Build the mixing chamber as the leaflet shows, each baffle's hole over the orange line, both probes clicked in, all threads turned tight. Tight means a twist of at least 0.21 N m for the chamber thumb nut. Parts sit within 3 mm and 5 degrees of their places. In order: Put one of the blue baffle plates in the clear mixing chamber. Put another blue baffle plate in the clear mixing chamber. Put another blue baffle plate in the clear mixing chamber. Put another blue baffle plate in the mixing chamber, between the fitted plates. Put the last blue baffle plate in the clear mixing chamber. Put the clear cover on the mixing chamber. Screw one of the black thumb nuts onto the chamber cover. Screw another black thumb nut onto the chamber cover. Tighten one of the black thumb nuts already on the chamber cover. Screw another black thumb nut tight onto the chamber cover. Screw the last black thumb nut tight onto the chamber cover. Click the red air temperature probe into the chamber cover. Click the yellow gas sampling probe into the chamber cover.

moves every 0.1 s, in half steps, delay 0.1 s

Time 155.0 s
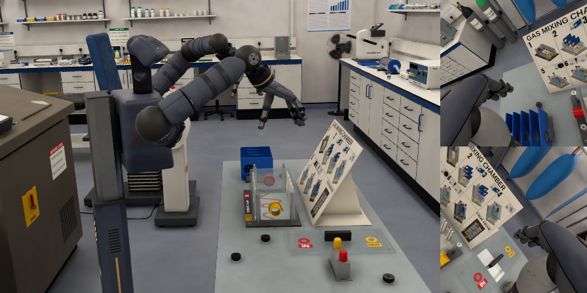C516 R544582590500600500594500535096t515488623i521606624m504606625r487607622l472604602e458571552 L527579704500600500406500465096t515512623i521394624m504394625r487393622l472396602e472542770

hold
R500496500 L500496500
R500488500e500488500 L500488500e500488500
R500478500e498476500 L498478500e500476500
R498466500e498466500 L498468500e500466500
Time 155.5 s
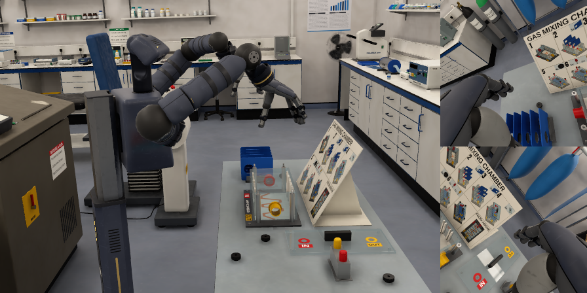C516 R544579590500600500594500535096t515488623i521606624m504606625r487607622l472604602e458568552 L527576704500600500406500465096t515512623i521394624m504394625r487393622l472396602e472540769

R498458500e502462500 L498458500e500460500
R500448500e504456501 L500448500e500456498
R500450502e504456501 L500450500e500456498
R500458502e500458500 L500458500e500458500
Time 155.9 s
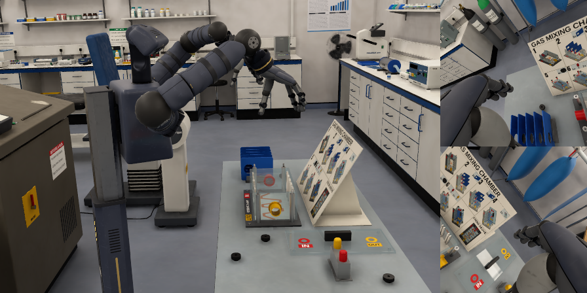C516 R544570590500600500594500535096t515488623i521606624m504606625r487607622l472604602e458561552 L526567704500600500406500465096t515512623i521394624m504394625r487393622l472396602e472533769

R500458500e500458500 L500458500e500458500
R500456500e500458500 L500456500e500458500
R498456500e500458500 L500456500e500458500
R498462500e498460500 L500462502e500460502
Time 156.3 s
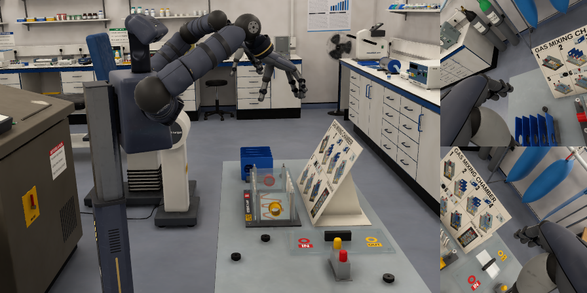C516 R544559590500600500594500535096t515488623i521606624m504606625r487607622l472604602e458549552 L527556704500600500406500465096t515512623i521394624m504394625r487393622l472396602e472521769

R500462500e500460500 L500462502e500460502
R500458500e500458500 L500460500e500458500
R500458500e500458500 L498458500e500458500
R500458500e500458500 L498458500e500458500
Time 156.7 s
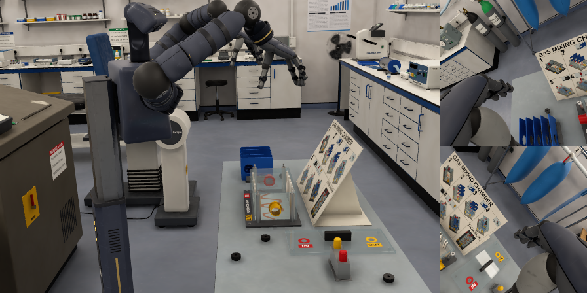C516 R544550590500600500594500535096t515488623i521606624m504606625r487607622l472604602e458540552 L527548704500600500406500465096t515512623i521394624m504394625r487393622l472396602e472512769

R500456502e500458500 L500456500e500458500
R500458502e500458500 L500458500e500458500
R500460500e500460500 L500460500e500458500
R500458500e500460500 L500460500e500458500
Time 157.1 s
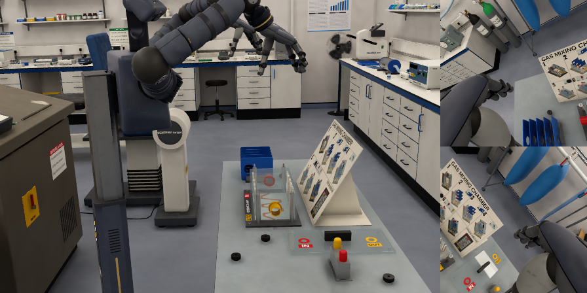C516 R544541590500600500594500535096t515488623i521606624m504606625r487607622l472604602e458531552 L527538704500600500406500465096t515512623i521394624m504394625r487393622l472396602e472502769

R498462500e498460500 L500462500e500460502
R498472500e494462499 L498470500e503464504
R500482500e494474499 L498482502e503476504
R500492500 Le500490502
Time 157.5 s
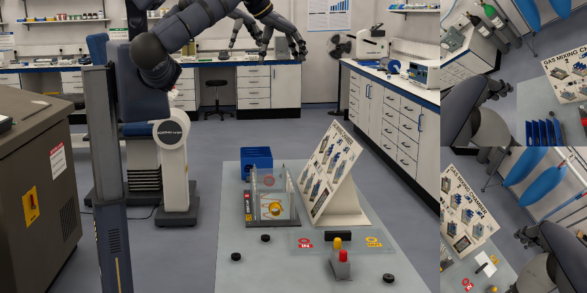C516 R544535590500600500594500535096t515488623i521606624m504606625r487607622l472604602e458524552 L526532704500600500406500465096t515512623i521394624m504394625r487393622l472396602e472496769

hold
hold
hold
hold
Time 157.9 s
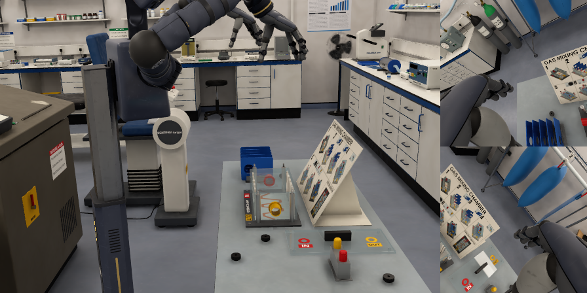C516 R544535590500600500594500535096t515488623i521606624m504606625r487607622l472604602e457523552 L527532704500600500406500465096t515512623i521394624m504394625r487393622l472396602e472495770

hold
B500500496
B500500490
B500500482
B500500475
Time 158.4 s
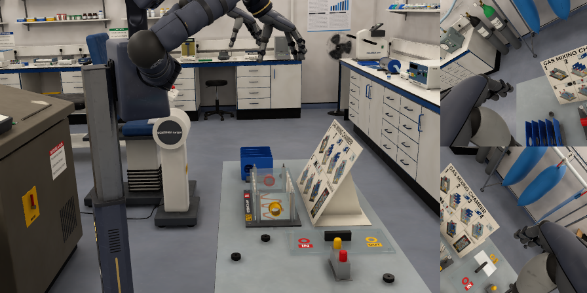C516 R542534588500600500594500533096t515488623i521606624m504606625r487607622l472604602e454523551 L527532702500600500406500466096t515512623i521394624m504394625r487393622l472396602e474495768

R497500496 L499500496 B500500469
B500500463
L500498498 B500500457
B500500451
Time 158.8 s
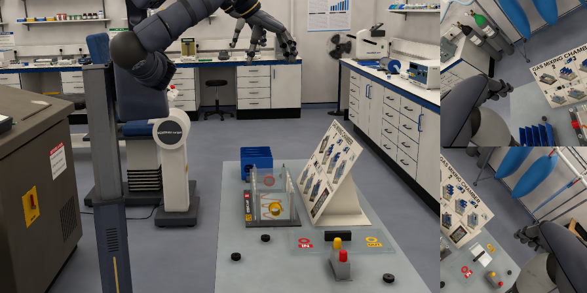C516 R532535575500600500597500524096t515488623i521606624m504606625r487607622l472604602e439523548 L529532691500600500403500476096t515512623i521394624m504394625r487393622l472396602e484495761

B500500446
L498500498 B500500441
R498500498 B500500436
B500500432
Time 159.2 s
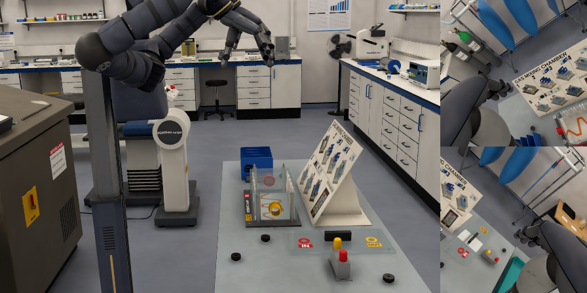C516 R513534558500600500600500507096t515488623i521606624m504606625r487607622l472604602e416523547 L530532672500600500400500493096t515512623i521394624m504394625r487393622l472396602e498495748

B500500428
R498498500 B500500425
R498498500 B500500422
B500500420
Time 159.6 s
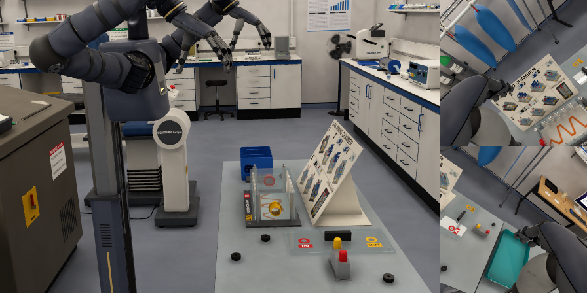C516 R483534540500600500599500484096t515488623i521606624m504606625r487607622l472604602e386523551 L525532647500600500401500516096t515512623i521394624m504394625r487393622l472396602e512495728

B500500418
B500500417
B500500417
B500500417
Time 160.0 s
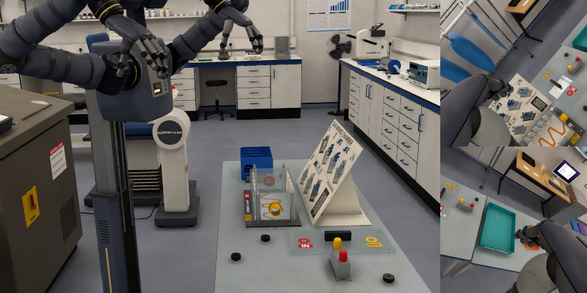C516 R447534528500600500592500460096t515488623i521606624m504606625r487607622l472604602e355523564 L514532621500600500408500540096t515512623i521394624m504394625r487393622l472396602e522495703

B500500417
B500500418
B500500421
B500500423
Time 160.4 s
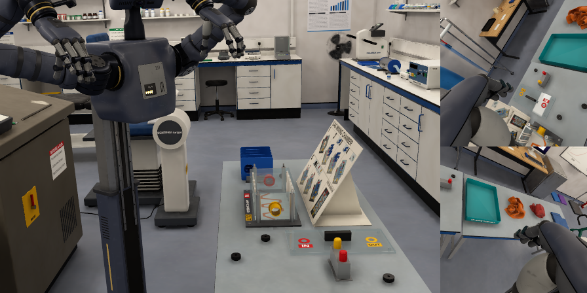C516 R408534526500600500579500438096t515488623i521606624m504606625r487607622l472604602e328523583 L497532599500600500421500562096t515512623i521394624m504394625r487393622l472396602e525495677

B500500426
B500500429
B500500433
B500500437
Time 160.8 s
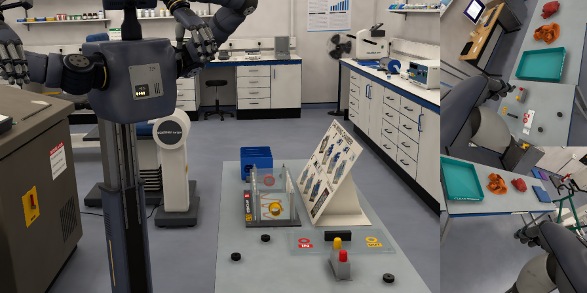C516 R374534532500600500563500422096t515488623i521606624m504606625r487607622l472604602e310523606 L477532584500600500437500578096t515512623i521394624m504394625r487393622l472396602e522495654

B500500442
B500500447
B500500453
B500500459
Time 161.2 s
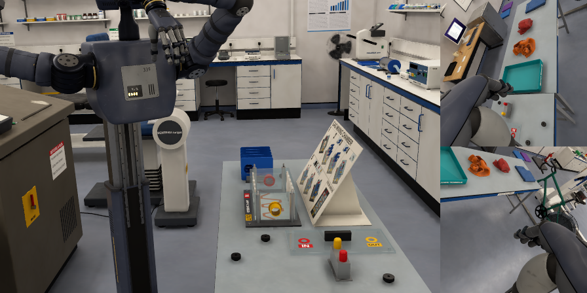C516 R349534542500600500548500412096t515488623i521606624m504606625r487607622l472604602e299523625 L460532576500600500452500587096t515512623i521394624m504394625r487393622l472396602e516495637

R504500499 B500500465
B500500471
L504500499 B500500478
B500500484
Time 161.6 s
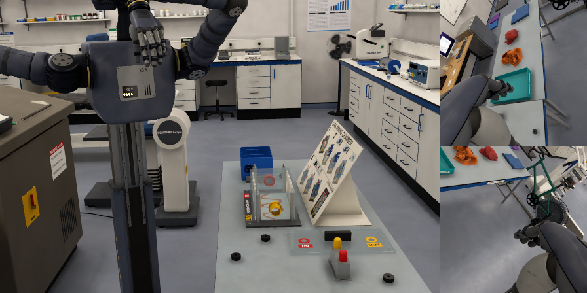C516 R336535550500600500539500408096t515488623i521606624m504606625r487607622l472604602e295523636 L449532572500600500461500592096t515512623i521394624m504394625r487393622l472396602e512495628

R504498499 L504500501 B500500491
B502500497
B511500501
B526500501
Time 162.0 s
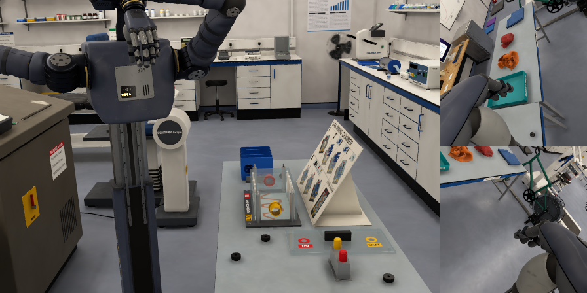C516 R333534552500600500537500407096t515488623i521606624m504606625r487607622l472604602e295523636 L447531571500600500463500593096t515512623i521394624m504394625r487393622l472396602e512495625

B540500501
B550500501
B556500501
B558500501
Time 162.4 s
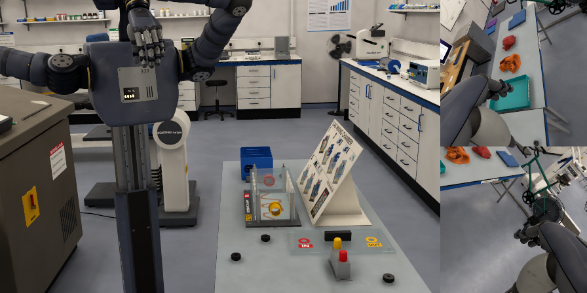C516 R341534534500600500537500407096t515488623i521606624m504606625r487607622l472604602e302523616 L454532554500600500463500593096t515512623i521394624m504394625r487393622l472396602e520495606

B554500501
B546500501
B535500500
B522500500
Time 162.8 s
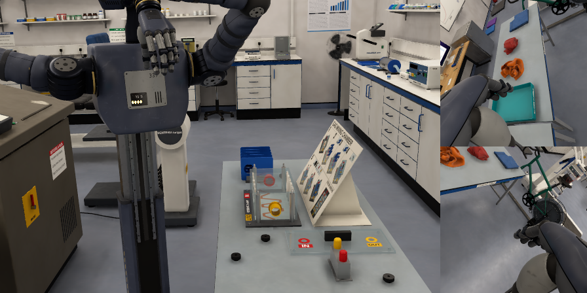C516 R350535512500600500537500407096t515488623i521606624m504606625r487607622l472604602e310523597 L464532532500600501462499593096t515512623i521394624m504394625r487393622l472396602e528495587

B508500501
B500500505
B499500513
B500500521
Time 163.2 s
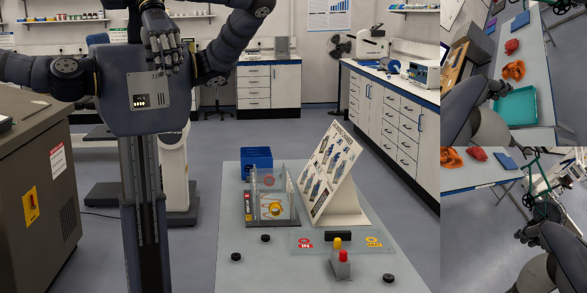C516 R352534508500600500538500408096t515488623i521606624m504606625r487607622l472604602e312523593 L465532529500600500462500592096t515512623i521394624m504394625r487393622l472396602e529495587

B500500529
R508502490 B500500537
R507502493 B500500545
L502500502 B500500551
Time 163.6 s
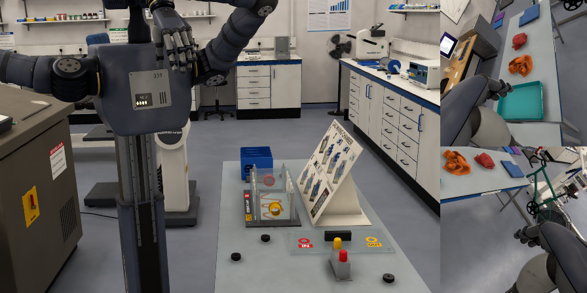C516 R362534502500600500545500411096t515488623i521606624m504606625r487607622l472604602e315523584 L474532532500600500454500589096t515512623i521394624m504394625r487393622l472396602e533495594

R501498506 B500500556
B500500561
L502498502 B500500567
L504500499 B500500572
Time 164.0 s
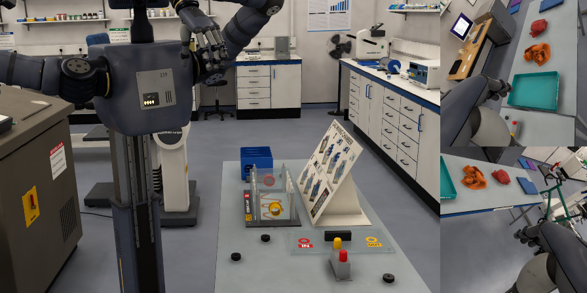C516 R390534491500600500562500422096t515488623i521606624m504606625r487607622l472604602e330523558 L493532542500600500438500578096t515512623i521394624m504394625r487393622l472396602e540495617

B500500575
B500500577
R501498504 B500500580
B500500582
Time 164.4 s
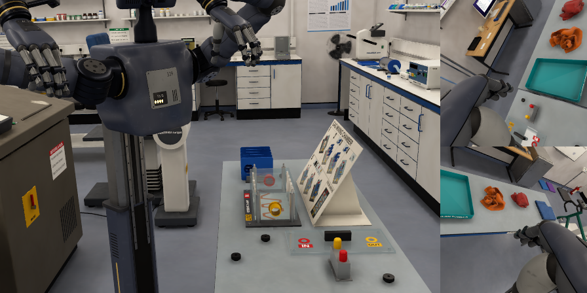C516 R426535483500600500579500438096t515488623i521606624m504606625r487607622l472604602e351523535 L514532558500600500421500562096t515512623i521394624m504394625r487393622l472396602e542495642

B500500582
B500500581
B500500581
B500500579
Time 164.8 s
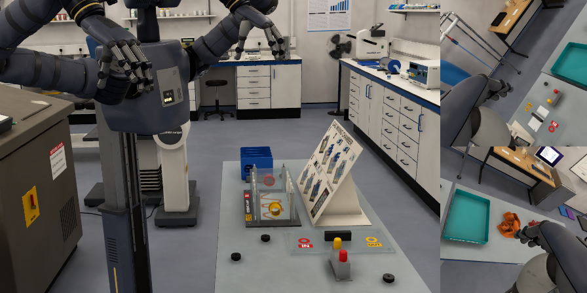C516 R464534486500600500592500460096t515488623i521606624m504606625r487607622l472604602e379523517 L531532580500600500408500540096t515512623i521394624m504394625r487393622l472396602e537495668

B500500576
B500500572
B500500568
B500500563
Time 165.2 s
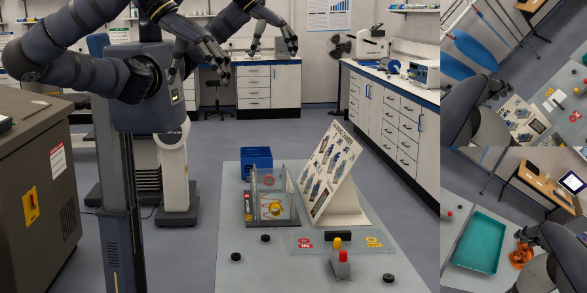C516 R494534495500600500598500479096t515488623i521606624m504606625r487607622l472604602e401523509 L541532600500600500402500521096t515512623i521394624m504394625r487393622l472396602e530495685

B500500558
B500500552
R498500498 B500500545
B500500538
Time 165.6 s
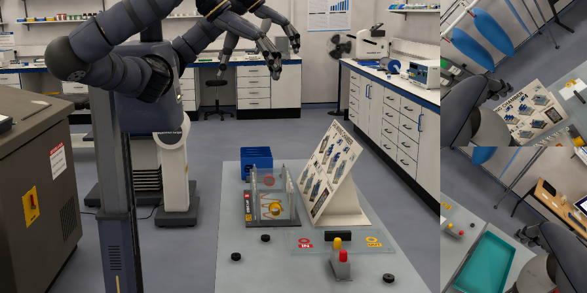C516 R521535509500600500600500499096t515488623i521606624m504606625r487607622l472604602e429523505 L546532622500600500400500501096t515512623i521394624m504394625r487393622l472396602e517495704

B500500531
R498498498 B500500523
L499500496 B500500515
R498500498 B500500507
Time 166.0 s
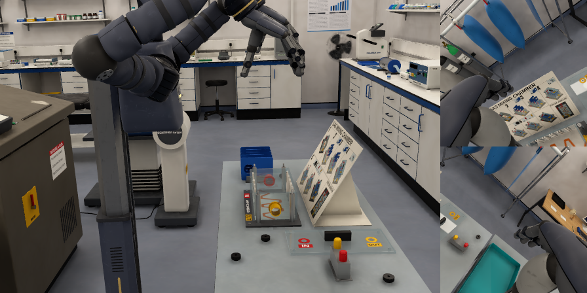C516 R531534517500600500600500508096t515488623i521606624m504606625r487607622l472604602e438523504 L546532632500600500400500492096t515512623i521394624m504394625r487393622l472396602e512495710

hold
R498500498
hold
hold
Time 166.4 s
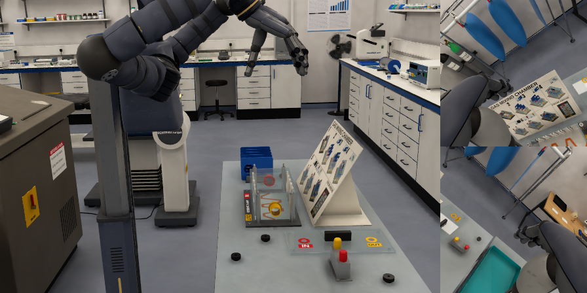C516 R532534517500600500600500508096t515488623i521606624m504606625r487607622l472604602e439523504 L546532632500600500400500491096t515512623i521394624m504394625r487393622l472396602e512495710

hold
hold
Lr500504501
Li501500500m501500500r500524499l501512505
Li502500500m502500500r501558481l505543504
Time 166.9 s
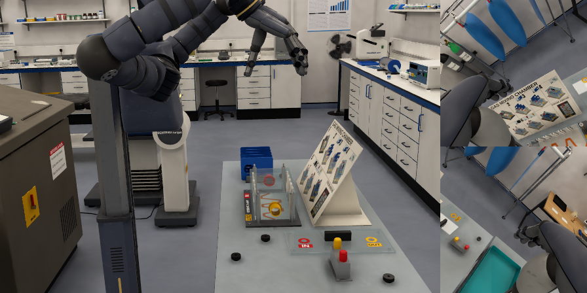C516 R532534517500600500600500508096t515488623i521606624m504606625r487607622l472604602e438523504 L546532632500600500400500491096t515512623i521394624m504394625r487396622l472396602e512495710

Li502500500r502559455l507563480
Lr502538451l505550456
Lr502511468l503522458
hold
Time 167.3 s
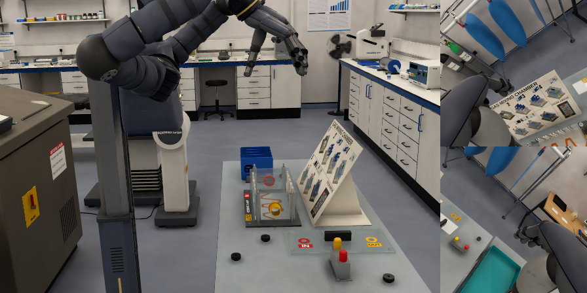C516 R532534517500600500600500508096t515488623i521606624m504606625r487607622l472604602e438523504 L546532632500600500400500491096t515512623i523394624m506394625r489459582l478460585e512495710

hold
Lr500500498l501500498
L498502500498500502500r500499495l500499496
L497508496495502505500r500500498l500500498
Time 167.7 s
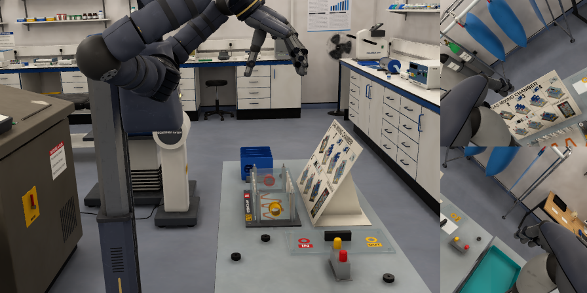C516 R532534517500600500600500508096t515488623i521606624m504606625r487607622l472604602e438523504 L546532632499600500400499491096t515512623i523394624m506394625r490460569l479462562e512495710

L495514493492502510500r500500498l500500498e503506508
L490520492488502514500r500500499l500500499e502506510
L488524488483502519500e503510516
L483528483478502524500e506516519
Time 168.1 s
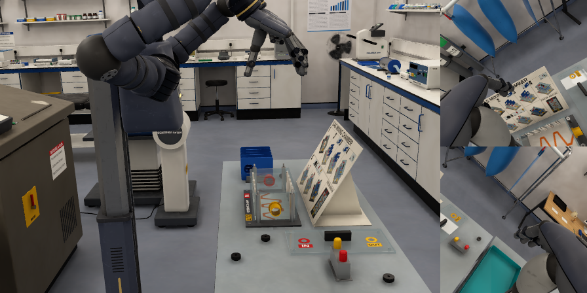C516 R532534517500600500600500508096t515488623i521606624m504606625r487607622l472604602e438523504 L544536629489599491401488494096t515512623i523394624m506394625r490460567l479461560e513497712

L478530480473502529500e506518523
L473530476467500532500e509524527
L471526475464498537500e509526529
L468522471459496542500e508528531
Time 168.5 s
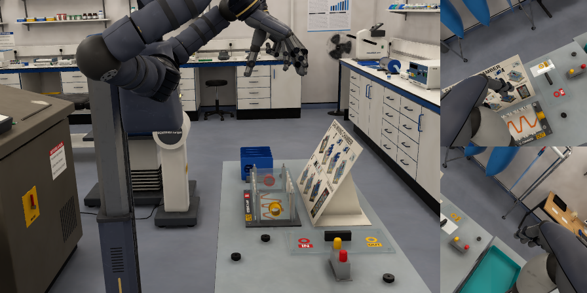C516 R532534517500600500600500508096t515488623i521606624m504606625r487607622l472604602e439523504 L538542624469591471406467499096t515512623i523394624m506394625r490460566l479461559e514500716

L468512467454492547500e506532533
L470500467451486552500e507536535
L478488469447480556500e505538538
L491476473446474559500e503542540
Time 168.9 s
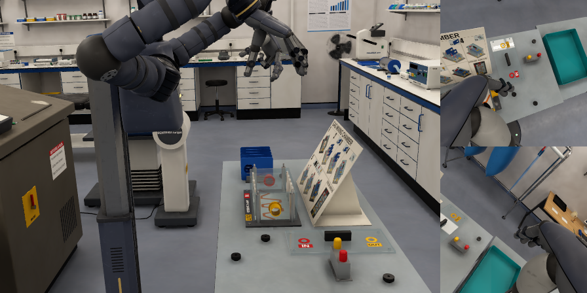C516 R532534517500600500600500508096t515488623i521606624m504606625r487607622l472604602e438523504 L530541614442552437427432511096t515512623i523394624m506394625r490460566l479461559e516509725

L509466480443468563500e502546542
L528462489441460568500e498546545
L553460500442452572500e496548543
L581468518445446575500e494554544
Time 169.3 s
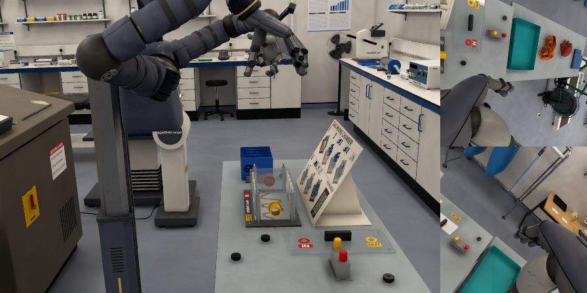C516 R532534517500600500600500508096t515488623i521606624m504606625r487607622l472604602e438523504 L536531610456489411462412529096t515512623i523394624m506394625r490460566l479461559e516519734

L603482538447440577500e488554547
L623506559452432580500e484550546
L635536581456426583500e481548542
L635572605461424586500
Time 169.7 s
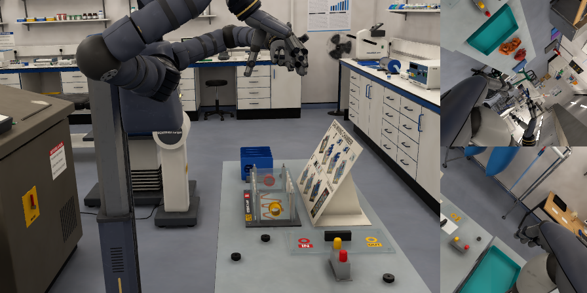C516 R532534517500600500600500508096t515488623i521606624m504606625r487607622l472604602e438523504 L565530623523448418496415552096t515512623i523394624m506394625r490460566l479461559e512530744

L627610625468420589500
L606646643474418590500e471546540
L571680656483416593500e468546538
Re498494502 L528706664489418596500e464544537
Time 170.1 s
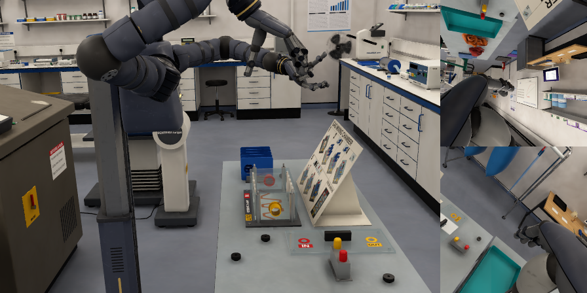C516 R532534517500600500600500508096t515488623i521606624m504606625r487607622l472604602e438523504 L591563655591478465511431572096t515512623i523394624m506394625r490460566l479461559e506541753

L494694656494428589500e465540533
L483654639495442572500e465536529
Re504504497 L480624622495452562500e468530524
L467614610492460558500e467528522
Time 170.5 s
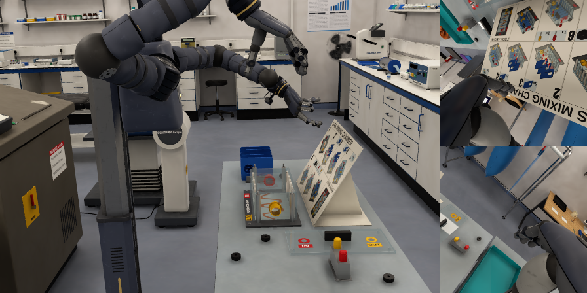C516 R532534518500600500600500508096t515488623i521606624m504606625r487607622l472604602e438523505 L588601689594533509513442580096t515512623i523394624m506394625r490460566l479461559e498549760

L453606596490464557500e466526523
L439596587490468557500e469524518
L430586574488472555500e467520518
L426574562485476552500e468518516
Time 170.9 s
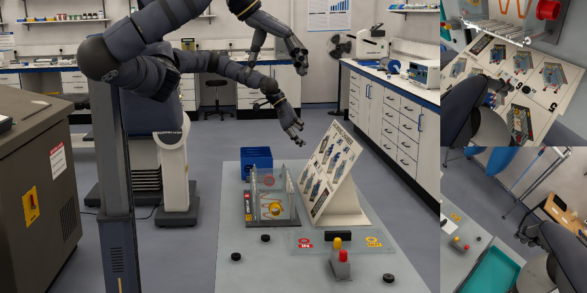C516 R532534517500600500600500508096t515488623i521606624m504606625r487607622l472604602e439523504 L575625709567570525515455588096t515512623i523394624m506394625r490460566l479461559e490555764

L424564553484478548500
L426552542484480544500
L429540531481482540500
L433530524480484536500
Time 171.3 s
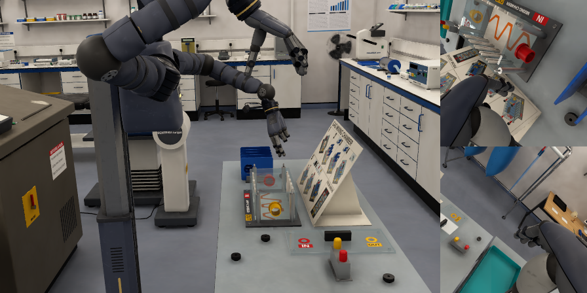C516 R532534517500600500600500508096t515488623i521606624m504606625r487607622l472604602e439523504 L557637718536591522513472595096t515512623i523394624m506394625r490460566l479461559e483558768

L441524521481486532500
L446518516483488530500
L454510513482488526500
L463506509483490519500
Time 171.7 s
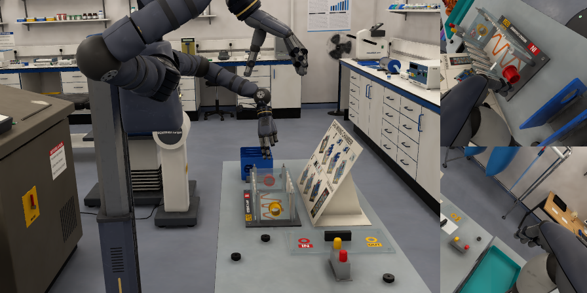C516 R532534518500600500600500508096t515488623i521606624m504606625r487607622l472604602e439523504 L544642722513599511508488599096t515512623i523394624m506394625r490460566l479461559e478559770

L469504508487492517500
L474502505488494514500
L480500504490494510500
L486500503493496507500
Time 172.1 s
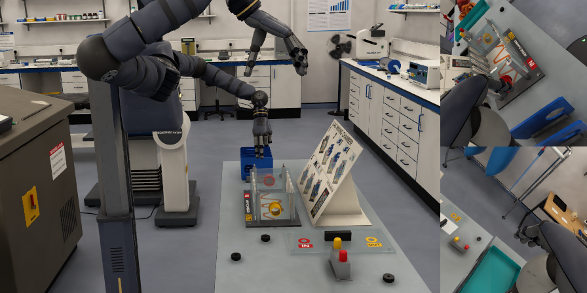C516 R532534517500600500600500508096t515488623i521606624m504606625r487607622l472604602e439523504 L538642722503600503504497600096t515512623i523394624m506394625r490460566l479461559e476560770

L490500502497498505500
L496500501
hold
hold
L500500500498500500500t500495501i500508501m500505500
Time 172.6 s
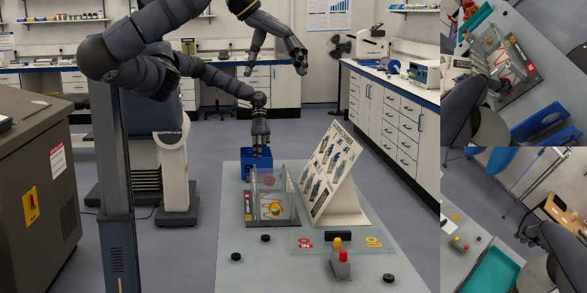C516 R532534517500600500600500508096t515488623i521606624m504606625r487607622l472604602e439523504 L536642723500600500503500600096t515512623i523394624m506394625r490460566l479461559e475560771

L500502500t500488501i500515501m500512500
Li501514501m500512500
Lt500487500i501511500m500512500
Lt500487500i500511500m500512500
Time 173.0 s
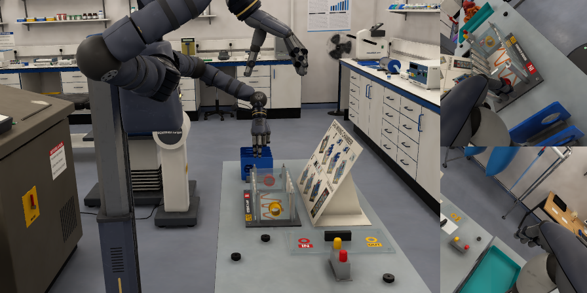C516 R532534517500600500600500508096t515488623i521606624m504606625r487607622l472604602e439523504 L536642723500600500503500600075t515499624i524411626m506407625r490460566l479461559e475560771

Lt500486500i500511500m500512500
Lt500487500i500511500m500512500
Lt500489500i500512500m500512500
Lt500490500i500513500m500512500
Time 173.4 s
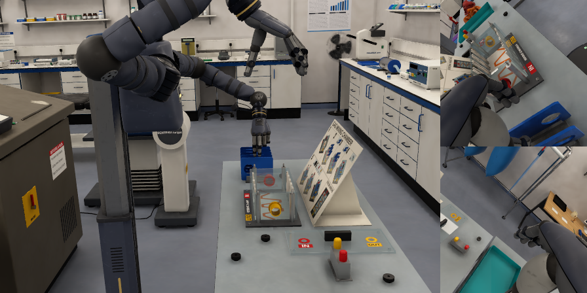C516 R532534517500600500600500508096t515488623i521606624m504606625r487607622l472604602e439523504 L536642723500600500503500600044t515483624i524425626m506422625r490460566l479461559e475560771

Lt500491500i500512500m500512500
Lt500491500i500506500m500510500
Lt500492500i500504500m500505500
Lt500497500m500503500
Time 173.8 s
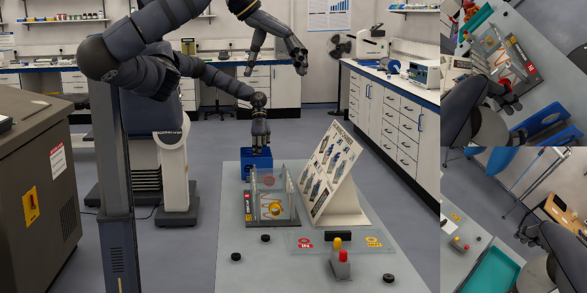C516 R532534517500600500600500508096t515488623i521606624m504606625r487607622l472604602e439523504 L536642723500600500503500600022t515472624i524436626m506435625r490460566l479461559e475560771

hold
L500510500500500498500t501493498i499504498m500505498r500500498l500500499
L500530502t500498500i500500499m500501500r500500499l500500501
L502540502i500499500l500500501
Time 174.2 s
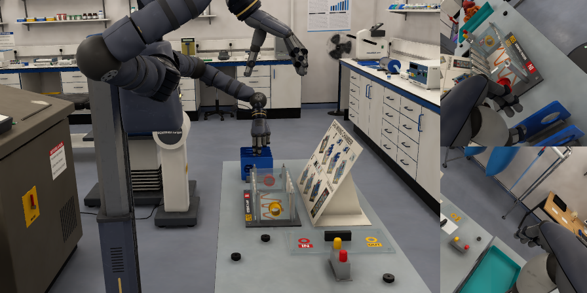C516 R532534517500600500600500508096t515488623i521606624m504606625r487607622l472604602e439523504 L536645723501600499503501600014t516468623i523439624m506439624r490460565l479461559e475561770

L500540500r500500501l500500501
L500528500502500500500
L500514500
L500502500
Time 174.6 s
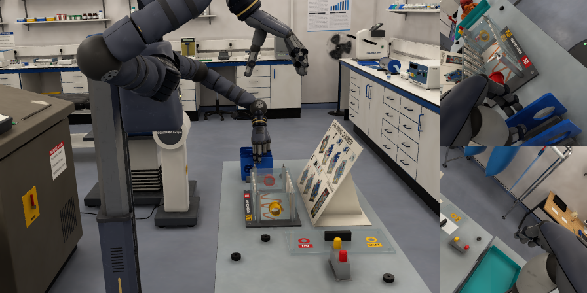C516 R532534518500600500600500508096t515488623i521606624m504606625r487607622l472604602e439523504 L537652723500600500503500600017t515470624i524437625m506437625r490460566l478461560e477564769

hold
Lt500495500i500505500m500505500
hold
Lt500495500i500505500m500505500
Lt500495500i500505500m500505500
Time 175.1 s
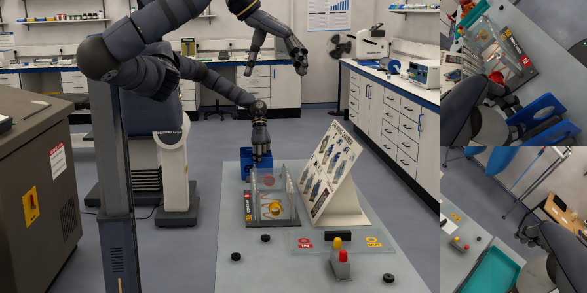C516 R532534517500600500600500508096t515488623i521606624m504606625r487607622l472604602e439523504 L537652723501600500503500600009t515466624i524441625m506441626r490460566l478461560e477564769

Lt500496500i500505500m500505500
Lt500495500i500506500m500505500
Lt500498500
Lt502478490i497510495m500510494r500499498l500500498
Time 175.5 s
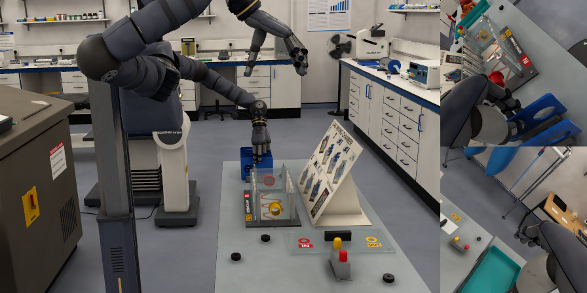C516 R532534517500600500600500508096t515488623i521606624m504606625r487607622l472604602e439523504 L537651723501600500503500600001t515462625i524446626m506446626r490460566l478461560e477564769

Lt506459475i495519489m499519487r500500497l501500497
Lt509448460i493526484m498525481
Lt509451462i494527484r500500497l501499497
Lm498526482r500500497
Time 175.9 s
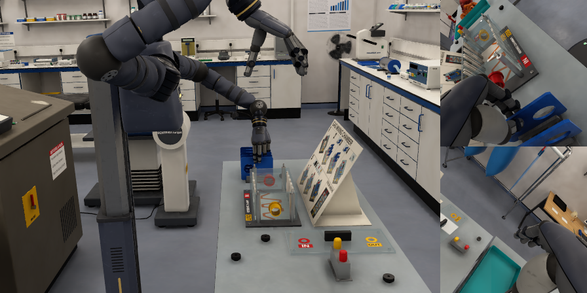C516 R532534517500600500600500508096t515488623i521606624m504606625r487607622l472604602e439523504 L537652723501600500503500600000t515459623i523447625m506447625r490460564l479461558e477564769

Ll501500498
Lr500500497l500500498
hold
Lr500500497l500500498
hold
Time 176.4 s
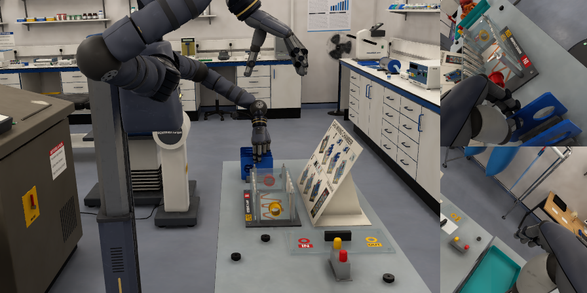C516 R532534517500600500600500508096t515488623i521606624m504606625r487607622l472604602e439523504 L537652723500600500503500600000t515459623i523447625m506447625r491460558l479460553e477564769

Lr499499498l500499498
L498498502
hold
Lt509452463r500499499l500499499
hold
L500496500
L500476500m498526481r500498499
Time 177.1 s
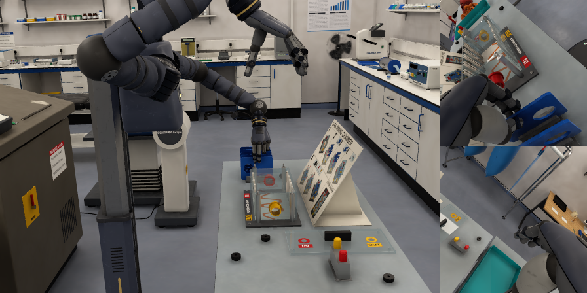C516 R532534517500600500600500508096t515488623i521606624m504606625r487607622l472604602e439523504 L536651723501600500503500600000t515459623i523447625m506447625r490459556l478459551e476564769

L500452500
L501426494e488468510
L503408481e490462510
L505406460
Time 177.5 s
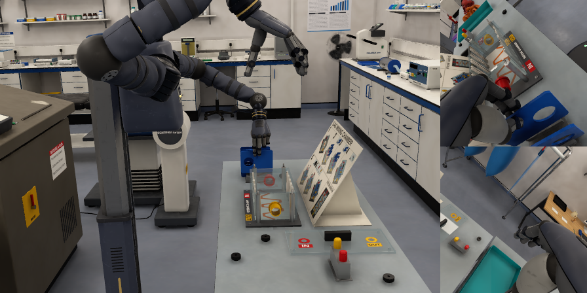C516 R532534518500600500600500508096t515488623i521606624m504606625r487607622l472604602e439523504 L537639722501600500503500600000t516459623i523446625m506447625r490457556l478459551e474557772

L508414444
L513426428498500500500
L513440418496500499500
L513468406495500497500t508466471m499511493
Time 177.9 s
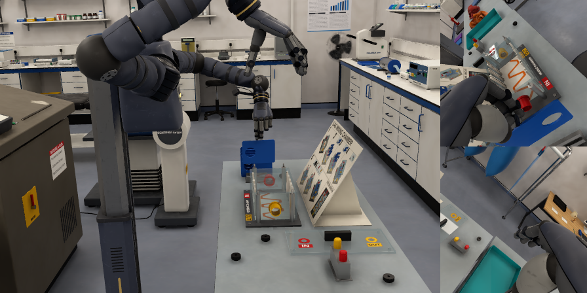C516 R532534517500600500600500508096t515488623i521606624m504606625r487607622l472604602e439523504 L539621709501600500503500600000t515444617i523451623m505461616r490457556l478459551e477555771

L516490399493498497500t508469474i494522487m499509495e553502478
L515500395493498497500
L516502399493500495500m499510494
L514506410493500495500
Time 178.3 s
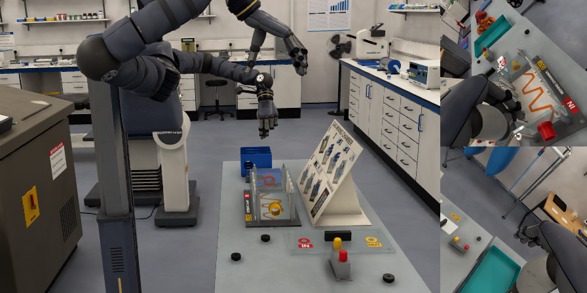C516 R532534517500600500600500508096t515488623i521606624m504606625r487607622l472604602e439523504 L542618686503600496502504600000t515444617i523452623m505461616r490457556l478459551e490556764

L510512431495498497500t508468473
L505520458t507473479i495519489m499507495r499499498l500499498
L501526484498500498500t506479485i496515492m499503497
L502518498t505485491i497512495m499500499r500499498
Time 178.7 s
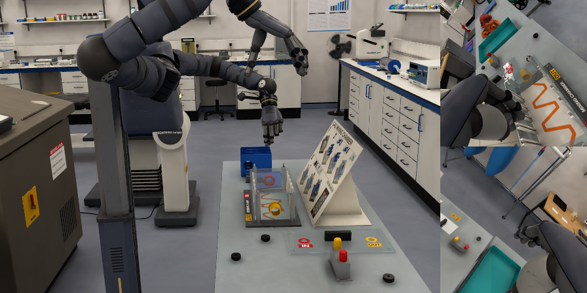C516 R532534517500600500600500508096t515488623i521606624m504606625r487607622l472604602e439523504 L544622673505600493502507600000t515444617i523452623m505461617r490456555l478458550e496560760

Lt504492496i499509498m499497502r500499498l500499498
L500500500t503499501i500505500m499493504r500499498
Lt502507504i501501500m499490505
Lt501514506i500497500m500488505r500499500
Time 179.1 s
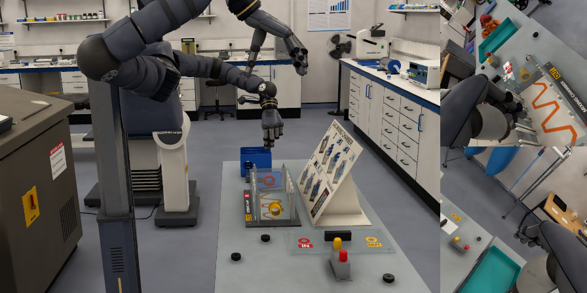C516 R532534518500600500600500508096t515488623i521606624m504606625r487607622l472604602e439523504 L544623673505600492502508600000t516446619i526450626m505457618r490456553l477457548e496560760

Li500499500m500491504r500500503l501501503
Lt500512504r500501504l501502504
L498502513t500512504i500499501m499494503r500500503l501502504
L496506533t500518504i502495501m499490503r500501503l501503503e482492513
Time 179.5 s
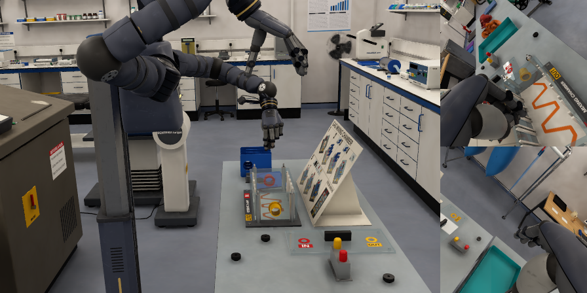C516 R532534517500600500600500508096t515488623i521606624m504606625r487607622l472604602e439523504 L544623673506600492502507600000t516448620i526448626m505452620r490457555l478458550e496560760

L492512558502500502500t499523504i502489502m499484503r500501505l501502506
L489518583t499520503i502487502m500485502r500502506l501502507
L487522596505500503500t499510501i500489502m501492501r500501504
L488524600505502503500t500503500i500490501l500500503
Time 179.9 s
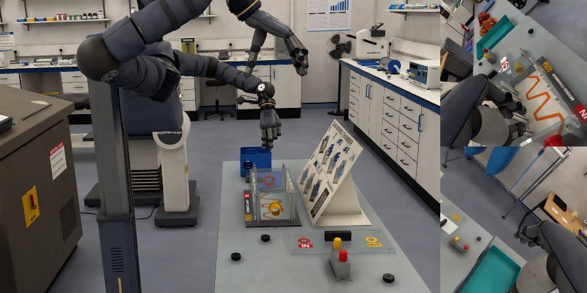C516 R532534517500600500600500508096t515488623i521606624m504606625r487607622l472604602e439523504 L542627688505600494502506600018t515471625i527440628m504435624r490459562l479461558e486559766

L488524600505502503500i499494500m501500501r500500502
L488524600t500499500i499495500m501501501e457488520
L488522600505500503500i499496500r500500502
L488522600505500503500t500499500i500496499
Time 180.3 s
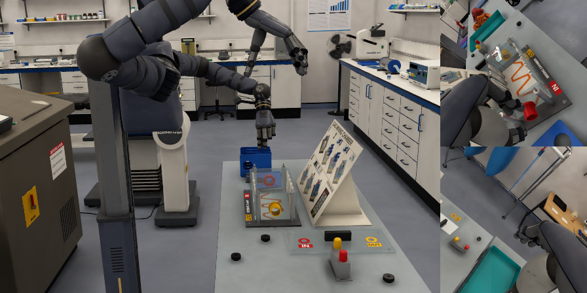C516 R532534517500600500600500508096t515488623i521606624m504606625r487607622l472604602e439523504 L540632710503600497502503600021t515472625i525437629m505435625r490459564l479461559e476558771

L487524596505502503500t500499500i500496499m501501500r500501501
L490528589
L492532567502500502500t500499500i499501498r500501501
L496534533502500502500t500499500
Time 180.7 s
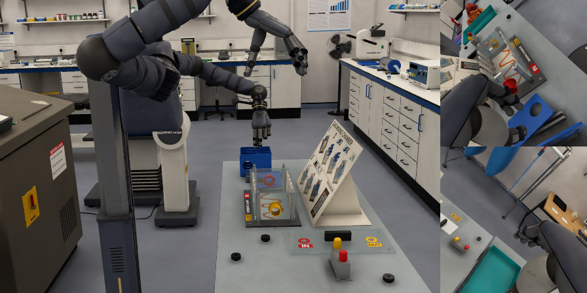C516 R532534518500600500600500508096t515488623i521606624m504606625r487607622l472604602e439523504 L537638730501600499503501600021t515471625i525434627m506436625r490460565l479461559e472559772

L500528510i499502498
L500514500
hold
hold
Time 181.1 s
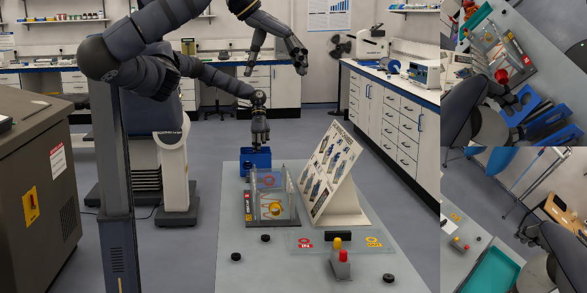C516 R532534517500600500600500508096t515488623i521606624m504606625r487607622l472604602e439523504 L537642733500600500503500600019t516470625i524437625m506436625r490460566l479461559e472560772

hold
L500498522
L502498544
L500500547500498500500
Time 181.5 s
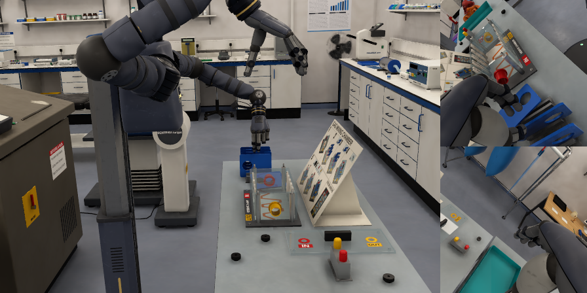C516 R532534517500600500600500508096t515488623i521606624m504606625r487607622l472604602e439523504 L537642736500600500503500600019t516470625i524437625m506436625r490460566l479461559e472560772

L499500537
L500500522
hold
hold
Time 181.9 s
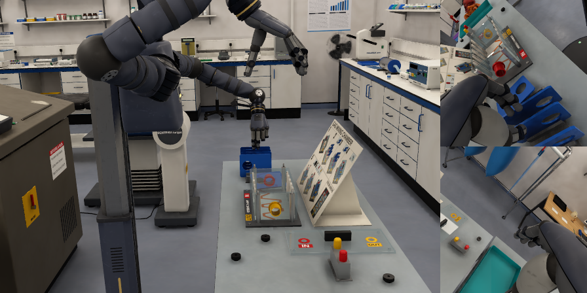C516 R532534518500600500600500508096t515488623i521606624m504606625r487607622l472604602e439523504 L537642743500600500502500600019t516470625i524437625m506436625r490460566l479461559e471560772

hold
hold
hold
hold
L500520500e509504496
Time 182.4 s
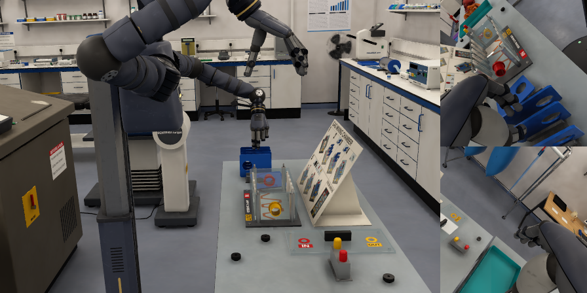C516 R532534517500600500600500508096t515488623i521606624m504606625r487607622l472604602e439523504 L537642743500600500502500600019t516470625i524437625m506436625r490460566l479461559e471560772

L502540500500500502500e521508492
L502544500e517518491
L502536500e513516494
L498524500m500500501e509506496
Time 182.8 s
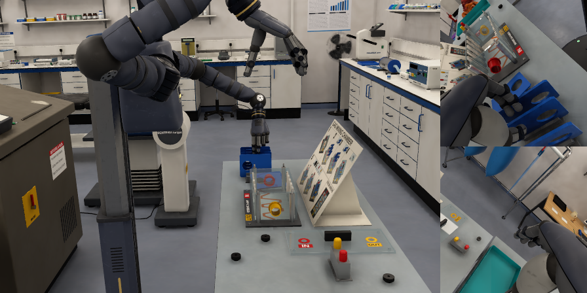C516 R532534517500600500600500508096t515488623i521606624m504606625r487607622l472604602e439523504 L537649743500600499502501600017t516470625i524437625m507438623r490460566l479461559e475562770

Lt500494500i500504500m500501502e504508497
hold
Lt499494499i500504500m500502501
Lt499494499i500505500m500502501
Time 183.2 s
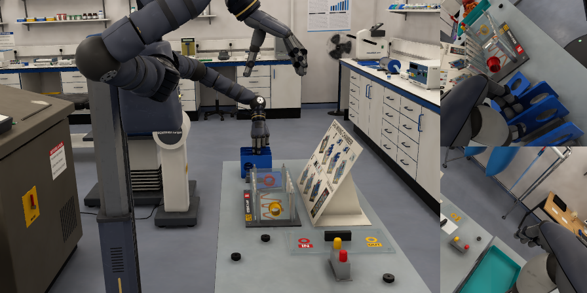C516 R532534517500600500600500508096t515488623i521606624m504606625r487607622l472604602e439523504 L537650742500600499502501600010t516465625i524440625m506441624r490460566l479461559e475563770

Lt500495500m500503501
Li500505500m500503501
Lt500496500i500505500m500504500
Lt500498499i500501500m500499500
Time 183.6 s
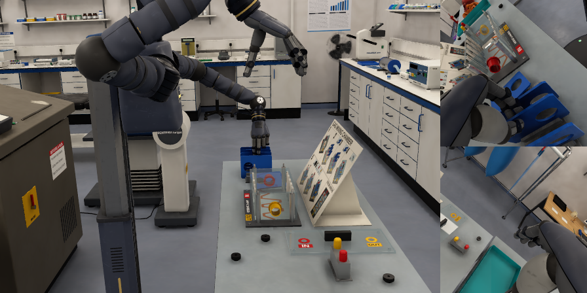C516 R532535517500600500600500508096t515488623i521606624m504606625r487607622l472604602e439523504 L537651742500600499502501600002t515461625i524444626m506443625r490460566l479461559e475563770

Lt503477490i497510495m499509495r500500499l500500499
Lt506458475i495520489m498518489r500500497l501500497
Lt510449461i493528484m498526483
Li494528484r500500497
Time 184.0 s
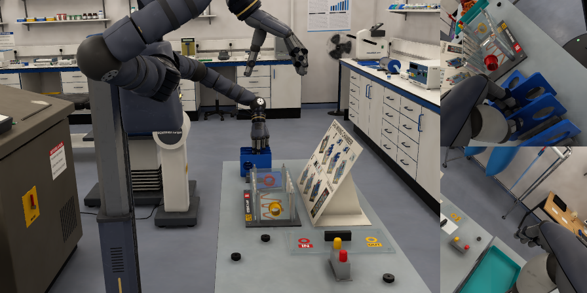C516 R532534517500600500600500508096t515488623i521606624m504606625r487607622l472604602e439523504 L537652743499600500502500600000t515457624i523445625m507445624r490460564l479461558e475563770

Lr500500497l501500497
Lt509452462
Lr500500497
Lr500500497l500500498
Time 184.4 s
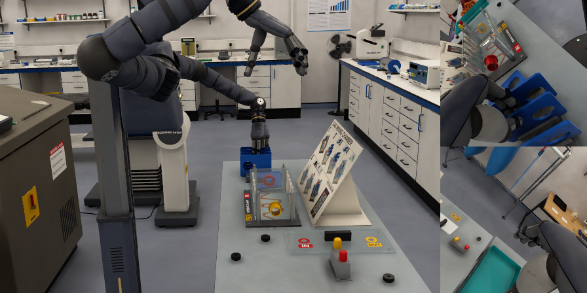C516 R532534518500600500600500508096t515488623i521606624m504606625r487607622l472604602e439523504 L537652743499600500502500600000t515457623i524445625m506445624r491460561l480461554e475563770

hold
L500488500
L500466502t509452463i493528483r499499498l500499499
L500440498
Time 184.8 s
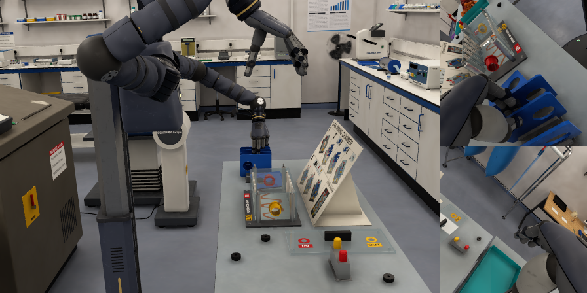C516 R532534517500600500600500508096t515488623i521606624m504606625r487607622l472604602e439523504 L537650743499600500502500600000t515457623i524445625m506445624r491460558l479461553e474562771

L500420490
L501410473r500499499l500499499
L504410457
L505418440
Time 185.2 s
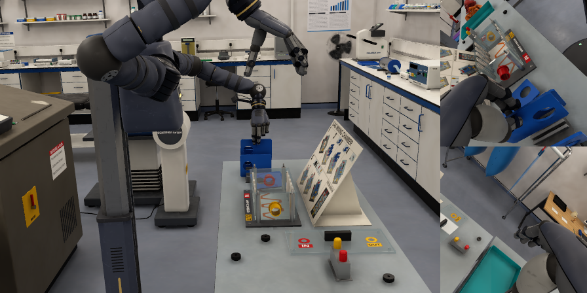C516 R532534518500600500600500508096t515488623i521606624m504606625r487607622l472604602e439523504 L537632739500600500502500600000t515457623i524445625m506445624r490459557l478459552e469556773

L507428430r500498499l500499499e506480501
L508448419498502498500e518486497
L509474407496502499500e525496493
L510494399496500499500
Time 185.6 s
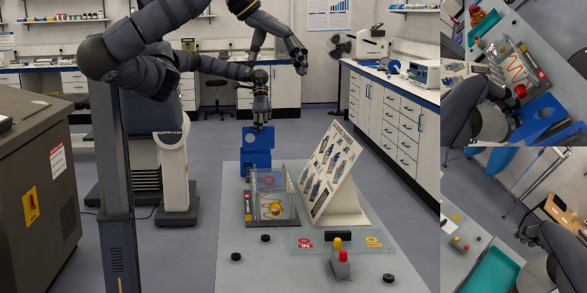C516 R532534517500600500600500508096t515488623i521606624m504606625r487607622l472604602e439523504 L539618722501600500503500600000t515457623i524445625m506445624r490457556l478458551e473553772

L509500397495500497500
L510502399495500497500
L510500399493500497500
L510500399493500497500e554508474
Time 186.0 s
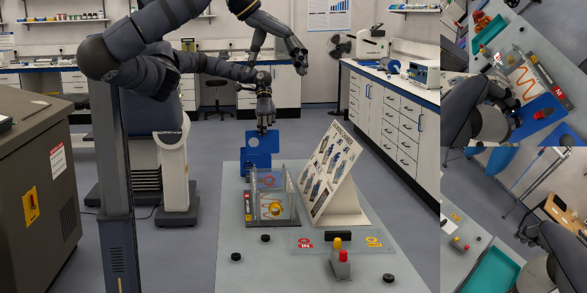C516 R532534517500600500600500508096t515488623i521606624m504606625r487607622l472604602e439523504 L541618699502600497503503600000t515457623i524445625m506445624r490457556l478458550e483556768

L508500399495500497500
L508504409497500496500
L507510426495500497500
L505516448
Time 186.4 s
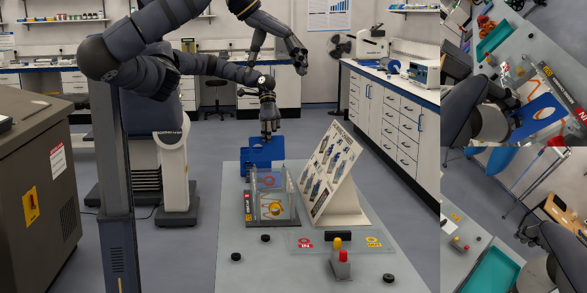C516 R532534517500600500600500508096t515488623i521606624m504606625r487607622l472604602e439523504 L543619678504600494503506600000t515457623i524445625m506445624r490457556l478458550e494558762

L502524475
L499522494
L498512500
hold
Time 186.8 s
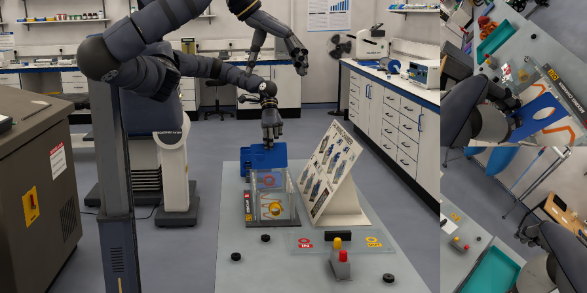C516 R532534517500600500600500508096t515488623i521606624m504606625r487607622l472604602e439523504 L544623673504600493503507600000t515457623i524445625m506445624r490457556l478458550e496561760

hold
hold
L502500500500498500500
L502502502
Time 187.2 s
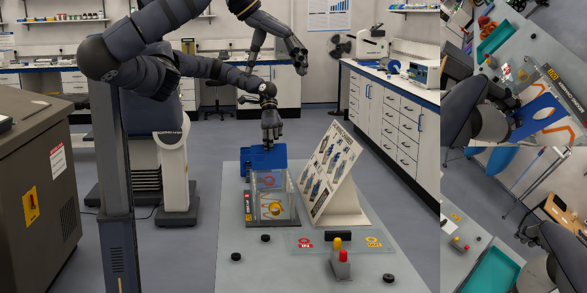C516 R532534517500600500600500508096t515488623i521606624m504606625r487607622l472604602e439523504 L544624673504600492503507600000t515457623i524445625m506445624r490457556l478458550e496561760

L502504502500498500500
L502504500500496500500
L502506500
L502508500t509453464i493529483
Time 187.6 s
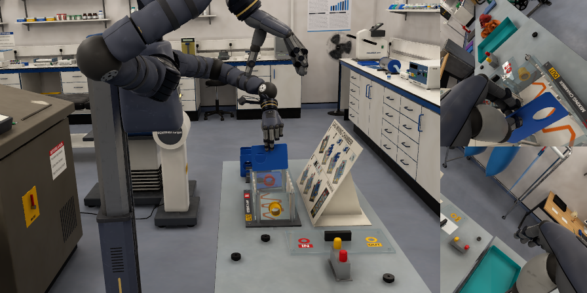C516 R532534518500600500600500508096t515488623i521606624m504606625r487607622l472604602e439523504 L544625673505600493501507600000t515457623i524445625m506445624r490457556l478458550e496561760

L500508500
L500508500
L498508500
L496506501e498496502
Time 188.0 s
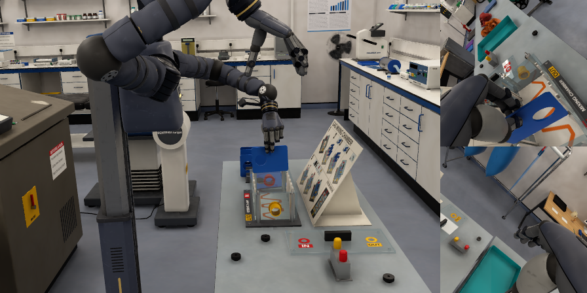C516 R532534517500600500600500508096t515488623i521606624m504606625r487607622l472604602e439523504 L544627673505600493501507600000t515457623i523445625m506445624r490457556l478458550e496562759

L496506501e498496502
L498506500
L500508500
L504508499501500504500
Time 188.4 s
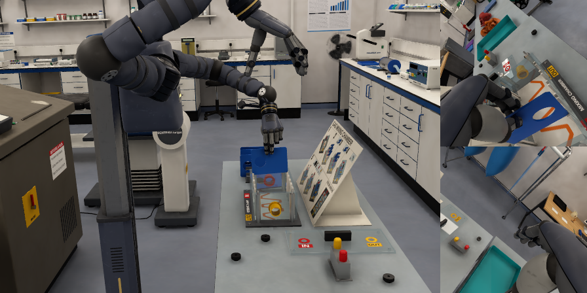C516 R532534517500600500600500508096t515488623i521606624m504606625r487607622l472604602e439523504 L544628673505600493501507600000t515457623i523445625m506445624r490457556l478458550e496562759

L506508501499500506500
L508508501499500506500
L506506499501500506500
hold
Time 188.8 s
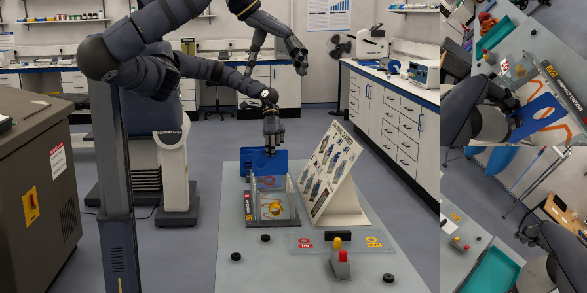C516 R532534517500600500600500508096t515488623i521606624m504606625r487607622l472604602e439523504 L545630673500600492501508600000t515457623i523445625m506445624r490457556l478458550e498564758

hold
hold
L500522502
L500546502
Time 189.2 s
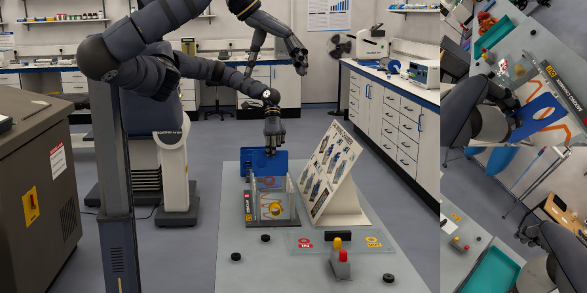C516 R532534517500600500600500508096t515488623i521606624m504606625r487607622l472604602e439523504 L545630673500600493501507600000t515457623i523445625m506445624r490457556l478458550e498564757

L500560500
L502562500e506526487
L500560500e504526487
L500552500e502522489
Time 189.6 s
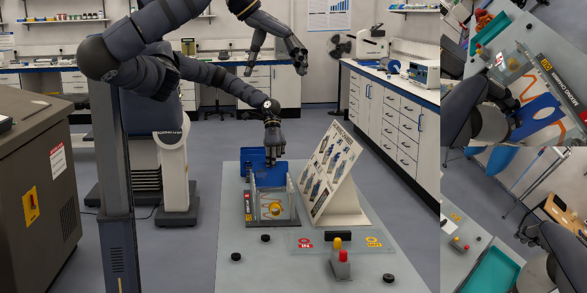C516 R532534517500600500600500508096t515488623i521606624m504606625r487607622l472604602e439523504 L545642673499600493501507600000t515457623i523445625m506445624r490457556l478458550e499569755

L500538500
L500524500i493530482
L500512500
hold
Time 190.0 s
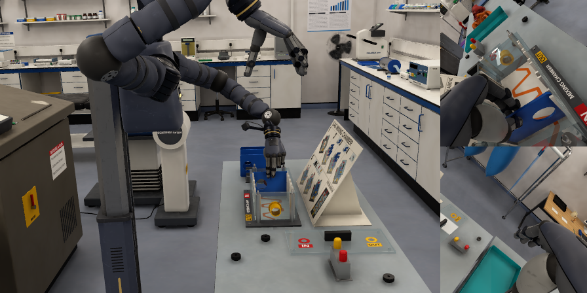C516 R532534517500600500600500508096t515488623i521606624m504606625r487607622l472604602e439523504 L545651673499600493500507600000t515457623i524445625m506445624r490457556l478458550e499574753

hold
Lt506462476i495523487m499520488
Lt501486494i498508497m500507497
Lt500501500i500499500m500499500
Lt500502500i501498500m500498500
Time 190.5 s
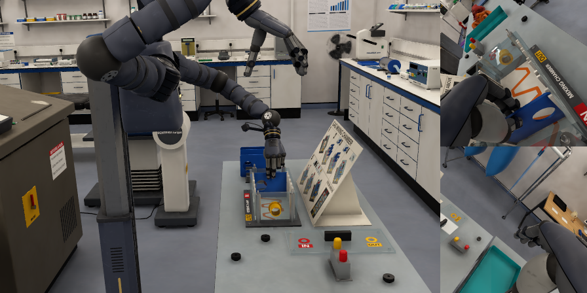C516 R532534517500600500600500508096t515488623i521606624m504606625r487607622l472604602e439523504 L545651673500600493501507600000t515459624i523445625m506444625r490457556l478458550e499574753

Lt500502500i500497500m500497500
Lt500503500i500496500m500496500
Lt500508500i500495500m500494500r500500503l500501503
Lt500507500i500497500m500497500r500501504
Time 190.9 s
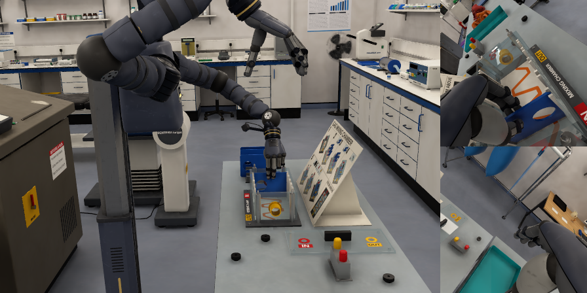C516 R532534517500600500600500508096t515488623i521606624m504606625r487607622l472604602e439523504 L545651673500600493500507600008t515463624i524440625m506439625r490457556l478459551e499574753

L500496500i500499500m500500501r500502507l501502506
L500478500502500500500m500502500r500501504l500501503
L500454502506500499500t501500501r499499504
L497436515510500498500r500500502l500500502
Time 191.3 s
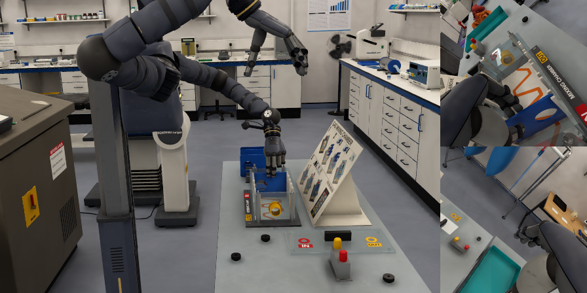C516 R532534517500600500600500508096t515488623i521606624m504606625r487607622l472604602e439523504 L545646673500600495501505600014t515468624i524439625m506439625r490459563l478460556e499571754

L494432536510500500500t500502500i500498500m500497500r500500502
L490456565506500501500t500502500e466462537
L486486590r500501501l501500502e449476542
L484500603r500501501e441486541
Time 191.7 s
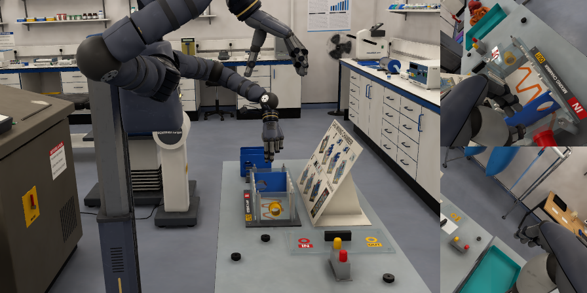C516 R532535517500600500600500508096t515488623i521606624m504606625r487607622l472604602e439523504 L544637684500600500500500600017t515469624i524437625m506437625r490459564l478460558e496564759

L487500604500502500500r500501501e443488535
L486500602
L486502600r500500501
L484502601
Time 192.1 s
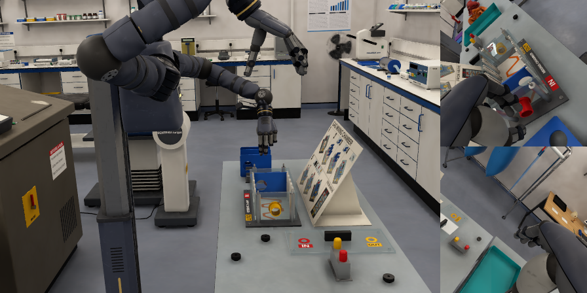C516 R532534518500600500600500508096t515488623i521606624m504606625r487607622l472604602e439523504 L541637707501600500501500600018t515470624i524437625m506436625r490460566l479460559e483561767

L486500600500502500500
L487506594
L489512581
L493522552e494496503
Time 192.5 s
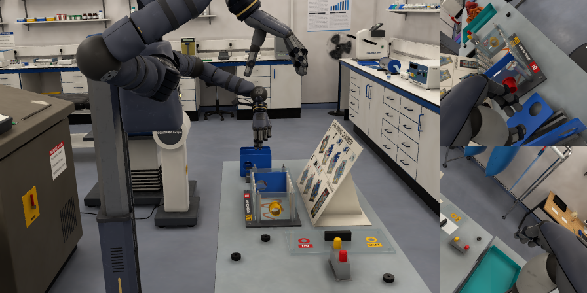C516 R532534518500600500600500508096t515488623i521606624m504606625r487607622l472604602e439523504 L537638730501600499502501600018t515470624i524437625m506436625r490460566l479460559e472559772

L498528523
L501520504
L500508498
hold
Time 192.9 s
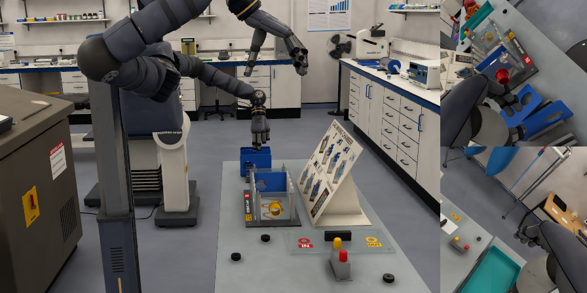C516 R532534517500600500600500508096t515488623i521606624m504606625r487607622l472604602e439524504 L537642733501600500502500600018t515470624i524437625m506436625r490460566l479460559e472560772

hold
L496518501500504502500
L494538501
L496544501500502502500
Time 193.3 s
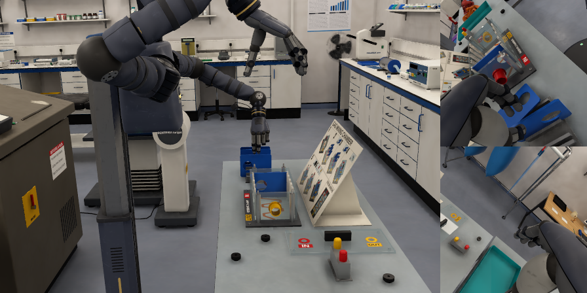C516 R532534517500600500600500508096t515488623i521606624m504606625r487607622l472604602e439524504 L536646733500600500504500600018t515470624i524437625m506436625r490460566l479460559e474561771

L498536500
L500520500
L498506500
hold
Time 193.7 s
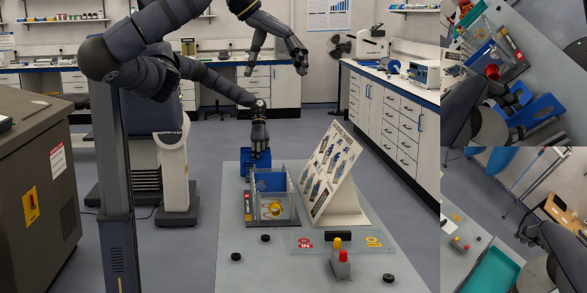C516 R532534517500600500600500508096t515488623i521606624m504606625r487607622l472604602e439524504 L536651733499600500504500600018t515470624i524437625m506436625r490460566l479460559e475564770

Lt500496500i500504500m500504500
Lt500495500i500505500
Lt500495500i500505500m500505500
Lt500495500i500505500m500505500
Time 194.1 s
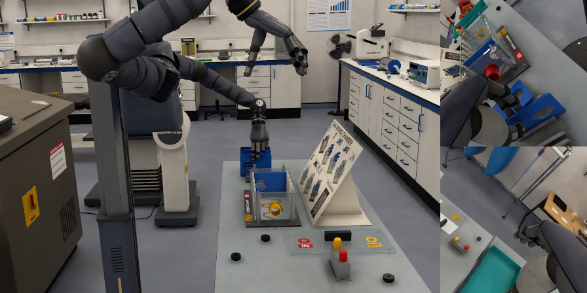C516 R532534517500600500600500508096t515488623i521606624m504606625r487607622l472604602e439524504 L536651733499600500504500600010t515465624i524441625m506440625r490460566l479460559e475564770

L500500500t500496500i500505500m500505500
Lt500496500i500505500m500505500
Lt500495500i500506500m500505500
Lt500500499i500501500m500505500
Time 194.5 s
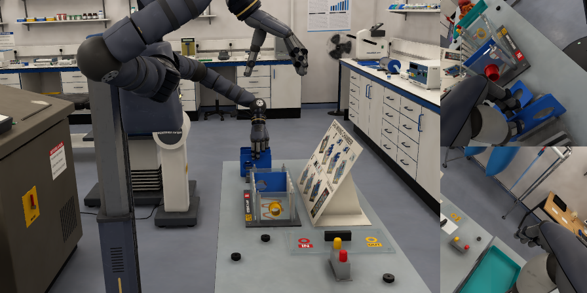C516 R532534517500600500600500508096t515488623i521606624m504606625r487607622l472604602e439524504 L536651733499600500504500600001t515462625i524446626m506446626r490460566l479460559e475564770

Lt502478491i497510495m499509495r500500498l500500499
Lt506458475i494520489m499517488r500500497l500500497
Lt510447460i493527484m498524482
Lt510450461i493527484r500500497
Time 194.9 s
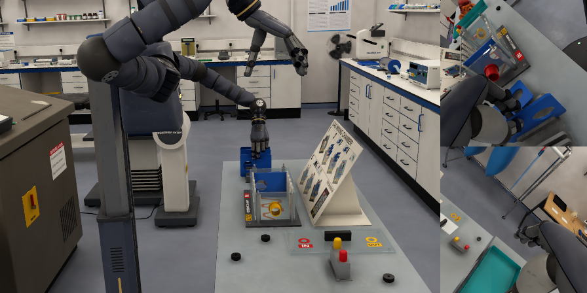C516 R532534517500600500600500508096t515488623i521606624m504606625r487607622l472604602e439524504 L536652733499600500504500600000t515460624i524447625m505447625r490460564l479460557e475564770

Lt509450462r500500497l501499498
Li493528483l501499498
Lm498525482r500500497l501499498
L500496500i493528483l500500498
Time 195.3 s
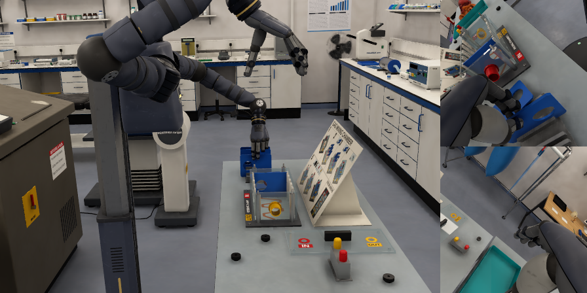C516 R532534517500600500600500508096t515488623i521606624m504606625r487607622l472604602e439524504 L536651733499600500504500600000t515459623i523447625m506447625r490460561l479459555e475564770

L500478500r500499497l500500498
L500454500
L501428494r500499498l500499498
L501412484
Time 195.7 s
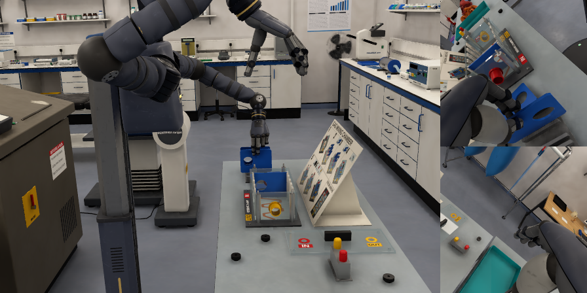C516 R532534518500600500600500508096t515488623i521606624m504606625r487607622l472604602e439524504 L536642732500600500504500600000t515459623i523447625m506447625r490459558l479459552e472560772

L502410465r499499498
L505414448e497470505
L506424434500502500500
L506436424
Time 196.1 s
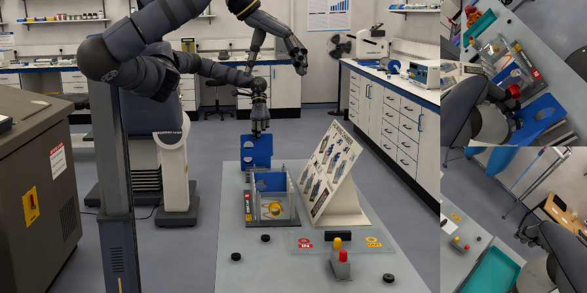C516 R532534518500600500600500508096t515488623i521606624m504606625r487607622l472604602e439523504 L537623722500600500505500600000t515459623i523447625m506447625r490458556l478458551e471554773

L508462413498500498500
L509484405496500499500
L508496399496500499500
L510500399495500497500e551506478
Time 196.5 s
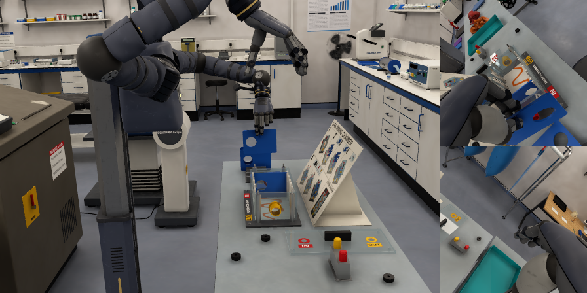C516 R532534517500600500600500508096t515488623i521606624m504606625r487607622l472604602e439524504 L539618701501600499505501600000t515459623i523447625m506447625r490458556l478458551e480555770

L510502399
L510502399495500497500
L507500397
L508500399495500497500
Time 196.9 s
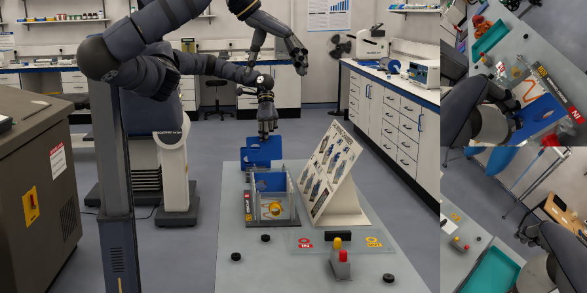C516 R532534517500600500600500508096t515488623i521606624m504606625r487607622l472604602e439523504 L541619681502600496505504600000t515459623i523447625m506447625r490458556l478458551e489557765

L508500401e563506454
L509502403495500497500e560506450
L507506417e551506454
L505512436498500498500
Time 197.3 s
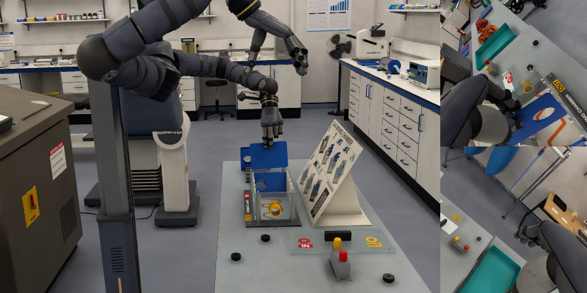C516 R532534517500600500600500508096t515488623i521606624m504606625r487607622l472604602e439523504 L543619657504600494506506600000t515459623i523447625m506447625r490458556l478458551e506560752

L504520465498500498500
L500526488
L500516498
hold
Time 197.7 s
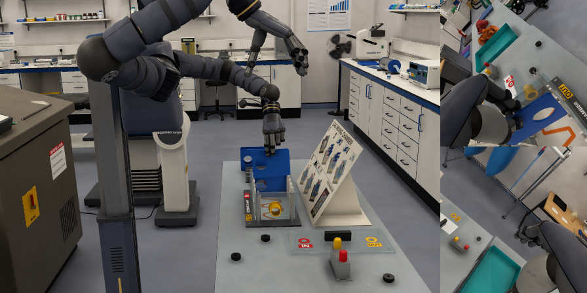C516 R532534517500600500600500508096t515488623i521606624m504606625r487607622l472604602e439524504 L543624652504600493506507600000t515459623i523447625m506447625r490458556l478458551e509562748

hold
L498500500
hold
L500502502
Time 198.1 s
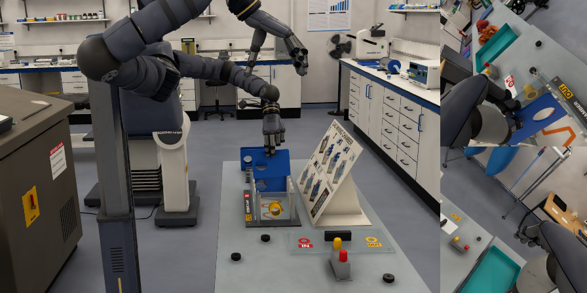C516 R532534517500600500600500508096t515488623i521606624m504606625r487607622l472604602e439524504 L543624652505600493506507600000t515459623i523447625m506447625r490458556l478458551e508562748

L502504502502500502500
L504504501505500503500
L504504499
L502506498
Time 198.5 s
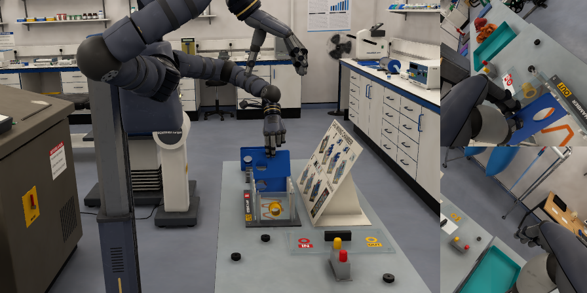C516 R532534518500600500600500508096t515488623i521606624m504606625r487607622l472604602e439524504 L544625653503600495506505600000t515459623i523447625m506447625r490458556l478458551e509562747

L500508500
L498510502
L498510502
L498508500
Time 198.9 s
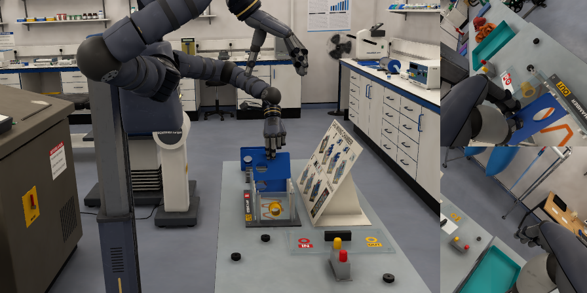C516 R532534517500600500600500508096t515488623i521606624m504606625r487607622l472604602e439524504 L543627653503600495506505600000t515459623i523447625m506447625r490458556l478458551e509564747

L498506498
L498506500
L498508500
L502508502501500504500
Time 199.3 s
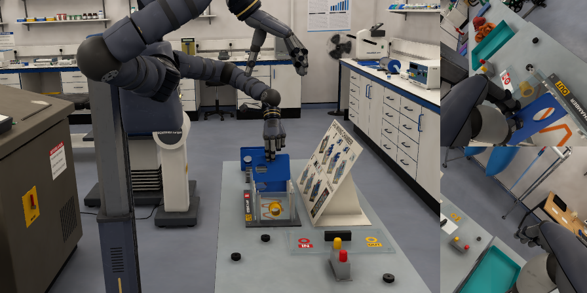C516 R532534517500600500600500508096t515488623i521606624m504606625r487607622l472604602e439524504 L543628652503600495506505600000t515459623i523447625m506447625r490458556l478458551e509564747

L504508501501500506500
L506506499499500506500t509451463r500499500
L508506499499500506500
L504504499501500504500
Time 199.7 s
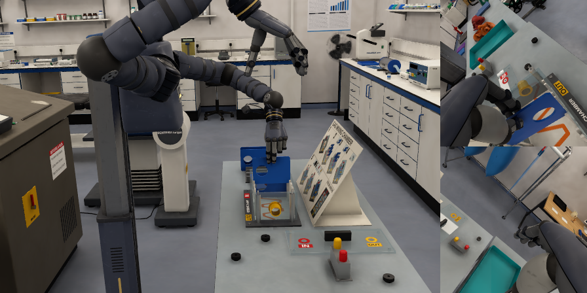C516 R532534517500600500600500508096t515488623i521606624m504606625r487607622l472604602e439524504 L544630652499600495505506600000t515459623i523447625m506447625r490458556l478458551e510566746

hold
hold
hold
L500522500
L500546500
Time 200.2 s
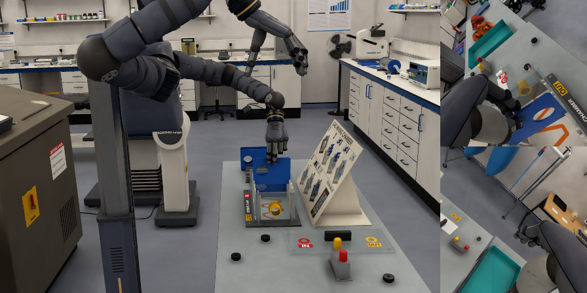C516 R532534517500600500600500508096t515488623i521606624m504606625r487607622l472604602e439523504 L544631652498600495505505600000t515459623i523447625m506447625r490457556l478458551e510567745

L500558500e500522490
L500560502
L500560500
L500552500
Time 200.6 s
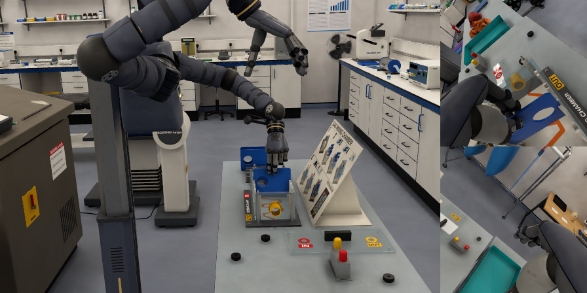C516 R532534517500600500600500508096t515488623i521606624m504606625r487607622l472604602e439523504 L544642652498600495505505600000t515459623i523447625m506447625r490457556l478458551e510571743

L500536500
L498522500
L500510500
hold
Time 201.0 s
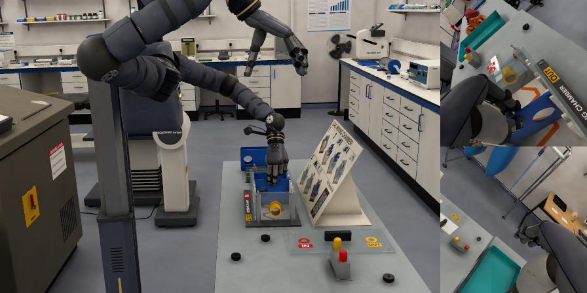C516 R532534517500600500600500508096t515488623i521606624m504606625r487607622l472604602e439523504 L544651653498600495505505600000t515459623i523447625m506447625r490457556l478458551e509577741

L500500500
hold
Lt505460476i495522488m499519487
Lt501485494i498508497m500507496
Lt500501500i500499500m500499500
Lt500502500i500498500m500498500
Lt500503500i500497500m500497500
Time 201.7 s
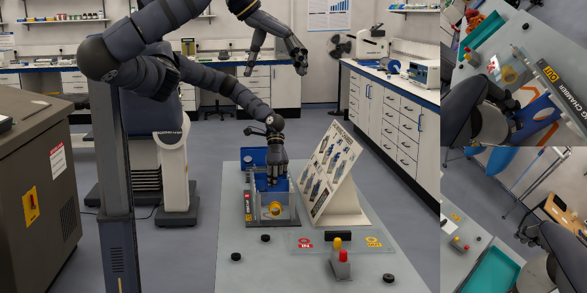C516 R532534517500600500600500508096t515488623i521606624m504606625r487607622l472604602e439523504 L544651652498600495505505600001t515461624i523446626m506446625r490457556l478458551e509577741

Lt500503500i500496500m500496500
Lt500505500i500495500m500495500r500501502l500501501
Lt500504500r500502506l501502505
Lr500500505l500501504
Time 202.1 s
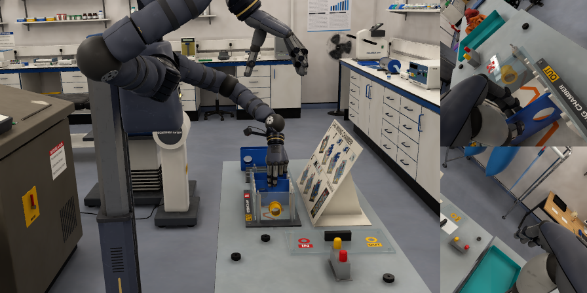C516 R532534517500600500600500508096t515488623i521606624m504606625r487607622l472604602e439523504 L544651652498600495505505600010t515466624i523441625m506441625r490458557l478459552e509577741

Lr500501503l500501503
L500496500r500500502l500500502
L500476500502500500500t500500501r500500502
L499452504506500499500r500500502l500500502
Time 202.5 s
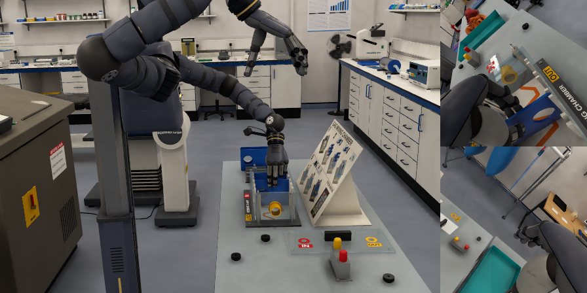C516 R532534517500600500600500508096t515488623i521606624m504606625r487607622l472604602e439523504 L544650652498600495505505600012t515467624i523439626m506440625r490459562l478460556e510575741

L498438523508500497500r500500502e500454524
L496436545506500497500t500502500i500497500m500497501r500500502l500500502e485450541
L494460576504500499500r500500502e465464553
L492486599l501500501e446482561
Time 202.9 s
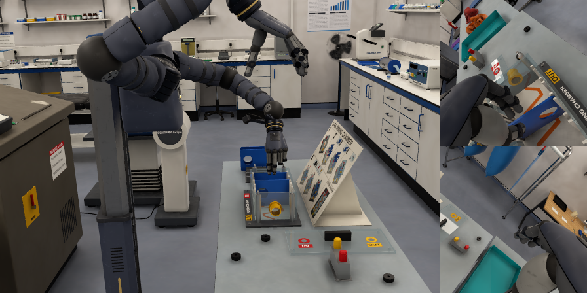C516 R532535517500600500600500508096t515488623i521606624m504606625r487607622l472604602e439523504 L544638659500600500505500600015t515468625i523438625m506438625r490459565l478460559e506566749

L491500607m500499500r500501501e438490560
L492502609e437488554
L491500607l500501500e438486548
L493500605e441486541
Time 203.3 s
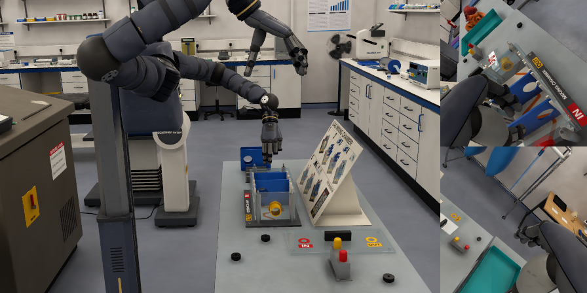C516 R532534518500600500600500508096t515488623i521606624m504606625r487607622l472604602e439524504 L542637680500600500505500600017t515469624i523437626m506437626r490460566l479460559e496564759

L493502605e443490535
L493500607e447488530
L492500609e452486525
L491500607e459488520
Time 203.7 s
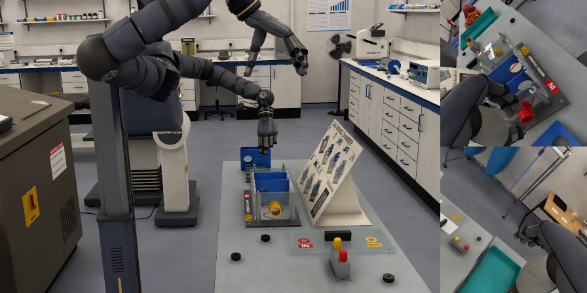C516 R532534517500600500600500508096t515488623i521606624m504606625r487607622l472604602e439523504 L541637707500600500505500600017t515469624i523436626m506437626r490460566l478461559e480561768

L493502605e461486517
L493500607
L493500607
L493502605
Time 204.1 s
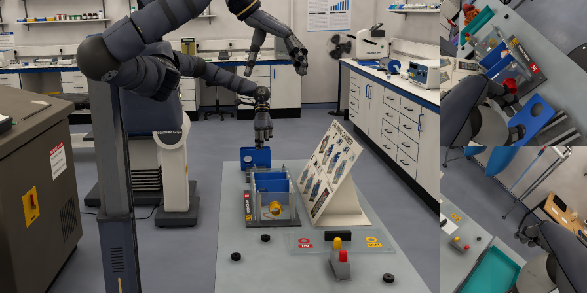C516 R532534517500600500600500508096t515488623i521606624m504606625r487607622l472604602e439523504 L539637731500600500505500600017t515469624i523436626m506437626r490460566l478461559e473559772

L492506599
L494510589
L496522558
L498530525
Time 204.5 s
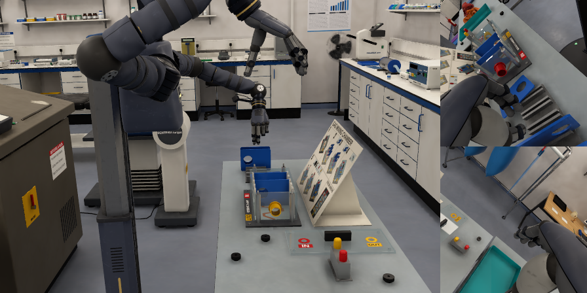C516 R532534518500600500600500508096t515488623i521606624m504606625r487607622l472604602e439523504 L537638750500600500505500600017t515469624i523436626m506437626r490460566l478461559e471559772

L501520506
hold
hold
hold
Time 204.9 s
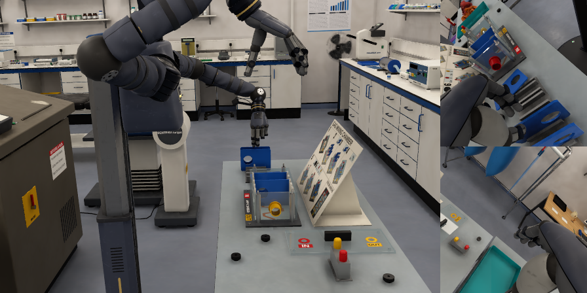C516 R532534517500600500600500508096t515488623i521606624m504606625r487607622l472604602e439523504 L537642753500600500505500600017t515469624i523436626m506437626r490460566l478461559e473561771

L500520500500496500500
L500540500500494498500e509508496
L500544500
L502536500500498500500
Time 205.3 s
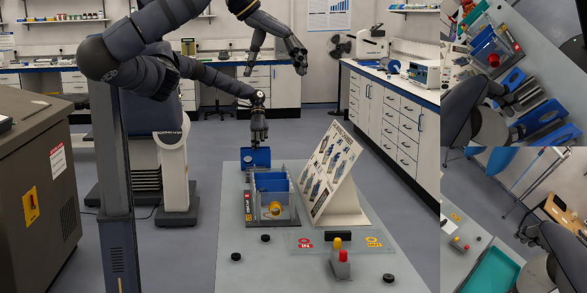C516 R532534517500600500600500508096t515488623i521606624m504606625r487607622l472604602e439524504 L537648753500600500503500600017t515469624i523436626m506437626r490460566l478461559e474563770

L500522498
hold
hold
Lt500495500i500505500m500505500
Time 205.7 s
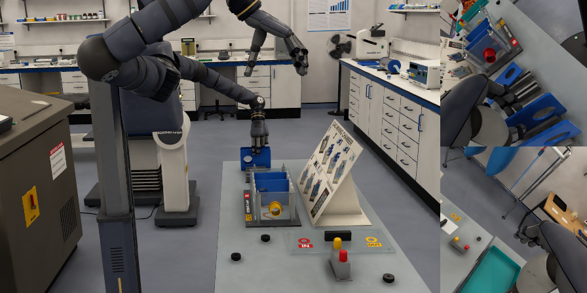C516 R532534517500600500600500508096t515488623i521606624m504606625r487607622l472604602e439524504 L537652753500600500502500600017t515469624i523436626m506437626r490460566l478461559e475564770

Lm500506500
Lt500495500i500506500m500506500
Lt500495500i500506500m500506500
Lt500495500i500506500m500506500
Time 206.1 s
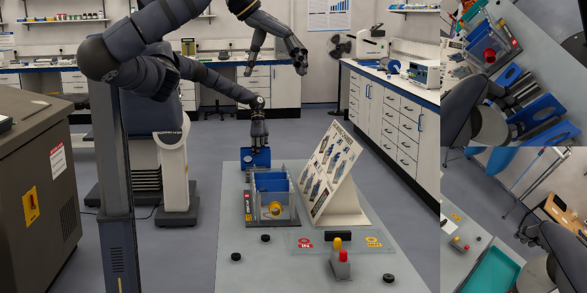C516 R532534517500600500600500508096t515488623i521606624m504606625r487607622l472604602e439524504 L537652753500600500502500600007t515464625i523442626m506443626r490460566l478461559e475564770

Lt500495500i500506500m500506500
Lt501490497i499505498m500505497
Lt504468484i497515493m499514491r500500498l501499498
Lt508452466i494524486m498523483r500500497
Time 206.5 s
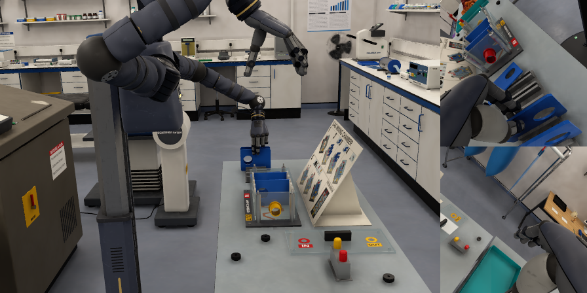C516 R532534517500600500600500508096t515488623i521606624m504606625r487607622l472604602e439524504 L537652753500600500502500600001t515462625i524447626m506447626r490460566l478461559e475564770

Lt509450460i493527483m497526480r500500497l501499497
Lt509450461i492528483m497528481r500500497
L500496500r500500497l500500498
L500476502r500500497l500500498
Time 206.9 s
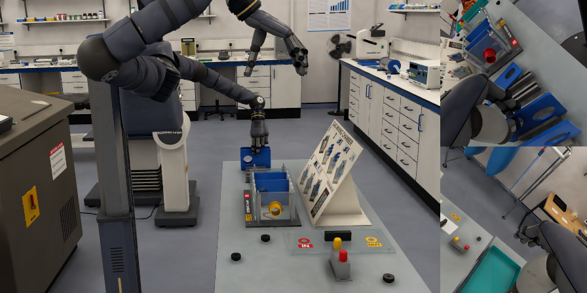C516 R532534517500600500600500508096t515488623i521606624m504606625r487607622l472604602e439524504 L537652753500600500502500600000t515459623i523447625m506447625r490460562l479460556e475564770

L500450500r500500497l500500498
L501426492
L501410482r500499497l500499498
L499406462
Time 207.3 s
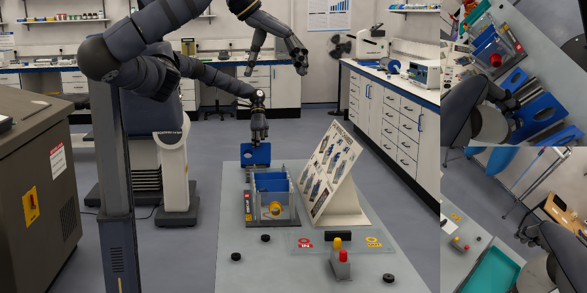C516 R532534518500600500600500508096t515488623i521606624m504606625r487607622l472604602e439524504 L538642752500600500502500600000t515459623i523447625m506447625r490460559l479460554e472560772

L502410445
L503424430r500499499l500499498
L503440418e500480502
L505464408498500498500
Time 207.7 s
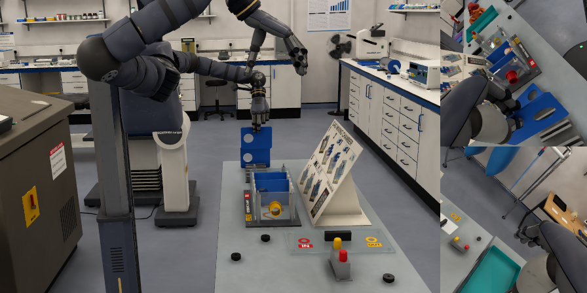C516 R532534517500600500600500508096t515488623i521606624m504606625r487607622l472604602e439524504 L538623741500600500502500600000t515459623i523447625m506447625r490459557l478459552e467554774

L506488399m497528480r499499499
L503500394
L505500393498500498500
L505500393495500497500
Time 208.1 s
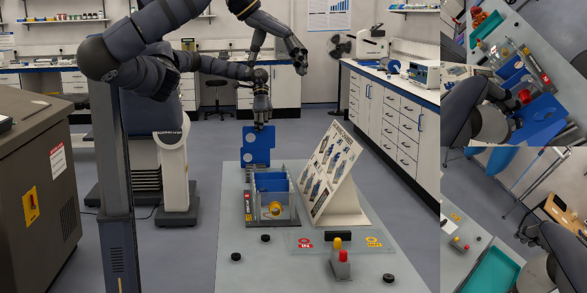C516 R532534518500600500600500508096t515488623i521606624m504606625r487607622l472604602e439523504 L539618716501600500502500600000t515459623i523447625m506447625r490458556l478458551e474555772

L505502393e549508481
L505502395498500498500e553506478
L505500395496500499500e556510473
L503500394496500499500e561512466
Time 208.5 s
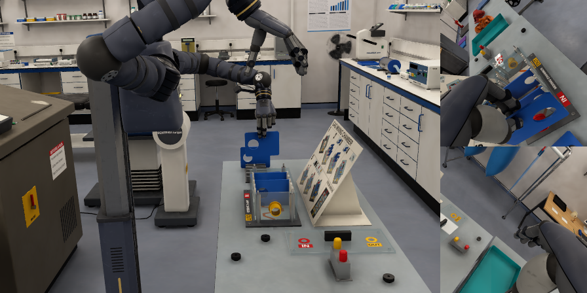C516 R532534517500600500600500508096t515488623i521606624m504606625r487607622l472604602e439523504 L540618692502600497502503600000t515459623i523447625m506447625r490458556l478458551e486557767

L503500396e564508462
L505500395497500496500
L505498395
L503500394496500499500
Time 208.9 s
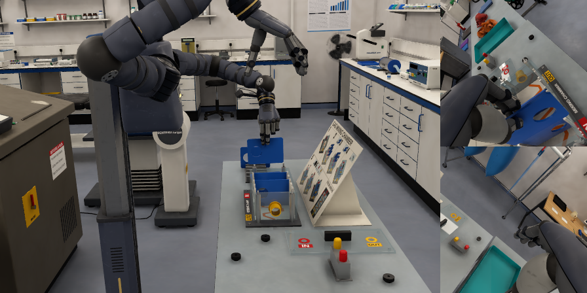C516 R532534517500600500600500508096t515488623i521606624m504606625r487607622l472604602e439523504 L541619669503600496502504600000t515459623i523447625m506447625r490458556l478458551e500559757

L505500393496500499500
L505500395497500496500e563504433
L504500400497500496500e558500430
L502506414e545508437
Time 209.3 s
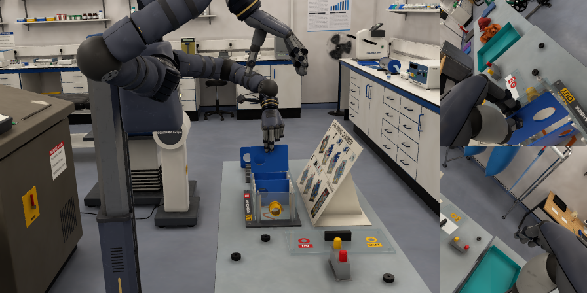C516 R532534517500600500600500508096t515488623i521606624m504606625r487607622l472604602e439524504 L542619645505600494503506600000t515459623i523447625m506447625r490458556l478458551e514561742

L502512433498500498500e533512447
L501520461e517514468
L499526486e505514485
L500518498
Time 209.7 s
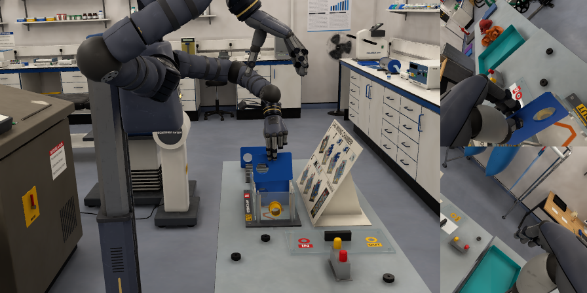C516 R532534517500600500600500508096t515488623i521606624m504606625r487607622l472604602e439523504 L543622633505600493503507600000t515459623i523447625m506447625r490458556l478458551e519563734

L500506502
hold
hold
hold
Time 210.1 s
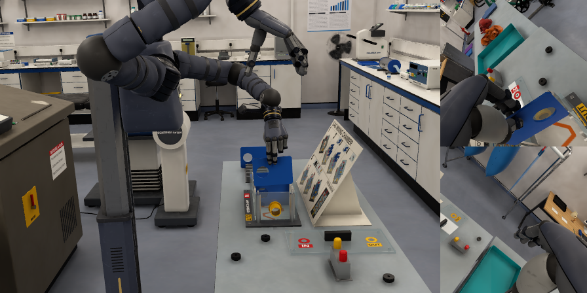C516 R532534518500600500600500508096t515488623i521606624m504606625r487607622l472604602e439523504 L543624633505600493503507600000t515459623i523447625m506447625r490458556l478458551e518564734

L502502500
L504508501498502500500
L502510502
L500508502
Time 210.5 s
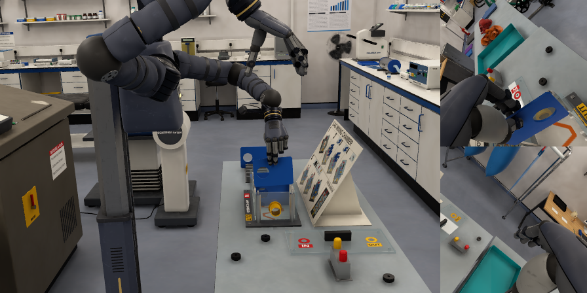C516 R532534517500600500600500508096t515488623i521606624m504606625r487607622l472604602e439523504 L543625633505600492504508600000t515459623i523447625m506447625r490458556l478458551e518565734

L500508500
L500508500
L498508500
L496506501
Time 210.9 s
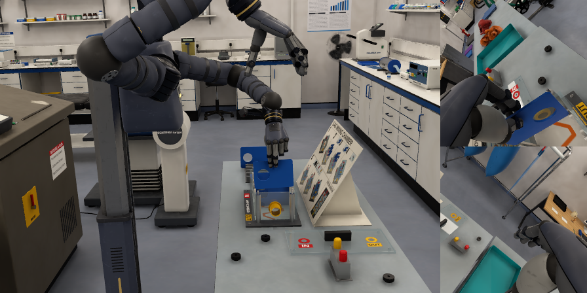C516 R532534517500600500600500508096t515488623i521606624m504606625r487607622l472604602e439523504 L543627633505600492504508600000t515459623i523447625m506447625r490458556l478458551e518566734

L496508501
L498508500
L502508500501500504500
L506508499501500506500
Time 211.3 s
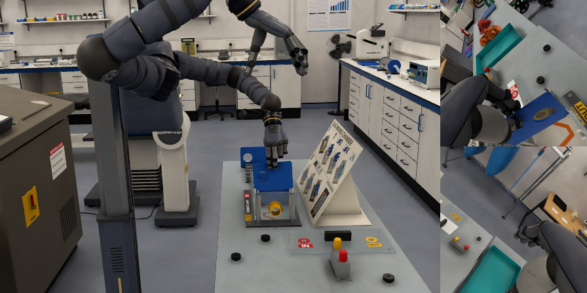C516 R532534517500600500600500508096t515488623i521606624m504606625r487607622l472604602e439523504 L543629633505600492504508600000t515459623i523447625m506447625r490458556l478458551e518567733

L508506499499500506500
L506506499499500506500t510451463i493528483m497528479r500499500
hold
hold
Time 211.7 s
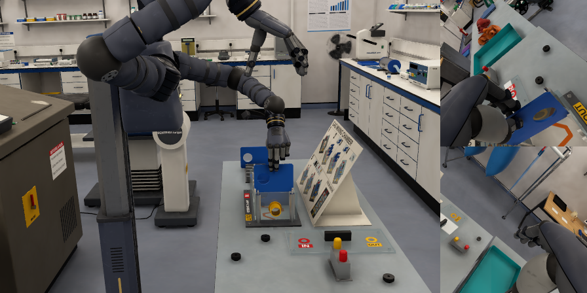C516 R532534517500600500600500508096t515488623i521606624m504606625r487607622l472604602e439523504 L544631632500600492503508600000t515459623i524447625m506447625r490457556l478458551e518569732

hold
L500522502
L500546502
L500560500
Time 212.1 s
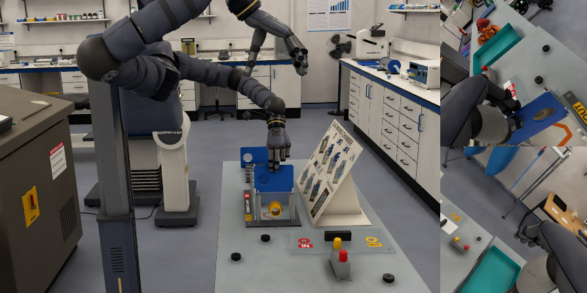C516 R532534517500600500600500508096t515488623i521606624m504606625r487607622l472604602e439523504 L544634633500600492503508600000t515459624i524447625m506447625r490457556l478458551e518572731

L500562500e495528487
L500560500
L500552500
L500538500
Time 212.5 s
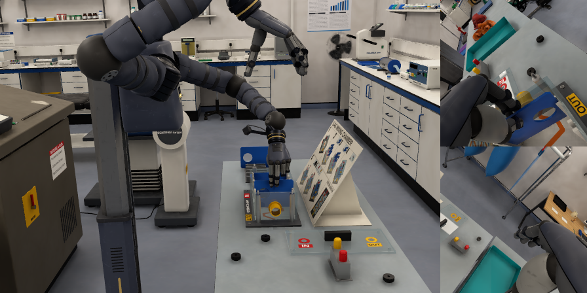C516 R532534517500600500600500508096t515488623i521606624m504606625r487607622l472604602e439523504 L544647633500600492503508600000t515459624i524447625m506447625r490457556l478458551e516578729

L500522500
L500510500
hold
hold
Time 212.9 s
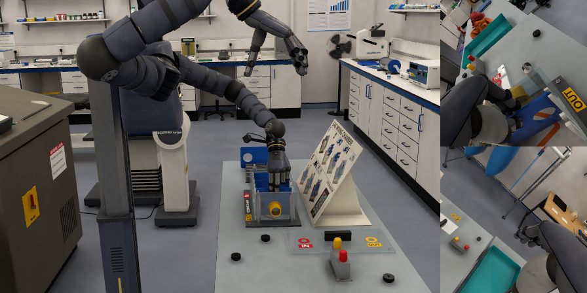C516 R532534517500600500600500508096t515488623i521606624m504606625r487607622l472604602e439523504 L544651633500600492503508600000t515459624i524447625m506447625r490457556l478458551e516580728

Lt504471486i496515493m499516491
Lt501500500i500501500m500501500
Lt500501500i501499500m501499500
Lt501502500i501497500m501497500
L500502500t500502499i500496499m500496499
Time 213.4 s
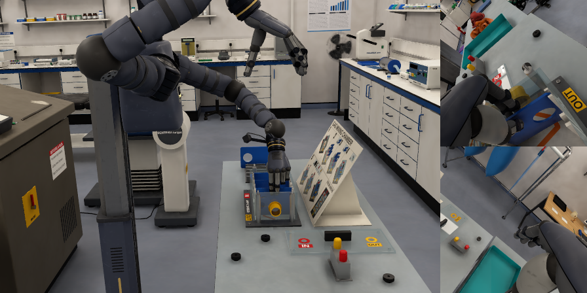C516 R532534517500600500600500508096t515488623i521606624m504606625r487607622l472604602e439523504 L544651632500600492503508600001t515462624i524445626m506446626r490457556l478458551e516580728

Lt500507499i500493499m500493499r500501502l500501501
Lt500507500i500495500m500495500r500500504l501503503
Lt500504501r500501504l501502505
L500486500502500500500r500503504
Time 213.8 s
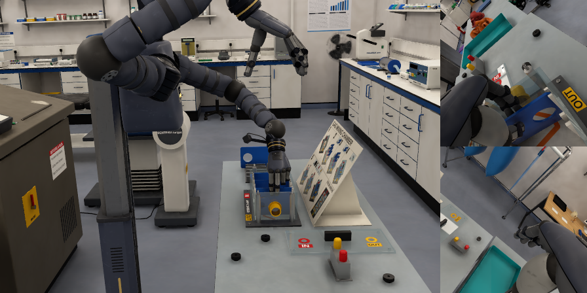C516 R532534517500600500600500508096t515488623i521606624m504606625r487607622l472604602e439523504 L544652633500600492503508600014t515468624i523439625m506439625r490458559l478460553e516580728

L500462500506500501500r500502504l500500502
L500442510508492501500t500499500r500501505l500499503
L497430529510478500500e507438535
L497444560510460500500t500502500i500498500m500498500l500500502
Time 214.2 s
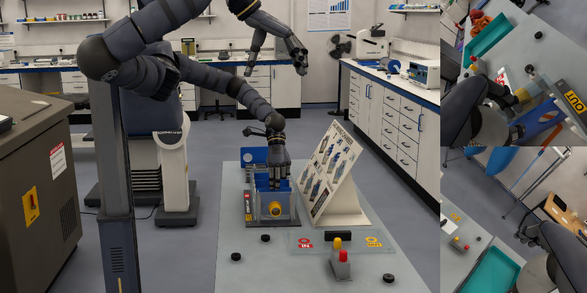C516 R532535517500600500600500508096t515488623i521606624m504606625r487607622l472604602e439523504 L544643634500600497498503600014t515468624i523439625m506439625r490460564l478460557e517571732

L496474586504442501500l500500501
L492494601500432502500
L493500603498428502500m500499500l501500501
L495500603500428500500
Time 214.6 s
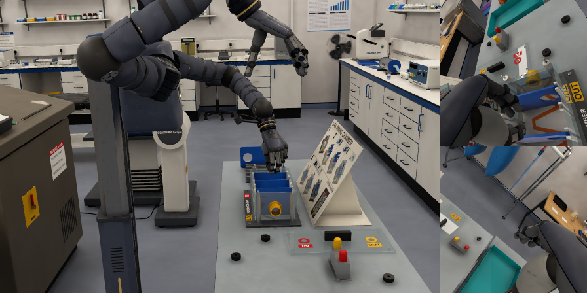C516 R532534517500600500600500508096t515488623i521606624m504606625r487607622l472604602e439523504 L543637653500600500456500590018t515470624i523437625m506437625r490460566l478460558e504569750

L494500601500428500500
L496500600500428500500l500501501
L496502600500428500500
L496502602500428500500e439498534
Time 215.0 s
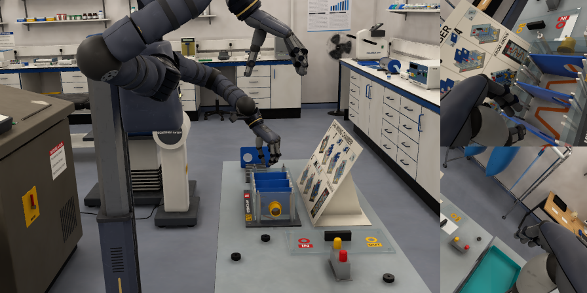C516 R532534517500600500600500508096t515488623i521606624m504606625r487607622l472604602e439523504 L542637676500600499415500553018t515470624i523437625m506437625r490460566l479461559e486572762

L495502603500428502500e447490530
L496500602500428502500e453490523
L496500600502430500500e459490520
L494502601502430500500
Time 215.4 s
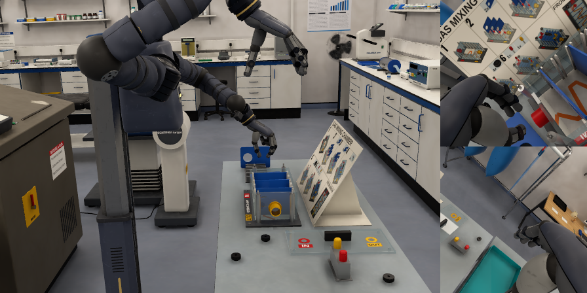C516 R532534518500600500600500508096t515488623i521606624m504606625r487607622l472604602e439523504 L541637699500600499400500501018t515470624i523437625m506437625r490460566l478461560e475569768

L494502601500428502500
L495502603500428502500
L496500602500428500500
L496502602500428500500
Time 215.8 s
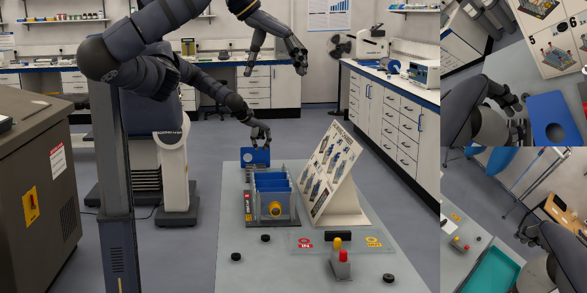C516 R532534517500600500600500508096t515488623i521606624m504606625r487607622l472604602e439523504 L540637721500600500414500449018t515470624i523437625m506437625r490460566l478461560e469567771

L496502600500430502500
L495500603500430502500e498488502
L494500601500430502500e500490502
L496502598502430500500e504498499
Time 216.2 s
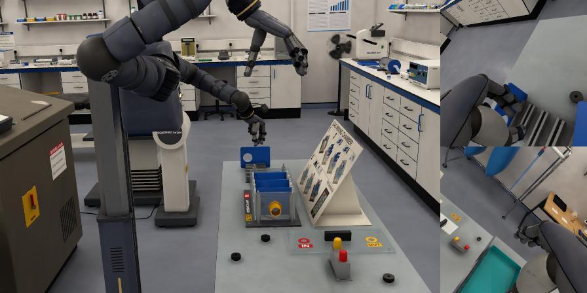C516 R532534517500600500600500508096t515488623i521606624m504606625r487607622l472604602e439523504 L539637744500600499453499412018t515470624i523437625m506437625r490460566l478461560e467565772

L495506594502434500500e506500499
L497514574500450500500
L497528539500472502500
L498528513500490502500
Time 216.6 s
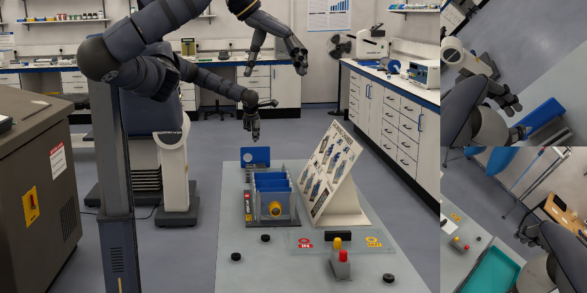C516 R532534518500600500600500508096t515488623i521606624m504606625r487607622l472604602e439524504 L538639762500600499495499400018t515470624i523437625m506437625r490460566l478461560e468566771

L500514502
hold
hold
hold
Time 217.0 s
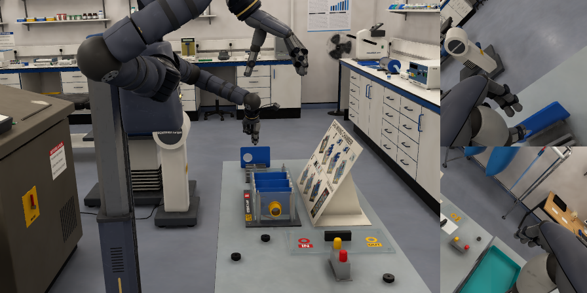C516 R532534517500600500600500508096t515488623i521606624m504606625r487607622l472604602e439524504 L538642763500600499497499400018t515470624i523437625m506437625r490460566l478461560e469567771

L498520500502500500500
L498538500
L500542500
L502536500
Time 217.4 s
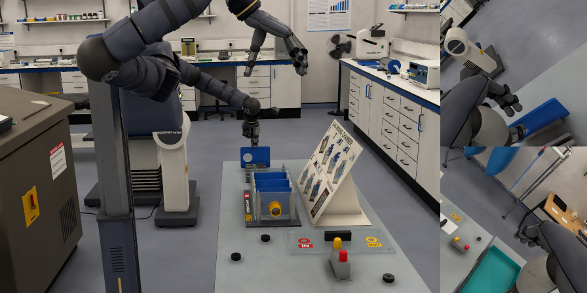C516 R532534517500600500600500508096t515488623i521606624m504606625r487607622l472604602e439524504 L537648763500600500497500400018t515470624i523437625m506437625r490460566l478461560e469569770

L498520500
L498506498
L500500500
Lt500496500i500503500m500504500
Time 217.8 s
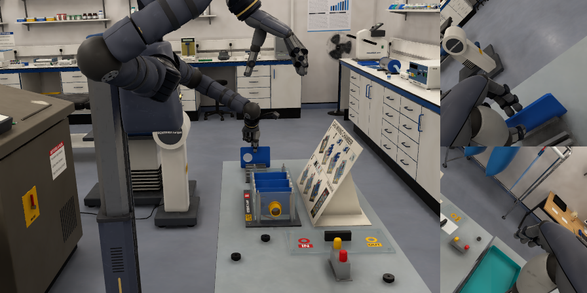C516 R532534517500600500600500508096t515488623i521606624m504606625r487607622l472604602e439524504 L537652763500600500497500400018t515470624i523437625m506437625r490460566l478461560e470571769

Lt500495500i500504500m500505500
Lt500495500i500504500m500505500
Lt500495500i500505500m500505500
Lt500496500i500504500m500505500
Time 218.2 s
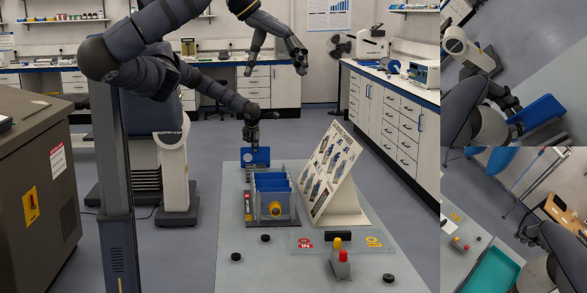C516 R532534517500600500600500508096t515488623i521606624m504606625r487607622l472604602e439524504 L538652763500600500497500400007t515464624i523441625m506442625r490460566l478461560e470571769

Lt500495500i500505500m500505500
Lt500495500i500505500m500505500
Lt500500499i500505500m500500499
Lt501488496i499505498m500506497l501500499
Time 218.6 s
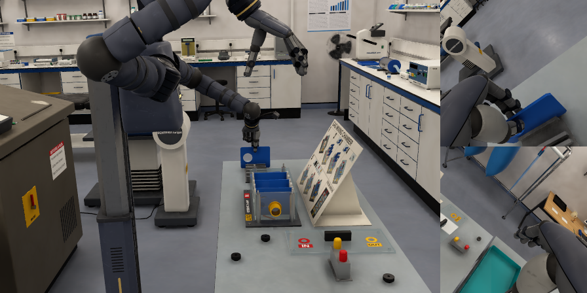C516 R532534517500600500600500508096t515488623i521606624m504606625r487607622l472604602e439524504 L537651763500600500497500400001t515462625i524446626m506446626r490460566l478461560e470571769

Lt504466483i496514493m499516491r500500498l501499498
Lt508451466i494523486m498524484r500500497l501500497
Lt510449460i494526483m498526481r500500497l501500497
Lt510450461i495527484r500500497l501500497
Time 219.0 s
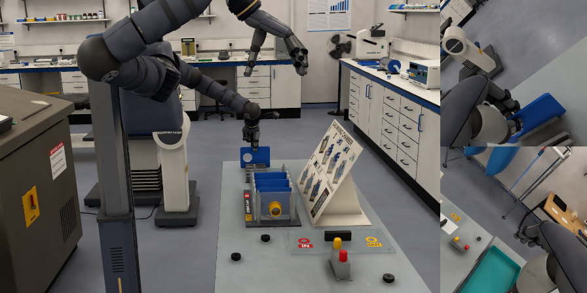C516 R532534518500600500600500508096t515488623i521606624m504606625r487607622l472604602e439524504 L538652763500600500497500400000t514459624i523447625m505447625r490460564l479461557e470571769

Lm498527481r500500497
Lt509451462r500500497l500500498
Lr500500497l500500498
hold
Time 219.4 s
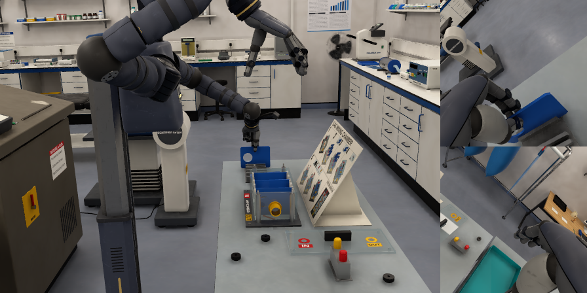C516 R532534518500600500600500508096t515488623i521606624m504606625r487607622l472604602e439524504 L537652763500600501497501400000t515459623i523447625m506447625r490460559l479461554e470571769

Lr500499497l500499498
hold
L500498498
Lr500499499l500499499
hold
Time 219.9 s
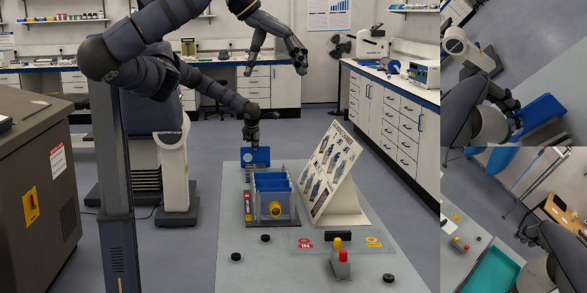C516 R532534518500600500600500508096t515488623i521606624m504606625r487607622l472604602e439524504 L537651763500600501497501400000t515459623i523447625m506447625r490459557l478459552e470571769

hold
L500474498r499499499l500499499
L499446496
L500422488
L500408478
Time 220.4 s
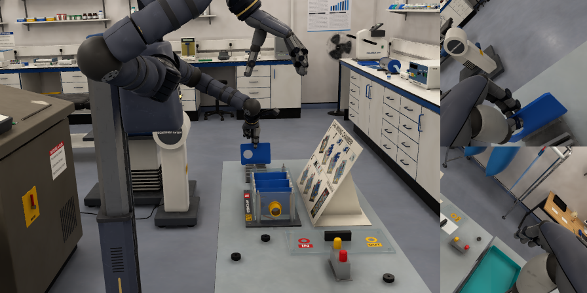C516 R532534518500600500600500508096t515488623i521606624m504606625r487607622l472604602e439524504 L537644762500600501497501400000t515459623i523446625m506447625r490458556l478458551e469567771

L503402459e507472505
L504408444500502500500
L505428430500520500500
L506448424500540502500
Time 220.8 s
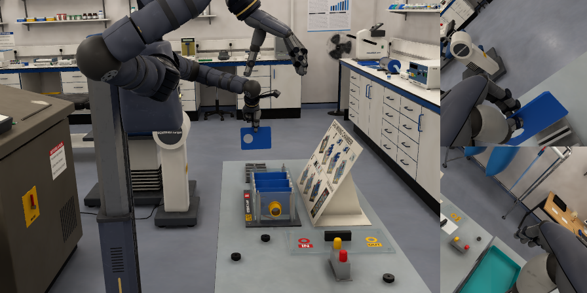C516 R532534517500600500600500508096t515488623i521606624m504606625r487607622l472604602e439523504 L538625754501600501496501400000t515458623i523446625m506447625r490458556l478458551e470563771

L505470426502556502500
L503490430502566500500
L504500432502570500500
L504502432502572500500
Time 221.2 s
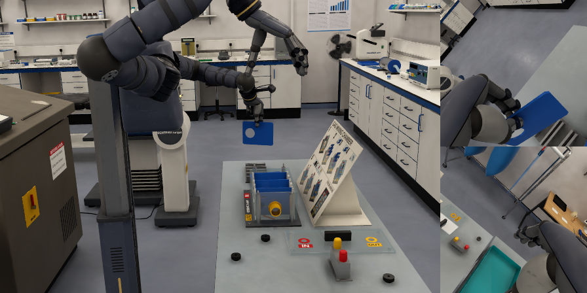C516 R532534517500600500600500508096t515488623i521606624m504606625r487607622l472604602e439523504 L539618738500600502458502409000t515458623i523446625m506447625r490458556l478458551e472563771

L504500432502572500500
L504500432502570500500e493486505
L504500432502570500500e493488505
L506500432500570498500
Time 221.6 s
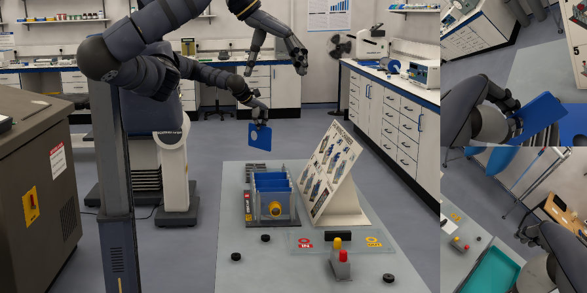C516 R532534517500600500600500508096t515488623i521606624m504606625r487607622l472604602e439523504 L540618721502600504413504450000t515458623i523446625m506447625r490458556l478458551e470561772

L504500432500570498500
L504500434500572498500
L504500434500572498500t508452463i493528483r500499500
L504500434500570498500
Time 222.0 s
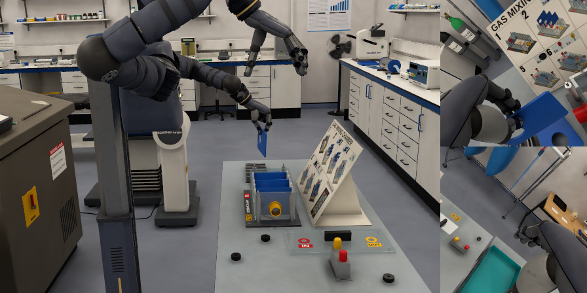C516 R532534517500600500600500508096t515488623i521606624m504606625r487607622l472604602e439523504 L541618706505600503400505503000t515458623i523446625m506447625r490458556l478458551e469561772

L506500432500570498500
L506500432500572498500
L506500432500572498500e539496489
L506500434500570498500e548492485
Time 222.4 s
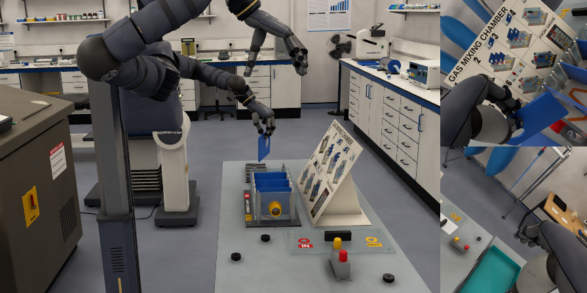C516 R532534517500600500600500508096t515488623i521606624m504606625r487607622l472604602e439524504 L542618690507600500416506555000t515459623i524447625m506447625r490457556l478458551e476561770

L506500434500570498500
L506500434500572498500
L506498434497572496500
L504500434498570498500
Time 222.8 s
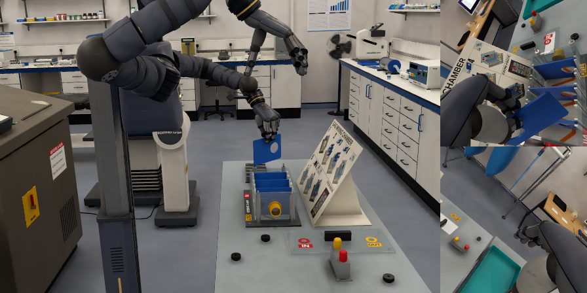C516 R532534517500600500600500508096t515488623i521606624m504606625r487607622l472604602e439524504 L543618675507600496457507590000t515459623i524447625m506447625r490457556l478458551e489561764

L504504442500562498500
L503508453498552498500
L500520469498532498500
L500526488500514500500
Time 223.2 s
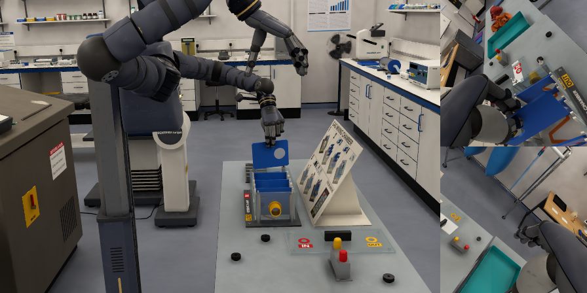C516 R532534517500600500600500508096t515488623i521606624m504606625r487607622l472604602e439524504 L544620663506599492498508600000t515459623i524447625m506447625r490457556l478458551e500565756

L500518498500506500500
L498506500
hold
hold
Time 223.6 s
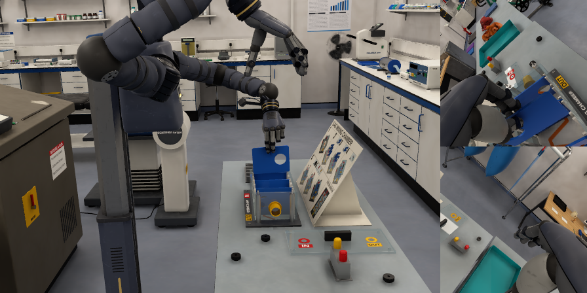C516 R532534518500600500600500508096t515488623i521606624m504606625r487607622l472604602e439524504 L544623663506599491502508600000t515459623i524447625m506447625r490457556l478458551e500567755

L500500500
L500504500
L500506500502502498500
L498508500502504498500
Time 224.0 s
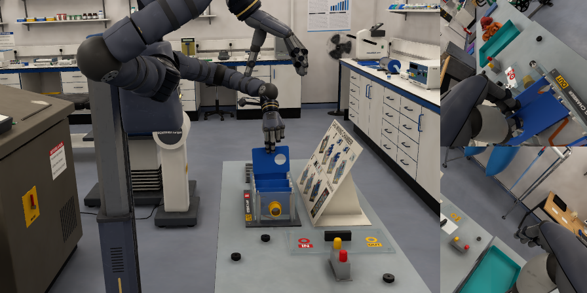C516 R532534517500600500600500508096t515488623i521606624m504606625r487607622l472604602e439524504 L544624662506599492503508600000t515459623i524447625m506447625r490457556l478458551e500567755

L498508500
L498508502500502500500
L500508502
L500508500
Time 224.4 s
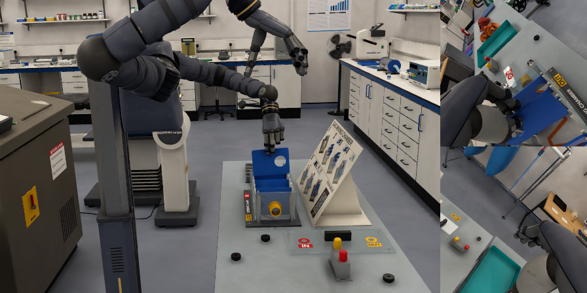C516 R532534517500600500600500508096t515488623i521606624m504606625r487607622l472604602e439524504 L544626663506599492505508600000t515459623i524447625m506447625r490457556l478458551e500568754

L500508500
L498508500
L496508501
L496506501
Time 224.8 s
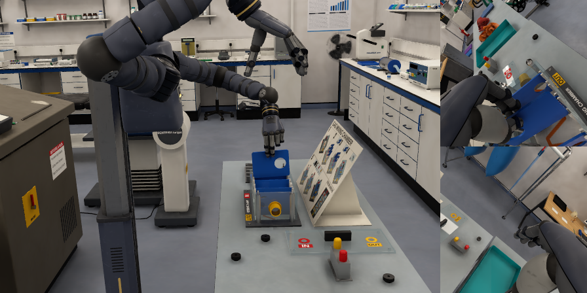C516 R532534517500600500600500508096t515488623i521606624m504606625r487607622l472604602e439524504 L544628663506599492505508600000t515459623i524447625m506447625r490457556l478458551e500569754

L498508500
L502508500500500502500t508452464
L506508499499500506500
L508506501499500508500
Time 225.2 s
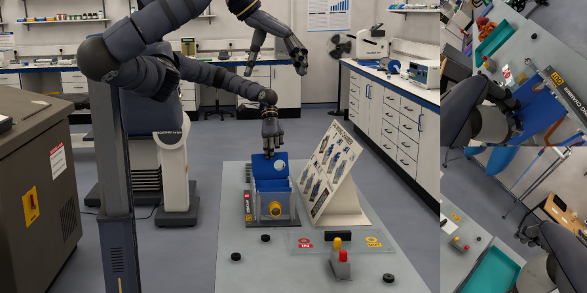C516 R532534517500600500600500508096t515488623i521606624m504606625r487607622l472604602e439524504 L544629663505600492505508600000t515459623i524447625m506447625r490457556l478458551e501570753

L506506501501500506500
L504504499
hold
hold
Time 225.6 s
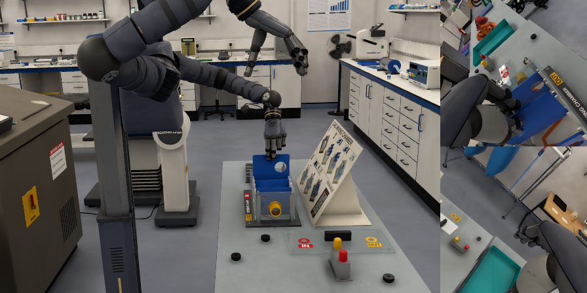C516 R532534517500600500600500508096t515488623i521606624m504606625r487607622l472604602e439524504 L545631663502600492505508600000t515459623i524447625m506447625r490457556l478458551e502570752

hold
hold
hold
L500500502
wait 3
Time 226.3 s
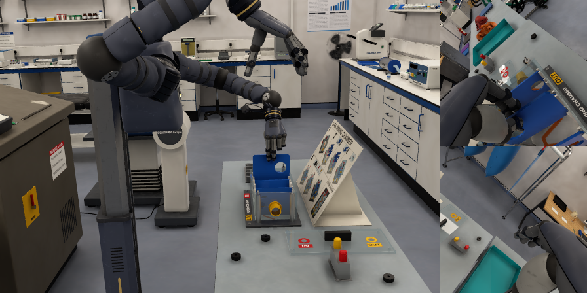C516 R532534517500600500600500508096t515488623i521606624m504606625r487607622l472604602e439524504 L545631663502600492505508600000t515459623i524447625m506447625r490457556l478458551e501570752

L500522500
L500544500e501512494
L500558500
L500560500
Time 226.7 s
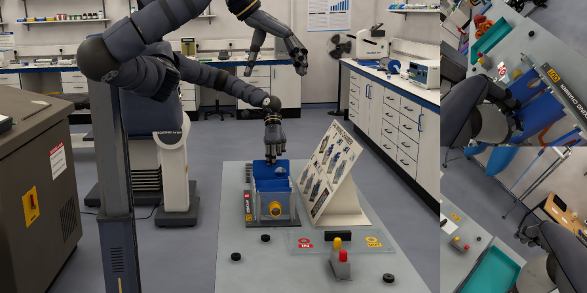C516 R532534517500600500600500508096t515488623i521606624m504606625r487607622l472604602e439523504 L545639663502600492505508600000t515459623i524447625m506447625r490457556l478458551e502573751

L500558500
L500550502
L500538500500500500500
L500522500
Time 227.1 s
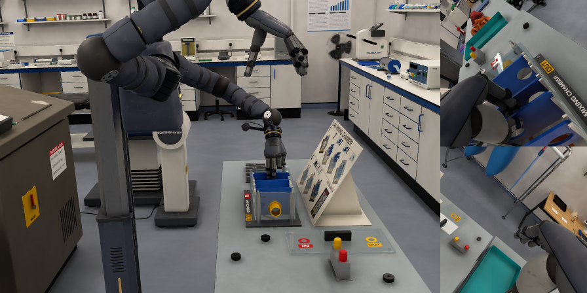C516 R532534517500600500600500508096t515488623i521606624m504606625r487607622l472604602e439524504 L545650663501600492505508600000t515459623i524447625m506447625r490457556l478458551e501579748

L500510502
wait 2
Lt505461477i494522488m498521487
Lt501485494i498508496m499508496
Lt500501500i500499500m500499500
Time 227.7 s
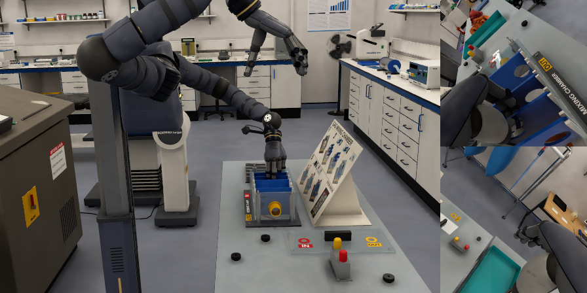C516 R532534517500600500600500508096t515488623i521606624m504606625r487607622l472604602e439524504 L545651663501600492504508600000t515459624i524446625m506447625r490457556l478458551e501580748

Lt500502500i500498500m500498500
Lt500503499i500497500m500497499
Lt500503499i500496499m500497499
Lt500507500i500493500m500494500r500500503l500502504
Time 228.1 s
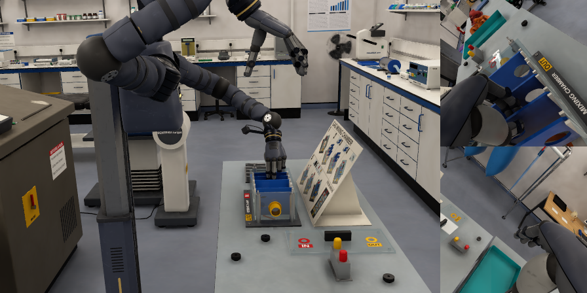C516 R532534517500600500600500508096t515488623i521606624m504606625r487607622l472604602e439524504 L545651663502600492504508600004t515462623i524443625m506443625r490457556l478458551e501580748

Lt500505501i500495501m500496501r500501504l500501503
L500496498i500499501r500502507l501502506
L500474498504500501500l501500503
L500450500509498502500r500500503l500500503
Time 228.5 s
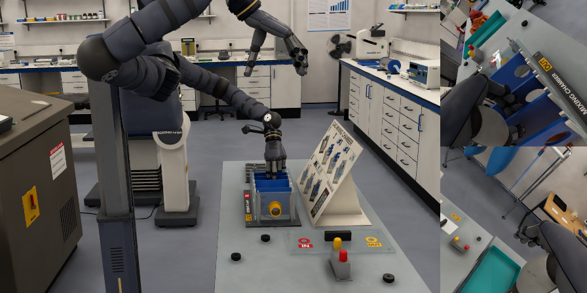C516 R532534517500600500600500508096t515488623i521606624m504606625r487607622l472604602e439524504 L545649663501600494505506600014t515468624i524439626m506439626r490459563l478460556e501578748

L500438512513482502500r500500502l500500502e508450519
L500440524514464501500t500504501i500496500m500496500r500500502
L503462536515446503500t500506501i500493500m500494500
L502488546513434504500t500506500l501500501
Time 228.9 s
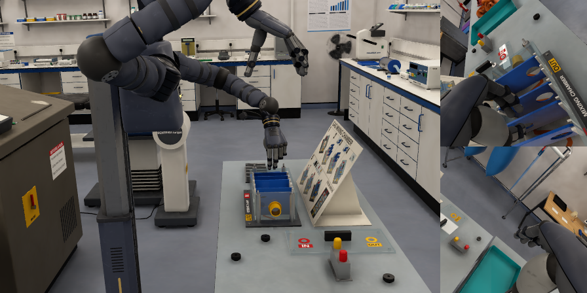C516 R532535517500600500600500508096t515488623i521606624m504606625r487607622l472604602e439523504 L545638667500600503485497599017t515469625i524438626m506437626r490459565l478460558e502570752

L505498550511430504500r500501501
L505500550509430504500
L505500550509428506500l500501501
L507500550509428506500
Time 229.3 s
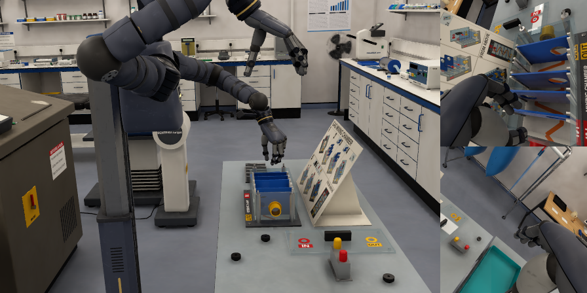C516 R532534518500600500600500508096t515488623i521606624m504606625r487607622l472604602e439524504 L546637680492599510433487573026t515474624i524433626m506433626r490460566l479460559e494567759

L507500550508428509500
L507500552506430509500
L506500554506430509500e493498505
L506500554504428511500e497494505
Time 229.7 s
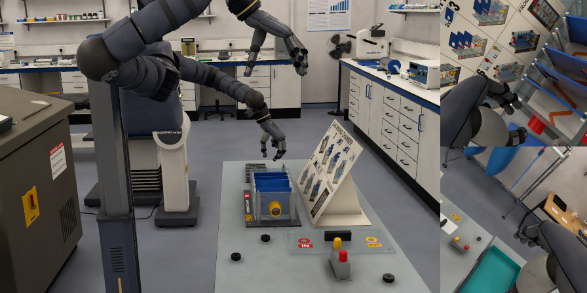C516 R532534517500600500600500508096t515488623i521606624m504606625r487607622l472604602e439524504 L547637691480598508406479527026t515474624i524433626m506433626r490460566l478461560e491568761

L506500554502430512500
L506502554502430512500
L506500554500430512500
L504500554498430511500
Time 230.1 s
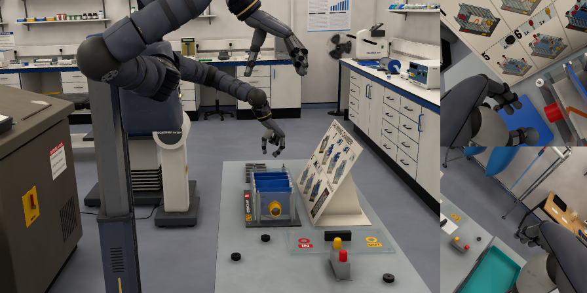C516 R532534517500600500600500508096t515488623i521606624m504606625r487607622l472604602e439524504 L548637702471595495408470475026t515474624i524433626m506433626r490460566l478461560e490569762

L504500554496430511500
L504500554496430511500
L502502557494430509500e489494508
L500502557493430507500e489492508
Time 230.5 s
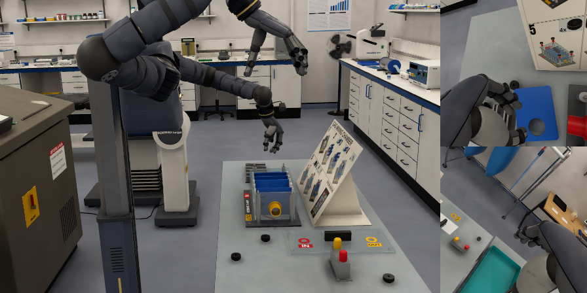C516 R532534517500600500600500508096t515488623i521606624m504606625r487607622l472604602e439524504 L549637714472593475436462433026t515474624i524433626m506433626r490460566l478461560e487568763

L502500555491430508500e487494508
L502502553489432506500
L501514549487440506500
L504528544483450505500
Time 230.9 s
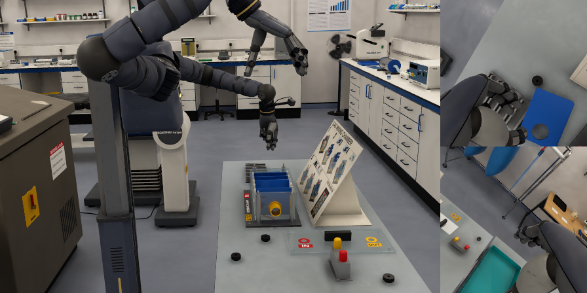C516 R532534517500600500600500508096t515488623i521606624m504606625r487607622l472604602e439524504 L550638725485588456478453414026t515474624i524433626m506433626r490460566l478461560e483568765

L507544535478460504500
L510556531474470505500
L511562526474478503500
L510562521474480501500
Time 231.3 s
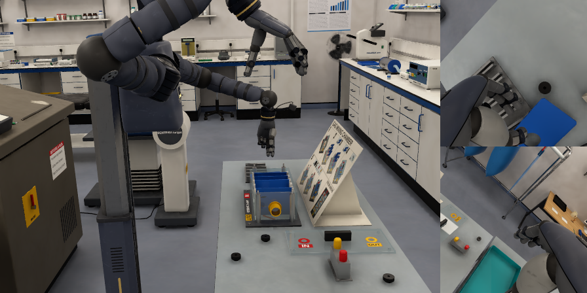C516 R532534517500600500600500508096t515488623i521606624m504606625r487607622l472604602e439524504 L552648731494579440500439420026t515474624i524433626m506433626r490460566l478461560e481571765

L507556517478484500500
L505544515484488499500
L501524508489492498500
hold
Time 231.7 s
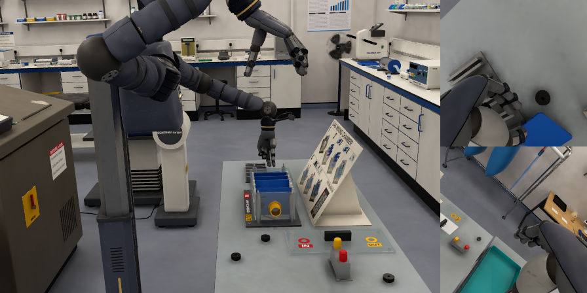C516 R532534518500600500600500508096t515488623i521606624m504606625r487607622l472604602e439524504 L554659734502569427508427432026t515474624i524433626m506433626r490460566l478461560e480577763

L500498500
hold
hold
hold
L501514486500502502500
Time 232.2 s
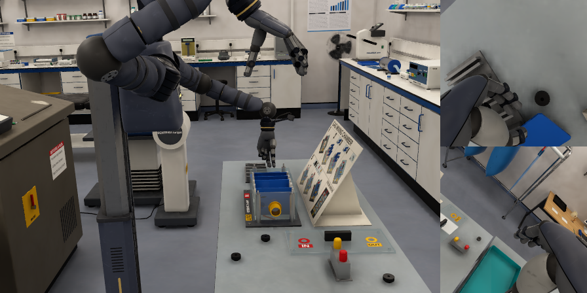C516 R532534517500600500600500508096t515488623i521606624m504606625r487607622l472604602e439524504 L554658734502569427508427432026t515474624i524433626m506433626r490460566l478461560e480577764

L502528469
L501532463
L502528469500502500500
L500524476e512508490
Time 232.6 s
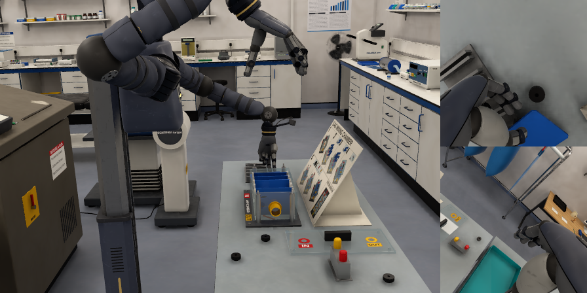C516 R532534517500600500600500508096t515488623i521606624m504606625r487607622l472604602e439524504 L554664728501569427508427432026t515474624i524433626m506433626r490460566l478461560e483581760

L499518482
L501508492
hold
hold
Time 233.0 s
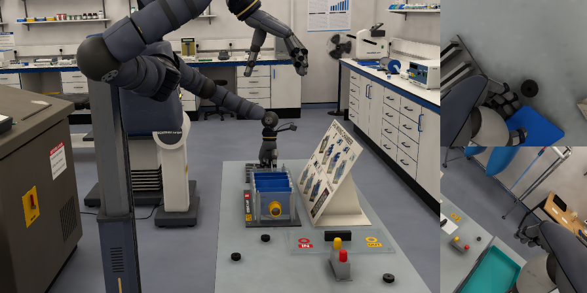C516 R532534517500600500600500508096t515488623i521606624m504606625r487607622l472604602e439523504 L554667724500569427508427432026t515474624i524433626m506433626r490460566l478461560e484581759

Lt500496500i500505500m500505500
Lt500495500i500506500m500506500
Li499506500m500506500
Lt500496500i499506500m500506499
Lt500496500i500506499m500506499
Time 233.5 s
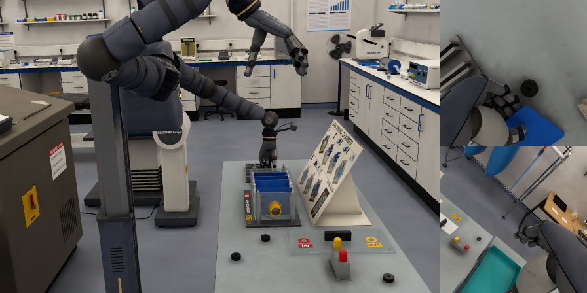C516 R532534517500600500600500508096t515488623i521606624m504606625r487607622l472604602e439523504 L554667724500569427508427432015t515469624i524439626m506439626r490460566l478461560e484581759

Lt500496500i500506500m500506500
Lt500496500i500506500m500505500
Lt500496500i500505500m500505500
Lt500496500i500505500m500505500
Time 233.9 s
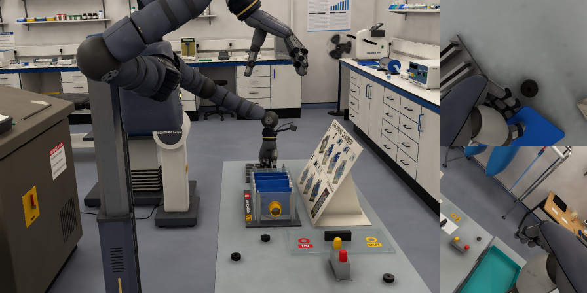C516 R532534517500600500600500508096t515488623i521606624m504606625r487607622l472604602e439523504 L554667724500569427508427432004t515465624i524446626m506446626r490460566l478461560e484581759

Lt500491497i499505498m500505498
Lt504469485i496516492m499514491r500499498l501499498
Lt508452468i493524485m498522483r500500497
Lt509450462i491526484m499525481r500500497l501500497
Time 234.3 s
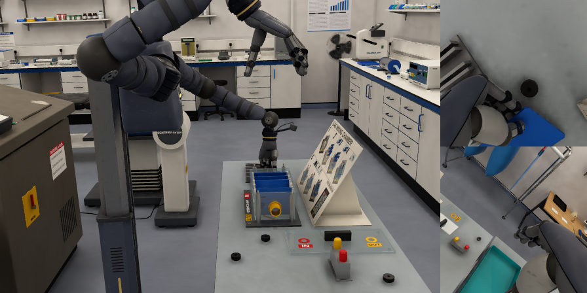C516 R532534517500600500600500508096t515488623i521606624m504606625r487607622l472604602e439523504 L554667724500568427508427432000t515463624i525449625m505448625r490460566l479461559e484581759

Lt509450463i490526484m501525481r500500497l501500497
Lt509452464i491528483m499527480r500500497
Lt508453465r500500497l500500498
Lr500500497l500500498
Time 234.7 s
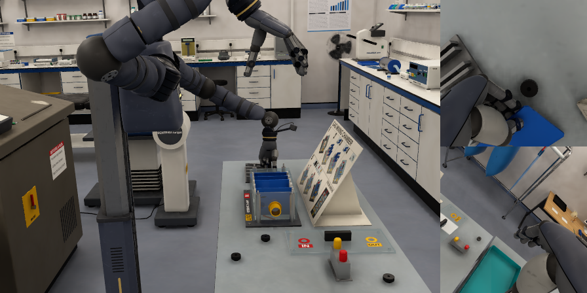C516 R532534517500600500600500508096t515488623i521606624m504606625r487607622l472604602e439523504 L554667724500568427508427432000t516460623i524448625m506448625r490460561l479460555e484581759

L500498498502500502500
L501484492511500502500r500499497l500499498
L503470483519500503500
L506460479523500504500
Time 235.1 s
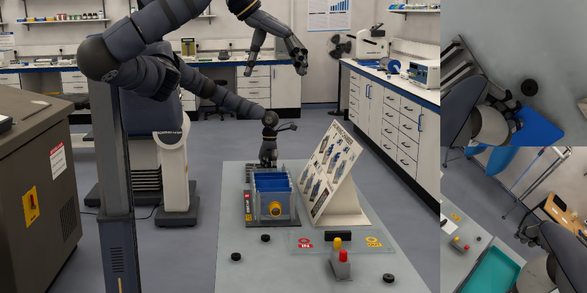C516 R532534518500600500600500508096t515488623i521606624m504606625r487607622l472604602e439523504 L554665723500572431508431428000t515460623i524448625m506448625r490460558l479460553e485580760

L506458477525502505500i492529482r500499499l500499498
L505454481530502507500
L504446487536500508500
L502434489544502508500m498526481r499499499
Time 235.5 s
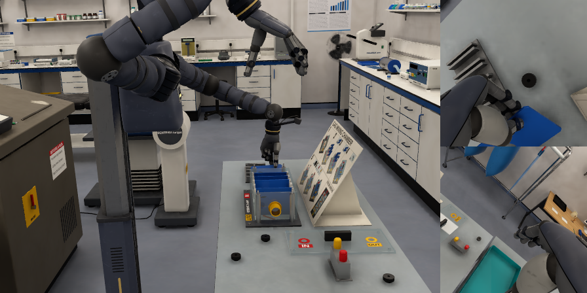C516 R532534517500600500600500508096t515488623i521606624m504606625r487607622l472604602e439523504 L555656720496585448510448415000t516460623i524448625m506448625r490459557l478459551e492576757

L502424487550506509500
L502426487548520505500e552470472
L500434488541536503500
L498446488531548502500
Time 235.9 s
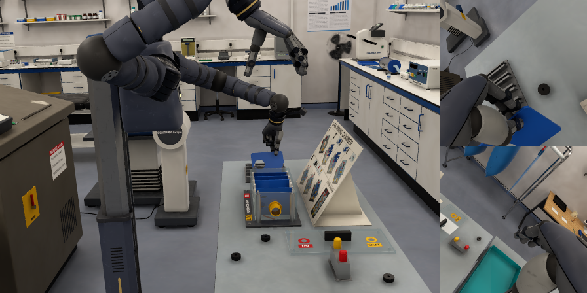C516 R532534517500600500600500508096t515488623i521606624m504606625r487607622l472604602e439523504 L555642719490597478505478403000t516460623i524448625m506449625r490458556l478459551e500572753

L496456491522554500500
L495460493520556496500
L493462495518556497500
L495460493517556495500e489466520
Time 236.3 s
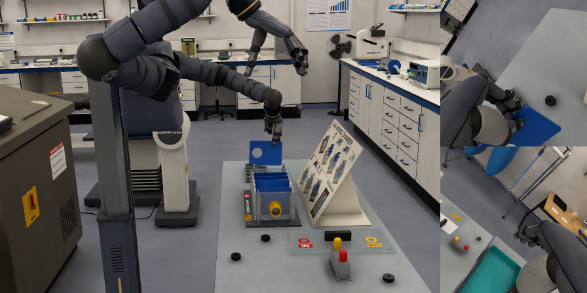C516 R532534517500600500600500508096t515488623i521606624m504606625r487607622l472604602e439523504 L554630718488599505461500408000t516460623i524448625m506449625r490458556l478459551e501565754

L494460491517554491500
L492462491514552489500
L493466495512548490500
L493474497508536490500
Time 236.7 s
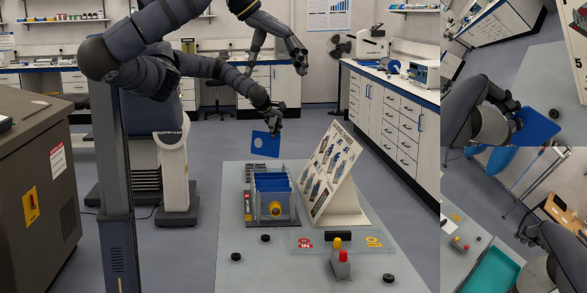C516 R532534517500600500600500508096t515488623i521606624m504606625r487607622l472604602e439524504 L553622716500598520428514432000t516460623i524448625m506449625r490458556l478459551e496559760

L496482499505524493500
L500492500504512497500
hold
L500500498
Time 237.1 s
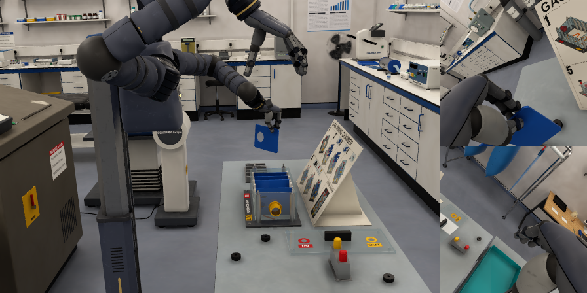C516 R532534518500600500600500508096t515488623i521606624m504606625r487607622l472604602e439524504 L553619717508597523419520444000t516460623i524448625m506449625r490458556l478459551e494558762

hold
L498500498500502500500
L495498485500514500500
L490496467500530500500e495490505
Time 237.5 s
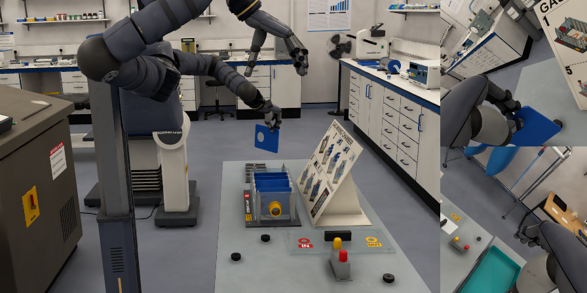C516 R532534517500600500600500508096t515488623i521606624m504606625r487607622l472604602e439524504 L553619716508597523418520446000t516460623i524448625m506449625r490458556l478459551e494558762

L485494452502546498500e489488508
L481492439502556498500e484492511
L479492431502562498500e482492513
L479492429502566498500e482492511
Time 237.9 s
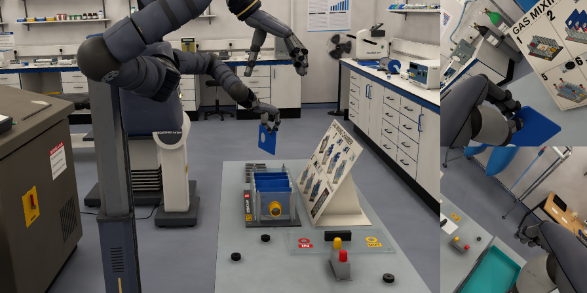C516 R532534517500600500600500508096t515488623i521606624m504606625r487607622l472604602e439524504 L550617704517597519404521479000t516460623i524448625m506449625r490458556l478459551e491556764

L479494429500566498500e482490511
L479496431500566498500e483490509
L479500431500566498500e487490508
L479502431500566498500e494490503
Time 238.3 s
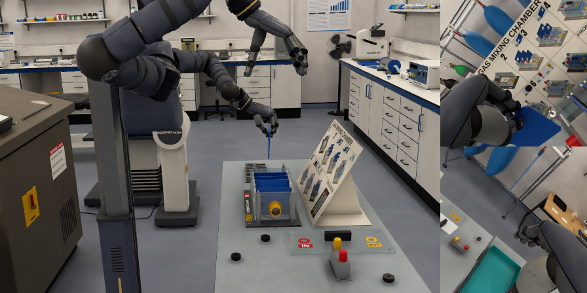C516 R532534517500600500600500508096t515488623i521606624m504606625r487607622l472604602e439523504 L545616688526596509407522528000t516460623i524448625m506449625r490458556l478459551e488554766

L481500430500566498500t507453466i492530482r500499499e502490500
L483500430500566498500e513482495
L481502430498566498500e524476487
L483502430498566498500e538470477
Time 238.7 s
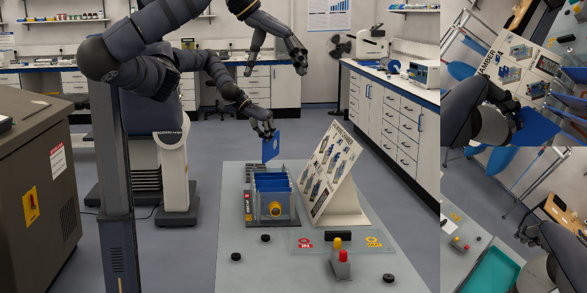C516 R532534517500600500600500508096t515488623i521606624m504606625r487607622l472604602e439523504 L541617672529596496432523570000t515460623i524448625m506449625r490457556l478459551e491550764

Re502502500 L483502428498566498500e553458466
L485502428498566498500e568440449
L485502430498566498500e577424431
L486502433498562498500
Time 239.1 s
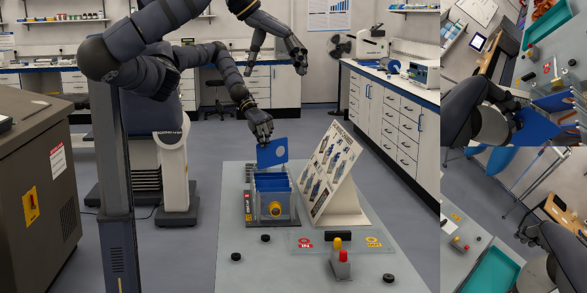C516 R532534518500600500600500508096t515488623i521606624m504606625r487607622l472604602e439524504 L537617655524595481475525593000t515460623i524448625m506449625r490457556l478459551e505538753

L488506443498552498500
L490514455498542500500
L493522475498524500500
L497526492498510500500
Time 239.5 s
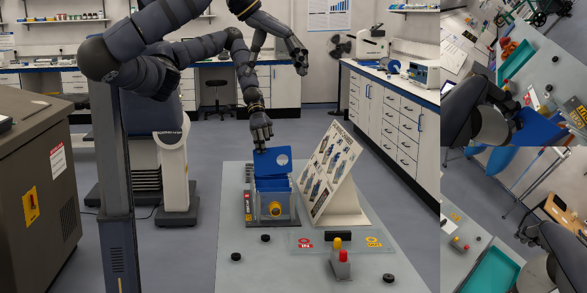C516 R532535517500600500600500508096t515488623i521606624m504606625r487607622l472604602e439524504 L534620643516595472511527596000t515460623i524448625m506449625r490457556l478459551e517529738

L496518501
L498506502500500500500
hold
hold
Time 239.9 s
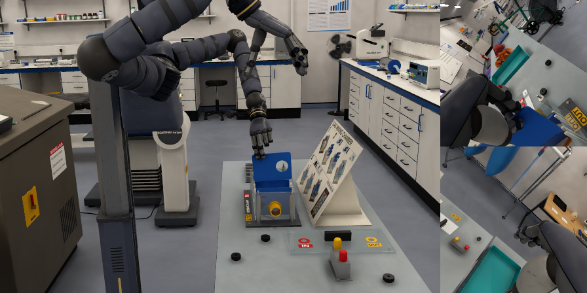C516 R532534518500600500600500508096t515488623i521606624m504606625r487607622l472604602e439524504 L534623643515594471513527595000t515460623i524448625m506449625r490457556l478459551e517531737

hold
hold
hold
L502502500500498502500
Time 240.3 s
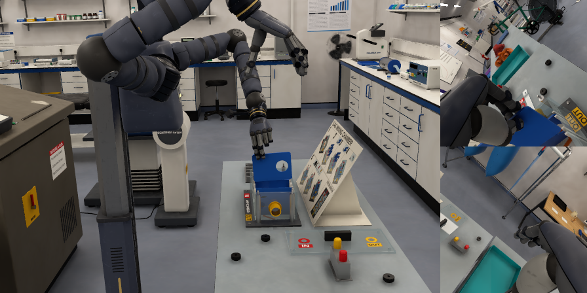C516 R532534517500600500600500508096t515488623i521606624m504606625r487607622l472604602e439524504 L534623643515595471512527595000t515460623i524448625m506449625r490457556l478459551e517531737

L502504500
L502506498500498502500
L502506498
L500508498
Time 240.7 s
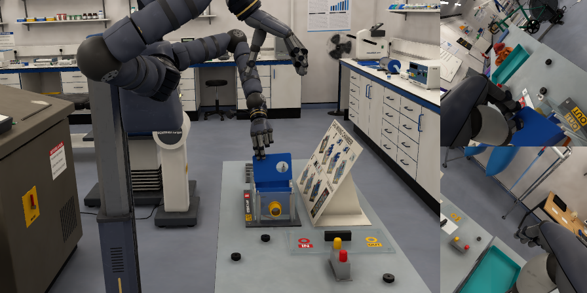C516 R532534517500600500600500508096t515488623i521606624m504606625r487607622l472604602e439524504 L534624643514595472511527596000t515460623i524448625m506449625r490457556l478459551e518532737

L498508500
L498508502
L498508502
L498508500
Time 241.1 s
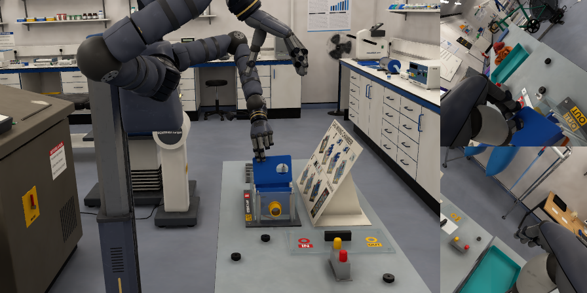C516 R532534517500600500600500508096t515488623i521606624m504606625r487607622l472604602e439524504 L534626643514595472511527596000t515460623i524448625m506449625r490457556l478459551e518534737

L498508500
L498508500
L500506500500500502500t507453467i492530481
L504504501501500504500
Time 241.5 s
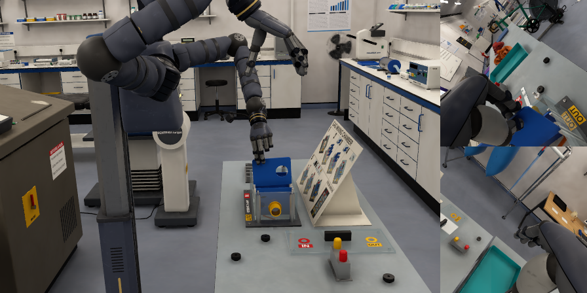C516 R532534517500600500600500508096t515488623i521606624m504606625r487607622l472604602e439524504 L534627643514595472511527596000t515460623i524448625m506449625r490457556l478459551e518536737

L506504501501500506500
L506506499501500506500
L506504499499500504500
hold
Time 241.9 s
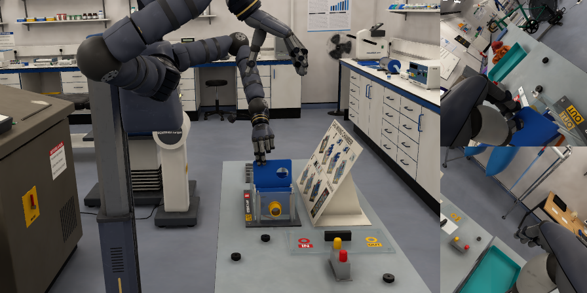C516 R532534517500600500600500508096t515488623i521606624m504606625r487607622l472604602e439524504 L535629643510596472509527596000t515461623i523448625m506449625r490457556l478459551e520534734

hold
hold
L500516500
L500532500
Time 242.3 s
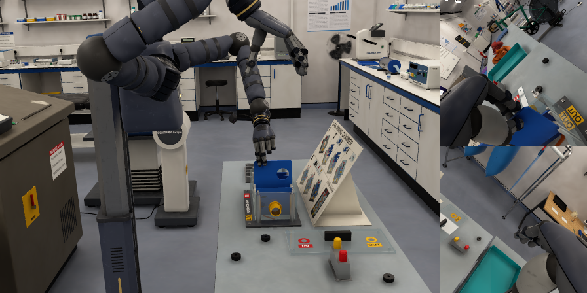C516 R532534518500600500600500508096t515488623i521606624m504606625r487607622l472604602e439524504 L535629643510595472509527596000t515461623i523448625m506449625r490457556l478459551e520536734

L500540500
L500542500
L500544500
L500542500
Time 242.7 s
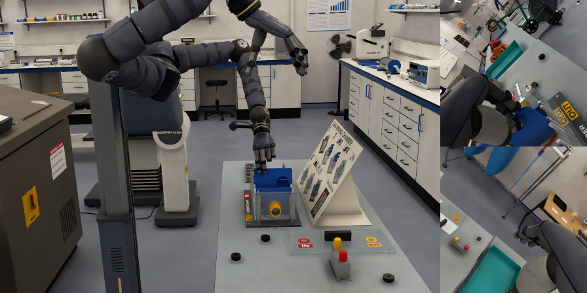C516 R532534517500600500600500508096t515488623i521606624m504606625r487607622l472604602e439524504 L535638643510595472509527596000t515461623i523448625m506449625r490457556l478459551e521545734

L500534500
L500526500
L500516500
hold
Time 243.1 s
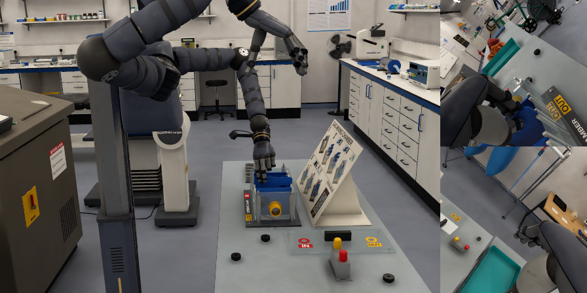C516 R532534517500600500600500508096t515488623i521606624m504606625r487607622l472604602e439524504 L535645643510595472509527596000t515461623i523448625m506449625r490457556l478459551e521550733

hold
hold
L500500500
L500506500
L500510500
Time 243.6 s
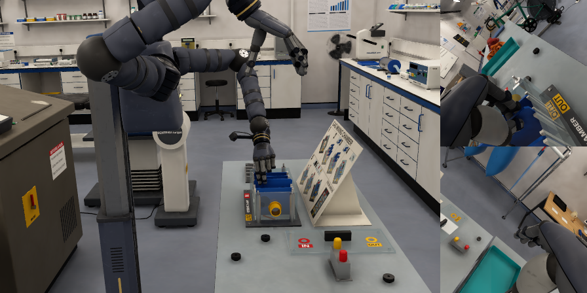C516 R532534517500600500600500508096t515488623i521606624m504606625r487607622l472604602e439524504 L535646643510595472509527596000t515461623i523448625m506449625r490457556l478459551e521551733

L500510500
L500510500
L500510500
L500510502t506453467i492530480
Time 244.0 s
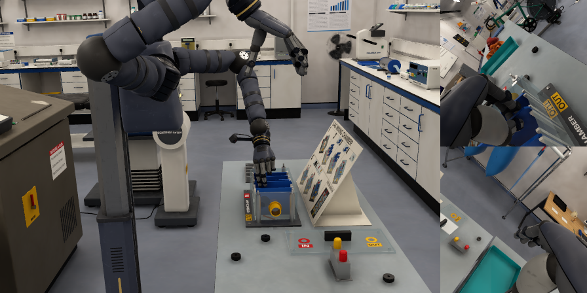C516 R532534517500600500600500508096t515488623i521606624m504606625r487607622l472604602e439524504 L535648643510595472509527596000t515461623i523448625m506449625r490457556l478459551e521553733

L500510502
L500508500
hold
hold
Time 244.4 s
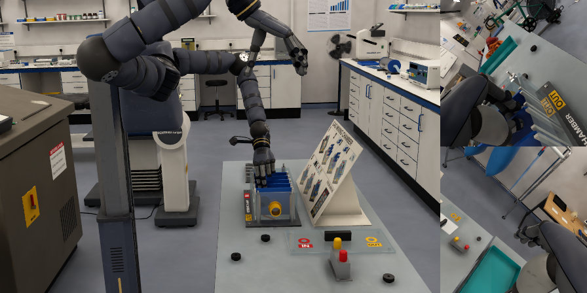C516 R532534517500600500600500508096t515488623i521606624m504606625r487607622l472604602e439524504 L535650643510595472509527596000t515461623i523449625m506449625r490457556l478459551e521554733

hold
Rr500499500
Ri501500500m501500500r500480501l501492504
Ri502500500m502500500r501448487l503463506
Ri502500500r502437457l507439486
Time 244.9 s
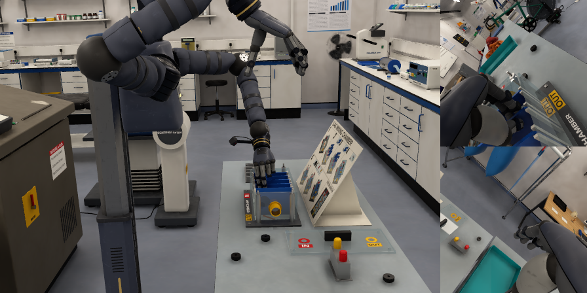C516 R532534517500600500600500508096t515488623i522605624m505606625r488582622l473592608e439524504 L535650643510595472509527596000t515461623i523449625m506449625r490457556l478459551e521554733

Rr502458447l506446460
Rr502486461l505473456
Rr501499487l501496474
Rr500500498l500500491
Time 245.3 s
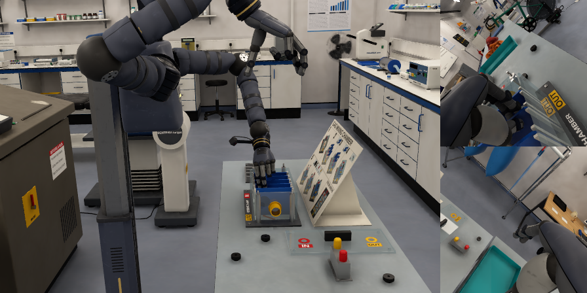C516 R532534517500600500600500508096t515488623i523606624m506606625r490540569l479538565e439524504 L535650643510595472509527596000t515461623i523449625m506449625r490457556l478459551e521554733

Rt500504501i501493501m500496500r500500497l500501494 Lt504462478i494524486m498519487
Rt500512501i501485501m500488500 Lt501486495i498509496m500507496
Ri500486501m500488500 Lt500501500i500499500m500499500
Rt500513500i500489500m500488500 Lt500502500i500498500m500498500
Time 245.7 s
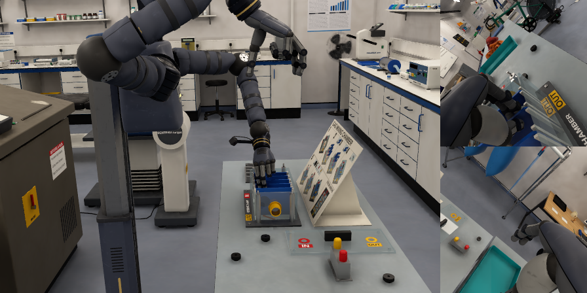C516 R532534517500600500600500508086t515496624i524594626m506598625r490540567l479539560e439524504 L535650643510595472509527596000t515462624i524448625m507448625r490457556l478459551e521554733

Rt500512500i500489500m500488500 L500502500500500502500t500502500i500497500m500497500
Rt500513500i500489500m500488500 Lt500503500i500496500m500496500
Rt500513500i500490500m501488500 Lt500505500i500493500m499493500r500502504l500501503
Rt500505500i500495500m501495500 Lt500503500m500494500r500501504
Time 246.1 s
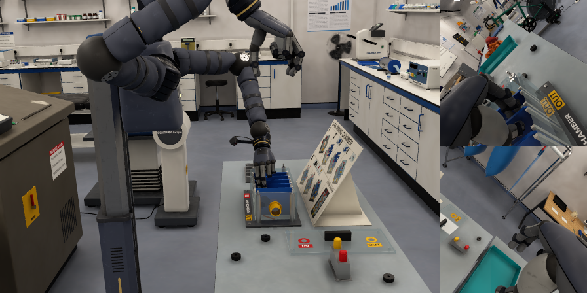C516 R532534517500600500600500508053t515513624i524579626m506582625r490540566l479539559e439524504 L535650643509596472509527596008t515466624i524443625m506443625r490458556l478459551e521554732

Rt500503500i500497500m500495500 Lr500502507l501502506
Rt500499500m500499500 Li500499500l501501503
Rt500510499i499494499m500494499r500500498l500500499 Lt500500501r500500504
Rt500502500i500499500m500498500r500500499l501500500 Lr500500502l500500502
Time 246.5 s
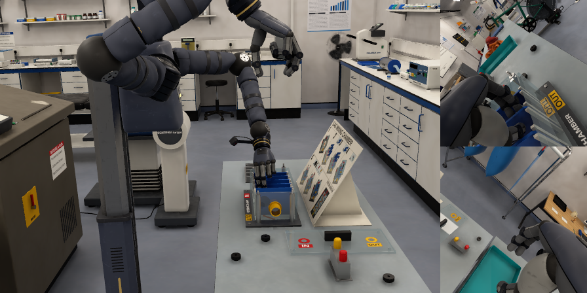C516 R532534517500600500600500508045t515516624i524575625m506577625r490540566l479539559e439524504 L535650643509596472509527596014t515468624i524439625m506439625r490459563l479461556e521554732

Rt500509499i500496499m500495499l500500499 L500496500r500500502
Rt500497500i500503500m500501500r500500501l500500501 L500476500r500500502
L500452502500498500500r500500502l500500502
L502428512502494500500
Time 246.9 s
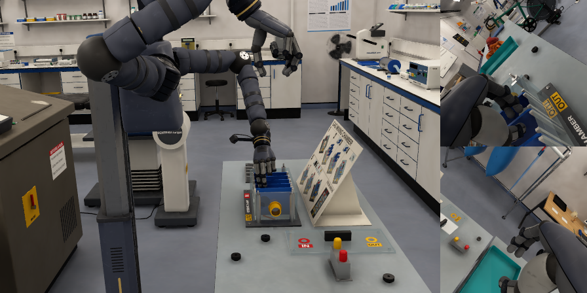C516 R532534517500600500600500508041t515519624i523575625m506575625r490540566l479539559e439524504 L535645643509596472509527596014t515468625i524439625m506439625r490459566l478461558e521550733

L505418528502488502500l501500501
L514438556505472503500
L521466583509458502500
L526484599509452504500
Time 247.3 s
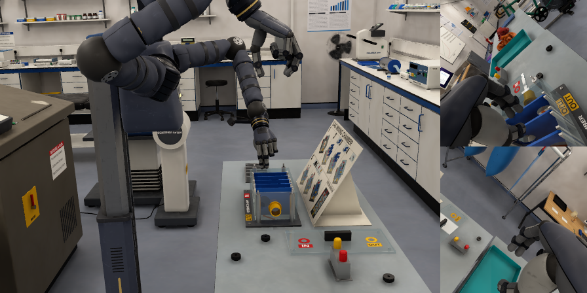C516 R532535517500600500600500508044t515517624i523576625m506576625r490540566l478539560e439524504 L538632655513597478489523597013t515468625i524439625m506439625r490459566l479461559e513539745

L529492602507452507500
L529494600508450509500
L528494599508450509500
L528494597507450507500
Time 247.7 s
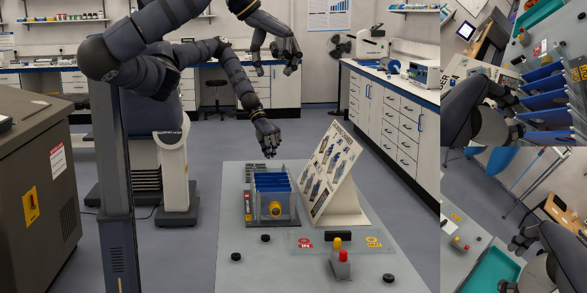C516 R532534518500600500600500508044t515517624i523576625m506576625r490540566l479539560e439524504 L545630678514598489452516586013t515468625i524439625m506439625r490459566l479461559e498538760

L530494598507450507500
L531494600506450509500e438510538
L531494602504450509500e437524534
Re496496503 L531494602502450510500e441528531
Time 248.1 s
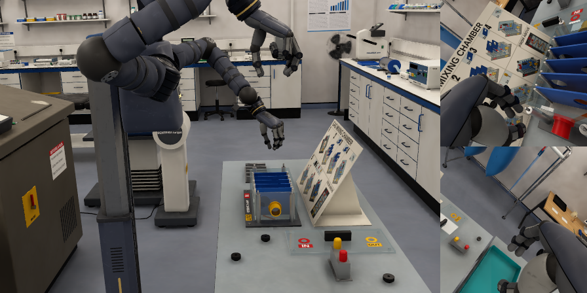C516 R532534517500600500600500508044t515517624i523576625m506576625r490540566l479539560e439524504 L550629697510599497425510566013t515468625i524439625m506439625r490459566l479461559e487540766

L529494600502450512500e453522521
L528494597502452510500
L526494587501456508500
L521494567501466506500
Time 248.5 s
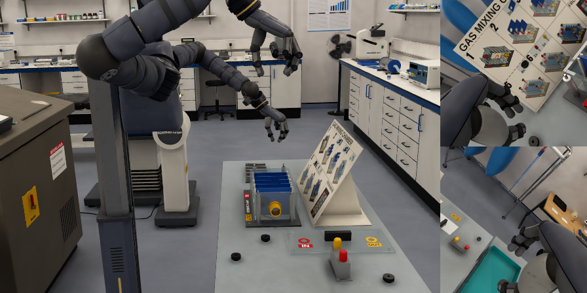C516 R532534518500600500600500508044t515517624i523576625m506576625r490540566l479539560e438523505 L557628721502600500405502530013t515468625i524439625m506439625r490459566l479461559e475544772

L514496544501478504500
L508498523500490502500
hold
L500500500500500500500
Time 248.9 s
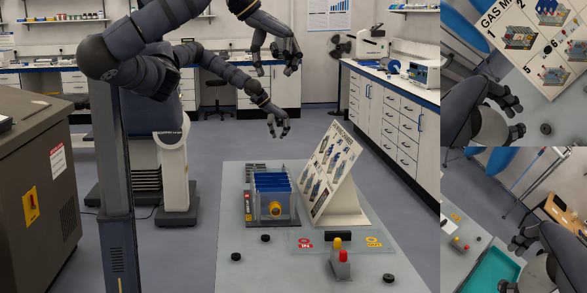C516 R532534517500600500600500508044t515517624i523576625m506576625r490540566l478539560e438523505 L559627727500600500402500520013t515468625i524439625m506439625r490459566l479461559e474544772

L500500498
hold
R502502500500498500500
R510508498500496500500
R520516496500492500500
R530524497500486502500
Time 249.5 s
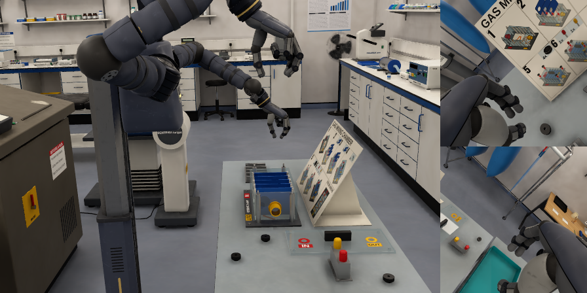C516 R533535517500600500599500511044t515517624i523576625m506576625r490540566l478539560e440524504 L559627727500600500402500520013t515468625i524439625m506439625r490459566l479461559e474544772

R542534494500482502500e546530483
R550546497500478502500e554542482
R559556501502472502500e560544485
R566566506500470502500e573546489
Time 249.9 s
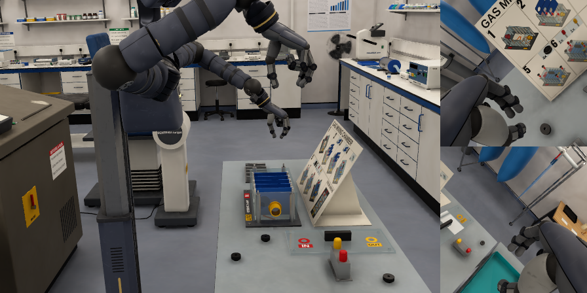C516 R543544516499600500597501526044t515517624i523576625m506576625r490540566l479539560e452532500 L559627727500600500402500520013t515468625i524439625m506439625r490459566l479461559e475544772

R571576511500466502500e576554492
R575588521500464502500
R579598532500462502500
R579608542500460500500
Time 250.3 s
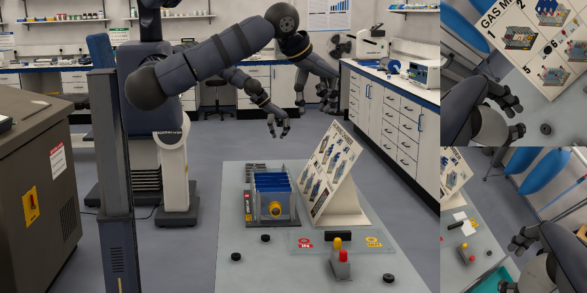C516 R559562520496600501586503550044t515517624i523576625m506576625r490540566l479539560e471545500 L559627727500600500402500520013t515468625i524439625m506439625r490459566l479461559e474544772

R575614555500458500500
R570616569500456500500e583566531
R564620580500456500500
R555616588500456498500
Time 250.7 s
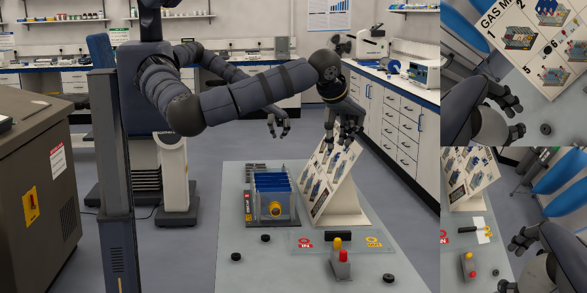C516 R575588533495600500565503576044t515517624i523576625m506576625r490540566l478539560e491560507 L559627727500600500402500520013t515468625i524439625m506439625r490459566l479461559e474544772

R546614593500456498500
R536608597500458498500
R526600599502460498500
R518590596501464496500
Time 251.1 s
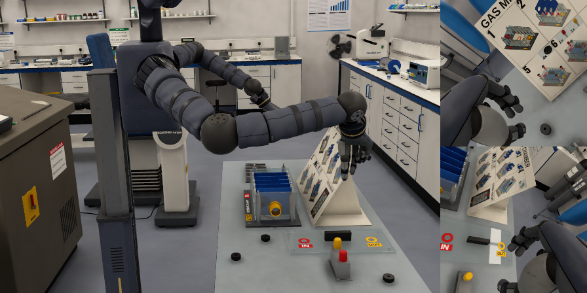C516 R584610551496600499540503591044t515517624i523576625m506576625r490540566l479539560e502571516 L559627727500600500402500520013t515468625i524439625m506439625r490459566l479461559e474544772

R511578592501466496500
R505566582501470496500
R501552569502474498500
R500542555502480498500
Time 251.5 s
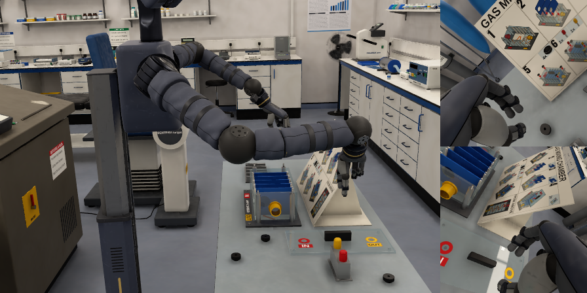C516 R587628571499600499515501599044t515517624i523576625m506576625r490540566l479539560e512580529 L559627727500600500402500520013t515468625i524439625m506439625r490459566l479461559e474544772

R499530541502486498500
R498516525502492498500
R498506511
hold
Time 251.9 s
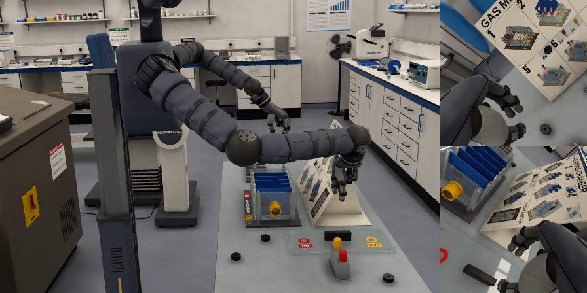C516 R587635581500600500503500600044t515517624i523576625m506576625r490540566l478539560e515584535 L559627727500600500402500520013t515468625i524439625m506439625r490459566l479461559e475544772

hold
hold
R500518500t500502500i500499500m500499500
R500538500498498502500t500505500i500496500m500496500
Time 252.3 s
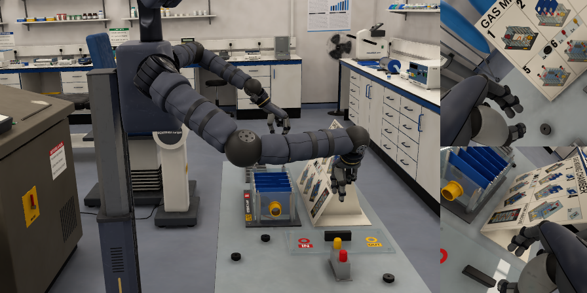C516 R587636581500600500503500600043t515517624i523576625m506576625r490540566l478539560e515585536 L559627727500600500402500520013t515468625i524439625m506439625r490459566l479461559e475544772

R500556500
R500564500t500504500i500496500m500496500
R500568500t500504500i500498500
R498566500t501519496i499491499m499492498r500500498l500500498
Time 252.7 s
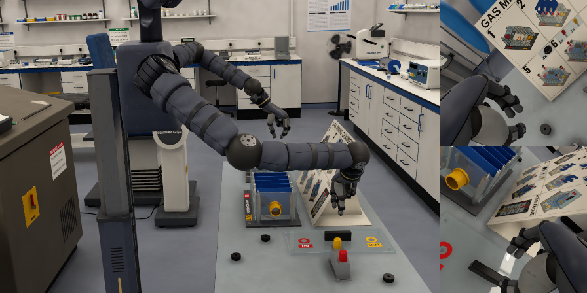C516 R587650581499600500502500600033t515523624i523571625m506571625r490540566l478539560e515589541 L559627727500600500402500520013t515468625i524439625m506439625r490459566l479461559e474544772

R498552500t500504500i500498500m500498500r500500499l501500500
R500534500t501515496i500491498m500491498r500501498l501500498
R500516500t499490502i501504500m500503501r500500501l500500501
Ri501504501m500504501
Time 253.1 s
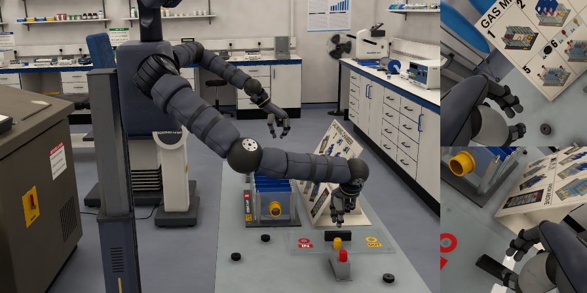C516 R587658581499600500502500600015t516535622i523565624m506565624r490540565l479539558e516592544 L559627727500600500402500520013t515468625i524439625m506439625r490459566l479461559e474544772

hold
hold
R500514500502500498500
R502528500
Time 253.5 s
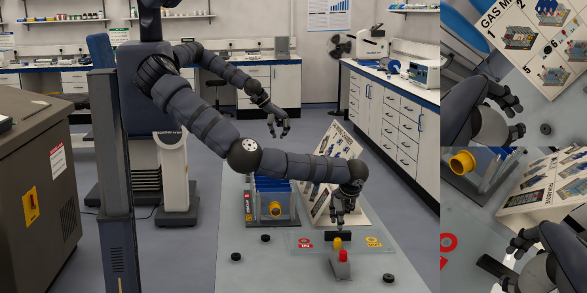C516 R587659581500600500502500600032t515524624i524570626m506570625r490540566l478539560e516592544 L559627727500600500402500520013t515468625i524439625m506439625r490459566l479461559e474544772

R500536500500502500500
R500536502
R500532500
R500522500
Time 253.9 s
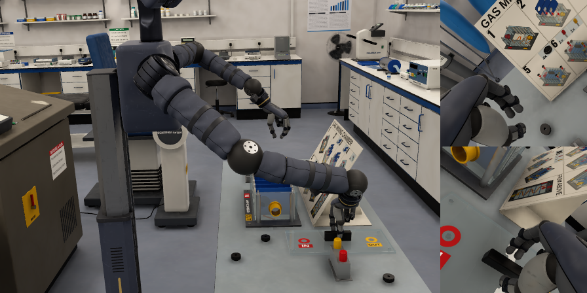C516 R587667581500600500503500600032t515524624i524571626m506570625r490540566l478539560e516594549 L559627727500600500402500520013t515468625i524439625m506439625r490459566l479461559e474544772

R500512500
hold
hold
Rt500505500i500495500m500496500
Ri500494500
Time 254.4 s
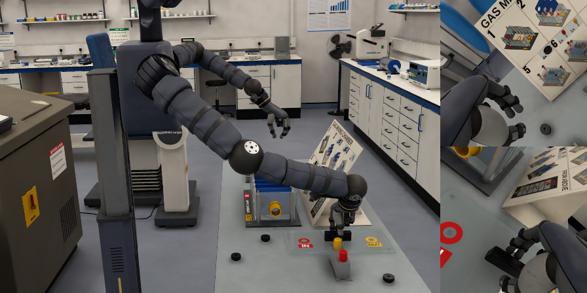C516 R587669581500600500503500600032t515524624i524571626m506570625r490540566l478539560e517594550 L559627727500600500402500520013t515468625i524439625m506439625r490459566l479461559e474544772

Rt500505500i500494500m500495500
Rt500504500i500494500m500495500
Rt500504500i500494500m500496500
Rt500504500i500494500m500495500
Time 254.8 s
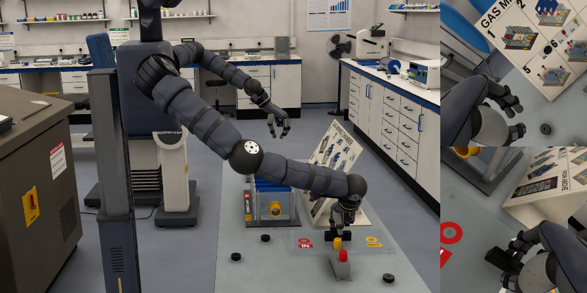C516 R587669581500600500503500600019t515530624i524562626m506564625r490540566l478539560e517594550 L559627727500600500402500520013t515468625i524439625m506439625r490459566l479461559e474544772

Rt500504500i500494500m500495500
Rt500499500i499499499m500495500
Rm500498500
Rt502522492i497487495m499491495r500500499l501500499
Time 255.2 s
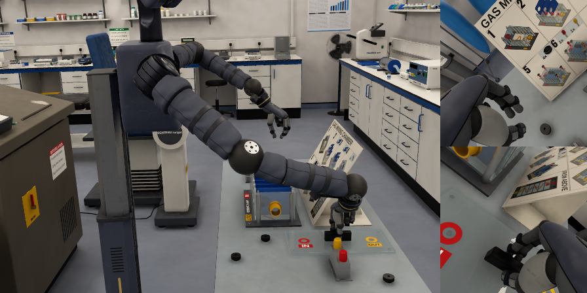C516 R587669582500600500503500600014t515531625i524560626m506560626r490540566l478539560e517594550 L559627727500600500402500520013t515468625i524439625m506439625r490459566l479461559e474544772

Rt506542478i496476490m499481489r500500497l501500497
Rt509553464i494469484m498474483
Rr500500497l501500497
Rt510551465r500500497l500500498
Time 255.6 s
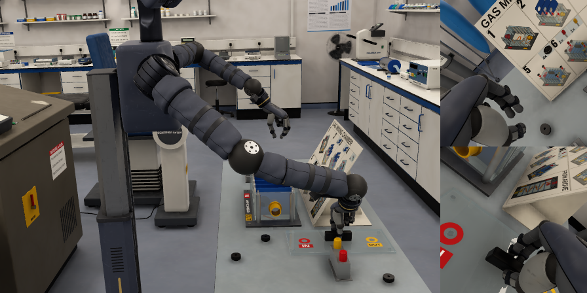C516 R587669581500600500503500600009t514534624i523558625m504558624r490540563l479539557e517594550 L559627727500600500402500520013t515468625i524439625m506439625r490459566l479461559e474544772

Rr500500497l500500498
Rr500500497l500500498
hold
R500496500m498476485r500501497l500501498
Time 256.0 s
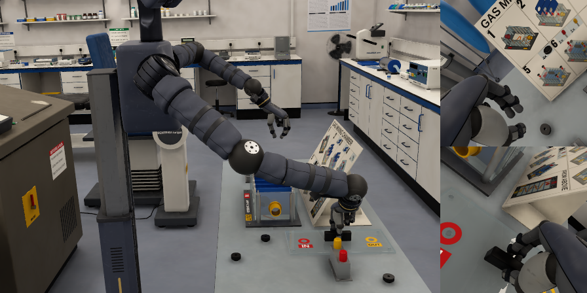C516 R587669581500600500503500600009t515534624i524558625m507558624r491540560l479539554e517594550 L559627727500600500402500520013t515468625i524439625m506439625r490459566l479461559e475544772

R500474500
R496448501
R474426501r499501499l500501498e469484432
R447414500
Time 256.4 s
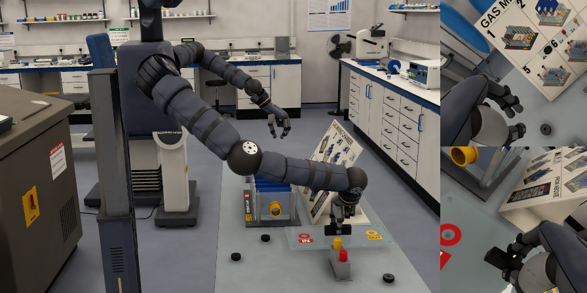C516 R585660582500600500503500600009t515534624i524558625m506558625r490541557l479541552e513593542 L559627727500600500402500520013t515468625i524439625m506439625r490459566l479461559e474544772

R423418500
R411428502i493470483r500501499l500501499
R405436503
R408436507502502500500
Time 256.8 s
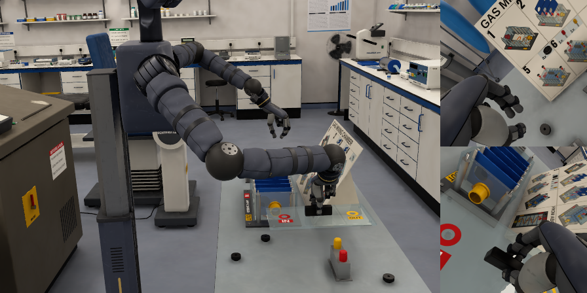C516 R567644582501600500503500600009t515534624i524558625m506558625r490542556l478542551e499588523 L559627727500600500402500520013t515468625i524439625m506439625r490459566l479461559e474544772

R413440524502514500500
R421446545500526502500
R442464570500542502500
R467482587500556500500
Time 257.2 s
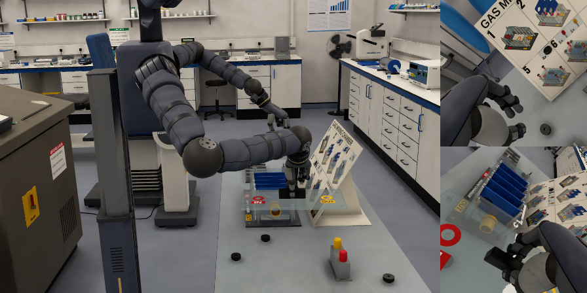C516 R550634591501600499523501597009t515534624i524557625m506558625r490542556l478542551e489583514 L559627727500600500402500520013t515468625i524439625m506439625r490459566l479461559e474544772

R483492597502560502500
R490496599502562502500
R491498597500562500500
R491496595500562498500
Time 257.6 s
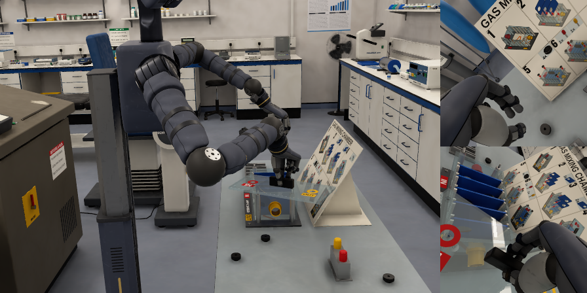C516 R547633612500600499563501577009t515534624i524557625m506558625r490542556l478542551e492595525 L559627727500600500402500520013t515468625i524439625m506439625r490459566l479461559e474544772

R491496595502562498500
R491496595502564500500
R493496595500564500500
R493498595498562500500
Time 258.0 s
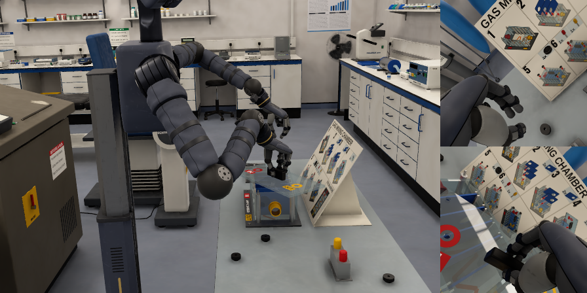C516 R546633633500600500592499539009t515534624i524557625m506558625r490542556l478542551e497612551 L559627727500600500402500520013t515468625i524439625m506439625r490459566l479461559e474544772

R493498593498558500500
R491498585500554500500
R493504560500540498500i493469482r500501500
R494512534498524498500
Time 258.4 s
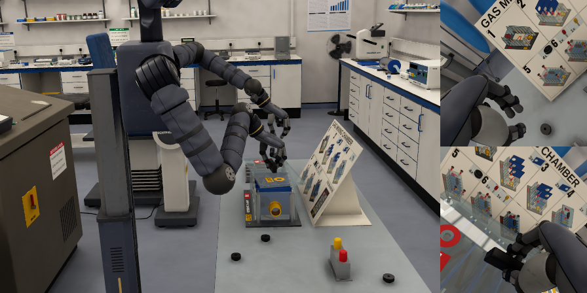C516 R544633651501600500600499502009t515534624i524557625m506558625r490542556l478542551e498618579 L559627728500600500402500520013t515468625i524439625m506439625r490459566l479461559e474544772

R498510513500510500500
hold
R500498498
hold
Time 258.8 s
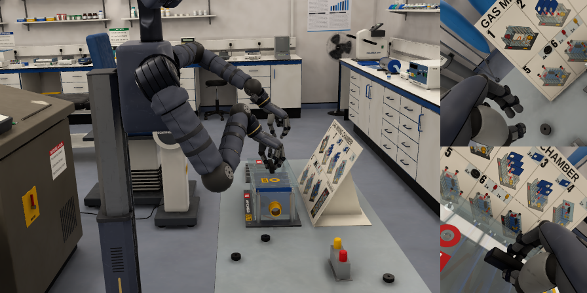C516 R544635652501600500600499497009t515534624i524557625m506558625r490543556l478542551e497619582 L559627727500600500402500520013t515468625i524439625m506439625r490459566l479461559e474544772

hold
hold
R498496500
hold
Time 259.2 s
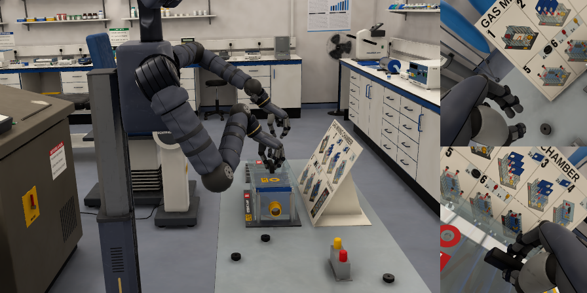C516 R544635652501600500600499497009t515534624i524557625m506558625r490543556l478542551e497619582 L559627727500600500402500520013t515468625i524439625m506439625r490459566l479461559e474544772

hold
hold
hold
R500502500500502500500
R502506500500504500500
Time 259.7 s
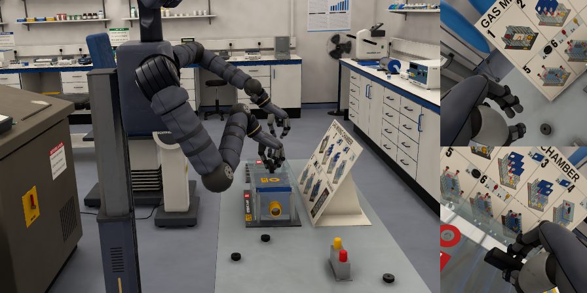C516 R544635653501600500600499497009t515534624i524557625m506558625r490543556l478542551e497619582 L559627727500600500402500520013t515468625i524439625m506439625r490459566l479461559e474544772

R502508498502506502500
R502506498
R502506500502504500500
R500508500
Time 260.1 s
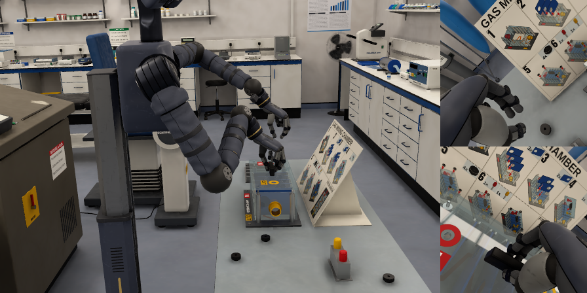C516 R545638652500600501600500493009t515534624i524557625m506558625r490543556l478542551e496619582 L559627727500600500402500520013t515468625i524439625m506439625r490459566l479461559e474544772

R498508500
R500508498
R500508498
R498508498i493468481m499476486
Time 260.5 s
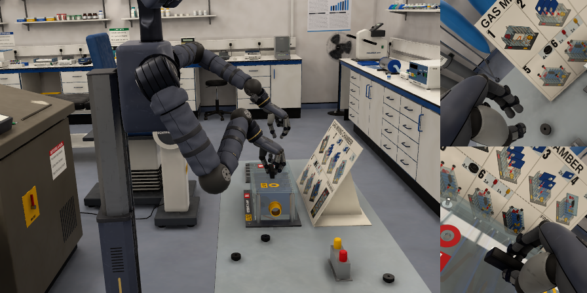C516 R545640652500600501600500493009t515534624i524557625m506558625r490543556l478542551e495620581 L559627727500600500402500520013t515468625i524439625m506439625r490459566l479461559e474544772

R498506500
R500506500
hold
R498500500
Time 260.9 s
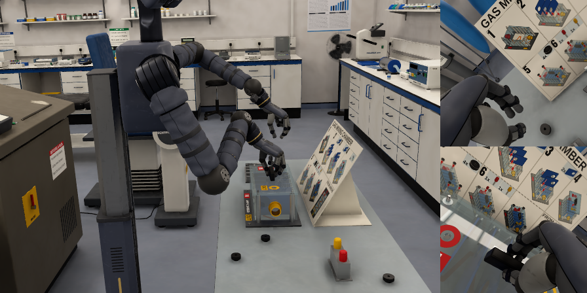C516 R545642652500600502600500493009t515534624i524557625m506558625r490543556l478542551e494620581 L559627727500600500402500520013t515468625i524439625m506439625r490459566l479461559e474544772

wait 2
Lt500501500i500498501m500501500
Lt499510502i499487503m499506496
Lt499526502i498471502m499518476
Lt500537499i495463498m499516461
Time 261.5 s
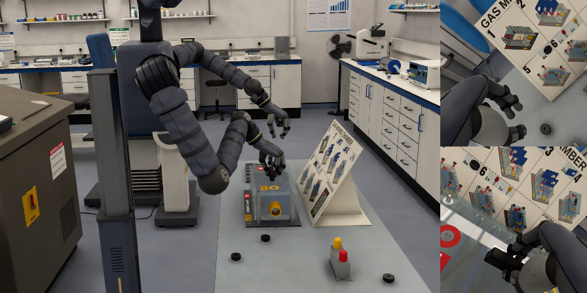C516 R545642652501600502600500493009t515534624i524557625m505558625r490543556l478542551e494620581 L559627727500600500402500520026t514478627i523425628m505448617r490459566l479461559e474544772

Lt501534497i495469496m501508460
Li494483496m501501477
Lt500510498m501501490
Lm500500495
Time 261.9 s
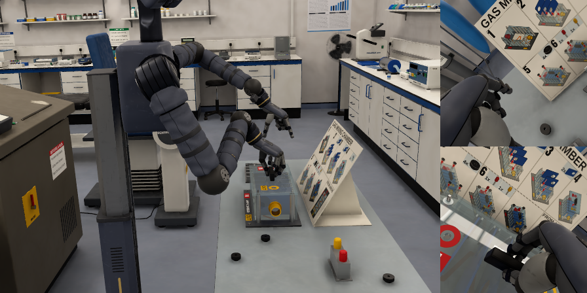C516 R544642652501600502600500493009t515534624i524557625m505558625r490543556l478542551e494620581 L559627727500600500402500520070t515511623i516395624m506457578r490459566l479461559e474544772

hold
hold
hold
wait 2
Rt509550466i493467480e500500498 Le492520503
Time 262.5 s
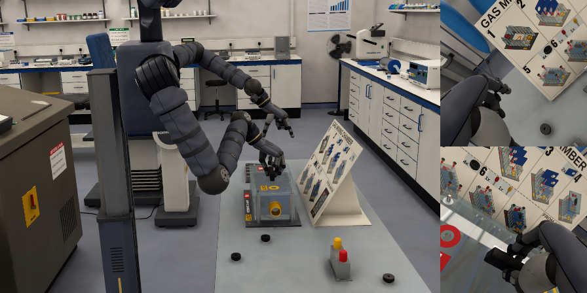C516 R544642652501600502600500493009t515534624i524557625m505558625r490543556l478542551e494620581 L559627727500600500402500520071t515512623i516395624m506456575r490459566l479461559e474544772

Le484534503
Le486532503
Le486528503
Le486526503
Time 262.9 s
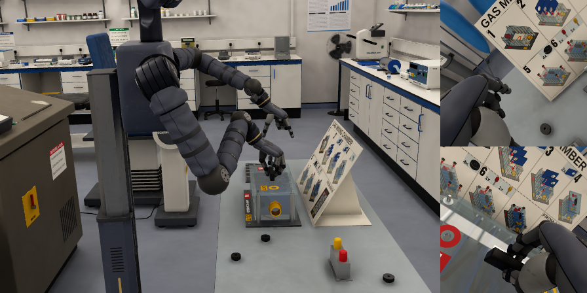C516 R545642652501600501600500493009t514534624i524557625m505558625r490543556l478542551e494620581 L559627727500600500402500520071t515512623i516395624m506456575r490459566l479461559e472550773

Le490528500
Le490526500
Le488526500
Le489532498
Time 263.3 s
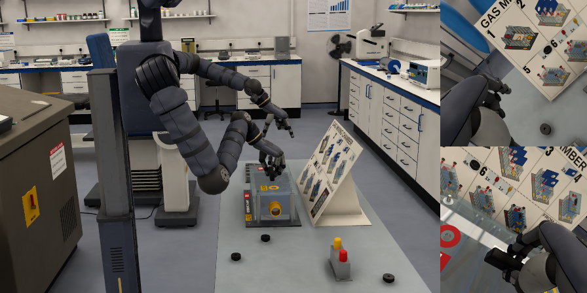C516 R545642652501600502600500493009t514534624i524557625m505558625r490543556l478542551e494620581 L559627727500600500402500520071t515512623i516395624m506456575r490459566l479461559e470556773

Le491528498
Le489526498
Le491530496
Le491536494
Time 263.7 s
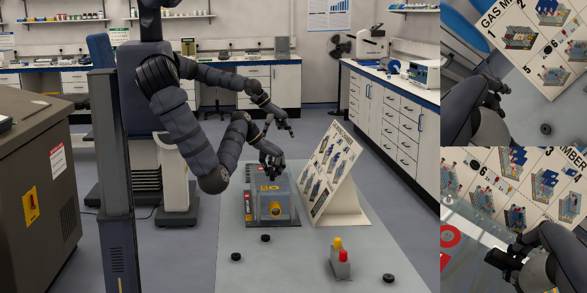C516 R545642652500600502600500493009t514534624i524557625m505558625r490543556l478542551e494620581 L559627727500600500402500520071t515512623i516395624m506456575r490459566l479461559e468562772

Le491534494
Le490536492
Le492538489
Le492540487
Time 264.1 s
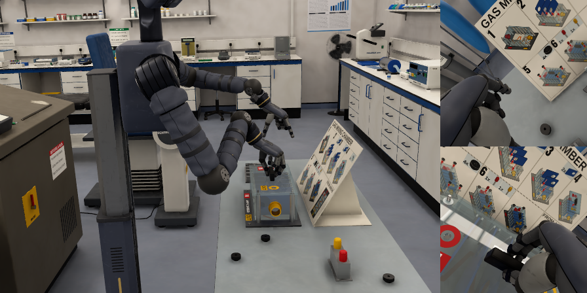C516 R545642652500600502600500493009t514534624i524557625m505558625r490543556l478542551e494620581 L559627727500600500402500520071t515512623i516395624m506456575r490459566l479461559e465572770

Le491544485
Le490550481
Le492554477
Le493556473
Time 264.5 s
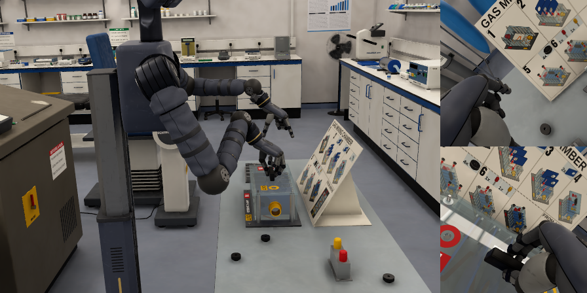C516 R545642652501600501600500493009t514534624i524557625m505558625r490543556l478542551e494620581 L559627727500600500402500520071t515512623i516395624m506456575r490459566l479461559e463582766

Le494558469
Le497542474
Ri493466479m499477487
hold
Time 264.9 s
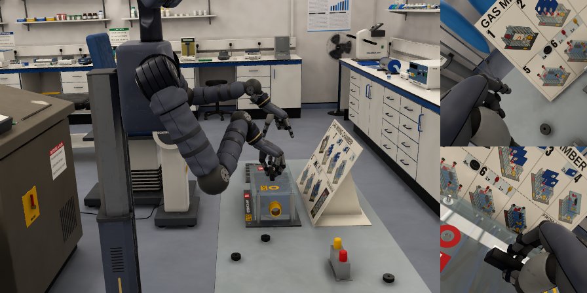C516 R545642652500600502600500493009t514534624i524557625m506558625r490543556l478542551e494620581 L559627727500600500402500520071t515512623i516395624m506456575r490459566l479461559e462591762

hold
hold
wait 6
Rt507543475i494472484m498482490 L500510502500514500500t500492501i499507501
R500498500t502518494i498488496m499493497 L503522504500530500500t500484501i499516501
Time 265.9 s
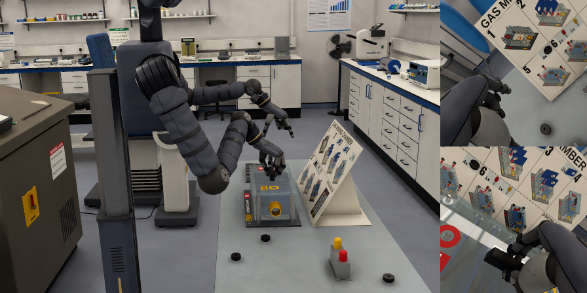C516 R545642652501600502600500493009t515534624i524557625m508558625r490543556l478542551e494620581 L559628727500600500403500524069t515511623i515397624m506456575r490459566l479461559e462590762

R500480500t500499500i500501500m499500500 L507532505500546500500t500485501i499516501
R500456498500498500500t499498500i499502500m497502500e521490504 L509540504500558500500t500487500i500513500
R503434483500496500500t500497499i499503499m499503499 L507544505500564500500t500487500i500512500
R507430458498494500500t500497499i500503499m499504499 L507544505500566500500t500496500i500503500
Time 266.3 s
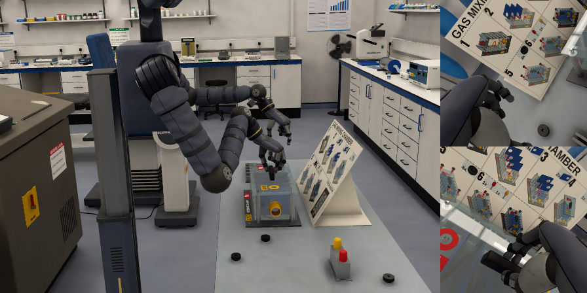C516 R545634651501600501600500494014t515531624i524559625m507560625r490543556l478542551e497618581 L561637729499600500421499561040t515492624i515416625m506456575r490459566l479461559e466590761

R509454429500492500500t500494500i500508500m499507500r500499504l500499501 L509544504500566498500t501483499i501515499m500500498r500500498l500500499
R514482408500488500500l501498505 L509546502500566498500t500498500i500503500m500500499r500501500l500500501
R514498398498486502500t500498501m500503501r500497504l500498504e487490397 L509546502502568500500t500497500i500504500l500500501
R516500397498486500500r500499505l501498506e482482393 L509546504502566500500t500491499i501511499r501500500l501500500
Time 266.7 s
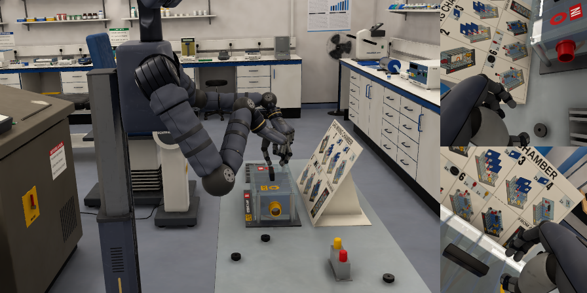C516 R547627633500600501600500502026t515526624i524567625m506567625r490541560l478540554e497616564 L563647730500600500460500592029t515484624i515424625m506457574r490460566l479461560e478593755

R516500399500488500500r500499505e475478395 L509554504502556500500t502471493i503529492m500500497r500500497l500500497
R514500400500488500500r500500504l501500504e469472396 L505560505502544500500t500501500i500498500m500500501r500499500l500501500
R514500400500486500500l500500502e465464397 L501554504500528500500t500510502i499487502l500500501
R514498400500486500500r500500501e461454399 L500540502t499516503r500500502
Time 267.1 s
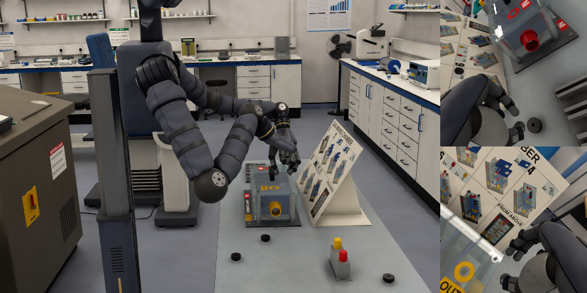C516 R551627610500600501599500513026t515526624i524567625m506567625r490540565l479539559e490610541 L564659730500600500493500600018t516476624i516430625m506457574r490460565l479461559e491594746

R514498400498488500500r500500501e458448402 L500520500502502500500
R512500400498488500500 L498506500
R514500400500488500500 Lt500501500
R514500402500488500500
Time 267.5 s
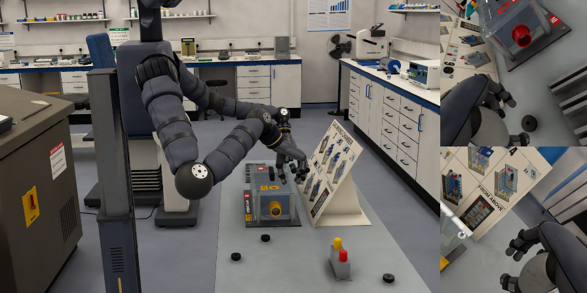C516 R553627591500600500598500521026t515526624i524567625m506567625r490540566l478539559e483601525 L564662730500600500494500600027t515482624i515424625m506457574r490460566l479461560e492594745

R513500406500488500500
R513500414500488500500
R510500435500492500500
R507500458500496500500
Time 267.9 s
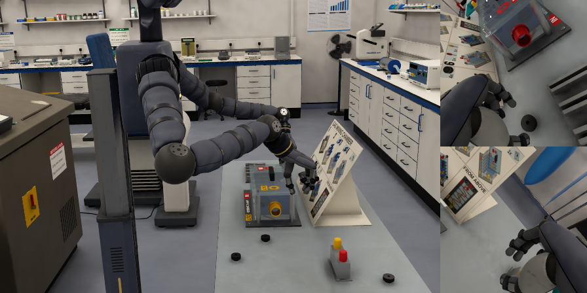C516 R556627570500600500595500530026t515526624i524567625m506567625r490540566l478539559e473582509 L564662730500600501494499600028t515483624i515424625m506457574r490460566l479461560e492595745

R502500479 L500500502
hold
hold
hold
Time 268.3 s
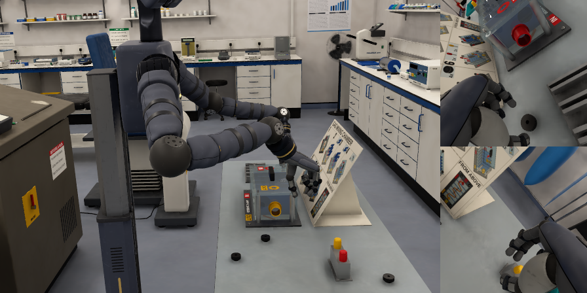C516 R557627567500600500595500531026t515526624i524567625m506567625r490540566l478539559e472579507 L564662731500600500494500600028t515483624i515424625m506457574r490460566l479461560e492594745

L502514498
L502528498
L500534498498500498500
L500532500
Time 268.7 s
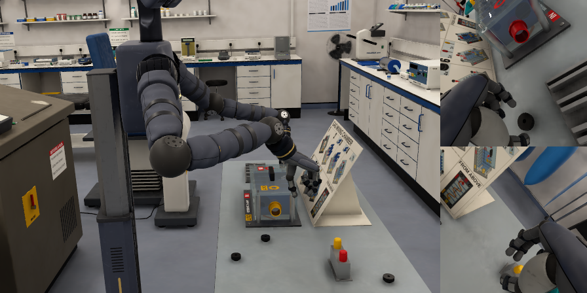C516 R557627567500600500595500531026t515526624i524567625m506567625r490540566l478539559e472580507 L564667730500600500494500600028t515483624i515424625m506457574r490460566l479461560e493596742

L500528500500500500500
L500522500
R500500500500498500500 L500512500
hold
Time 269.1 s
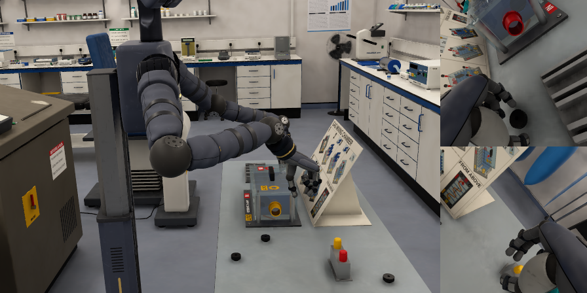C516 R557627567500600500595500531026t515526624i524567625m506567625r490540566l478539559e472580507 L564671730500600500494500600028t515483624i515424625m506457574r490460566l479461560e495596740

hold
Lt500495500i500504500
Li500505500
Lt500495500i500505500
Lt500496500i500505500
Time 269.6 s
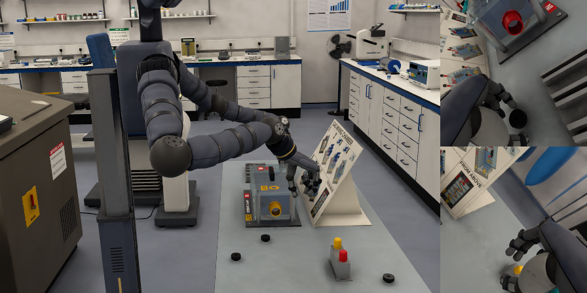C516 R557627567500600500595500532026t515526624i524567625m506567625r490540566l478539559e472579507 L564671730500600500494500600022t515479624i515427626m506457574r490460566l479461560e495596740

Lt500496500i500505500
Lt500496500i500505500
Lt500496500i500505500
Lt500496500i500505500
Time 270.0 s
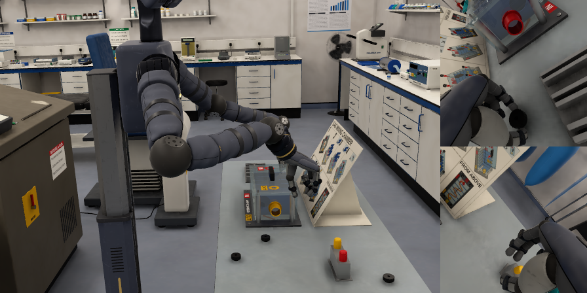C516 R557627567500600500595500532026t515526624i524567625m506567625r490540566l478539559e472579507 L564671730500600500494500600015t515475624i516433626m506457574r490460566l479461560e495596740

Lt500495500i500506500
Lt500497499i500504499r500500499
Lt501493498i501508497m500500498r500500498l500500498
Lt501488497i502511496m500500497r500500497
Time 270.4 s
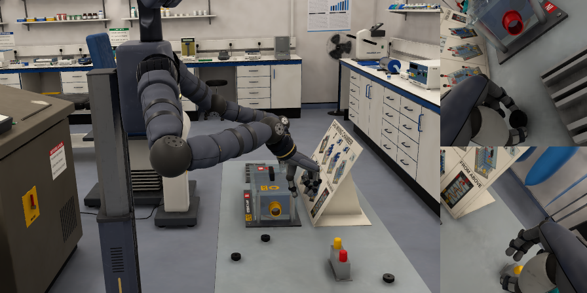C516 R557627567500600500595500532026t515526624i524567625m506567625r490540566l478539559e472579507 L564671730500600500494500600013t515474625i515435626m506457574r490460566l479461560e495596740

Lt501488497m500500497r500500497l501500497
Lt501487497m500500497r500500497
Lm500500497r500500497l501499497
Li501511497m500500497r500500497
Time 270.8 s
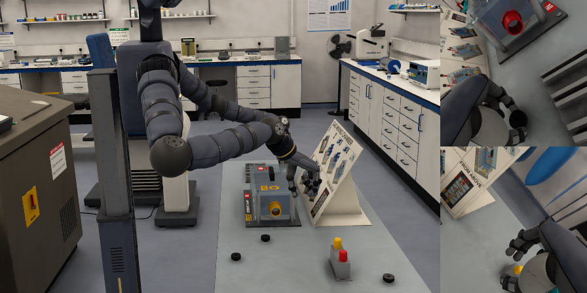C516 R557627567500600500595500532026t515526624i524567625m506567625r490540566l478539559e472579507 L564671730500600500494500600011t515473624i516436625m506456571r490460562l479461556e495596740

hold
L500496500m500500497r500500497l500500498
L500476500
L498452498
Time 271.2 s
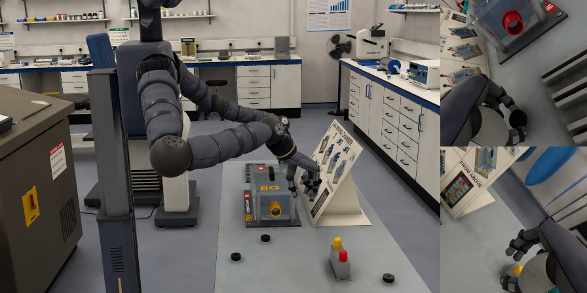C516 R557627567500600500595500532026t515526624i524567625m506567625r490540566l478539559e472579507 L564671730500600500494500600011t515472624i516436625m506456567r490460559l479460554e494596741

L493426493500492500500m500500497r500499498l500499498
L484412481500482500500
L471418463500468500500
L458434447500456500500m500499498r499499499l500499499
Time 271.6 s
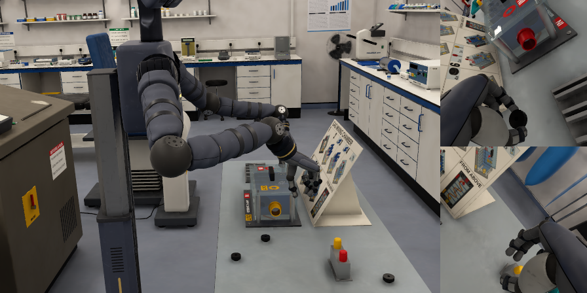C516 R557627567500600500595500532026t515526624i524567625m506567625r490540566l478539559e472579507 L562654727500600500484500599011t515472624i516436625m506456564r491459557l479459551e482595751

L449444434500446500500
L443446425498440500500
L443448421498438500500r500498499
L442452419498436500500
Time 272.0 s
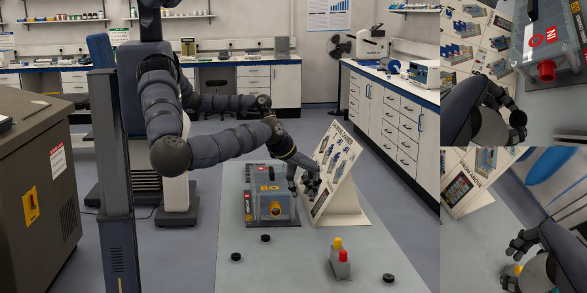C516 R557627567500600500595500532026t515526624i524567625m506567625r490540566l478539559e472579507 L550642713500600501445499584012t515472624i516436625m506455562r490458556l478458551e463594759

L440460416498434500500
L437472414498434500500
L445488425498440498500
L456502439498448498500
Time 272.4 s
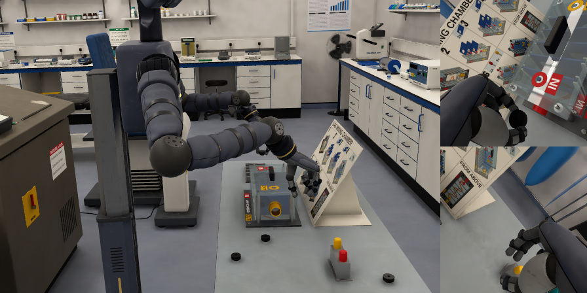C516 R557627567500600500595500532026t515526624i524567625m506567625r490540566l478539559e472579507 L537635695500600501413500549012t515472624i516436625m506455562r490457555l478458551e454600756

L472518460498466500500
L489528484500484500500
L498524498
hold
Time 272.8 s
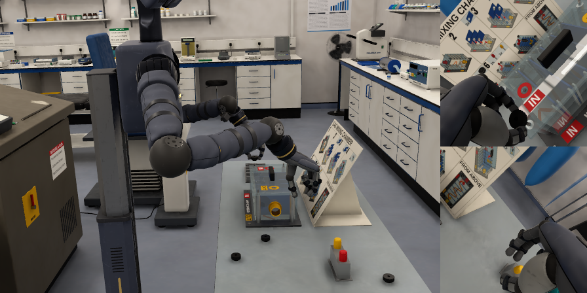C516 R557627567500600500595500532026t515526624i524567625m506567625r490540566l478539559e472579507 L532639687500600500404500528012t515472624i516436625m506455562r490457555l478458551e451607749

hold
hold
L500504500500500502500
L500510500500502502500
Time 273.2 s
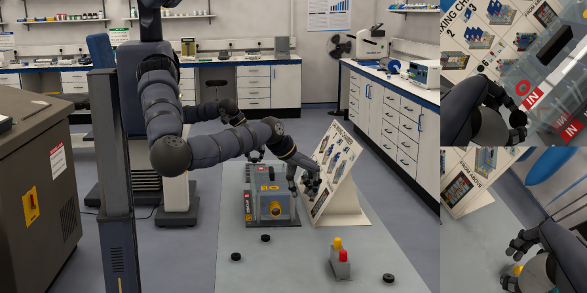C516 R557627567500600500595500532026t515526624i524567625m506567625r490540566l478539559e472579507 L532639688500600500404500529012t515472624i516436625m506455562r490457555l478458551e451607749

L500508500
L498506500500504500500
L498504500500504500500
L500504500500504500500
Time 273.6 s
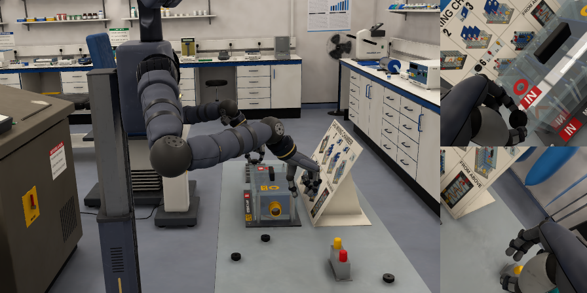C516 R557627567500600500595500532026t515526624i524567625m506567625r490540566l478539559e472579507 L532641688500600500405500531012t515472624i516436625m506455562r490457555l478458551e451607750

L500502500500508500500
L500502500500514500500
L500500500500522500500
L500500500500526500500
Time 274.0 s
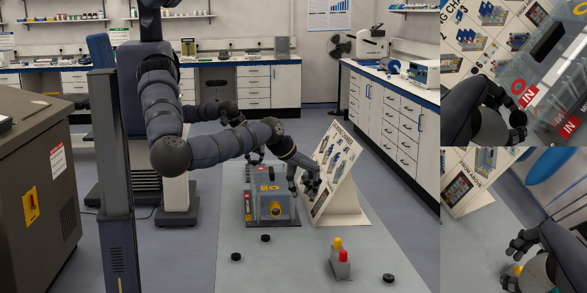C516 R557627567500600500595500532026t515526624i524567625m506567625r490540566l478539559e472579507 L532642688500600500407499537012t516472624i516436625m506455562r490457555l478458551e451605751

L500502500500522500500
L500502500498516500500
L500502500498508500500
hold
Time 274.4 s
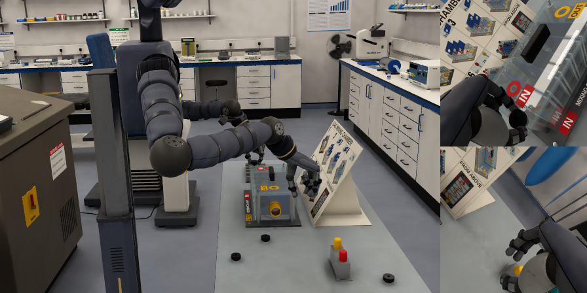C516 R557627567500600500595500532026t515526624i524567625m506567625r490540566l478539559e472579507 L532642688500600500414500552012t516472624i515436625m506455562r490457555l478458551e453601755

hold
L498502500t500494499i501506499
Lt500501500i500501500
L496502501t500502500i500499500
L494502501t500503500i500498500
L492502503t500504500i500497500
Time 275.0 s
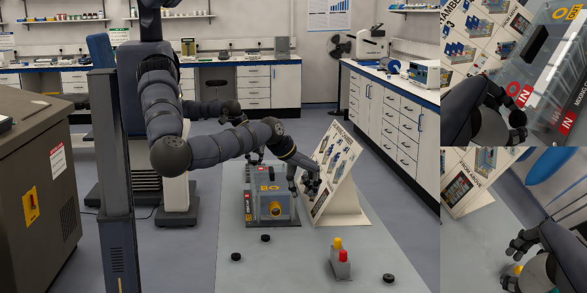C516 R557627567500600500595500532026t515526624i524567625m506567625r490540566l478539559e472579507 L531642688500600500415500552014t516474624i515433626m506455562r490457555l478458551e452601755

L493500505t500507500i500493500m500501503r500501502l500501501
L491500506i500492499m500501507r500502506l501503503
L489500504i500493499m500501509r500501504l501502505
L480500493t499502500r500503504
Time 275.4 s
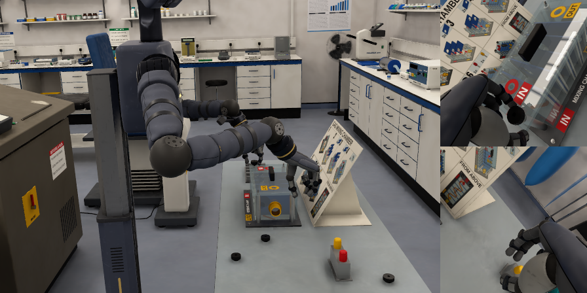C516 R557627567500600500595500532026t515526624i524567625m506567625r490540566l478539559e472579507 L529642689500600500415500552025t516480624i515424625m506456567r490459559l479460553e451599757

L471500487m500500505r500501505l500500502
L465500498502502500500l500500503
L466498514i500503500
L479500530i500506500r500500502l500500503
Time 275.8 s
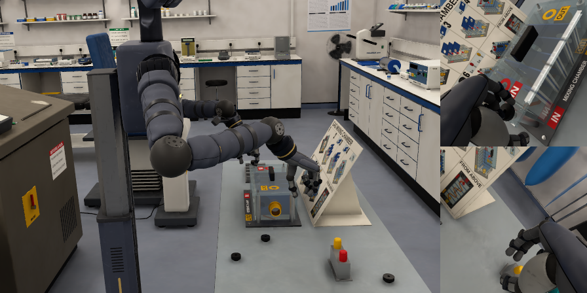C516 R557627567500600500595500532026t515526624i524567625m506567625r490540566l478539559e472579507 L523642688500600500415500553029t515481624i515418625m506457574r490460564l479461557e446597759

L495500542i500508500
L518502543i498508499
L539502537i497507499
L547502514
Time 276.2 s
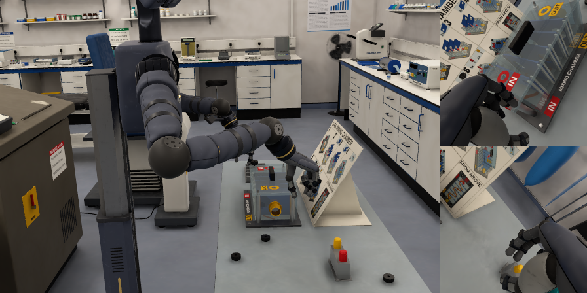C516 R556627567500600500595500532026t515526624i524567625m506567625r490540566l478539559e472579507 L521642693500600500416500554023t515482624i518430625m506457574r490460566l478461559e444591762

R506502501 L543504488i497492502
L526502467i497488502
L506502454i497485502
L482500457i499489501
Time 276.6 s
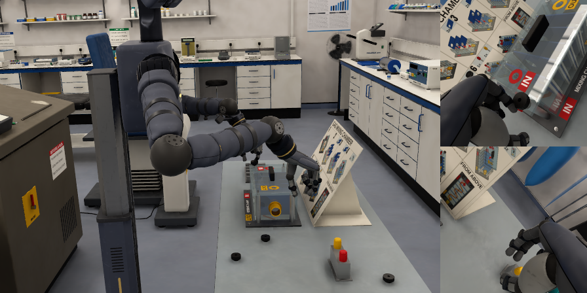C516 R557627568500600500595500532026t515526624i524567625m506567625r490540566l478539559e472579507 L530642693500600501415500552025t515481624i514427625m506457574r490460566l478461559e450598758

L466498472i500496500
L463498497i501499500
L469500518i501503500
L483502532i501506500
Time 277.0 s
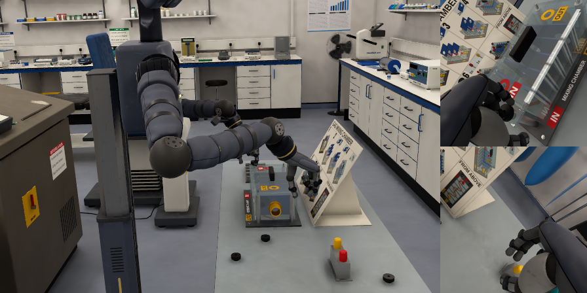C516 R557627567500600500595500532026t515526624i524567625m506567625r490540566l478539559e472579507 L523642688500600500415500553030t515482624i514417626m506457574r490460566l478461559e446596759

L497502541i500510500
R500500502 L518502543i498511499
L538502540502496500500i497511499
L549502522
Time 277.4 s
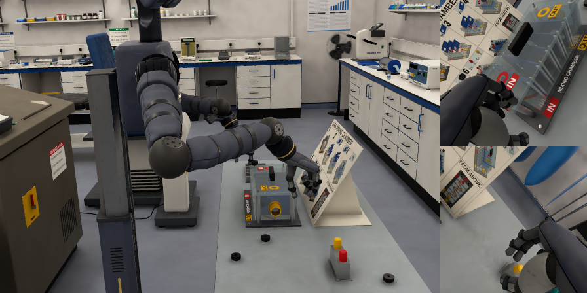C516 R556627566500600500595500532026t515526624i524567625m506567625r490540566l478539559e472579507 L522641693500600500416500554022t515482624i518432625m506457574r490460566l478461559e445591763

L546504494i496494501
L529504468i496489501
L508502454i497487502
L481500455i498488501
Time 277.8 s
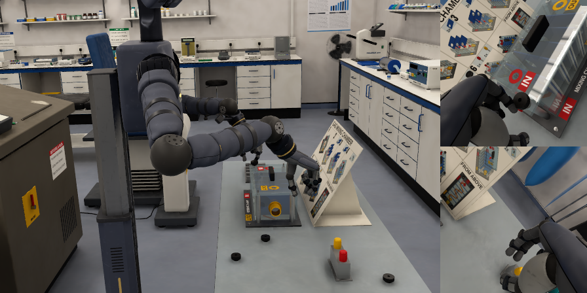C516 R557627568500600500595500532026t515526624i524567625m506567625r490540566l478539559e472579507 L530642693500600500415500552024t515481624i514429625m506457574r490460566l478461559e450597758

L466498470i499496500
L463498497
L467500518i501502500
L481502532i501506500
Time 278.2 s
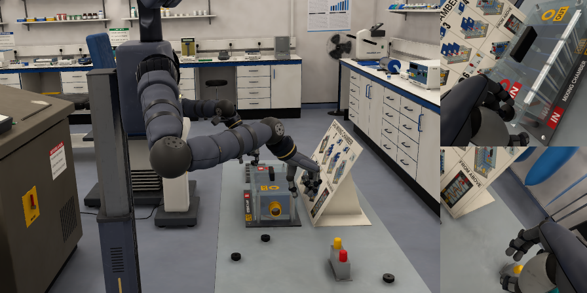C516 R557627567500600500595500532026t515526624i524567625m506567625r490540566l478539559e472579507 L523642688500600500415500553031t515482624i513415625m506457574r490460566l478461559e446596759

L497502541i501510500
R500500502 L518502543i498511499
L538502540i497512499
L550504529i495508499
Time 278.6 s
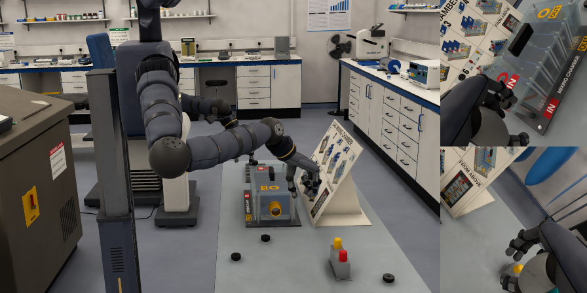C516 R556627566500600500595500532026t515526624i524567625m506567625r490540566l478539559e472580507 L521642692499600499416500554024t515482624i519428625m506457574r490460566l478461559e446591763

L549504501i496495500
L531504472i496490501
L510502453i496487502
L483500452i497487502
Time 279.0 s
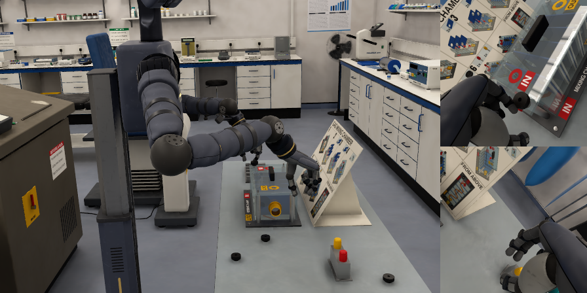C516 R557627568500600500595500532026t515526624i524567625m506567625r490540566l478539559e473580508 L530642693500600501415500552023t515481624i515431624m506457574r490460566l478461559e450597758

L463498466i499495500
L460498495
L467500518i500502500
R501498504 L482502534i501504500
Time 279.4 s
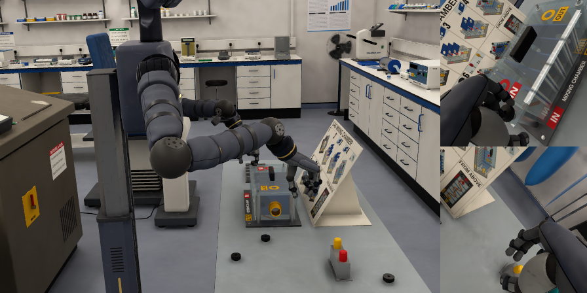C516 R557627567500600500595500532026t515526624i524567625m506567625r490540566l478539559e472580507 L523642687500600500415500553030t515482624i513417625m506457574r490460566l478461559e446596759

R502500502 L500502543i500508500
L520502543i498511499
L538502540i496511499
L550504529i494506499
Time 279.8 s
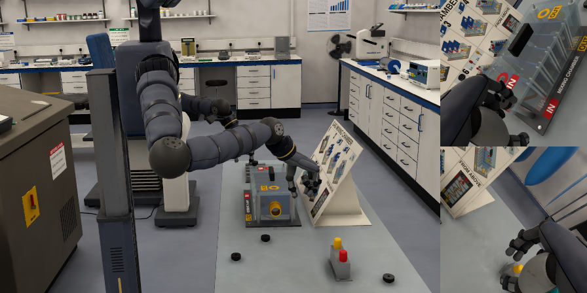C516 R556627566500600500595500532026t515526624i524567625m506567625r490540566l478539559e472580507 L521642692499600499416500554024t515482624i519429625m506457574r490460566l478461559e446590763

L549504499
L531504472i497491501
L508500454i497489502
L483500454i498489501
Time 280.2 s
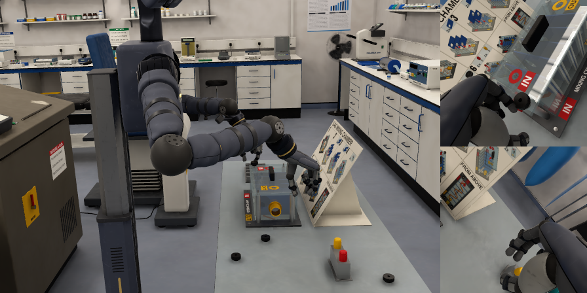C516 R558627568500600500595500532026t515526624i524567625m506567625r490540566l478539559e473580508 L530642693500600500415500552023t515482624i514429625m506457574r490460566l478461559e451597759

L466500468i499496500
L460498495i500500499
L465500519i500502500
L482502534i501505500
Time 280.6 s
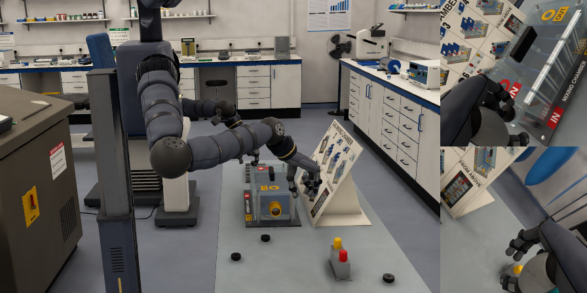C516 R557627567500600500595500532026t515526624i524567625m506567625r490540566l478539559e472580507 L523642687500600500415500553030t515482624i513417625m506457574r490460566l478461559e446596759

R500500500 L501502540i500509500
R500500502 L520502543i498510499
L538502542i496509499
L549502522i496500500
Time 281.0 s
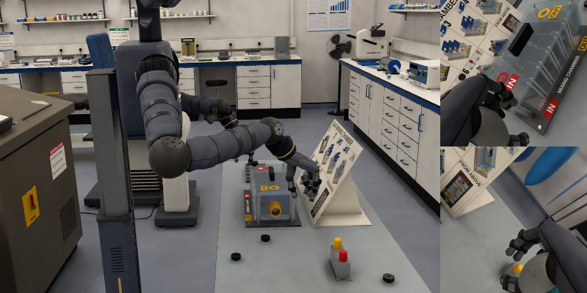C516 R556627566500600500595500532026t515526624i524567625m506567625r490540566l478539559e472580507 L522642693500600500416500554023t515482624i517431624m506457574r490460566l478461559e446590763

L543504492i497495501
R503502495 L527502469i498492501
L512500455i498490501
L508500458i499491501
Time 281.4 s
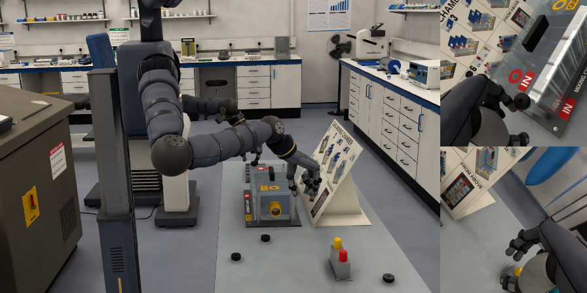C516 R557627568500600500595500532026t515526624i524567625m506567625r490540566l478539559e472579507 L530642693500600501415500552024t515481624i514428625m506457574r490460566l478461559e451597759

L511498473i500497500
L511498492i501500500
L506500501i501502500
hold
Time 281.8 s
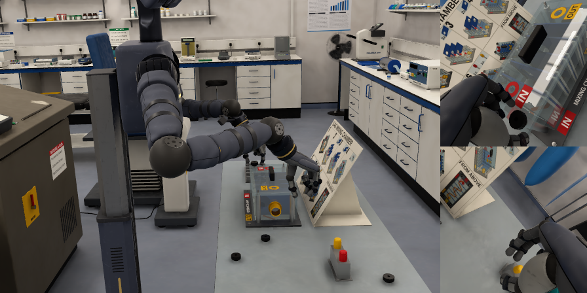C516 R557627567500600500595500532026t515526624i524567625m506567625r490540566l478539559e472579507 L531642687500600500415499552027t515482624i514423625m506457574r490460566l478461559e454600756

hold
L491498504
L479500506
L471500499
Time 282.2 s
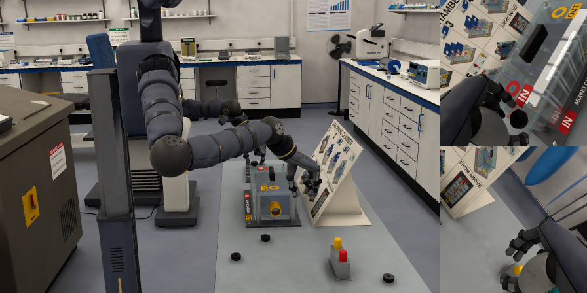C516 R557627567500600500595500532026t515526624i524567625m506567625r490540566l478539559e472579507 L530642688500600500415500552026t515482624i515424626m506457574r490460566l478461559e452598757

L468500492e475502498
L464502501i501503500
L464502515
L479500530i500507499
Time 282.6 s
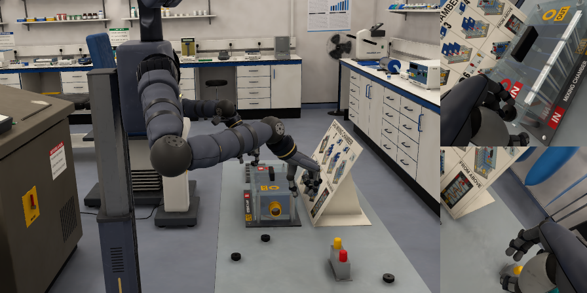C516 R557627567500600500595500532026t515526624i524567625m506567625r490540566l478539559e472579507 L524642687500600500415500553029t515482624i515419626m506457574r490460566l478461559e448598758

L491500540i499511499
L501490536i499513499
R501498508 L505480528i497518498
L508476523i495518498
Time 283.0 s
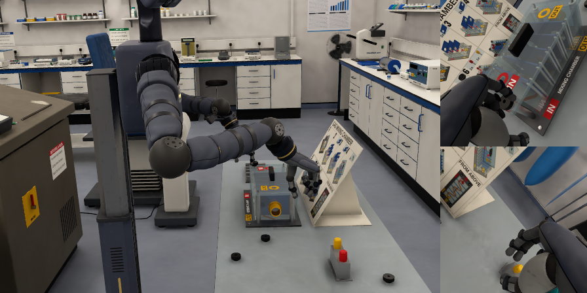C516 R557627566500600500595500532026t515526624i524567625m506567625r490540566l478539559e472579507 L520640691499600499416499554029t515482624i520419626m506457574r490460566l478461559e445590763

L505482513i497507498
R500500500 L500490502i499496501
Li500493501
hold
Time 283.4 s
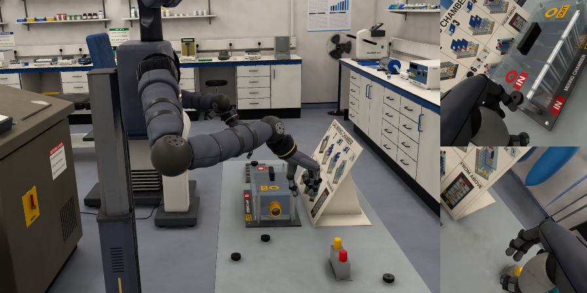C516 R557627568500600500595500532026t515526624i524567625m506567625r490540566l478539559e473579508 L521637694500600500415500552024t515482624i515429625m506457574r490460566l478461559e445589764

R498500498
hold
hold
hold
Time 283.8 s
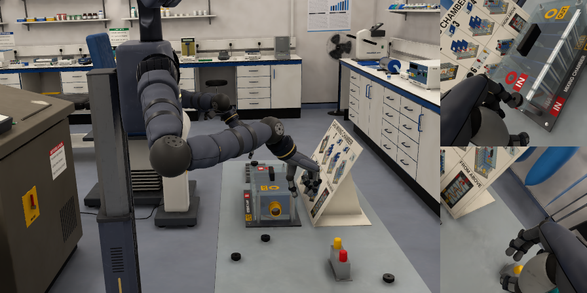C516 R557627567500600500595500532026t515526624i524567625m506567625r490540566l478539559e472579507 L521637694500600500415500552026t515481624i515425625m506457574r490460566l478461559e445589764

Rt500499500i500502500
Rt500491502i499511503m499492494
Rt500478502i496525502m498481478
Rt500468500i495532499m499479463 L500500500
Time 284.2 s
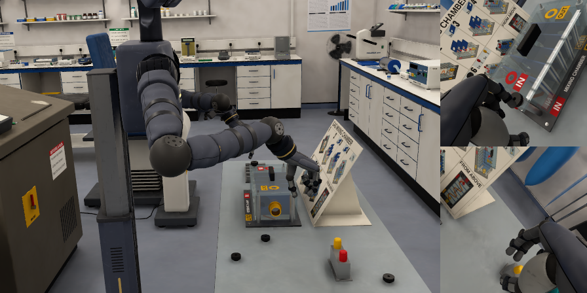C516 R557627567500600500595500532032t515521626i523575627m506562622r490540566l478539559e472579507 L521637694500600500415500552026t515481624i515425625m506457574r490460566l478461559e445589764

Rt500471497i494526496m502488461
Ri495514496m502495472
Rm500499488
Rm500499495
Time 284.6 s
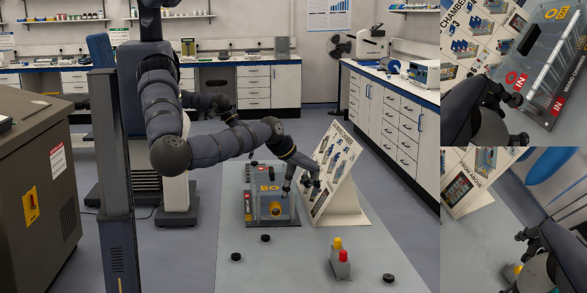C516 R557627567500600500595500532070t515490624i516605624m506544578r490540566l478539559e472579507 L522637694500600500415500552026t515481624i515425625m506457574r490460566l478461559e445589764

hold
Rm500500498
R493508507t501507501i500487501 L500490502
R483520515500496500500t501511501i500483501 L503470504
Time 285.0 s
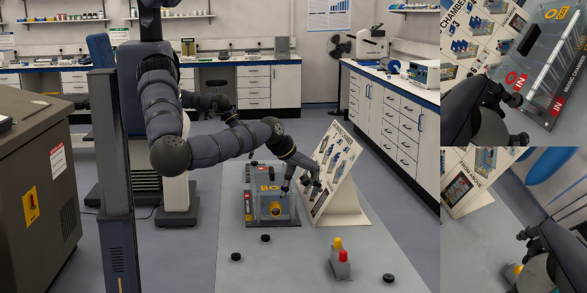C516 R556628568500600500595500532068t515490624i515602625m506544574r490540566l478539559e472580507 L522636694500600500415500552026t515481624i515425625m506457574r490460566l478461559e445588764

R469534528500490500500t500514501i499485501 L511456518500494500500
R456548539500486500500t500512500i500487500 L522454543500486500500
R448558546500484500500t500512500i500487500 L532466563500480500500
R444560549500482500500t500513500 L541482578500474500500
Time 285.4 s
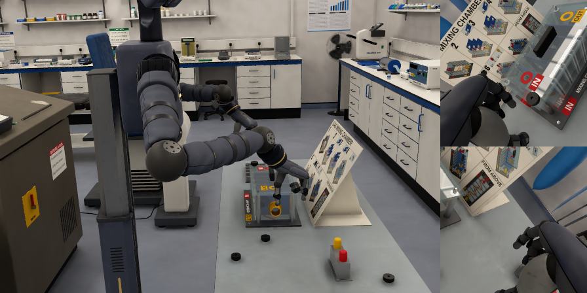C516 R547638576500600500591500541041t515506624i515581625m506544574r490540566l478539559e468584509 L526627702500600500410500544026t515481624i515425625m506457574r490460566l478461559e446581768

R444562549500482500500t500511500i500495500 L546492583500472500500
R444562549500482500500t500513499i501487498m500500499r500500499 L546496583500472500500
R453562543500484500500t500499500i500499500m500499500r499500500 L546496585500474498500
R465562531500490500500t500505499i500494499r499500500 L546496585500474498500
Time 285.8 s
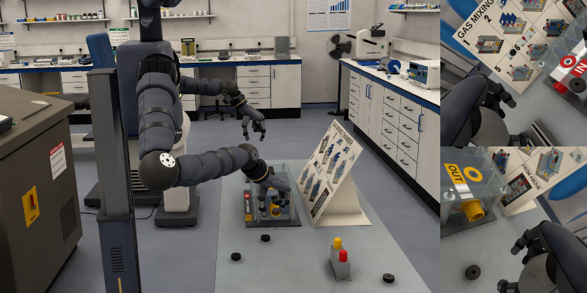C516 R536652586500600500585500553023t515519624i516570624m506544574r490540566l478539559e463592513 L536626721500600499403500525026t515481624i515425625m506457574r490460566l478461559e446574771

R479556518500494500500t500498500i499506501m500500501r500500501 L543496580500474500500
R489546508 L540496574502474500500
R498530500 L534496561502480500500
L524498542500486500500
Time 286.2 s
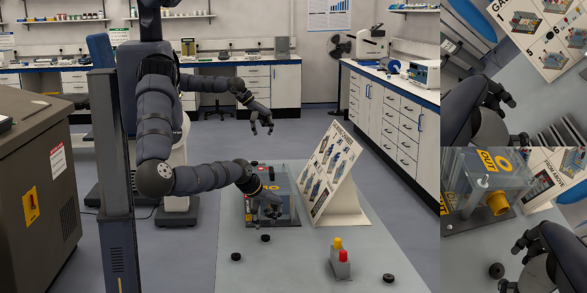C516 R533662588500600500584500555027t515518624i515576625m506543575r490540566l478539559e461596516 L545625737500600500400500507026t515481624i515425625m506457574r490460566l478461559e447574771

R500502500 L515498524500492500500
L504498509502496500500
hold
L500500498
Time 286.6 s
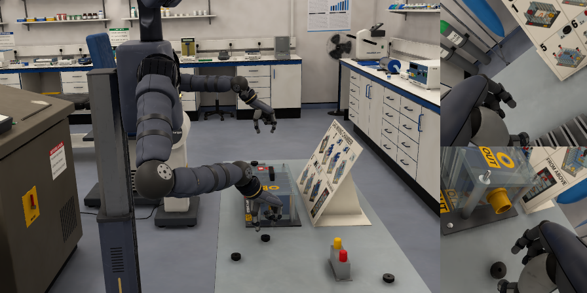C516 R533662589500600500584500555027t515517624i515576625m506543575r490540566l478539559e460596516 L547625740500600500400500503026t515481624i515425625m506457574r490460566l478461559e448574771

hold
hold
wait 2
R502498500
hold
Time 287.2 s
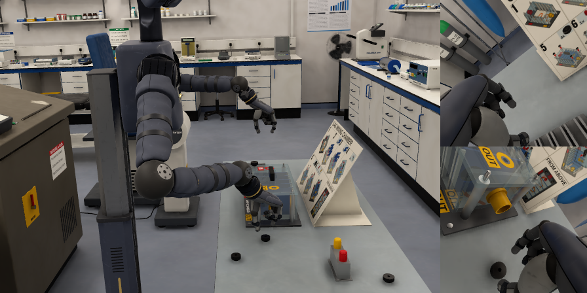C516 R533662589500600500584500555027t515517624i515576625m506543575r490540566l478539559e461596516 L547625740500600500400500503026t515481624i515425625m506457574r490460566l478461559e448575771

hold
hold
R500514500
R498528498
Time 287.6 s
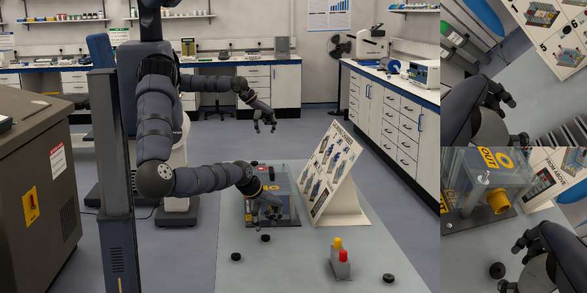C516 R533663588500600500584500555027t515517624i515576625m506543575r490540566l478539559e461597517 L547625740500600500400500503026t515481624i515425625m506457574r490460566l478461559e448575771

R496534499
R498534500500498500500
R500530500
R500522500
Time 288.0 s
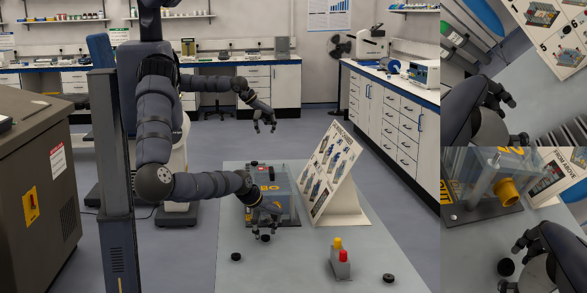C516 R533670588500600500583500555027t515517624i515576625m506543575r490540566l478539559e460599519 L547625740500600500400500503026t515481624i515425625m506457574r490460566l478461559e448575771

R500512500
hold
hold
Rt500504500i500496500
Rt500505500i500495500
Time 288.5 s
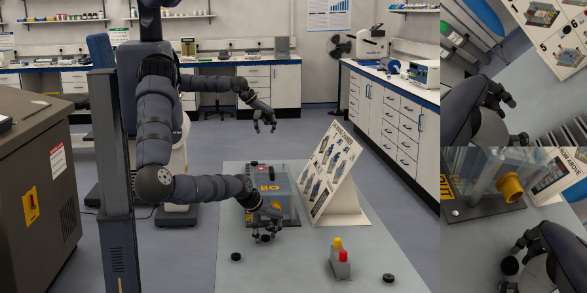C516 R533672588500600500583500555027t515518624i515576625m506543575r490540566l478539559e460600519 L547625740500600500400500503026t515481624i515425625m506457574r490460566l478461559e448575771

hold
Rt500504500i500495500
Rt500503500i500496500
Rt500503500i500495500
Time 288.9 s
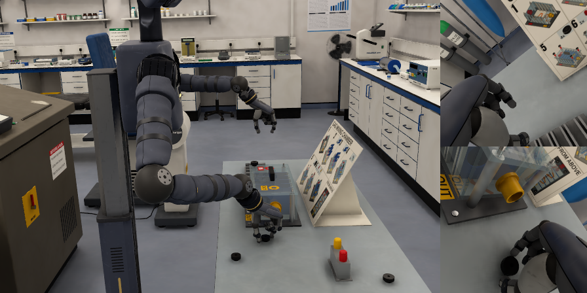C516 R533672588500600500583500555019t515523624i515570625m506543575r490540566l478539559e460600519 L547625740500600500400500503026t515481624i515425625m506457574r490460566l478461559e448575771

Rt500503500i500495500
Rt500503500i500495500
Rt500503500i500495500
Rt500499500i500499500
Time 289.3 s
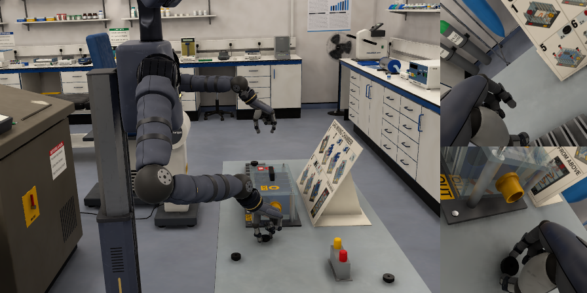C516 R533672588500600500583500555014t515526624i515565626m506543575r490540566l478539559e460600519 L547625740500600500400500503026t515481624i515425625m506457574r490460566l478461559e448575771

Rt500504499i501495498m500500499r500500499
Rt500509498i501491497m500500497r500500497l501501498
Rt501512497i501490497
Rm500500497r500500497l501501497
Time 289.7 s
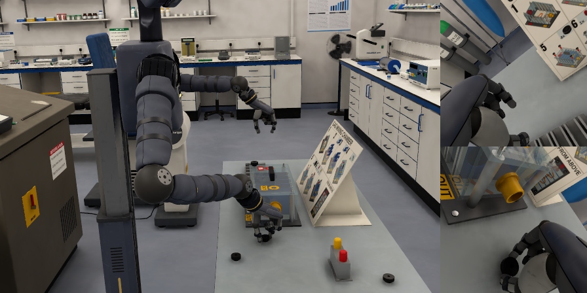C516 R533672588500600500583500555012t515526624i515564625m506544572r490540564l479540558e460600519 L547625740500600500400500503026t515481624i515425625m506457574r490460566l478461559e448575771

Rm500500497r500500497
Rm500500497r500500497l500500498
Rt501510498m500500497r500500497l500500498
R500496500i502490497m500500497r500500497l500500498
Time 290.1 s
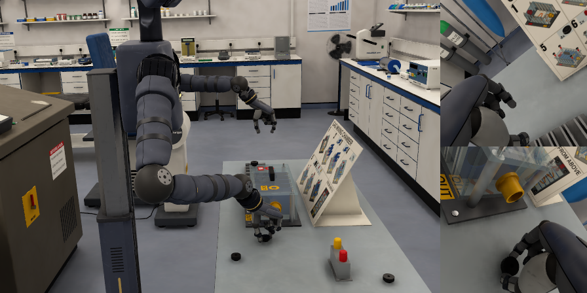C516 R533672588500600500583500555012t515527624i515564625m506544569r490540561l479540555e460600519 L547625740500600500400500503026t515481624i515425625m506457574r490460566l478461559e448575771

R500476500
R500454500m500500497r500501497l500501498
R501430506500498500500
R503412514500494500500m500500497l500501498
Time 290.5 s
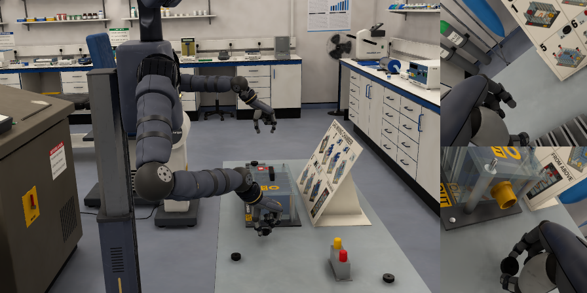C516 R533662589500600500583500556012t515527624i516564625m506544565r490541558l478541553e461597517 L547625740500600500400500503026t515481624i515425625m506457574r490460566l478461559e448575771

R507406529500488500500
R512410545500480500500m500501498r500501499
R517420560500474500500
R519432572500470500500
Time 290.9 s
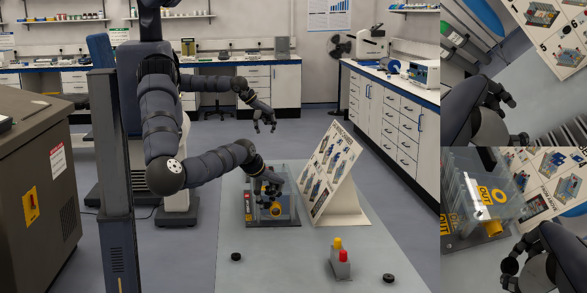C516 R535643598501600500574500567012t515527624i516564625m506545563r490542557l478541551e471595516 L547625740500600500400500503026t515481624i515425625m506457574r490460566l478461559e448575771

R521446583500464500500i501491498r499501499
R525462591502460500500
R526480597502458502500
R526492599500458500500
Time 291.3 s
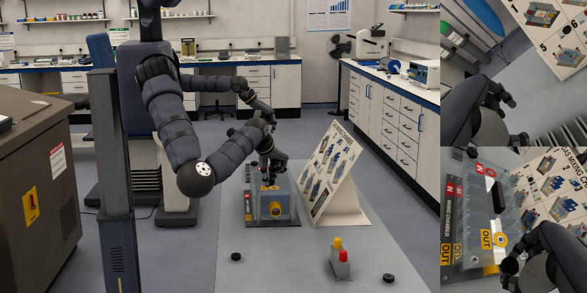C516 R540634618500600500552500586012t515527624i516564625m506545563r490542556l478541551e489601529 L547625740500600500400500503026t515481624i515425625m506457574r490460566l478461559e448575771

R528496599500458500500
R526498599502458500500
R526500599502458500500
R526498599500458500500
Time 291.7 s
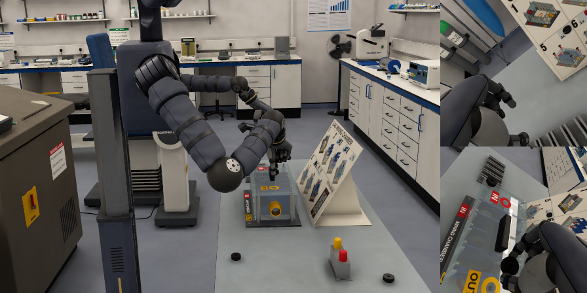C516 R547634640500600500521500598012t515527624i516564625m506545563r490542556l478541551e506604548 L547625740500600500400500503026t515481624i515425625m506457574r490460566l478461559e448575771

R527498601500458500500
R527498601502458500500
R526498599502458498500
R526500597502458498500
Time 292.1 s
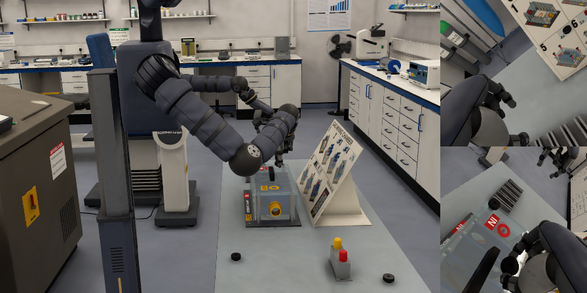C516 R553633662500600500489500599012t515527624i516564625m506545563r490542556l478541551e520600571 L547625740500600500400500503026t515481624i515425625m506457574r490460566l478461559e448575771

R526500597500458500500
R526500595500458500500t502510498i501490497r500501500e535446622
R521506582502464500500e527438603
R517514562502474498500e517442582
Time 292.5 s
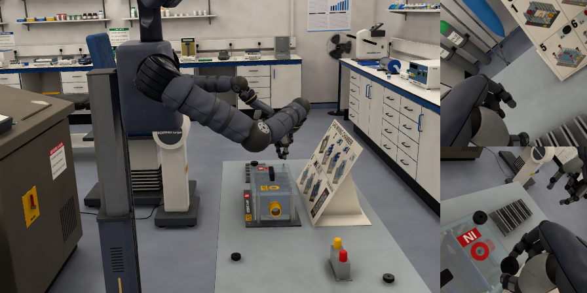C516 R558634683499600500458499591012t516527624i515564625m507545563r490543556l478541551e527588597 L547625740500600500400500503026t515481624i515425625m506457574r490460566l478461559e448575771

R512524532500486498500e507462550
R506528509e504484520
R502518498e502496502
R501506496502500500500
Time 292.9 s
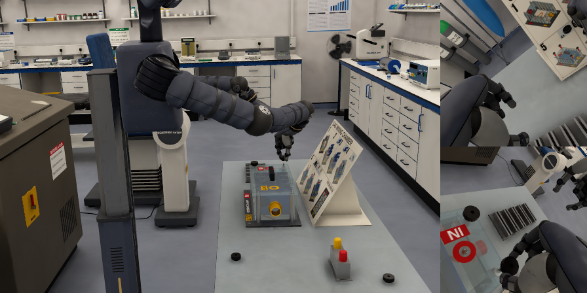C516 R559639687500600500453500588012t516527624i515564625m507545563r490543556l478541551e528583604 L547625740500600500400500503026t515481624i515425625m506457574r490460566l478461559e448575771

hold
hold
R498506502
R498512502498500500500
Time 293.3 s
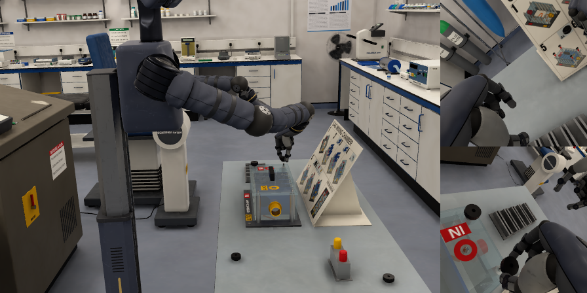C516 R559639687500600501453500588012t516527624i515564625m507545563r490543556l478541551e528583604 L547625740500600500400500503026t515481624i515425625m506457574r490460566l478461559e448575771

R498512500e500494502
R500508500500502500500e505492495
R502504500500504500500e503494493
R500504498500504500500e503496493
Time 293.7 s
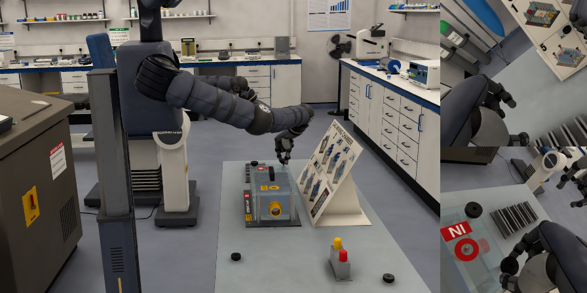C516 R559641687500600500454500589012t516527624i515564625m507545563r490543556l478541551e529582604 L547625740500600500400500503026t515481624i515425625m506457574r490460566l478461559e448575771

R500504498500504500500e505496493
R500504500500506500500e505496493
R500502500500510500500e506496487
R498502500500516500500e507498480
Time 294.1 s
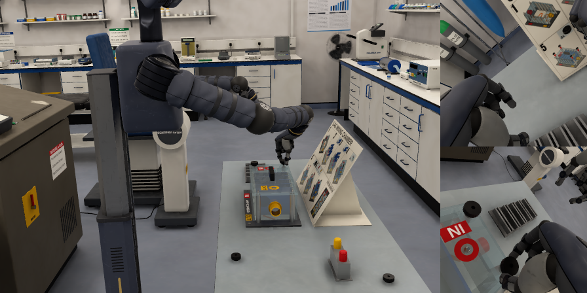C516 R559642687500600500458500591012t516527624i515563625m507545563r490543556l478541551e530581602 L547625740500600500400500503026t515481624i515425625m506457574r490460566l478461559e448575771

R500502500500522500500e509496474
R500502500500524500500
R500504500500520500500
R500504500502514500500
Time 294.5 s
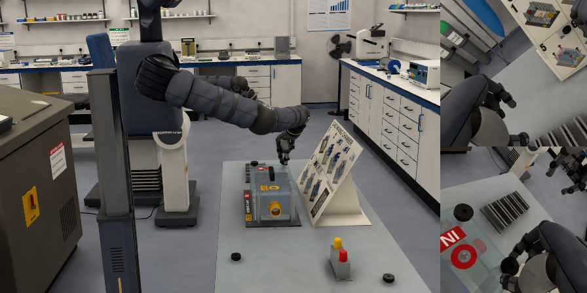C516 R559642687500600500473500596012t515526624i515563625m507545563r490543556l478541551e531581597 L547625740500600500400500503026t515481624i515425625m506457574r490460566l478461559e448575771

R498504500500508500500
hold
hold
R500502498t502508498i501494498
Rt500503500i500498500
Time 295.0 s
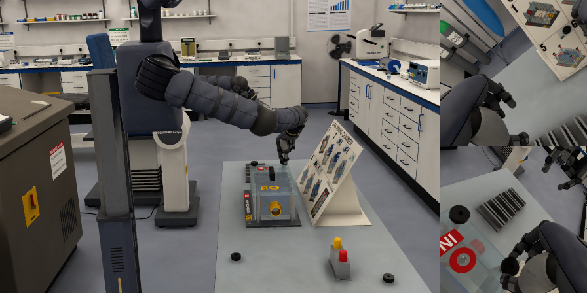C516 R559642687500600500477500597012t515527624i515564625m507545563r490543556l478541551e532581596 L547625740500600500400500503026t515481624i515425625m506457574r490460566l478461559e448575771

R501502496t500499500i500501500
R501502494t500497500i500502500
R502502491t500496500i500503500
R502502491t500495500i500503500
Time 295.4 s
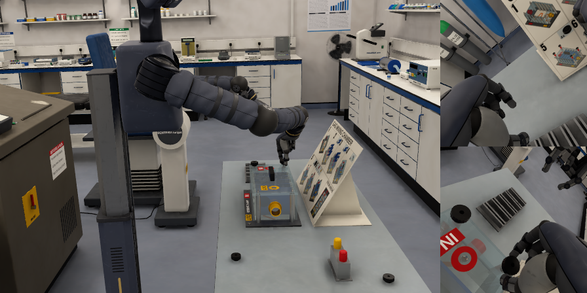C516 R559642687500600500477500597016t515525624i515567625m507545563r490543556l478541551e532581595 L547625740500600500400500503026t515481624i515425625m506457574r490460566l478461559e448575771

R502500489t500494500i500507500m500499505r500498503l500499502
R506500489i500507500m500498507r500497504l501498506
R520500488i500506500m500499509r500498506
R530500486i500504500l500499502
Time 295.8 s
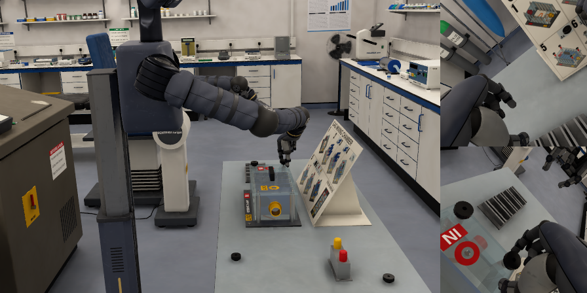C516 R561642684500600500477500597027t515519624i515578625m507543570r490540561l479539556e532581594 L547625740500600500400500503026t515481624i515425625m506457574r490460566l478461559e448575771

R526500477m500501504l500500502
R514500467i501498499r500500502 L500500500
R493500463r500500502
R474500468i501493500m500500501r500500502l501500502e504500455
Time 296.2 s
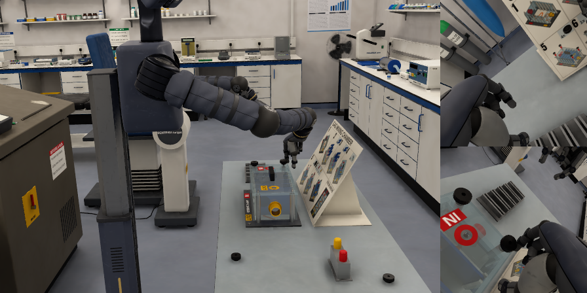C516 R565642679501600500478500597031t515518624i513585625m507544573r490540564l478539558e532581589 L547625740500600500400500503026t515481624i515425625m506457574r490460566l478461559e448575771

R458500483i503489500r500500502
R447500502i504487500r500500502
R442500519i504484500
R443500531i505484500 L487492496500500498500
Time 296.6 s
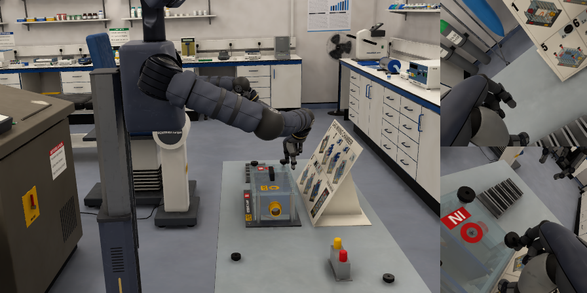C516 R564642678502600500482500598029t515518624i513580625m507544574r490540566l479539559e533581585 L549626740499600500400499503026t515481624i515425625m506457574r490460566l478461559e448575771

R454500537i504486499
R466502537i504491499 L486492501
R482502524 L487496505
R495502507i503501500
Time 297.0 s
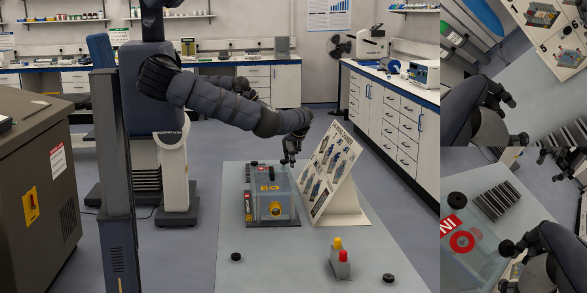C516 R563642684500600500480500598024t515518624i515571625m507544574r490540566l479539560e532581594 L548625740500600500400500503026t515481624i515425625m506457574r490460566l478461559e448574771

R508500478i503498500
R510500457i502498500 L502496491
R498502454i501496500 L506498489
R474504460i502492499e503502453
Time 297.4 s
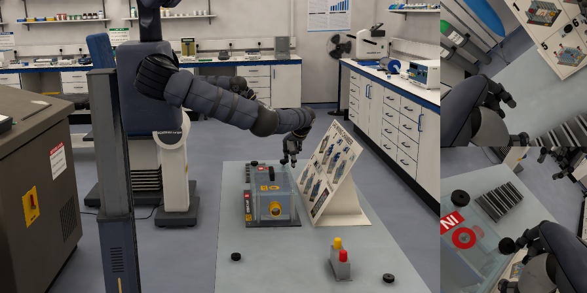C516 R566642679501600500478500598027t515518624i515577626m507544574r490540566l479539560e532581589 L547625740500600500400500502026t515481624i515425625m506457574r490460566l478461559e448575771

R456502482
R448498507
R463500529i500502500
R485502541i499505501
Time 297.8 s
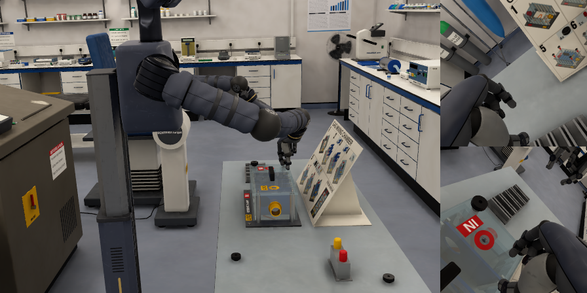C516 R558642677500600500477500597023t515518624i517569625m507544574r490540566l479539560e532582584 L547625739500600500400500503026t515481624i515425625m506457574r490460566l478461559e448575771

R509502539i498505501 L503502504
R525500526i498505501 L502500500
R536498508i497505500
R539500493
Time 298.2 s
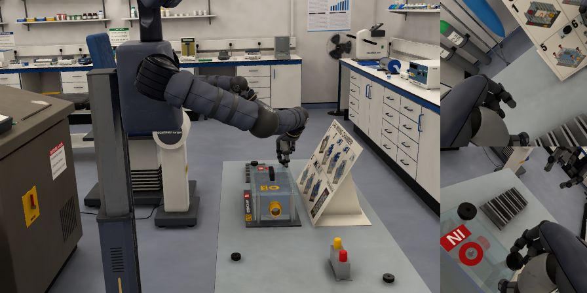C516 R561642684500600500477500597027t515518624i515578626m507544574r490540566l479539560e532581594 L547625740500600500400500503026t515481624i515425625m506457574r490460566l478461559e448574771

R528500477
R514500465i500498500
R493500463i500496500
R474500468i501494500e503502453
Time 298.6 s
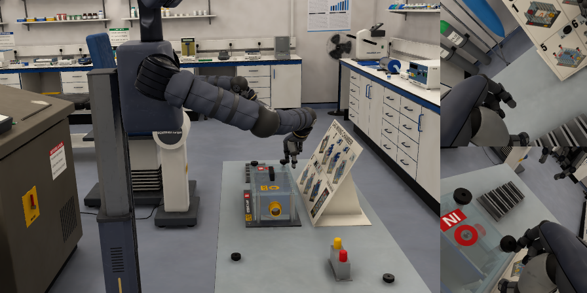C516 R565642679501600500478500597029t515518624i513581625m507544574r490540566l479539560e532581589 L547625740500600500400500503026t515481624i515425625m506457574r490460566l478461559e448574771

R458502483i502492500e502502465
R446502504i502493500e499504486
R456502526i501501500 L494498501
R475502543i501506501
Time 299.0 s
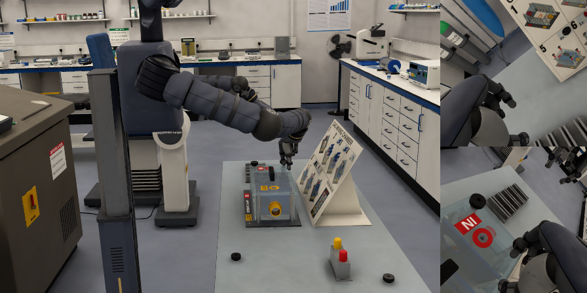C516 R558642677500600500478500597022t515518624i516566624m507544574r490540566l479539560e533582585 L547624739500600500400500503026t515481624i515425625m506457574r490460566l478461559e448575771

R502502546i500509501 L501504508
R525502536i499511501
R539500513i498510501
R541500490i498505500 L503498495
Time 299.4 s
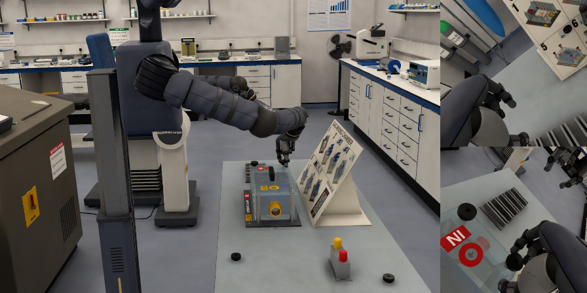C516 R561642685500600499477501597027t515518624i516577625m507544574r490540566l479539560e532581594 L547625741500600500400500503026t515481624i515425625m506457574r490460566l478461559e448574771

R528498475i499500500
R510498466i500497500
R490500465i500496500
R474502470i501492500
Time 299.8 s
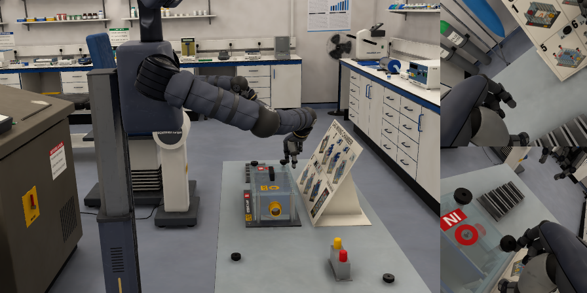C516 R565642679501600500477500597030t515518624i513582626m507544574r490540566l479539560e532581592 L547625740500600500400500503026t515481624i515425625m506457574r490460566l478461559e448575771

R459502485i503491500
R444502504i503493499e499502486
R454502525i502501500
R477502541i500506501 L495500505
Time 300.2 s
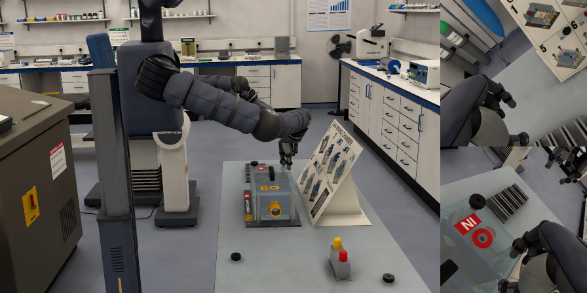C516 R558642677500600500478500597022t515518624i516567624m507544574r490540566l479539560e532582585 L547624739500600500400500503026t515481624i515425625m506457574r490460566l478461559e448575771

R504502546i499508501
R523502538i499509501
R521502527i498509501 L506502499
R504502520
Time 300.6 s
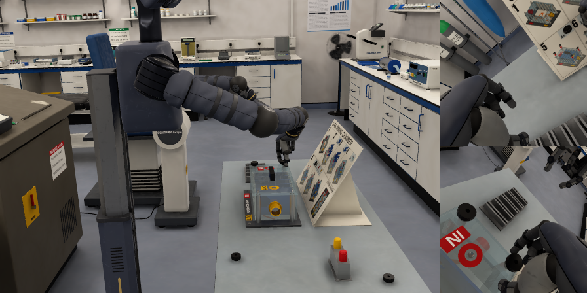C516 R560642686500600499477501597027t515518624i516576625m507544574r490540566l479539560e532581594 L547625741500600500400500503026t515481624i515425625m506457574r490460566l478461559e448575771

R494498513i499500500
Ri500498500
hold
hold
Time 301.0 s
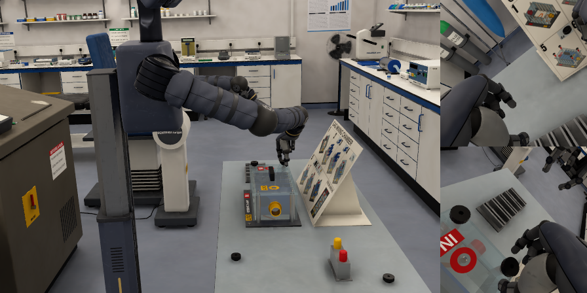C516 R559642687500600500477500597027t515518624i515576626m507544574r490540566l479539560e531581596 L547625740500600500400500503026t515481624i515425625m506457574r490460566l478461559e448575771

hold
hold
R502500489
R509500480
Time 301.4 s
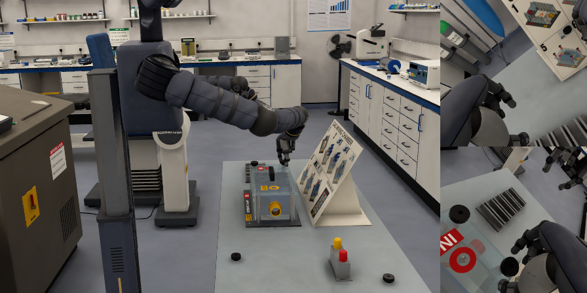C516 R560642687500600500477500597026t515518624i515576626m507544574r490540566l479539560e531581595 L547625740500600500400500503026t515481624i515425625m506457574r490460566l478461559e448575771

R523500480
R531500482
R528500475
R515500463500500500500i500496499
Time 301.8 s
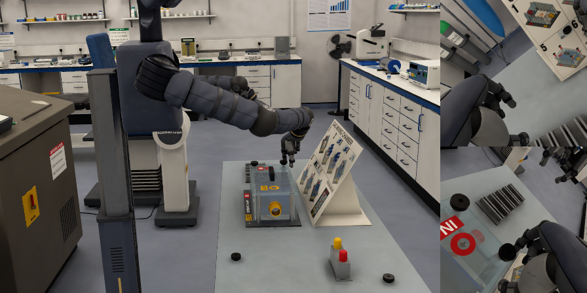C516 R565642682500600500477500597028t515518624i515578626m507544574r490540566l479539560e532581594 L547625740500600500400500503026t515481624i515425625m506457574r490460566l478461559e448575771

R493500461
R473500466i501494499e503500451
R457500486i502495500
R450500507
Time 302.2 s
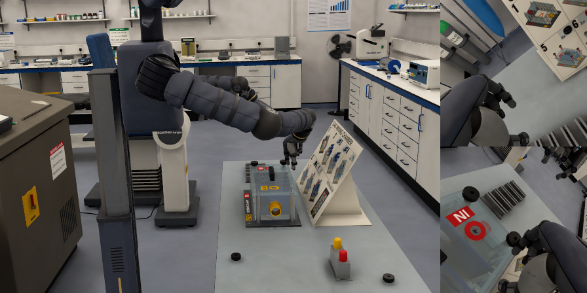C516 R562642675500600500478500598024t515518624i515571624m507544574r490540566l479539560e533581585 L548625740500600500400500503026t515481624i515425625m506457574r490460566l478461559e448574771

R461500530
R480502544i500505501
R504502546i500507501 L501502504
R527502536i499510501
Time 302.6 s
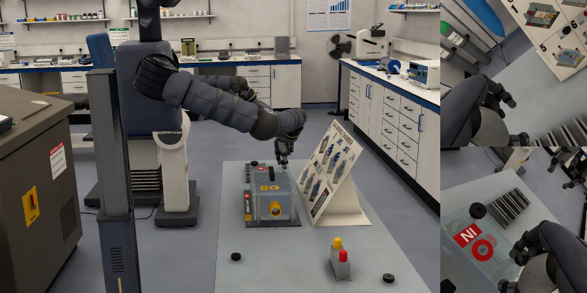C516 R557642682500600500476500597023t515518624i517569625m507544574r490540566l479539560e532582590 L547625740500600500400500503026t515481624i515425625m506457574r490460566l478461559e448574771

R543500512i498510501
R543500492
R528500475i499501500
R512498463i499498500
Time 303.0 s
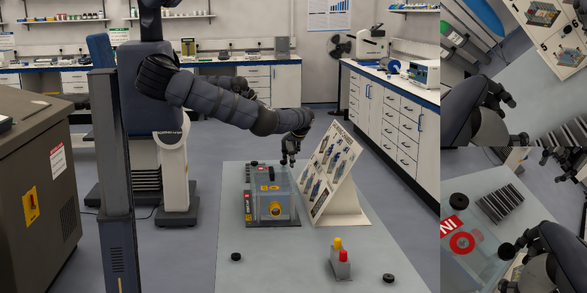C516 R565642682500600500477500597028t515518624i515579626m507544574r490540566l479539560e532581594 L547625740500600500400500503026t515481624i515425625m506457574r490460566l478461559e448574771

R491498463i500496500
R472500471i501493500e503502453
R457502486i502492500e502502465
R448502505i502496500e499506484
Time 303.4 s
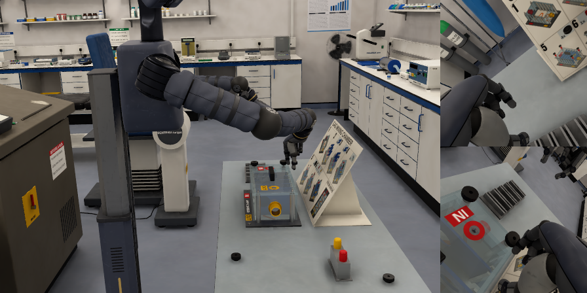C516 R563642675500600500478500598024t515518624i514571625m507544574r490540566l479539560e533581584 L548625740500600500400500503026t515481624i515425625m506457574r490460566l478461559e448574771

R458500528e498504513
R478502545i501505500e498500535
R505502548i500507501
R527502536i499509501
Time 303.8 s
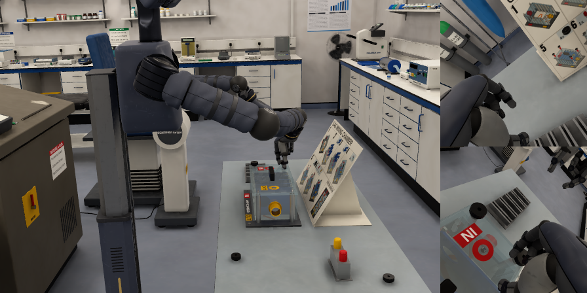C516 R557642681500600500477500597023t515518624i517569625m507544574r490540566l479539560e532582587 L546625740500600500400500503026t515481624i515425625m506457574r490460566l478461559e448574771

R541498513i498508501
R543500492i498503500
R530500474
R512498463
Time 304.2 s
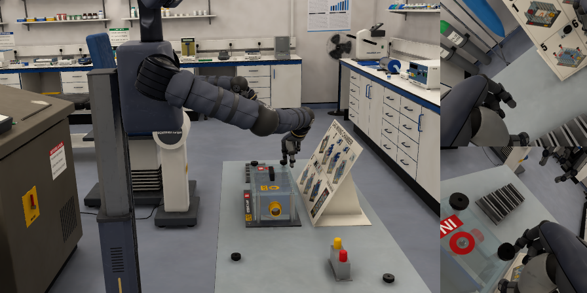C516 R565642682500600500477500597028t515518624i515578626m507544574r490540566l479539560e532581594 L547625740500600500400500503026t515481624i515425625m506457574r490460566l478461559e448575771

R489498463i500498500
R472500471i501494499
R457502486i502493499
R448502505i502497500
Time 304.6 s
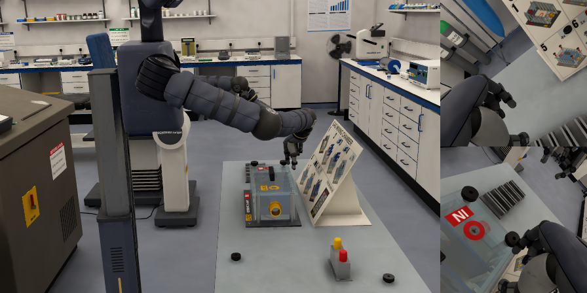C516 R563642675500600500478500598024t515518624i514572624m507544574r490540566l479539560e532582584 L548625740500600500400500503026t515481624i515425625m506457574r490460566l478461559e448575771

R458502528
R478502545i501505501e500496535
R503502548i500507501e498492545
R524502540i499509501e497492549
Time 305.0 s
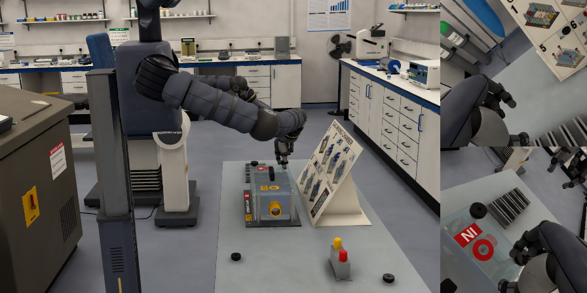C516 R557642682500600500477500597024t515518624i517571625m507544574r490540566l479539560e532582590 L546625740500600500400500503026t515481624i515425625m506457574r490460566l478461559e448574771

R522500529i498508501
R506500519i499503500
R496500511i499499500
hold
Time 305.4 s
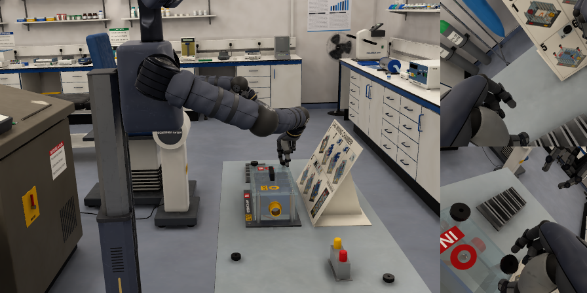C516 R560642687500600500477500597027t515518624i515578626m507544574r490540566l479539560e532581595 L547625740500600500400500503026t515481624i515425625m506457574r490460566l478461559e448575771

hold
Ri500499500
hold
R502498491
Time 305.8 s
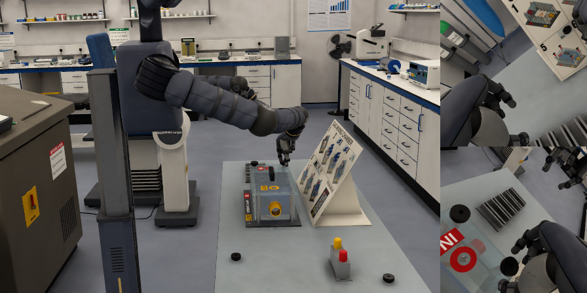C516 R560643687500600500477500597027t515518624i515576626m507544574r490540566l479539560e531581596 L547625740500600500400500503026t515481624i515425625m506457574r490460566l478461559e448575771

R507498482
R521498480
R531500482
R528500475
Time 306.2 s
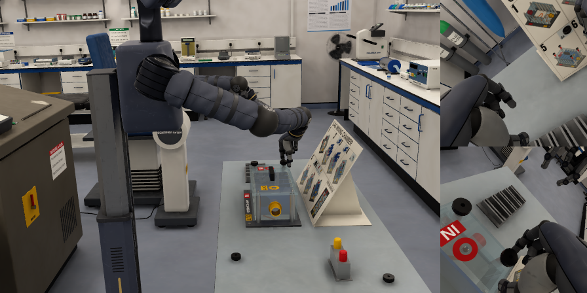C516 R563642684500600500477500597028t515518624i515578626m507544574r490540566l479539560e532581595 L547625740500600500400500503026t515481624i515425625m506457574r490460566l478461559e448574771

R516500465i500496500
R493500461
R473500466i501494499
R456500484i502494499
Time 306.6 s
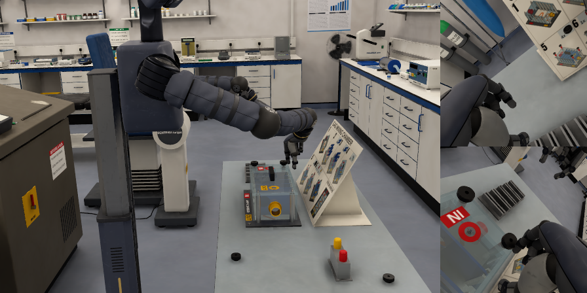C516 R565642676501600500478500598026t515518624i514575625m507544574r490540566l479539560e532582586 L547625740500600500400500503026t515481624i515425625m506457574r490460566l478461559e448574771

R450502505i502498500e499502486
R463502529e500498512
R482502544i501504501
R504500544i500507501
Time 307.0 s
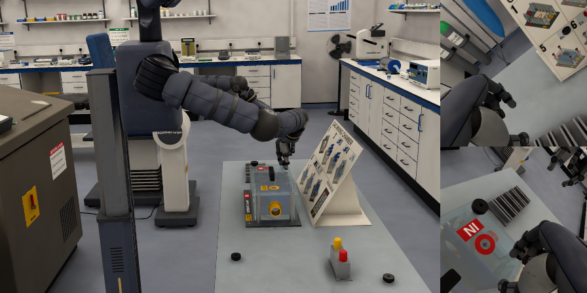C516 R557642680500600500477500597022t515518624i517567624m507544574r490540566l479539560e532582587 L547625740500600500400500503026t515481624i515425625m506457574r490460566l478461559e448575771

R527500536i499509501
R541500515i498509501
R543500492
R530500474i499501500
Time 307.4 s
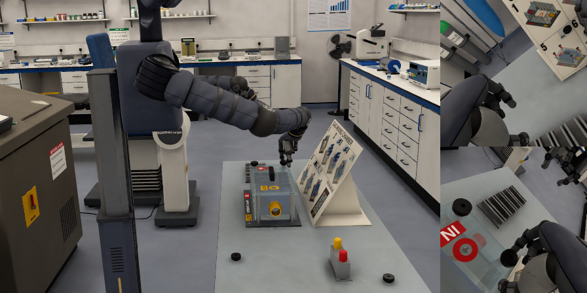C516 R564642684500600500477500597028t515518624i515579626m507544574r490540566l479539560e532581595 L547625740500600500400500503026t515481624i515425625m506457574r490460566l478461559e448575771

R514496465i499499499
R499484482i500497499
R487474506i501494500
R473482531i501495500
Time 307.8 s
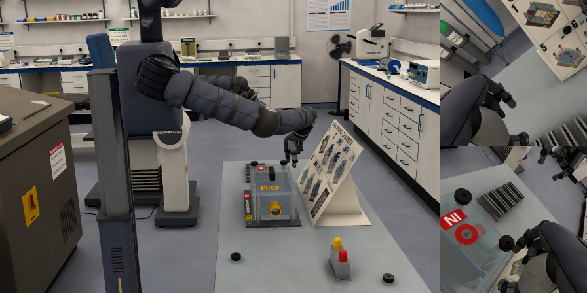C516 R565640680500600500477500597027t515518624i514577625m507544574r490540566l479539560e532581591 L547625740500600500400500503026t515481624i515425625m506457574r490460566l478461559e448574771

R463498543e498496525
R472514534i500499500
R486522515i500501500
R496518503
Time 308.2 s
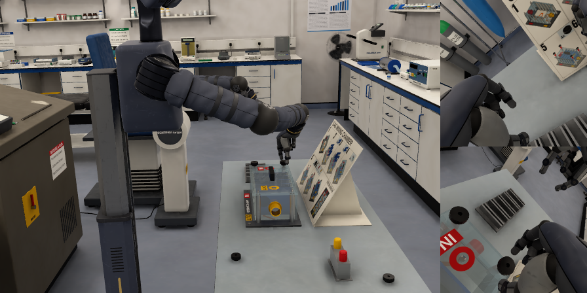C516 R560641687500600500477500597026t515518624i515574625m507544574r490540566l479539560e532580595 L547625740500600500400500503026t515481624i515425625m506457574r490460566l478461559e448574771

hold
hold
R500500500t500504500i500496500
Rt500505500
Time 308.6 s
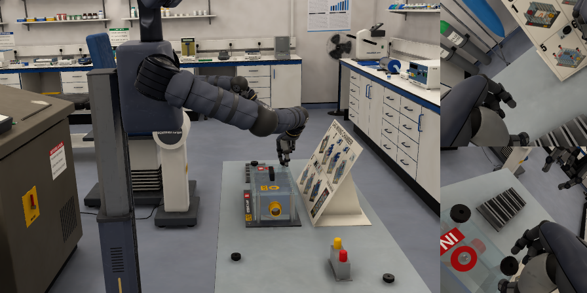C516 R559642687500600500477500597025t515519624i515575625m507544574r490540566l479539560e531581596 L547625740500600500400500503026t515481624i515425625m506457574r490460566l478461559e448574771

Ri500496500
Rt500504500i500496500
Rt500504500i500496500
Rt500504500i500496500
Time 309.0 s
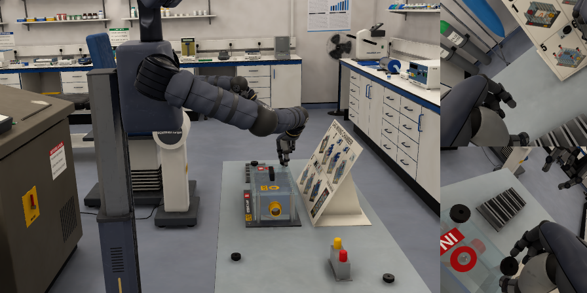C516 R560642687500600500477500597017t515524624i515569625m507544574r490540566l479539560e531581596 L547625740500600500400500503026t515481624i515425625m506457574r490460566l478461559e448574771

Rt500504500i500496500
Rt500504500i500496500
Rt500499500i500496500
Rt501506499i501495499
Rt502520494i503482494m500500497r500500498l500500498
Rt504531488i505472488r500500497
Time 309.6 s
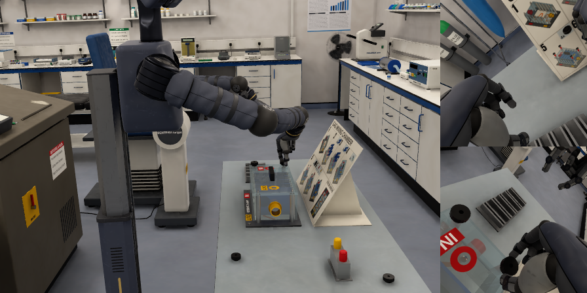C516 R560642687500600500477500597012t515527624i516565625m507544574r490540566l479539559e531581596 L547625740500600500400500503026t515481624i515425625m506457574r490460566l478461559e448574771

Rm500500497l501500497
Rt504531488i506471488m500500497r500500497
Rt504534486i506468485m500500497r500500497l501501498
Rm500500497l500500498
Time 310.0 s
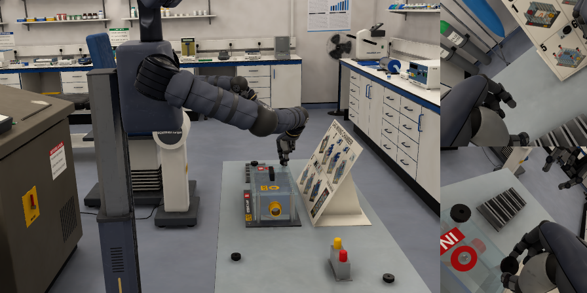C516 R559642687500600500477500597010t514529624i515564625m507544569r490540562l479540556e531581596 L547625740500600500400500503026t515481624i515425625m506457574r490460566l478461559e448574771

Rm500500497r500500497l500500498
R500498500500502500500m500500497l500500498
R500498500500516500500
R500500500500530500500m500500497r500501497l500501498
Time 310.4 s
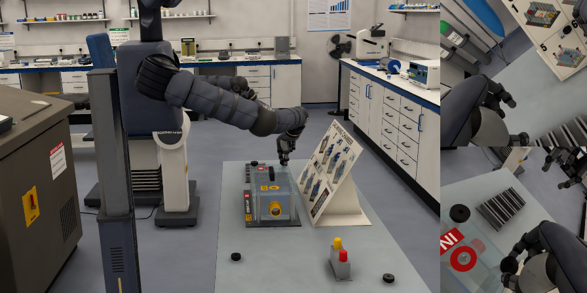C516 R560642687500600500482500598010t514529624i516564625m507544566r490540559l479540554e532581595 L547625740500600500400500503026t515481624i515425625m506457574r490460566l478461559e448574771

R500500500500536500500
R500498500500536500500
R500500500500536500500t508534485m500501498r500501499l500501499
R502500500500538500500e507490482
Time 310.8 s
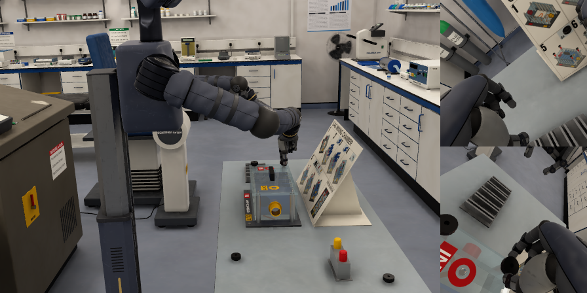C516 R559643687500600500509500600010t511529624i517564625m507544563r490541557l478541552e532581590 L547625740500600500400500503026t515481624i515425625m506457574r490460566l478461559e448574771

R502498500500538500500
R500500500500536500500t509534485r499501499
R500500500500536500500
R500500500500538500500
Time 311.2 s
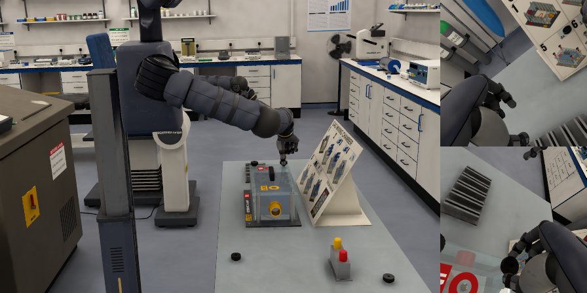C516 R559642687500600500535500594011t512529624i517564625m507545562r490542556l478542551e533581588 L547625740500600500400500503026t515481624i515425625m506457574r490460566l478461559e448575771

R500500500500538500500
R500498500500536500500t511534485r500501500
R502498500500522500500
R502498500500508500500
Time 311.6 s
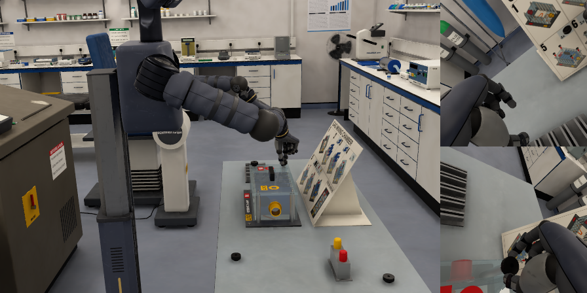C516 R559642687500600500556500583011t511529624i517564625m507545562r490543556l478542551e532583588 L547625740500600500400500503026t515481624i515425625m506457574r490460566l478461559e448575771

hold
Rt513534485
R500498500500504500500
R500498500500518500500
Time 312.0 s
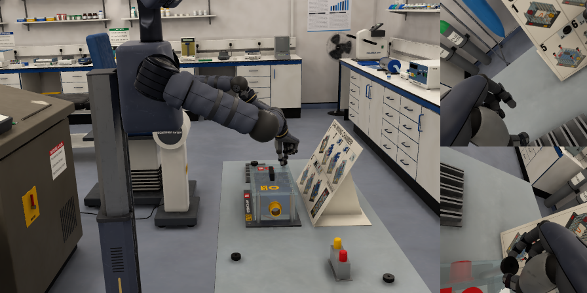C516 R560642687500600500557500582011t512529624i517564625m507545562r490543556l478542551e532583588 L547625740500600500400500503026t515481624i515425625m506457574r490460566l478461559e448575771

R500500500500530500500
R500500500500536500500e492508514
R496498501500538500500t511535485i504470486
R494500503500538500500
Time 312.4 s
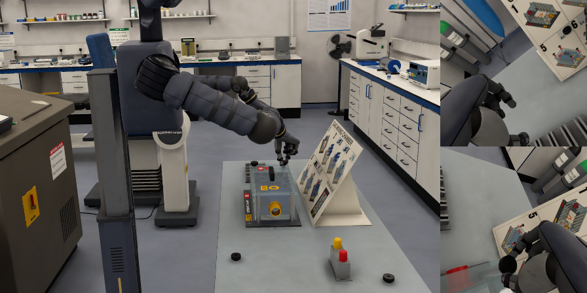C516 R560642686500600500573500568011t514529624i517564625m507545562r490543556l478542551e530585589 L547625740500600500400500503026t515481624i515425625m506457574r490460566l478461559e448574771

R496500503500534500500
R498498500500522500500
hold
hold
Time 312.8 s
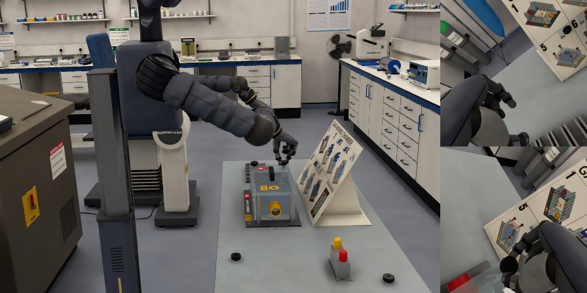C516 R560642687500600500585500552010t513529624i516564625m507545562r490543556l478542551e528588593 L547625740500600500400500503026t515481624i515425625m506457574r490460566l478461559e448574771

hold
hold
R498498500t513534485
R496498501
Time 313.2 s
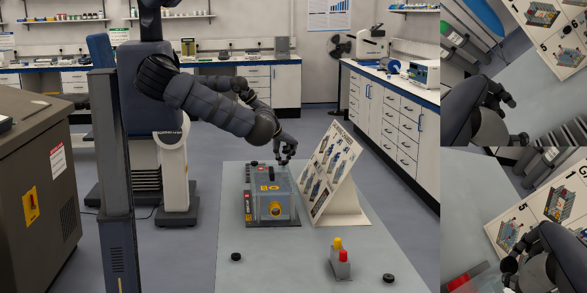C516 R560642687500600500585500552010t514529624i516564625m507545562r490543556l478542551e528588593 L547625740500600500400500503026t515481624i515425625m506457574r490460566l478461559e448574771

hold
hold
hold
Rt506518495i502484495
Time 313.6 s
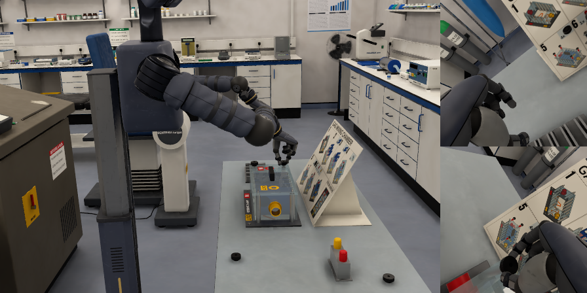C516 R560642687500600500585500552010t515529624i516564625m507545562r490543556l478542551e528588593 L547625740500600500400500503026t515481624i515425625m506457574r490460566l478461559e448574771

Rt499500500i500499500
Rt499498500i500501500
Rt500497500i500502500
Rt501497500i500503500
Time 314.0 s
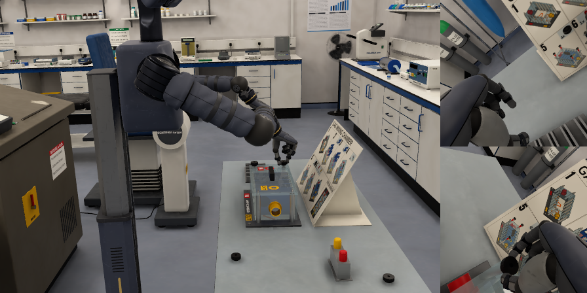C516 R559642687500600500585500552014t514527624i516567625m507545562r490543556l478542551e528588593 L547625740500600500400500503026t515481624i515425625m506457574r490460566l478461559e448574771

Rt501492500i500507500m500499503r500499502l500499501
Rt500492500i499510500m500499506r500500504l500498504
Rt500494500i499506500r500499504l500499503
Ri499502500m500500506r500497504l501498503
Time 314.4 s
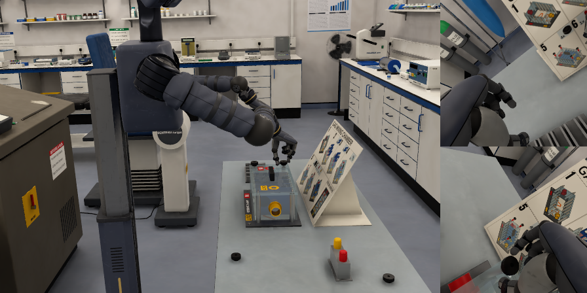C516 R559642687500600500585500552026t515519624i515576626m507544567r490542560l478540554e528588593 L547625740500600500400500503026t515481624i515425625m506457574r490460566l478461559e448574771

Rm499500506r500498504l501499504
R500492500r500498504l501499504
R500478500m500500503r500500502l500501503
R500472500500492500500r500500502l500500502
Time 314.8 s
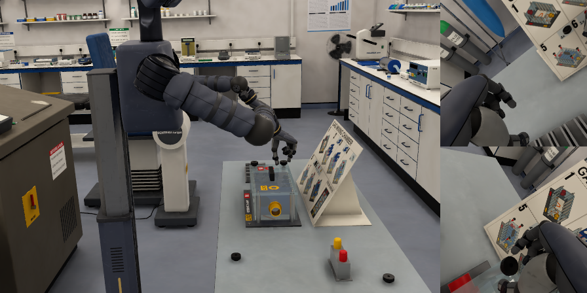C516 R559640687500600500585500552027t515518624i515575626m506544573r490540564l478539559e529587593 L547625740500600500400500503026t515481624i515425625m506457574r490460566l478461559e448574771

R500478498500480500500m500500501
R500488498500462500500
R500496500500446500500r500500501e518474474
R500502500500434502500
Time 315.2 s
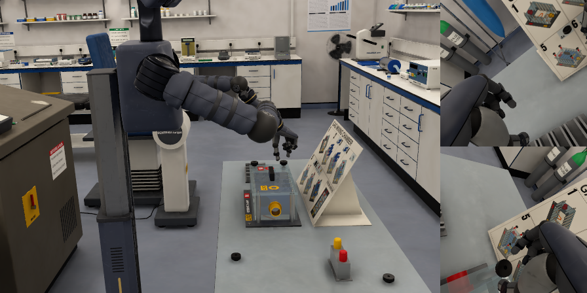C516 R559637687500600500568500573027t515518624i515575626m506544574r490540565l478539560e532583589 L547625740500600500400500503026t515481624i515425625m506457574r490460566l478461559e448574771

R500502500500430502500
R500500500500430500500
R500500500500428500500
R500500500500430500500
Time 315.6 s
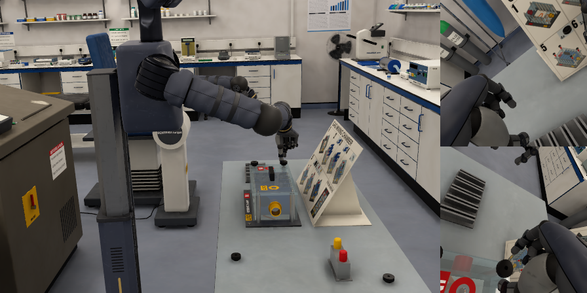C516 R559637687500600499521501598027t515518624i515575626m506544574r490540566l478539560e534577588 L547625740500600500400500503026t515481624i515425625m506457574r490460566l478461559e448574771

R500500500502436500500
R498500500502446502500
R498500500500462502500
R498502500500478500500
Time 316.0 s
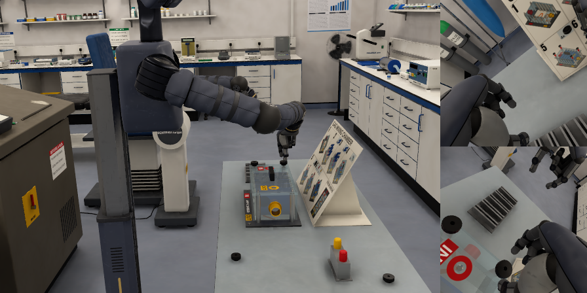C516 R559637687499600500482500598027t515518624i515575626m506544574r490540566l478539560e533578593 L547625740500600500400500503026t515481624i515425625m506457574r490460566l478461559e448574771

hold
R500500498500498500500
hold
hold
hold
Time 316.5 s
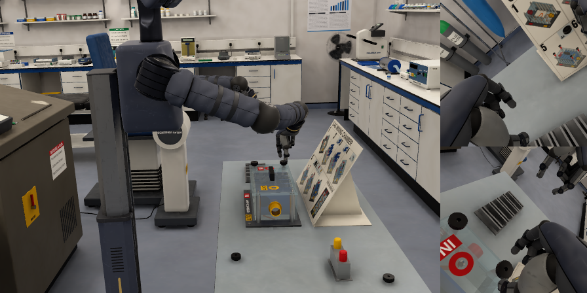C516 R559638687499600500478500597027t515518624i515575626m506544574r490540566l478539560e533579594 L547625740500600500400500503026t515481624i515425625m506457574r490460566l478461559e448574771

hold
R502500500
hold
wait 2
R500510498
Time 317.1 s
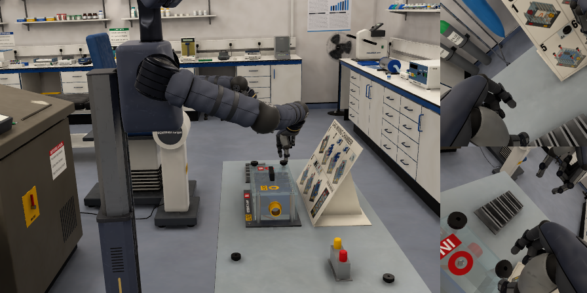C516 R559638687499600500478500597027t515518624i515575626m506544574r490540566l478539560e533579595 L547625740500600500400500503026t515481624i515425625m506457574r490460566l478461559e448574771

R500520498500498498500
R500522498
R500518500
R500510500
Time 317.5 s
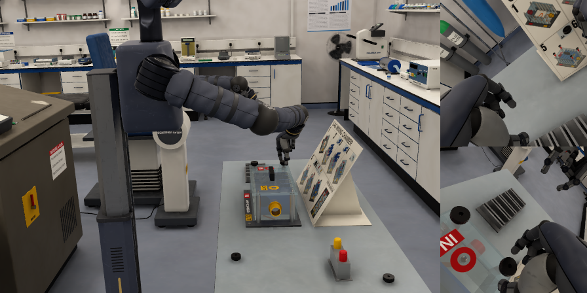C516 R559642687500600500477500597027t515518624i515575626m506544574r490540566l478539560e532580595 L547625740500600500400500503026t515481624i515425625m506457574r490460566l478461559e448574771

hold
hold
Rt500504500i500495500
Rt500505500
Ri500494500
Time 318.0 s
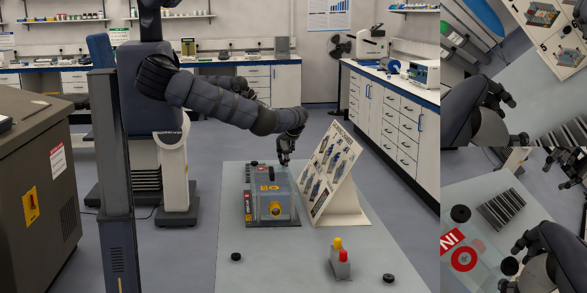C516 R559642687500600500477500597024t515520624i515573626m506544574r490540566l478539560e532581595 L547625740500600500400500503026t515481624i515425625m506457574r490460566l478461559e448574771

Rt500504500i500494500
Rt500504500i500494500
Rt500504500i500494500
Rt500504500i500494500
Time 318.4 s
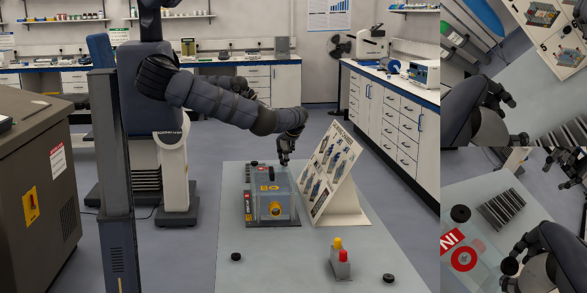C516 R559642687500600500477500597015t515525624i515566626m506544574r490540566l478539560e532581595 L547625740500600500400500503026t515481624i515425625m506457574r490460566l478461559e448574771

Rt500504500i500499499
Rt500501500i500496499
Rt501513496i502484495m500500499r500501499l501501499
Rt503525491i505472489m500500497r500500497l501500497
Rt504534486i507465483l501500497
Rm500500497r500500497l501500497
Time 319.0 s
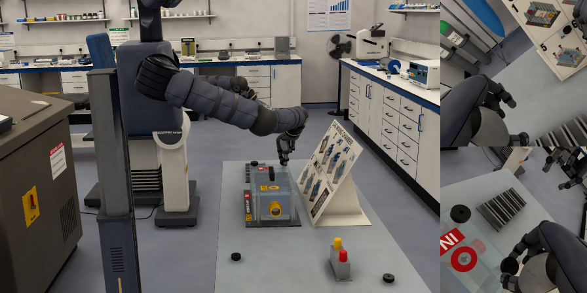C516 R559642687500600500477500597011t515528624i515563625m506544572r490540564l479539557e532581596 L547625740500600500400500503026t515481624i515425625m506457574r490460566l478461559e448574771

Rm500500497r500500497l501501497
Rm500500497r500500497
Rm500500497r500500497l500500498
Rm500500497r500501497l500500498
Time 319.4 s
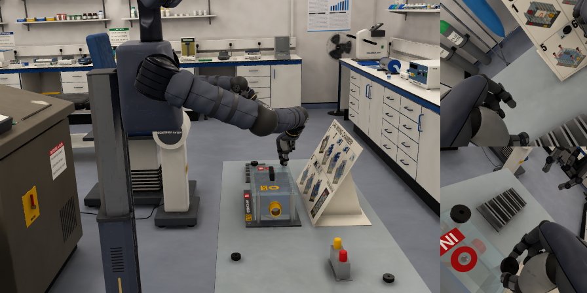C516 R559642687500600500477500597010t515528624i515563625m506544568r490540560l479540554e532581596 L547625740500600500400500503026t515481624i515425625m506457574r490460566l478461559e448574771

R500500498500502500500
R500500498500516500500m500500497r500501498l500501498
R502500498500530500500
R502500498500536500500m500500497r500501498e507490474
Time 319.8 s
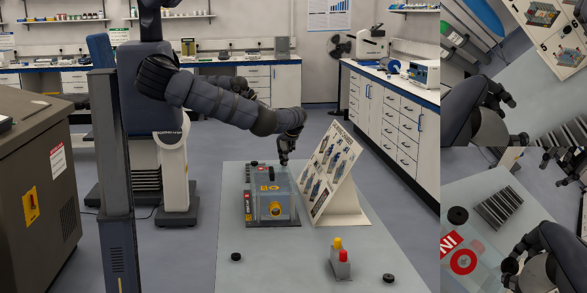C516 R559642687500600500488500599010t513528624i515563625m506544565r490541557l479541552e532581593 L547625740500600500400500503026t515481624i515425625m506457574r490460566l478461559e448574771

R502500498500536498500
R504500499500538498500m500501498r499501499l500501499
R504500499500538500500t510533487i506466484r499502499
R506498497500538500500t513533486
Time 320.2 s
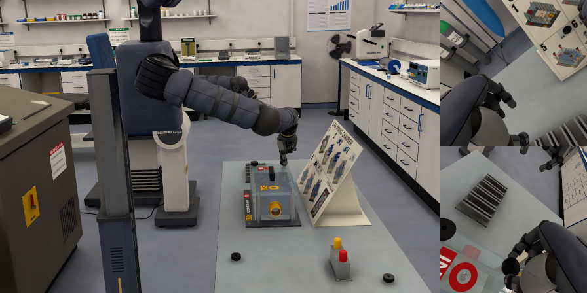C516 R559642687500600500512500599010t508528623i516563625m506545563r490542556l478541551e533579590 L547625740500600500400500503026t515481624i515425625m506457574r490460566l478461559e448574771

R506500497500538500500
R506500497500538500500
R505498495500536498500t518534486i505468484
R505498495500524498500
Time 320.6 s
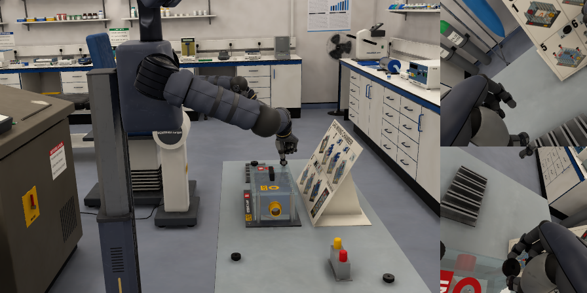C516 R558642688500600500540500592010t510528624i517561625m506545562r490543556l478542551e533580588 L547625740500600500400500503026t515481624i515425625m506457574r490460566l478461559e448574771

hold
Ri505469485
Rt497523489
Rt495510496i506472486
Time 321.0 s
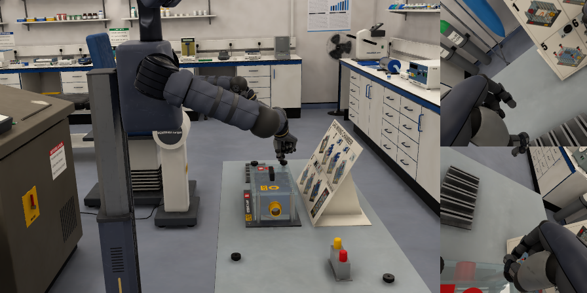C516 R558642689500600501544499590000t525551616i517554623m506545562r490543556l478542551e533581588 L547625741500600499400500502026t515481624i515425625m506457574r490460566l478461559e448574771

hold
Rt495512494i506472485
R501498494500500500500t496514493i506471484
Ri506471484
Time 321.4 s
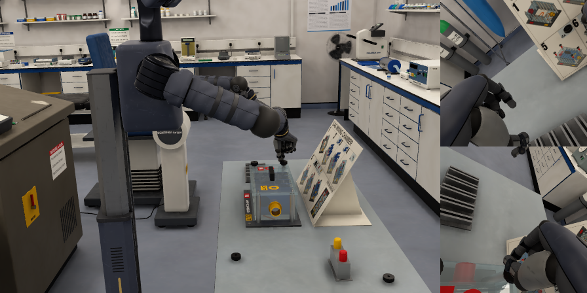C516 R558642690500600501544499590000t523550618i517552623m506545562r490543556l478542551e533581589 L547625741500600500400500503026t515481624i515425625m506457574r490460566l478461559e448574771

Rt496515492i506472484
Rt496516491i506471483
R501500492i506470483
R499498496500500500500 L498498498
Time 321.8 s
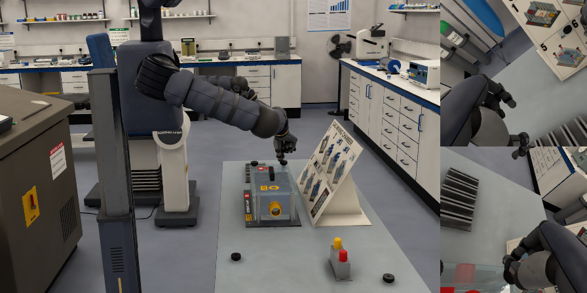C516 R558642690500600502544499590000t525550618i517552624m506545562r490543556l478542551e532581589 L547625740500600500400500503026t515481624i515425625m506457574r490460566l478461559e448574771

R499498496t495516491
hold
Rt495516490
Rt495515490i505472484
R500498498500500500500
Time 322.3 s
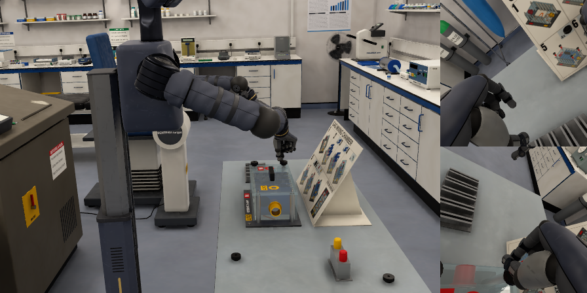C516 R558642690500600502544498590000t526550618i517550624m506545562r490543556l478542551e532581589 L547625740500600500400500503026t515481624i515425625m506457574r490460566l478461559e448574771

Rt495514490
Ri504474485 L499498496
Rt496514490i504475485
Rt498512491i503477487m500500501
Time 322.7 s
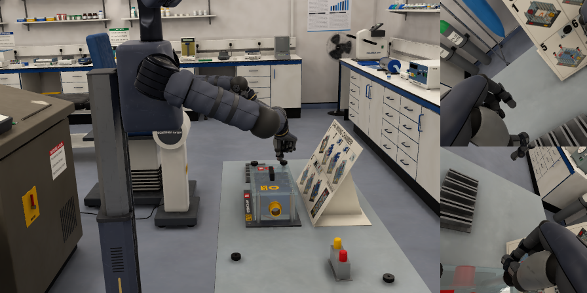C516 R558642690500600502544498590000t527549617i518548624m506545562r490543556l478542551e532581589 L547625740500600500400500503026t515481624i515425625m506457574r490460566l478461559e448574771

Rt496499497i499493496m500499504r500499502l500499501
Rt493477504i495518504m500499508r500498506l501499503
Rt492466505i495532505m500499510r501497507l501498508
R499500496t492470504i495530504r500499508
Rt495483502i497517501m500499504
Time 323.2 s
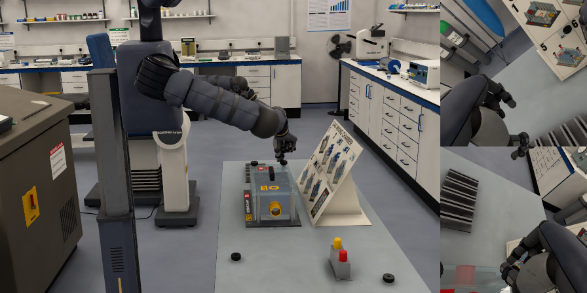C516 R558641690500600502544498590017t521524621i514570628m506544572r490540562l479540556e532581589 L547625740500600500400500503026t515481624i515425625m506457574r490460566l478461559e448574771

Rt497495501m500500502r500500502
Rr500500501
Rt499501501
Rt499501501
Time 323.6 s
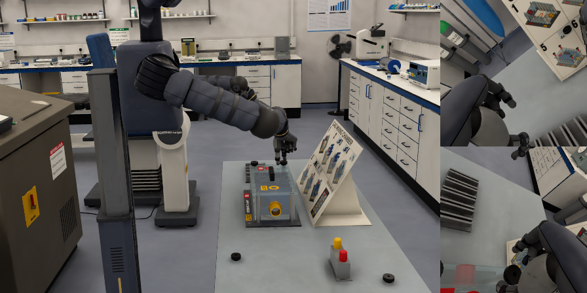C516 R558642690500600502544498590032t517515622i513581628m507544574r490540566l479539559e532581589 L547625740500600500400500503026t515481624i515425625m506457574r490460566l478461559e448574771

hold
Rt499501501
hold
Rt499501501
hold
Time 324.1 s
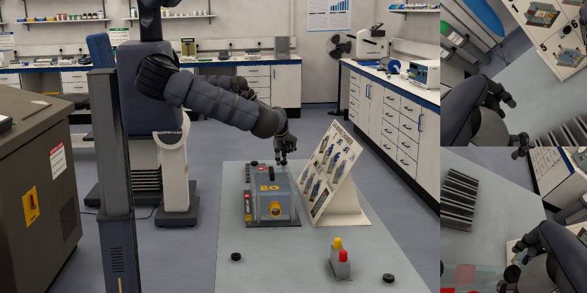C516 R558642690500600502543498590031t515516624i513580629m507544575r490540566l479539559e532581589 L547625740500600500400500503026t515481624i515425625m506457574r490460566l478461559e448574771

hold
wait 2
R501494496t500502500i500519496
R506476487496500499500i500514498
R502462479496492499500i500509498
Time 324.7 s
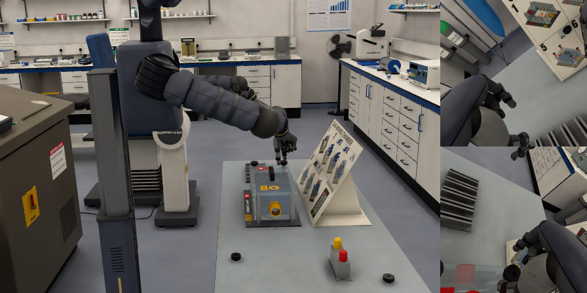C516 R558641689500600502543499590034t515517624i512589627m507544575r490540566l479539559e532581589 L547625740500600500400500503026t515481624i515425625m506457574r490460566l478461559e448574771

R477464486498470500500i500497501
R452474493498448500500i501496501
R438488497498438500500i501497500
R437496499498434500500i501500500
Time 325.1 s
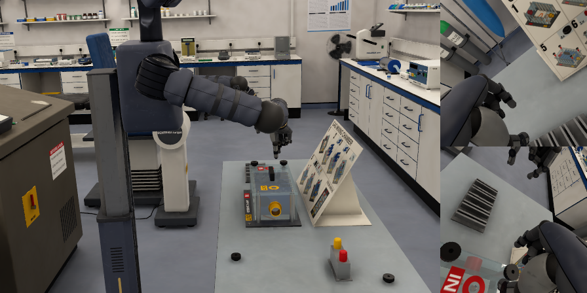C516 R550634686500600499511501599033t515518624i513590627m506544575r490540566l479539559e535576585 L547625740500600500400500503026t515481624i515425625m506457574r490460566l478461559e448574771

R435500500500434502500i501499499
R439502499500436502500i501498499
R445506498498444500500
R459512497500456500500i500496499
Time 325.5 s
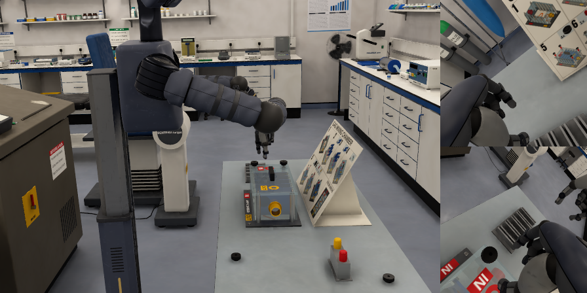C516 R536634686501600499465501594032t515519624i514588626m506544575r490540566l479539559e534577588 L547625740500600500400500503026t515481624i515425625m506457574r490460566l478461559e448574771

R477522498500474500500t500498500i500493500e494510513
R490526500500490500500i500492500e496508509
R498516500i501494500
Rt500511499i501493499m500500498r500500499
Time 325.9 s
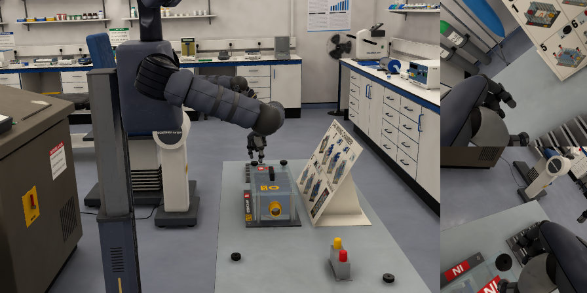C516 R533639686501600499454501589030t515517624i515580626m506544575r490540566l479539559e533579590 L547625740500600500400500503026t515481624i515425625m506457574r490460566l478461559e448574771

Rt500501500m500500499r500500501
Rt500511498i501486498m500500498r500500499l500500499
Rt500496500i500499500m500500501r500500501l500500501
hold
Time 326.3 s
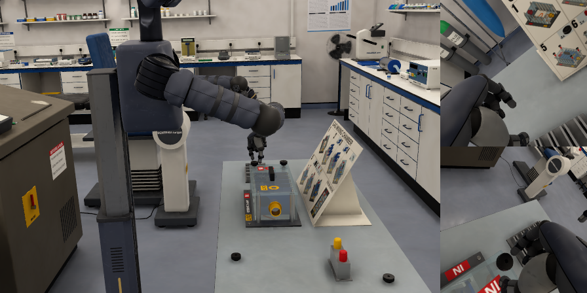C516 R533639686501600499454501589017t515525623i516569625m507544573r490540566l479539559e533579590 L547625740500600500400500503026t515481624i515425625m506457574r490460566l478461559e448574771

R494504503500498502500i499506501
R487508508500496502500
R489514508
R494518503
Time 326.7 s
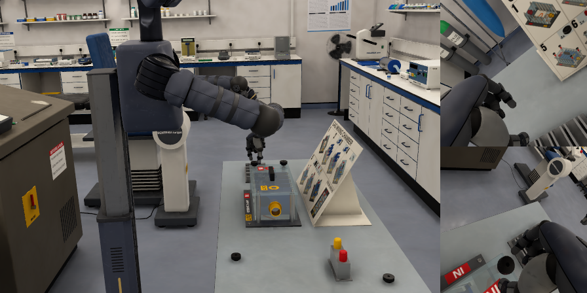C516 R532640688500600499452501588025t515519624i515575626m507544574r490540567l479539560e532580591 L547625740500600500400500503026t515481624i515425625m506457574r490460566l478461559e448574771

R498514500
R500506498
hold
Rt500505501i500494500
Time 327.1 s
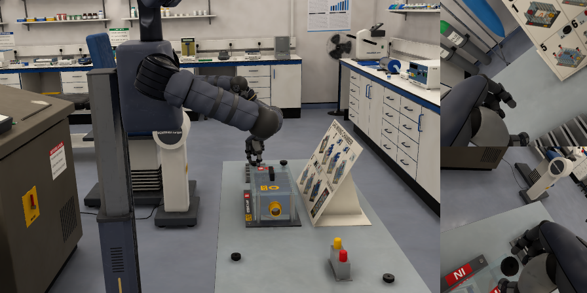C516 R531642687500600499452501588026t515519624i515575626m507544574r490540567l479539560e532581591 L547625740500600500400500503026t515481624i515425625m506457574r490460566l478461559e448574771

hold
Rt500505500i500494500
Rt500505500i500494500
Rt500505500i500494500
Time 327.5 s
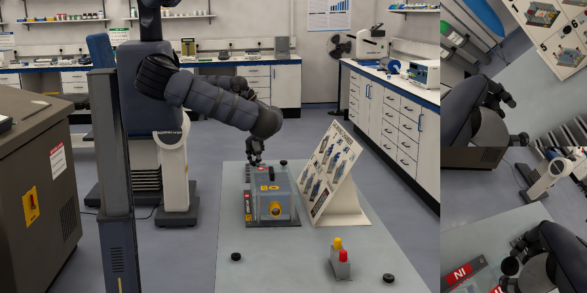C516 R531642688500600499452501588016t515525625i515568626m507544574r490540567l479539560e532581591 L547625740500600500400500503026t515481624i515425625m506457574r490460566l478461559e448574771

Rt500504500i501494500
Rt500502499i500497499
Rt501515496i502484495m500500498r500500498l500500498
Rt502528490i504472489m500500497r500500497
Rt503534486i506466484m500500497l501500497
Rm500500497r500500497
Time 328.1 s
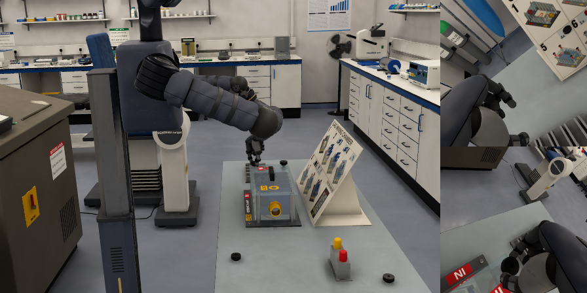C516 R531642688500600499452501588011t516528624i515564625m507544572r490540564l478539558e532582591 L547625740500600500400500503026t515481624i515425625m506457574r490460566l478461559e448574771

Rt503534485i506467484m500500497r500500497l501501497
Rt502530488i505469486m500500497r500500497
Rt503533486i505467484m500500497r500500497l500500498
Ri505466484m500500497r500500497l500500498
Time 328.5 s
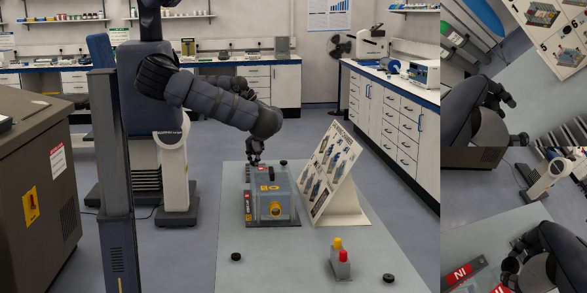C516 R531642687500600499452500588010t516529624i516564625m507544569r490540561l479540555e532582591 L547625740500600500400500503026t515481624i515425625m506457574r490460566l478461559e448574771

R502500500500504500500m500500497l500500498
R502500502500518500500m500500497r500501497l500501498
R502498502500530500500
R504498499500536500500m500501498l500501498
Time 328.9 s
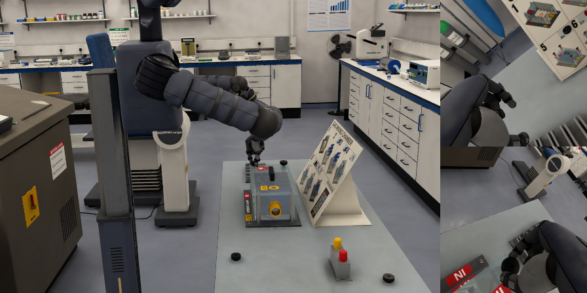C516 R531642688500600499458500591010t516529624i516564625m507544565r490540558l479540553e532582590 L547625740500600500400500503026t515481624i515425625m506457574r490460566l478461559e448574771

R504500499500538500500
R504500501500538498500r499501499e505490485
R506498501500538498500t508533486i505467484m500500499
R506500501500538500500
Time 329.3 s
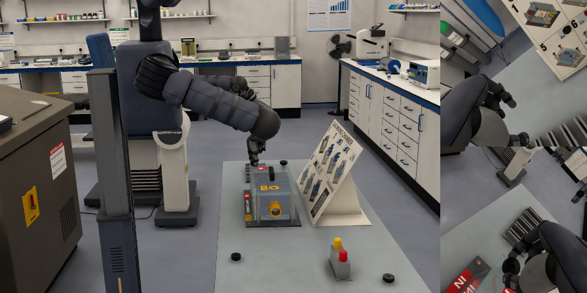C516 R531642688500600499486501599010t511529624i517563625m507545563r490541556l478541551e533581586 L546625740500600500400500503026t515481624i515425625m506457574r490460566l478461559e448574771

R506500499500538500500t510534485r500502499
R506498499500538500500
R508500499500540498500
R508500499500540498500t511534485
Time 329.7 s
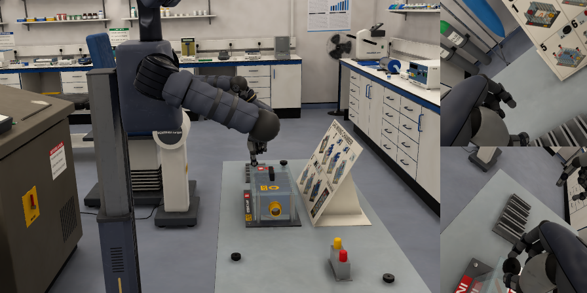C516 R530642688499600499514501599010t511529624i517563625m507545563r490543556l478542551e531584584 L547625740500600500400500503026t515481624i515425625m506457574r490460566l478461559e448574771

R508498499500534498500
R504500497500520500500
Rt512534485
hold
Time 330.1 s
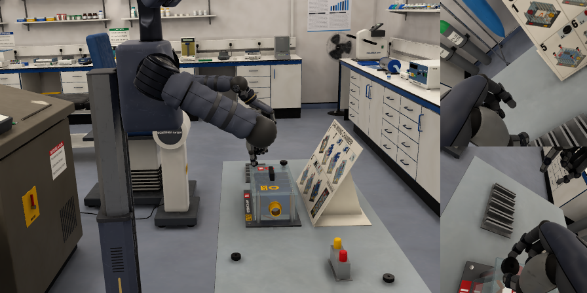C516 R531642688499600500532500595010t511529624i517564625m507545563r490543556l478542551e529587584 L547625740500600500400500503026t515481624i515425625m506457574r490460566l478461559e448574771

hold
R504498497500516500500
R504498497500530500500t513534485i505468485e493514505
R502500498500534500500
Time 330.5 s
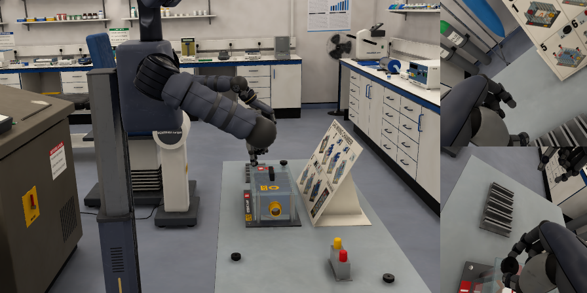C516 R531642688499600500539500592010t512529624i517563625m507545563r490543556l478542551e528589585 L547625740500600500400500503026t515481624i515425625m506457574r490460566l478461559e448574771

R500500498498534498500
R500500498498536498500
R501500496500536500500
R499498496500534500500t514535485
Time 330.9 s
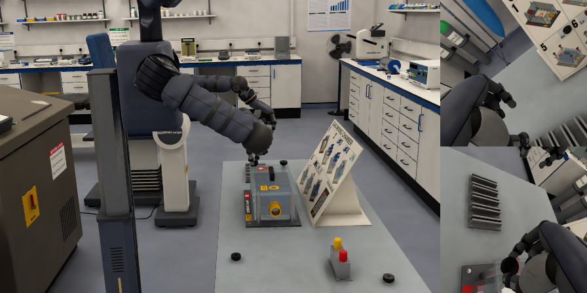C516 R531642688500600500561500579010t512529624i515564625m507545563r490543556l478542551e525593588 L547625740500600500400500503026t515481624i515425625m506457574r490460566l478461559e448574771

R499498496500532500500
R499500496500522500500
Rt516535484
hold
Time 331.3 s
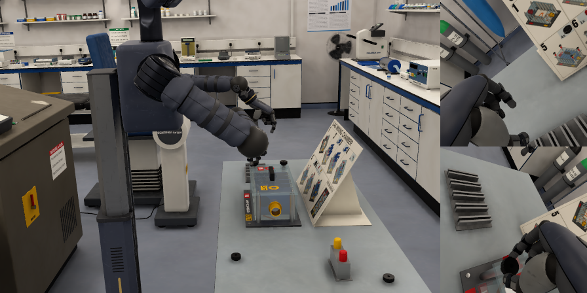C516 R531642688500600500574500567010t511529624i516564625m507545563r490543556l478542551e523596590 L547625740500600500400500503026t515481624i515425625m506457574r490460566l478461559e448574771

hold
R499500496498518500500e496502513
R499500496498534500500
R499500496498540500500t517535484i506469486
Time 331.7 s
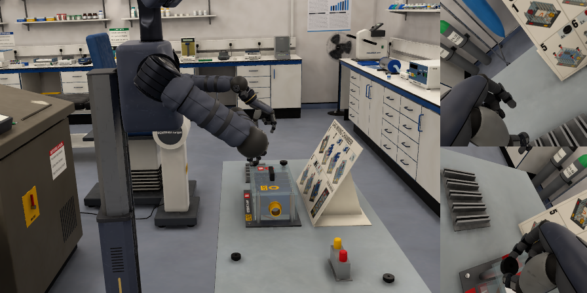C516 R532642688500600500579500561010t511529624i516564625m507545563r490543556l478542551e522597592 L547625740500600500400500503026t515481624i515425625m506457574r490460566l478461559e448574771

R499500496500538500500
R499500496500524500500
R492498503
hold
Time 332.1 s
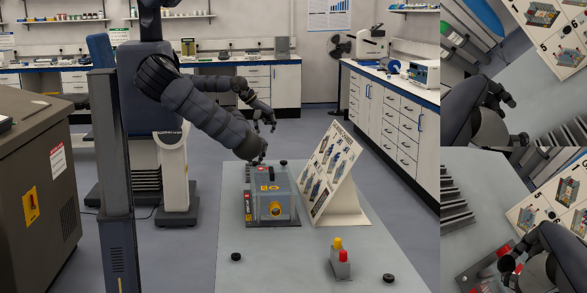C516 R532642686500600500590500543009t516530624i515563625m507545562r490543556l478542551e520599595 L547625739500600500400500503026t515481624i515425625m506457574r490460566l478461559e448574771

hold
R499500504500500500500
hold
hold
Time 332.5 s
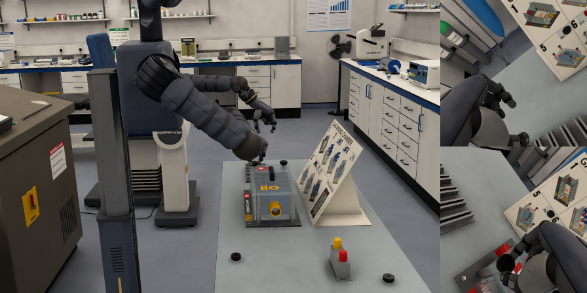C516 R533642686500600500590500543009t517530624i515562625m507545562r490543556l478542551e520599595 L547625740500600500400500503026t515481624i515425625m506457574r490460566l478461559e448574771

hold
Rt505532485i505476488
hold
R493498518
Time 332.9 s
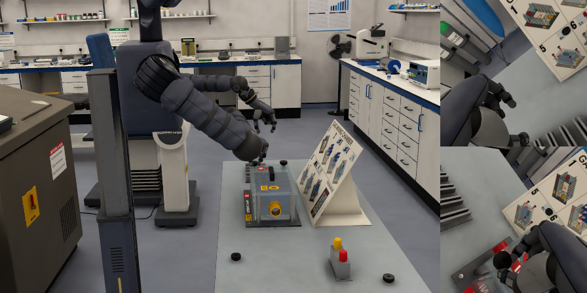C516 R533643684500600499591500542005t522531623i516558624m507545562r490543556l478542551e520599594 L547625739500600500400500503026t515481624i515425625m506457574r490460566l478461559e448574771

Rt502519494i502486495
Rt500502500i500498500
Rt501498500i500501500
Rt501498499i500502499
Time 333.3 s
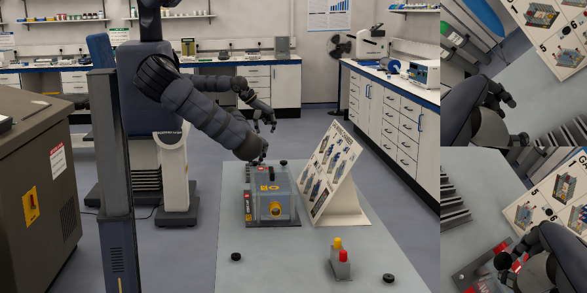C516 R533642685500600499591500542009t520528624i516560625m507545562r490543556l478542551e520599595 L547625740500600500400500503026t515481624i515425625m506457574r490460566l478461559e448574771

Rt502498499i500502499
Rt501495500i500506500m500500502r500499502l500499501 L500500502
Rt499493500i500511501m500499505r500498504l500499503
R498500500t495493501i500513501m500499506r500496505l500499503 L500500498
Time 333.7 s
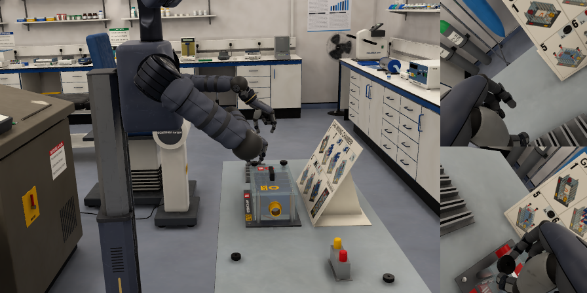C516 R532642687500600500591500542017t521524624i515566624m507545564r490543557l478541551e520599595 L547625740500600500400500503026t515481624i515425625m506457574r490460566l478461559e448574771

Rt495496501i500507501m500500506r500499506l501499506
Rt497499500m499500506r500500504l500500504
R498492500i500499500m499500505r500501503l500500503
R495476505500498500500t499501500r500500502l500500502
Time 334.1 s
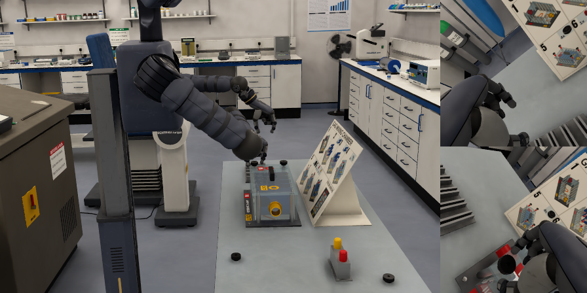C516 R532642686500600500590500543026t516519624i515575626m506544572r490541563l478540557e520599595 L547625740500600500400500503026t515481624i515425625m506457574r490460566l478461559e448574771

R493470507500488500500m500500502r500500502
R495482505500468500500
R498496502500448500500r500500501
R498500502500434500500l501499501e529470460
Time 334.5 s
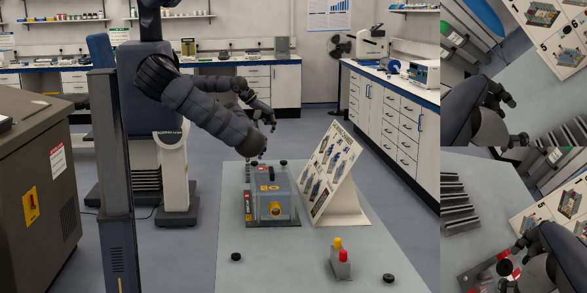C516 R531638688500600499578500562025t515519625i515575625m506544574r490541565l478540559e523596592 L547625740500600500400500503026t515481624i515425625m506457574r490460566l478461559e448574771

R498502502500428502500
R497502505500424502500
R497502505500428502500
R499500504502438502500
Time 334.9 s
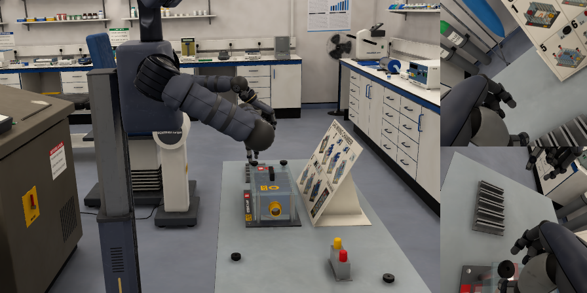C516 R530638689500600499534501594025t515519625i515575625m506544574r490541566l479539560e529587586 L547625740500600500400500503026t515481624i515425625m506457574r490460566l478461559e448574771

R500508502502454500500e516470497
R500520500502474500500
R498522500
R498514500500498502500
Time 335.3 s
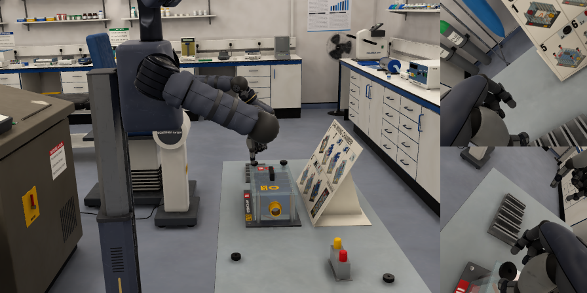C516 R530642689500600500512500599025t515519625i515575625m506544574r490541566l479539560e531584586 L547625740500600500400500503026t515481624i515425625m506457574r490460566l478461559e448574771

hold
hold
hold
R505500493500500498500
R508500486
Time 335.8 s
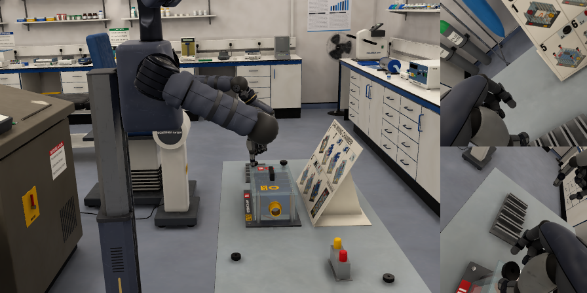C516 R531642689500600500511500599025t515519625i515575625m506544574r490541566l479539560e531585585 L547625740500600500400500503026t515481624i515425625m506457574r490460566l478461559e448574771

hold
R502498498
hold
hold
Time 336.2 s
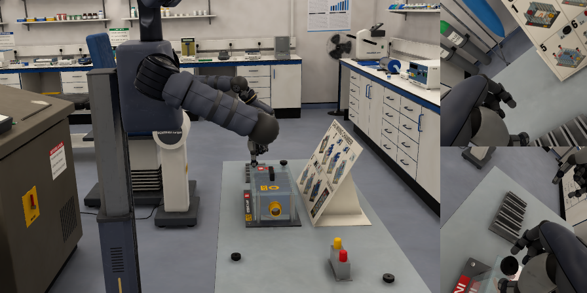C516 R531642688500600500511500599025t515519625i515575625m506544574r490541566l479539560e531584584 L547625740500600500400500503026t515481624i515425625m506457574r490460566l478461559e448574771

R500500500t500505500i500496500
Ri500495500
Rt500505500
Rt500505500i500495500
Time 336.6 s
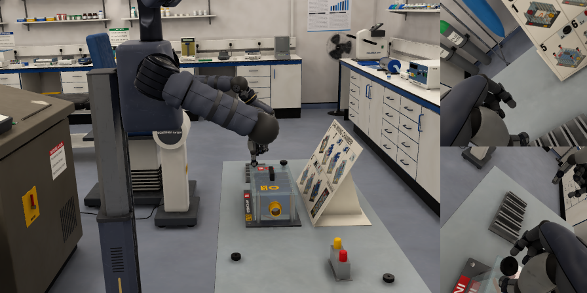C516 R531642688500600500511500599018t515524625i516571625m506544574r490541566l479539560e531584584 L547625740500600500400500503026t515481624i515425625m506457574r490460566l478461559e448574771

Rt500505500i500495500
Rt500505500i500495500
Rt500502500i500495500
Ri500499500
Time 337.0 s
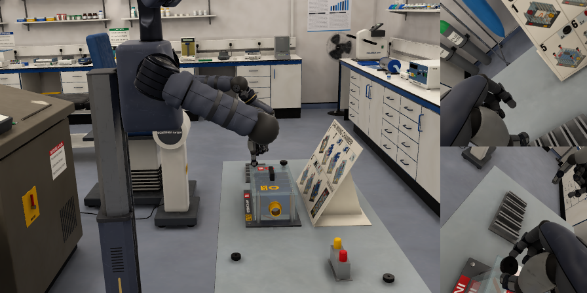C516 R531642688500600500511500599012t515527625i515566626m506544574r490541566l479539559e531584584 L547625740500600500400500503026t515481624i515425625m506457574r490460566l478461559e448574771

Rt500507498i500493498m500500499l500500499
Rt501514496i502487496m500500497r500500497l500500497
Rt501518494i502483494l501500497
Rm500500497r500500497
Rt501518495i502483495m500500497r500500497l501501497
Rm500500497
Rm500500497r500500497l500500498
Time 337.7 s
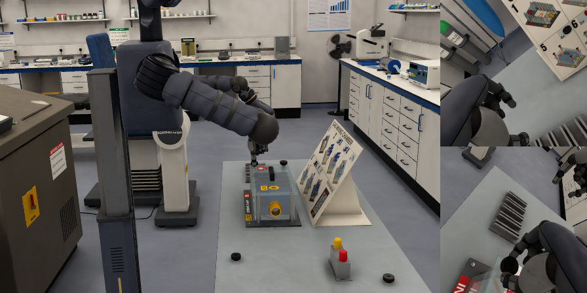C516 R531642688500600500511500599011t515529624i515565625m506544570r490541561l479539555e531584584 L547625740500600500400500503026t515481624i515425625m506457574r490460566l478461559e448574771

Rt502518495m500500497r500500497l500500498
hold
Rm500500497r500501497l500501498
hold
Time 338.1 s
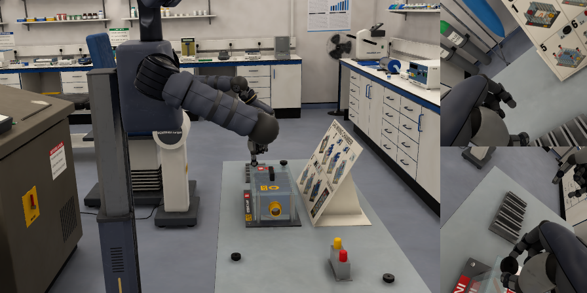C516 R531642688500600500511500599011t515529624i515565625m506544566r490540558l479540553e531584584 L547625740500600500400500503026t515481624i515425625m506457574r490460566l478461559e448574771

Rm500500497l500501499
hold
Rm500501498r499501499l500501499
hold
hold
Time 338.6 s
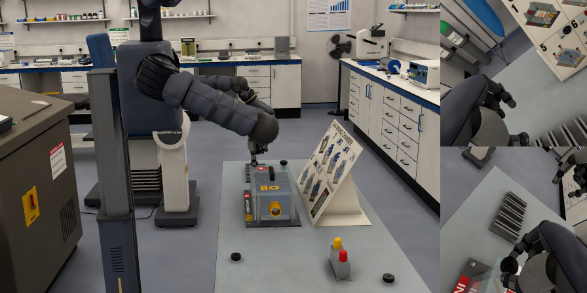C516 R531642688500600500511500599011t515529624i515565625m506545562r490542556l478542551e531584584 L547625740500600500400500503026t515481624i515425625m506457574r490460566l478461559e448574771

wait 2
Rt501509497i502491497m500500501r500500501l500500501
Rt500496500i500504500m500500502r500499502l500499502
Rt498495500i501505500m500500503r500499503
Rt493497500i507503500l501499502
Rt487502500i512498500m500500502r500500502
Rt485507500i514493500m500499502l501500502
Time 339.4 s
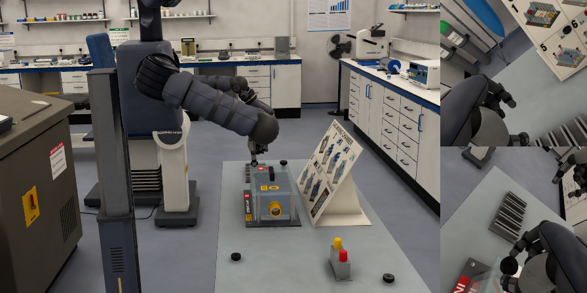C516 R532642688500600500511500599017t511525624i520569625m506545565r490541559l478540553e531584584 L547625740500600500400500503026t515481624i515425625m506457574r490460566l478461559e448574771

Rt490509500i509492500r500500502
Rt500511500i501490499m500500502
Rt510515499i494486497
Rt514517497i492483494
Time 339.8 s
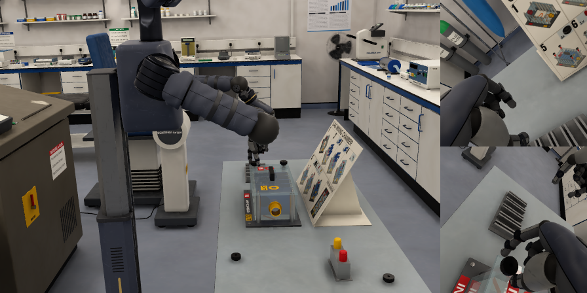C516 R531642688500600500511500599003t500534625i530559625m506544567r490541561l479540555e531584584 L547625740500600500400500503026t515481624i515425625m506457574r490460566l478461559e448574771

Rt515511498i493487495
Rt515511498i493487495m500500501r500500501l500500501
hold
Rt515513497i493487494
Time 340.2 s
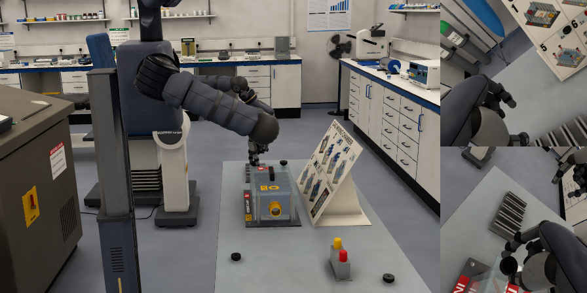C516 R532642688500600500511500599003t502533624i527559626m506545569r490541562l478540556e531584584 L547625740500600500400500503026t515481624i515425625m506457574r490460566l478461559e448574771

Rt516514496i493486494
Rt517515495i493486493
Ri494485494
Rt518517495
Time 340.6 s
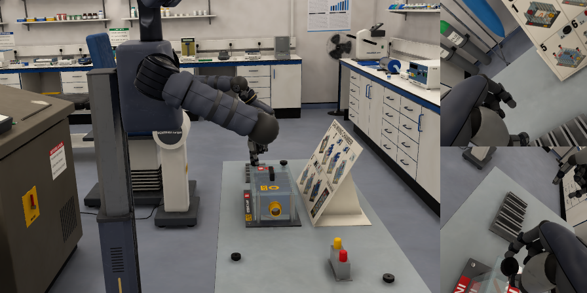C516 R531642688500600500511500599007t502532624i521562625m506545569r490541562l478540556e531584584 L547625740500600500400500503026t515481624i515425625m506457574r490460566l478461559e448574771

Ri497484494
Rt513497501i496503500
Rt510494501i498506500
Rt508493500i500506500
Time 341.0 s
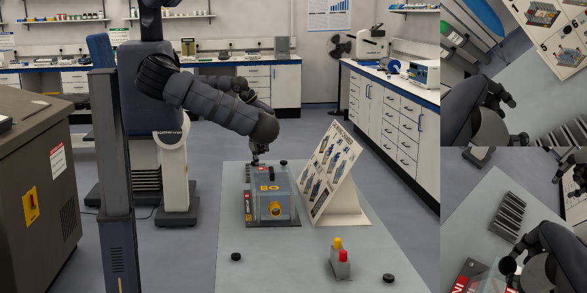C516 R532642688500600500511500599013t510527624i515566626m506545569r490541562l478540556e531584584 L547625740500600500400500503026t515481624i515425625m506457574r490460566l478461559e448574771

Rt500497500i504503500
Rt490501500i510499500
Rt486506500i514495500
Rt487508500i512493500
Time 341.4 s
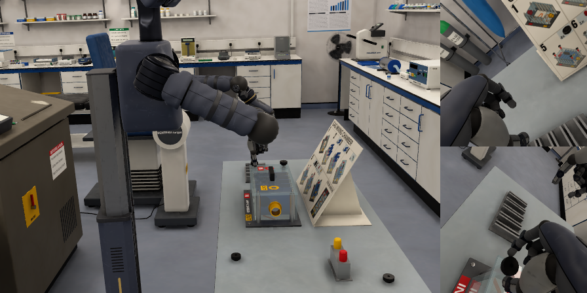C516 R531642688500600500511500599015t505526625i525567626m506545569r490541562l478540556e531584584 L547625740500600500400500503026t515481624i515425625m506457574r490460566l478461559e448574771

Rt496509500i505491499
Rt506513499i496487497
Rt513517498i491483495
Rt515511499i492486496
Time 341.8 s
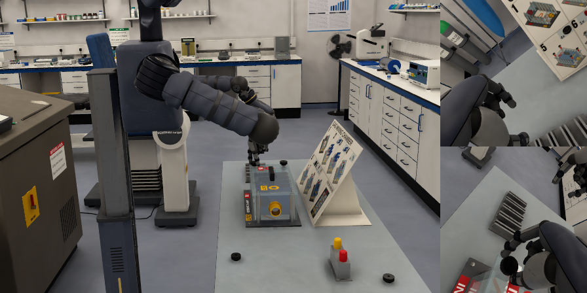C516 R531642688500600500512500599002t501535625i529559625m506545569r490541562l478540556e531584584 L547625740500600500400500503026t515481624i515425625m506457574r490460566l478461559e448574771

Rt515511498i494487495
Rt515512498i494487495
Rt515513497i494487494
Rt515513496i493487494
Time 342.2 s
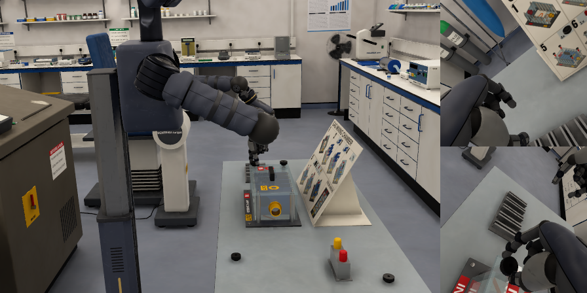C516 R531642688500600500511500599004t502533625i526560626m506545569r490541562l478540556e531584584 L547625740500600500400500503026t515481624i515425625m506457574r490460566l478461559e448574771

Rt516514496
Rt516515495i494486494
Rt517516495
hold
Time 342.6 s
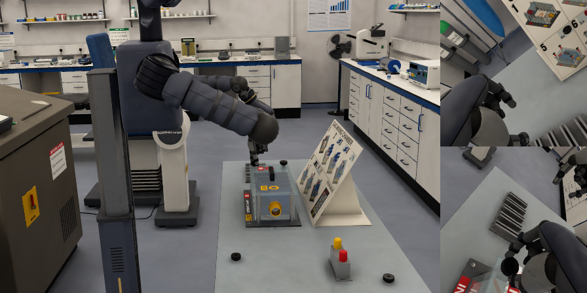C516 R531642688500600500511500599007t503531623i521562625m506545569r490541562l478540556e531584584 L547625740500600500400500503026t515481624i515425625m506457574r490460566l478461559e448574771

Rt513517496
Rt511509498i498492497
Rt510498500i498503499
Rt509493501i498507500
Rt509494501
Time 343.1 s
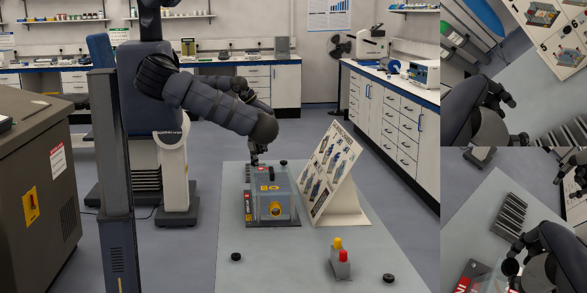C516 R532642688500600500511500599011t506529623i518565625m506545569r490541562l478540556e531584584 L547625740500600500400500503026t515481624i515425625m506457574r490460566l478461559e448574771

Rt505497501i498503500
Rt504499500
Ri498501500
Rt499500500i501500500
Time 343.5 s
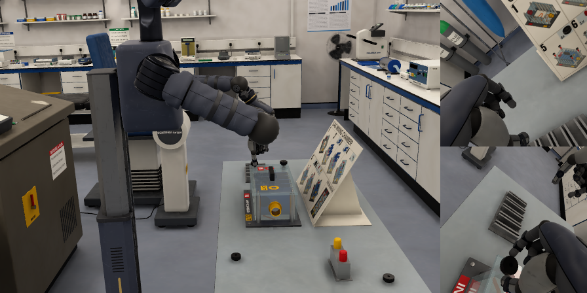C516 R531642688500600500511500599017t514524624i516569625m506545569r490541562l478540556e531584584 L547625740500600500400500503026t515481624i515425625m506457574r490460566l478461559e448574771

Rt500499500i499500500m500499503r500500502l500499502 L500500500
Rt501500500m500499505l501498503
Rt502502500m500499505r500499504l501499503
Rt501505500i499496500
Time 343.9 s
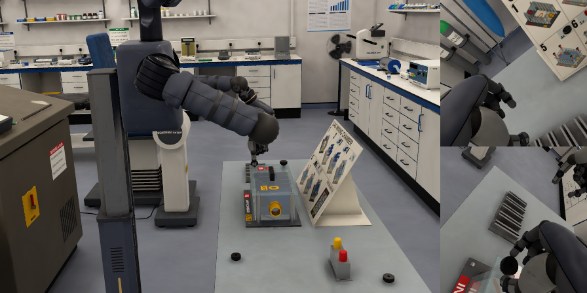C516 R532642688500600500511500599017t514524624i515570625m506543573r490541564l478539558e531584584 L547625740500600500400500503026t515481624i515425625m506457574r490460566l478461559e448574771

hold
Rt500504500i500496500
Rt500499500i500495500
Rt501514496i502486496m500500499r500500499
Rt504535485i506466484m500500497r500500497l500500498
Rt508551469i511453468
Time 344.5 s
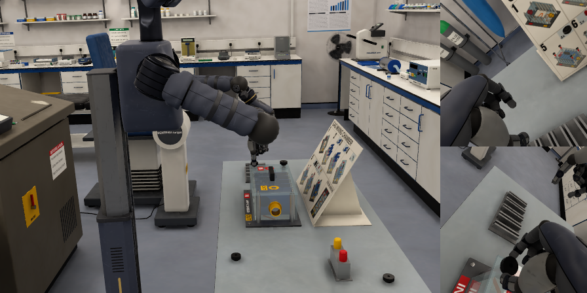C516 R531642688500600500511500599011t515528624i515565625m506543574r490540566l479539559e531584584 L547625740500600500400500503026t515481624i515425625m506457574r490460566l478461559e448574771

Rt508552466i511452465m500500497r500500497l501500497
Rt508552466i511451465m500500497r500500497
Ri511450466m500500497r500500497l501501497
Rt508549468m500500497r500500497
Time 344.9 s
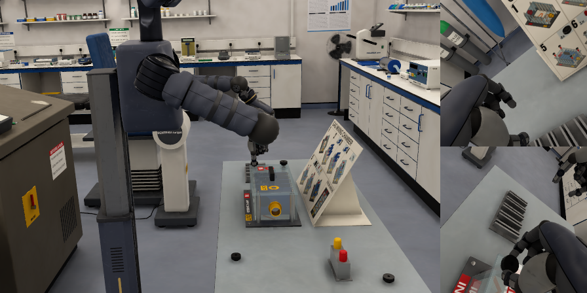C516 R531642687500600499512501599007t515532623i515567624m507543570r490540562l479539556e531584584 L547625740500600500400500503026t515481624i515425625m506457574r490460566l478461559e448574771

R501498504m500500497r500500497l500500498
Rm500500497r500501497l500500498
hold
R499498504m500500497r500501498l500501498
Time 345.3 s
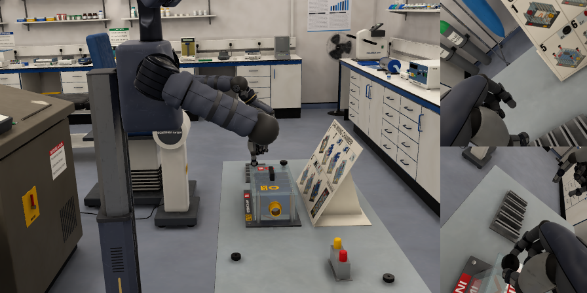C516 R531642687500600500511500599007t515534623i515568624m507543566r490540559l479540553e531584584 L547625740500600500400500503026t515481624i515425625m506457574r490460566l478461559e448574771

R498498502
hold
Rm500501499r500501499l500501499
R500498502
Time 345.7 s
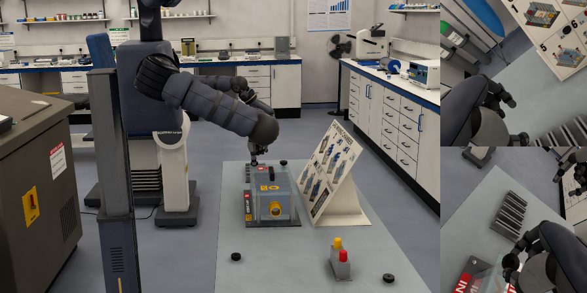C516 R531642686500600500511500599006t515535622i515569624m507544563r490541557l478541551e531584583 L547625740500600500400500503026t515481624i515425625m506457574r490460566l478461559e448574771

hold
Rm500501500r499501499
hold
R500498502
hold
hold
R498498502
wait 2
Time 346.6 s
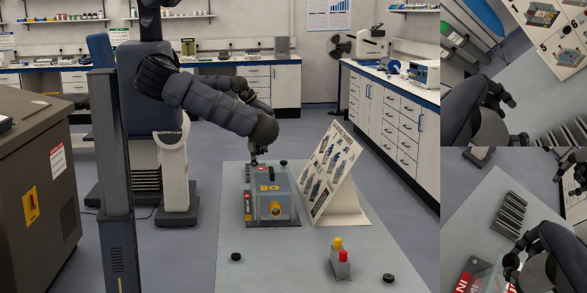C516 R531642686500600500511500599006t515537622i515571624m507545563r490542556l478542551e531585583 L547625740500600500400500503026t515481624i515425625m506457574r490460566l478461559e448574771

R500498502 L500500500
hold
hold
hold
R500496502500500500500
hold
R500498502
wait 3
R498498502500504500500
R498496502500508500500
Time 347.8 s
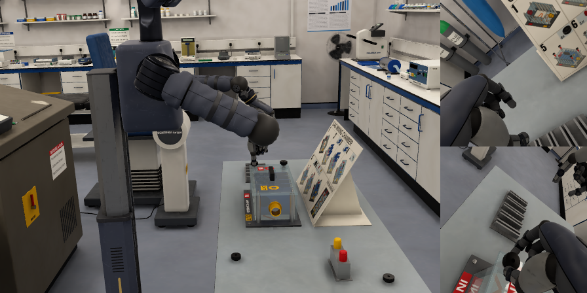C516 R531642686500600500511500599006t515537622i515572624m507545563r490542556l478542551e531585582 L547625740500600500400500503026t515481624i515425625m506457574r490460566l478461559e448574771

R500496502500508500500
R500498502500508500500
R500498502500508500500
R500496502500508500500
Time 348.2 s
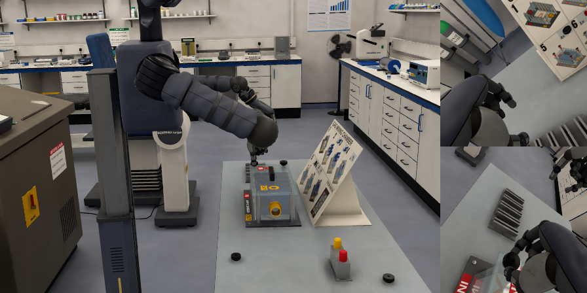C516 R531642686500600501518499598006t514538622i515572624m507545563r490542556l478542551e530586582 L547625740500600500400500503026t515481624i515425625m506457574r490460566l478461559e448574771

R500496502498508500500
R502498502498508500500
R502498502500508498500
R502496502500510498500
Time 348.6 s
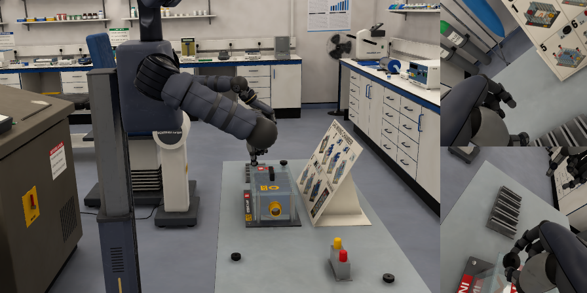C516 R531642686500600500523500597006t513538622i516572624m507545563r490542556l478542551e529587582 L547625740500600500400500503026t515481624i515425625m506457574r490460566l478461559e448574771

R502498502500510500500
R502498502500508500500
R504496501500508500500
R504496501498508500500
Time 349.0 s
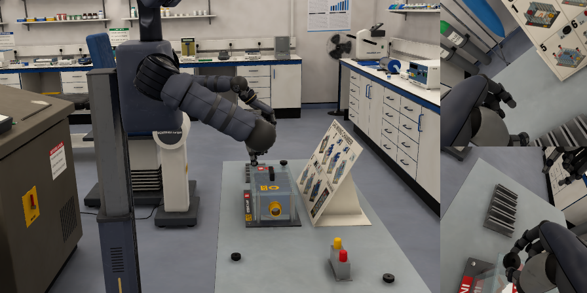C516 R531642686500600501529499596006t511538622i516572624m507545563r490542556l478542551e528589582 L547625740500600500400500503026t515481624i515425625m506457574r490460566l478461559e448574771

R504496501498508498500t513543469i511443465r500501500
R504498501500510498500
R504498501500510500500
R504496501498510500500
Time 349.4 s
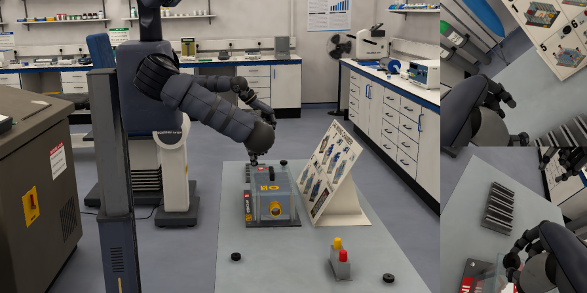C516 R531642686500600501535499594006t511538622i516572624m507545563r490543556l478542551e528590582 L547625740500600500400500503026t515481624i515425625m506457574r490460566l478461559e448574771

R504496501498510500500
R504496501500508498500
R504496499500508498500t515544469i511444466
R506498499500508500500
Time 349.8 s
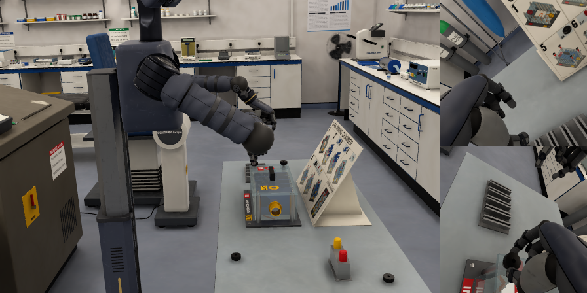C516 R530642686500600501539499592005t510538622i516572624m507545563r490543556l478542551e527591583 L547625740500600500400500503026t515481624i515425625m506457574r490460566l478461559e448574771

R506498501
R506496501498504498500t516544468
R506496501498506498500
hold
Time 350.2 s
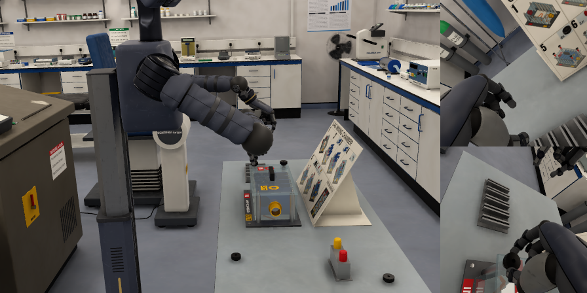C516 R530642686500600500541500591006t510538622i516572624m507545563r490543556l478542551e527591583 L547625740500600500400500503026t515481624i515425625m506457574r490460566l478461559e448574771

R506496499500504500500
R506498499500506500500t517544468
hold
hold
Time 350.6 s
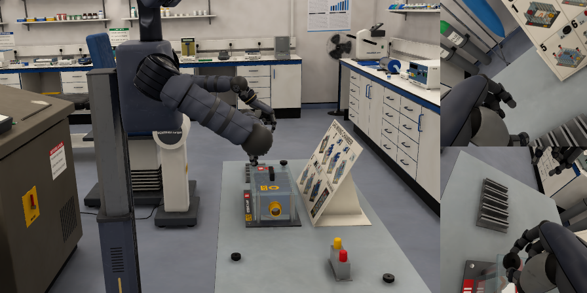C516 R530642686500600501543499590006t511538622i517572624m507545563r490543556l478542551e526592583 L547625740500600500400500503026t515481624i515425625m506457574r490460566l478461559e448574771

R506496501498506498500
R500500500500500500500t518544467i512445467
hold
R502500500
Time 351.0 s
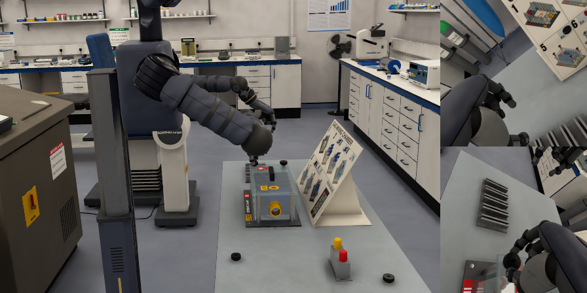C516 R530643686500600501542499591006t511538622i516572624m507545563r490543556l478542551e526592583 L547625740500600500400500503026t515481624i515425625m506457574r490460566l478461559e448574771

hold
hold
Rt514534481i508456481
Rt505511496i501486497
Rt500499500i500501500
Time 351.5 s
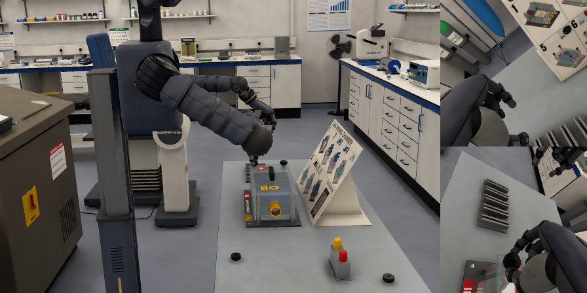C516 R530642686500600501542499591007t511536622i515571624m507545563r490543556l478542551e526592583 L547625740500600500400500503026t515481624i515425625m506457574r490460566l478461559e448574771

Rt500499499i500504500
Rt501499499i500505500
Rt501496500i500505500m500500501
Rt503484502i500508501m500499505r500500503l500499501
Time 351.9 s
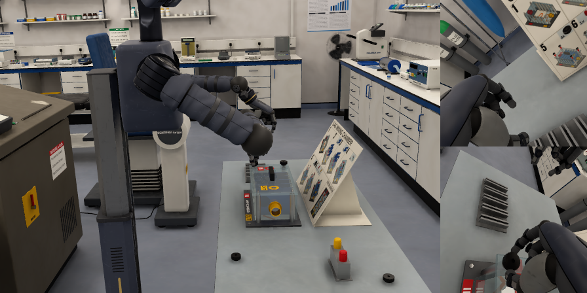C516 R531643686500600501543499590012t511533622i516576624m507545563r490543556l478542551e526592583 L547625740500600500400500503026t515481624i515425625m506457574r490460566l478461559e448574771

Ri500505501m500498507r500499504l501498505
Ri499501501m500498508r500498507l500499504
Rt501496501i499496500m500500506r500499504l500499503
Rt501499501i499494500r500500503l501498503
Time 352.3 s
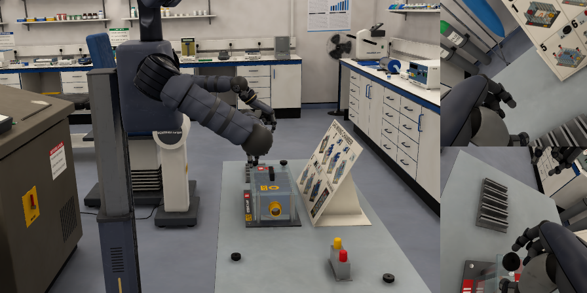C516 R531643686500600501543499590028t514519624i515581626m507543571r490541562l478540555e526592583 L547625740500600500400500503026t515481624i515425625m506457574r490460566l478461559e448574771

Ri500496500m500501502r500500502l501499503
Rt501500500r500500502
hold
Rr500499501l500500502
Rr500499501
hold
Rr500500501
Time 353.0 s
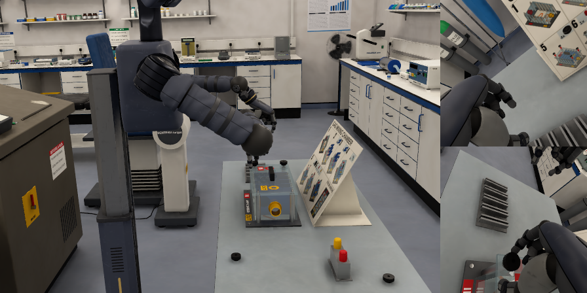C516 R531643686500600501543499590027t515518624i515576626m507544574r490540565l478539560e526592583 L547625740500600500400500503026t515481624i515425625m506457574r490460566l478461559e448574771

Rr500500501
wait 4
R500500500500494500500
R500500500500488500500
R500500498500484500500
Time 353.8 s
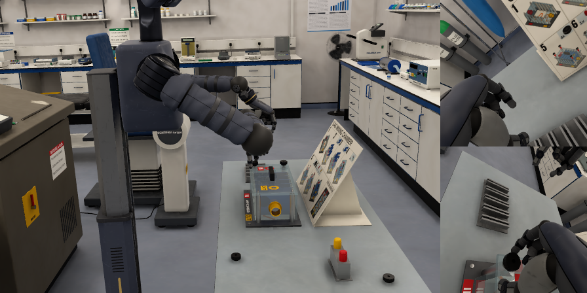C516 R531643686500600501539500592027t515518624i515576626m507544574r490540566l478539560e527591583 L547625740500600500400500503026t515481624i515425625m506457574r490460566l478461559e448574771

R500500498500484500500
R500500500500486500500
R500498500500486500500
R500498500500484500500
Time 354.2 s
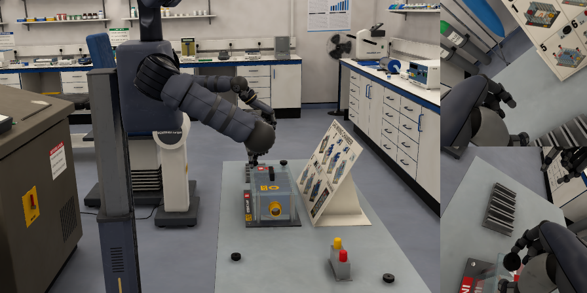C516 R531643686500600500528500596027t515518624i515576626m507544574r490540566l478539560e528589582 L547625740500600500400500503026t515481624i515425625m506457574r490460566l478461559e448574771

R500500500500484500500
R500500500500484500500
R500500500500486500500
R500500500500486500500
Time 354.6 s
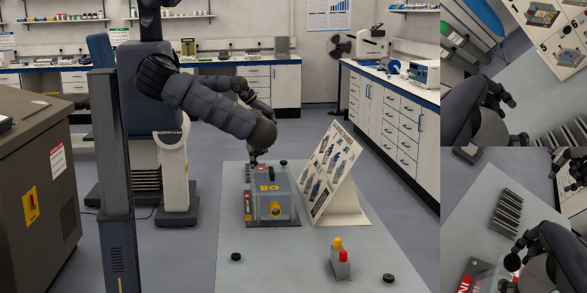C516 R531643686500600500516500599027t515518624i515576626m507544574r490540566l478539560e530587582 L547625740500600500400500503026t515481624i515425625m506457574r490460566l478461559e448574771

R500498500500486500500
R500498500500492500500
hold
hold
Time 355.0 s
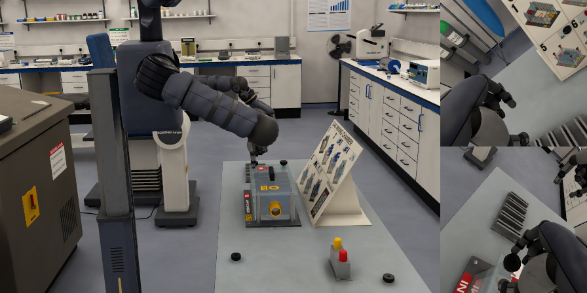C516 R531642686500600500510500600027t515518624i515576626m507544574r490540566l478539560e530585582 L547625740500600500400500503026t515481624i515425625m506457574r490460566l478461559e448574771

R502482500i500499500
R510464498500498500500
R536464499500494500500e516466501
R565474502500492500500e518464507
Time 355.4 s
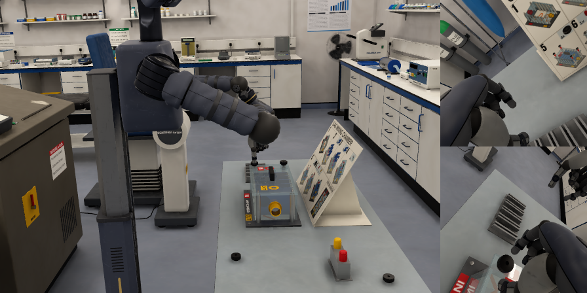C516 R534637686500600500508500600026t515518624i515575626m507544574r490540566l478539560e533581582 L547625740500600500400500503026t515481624i515425625m506457574r490460566l478461559e448574771

R584486503500492502500
R590496504500492502500
R584500503500492500500
R569504501500492498500
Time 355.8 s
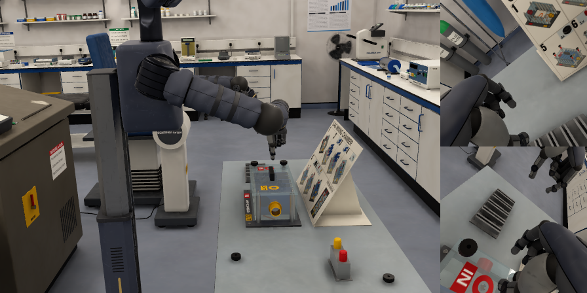C516 R553635687499600500502500600026t515518624i515575626m507544574r490540566l478539560e534577587 L547625740500600500400500503026t515481624i515425625m506457574r490460566l478461559e448574771

R545514500500494498500
R520520500
R506516499
hold
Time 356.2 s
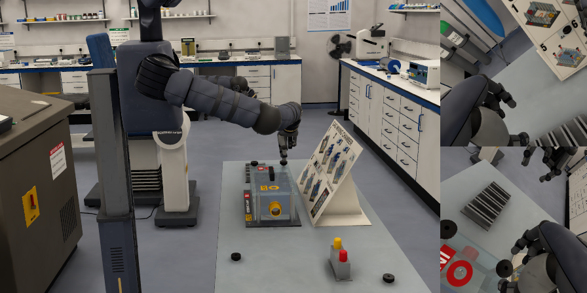C516 R559638687499600500499500600026t515518624i515575626m507544574r490540566l478539560e533579590 L547625740500600500400500503026t515481624i515425625m506457574r490460566l478461559e448574771

R500500500
hold
R500500500
R500506500
R500514500
R500516500
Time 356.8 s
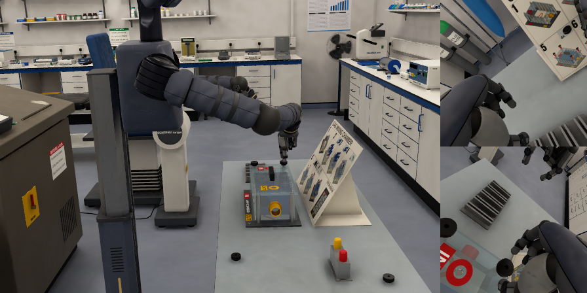C516 R559640687500600500499500600026t515518624i515575626m507544574r490540566l478539560e533579590 L547625740500600500400500503026t515481624i515425625m506457574r490460566l478461559e448574771

R500514500
R500510500
hold
hold
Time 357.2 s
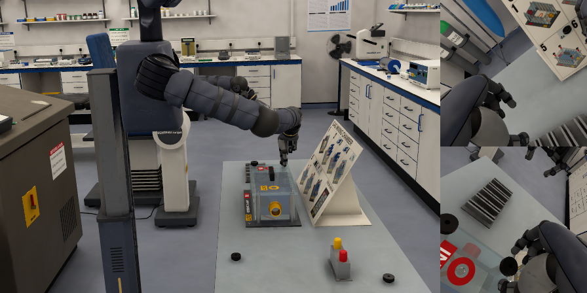C516 R559642687500600500499500600026t515518624i515575626m507544574r490540566l478539560e532581591 L547625740500600500400500503026t515481624i515425625m506457574r490460566l478461559e448574771

Rt500504500i500495500
Rt500505500i500494500
Ri500494500
Rt500504500i500494500
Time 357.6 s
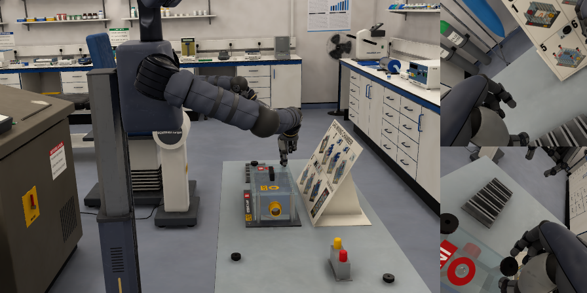C516 R559642687500600500499500600019t515522624i515570626m507544574r490540566l478539560e532581591 L547625740500600500400500503026t515481624i515425625m506457574r490460566l478461559e448574771

Rt500504500i500494500
Rt500504500i500494500
Rt500504500i500494500
Rt500508498i501490497
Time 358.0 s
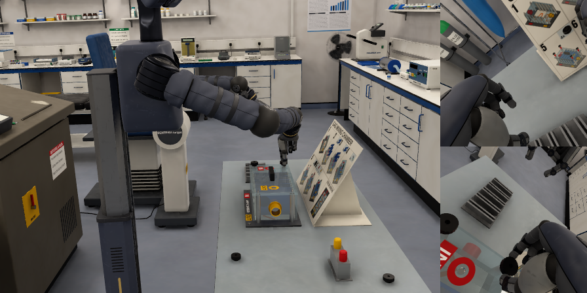C516 R559642687500600500499500600013t515526625i515565626m507544574r490540566l478539560e532581591 L547625740500600500400500503026t515481624i515425625m506457574r490460566l478461559e448574771

Rt503527490i505472488m500500498r500500497l501501498
Rt505543479i509458475m500500497
Rt507548474i510454470m500500497r500500497l501501497
Rm500500497r500500497l501500497
Ri509454470m500500497r500500497
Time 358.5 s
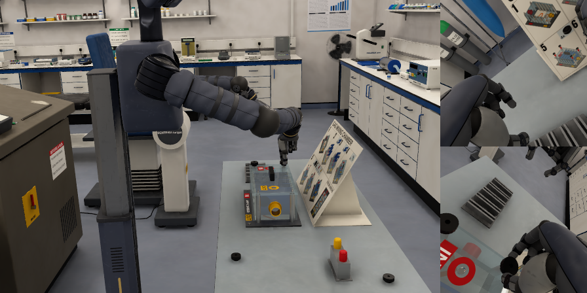C516 R559642687500600500499500600010t513529624i516563625m507544571r490541563l479540557e532581591 L547625740500600500400500503026t515481624i515425625m506457574r490460566l478461559e448574771

Ri510453469m500500497r500500497l500500498
Rt509545475m500500497r500500497l500500498
R500498502500504500500
R500498502502516500500m500500497r500501497l500501498
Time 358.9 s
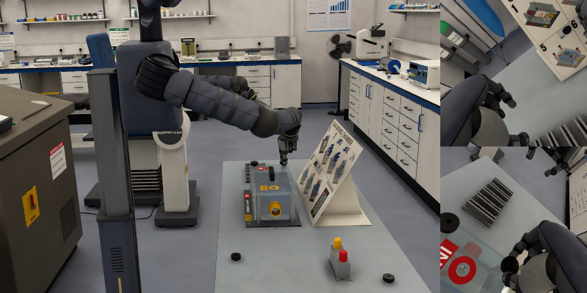C516 R559642687500600500500500600010t513530623i516565625m507544567r490540559l479540554e532581591 L547625740500600500400500503026t515481624i515425625m506457574r490460566l478461559e448574771

R500498502502530500500e506490487
R500498502500538500500t510545475i510452470m500500497l500501498
R502498502500540500500
R504498501500540500500t515545475m500501498r500501499l500501499
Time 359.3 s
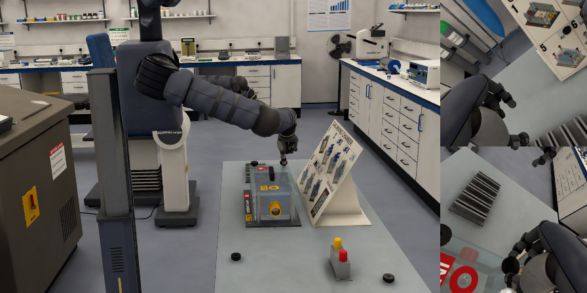C516 R559642687499600500525500597009t508530623i517564625m507544564r490541557l478541552e533579588 L547625740500600500400500503026t515481624i515425625m506457574r490460566l478461559e448574771

R504498501500538498500
R506496501500524498500
Rr499501499
hold
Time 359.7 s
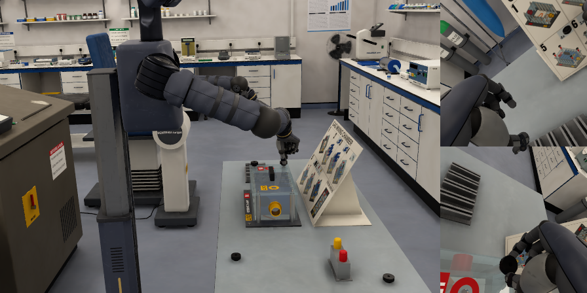C516 R560642687500600500541500591009t509531623i516564625m507545563r490542556l478542551e533580587 L547625740500600500400500503026t515481624i515425625m506457574r490460566l478461559e448574771

R496498503500502500500t516544474i510453470
hold
Rt518544474
R496498503500502500500
R496498503500514500500
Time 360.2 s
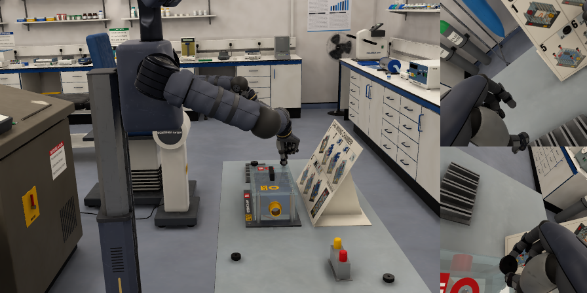C516 R560642687500600500541499591009t509531623i516564625m507545563r490543556l478542551e533580587 L547625740500600500400500503026t515481624i515425625m506457574r490460566l478461559e448574771

R496498503500528500500
R496498503500532500500
R498498502500532500500t518545473i511453471
R498498502500522500500
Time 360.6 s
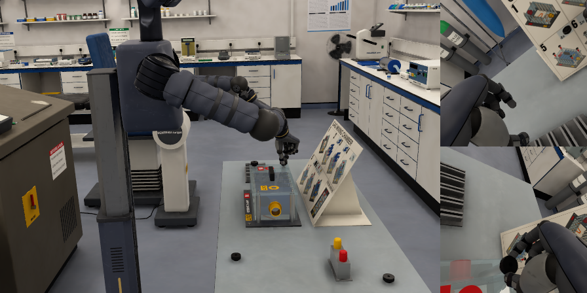C516 R560642687500600501559499581009t509531623i516564625m507545563r490543556l478542551e531583588 L547625740500600500400500503026t515481624i515425625m506457574r490460566l478461559e448574771

hold
hold
Rt517536483i506462481
Rt506513497i501486496
Rt500499500i500501500
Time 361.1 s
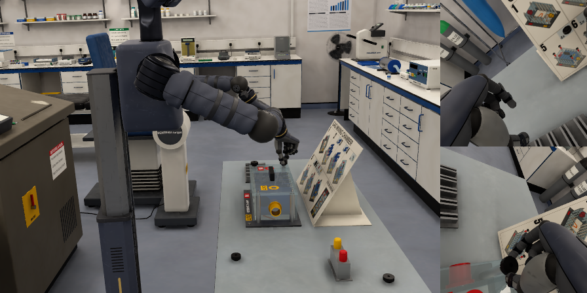C516 R560642687500600501562499579009t508530623i517564625m507545563r490543556l478542551e531584588 L547625740500600500400500503026t515481624i515425625m506457574r490460566l478461559e448574771

Rt500499500i499503500
Rt502498499i500504500
Rt502497499i500504500
Rt505487500i500512500m500499505r500500503l500499501
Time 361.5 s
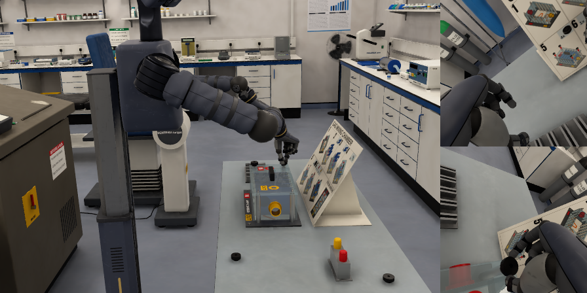C516 R560642687500600501562499578015t508527623i516568625m507545563r490543556l478542551e531584588 L547625740500600500400500503026t515481624i515425625m506457574r490460566l478461559e448574771

Rt506489501i499509500m500499506r500499504l501498505
R500500500t505493501i499505500m500500506r500498507l500499504
Rt503499501m499500506r500499504l500499503
R500496498m499500505r500501503l500500502
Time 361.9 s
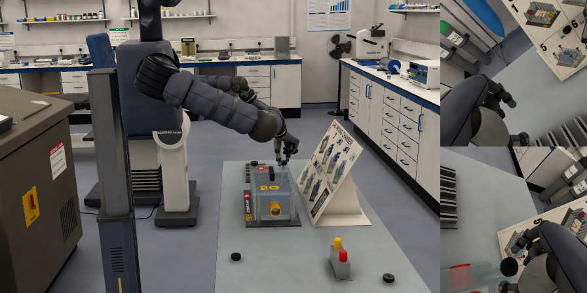C516 R560642687500600501562499578029t513516623i515576625m507544569r490541562l478540555e531584588 L547625740500600500400500503026t515481624i515425625m506457574r490460566l478461559e448574771

R499476496t501501501m500499504r500500502
R496456489500504500500r500500502l501500502e514478485
R484458458500516500500m500500501e511484459
R470472426500526500500r500500502l501500502
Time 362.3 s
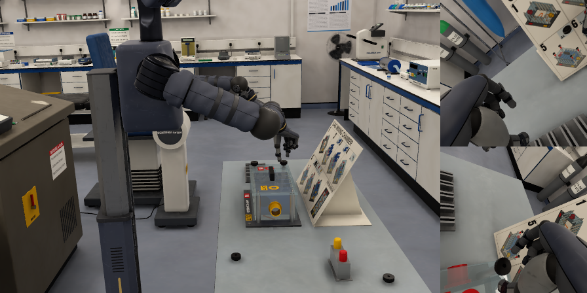C516 R558635683501600500567499575027t514517625i515576625m506543574r490541564l478540558e533581584 L547625740500600500400500503026t515481624i515425625m506457574r490460566l478461559e448574771

R462484405500534500500
R459494398498536502500r500499501
R459500398498538502500l500499501
R461502399498538500500e476514427
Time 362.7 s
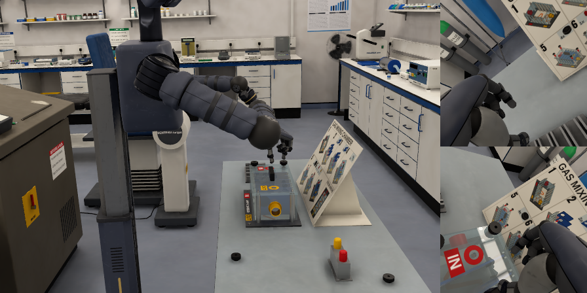C516 R550633662500600501584499554027t515517625i515576625m506544574r490541566l479539559e529585566 L547625740500600500400500503026t515481624i515425625m506457574r490460566l478461559e448574771

R459502400498538500500e474510427
R459502398498538500500e469512430
R459502398498538500500e467512429
R459502398498538502500
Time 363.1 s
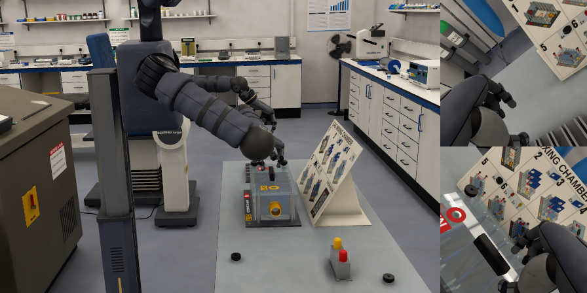C516 R541633640501600501596499528027t515517625i515576625m506544574r490540566l478539560e522587551 L547625740500600500400500503026t515481624i515425625m506457574r490460566l478461559e448574771

R459502398498538502500
R459502398498536500500
R459504398498536500500e451498434
R459510398498538500500e449492434
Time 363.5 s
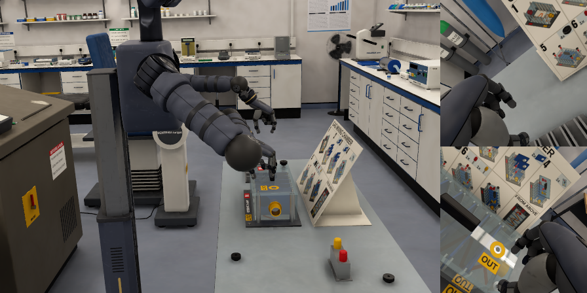C516 R532633617501600500600499500027t515517625i515576625m506544574r490540566l478539560e512588536 L547625740500600500400500503026t515481624i515425625m506457574r490460566l478461559e448574771

R459518400498538500500e445490435
R461524401498536502500
R462530403500536502500
R462536403500536500500
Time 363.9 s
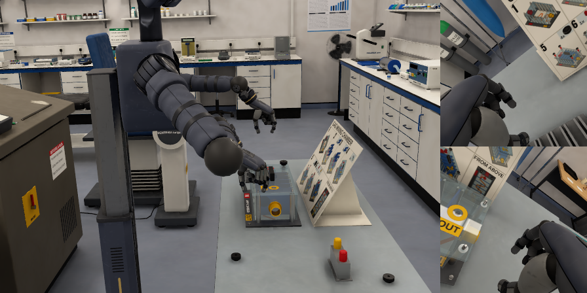C516 R523638595500600500596500472027t515517625i515576625m506544574r490540566l478539560e498585521 L547625740500600500400500503026t515481624i515425625m506457574r490460566l478461559e448574771

R462540405498534500500
R463542407498534500500e447464453
R463542407500534500500
R465542411500534500500
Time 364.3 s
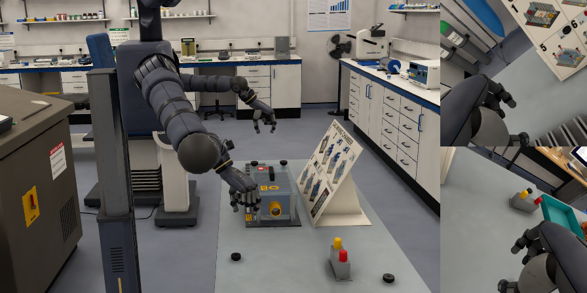C516 R515647574500600500586500448027t515517625i515576625m506544574r490540566l478539560e485577510 L547625740500600500400500503026t515481624i515425625m506457574r490460566l478461559e448574771

R469548422498528500500
R477554439498522500500
R485550464500514502500
R494540487
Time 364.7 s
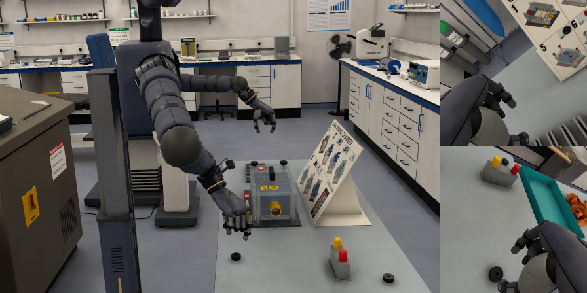C516 R510657561500600500576500435027t515517625i515576625m506544574r490540566l478539560e479574507 L547625740500600500400500503026t515481624i515425625m506457574r490460566l478461559e448574771

R500524498
hold
hold
hold
R498514502500500498500
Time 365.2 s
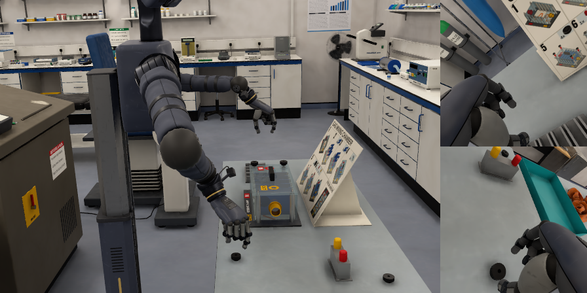C516 R509661561500600500575500434027t515517625i515576625m506544574r490540566l478539560e478575507 L547625740500600500400500503026t515481624i515425625m506457574r490460566l478461559e448574771

R496528503500502498500
R496534501
R498534500
R500532500
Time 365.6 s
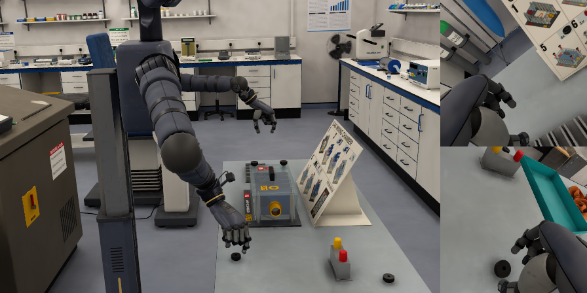C516 R509667561500600500575500433027t515517625i515576625m506544574r490540566l478539560e479580509 L547625740500600500400500503026t515481624i515425625m506457574r490460566l478461559e448574771

R500524500
R500512500
hold
hold
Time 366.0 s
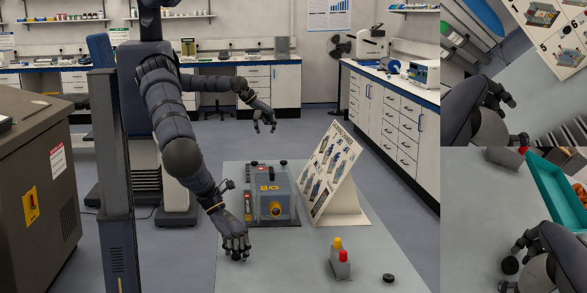C516 R509671561500600500575500433027t515517625i515576625m506544574r490540566l478539560e479582510 L547625740500600500400500503026t515481624i515425625m506457574r490460566l478461559e448574771

R500500500t501505500i500496500
hold
Rt500505500i499496500
Rt500505500i500496500
Rt500505500i500496500
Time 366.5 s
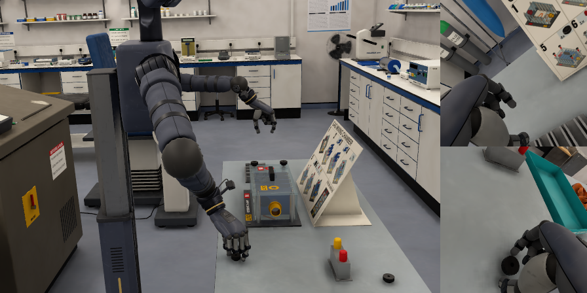C516 R509671561500600500575500433021t515522625i515573625m506544574r490540566l478539560e479582510 L547625740500600500400500503026t515481624i515425625m506457574r490460566l478461559e448574771

Rt500505500i500495500
Rt500505500i500496500
Rt500505500i500496500
Rt500501500i500499500
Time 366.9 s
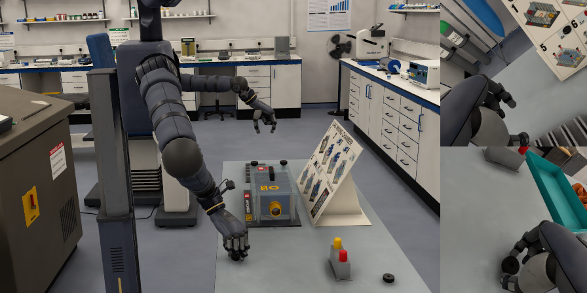C516 R509671561500600500575500433013t515528625i515568626m506544574r490540566l478539560e479582510 L547625740500600500400500503026t515481624i515425625m506457574r490460566l478461559e448574771

Rt500505499i500494499m500500499r500500499l501501499
Rt501506498i501493498m500500497r500500497l501500497
Rt501508498i501491498
Rt500508498m500500497r500500497l501500497
Rm500500497r500500497l501500497
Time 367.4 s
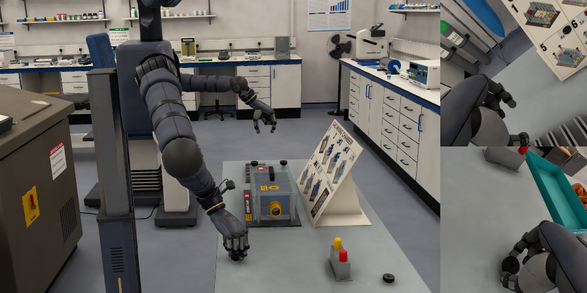C516 R509671561500600500575500433011t515529625i515567625m506544571r490540563l479539557e479582510 L547625740500600500400500503026t515481624i515425625m506457574r490460566l478461559e448574771

Rm500500497
R500496500t501509498m500500497r500500497l500500498
R500474500i501492498m500500497r500501497l500501498e505484495
R502448502500498500500m500500497
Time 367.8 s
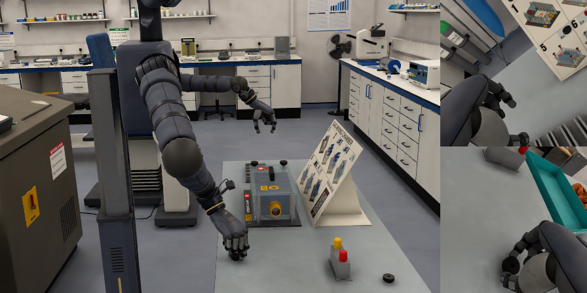C516 R509670561500600500575500433011t515529625i515567625m506544567r490540560l479539554e479580510 L547625740500600500400500503026t515481624i515425625m506457574r490460566l478461559e448574771

R508424511500488500500i501491498m500500497r500501498
R518412521500474500500t501509498m500501498r500501498l500501499
R531428535500454500500t501510498m500501498
R542454549500436500500t501511497i501489497l500501499
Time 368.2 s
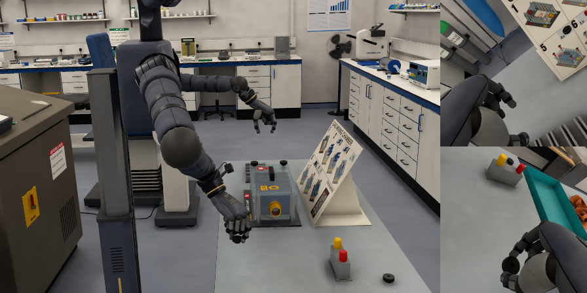C516 R512654564500600500583500445011t515529625i515566625m506544564r490541557l479541552e478571506 L547625740500600500400500503026t515481624i515425625m506457574r490460566l478461559e448574771

R547468556500428500500t501512497i501488497r500501499l500501499
R549474556500428500500
R549476554502428500500r499501499
R549476554502428500500
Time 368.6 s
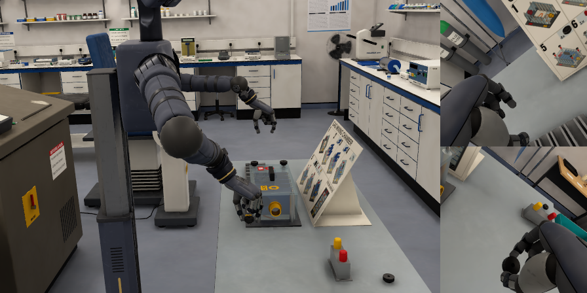C516 R522647576500600499600500496011t515529625i515566625m506545563r490542556l478542551e480566505 L547625740500600500400500503026t515481624i515425625m506457574r490460566l478461559e448574771

R549476556500428500500e525482502
R549476556500428502500e536484508
R549476556502428502500e538486509
R549476556502428500500e548490518
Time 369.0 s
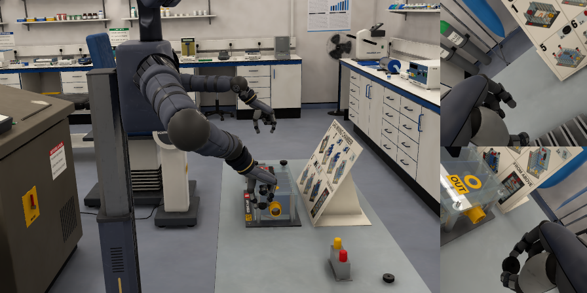C516 R531642587500600499591501542011t515529625i515566625m506545563r489542556l478542551e485563505 L547625740500600500400500503026t515481624i515425625m506457574r490460566l478461559e448574771

R549476556502428500500e561484523
R547476554500428500500
R546478552500430500500
R544484551500434500500
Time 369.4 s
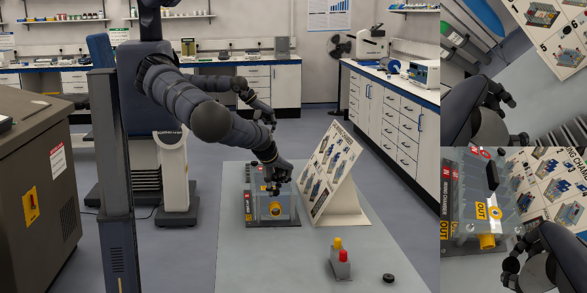C516 R542637599500600500555500583011t515529625i515566625m506545563r489542556l478542551e498560511 L547625740500600500400500503026t515481624i515425625m506457574r490460566l478461559e448574771

R546488552500432500500
R544494553500430500500
R540500552502434502500
R535506544502444502500
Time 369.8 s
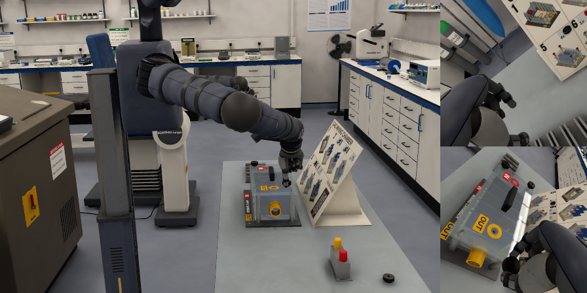C516 R552634611500600499507501600011t515529625i515566625m506545563r489542556l478542551e515559523 L547625740500600500400500503026t515481624i515425625m506457574r490460566l478461559e448574771

R522518531502462500500
R508528513502482498500
R500524502
hold
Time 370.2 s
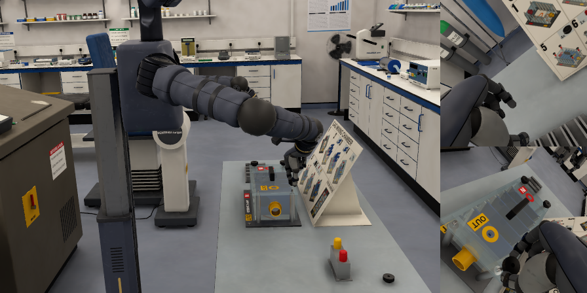C516 R558639618500600500477500597011t515529625i515566625m506545563r489542556l478542551e523565534 L547625740500600500400500503026t515481624i515425625m506457574r490460566l478461559e448574771

hold
hold
R498506498498500500500
R495510497
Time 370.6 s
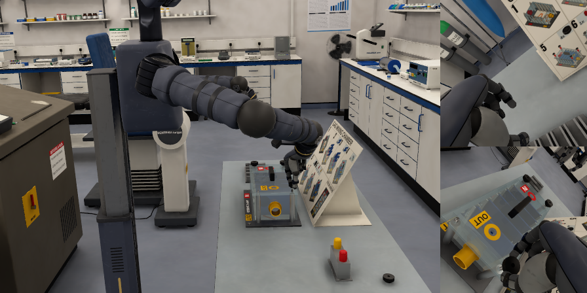C516 R558639618500600500477500597011t515529625i515566625m506545563r489542556l478542551e523565534 L547625740500600500400500503026t515481624i515425625m506457574r490460566l478461559e448574771

R495508497
R498506498500504500500
hold
R500504500500504500500
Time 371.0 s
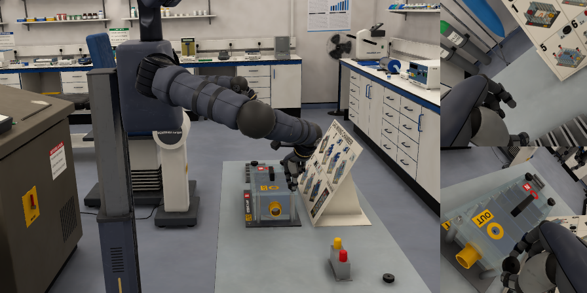C516 R557641617500600500479500598011t515529625i515566625m506545563r489542556l478542551e522566534 L547625740500600500400500503026t515481624i515425625m506457574r490460566l478461559e448574771

R500502500500508500500
R500502500500514500500
R500502500500522500500e496490491
R500502500500526500500
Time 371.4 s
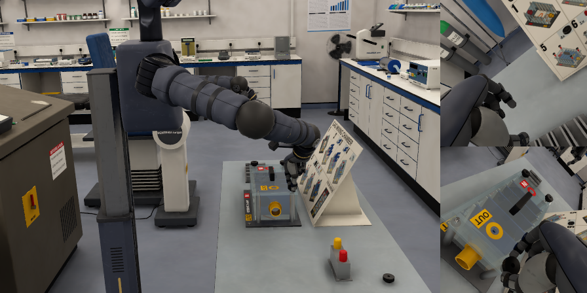C516 R557641617500600500485500599011t515529625i515566625m506545563r489542556l478542551e522566533 L547625740500600500400500503026t515481624i515425625m506457574r490460566l478461559e448574771

R500504500500524500500
R500504502500516500500
R500502500500508500500
R500502500
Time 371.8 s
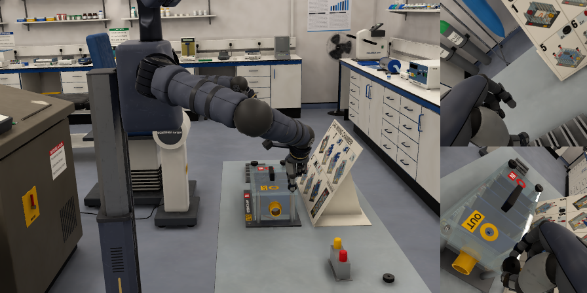C516 R557642617500600500502500600011t515529625i515566625m506545563r489542556l478542551e521564531 L547625740500600500400500503026t515481624i515425625m506457574r490460566l478461559e448574771

hold
hold
R502504500t501509498i501492498
R504504499t500503499i500497499
R504504497t500499500i500501500
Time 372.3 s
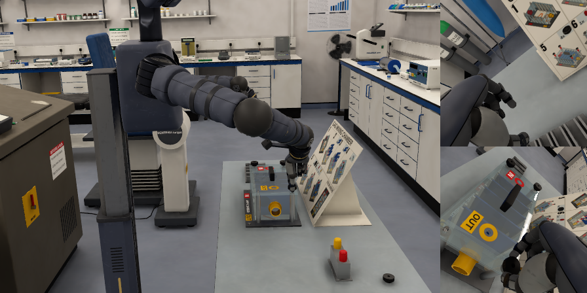C516 R557642617500600500502500600011t515529625i515566625m506545563r489542556l478542551e521564531 L547625740500600500400500503026t515481624i515425625m506457574r490460566l478461559e448574771

R503504495t500498500i500502500
R505504493t500497500i500503500
R502502491t500496500i500503500
R500500490t500491500i500508500m500499505r500500503l501498502
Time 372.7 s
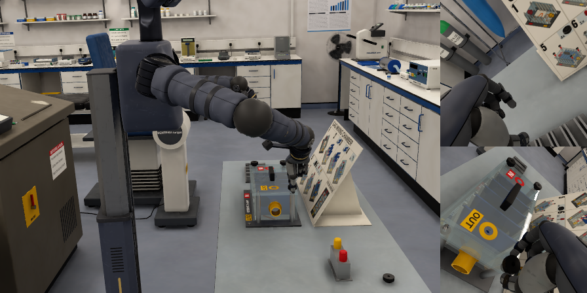C516 R558642617500600500502500600016t515526625i515570625m506545563r489542556l478542551e520564531 L547625740500600500400500503026t515481624i515425625m506457574r490460566l478461559e448574771

R502500487i500508500m500498507r500499504l501497503
R513500483i501506500m500498508r500498507l501498505
R525498479i501503500m500500506r500500504
R521500472m500501504r500500504l500500503
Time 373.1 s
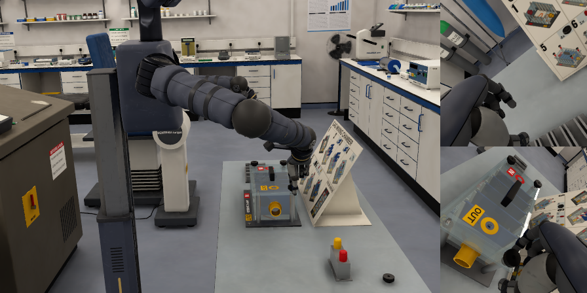C516 R559642613500600500502500600028t514518625i515580625m506542571r490541562l479539555e519564530 L547625740500600500400500503026t515481624i515425625m506457574r490460566l478461559e448574771

R504502465i500498500
R484500468i500496500r500500502l500500502e481488475
R467500476i501492500m500500501r500500502
R456500494i503489500l501500502
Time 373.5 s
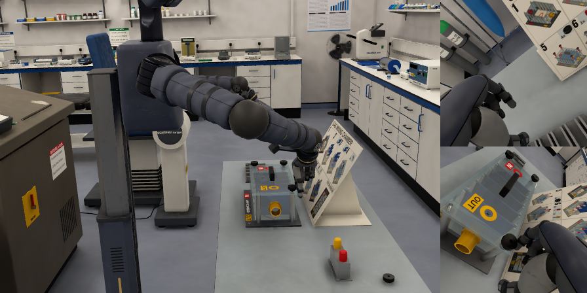C516 R561642607501600500503500600032t515518625i512585625m506544574r490541564l478539558e516563525 L547625740500600500400500503026t515481624i515425625m506457574r490460566l478461559e448574771

R446502514i504488500r500499501
R449504534
R478502547i502506501
R512502545i500509501
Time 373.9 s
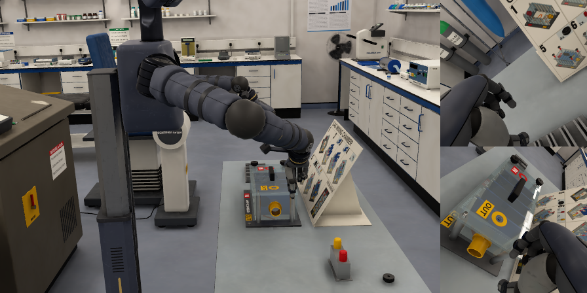C516 R553642609500600500503500600023t515518625i517567624m506543574r490541566l479539559e516563526 L546624739500600500400500503026t515481624i515425625m506457574r490460566l478461559e448574771

R536502530i499509501
R541502503i499508501
R537500479i498504500
R517498468i499500500
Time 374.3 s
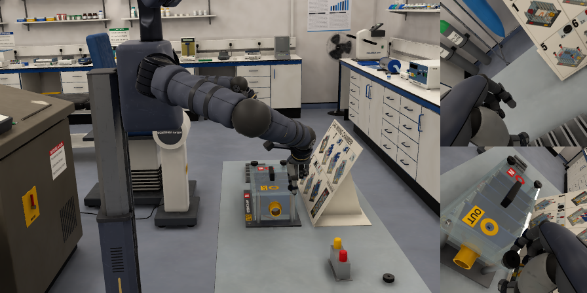C516 R559642614500600499502501600028t515518625i516578626m506544574r490540566l479539559e520564530 L547625741500600500400500503026t515481624i515425625m506457574r490460566l478461559e448574771

R499498464
R482500471i500496500e481488475
R468500480i501492500
R458500495t500501500i502493500
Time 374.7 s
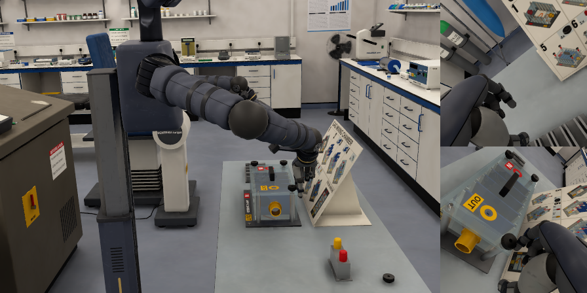C516 R561642607501600500503500600031t515518625i513583625m506544574r490540566l479539559e516563525 L547625740500600500400500503026t515481624i515425625m506457574r490460566l478461559e448574771

R447500512i503489500
R446500528i504488500
R451502542i504489499
R463502543i504491499
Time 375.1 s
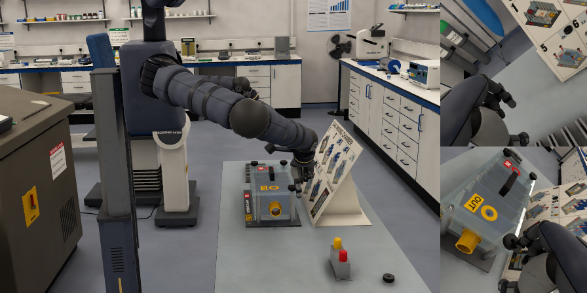C516 R560642609502600500507500600026t515518625i513577626m506543574r490540566l479539559e517562526 L549626739500600500400500503026t515481624i515425625m506457574r490460566l478461559e448574771

R476502537
R489502518i503497500
R516500487i503494500
R516502467
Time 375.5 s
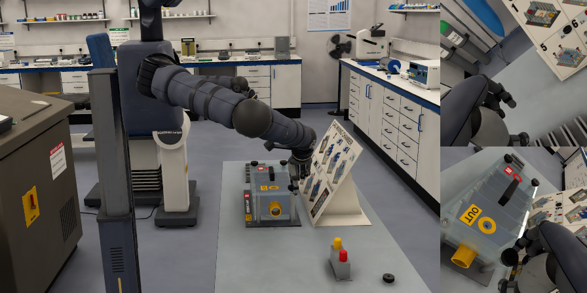C516 R559642614500600500504500600026t515518625i516576625m506543574r490540566l479539559e519564529 L547625740500600500400500503026t515481624i515425625m506457574r490460566l478461559e448574771

R508504456i501494499
R486504460i501490499
R465502474i501489499e479488473
R453498497
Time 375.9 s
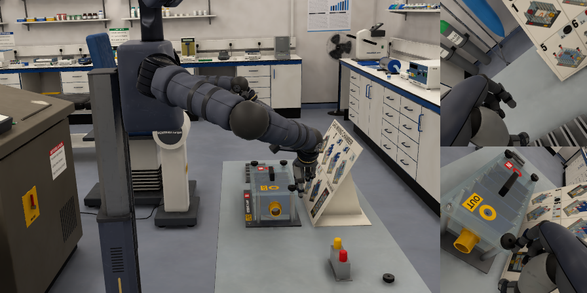C516 R561642607500600500503500600025t515519625i515573625m506544574r490540566l479539559e516564525 L548625740500600500400500503026t515481624i515425625m506457574r490460566l478461559e448574771

R455498519i501500500
R476500533i500504501
R499502539i499505501
R518502533i498506501
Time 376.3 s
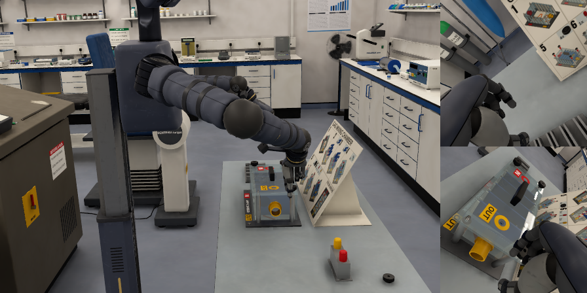C516 R553642611500600500502500600023t515519625i517570625m506544574r490540566l479539559e517563526 L546625740500600500400500503026t515481624i515425625m506457574r490460566l478461559e448574771

R532500520i498506501
R543498500i497506501
R539500483i498501500
R525502469
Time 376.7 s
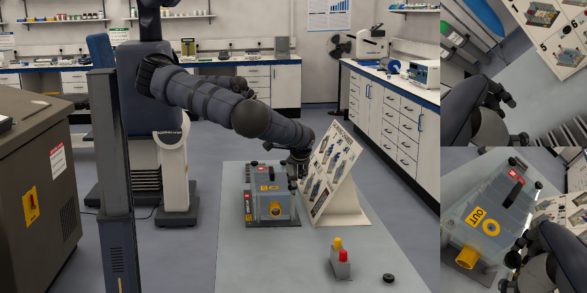C516 R558642614500600500502500600027t515519625i515579626m506544574r490540566l479539559e519565530 L547625740500600500400500503026t515481624i515425625m506457574r490460566l478461559e448574771

R503502463i500497499
R484498466e481488475
R467498476i501494499
R455500496i502492499
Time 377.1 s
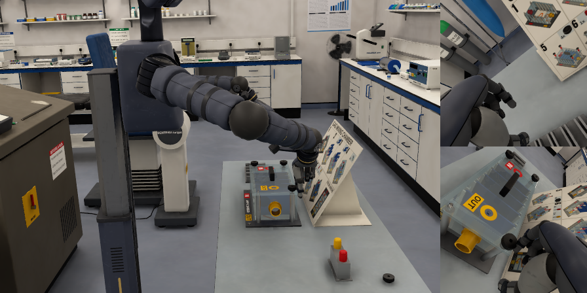C516 R561642607501600500503500600028t515519625i513580625m506544574r490540566l479539559e516563525 L547625740500600500400500503026t515481624i515425625m506457574r490460566l478461559e448574771

R448502518
R468502534i501503501
R492502544i500506502
R517502539i500508502
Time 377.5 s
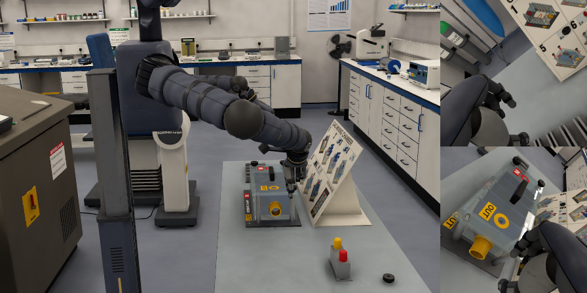C516 R553642610500600500503500600022t515518625i516568624m506543574r490540566l479539559e516564526 L546625739500600500400500503026t515481624i515425625m506457574r490460566l478461559e448574771

R535502526i499509501
R543500504i498509501
R539500483i498503500
R520500468i499500500
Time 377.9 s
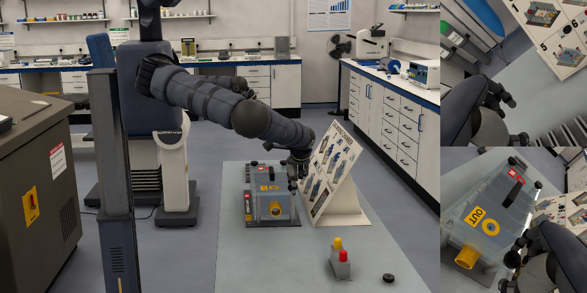C516 R560642614500600500502500600028t515519625i515579626m506544574r490540566l479539559e519565530 L547625740500600500400500503026t515481624i515425625m506457574r490460566l478461559e448574771

R501498463i499498500e487492482
R482498469i500496500
R468500480i501493500
R455502496i502492500
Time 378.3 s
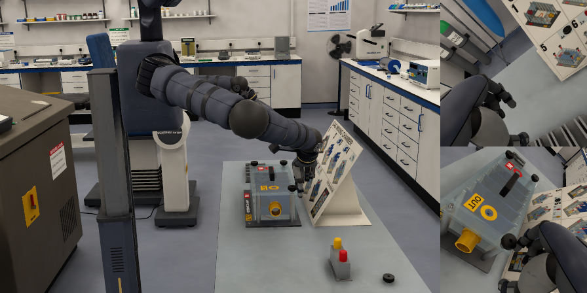C516 R561642607501600500503500600029t515518625i513582626m506544574r490540566l479539559e516563525 L547625740500600500400500503026t515481624i515425625m506457574r490460566l478461559e448574771

R448502516i502493499
R461502534i502502500
R488502545i501506501
R516502542i500508501
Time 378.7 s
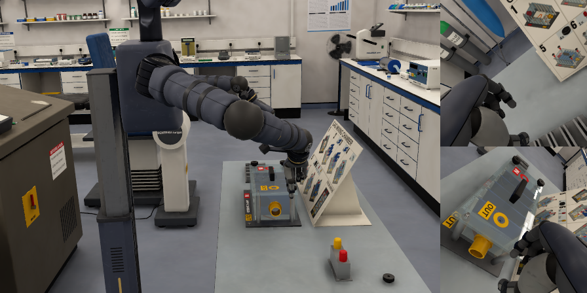C516 R553642609500600500503500600022t515518625i516568624m506543574r490540566l479539559e516564526 L546625739500600500400500503026t515481624i515425625m506457574r490460566l478461559e448574771

R532502531i499507501
R526498522i498507501
R507498517i498503500e515494516
R496498511i499499500
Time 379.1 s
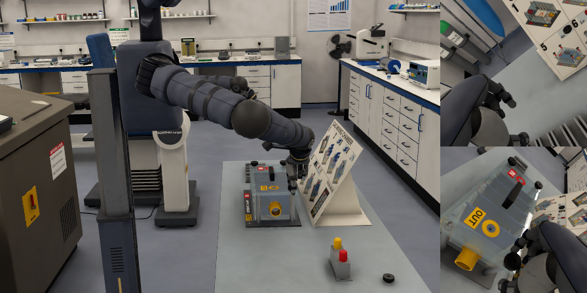C516 R557642616499600500502500600027t515519625i515577626m506544574r490540566l479539559e520564531 L547625740500600500400500503026t515481624i515425625m506457574r490460566l478461559e448574771

R495498505
Ri500498500
hold
hold
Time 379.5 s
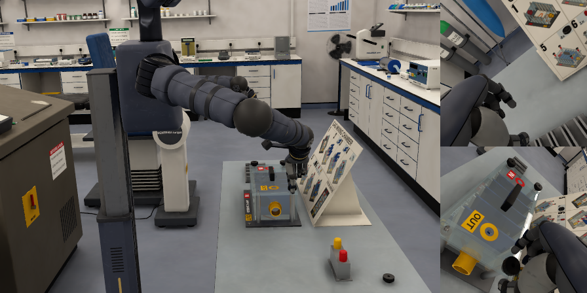C516 R557642617500600500502500600026t515519625i515576626m506544574r490540566l479539559e521564531 L547625740500600500400500503026t515481624i515425625m506457574r490460566l478461559e448574771

R504502491500502500500
R509502482
R518500478
R524500477
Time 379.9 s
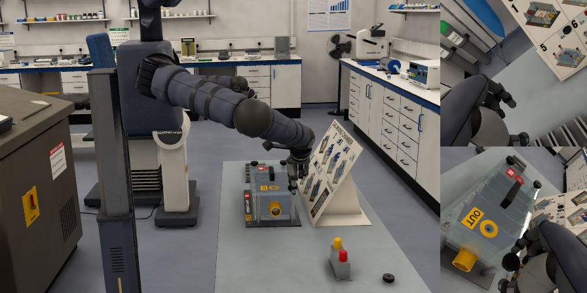C516 R558642615500600500503500600027t515519625i515577626m506544574r490540566l479539559e520564530 L547625740500600500400500503026t515481624i515425625m506457574r490460566l478461559e448574771

R519500470i500497500
R503500463i500496499
R484500466i501495499
R467500476i502493499
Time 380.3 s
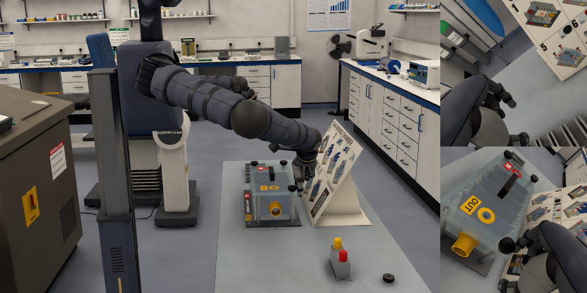C516 R561642608500600500503500600028t515518625i513579625m506544574r490540566l479539559e517564526 L547625740500600500400500503026t515481624i515425625m506457574r490460566l478461559e448574771

R457500496i502493500
R453502519i502497500
R470502536i501503501
R494502544i501506501e522498522
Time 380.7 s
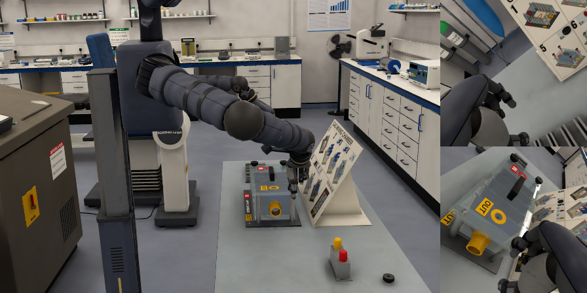C516 R554642608500600500504500600022t515518625i516568624m506543574r490540566l479539559e515564525 L547625739500600500400500503026t515481624i515425625m506457574r490460566l478461559e448574771

R519500537i500507501
R535500524i499509501
R543498504i498509501
R539500483
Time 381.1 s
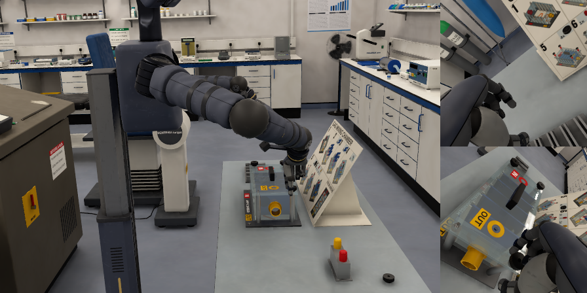C516 R557642615500600500503501600027t515519625i517578626m506544574r490540566l479539559e519564530 L547625740500600500400500503026t515481624i515425625m506457574r490460566l478461559e448574771

R521500470i498499500
R501500463
R482498469i499496500
R468498480i501494500
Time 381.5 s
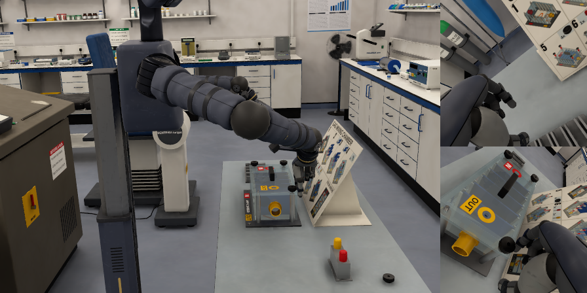C516 R562642609500600500503500600029t515519625i514581626m506544574r490540566l479539559e518565528 L547625740500600500400500503026t515481624i515425625m506457574r490460566l478461559e448574771

R457502496i502493500
R448502518i502494499e497492494
R464502535i501502500
R490500545i501506501
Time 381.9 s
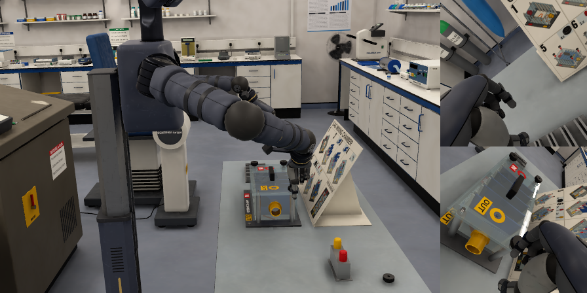C516 R554642607500600500504500600022t515518625i515568624m506543574r490540566l479539559e515563525 L547625739500600500400500503026t515481624i515425625m506457574r490460566l478461559e448574771

R515500540i500509501
R536502528i499510501
R546500506i498510501
R542500484i498504500
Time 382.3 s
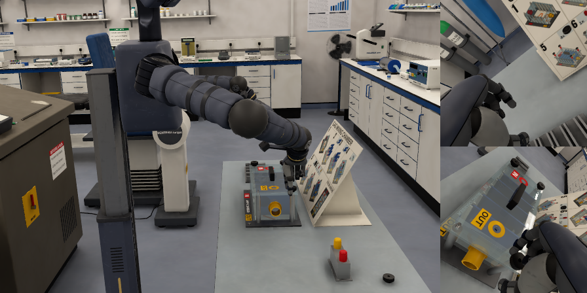C516 R556642614500600500503501600026t515519625i517576625m506544574r490540566l479539559e519564529 L546625740500600500400500503026t515481624i515425625m506457574r490460566l478461559e448574771

R521500470i498500500
R499498464i499498500
R482498469i500495500
R468500480
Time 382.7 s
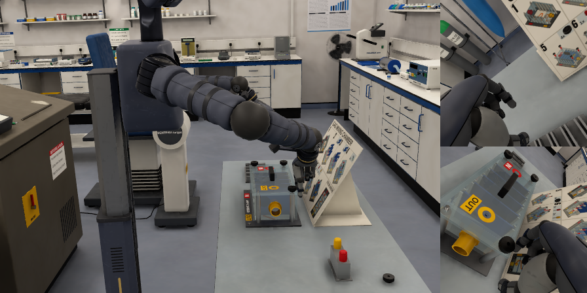C516 R561642608500600500503500600029t515518625i513582626m506544574r490540566l479539559e516565526 L547625740500600500400500503026t515481624i515425625m506457574r490460566l478461559e448574771

R457502498i502492500e489490486
R451502519i502495500
R468502534i502502500
R490502545i501506501
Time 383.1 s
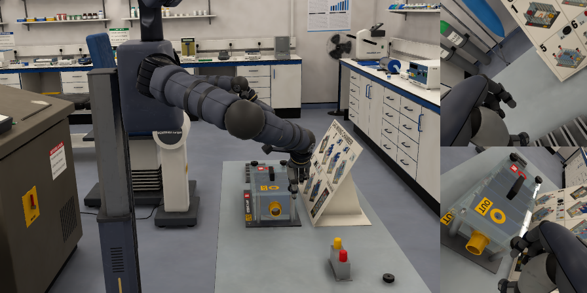C516 R554642608500600500504500600022t515518625i515568625m506543574r490540566l479539559e515563525 L547625739500600500400500503026t515481624i515425625m506457574r490460566l478461559e448574771

R515500540i500508501
R536500528i499511501
R546498506i498512501
R552498486i497512501
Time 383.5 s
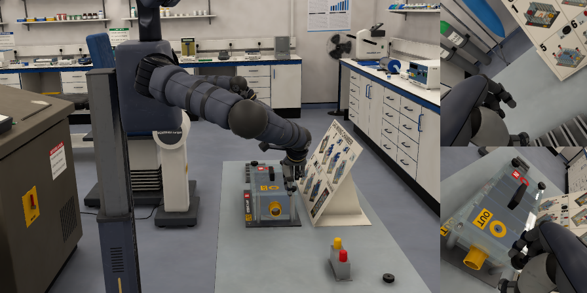C516 R556642614499600500502500600026t515519625i518575626m506544574r490540566l479539560e519565529 L546625740501600500400501503026t515481624i515425625m506457574r490460566l478461559e448574771

R529502470i497502500
R506500464i498498500
R482498469i498497499
R468496480i500495499e484488479
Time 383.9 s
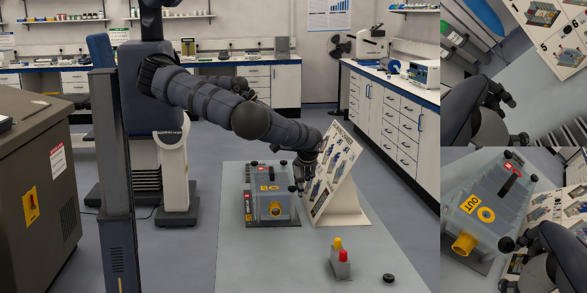C516 R561642608500600500503500600029t515518625i514582626m506544574r490540566l479539560e516565526 L547625740500600500400500503026t515481624i515425625m506457574r490460566l478461559e448574771

R473486499i501493500
R475476521i502488500
R476480545i503487500
R477494563i502493499
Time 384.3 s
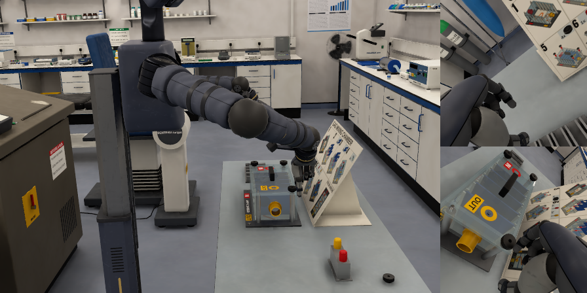C516 R561639608501600499505501600026t515518625i514575625m506543574r490540566l479539560e517562526 L548625740500600500400500503026t515481624i515425625m506457574r490460566l478461559e448574771

R474508558i502499500
R471518540t500504500i500500501
R475518521t500505500i500499502
Rt501506500i500503501
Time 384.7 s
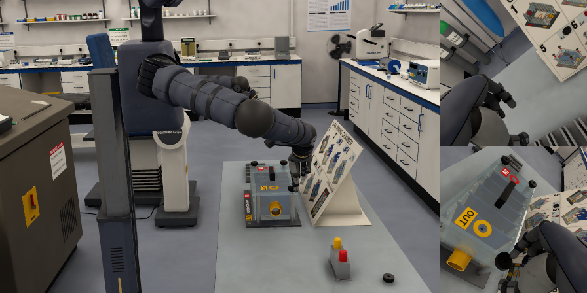C516 R558641617500600500504500600022t515519625i515568624m506544574r490540566l479539560e520564530 L547625740500600500400500503026t515481624i515425625m506457574r490460566l478461559e448574771

Rt501506500
Rt500506500
Rt500505500
Rt500505500
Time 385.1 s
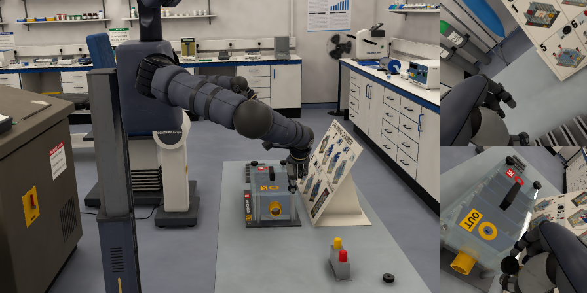C516 R558642617500600500503500600015t515527625i515571625m506544574r490540566l479539560e520565531 L547625740500600500400500503026t515481624i515425625m506457574r490460566l478461559e448574771

Rt500501500
Rt501509497i501491498m500500499r500500499l500500499
Rt502522492i502479494m500500497r500500497l500500498
Rt504533486i504470488l501500497
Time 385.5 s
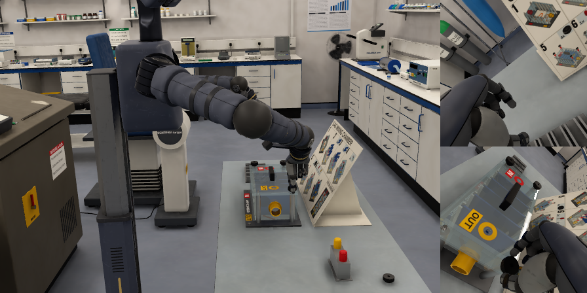C516 R557642617500600499503501600012t515528625i516567625m506544574r490540565l479539559e520565531 L547625740500600500400500503026t515481624i515425625m506457574r490460566l478461559e448574771

Rt504534485i505470487m500500497r500500497
Rt503530487i505472489m500500497r500500497l501501497
Rt503533486i506470488m500500497
Rm500500497r500500497l500500498
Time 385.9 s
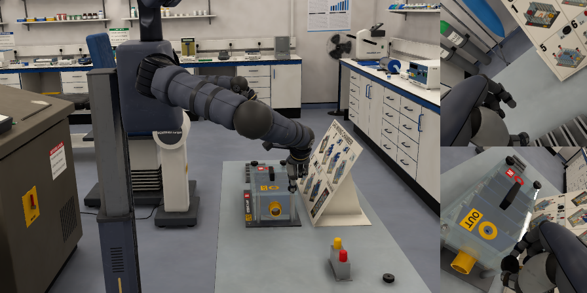C516 R558642617500600500503500600009t516530624i516566624m507544570r490540561l479539555e520565531 L547625740500600500400500503026t515481624i515425625m506457574r490460566l478461559e448574771

Rt503533485m500500497r500501497l500500498
Rm500500497l500500498
R500498502500502500500m500500497r500501497l500501498
R500498502500516500500
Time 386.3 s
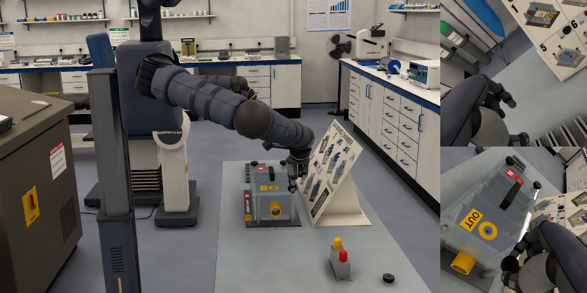C516 R557642617500600500503500600009t515530624i515566624m507544566r490541559l479540553e520565531 L547625740500600500400500503026t515481624i515425625m506457574r490460566l478461559e448574771

R500500502500530500500m500501498r500501498l500501499e499484492
R502498502500536498500
R502498502500536498500
R502498502500536500500m500501499r500501499l500501499
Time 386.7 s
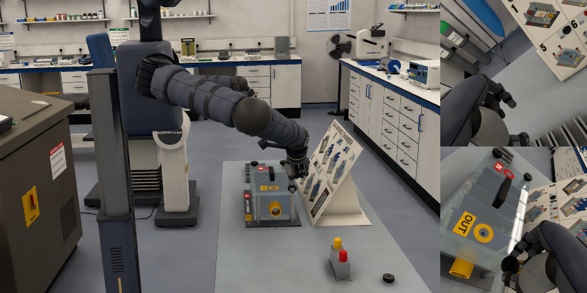C516 R557642617500600499525501597010t513530624i515566624m507545564r490542556l478541552e520562529 L547625740500600500400500503026t515481624i515425625m506457574r490460566l478461559e448574771

R502498502500536500500
R502498502500538500500
R502498500500538500500
R502498500500538498500
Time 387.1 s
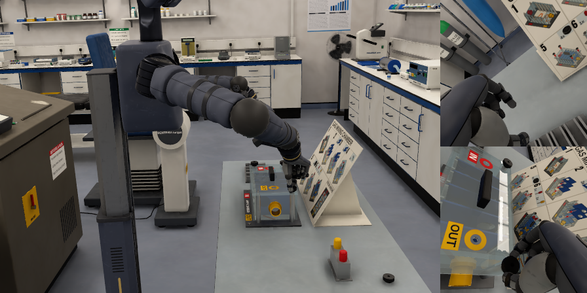C516 R557642617499600499547501588010t512530624i515565624m507545563r490543556l478542551e518564528 L547625740500600500400500503026t515481624i515425625m506457574r490460566l478461559e448574771

R504498499500538498500t507531487i505474489
R504498499500536500500t506523492i503481494m500500499r499501499
R504498499500534500500i503482494e497518505
R502498500500522500500t507526490i502478492
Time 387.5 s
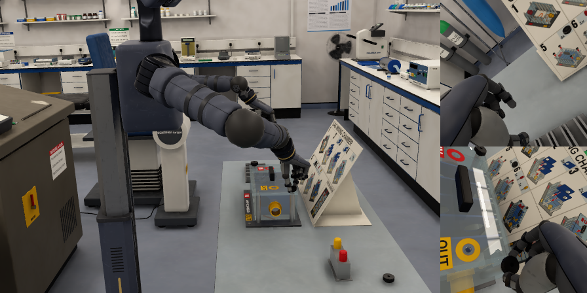C516 R557642617499600500572501570010t512530624i517565625m507546562r490543555l478542551e515571527 L547625740500600500400500503026t515481624i515425625m506457574r490460566l478461559e448574771

Rt507529488i503475490
Rt508532486i503472488m500500501
Rt509534485i504471487
R502498500500502498500r500500501
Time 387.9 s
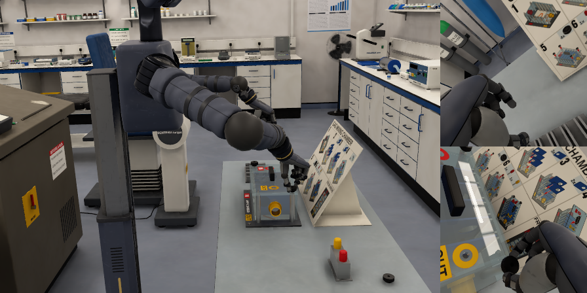C516 R557642617500600500576500565010t513530624i520565625m507545562r489543555l478542551e515571527 L547625740500600500400500503026t515481624i515425625m506457574r490460566l478461559e448574771

R498498502500516500500
R500498502498532500500t507531487i502474489
R502500500498538500500t508534485i504471488
R502498500500538500500t509534485i505472488
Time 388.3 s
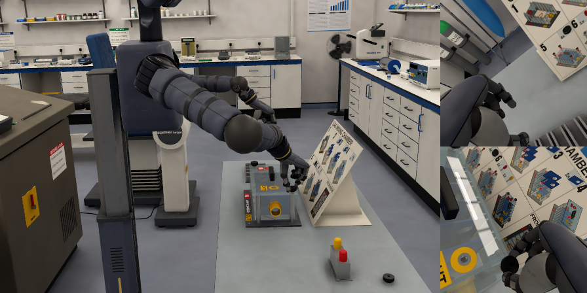C516 R557642617500600499585500552010t513530624i515565624m507545563r490543556l478542551e515575529 L547625740500600500400500503026t515481624i515425625m506457574r490460566l478461559e448574771

R502498500500538500500
R500500500500538500500
R500498500500538500500e508518523
R500498500498538500500
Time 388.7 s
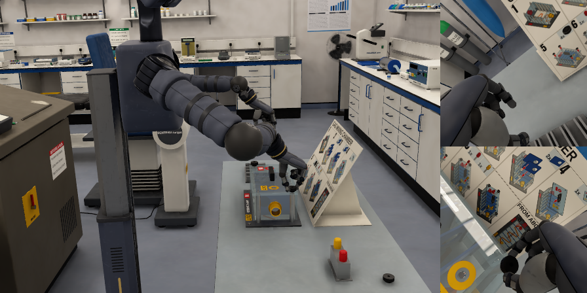C516 R557642617500600500597500526010t511531624i518565625m507545563r490543556l478542551e515580533 L547625740500600500400500503026t515481624i515425625m506457574r490460566l478461559e448574771

R500500500498540500500t513534485
R500498498500536500500
R502498498500522500500
Rt515534485
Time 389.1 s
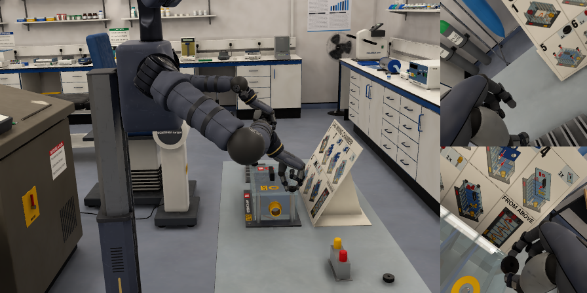C516 R557642617500600501600500500009t510531624i518565625m507545563r490543556l478542551e517584538 L547625740500600500400500503026t515481624i515425625m506457574r490460566l478461559e448574771

R500498500498502500500
Rt516534484
hold
R500498498500504500500t517540480i503467484
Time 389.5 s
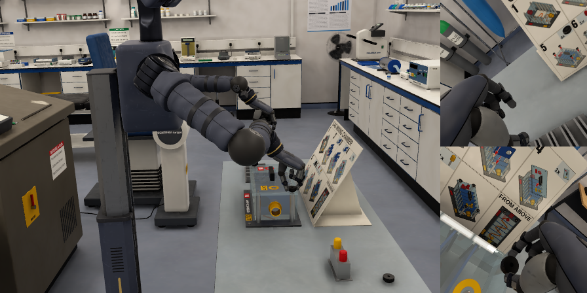C516 R557642617500600500600500498009t510531624i518564624m507545563r490543556l478542551e517585538 L547625740500600500400500503026t515481624i515425625m506457574r490460566l478461559e448574771

R500498500500514500500t517545474i505462478
R500498500500526500500t517546473i506461477
R500498500500532500500i506461478e509512527
R500498500500534500500
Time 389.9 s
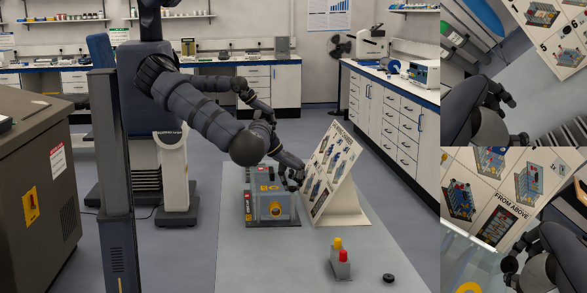C516 R557642617500600500599500489009t511531624i517565624m507545563r490543556l478542551e517586541 L547625740500600500400500503026t515481624i515425625m506457574r490460566l478461559e448574771

R500498498498534500500
R500498498498532500500
R500498498500520500500t518546472
hold
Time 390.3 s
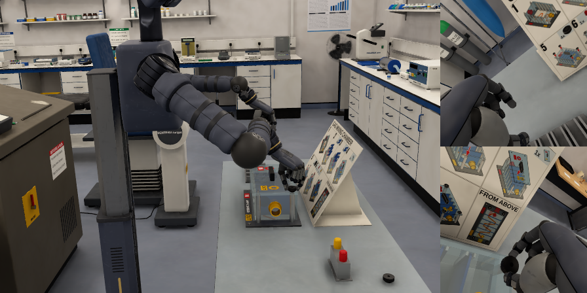C516 R557642617500600500594500466009t510531624i517565624m507545563r490543556l478542551e519589547 L547625740500600500400500503026t515481624i515425625m506457574r490460566l478461559e448574771

hold
Rt516537482i504469486
Rt506513497i501489497
Rt500499500i500501500
Rt500498500i499502500
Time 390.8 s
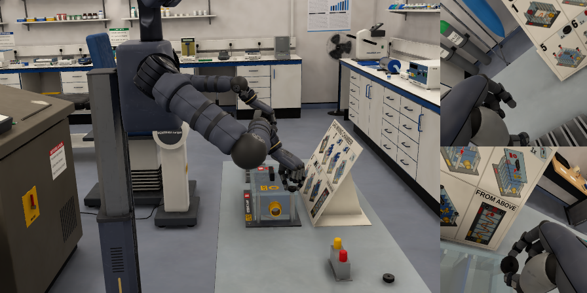C516 R557642617500600500593500463010t510530624i518565625m507545563r490543556l478542551e519590547 L547625740500600500400500503026t515481624i515425625m506457574r490460566l478461559e448574771

Rt501497500i499503500
R498500500500502500500t501497500i500504500
Rt503487500i499512501m500499505r500498503l501498504
Rt504489500i499510500m500498507r500499503l500499503
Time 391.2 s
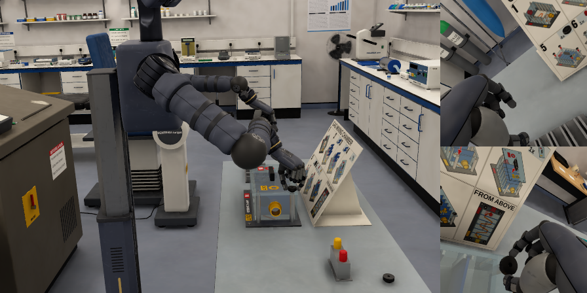C516 R557642617500600500593500462015t510527624i517568625m507545563r490543556l478542551e519590547 L547625740500600500400500503026t515481624i515425625m506457574r490460566l478461559e448574771

Rt503493500i498505500m500498507r500498506l501498506
R500500500t502499500i499499500m500500506r500499503l500500503
R500496500m500500504r500500502l500500503
R500476498t501500500m500500503r500500502l500500502
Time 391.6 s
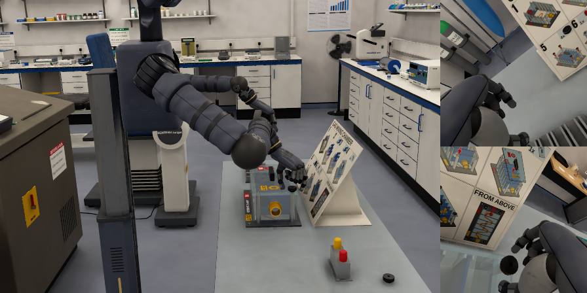C516 R557642617500600500592500462028t514517624i515577625m507544572r490541562l478540556e519590547 L547625740500600500400500503026t515481624i515425625m506457574r490460566l478461559e448574771

R502456489
R506458454500498500500r500500502e496468456
R510474421r500500502l501500501e478460427
R526500408500498500500l501500501e465466423
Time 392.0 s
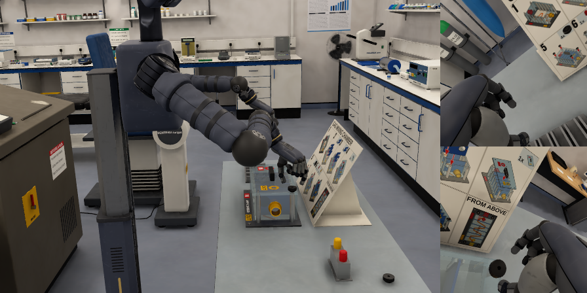C516 R558635611500600500593500463028t514517624i515576625m507543574r490541564l478540558e517584538 L547625740500600500400500503026t515481624i515425625m506457574r490460566l478461559e448574771

R542522407500498500500e461472434
R552530409500496500500r500499501e465472443
R559526414
R559518412500498500500
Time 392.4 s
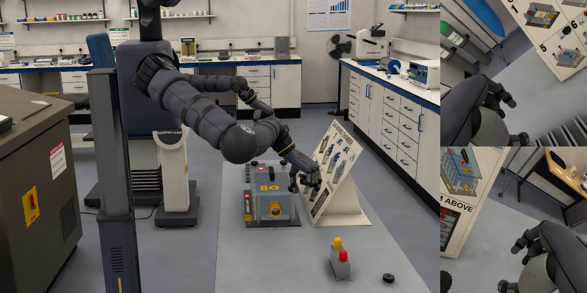C516 R568639590500600500594500465028t514517624i515576625m507543574r490541565l479539559e509578526 L547625740500600500400500503026t515481624i515425625m506457574r490460566l478461559e448574771

R556512408500498500500
R554508407500496500500
R554508407
R556508406500498498500
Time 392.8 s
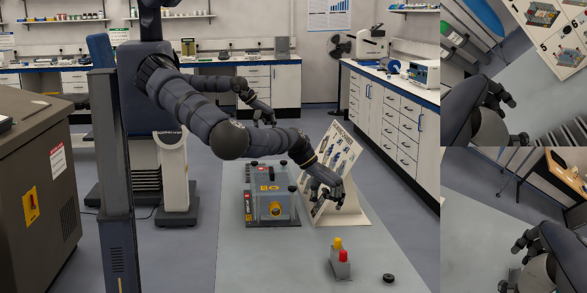C516 R580641570499600500594501467028t514517624i515576625m507543574r490540566l479539559e504573519 L547625740500600500400500503026t515481624i515425625m506457574r490460566l478461559e448574771

R556508406500498498500e491480485
R556506408500496498500e499484492
R556506408e502490498
R554510407500498500500e509496504
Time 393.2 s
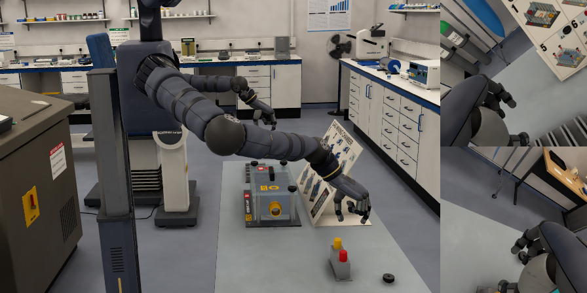C516 R591643552500600500595500469028t514517624i515576625m507543574r490540566l479539559e503571517 L547625740500600500400500503026t515481624i515425625m506457574r490460566l478461559e448574771

R552510409500498500500e514498510
R550518418500498498500e519504517
R542532429500498498500
R526550455
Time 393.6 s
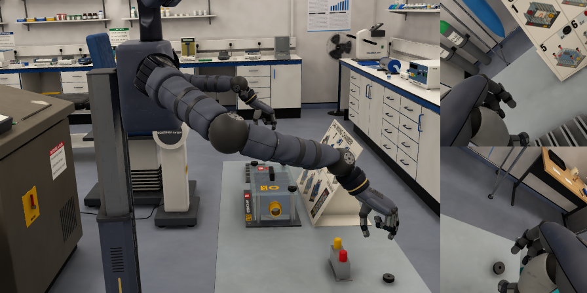C516 R604647530500600500596500471028t514517624i515576625m507543574r490540566l479539559e508571521 L547625740500600500400500503026t515481624i515425625m506457574r490460566l478461559e448574771

R512564479
R503560495
R500544500
R498524502
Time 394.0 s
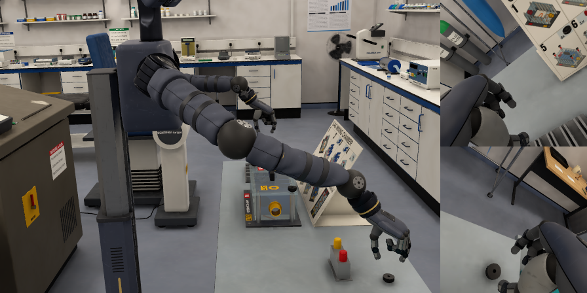C516 R607658526500600500596500471028t514517624i515576625m507543574r490540566l479539559e510576526 L547625740500600500400500503026t515481624i515425625m506457574r490460566l478461559e448574771

hold
R500500500
R500500500
R500502502
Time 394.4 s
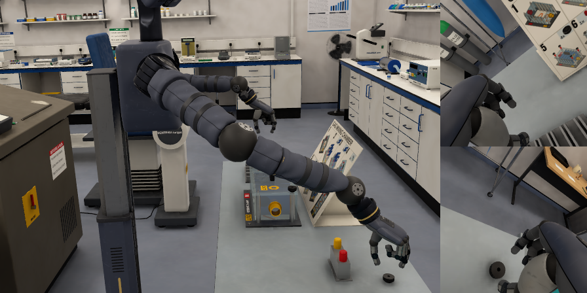C516 R607661526500600500596500471028t514517624i515576625m507543574r490540566l479539559e511578527 L547625740500600500400500503026t515481624i515425625m506457574r490460566l478461559e448574771

R500514502
R500528502500498502500
R498536502
R500536502
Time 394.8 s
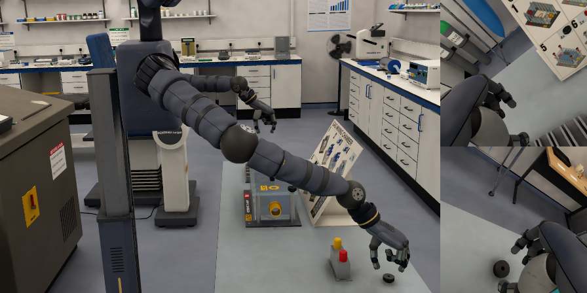C516 R607666526499600500596501472028t514517624i515576625m507543574r490540566l479539559e513581531 L547625740500600500400500503026t515481624i515425625m506457574r490460566l478461559e448574771

R500530498
R500522500
R498512500
hold
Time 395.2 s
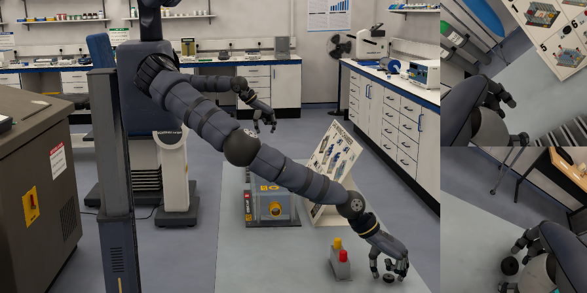C516 R607671526499600500596501472028t514517624i515576625m507543574r490540566l479539559e514584534 L547625740500600500400500503026t515481624i515425625m506457574r490460566l478461559e448574771

R500500498
Rt501504500i500496500
Rt501505500i500495500
Ri500495500
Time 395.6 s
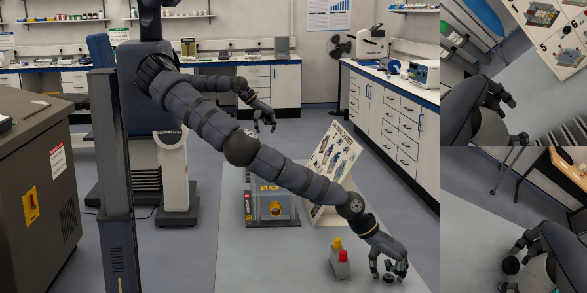C516 R607672526499600500596500472023t515520624i515573625m507543574r490540566l479539559e514584534 L547625740500600500400500503026t515481624i515425625m506457574r490460566l478461559e448574771

Rt500504500i500495500
Rt500503500i500495500
Rt500503500i500495500
Rt500503500i500495500
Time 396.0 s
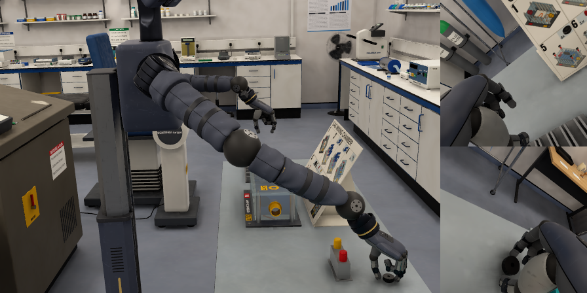C516 R607672526499600500596500472017t515523624i515568626m507543574r490540566l479539559e514584534 L547625740500600500400500503026t515481624i515425625m506457574r490460566l478461559e448574771

Rt500503500i500495500
Rt500504500i500495500
Rt500502500i500497499
Rt500506499i501493498m500500498r500500498l500500499
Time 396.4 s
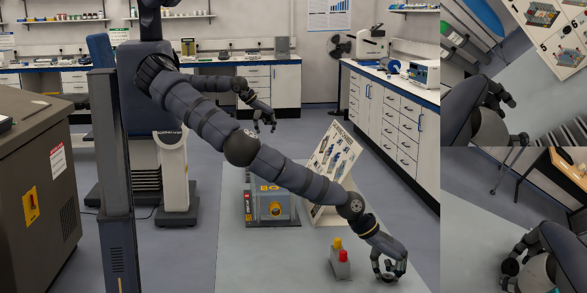C516 R607671526499600500596500472014t515525624i515564626m507543574r490540566l479539559e514584534 L547625740500600500400500503026t515481624i515425625m506457574r490460566l478461559e448574771

Rt500508498i501492497m500500497r500500497l500500497
Rt500510498i501491498m500500497l501500497
Rt501510498m500500497r500500497
Rm500500497r500500497l501501498
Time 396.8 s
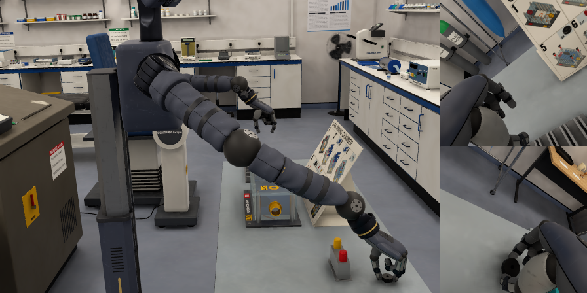C516 R607672526499600500596500472013t515526624i515563626m507544571r490540563l479540556e514584534 L547625740500600500400500503026t515481624i515425625m506457574r490460566l478461559e448574771

Rm500500497l500500498
Ri501491497m500500497r500500497l500500498
R500496500m500500497l500500498
R500476500m500500497r500501497l500501498
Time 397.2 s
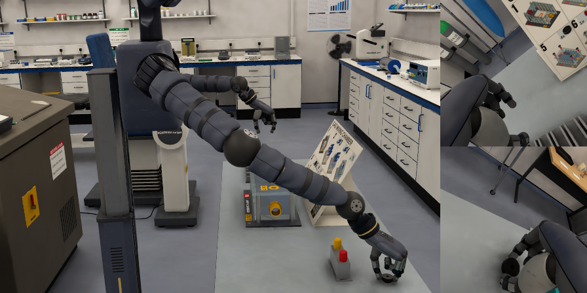C516 R607671526499600500596501472012t515526624i515563625m507544567r490540559l479540554e514584534 L547625740500600500400500503026t515481624i515425625m506457574r490460566l478461559e448574771

R500450500
R498424500m500501497r500501498l500501498e483454452
R495408505500496500500e480446447
R480410522500482500500t501510498r500501499l500501499
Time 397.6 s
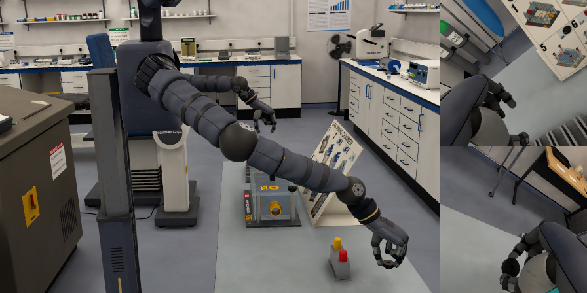C516 R607656526500600500596500473013t515526624i515563625m507545563r490541557l478541551e510575524 L547625740500600500400500503026t515481624i515425625m506457574r490460566l478461559e448574771

R463422543500464500500t501511497i502490497
R446448563502450500500t501512497i502489497r500502499
R437472577502438502500
R432486582500434502500
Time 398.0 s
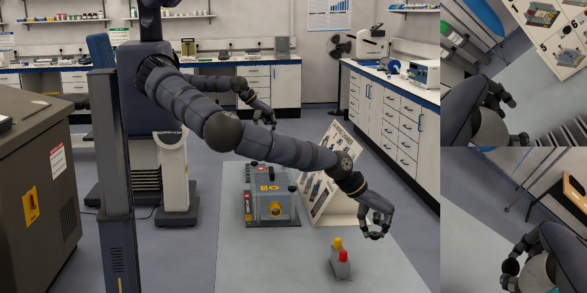C516 R596644539500600499600500508012t515526624i516563625m507545563r490543556l478542551e500567514 L547625740500600500400500503026t515481624i515425625m506457574r490460566l478461559e448574771

R432490582500432500500
R430490582502432500500
R432490584502432502500
R432490584500434502500
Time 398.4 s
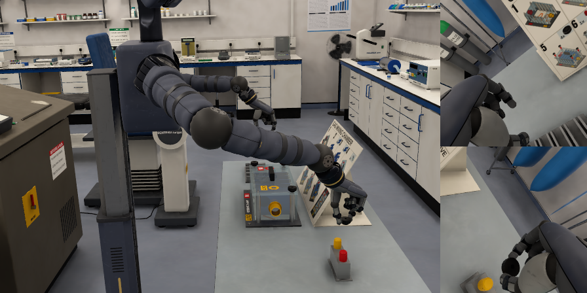C516 R581641557500600499583500555012t515526624i516563625m507545563r490543556l478542551e495564510 L547625740500600500400500503026t515481624i515425625m506457574r490460566l478461559e448574771

R432488584502434500500e500492498
R432488584502432500500e507496503
R432488584500432502500
R432488584500432502500
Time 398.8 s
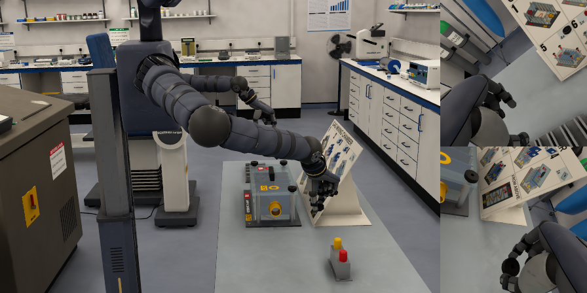C516 R566638575501600499546501589012t515526624i516563625m507545563r490543556l478542551e496564510 L547625740500600500400500503026t515481624i515425625m506457574r490460566l478461559e448574771

R432488582502434502500
R432488584502434502500
R434488583500434500500
R434488581500434500500
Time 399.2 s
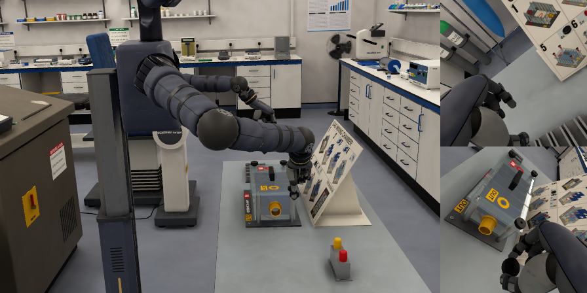C516 R551636593501600500497500600012t515526624i516563625m507545563r490543556l478542551e501567515 L547625740500600500400500503026t515481624i515425625m506457574r490460566l478461559e448574771

R432490582500434502500
R432492582500434502500e554516549
R435496579500436502500e557516557
R443504567500444500500e549520558
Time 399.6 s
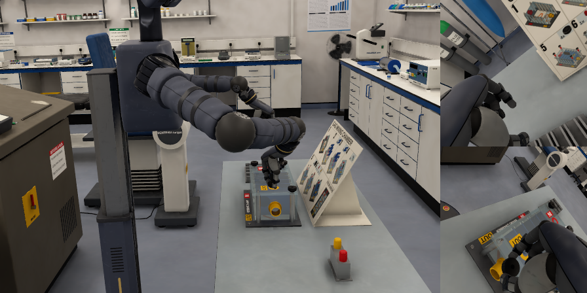C516 R536634611501600500449500586012t515526624i516563625m507545563r490543556l478542551e513571525 L547625740500600500400500503026t515481624i515425625m506457574r490460566l478461559e448574771

R455514555500456500500e538522552
R473522531500476502500
R490528510500492502500
R498520500
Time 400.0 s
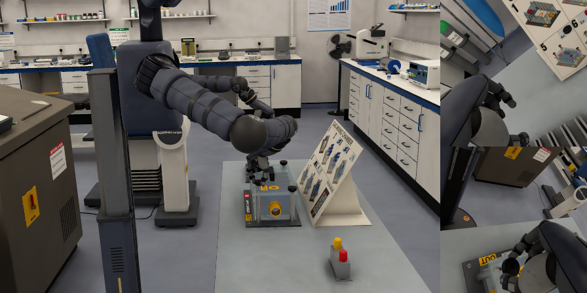C516 R529638619500600500432500573012t515526624i516563625m507545563r490543556l478542551e518576533 L547625740500600500400500503026t515481624i515425625m506457574r490460566l478461559e448574771

hold
R500500500
hold
hold
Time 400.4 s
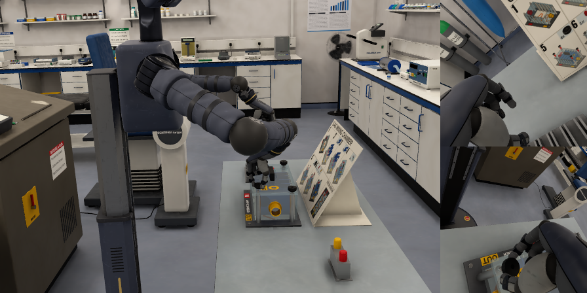C516 R529639619500600500432500573012t515526624i516563625m507545563r490543556l478542551e518576533 L547625740500600500400500503026t515481624i515425625m506457574r490460566l478461559e448574771

R497504496
R497508494
R497508494
R500506498500502500500
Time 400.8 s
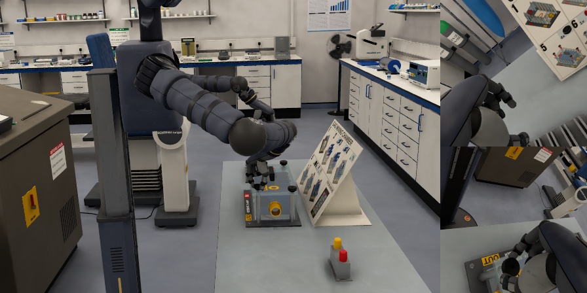C516 R529641618500600500432500573012t515526624i516563625m507545563r490543556l478542551e517576533 L547625740500600500400500503026t515481624i515425625m506457574r490460566l478461559e448574771

R500504500500504500500
R500502500500504500500
R500502500500508500500
R500502500500514500500
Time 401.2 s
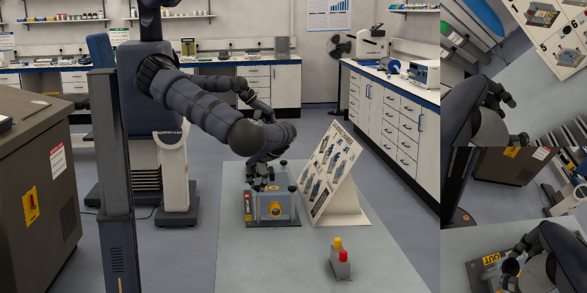C516 R529642618500600500435500576013t515526624i516563625m507545563r490543556l478542551e516577532 L547625740500600500400500503026t515481624i515425625m506457574r490460566l478461559e448574771

R500502502500522500500
R500502502500526500500
R500502502500522500500
R500502502500516500500
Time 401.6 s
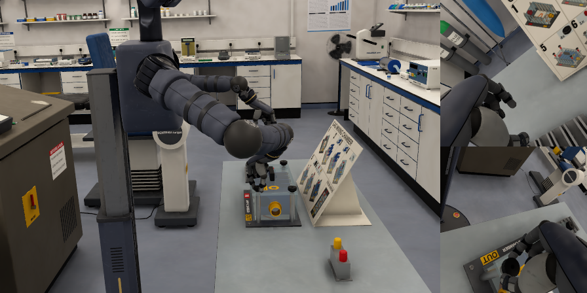C516 R529642618500600500448500586013t515526624i516563625m507545563r490543556l478542551e514577529 L547625740500600500400500503026t515481624i515425625m506457574r490460566l478461559e448574771

R500502500500510500500
hold
Rt503512497
hold
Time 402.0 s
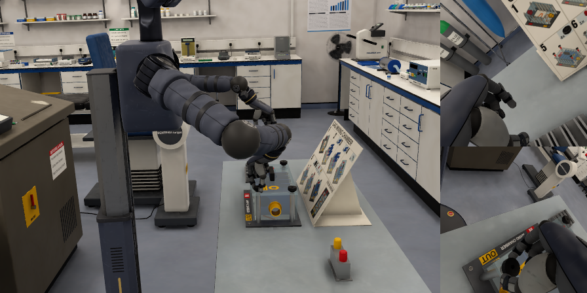C516 R529642618500600500452500588013t515526624i516563625m507545563r490543556l478542551e513577528 L547625740500600500400500503026t515481624i515425625m506457574r490460566l478461559e448574771

Rt502509498i501492498
R504502499t500503499i500497499
R506502499t499499500i500501500
R506502497t499498500i500502500
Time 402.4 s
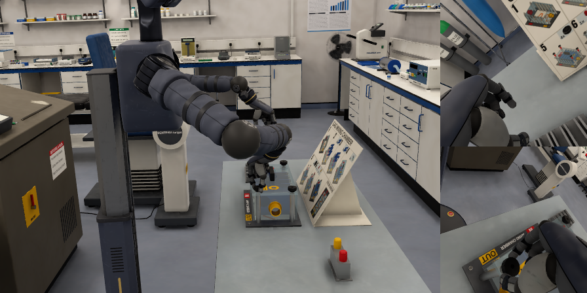C516 R529642618500600500452500588014t515526624i516564626m507545563r490543556l478542551e513577528 L547625740500600500400500503026t515481624i515425625m506457574r490460566l478461559e448574771

R508502497t499496500i500503500
R507502495t499495500i500503500
R507500493t500493500i500509499m500499505r500498504l501498502
R504500491t500496500i499509499m500498507r500499504l500499503
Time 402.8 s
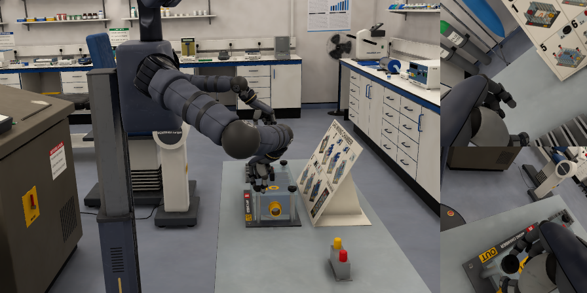C516 R530642617500600500452500588022t514520624i516571626m507544564r490542557l478541551e513577528 L547625740500600500400500503026t515481624i515425625m506457574r490460566l478461559e448574771

R506500491i499508499m499499509r500498507l501498506
R519500494i499502500m499500506l500499504
R532500496i500499500m499501504r499500504
R532500486i500496500r500500502l500500502
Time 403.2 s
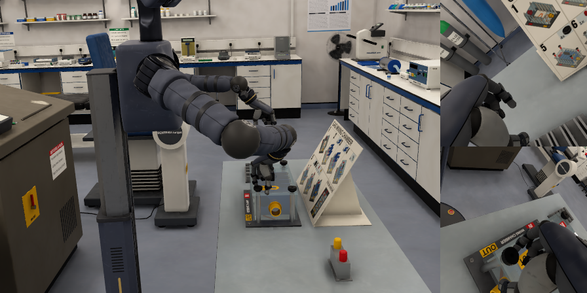C516 R533642616500600500452500588028t515518624i515579625m506543572r490541563l478539557e513576528 L547625740500600500400500503026t515481624i515425625m506457574r490460566l478461559e448574771

R521500472m500500501r500500502e496486489
R501500463i501495500
R483500462r500500501l501500501
R465500476
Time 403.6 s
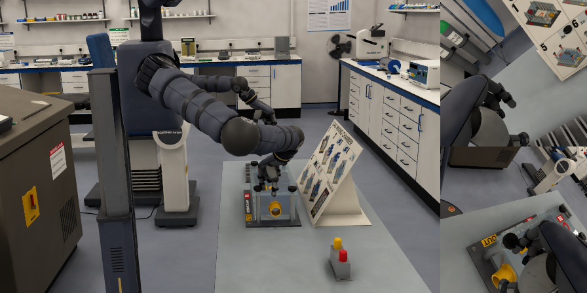C516 R537642610501600500453500588025t515518624i514575625m506543574r490541565l479539558e511574525 L547625740500600500400500503026t515481624i515425625m506457574r490460566l478461559e448574771

R452500495i502498501l500500501
R458500516500498500500i501503501
R472502534i500507501
R493502542i499509501
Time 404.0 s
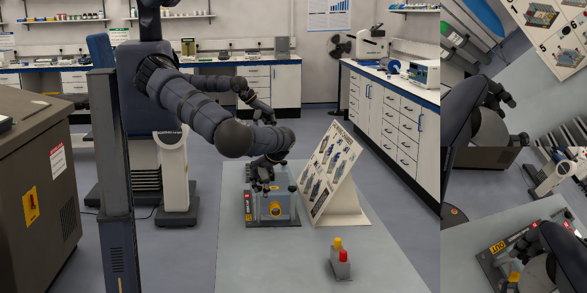C516 R529642611500600500452500588022t515518624i517568625m506543574r490541566l478539559e509574523 L547625739500600500400500503026t515481624i515425625m506457574r490460566l478461559e448574771

R516500542i499510501
R536498528i498509501
R542500507i498503500
R532500484
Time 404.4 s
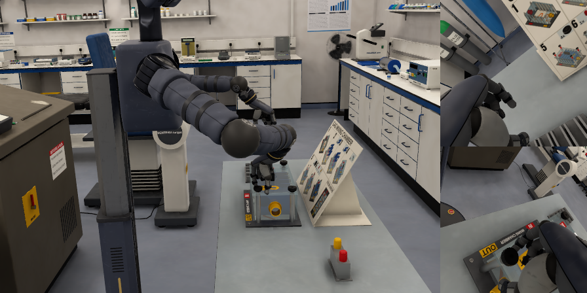C516 R533642616500600500452500588028t515518624i516579626m506543574r490541566l478539559e513576528 L547625740500600500400500503026t515481624i515425625m506457574r490460566l478461559e448574771

R519498470i499498499
R499498464i500496499
R482502467i501493499
R465502476i503491500
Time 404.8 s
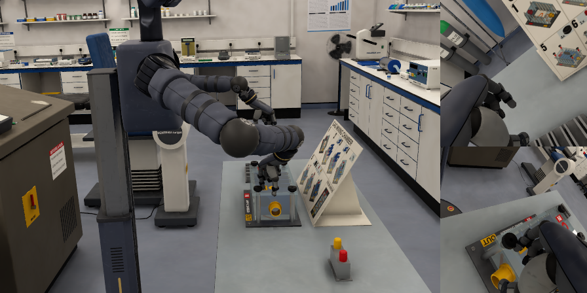C516 R538642610501600500454500589027t515518624i513578625m506543574r490541566l478539559e511575525 L547625740500600500400500503026t515481624i515425625m506457574r490460566l478461559e448574771

R447504489i502494500
R451504511e500498498
R467502532i500507501
R494500544i500509502
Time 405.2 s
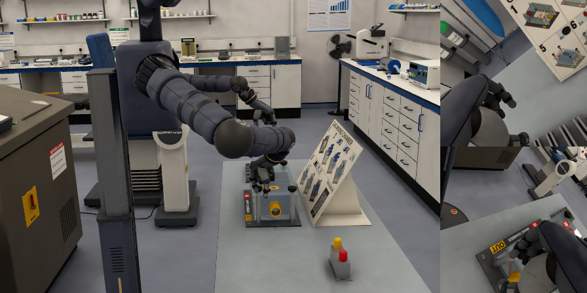C516 R530642609500600500453500588021t515518624i516566624m506543574r490541566l478539559e509574523 L547625739500600500400500503026t515481624i515425625m506457574r490460566l478461559e448574771

R516500544i499511502
R536500528i498511501
R544500508i498504500
R532500486i499501500
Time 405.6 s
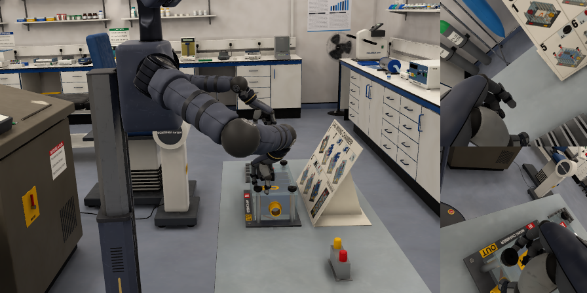C516 R535642616500600500452500588028t515518624i515579626m506543574r490541566l478539559e514576528 L547625740500600500400500503026t515481624i515425625m506457574r490460566l478461559e448574771

R519500468i499498500
R499500464i500496499
R482500467i501493499
R463502476i503491499
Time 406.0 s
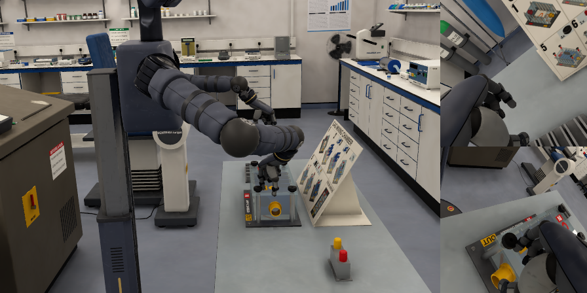C516 R538642610501600500453500589027t515518624i513578625m506543574r490541566l478539559e511574525 L547625740500600500400500503026t515481624i515425625m506457574r490460566l478461559e448574771

R450502491
R452502513i501502501
R467502532i500507502
R494502544i499510502
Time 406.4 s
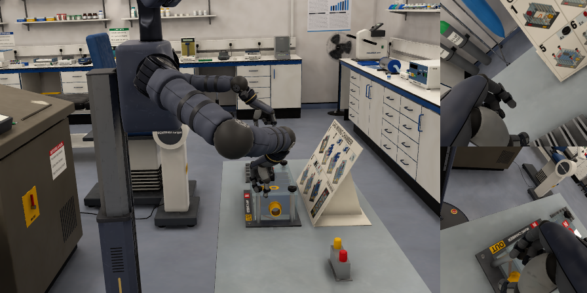C516 R530642609500600500453500588021t515518624i516566624m506543574r490541566l478539559e508574523 L547625739500600500400500503026t515481624i515425625m506457574r490460566l478461559e448574771

R516502544i499511502
R536500528i498510501e525500526
R544500506i498504500
R532500484i499501500
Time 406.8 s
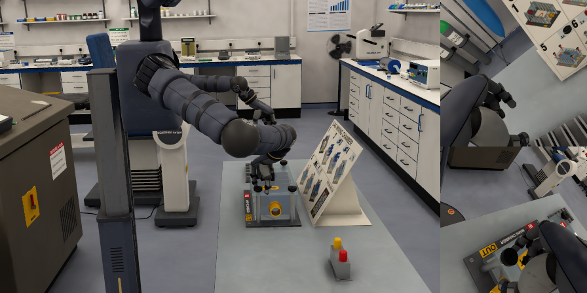C516 R534642616500600500452500588027t515518624i515579626m506543574r490541566l478539559e513576528 L547625740500600500400500503026t515481624i515425625m506457574r490460566l478461559e448574771

R517500468i499498500
R499498464i500496499
R484500466i501493499
R463502478i503491499
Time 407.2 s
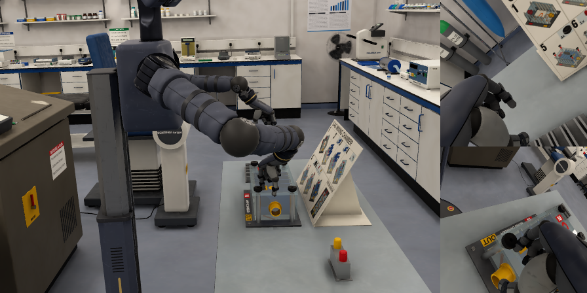C516 R538642610501600500453500588027t515518624i513577625m506543574r490541566l478539559e511574525 L547625740500600500400500503026t515481624i515425625m506457574r490460566l478461559e448574771

R448502491i502495500
R452502513
R469502532i500507502
R493502542i500509502
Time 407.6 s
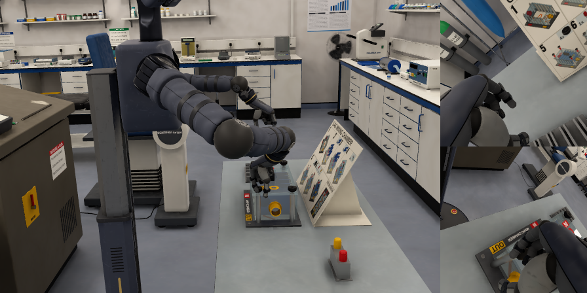C516 R530642609500600500453500588021t515518624i516566624m506543574r490541566l478539559e508574523 L547625739500600500400500503026t515481624i515425625m506457574r490460566l478461559e448574771

R516502544i499511502
R536500528i498511501
R544500508i498505500
R534500486i498501499
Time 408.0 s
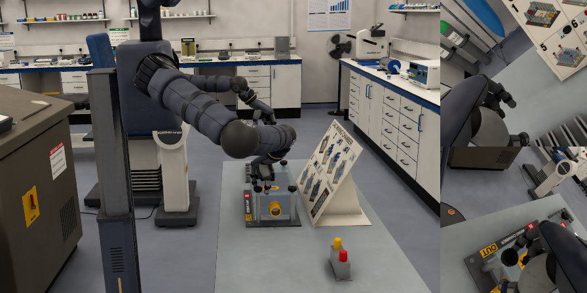C516 R535642616500600500452500588028t515518624i515579626m506543574r490541566l478539559e513577529 L547625740500600500400500503026t515481624i515425625m506457574r490460566l478461559e448574771

R519500468i499498499e496488489
R497498464i500496500
R482500467i501494500
R463502478i502492500
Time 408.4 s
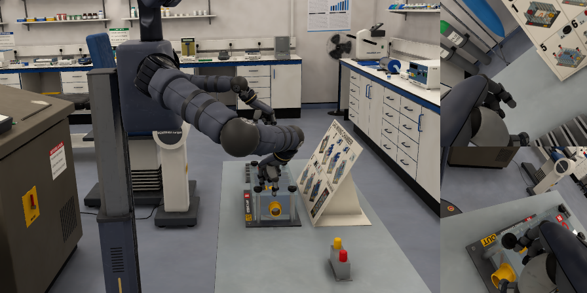C516 R538642610501600500453500589027t515518624i513578625m506543574r490541566l478539559e511574525 L547625740500600500400500503026t515481624i515425625m506457574r490460566l478461559e448574771

R448502491i502495500
R452502513i502502501
R467502532i501507501
R493502542i500509501
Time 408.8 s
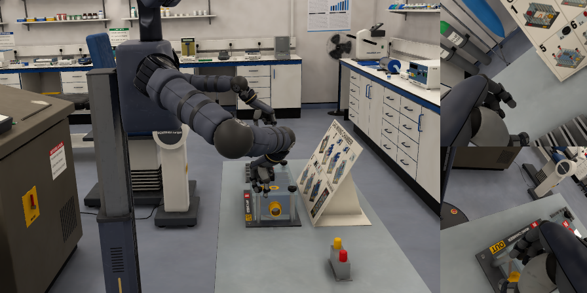C516 R529642610500600500453500588022t515518624i517567625m506543574r490541566l478539559e509575523 L546624739500600500400500503026t515481624i515425625m506457574r490460566l478461559e448574771

R512500545i499510501
R511500537i498510501
R496500525
R488500512i499499500
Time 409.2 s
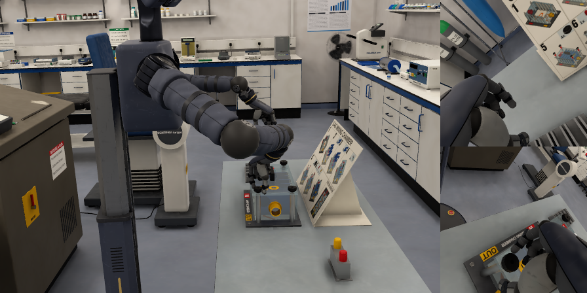C516 R530642618500600500452500588027t515518624i516578626m506543574r490541566l478539559e512577528 L547625740500600500400500503026t515481624i515425625m506457574r490460566l478461559e448574771

Ri499497500
hold
hold
R511500492
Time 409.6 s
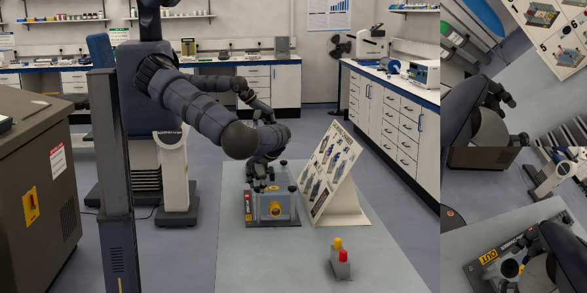C516 R529642618500600500452500588026t515518624i515576626m506543574r490541566l478539559e513577528 L547625740500600500400500503026t515481624i515425625m506457574r490460566l478461559e448574771

R519500484
R528500487
R533500490
R532500484i500498499
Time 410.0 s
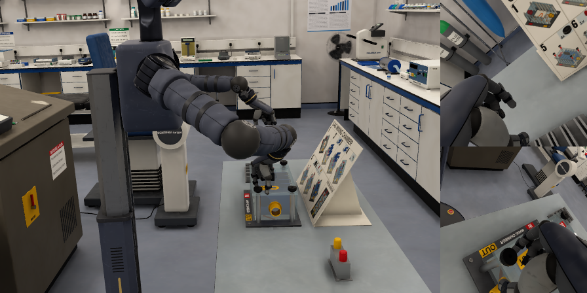C516 R534642616500600500452500588028t515518624i515578626m506543574r490541566l478539559e513577528 L547625740500600500400500503026t515481624i515425625m506457574r490460566l478461559e448574771

R523500471i500496499e496488489
R501500463i501496499e488486480
R483502462i501494500
R465502476i502495500
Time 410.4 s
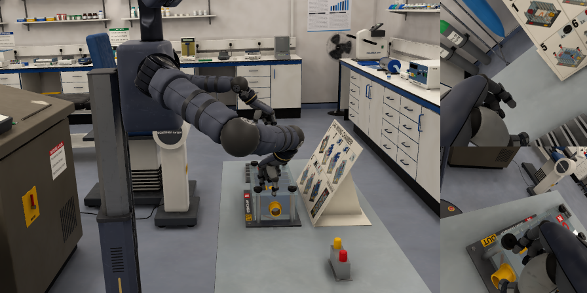C516 R537642610501600500453500588025t515518624i514574625m506543574r490541566l478539559e511574525 L547625740500600500400500503026t515481624i515425625m506457574r490460566l478461559e448574771

R452502495
R456502516i501503501
R472500534i501506501
R495500542i500509501
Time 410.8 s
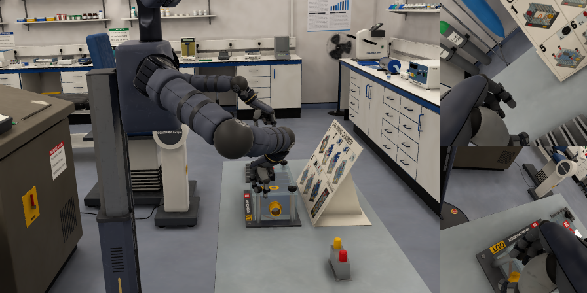C516 R529642610500600500452500588022t515518624i517567624m506543574r490541566l478539559e509575523 L547625739500600500400500503026t515481624i515425625m506457574r490460566l478461559e448574771

R516500542i499511501
R536500528i498511501
R544500508
R534500486i498500500
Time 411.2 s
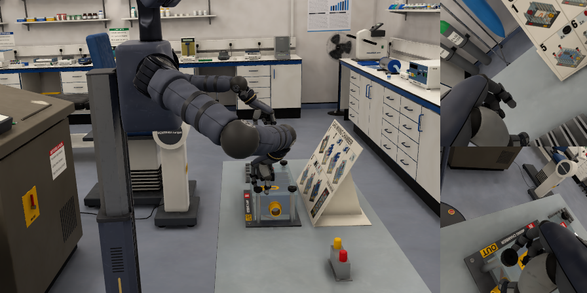C516 R535642616500600500452500588028t515518624i516580626m506543574r490541566l478539559e513577528 L547625740500600500400500503026t515481624i515425625m506457574r490460566l478461559e448574771

R519500470i498498500
R497500464i499496500
R482500467i501494500
R465500478i502493500e482488477
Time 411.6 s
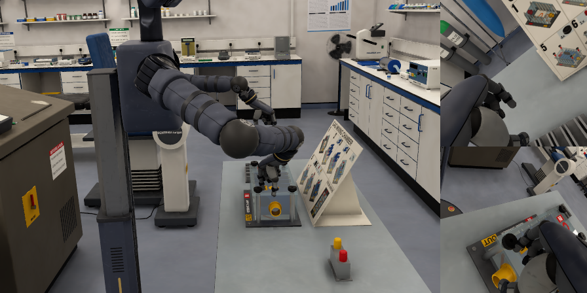C516 R538642610502600501454500589030t515518624i512583626m506543574r490541566l478539559e511575525 L547625740500600500400500503026t515481624i515425625m506457574r490460566l478461559e448574771

R449502489i503489500e487490482
R441502501i503488499
R437502512i504489499 L488490490
R447504520
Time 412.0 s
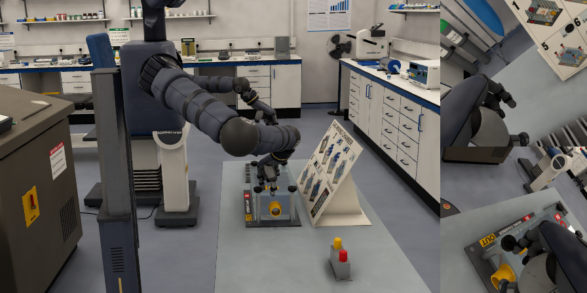C516 R536642612503600501456501590025t515518624i514575625m506543573r490541566l478539559e510574523 L549626741499600500400499502026t515481624i515425625m506457574r490460566l478461559e448574771

R462504523i503497500
R478502514i502503501
R495502505i502509501 L488496502
R504502489i502512502
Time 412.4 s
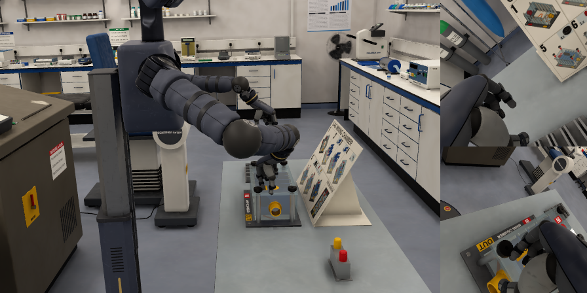C516 R536642615501600500454500589020t515518624i516564624m506543574r490541566l478539559e513576528 L547625740500600500400500503026t515481624i515425625m506457574r490460566l478461559e448575771

R505500475i501514502
R494500469i501511501 L498498500
R480502467i501506500
R461502477i502501500
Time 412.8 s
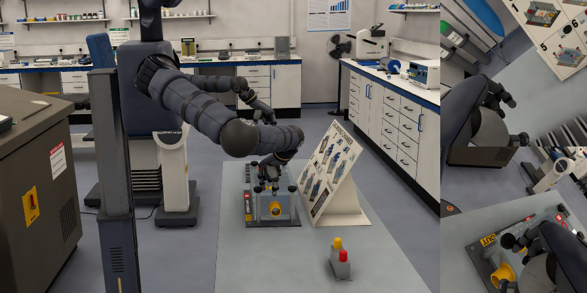C516 R538642610501600501454500589029t515518624i513582625m506543574r490541566l478539559e511575525 L547625740500600500400500503026t515481624i515425625m506457574r490460566l478461559e448574771

R447502489i504497501
R438502505i505495501 L493496495
R436504518i505495501
R445504524i505499500 L487492494
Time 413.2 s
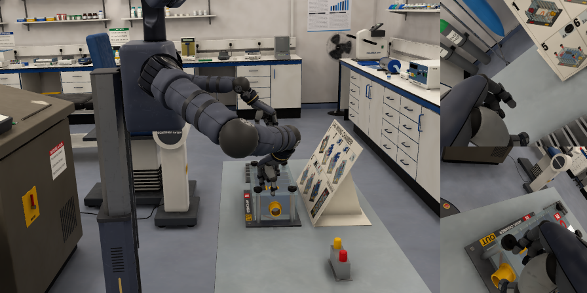C516 R537641612503600501457501590025t515518624i514574625m506543573r490541566l478539559e509574523 L549626741499600500400499503026t515481624i515425625m506457574r490460566l478461559e448574771

R460504526
R479504518i504510501e521506525
R495502507i504515503e518500519
R502502491i503518503
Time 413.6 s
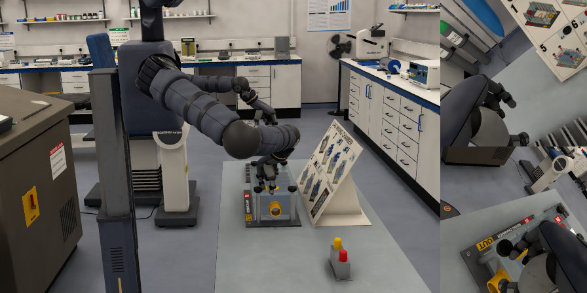C516 R537642615501600500454500589021t515518624i517565624m506543574r490541566l478539559e513576528 L547625740500600500400500503026t515481624i515425625m506457574r490460566l478461559e448575771

R502502477i502519502
R492502469i502516501 L496498501
R476502468i501511500
R457502477i501505500 L498496498
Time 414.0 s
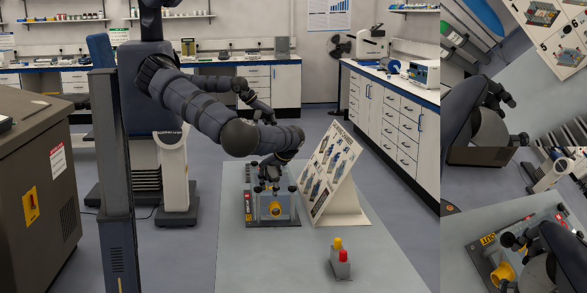C516 R538642610501600501454500589030t515518624i514584625m506543574r490541566l478539559e511575525 L547625740500600500400500503026t515481624i515425625m506457574r490460566l478461559e447574771

R443502490i503500500 L495496497
R438502507i505497501
R434500518i506497501
R436490516i505500501 L487492494
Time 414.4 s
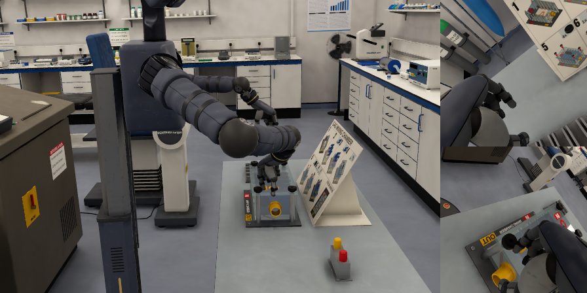C516 R536641612503600501457501590025t515518624i514574625m506543573r490541566l478539559e510575524 L549626740499600500400499503026t515481624i515425625m506457574r490460566l478461559e448574771

R441478513i505505501
R445482524i505507501 L484492499
R455498531
R490510524i501499500
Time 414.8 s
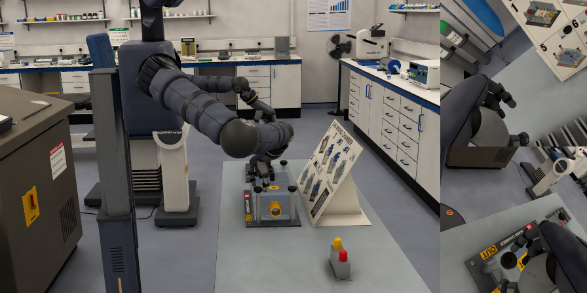C516 R529639617501600500454500589028t515518624i519579626m506543574r490541566l478539559e512576527 L546625740500600500400500503026t515481624i515425625m506457574r490460566l478461559e448574771

R506522511i497497499
R511520504e505502507
Ri497497499 L504502501
hold
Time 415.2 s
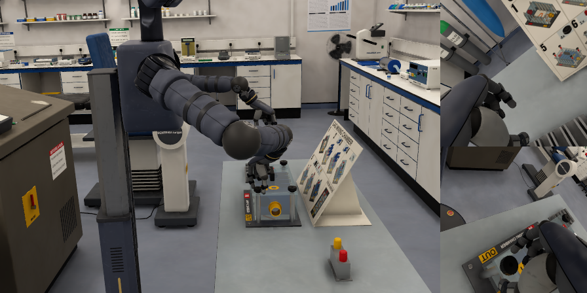C516 R530643618500600500452500588026t515518624i516576625m506543574r490541566l478539559e513577528 L548625740500600500400500503026t515481624i515425625m506457574r490460566l478461559e448574771

Rt500503500i499497500
Rt500504500i500496500
Ri500496500 L502500500
Rt500504500i500495500
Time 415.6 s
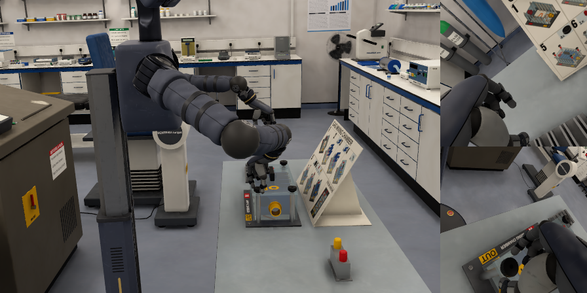C516 R529642618500600500452500588021t515522624i515573625m506543574r490541566l478539559e513577528 L547625740500600500400500503026t515481624i515425625m506457574r490460566l478461559e448574771

Ri500496500
Rt500503500i500496500
Rt500503500i500495500 L498498498
Rt500503500
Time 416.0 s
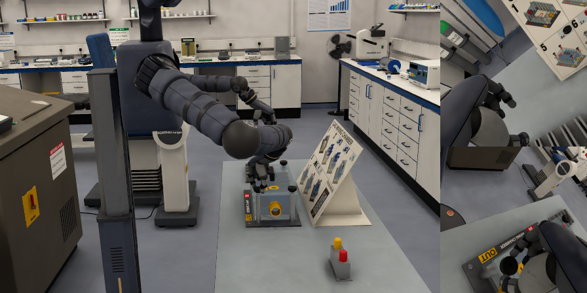C516 R529642618500600500452500588016t515525624i515568625m506543574r490541566l478539559e513577528 L547625740500600500400500503026t515481624i515425625m506457574r490460566l478461559e448574771

Rt500503500i500495500
Rt500499500i500495500
Rt501506499i501493498
Rt502519494i503481493m500500498r500500498l501500498
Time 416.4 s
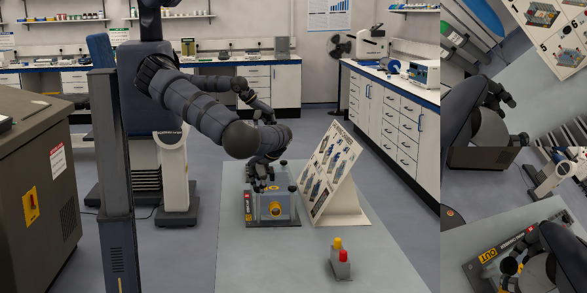C516 R529642618500600500452500588014t515525624i515565626m506543574r490541566l478539559e513577528 L547625740500600500400500503026t515481624i515425625m506457574r490460566l478461559e448574771

Rt503532488i505471487m500500497r500500497
Rt503534486i505469485m500500497l501500497
Ri505468485m500500497r500500497
Rm500500497r500500497l500500498
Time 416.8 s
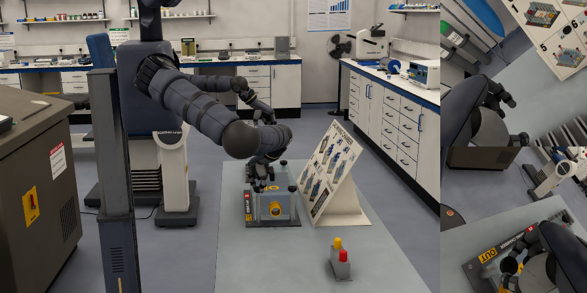C516 R530642618500600500452500588010t514529623i518564625m506543570r490541562l479539556e513577528 L547625740500600500400500503026t515481624i515425625m506457574r490460566l478461559e448574771

Rt506532487m500500497l500500498
Rm500500497r500500497l500501498
hold
R500498500500502500500i504469485m500500497r500501497l500501498
R500498500500516500500
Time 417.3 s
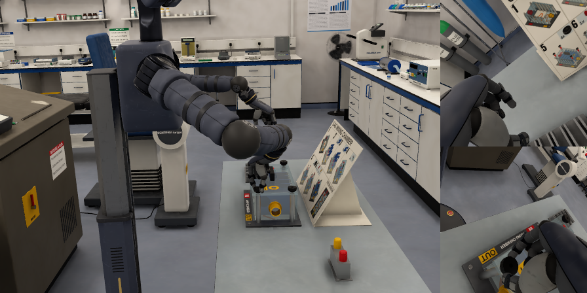C516 R529642618500600500452500588010t513528624i517563625m506543566r490541559l479540554e513577528 L547625740500600500400500503026t515481624i515425625m506457574r490460566l478461559e448574771

R500498500500530500500
R502498500500534500500t507533487m500501498r499501498l500501498
R502498500500536500500
R502498500500538500500
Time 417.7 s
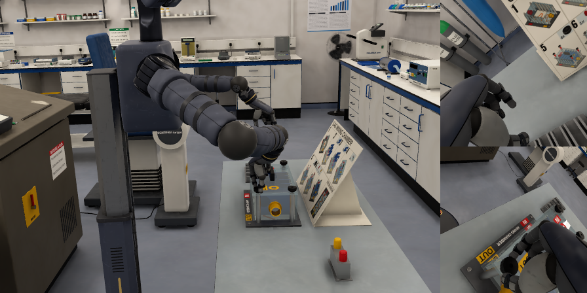C516 R529642618500600500469500595010t514528624i515563625m506544564r490542557l478541552e510577526 L547625740500600500400500503026t515481624i515425625m506457574r490460566l478461559e448574771

R500500500500536500500
R500500500500536500500
R500500500500536500500
R500500500500536500500
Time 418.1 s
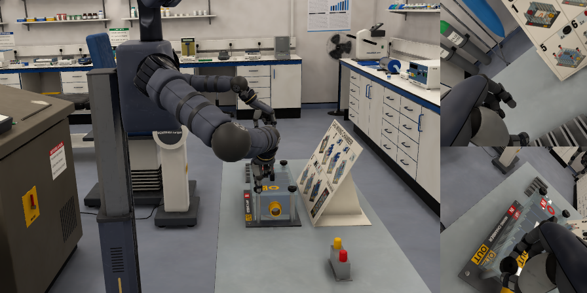C516 R530642618500600500497500600011t516528624i515563625m506544563r490542556l478542551e506577522 L547625740500600500400500503026t515481624i515425625m506457574r490460566l478461559e448574771

R500498500500536500500
R500498500500538500500
R500500500500534500500
R500498500502522498500
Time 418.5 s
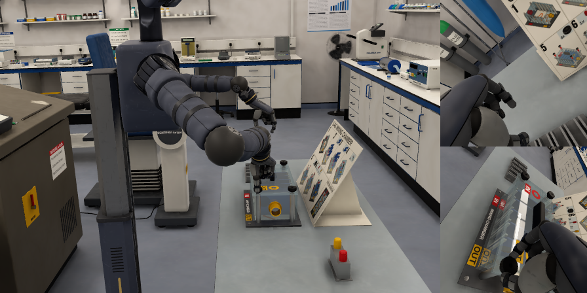C516 R530642618500600500527500596011t515528624i515563625m506544563r490542556l478542551e501580520 L547625740500600500400500503026t515481624i515425625m506457574r490460566l478461559e448574771

hold
hold
hold
hold
hold
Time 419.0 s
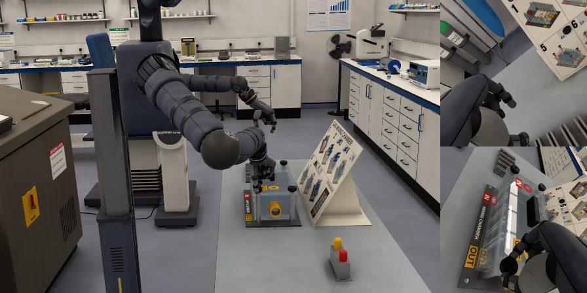C516 R530642618500600500533500594011t515528624i515563625m506544563r490542556l478542551e501580520 L547625740500600500400500503026t515481624i515425625m506457574r490460566l478461559e448574771

R500498500
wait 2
R500498500500514500500
R500498500500528500500
R500498500500534500500e488516502
R500498500500536500500
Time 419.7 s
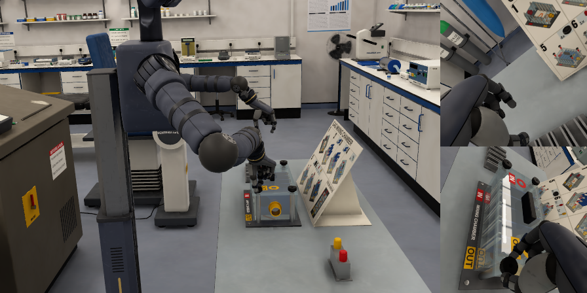C516 R530642618500600500549500587011t515528624i515563625m506544563r490542556l478542551e499583520 L547625740500600500400500503026t515481624i515425625m506457574r490460566l478461559e448574771

R500498500500536500500
R500498500500534500500
R500496500500534500500
R500496498500534500500
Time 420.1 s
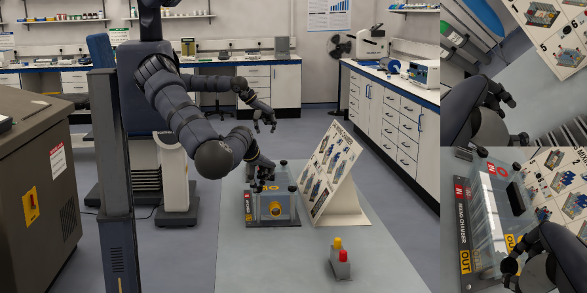C516 R530642618500600500570500572010t513528624i515563625m506544563r490542556l478542551e496588522 L547625740500600500400500503026t515481624i515425625m506457574r490460566l478461559e448574771

R500498498500534500500
R500498498500536498500
R500498498500536498500
R500498498500532500500t510533486i505470486m500501500r500501500
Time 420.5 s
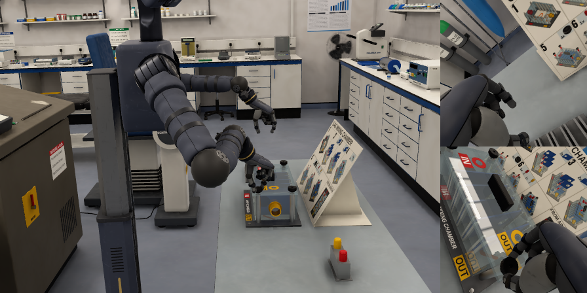C516 R530642618500600501586499551010t511529624i516563625m506544563r490542556l478542551e493595525 L547625740500600500400500503026t515481624i515425625m506457574r490460566l478461559e448574771

R500498498498520500500
hold
Rt513533486
hold
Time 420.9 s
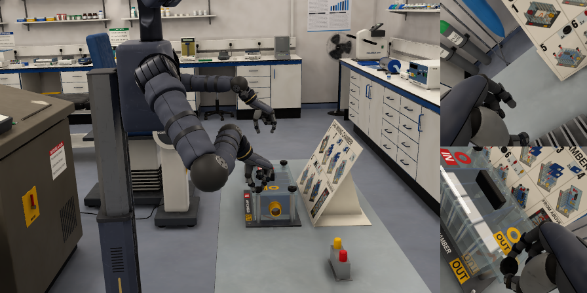C516 R530642618500600500590500543010t510529623i518563625m506545563r490543556l478542551e493597527 L547625740500600500400500503026t515481624i515425625m506457574r490460566l478461559e448574771

R500498500500502500500t514538482i505465482e506496501
R500498500500514500500t515543476i507460476e506506509
R500498498500528500500t515545475i507459475
R500498498500534500500t515545475i508459476
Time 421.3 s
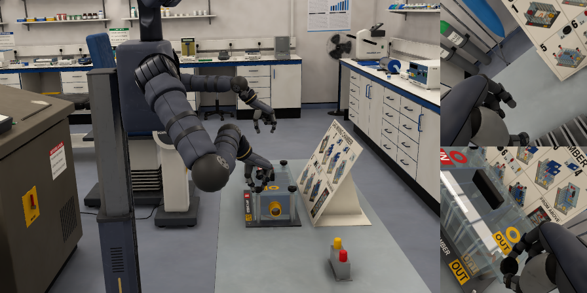C516 R530642618500600500594500534010t511529623i516563625m506545563r490543556l478542551e493599529 L547625740500600500400500503026t515481624i515425625m506457574r490460566l478461559e448574771

R500498498500534500500
R500498498500534500500
R500498498498534500500
R500498498498534500500t518544475i508459475
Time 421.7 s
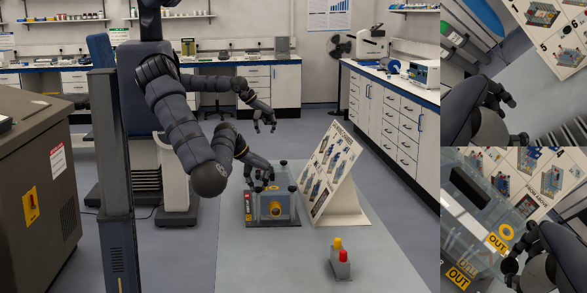C516 R530642618500600500600500510009t509530623i517563625m506545563r490543556l478542551e492605536 L547625740500600500400500503026t515481624i515425625m506457574r490460566l478461559e448574771

R500498498500534500500
R498498498500522500500
Rt520545474i508460476
hold
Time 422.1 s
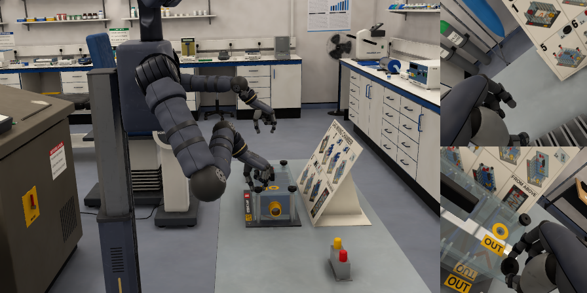C516 R530642619501600500600499495009t508530623i517563625m506545563r490543556l478542551e491609540 L547625740500600500400500503026t515481624i515425625m506457574r490460566l478461559e448574771

hold
Rt513525491i503477491
Rt500499500i500499500
Rt500498500i499502500
Rt500497500i497503500
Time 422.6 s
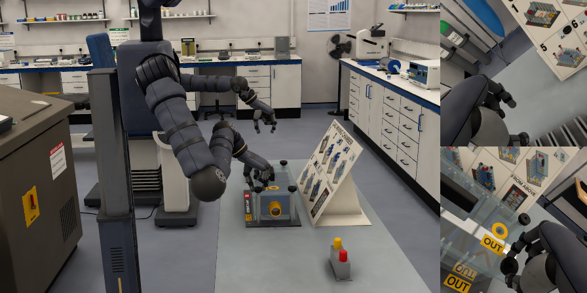C516 R530642618501600500600499495011t508529623i519564625m506545563r490543556l478542551e491609541 L547625740500600500400500503026t515481624i515425625m506457574r490460566l478461559e448574771

Rt500497500i499503500
Rt502490500i499507500m500499503r500499502l500499501
Rt504489501i498513500m500499506r500497503l501497503
Rt505492501i498510500r500498506l501498505
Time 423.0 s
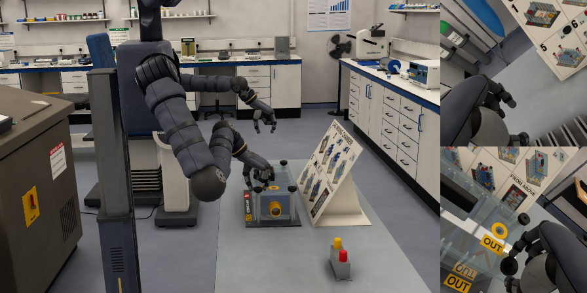C516 R529642618501600500600499494021t509522623i517571625m506545565r490542557l478541551e491609541 L547625740500600500400500503026t515481624i515425625m506457574r490460566l478461559e448574771

R500500500t505497501i499503500m500500506r500499504
Rm500500505r500500503l500500502
R502488498m500499505r500500502l500500502
R502466498t501501500r500500502e519492503
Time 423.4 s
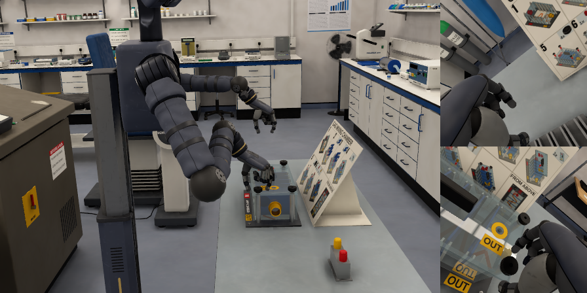C516 R529642618500600500600500494029t514517624i515577625m506544572r490540562l478539556e492609541 L547625740500600500400500503026t515481624i515425625m506457574r490460566l478461559e448574771

R512456479500504500500t501502500i500499500r500500504l501500503
R529462450500512500500t501514498i501487498m500500499r500500502l501500502
R543478425500516502500t501503500i500497500m500501500r500500502l500500502
R549494414500518502500t501514498i501487498m500500499r500500499l501500500
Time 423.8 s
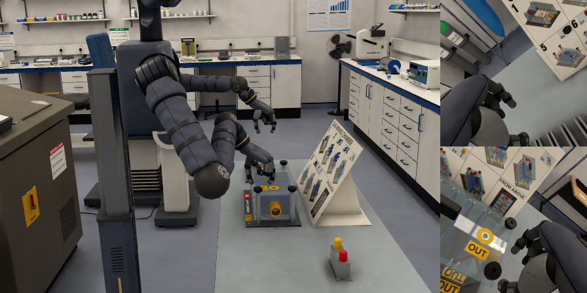C516 R534634611500600500599500488018t515524624i516570625m506543574r490540565l479539559e493604534 L547625740500600500400500503026t515481624i515425625m506457574r490460566l478461559e448574771

R550504409500520500500t500496501i499503501m500500501r500500501l500500501e481456440
R551508411498522498500e482456446
R553510411498520500500e481458453
R553510411500520500500e482460457
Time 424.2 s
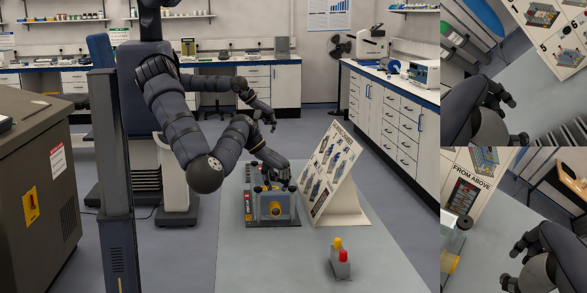C516 R545635591500600500596500473019t515523624i515571625m506543574r490540566l479539560e489594522 L547625740500600500400500503026t515481624i515425625m506457574r490460566l478461559e448574771

R551508411500520500500i500501500e483462462
R551508411500520500500e486466470
R553510411500520498500e489470476
R551510411500520498500
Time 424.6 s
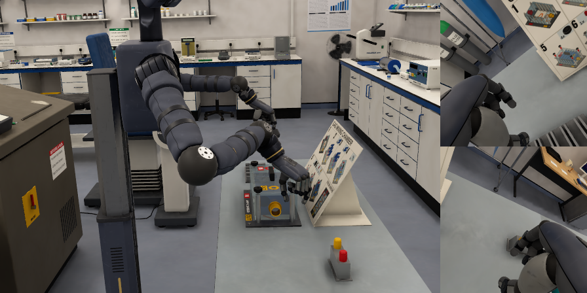C516 R557637571499600500591501459022t515521624i515572626m506543574r490540566l478539560e486586515 L547625740500600500400500503026t515481624i515425625m506457574r490460566l478461559e448574771

R551508411500520500500
R551508411498520500500
R553508411498520500500
R551510411500520500500
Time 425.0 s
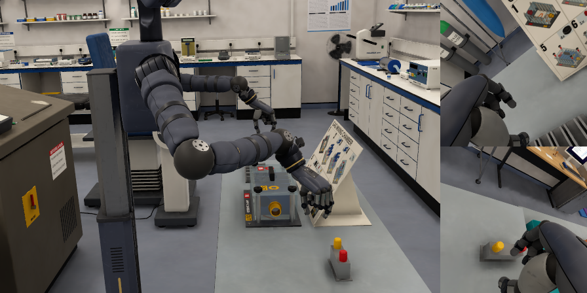C516 R568639552499600500584501446022t515521624i515572626m506543574r490540566l478539560e485583513 L547625740500600500400500503026t515481624i515425625m506457574r490460566l478461559e448574771

R548516418500518498500
R540528430500516498500
R527534450500512498500
R514536477
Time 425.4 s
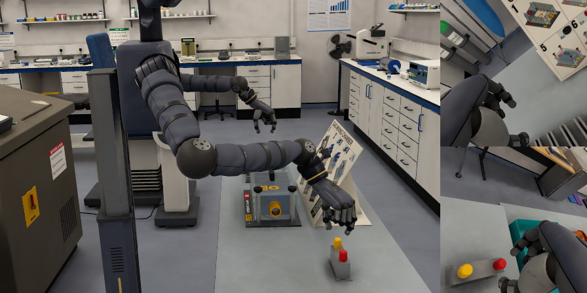C516 R578644534499600501576501435022t515521624i515572626m506543574r490540566l478539560e487584514 L547625740500600500400500503026t515481624i515425625m506457574r490460566l478461559e448574771

R503528495e505506507
R498514500498500500500
hold
hold
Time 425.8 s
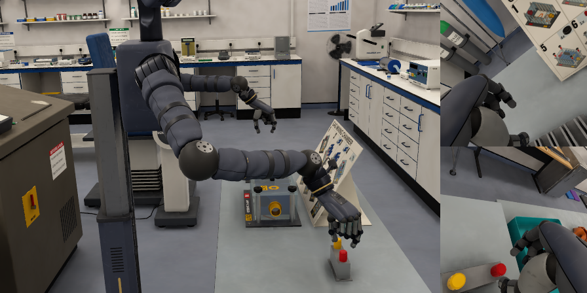C516 R579648533499600500575501434022t515521624i515572626m506543574r490540566l478539560e488585515 L547625740500600500400500503026t515481624i515425625m506457574r490460566l478461559e448574771

hold
R500512500
R500526502500502498500
R500534502
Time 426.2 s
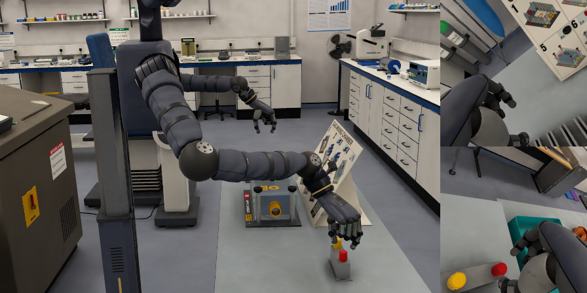C516 R579651533500600500575500434022t515521624i515572626m506543574r490540566l478539560e488586516 L547625740500600500400500503026t515481624i515425625m506457574r490460566l478461559e448574771

R500534502
R500528500
R498522500
R498512500
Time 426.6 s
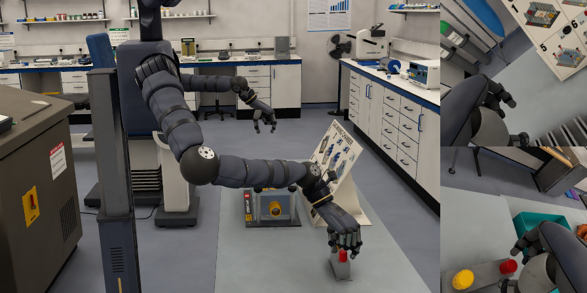C516 R579657533500600500575500433022t515521624i515572626m506543574r490540566l478539560e488589518 L547625740500600500400500503026t515481624i515425625m506457574r490460566l478461559e448574771

hold
hold
Rt500505500i500495500
Rt500506500
Ri500494500
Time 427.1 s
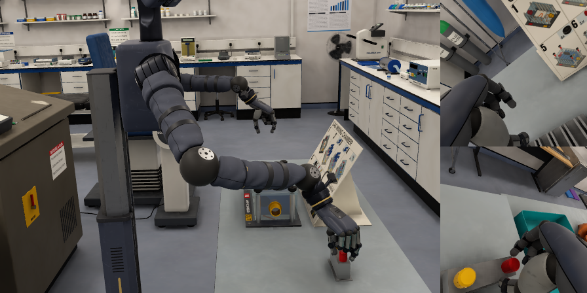C516 R579658533500600500575500433016t515525624i515569626m506543574r490540566l478539560e488590518 L547625740500600500400500503026t515481624i515425625m506457574r490460566l478461559e448574771

Rt500505500i500494500
Rt500504500i500494500
Rt500504500i500494500
Rt499504500i500494500
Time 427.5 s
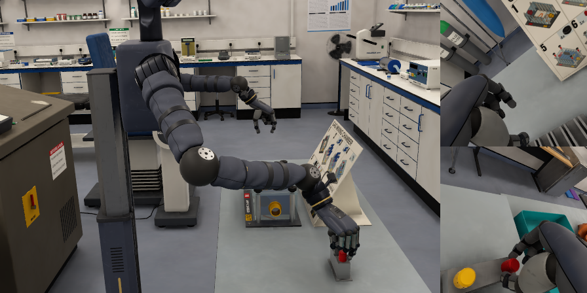C516 R579658533500600500575500433008t515529625i515562626m506543574r490540566l478539560e488589518 L547625740500600500400500503026t515481624i515425625m506457574r490460566l478461559e448574771

Rt500501499i500498499
Rt500506498i501493497m500500499r500500499l500500499
Rt501511497i502488496m500500497r500500497l501500497
Rt501515496i502486496
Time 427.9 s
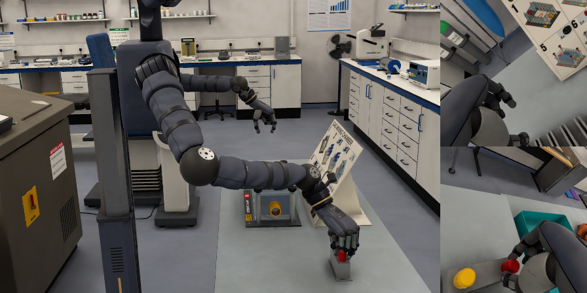C516 R579658533500600500575500433007t515530624i516560625m506544573r490540565l478539559e488589518 L547625740500600500400500503026t515481624i515425625m506457574r490460566l478461559e448574771

Ri502487496m500500497r500500497l501501497
Rm500500497r500500497l501500497
Ri502486495m500500497l501500498
Rt502514496m500500497r500500497l500500498
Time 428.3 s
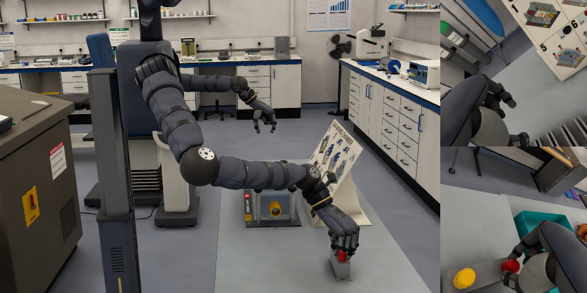C516 R579658533500600500575500433006t515531624i516560625m506544569r490540561l479539555e488589518 L547625740500600500400500503026t515481624i515425625m506457574r490460566l478461559e448574771

hold
Rm500500497r500501497l500500498
hold
Rm500500497r500501498l500501498
hold
Rm500500497r500501498
hold
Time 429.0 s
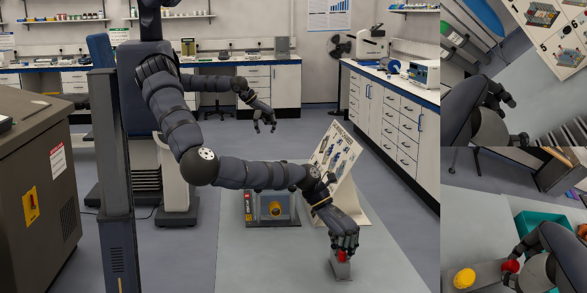C516 R579658533500600500575500433006t515531624i516560625m507544565r490541557l479540552e488589518 L547625740500600500400500503026t515481624i515425625m506457574r490460566l478461559e448574771

Rm500501498r499501499l500501499
R500488500
R500466500
R498440502
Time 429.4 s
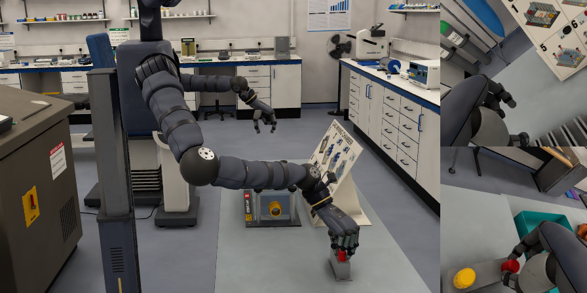C516 R579656533500600500575500433007t515531624i516560625m507545562r490542556l478541551e487588517 L547625740500600500400500503026t515481624i515425625m506457574r490460566l478461559e448574771

R497416507502496500500
R491418528500488500500
R483438564500478500500e502476487
R478458589500470502500
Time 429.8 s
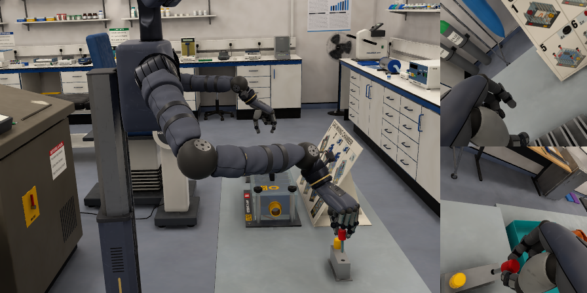C516 R577640538501600500579499438007t515531624i516560625m507545562r490542556l478542551e487582513 L547625740500600500400500503026t515481624i515425625m506457574r490460566l478461559e448574771

R475468596500468502500
R473474598500466500500
R475474598500466500500
R475472598502466500500
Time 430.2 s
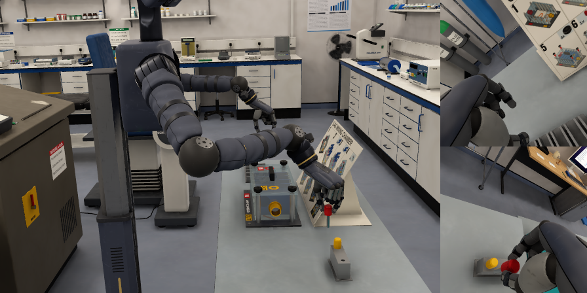C516 R572633559501600499591499460007t515531624i516560625m507545562r490542556l478542551e489583515 L547625740500600500400500503026t515481624i515425625m506457574r490460566l478461559e448574771

R475472598502466502500
R475474598500464502500e528512521
R475474598500464500500e533512524
R475474598502466500500e534516530
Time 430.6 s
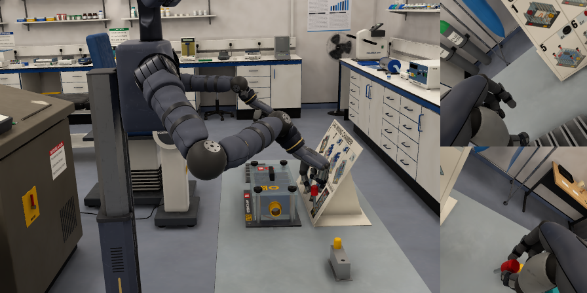C516 R567627578500600500598500482007t515531624i516560625m507545562r490542556l478542551e493586518 L547625740500600500400500503026t515481624i515425625m506457574r490460566l478461559e448574771

R475474598502466500500e537516538
R474478600500466500500
R476482600500466500500
R478488602500464500500
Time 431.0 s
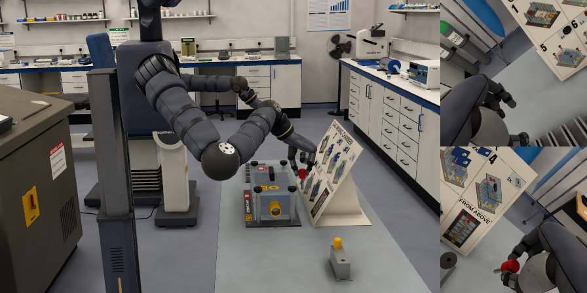C516 R561622603501600500599499511007t515531624i516560625m507545562r490542556l478542551e503591530 L547625740500600500400500503026t515481624i515425625m506457574r490460566l478461559e448574771

R478492602500464502500
R478496602500466502500
R478498602502466500500
R478500602502464500500e536508563
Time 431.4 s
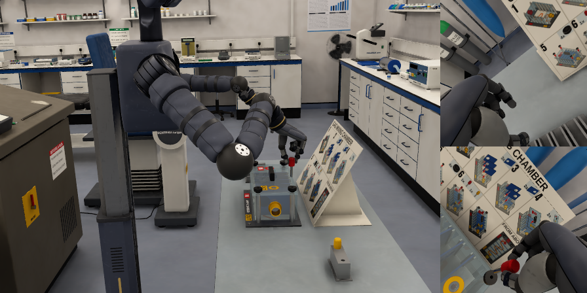C516 R557620623500600500594500535007t515531624i516560625m507545562r490542556l478542551e510594540 L547625740500600500400500503026t515481624i515425625m506457574r490460566l478461559e448574771

R476500602500464500500e536504564
R478498602500464500500e533504571
R478500604502464500500e528502572
R478500604502466500500
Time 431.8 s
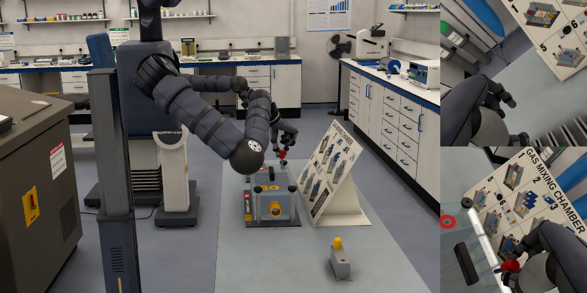C516 R551620648500600500579500562007t515531624i516560625m507545562r490542556l478542551e520596559 L547625740500600500400500503026t515481624i515425625m506457574r490460566l478461559e448574771

R478498602502466500500
R479500597502466500500
R482502589500468500500
R484512568500476500500
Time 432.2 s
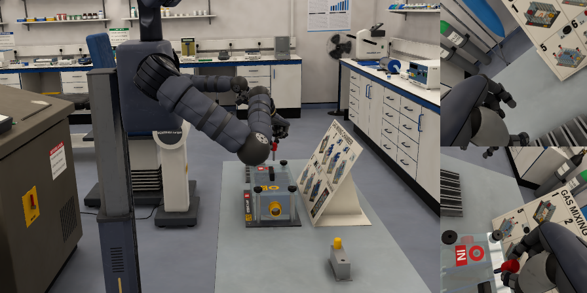C516 R547620671500600500560500580007t515531624i516560625m507545562r490542556l478542551e524594576 L547625740500600500400500503026t515481624i515425625m506457574r490460566l478461559e448574771

R491526538502488500500
R497536515502494500500
R498536502
R500528498
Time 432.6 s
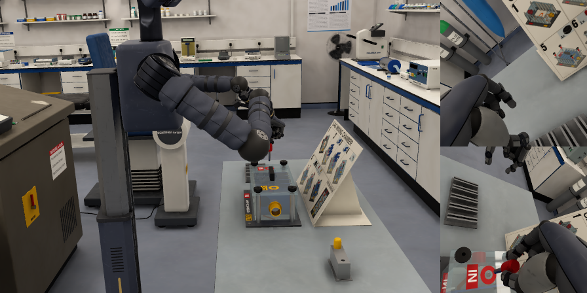C516 R545626679500600500552500585007t515531624i516560625m507545562r490542556l478542551e523597580 L547625740500600500400500503026t515481624i515425625m506457574r490460566l478461559e448574771

hold
hold
hold
hold
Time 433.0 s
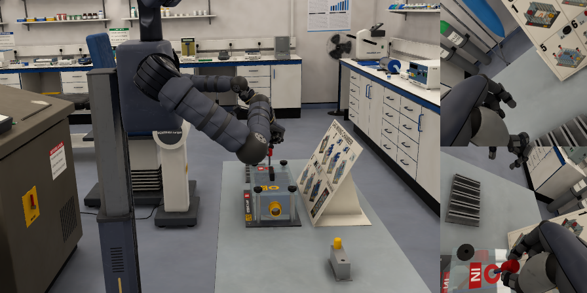C516 R545629679500600500552500585007t515531624i516560625m507545562r490542556l478542551e522597579 L547625740500600500400500503026t515481624i515425625m506457574r490460566l478461559e448574771

hold
hold
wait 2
R500502498
R500504498498500500500
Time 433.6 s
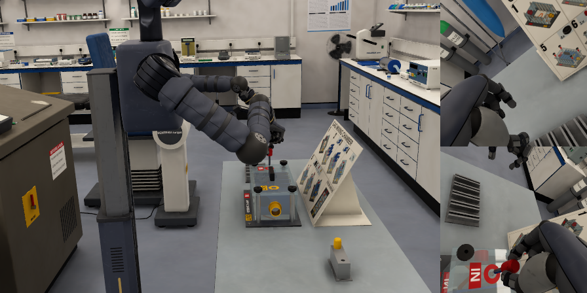C516 R545629679500600500552500585007t515531624i516560625m507545562r490542556l478542551e522597579 L547625740500600500400500503026t515481624i515425625m506457574r490460566l478461559e448574771

R500508500
R500508500498502500500
R500510500
R500510500498500502500
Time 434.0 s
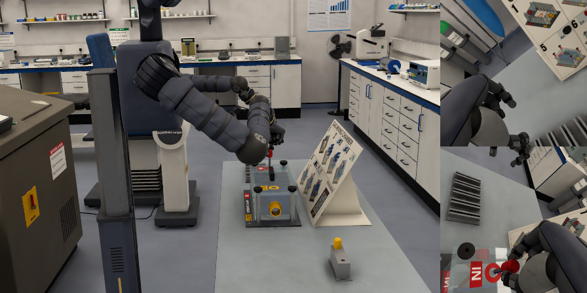C516 R545630678500600499553501585007t515531624i516560625m507545562r490542556l478542551e522598580 L547625740500600500400500503026t515481624i515425625m506457574r490460566l478461559e448574771

R500508500t502515496i502487496r500501500
R500508500500500500500
R500508500
R500508500
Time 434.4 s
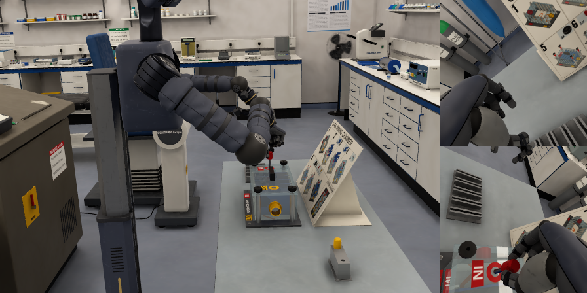C516 R545633679499600498553502585006t515531624i515560626m507545562r490543556l478542551e521598580 L547625740500600500400500503026t515481624i515425625m506457574r490460566l478461559e448574771

R500508498
hold
hold
hold
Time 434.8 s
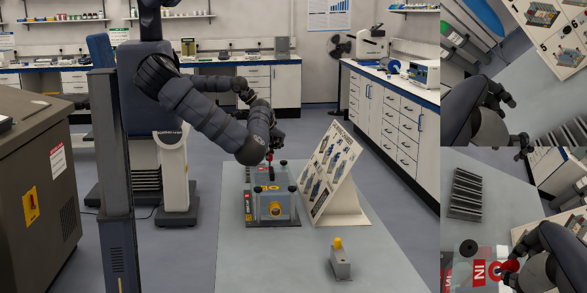C516 R545634678499600498553502585006t515532624i515561626m507545562r490543556l478542551e521599580 L547625740500600500400500503026t515481624i515425625m506457574r490460566l478461559e448574771

hold
hold
hold
R500514500t503517494i503482493m500500501
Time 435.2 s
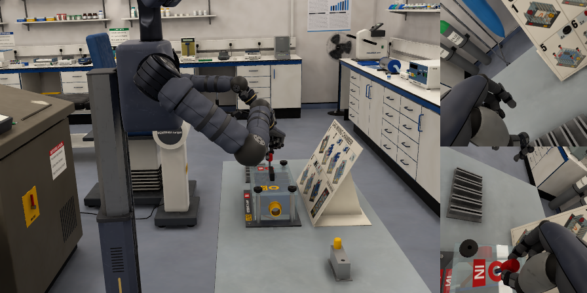C516 R545634678499600498553502585006t515532624i515561626m507545562r490543556l478542551e521599580 L547625740500600500400500503026t515481624i515425625m506457574r490460566l478461559e448574771

R500530500t504529488i506471486r500500501l501500501
R500536500t505536482i508464480
R500534500t505536482r500500499e495506497
R500526500t505537482i508464480l500500499
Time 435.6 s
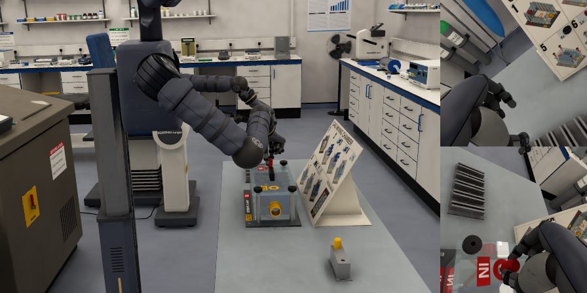C516 R545641679499600498552502585005t516532624i516560625m507545563r490543557l479542552e519601580 L547625740500600500400500503026t515481624i515425625m506457574r490460566l478461559e448574771

R502518500
R502520500t504537481
R502526500
hold
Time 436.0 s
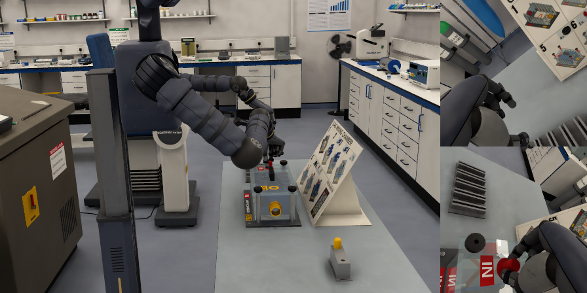C516 R545642679500600499553501585005t517532624i516559625m507545563r490543556l478541551e519601580 L546624740501600500400501503026t515481624i515425625m506457574r490460566l478461559e448574771

hold
R502514500
R502506498
R502498500
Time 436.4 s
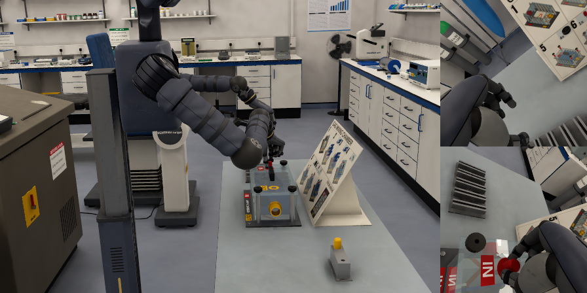C516 R545642679499600499553501585005t517532624i516559625m507545563r490543556l478541551e519601579 L547625740500600500400500503026t515481624i515425625m506457574r490460566l478461559e448574771

R502494500
R502492500
hold
hold
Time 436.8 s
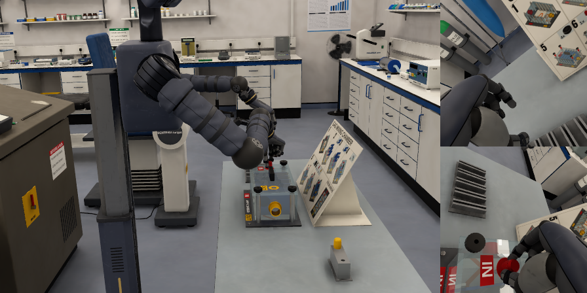C516 R545642679499600498553502585005t517532624i516559625m507545563r490543556l478541551e519601579 L547625740500600500400500503026t515481624i515425625m506457574r490460566l478461559e448574771

R500500500
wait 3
Rt502533486i506469484
Rt501514496i503486495
Rt500499500i500501500
Rt500498500i499502500
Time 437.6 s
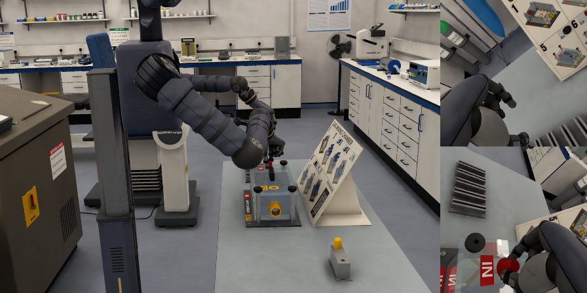C516 R545642679499600499553502585006t517531624i517559625m507545563r490543556l478541551e519601579 L547625740500600500400500503026t515481624i515425625m506457574r490460566l478461559e448574771

Rt500498500i499503500
Rt500497500i499503500
Rt499491500i499511500m500498503r500500503l500499503
Rt499492500m500500504r500499503
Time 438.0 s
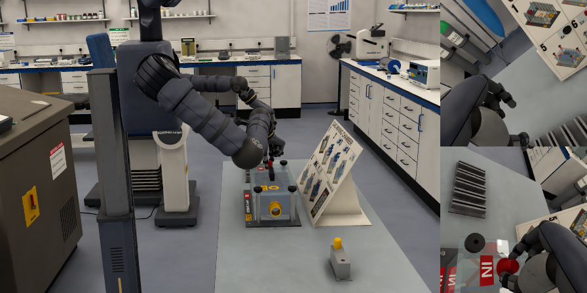C516 R545642679499600499553502585014t517526624i515565625m507544564r490543556l478541551e519601579 L547625740500600500400500503026t515481624i515425625m506457574r490460566l478461559e448574771

Rt499495500i500507500m500498506r500498507l501498506
Rt499499500m500500506r500499504l501499504
R498498498m500500506l500500502
R500478498r500500502l500500502
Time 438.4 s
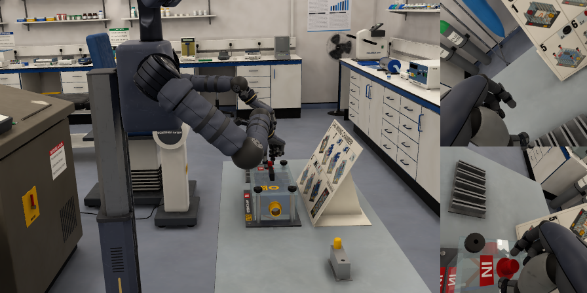C516 R545641679499600499553502585022t515521624i515572626m507543571r490541562l478540556e519601579 L547625740500600500400500503026t515481624i515425625m506457574r490460566l478461559e448574771

R503454495l501499503
R507448472500508500500m499500501r500500502
R511454441500518500500r500500502
R515472414500524500500m500500501
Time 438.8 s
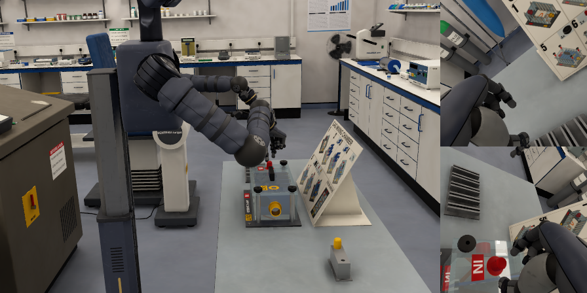C516 R546631672499600499558502581022t515521624i515572626m506544573r490541564l479539559e521599574 L547625740500600500400500503026t515481624i515425625m506457574r490460566l478461559e448574771

R516490399500528500500
R517500395500530500500r500499501
R517502395500530500500e474496415
R520500397500528500500
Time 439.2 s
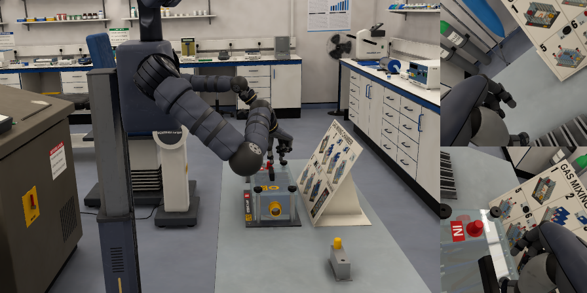C516 R550630649499600500575501566022t515521624i515572626m507544574r490540566l479539559e516599556 L547625740500600500400500503026t515481624i515425625m506457574r490460566l478461559e448574771

R520500397500528500500
R518500397498530500500
R517500395498530500500
R517500395500530500500
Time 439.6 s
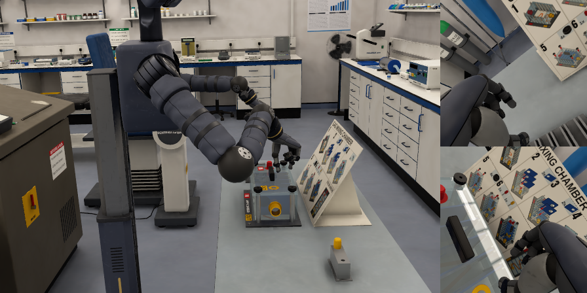C516 R554630629499600500586501551022t515521624i515572626m507544574r490540566l479539559e510597543 L547625740500600500400500503026t515481624i515425625m506457574r490460566l478461559e448574771

R520500397500530500500
R524506400500530500500e464470439
R531512403500530500500
R542518407498528500500
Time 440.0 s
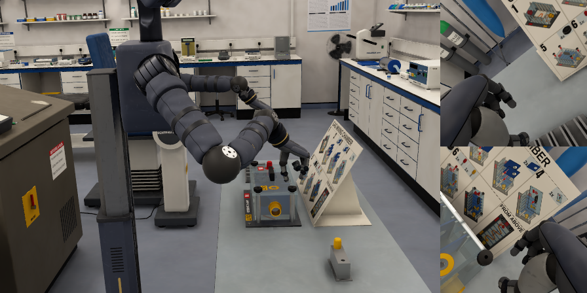C516 R560631604499600500596501527022t515521624i515572626m507544574r490540566l479539559e499591525 L547625740500600500400500503026t515481624i515425625m506457574r490460566l478461559e448574771

R549526412498528500500
R546526410500530500500
R539520405500530498500
R533516402500528498500
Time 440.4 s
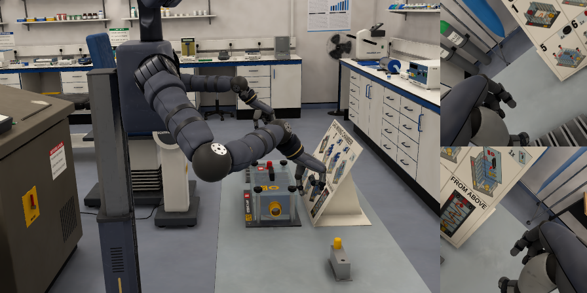C516 R570636584499600500600501505022t515521624i515572626m507544574r490540566l479539559e493587519 L547625740500600500400500503026t515481624i515425625m506457574r490460566l478461559e448574771

R528514399500528500500
R528512399500530500500e481474475
R529514401498530498500
R526522410498526498500
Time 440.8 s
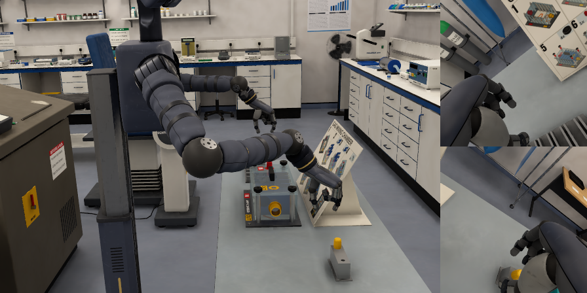C516 R576639561500600500598500482022t515521624i515572626m507544574r490540566l479539559e489582514 L547625740500600500400500503026t515481624i515425625m506457574r490460566l478461559e448574771

R521532425500522500500
R511536451500514500500
R504538479
R501526496498502498500
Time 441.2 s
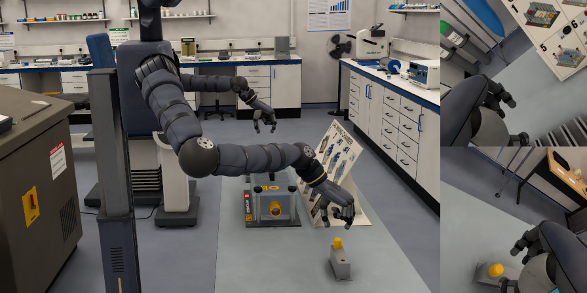C516 R579647550499600500596501472022t515521624i515572626m507544574r490540566l479539559e488583514 L547625740500600500400500503026t515481624i515425625m506457574r490460566l478461559e448574771

hold
hold
hold
hold
hold
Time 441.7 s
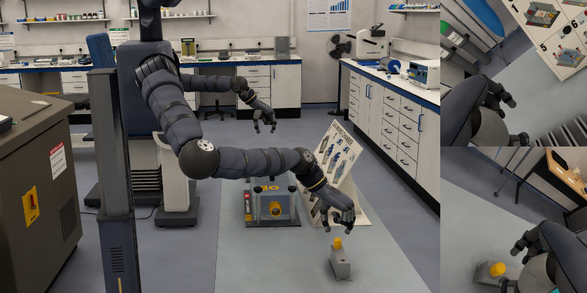C516 R579648550500600499596500471022t515521624i515572626m507544574r490540566l479539559e488584515 L547625740500600500400500503026t515481624i515425625m506457574r490460566l478461559e448574771

hold
R500500502
hold
hold
R500514500502500500500
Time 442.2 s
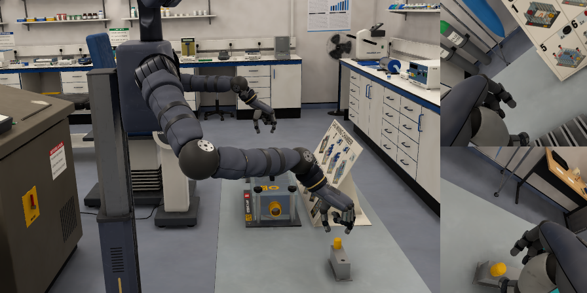C516 R579648550500600499596500471022t515521624i515572626m507544574r490540566l479539559e488584515 L547625740500600500400500503026t515481624i515425625m506457574r490460566l478461559e448574771

R500528500
R500534500
R500532500
R500528502
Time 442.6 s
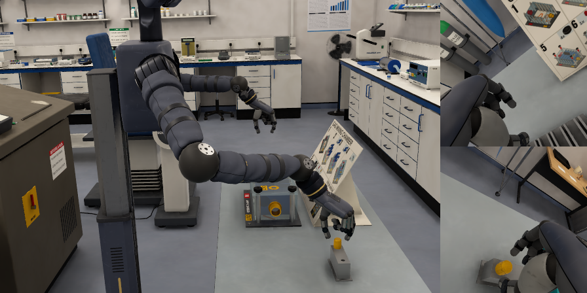C516 R579655550500600500596500471022t515521624i515572626m507544574r490540566l479539559e488587517 L547625740500600500400500503026t515481624i515425625m506457574r490460566l478461559e448574771

R500524500
hold
R498504500
hold
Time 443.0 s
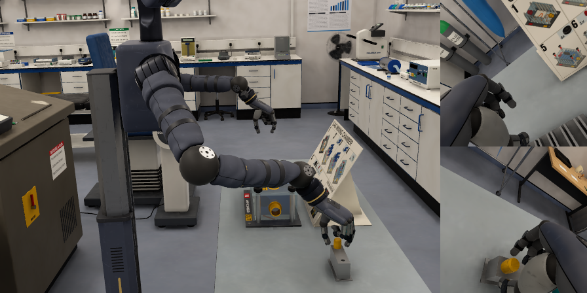C516 R579658550500600500596500471022t515521624i515572626m507544574r490540566l479539559e487589518 L547625740500600500400500503026t515481624i515425625m506457574r490460566l478461559e448574771

Rt500505500i500495500
hold
Rt500505500i500494500
Rt500504500i500494500
Rt500504500i500494500
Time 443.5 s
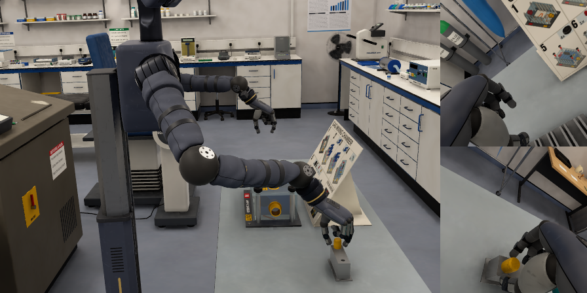C516 R579658551500600500596500471014t515526624i515567626m507544574r490540566l479539559e487589518 L547625740500600500400500503026t515481624i515425625m506457574r490460566l478461559e448574771

Rt500504500i500494500
Rt500504500i501494500
Rt500504500i500499500
Rt500502499i501495498
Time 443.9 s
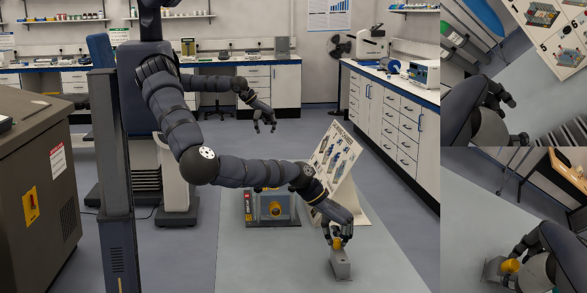C516 R579658550500600500596500471008t515530625i516562626m507544574r490540566l479539559e487589518 L547625740500600500400500503026t515481624i515425625m506457574r490460566l478461559e448574771

Rt500508498i501490497m500500498r500501498l500501499
Rt501513496i502485495m500500497r500500497l500500497
Rt501514496i502485495m500500497r500500497l501500497
Rt501515496i502485495m500500497r500500497l501500497
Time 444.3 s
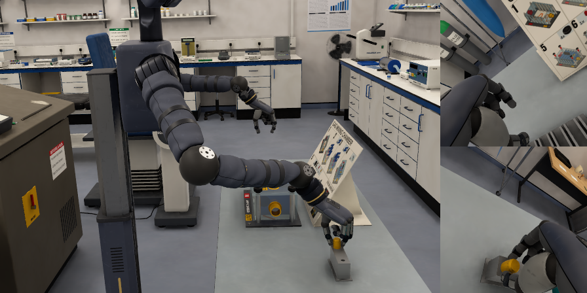C516 R579658550500600500596500471007t515530624i516560626m507544572r490540564l479539558e487589518 L547625740500600500400500503026t515481624i515425625m506457574r490460566l478461559e448574771

Rm500500497r500500497l501501497
Rm500500497r500500497
Ri503485495m500500497r500500497l500500498
Rm500500497r500501497l500500498
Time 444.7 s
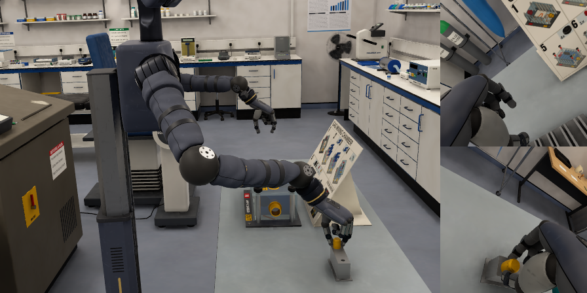C516 R579658551500600500596500471006t515531624i515560626m507544569r490540561l479540555e487589518 L547625740500600500400500503026t515481624i515425625m506457574r490460566l478461559e448574771

R500486500
R500462500t502514496m500500497r500501498l500501498
R498434502500498500500
R496412509500494500500e504456475
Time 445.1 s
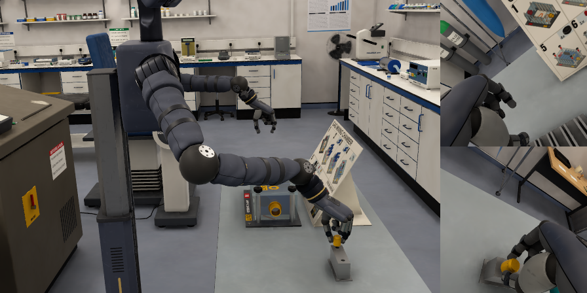C516 R579653551500600500596500471006t515531624i517560626m507544565r490541557l479540552e487586515 L547625740500600500400500503026t515481624i515425625m506457574r490460566l478461559e448574771

R485412531500484500500m500501498r499501499l500501499
R471434564500470502500
R461454586500458502500
R457462595500454500500
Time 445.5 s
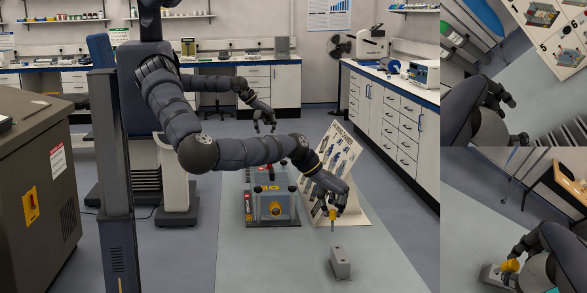C516 R574636561500600500599500488007t515531624i517560626m507545563r490542556l478541551e488579512 L547625740500600500400500503026t515481624i515425625m506457574r490460566l478461559e448574771

R455466596500452500500
R455466596502452502500t503514496r500501499
R457464595502454502500
R457466595500454500500
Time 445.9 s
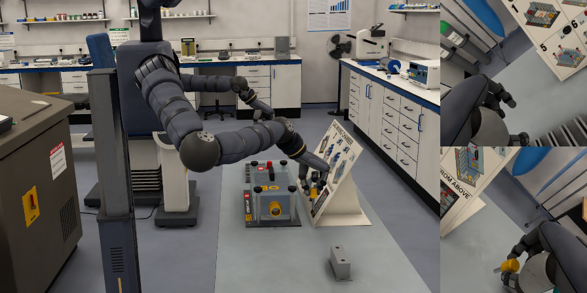C516 R565628582500600500597500524007t516531624i517560626m507545563r490542556l478541551e490579513 L547625740500600500400500503026t515481624i515425625m506457574r490460566l478461559e448574771

R457468595500452500500
R457472595502452502500e537508526
R455478598502452502500
R455484600500452500500
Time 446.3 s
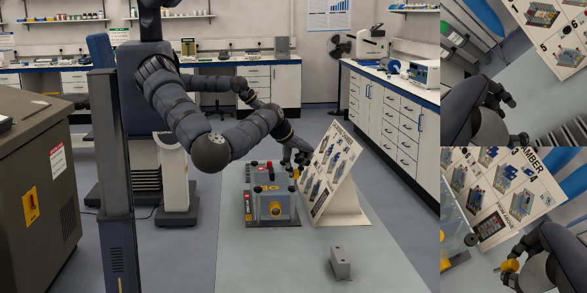C516 R555622603500600500582500557007t516531624i517560626m507545563r490543556l478541551e498582519 L547625740500600500400500503026t515481624i515425625m506457574r490460566l478461559e448574771

R457492595500454500500
R458498591502456500500
R466510571502464500500
R479528540500480502500
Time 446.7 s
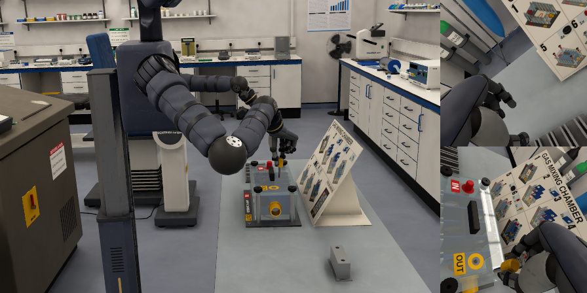C516 R545621624500600500558500582007t516531624i517560626m507545563r490543556l478541551e507588530 L547625740500600500400500503026t515481624i515425625m506457574r490460566l478461559e448574771

R491538516500492502500
R497540505
R500530498
hold
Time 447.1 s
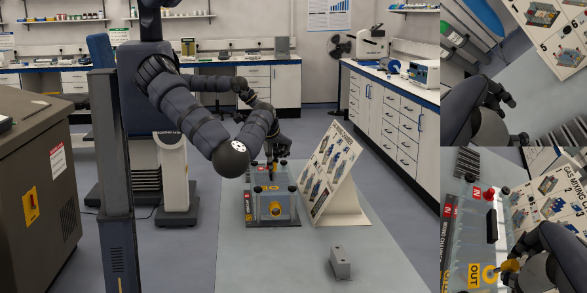C516 R544628627499600500552500585007t516531624i517560626m507545563r490543556l478541551e506591531 L547625740500600500400500503026t515481624i515425625m506457574r490460566l478461559e448574771

R500502500
hold
R500500500
R500502500500500498500
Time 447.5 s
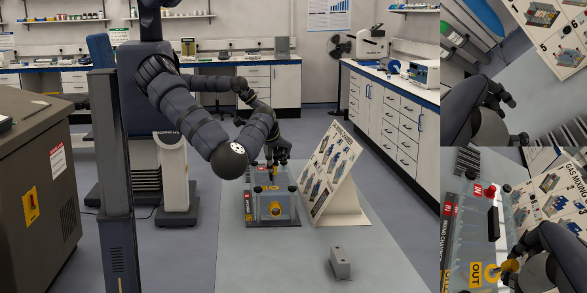C516 R544629627499600500553500585007t516531624i517560626m507545563r490543556l478541551e506591531 L547625740500600500400500503026t515481624i515425625m506457574r490460566l478461559e448574771

R500506500497500496500
R498510500
R498510500498500498500t503514495i501485495
R500510500
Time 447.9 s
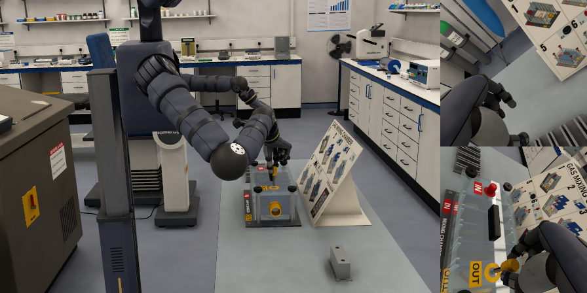C516 R544631627501600499553501585007t516531624i517560626m507545563r490543556l478541551e505592532 L547625740500600500400500503026t515481624i515425625m506457574r490460566l478461559e448574771

R502510500
R500510500
R500510500
R500508500
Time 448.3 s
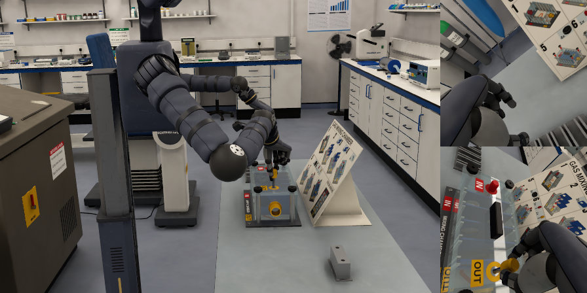C516 R544633627501600498553501585006t518531624i515560626m507545563r490543556l478541551e505593532 L547625740500600500400500503026t515481624i515425625m506457574r490460566l478461559e448574771

hold
hold
Rt500513496
hold
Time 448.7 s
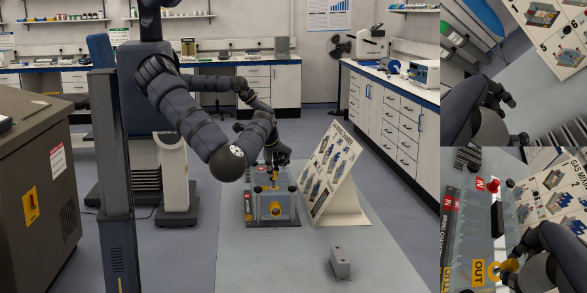C516 R544634627501600498553501585006t518531624i515560626m507545563r490543556l478541551e505593532 L547625740500600500400500503026t515481624i515425625m506457574r490460566l478461559e448574771

hold
hold
hold
Rt499513496
hold
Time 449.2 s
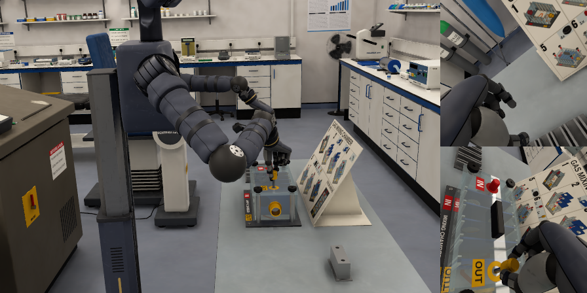C516 R544634627501600498553501585006t518531624i515560626m507545563r490543556l478541551e505593532 L547625740500600500400500503026t515481624i515425625m506457574r490460566l478461559e448574771

Rt499515496i503483494
R500512500t501526490i505472487m500500501r500500501l500500501
R500528500t503536483i508463479
R498534500
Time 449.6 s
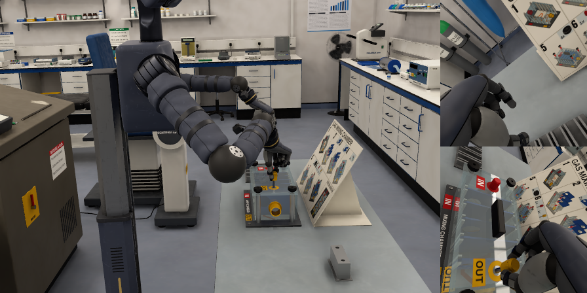C516 R544637627501600498553501585006t516532624i517560626m507545563r490543557l478541551e504594532 L547625740500600500400500503026t515481624i515425625m506457574r490460566l478461559e448574771

R500532500t504537482i507463479r500501499
R500528500m500500499l500500499
R500520500t504531486i507467483l500501499
R502518498t503530487i506470485
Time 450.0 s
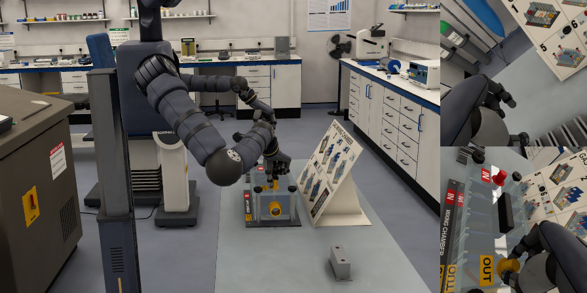C516 R543642628502600499552500585005t516532624i516559625m507545563r490543556l478542551e502596533 L547625740500600500400500503026t515481624i515425625m506457574r490460566l478461559e448574771

R502524498t504534484i507467482
R502524498t505537482i508464480
Ri508464479
Rt505537482
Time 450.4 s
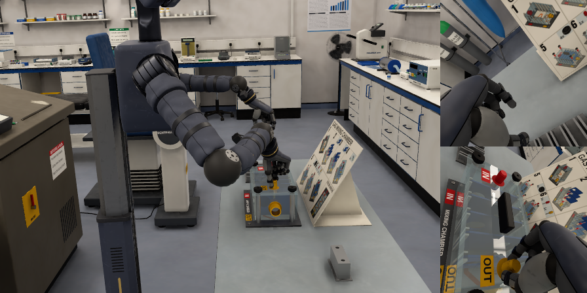C516 R543642628502600499552500585006t515531624i516558625m507545563r490543556l478542551e502596533 L546625740501600500400501503026t515481624i515425625m506457574r490460566l478461559e448574771

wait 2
R502526498
R502530498
R502532498
hold
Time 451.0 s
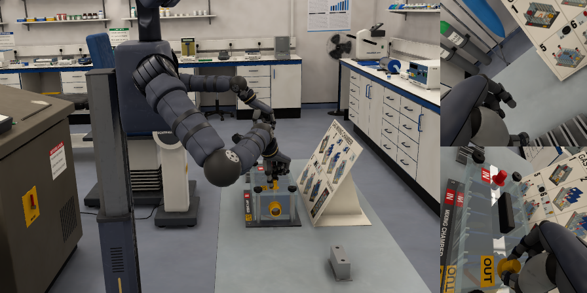C516 R543643628502600499552499585006t515530624i516557625m507545563r490543556l478542551e502596533 L546625740501600500400501503026t515481624i515425625m506457574r490460566l478461559e448574771

hold
R501518496
R501510496
R502502498
R501494496
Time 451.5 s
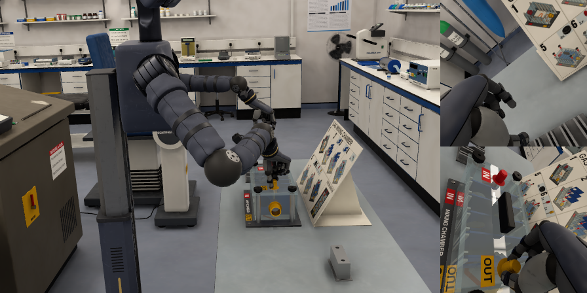C516 R544642628502600499552500585006t516530624i516557625m507545563r490543556l478542551e502596533 L547625740500600500400500503026t515481624i515425625m506457574r490460566l478461559e448575771

hold
R502496498
hold
hold
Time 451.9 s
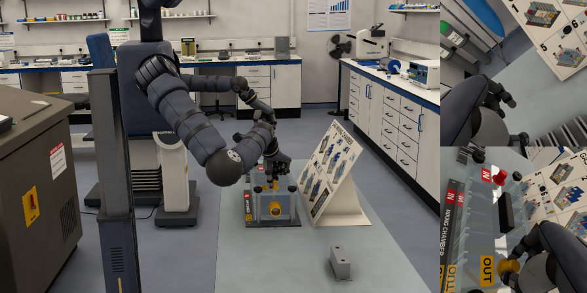C516 R543642628501600498552501585006t516530624i516558625m507545563r490543556l478542551e502596533 L547625740500600500400500503026t515481624i515425625m506457574r490460566l478461559e448574771

R500500498
hold
hold
hold
R500500500500500500500
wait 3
Rt503537483i507466481
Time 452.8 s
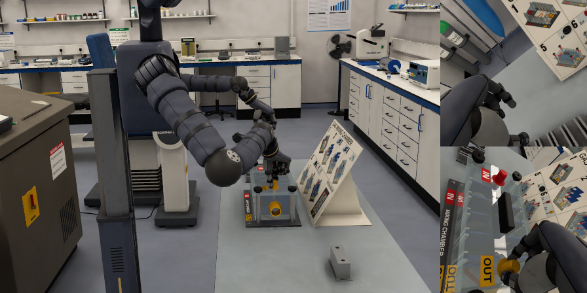C516 R543642628501600499553500585006t516530624i516558625m507545563r490543556l478542551e502596533 L547625740500600500400500503026t515481624i515425625m506457574r490460566l478461559e448574771

Rt501519494i503483493
Rt500499500i500501500
Rt500498500i500501500
Rt500498500i500502500
Rt500497500i499503500
Rt500493500i499509500m500499503r500498502l501498502
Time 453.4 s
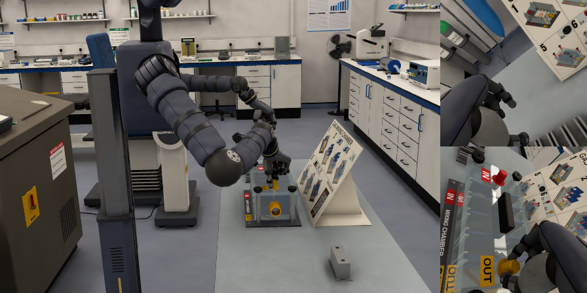C516 R543642628501600499553500585011t516527624i516561625m507545563r490543556l478542551e502596533 L547625740500600500400500503026t515481624i515425625m506457574r490460566l478461559e448574771

Rt500492500i500512500m500500504r500499504l500499503
Rt500496500i500509500m499499508r500498507l500499504
Rl501498504
Rm500500506r500500504l501498505
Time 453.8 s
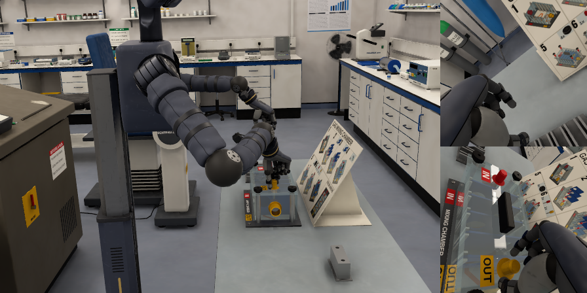C516 R544642628501600499553501585022t515521624i515572625m506544569r490541561l478541554e502596533 L547625740500600500400500503026t515481624i515425625m506457574r490460566l478461559e448574771

R500482498m500499503r500500502
R502456498m500500502r500500502
R499434486502502502500m500500502l500500502
R492420467502504502500r500499501
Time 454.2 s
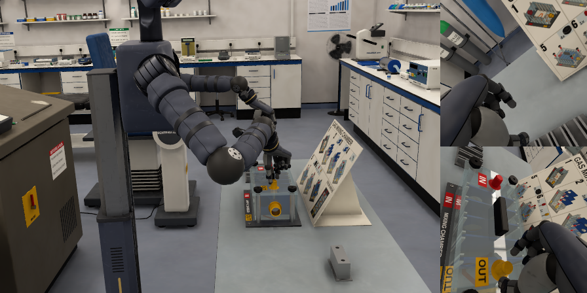C516 R544634627501600499553500585022t516521624i515572625m506544573r490541565l478539559e503593531 L547625740500600500400500503026t515481624i515425625m506457574r490460566l478461559e448574771

R484432438502508502500r500499501
R475462411500514502500r500499501
R473480399500516502500
R474484401500514500500
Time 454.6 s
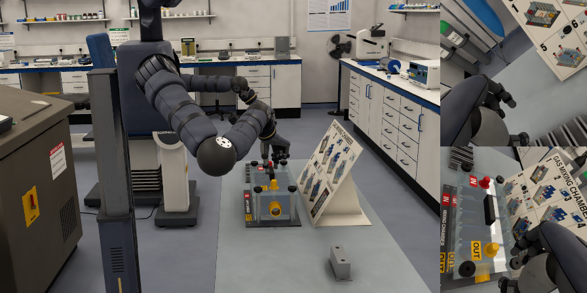C516 R539623609500600500561500579022t516521624i515572625m506544574r490540566l478539560e494581516 L547625740500600500400500503026t515481624i515425625m506457574r490460566l478461559e448574771

R479488418500512500500
R486492444500510500500
R492496469
hold
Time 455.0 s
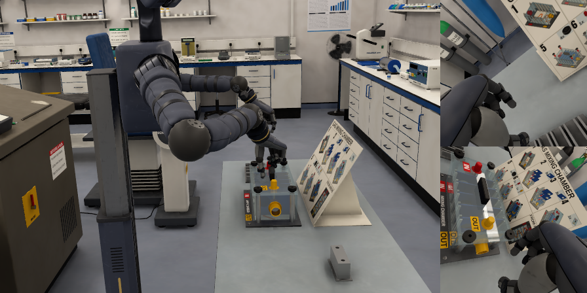C516 R535621596501600500566499575022t516521624i515572625m506544574r490540566l478539560e482569506 L547625740500600500400500503026t515481624i515425625m506457574r490460566l478461559e448574771

hold
hold
hold
hold
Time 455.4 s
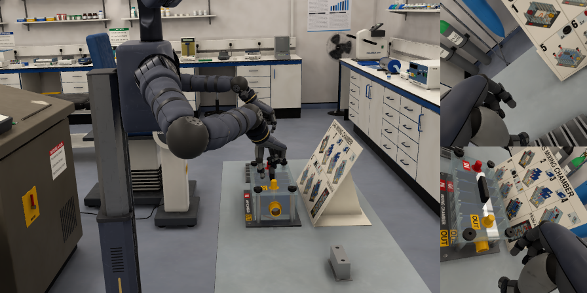C516 R535621596501600500566499575022t516521624i515572625m506544574r490540566l478539560e482569506 L547625740500600500400500503026t515481624i515425625m506457574r490460566l478461559e448574771

hold
hold
hold
hold
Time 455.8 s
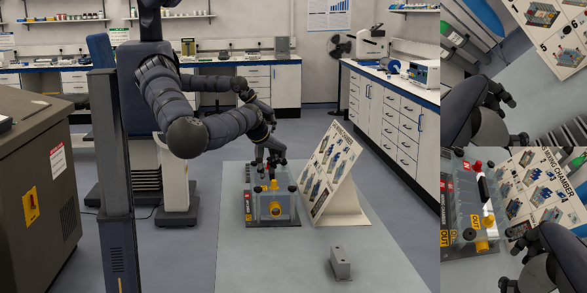C516 R535621596501600500566499575022t516521624i515572625m506544574r490540566l478539560e482569506 L547625740500600500400500503026t515481624i515425625m506457574r490460566l478461559e448574771

hold
hold
hold
hold
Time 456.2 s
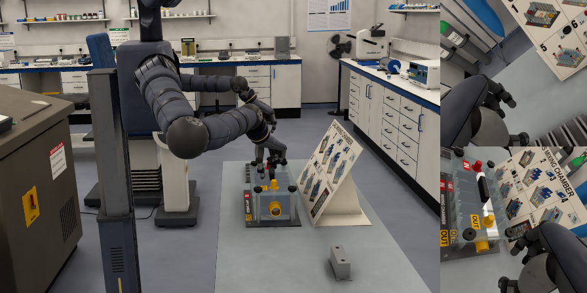C516 R535621596501600500566499575022t516521624i515572625m506544574r490540566l478539560e482569506 L547625740500600500400500503026t515481624i515425625m506457574r490460566l478461559e448574771

done
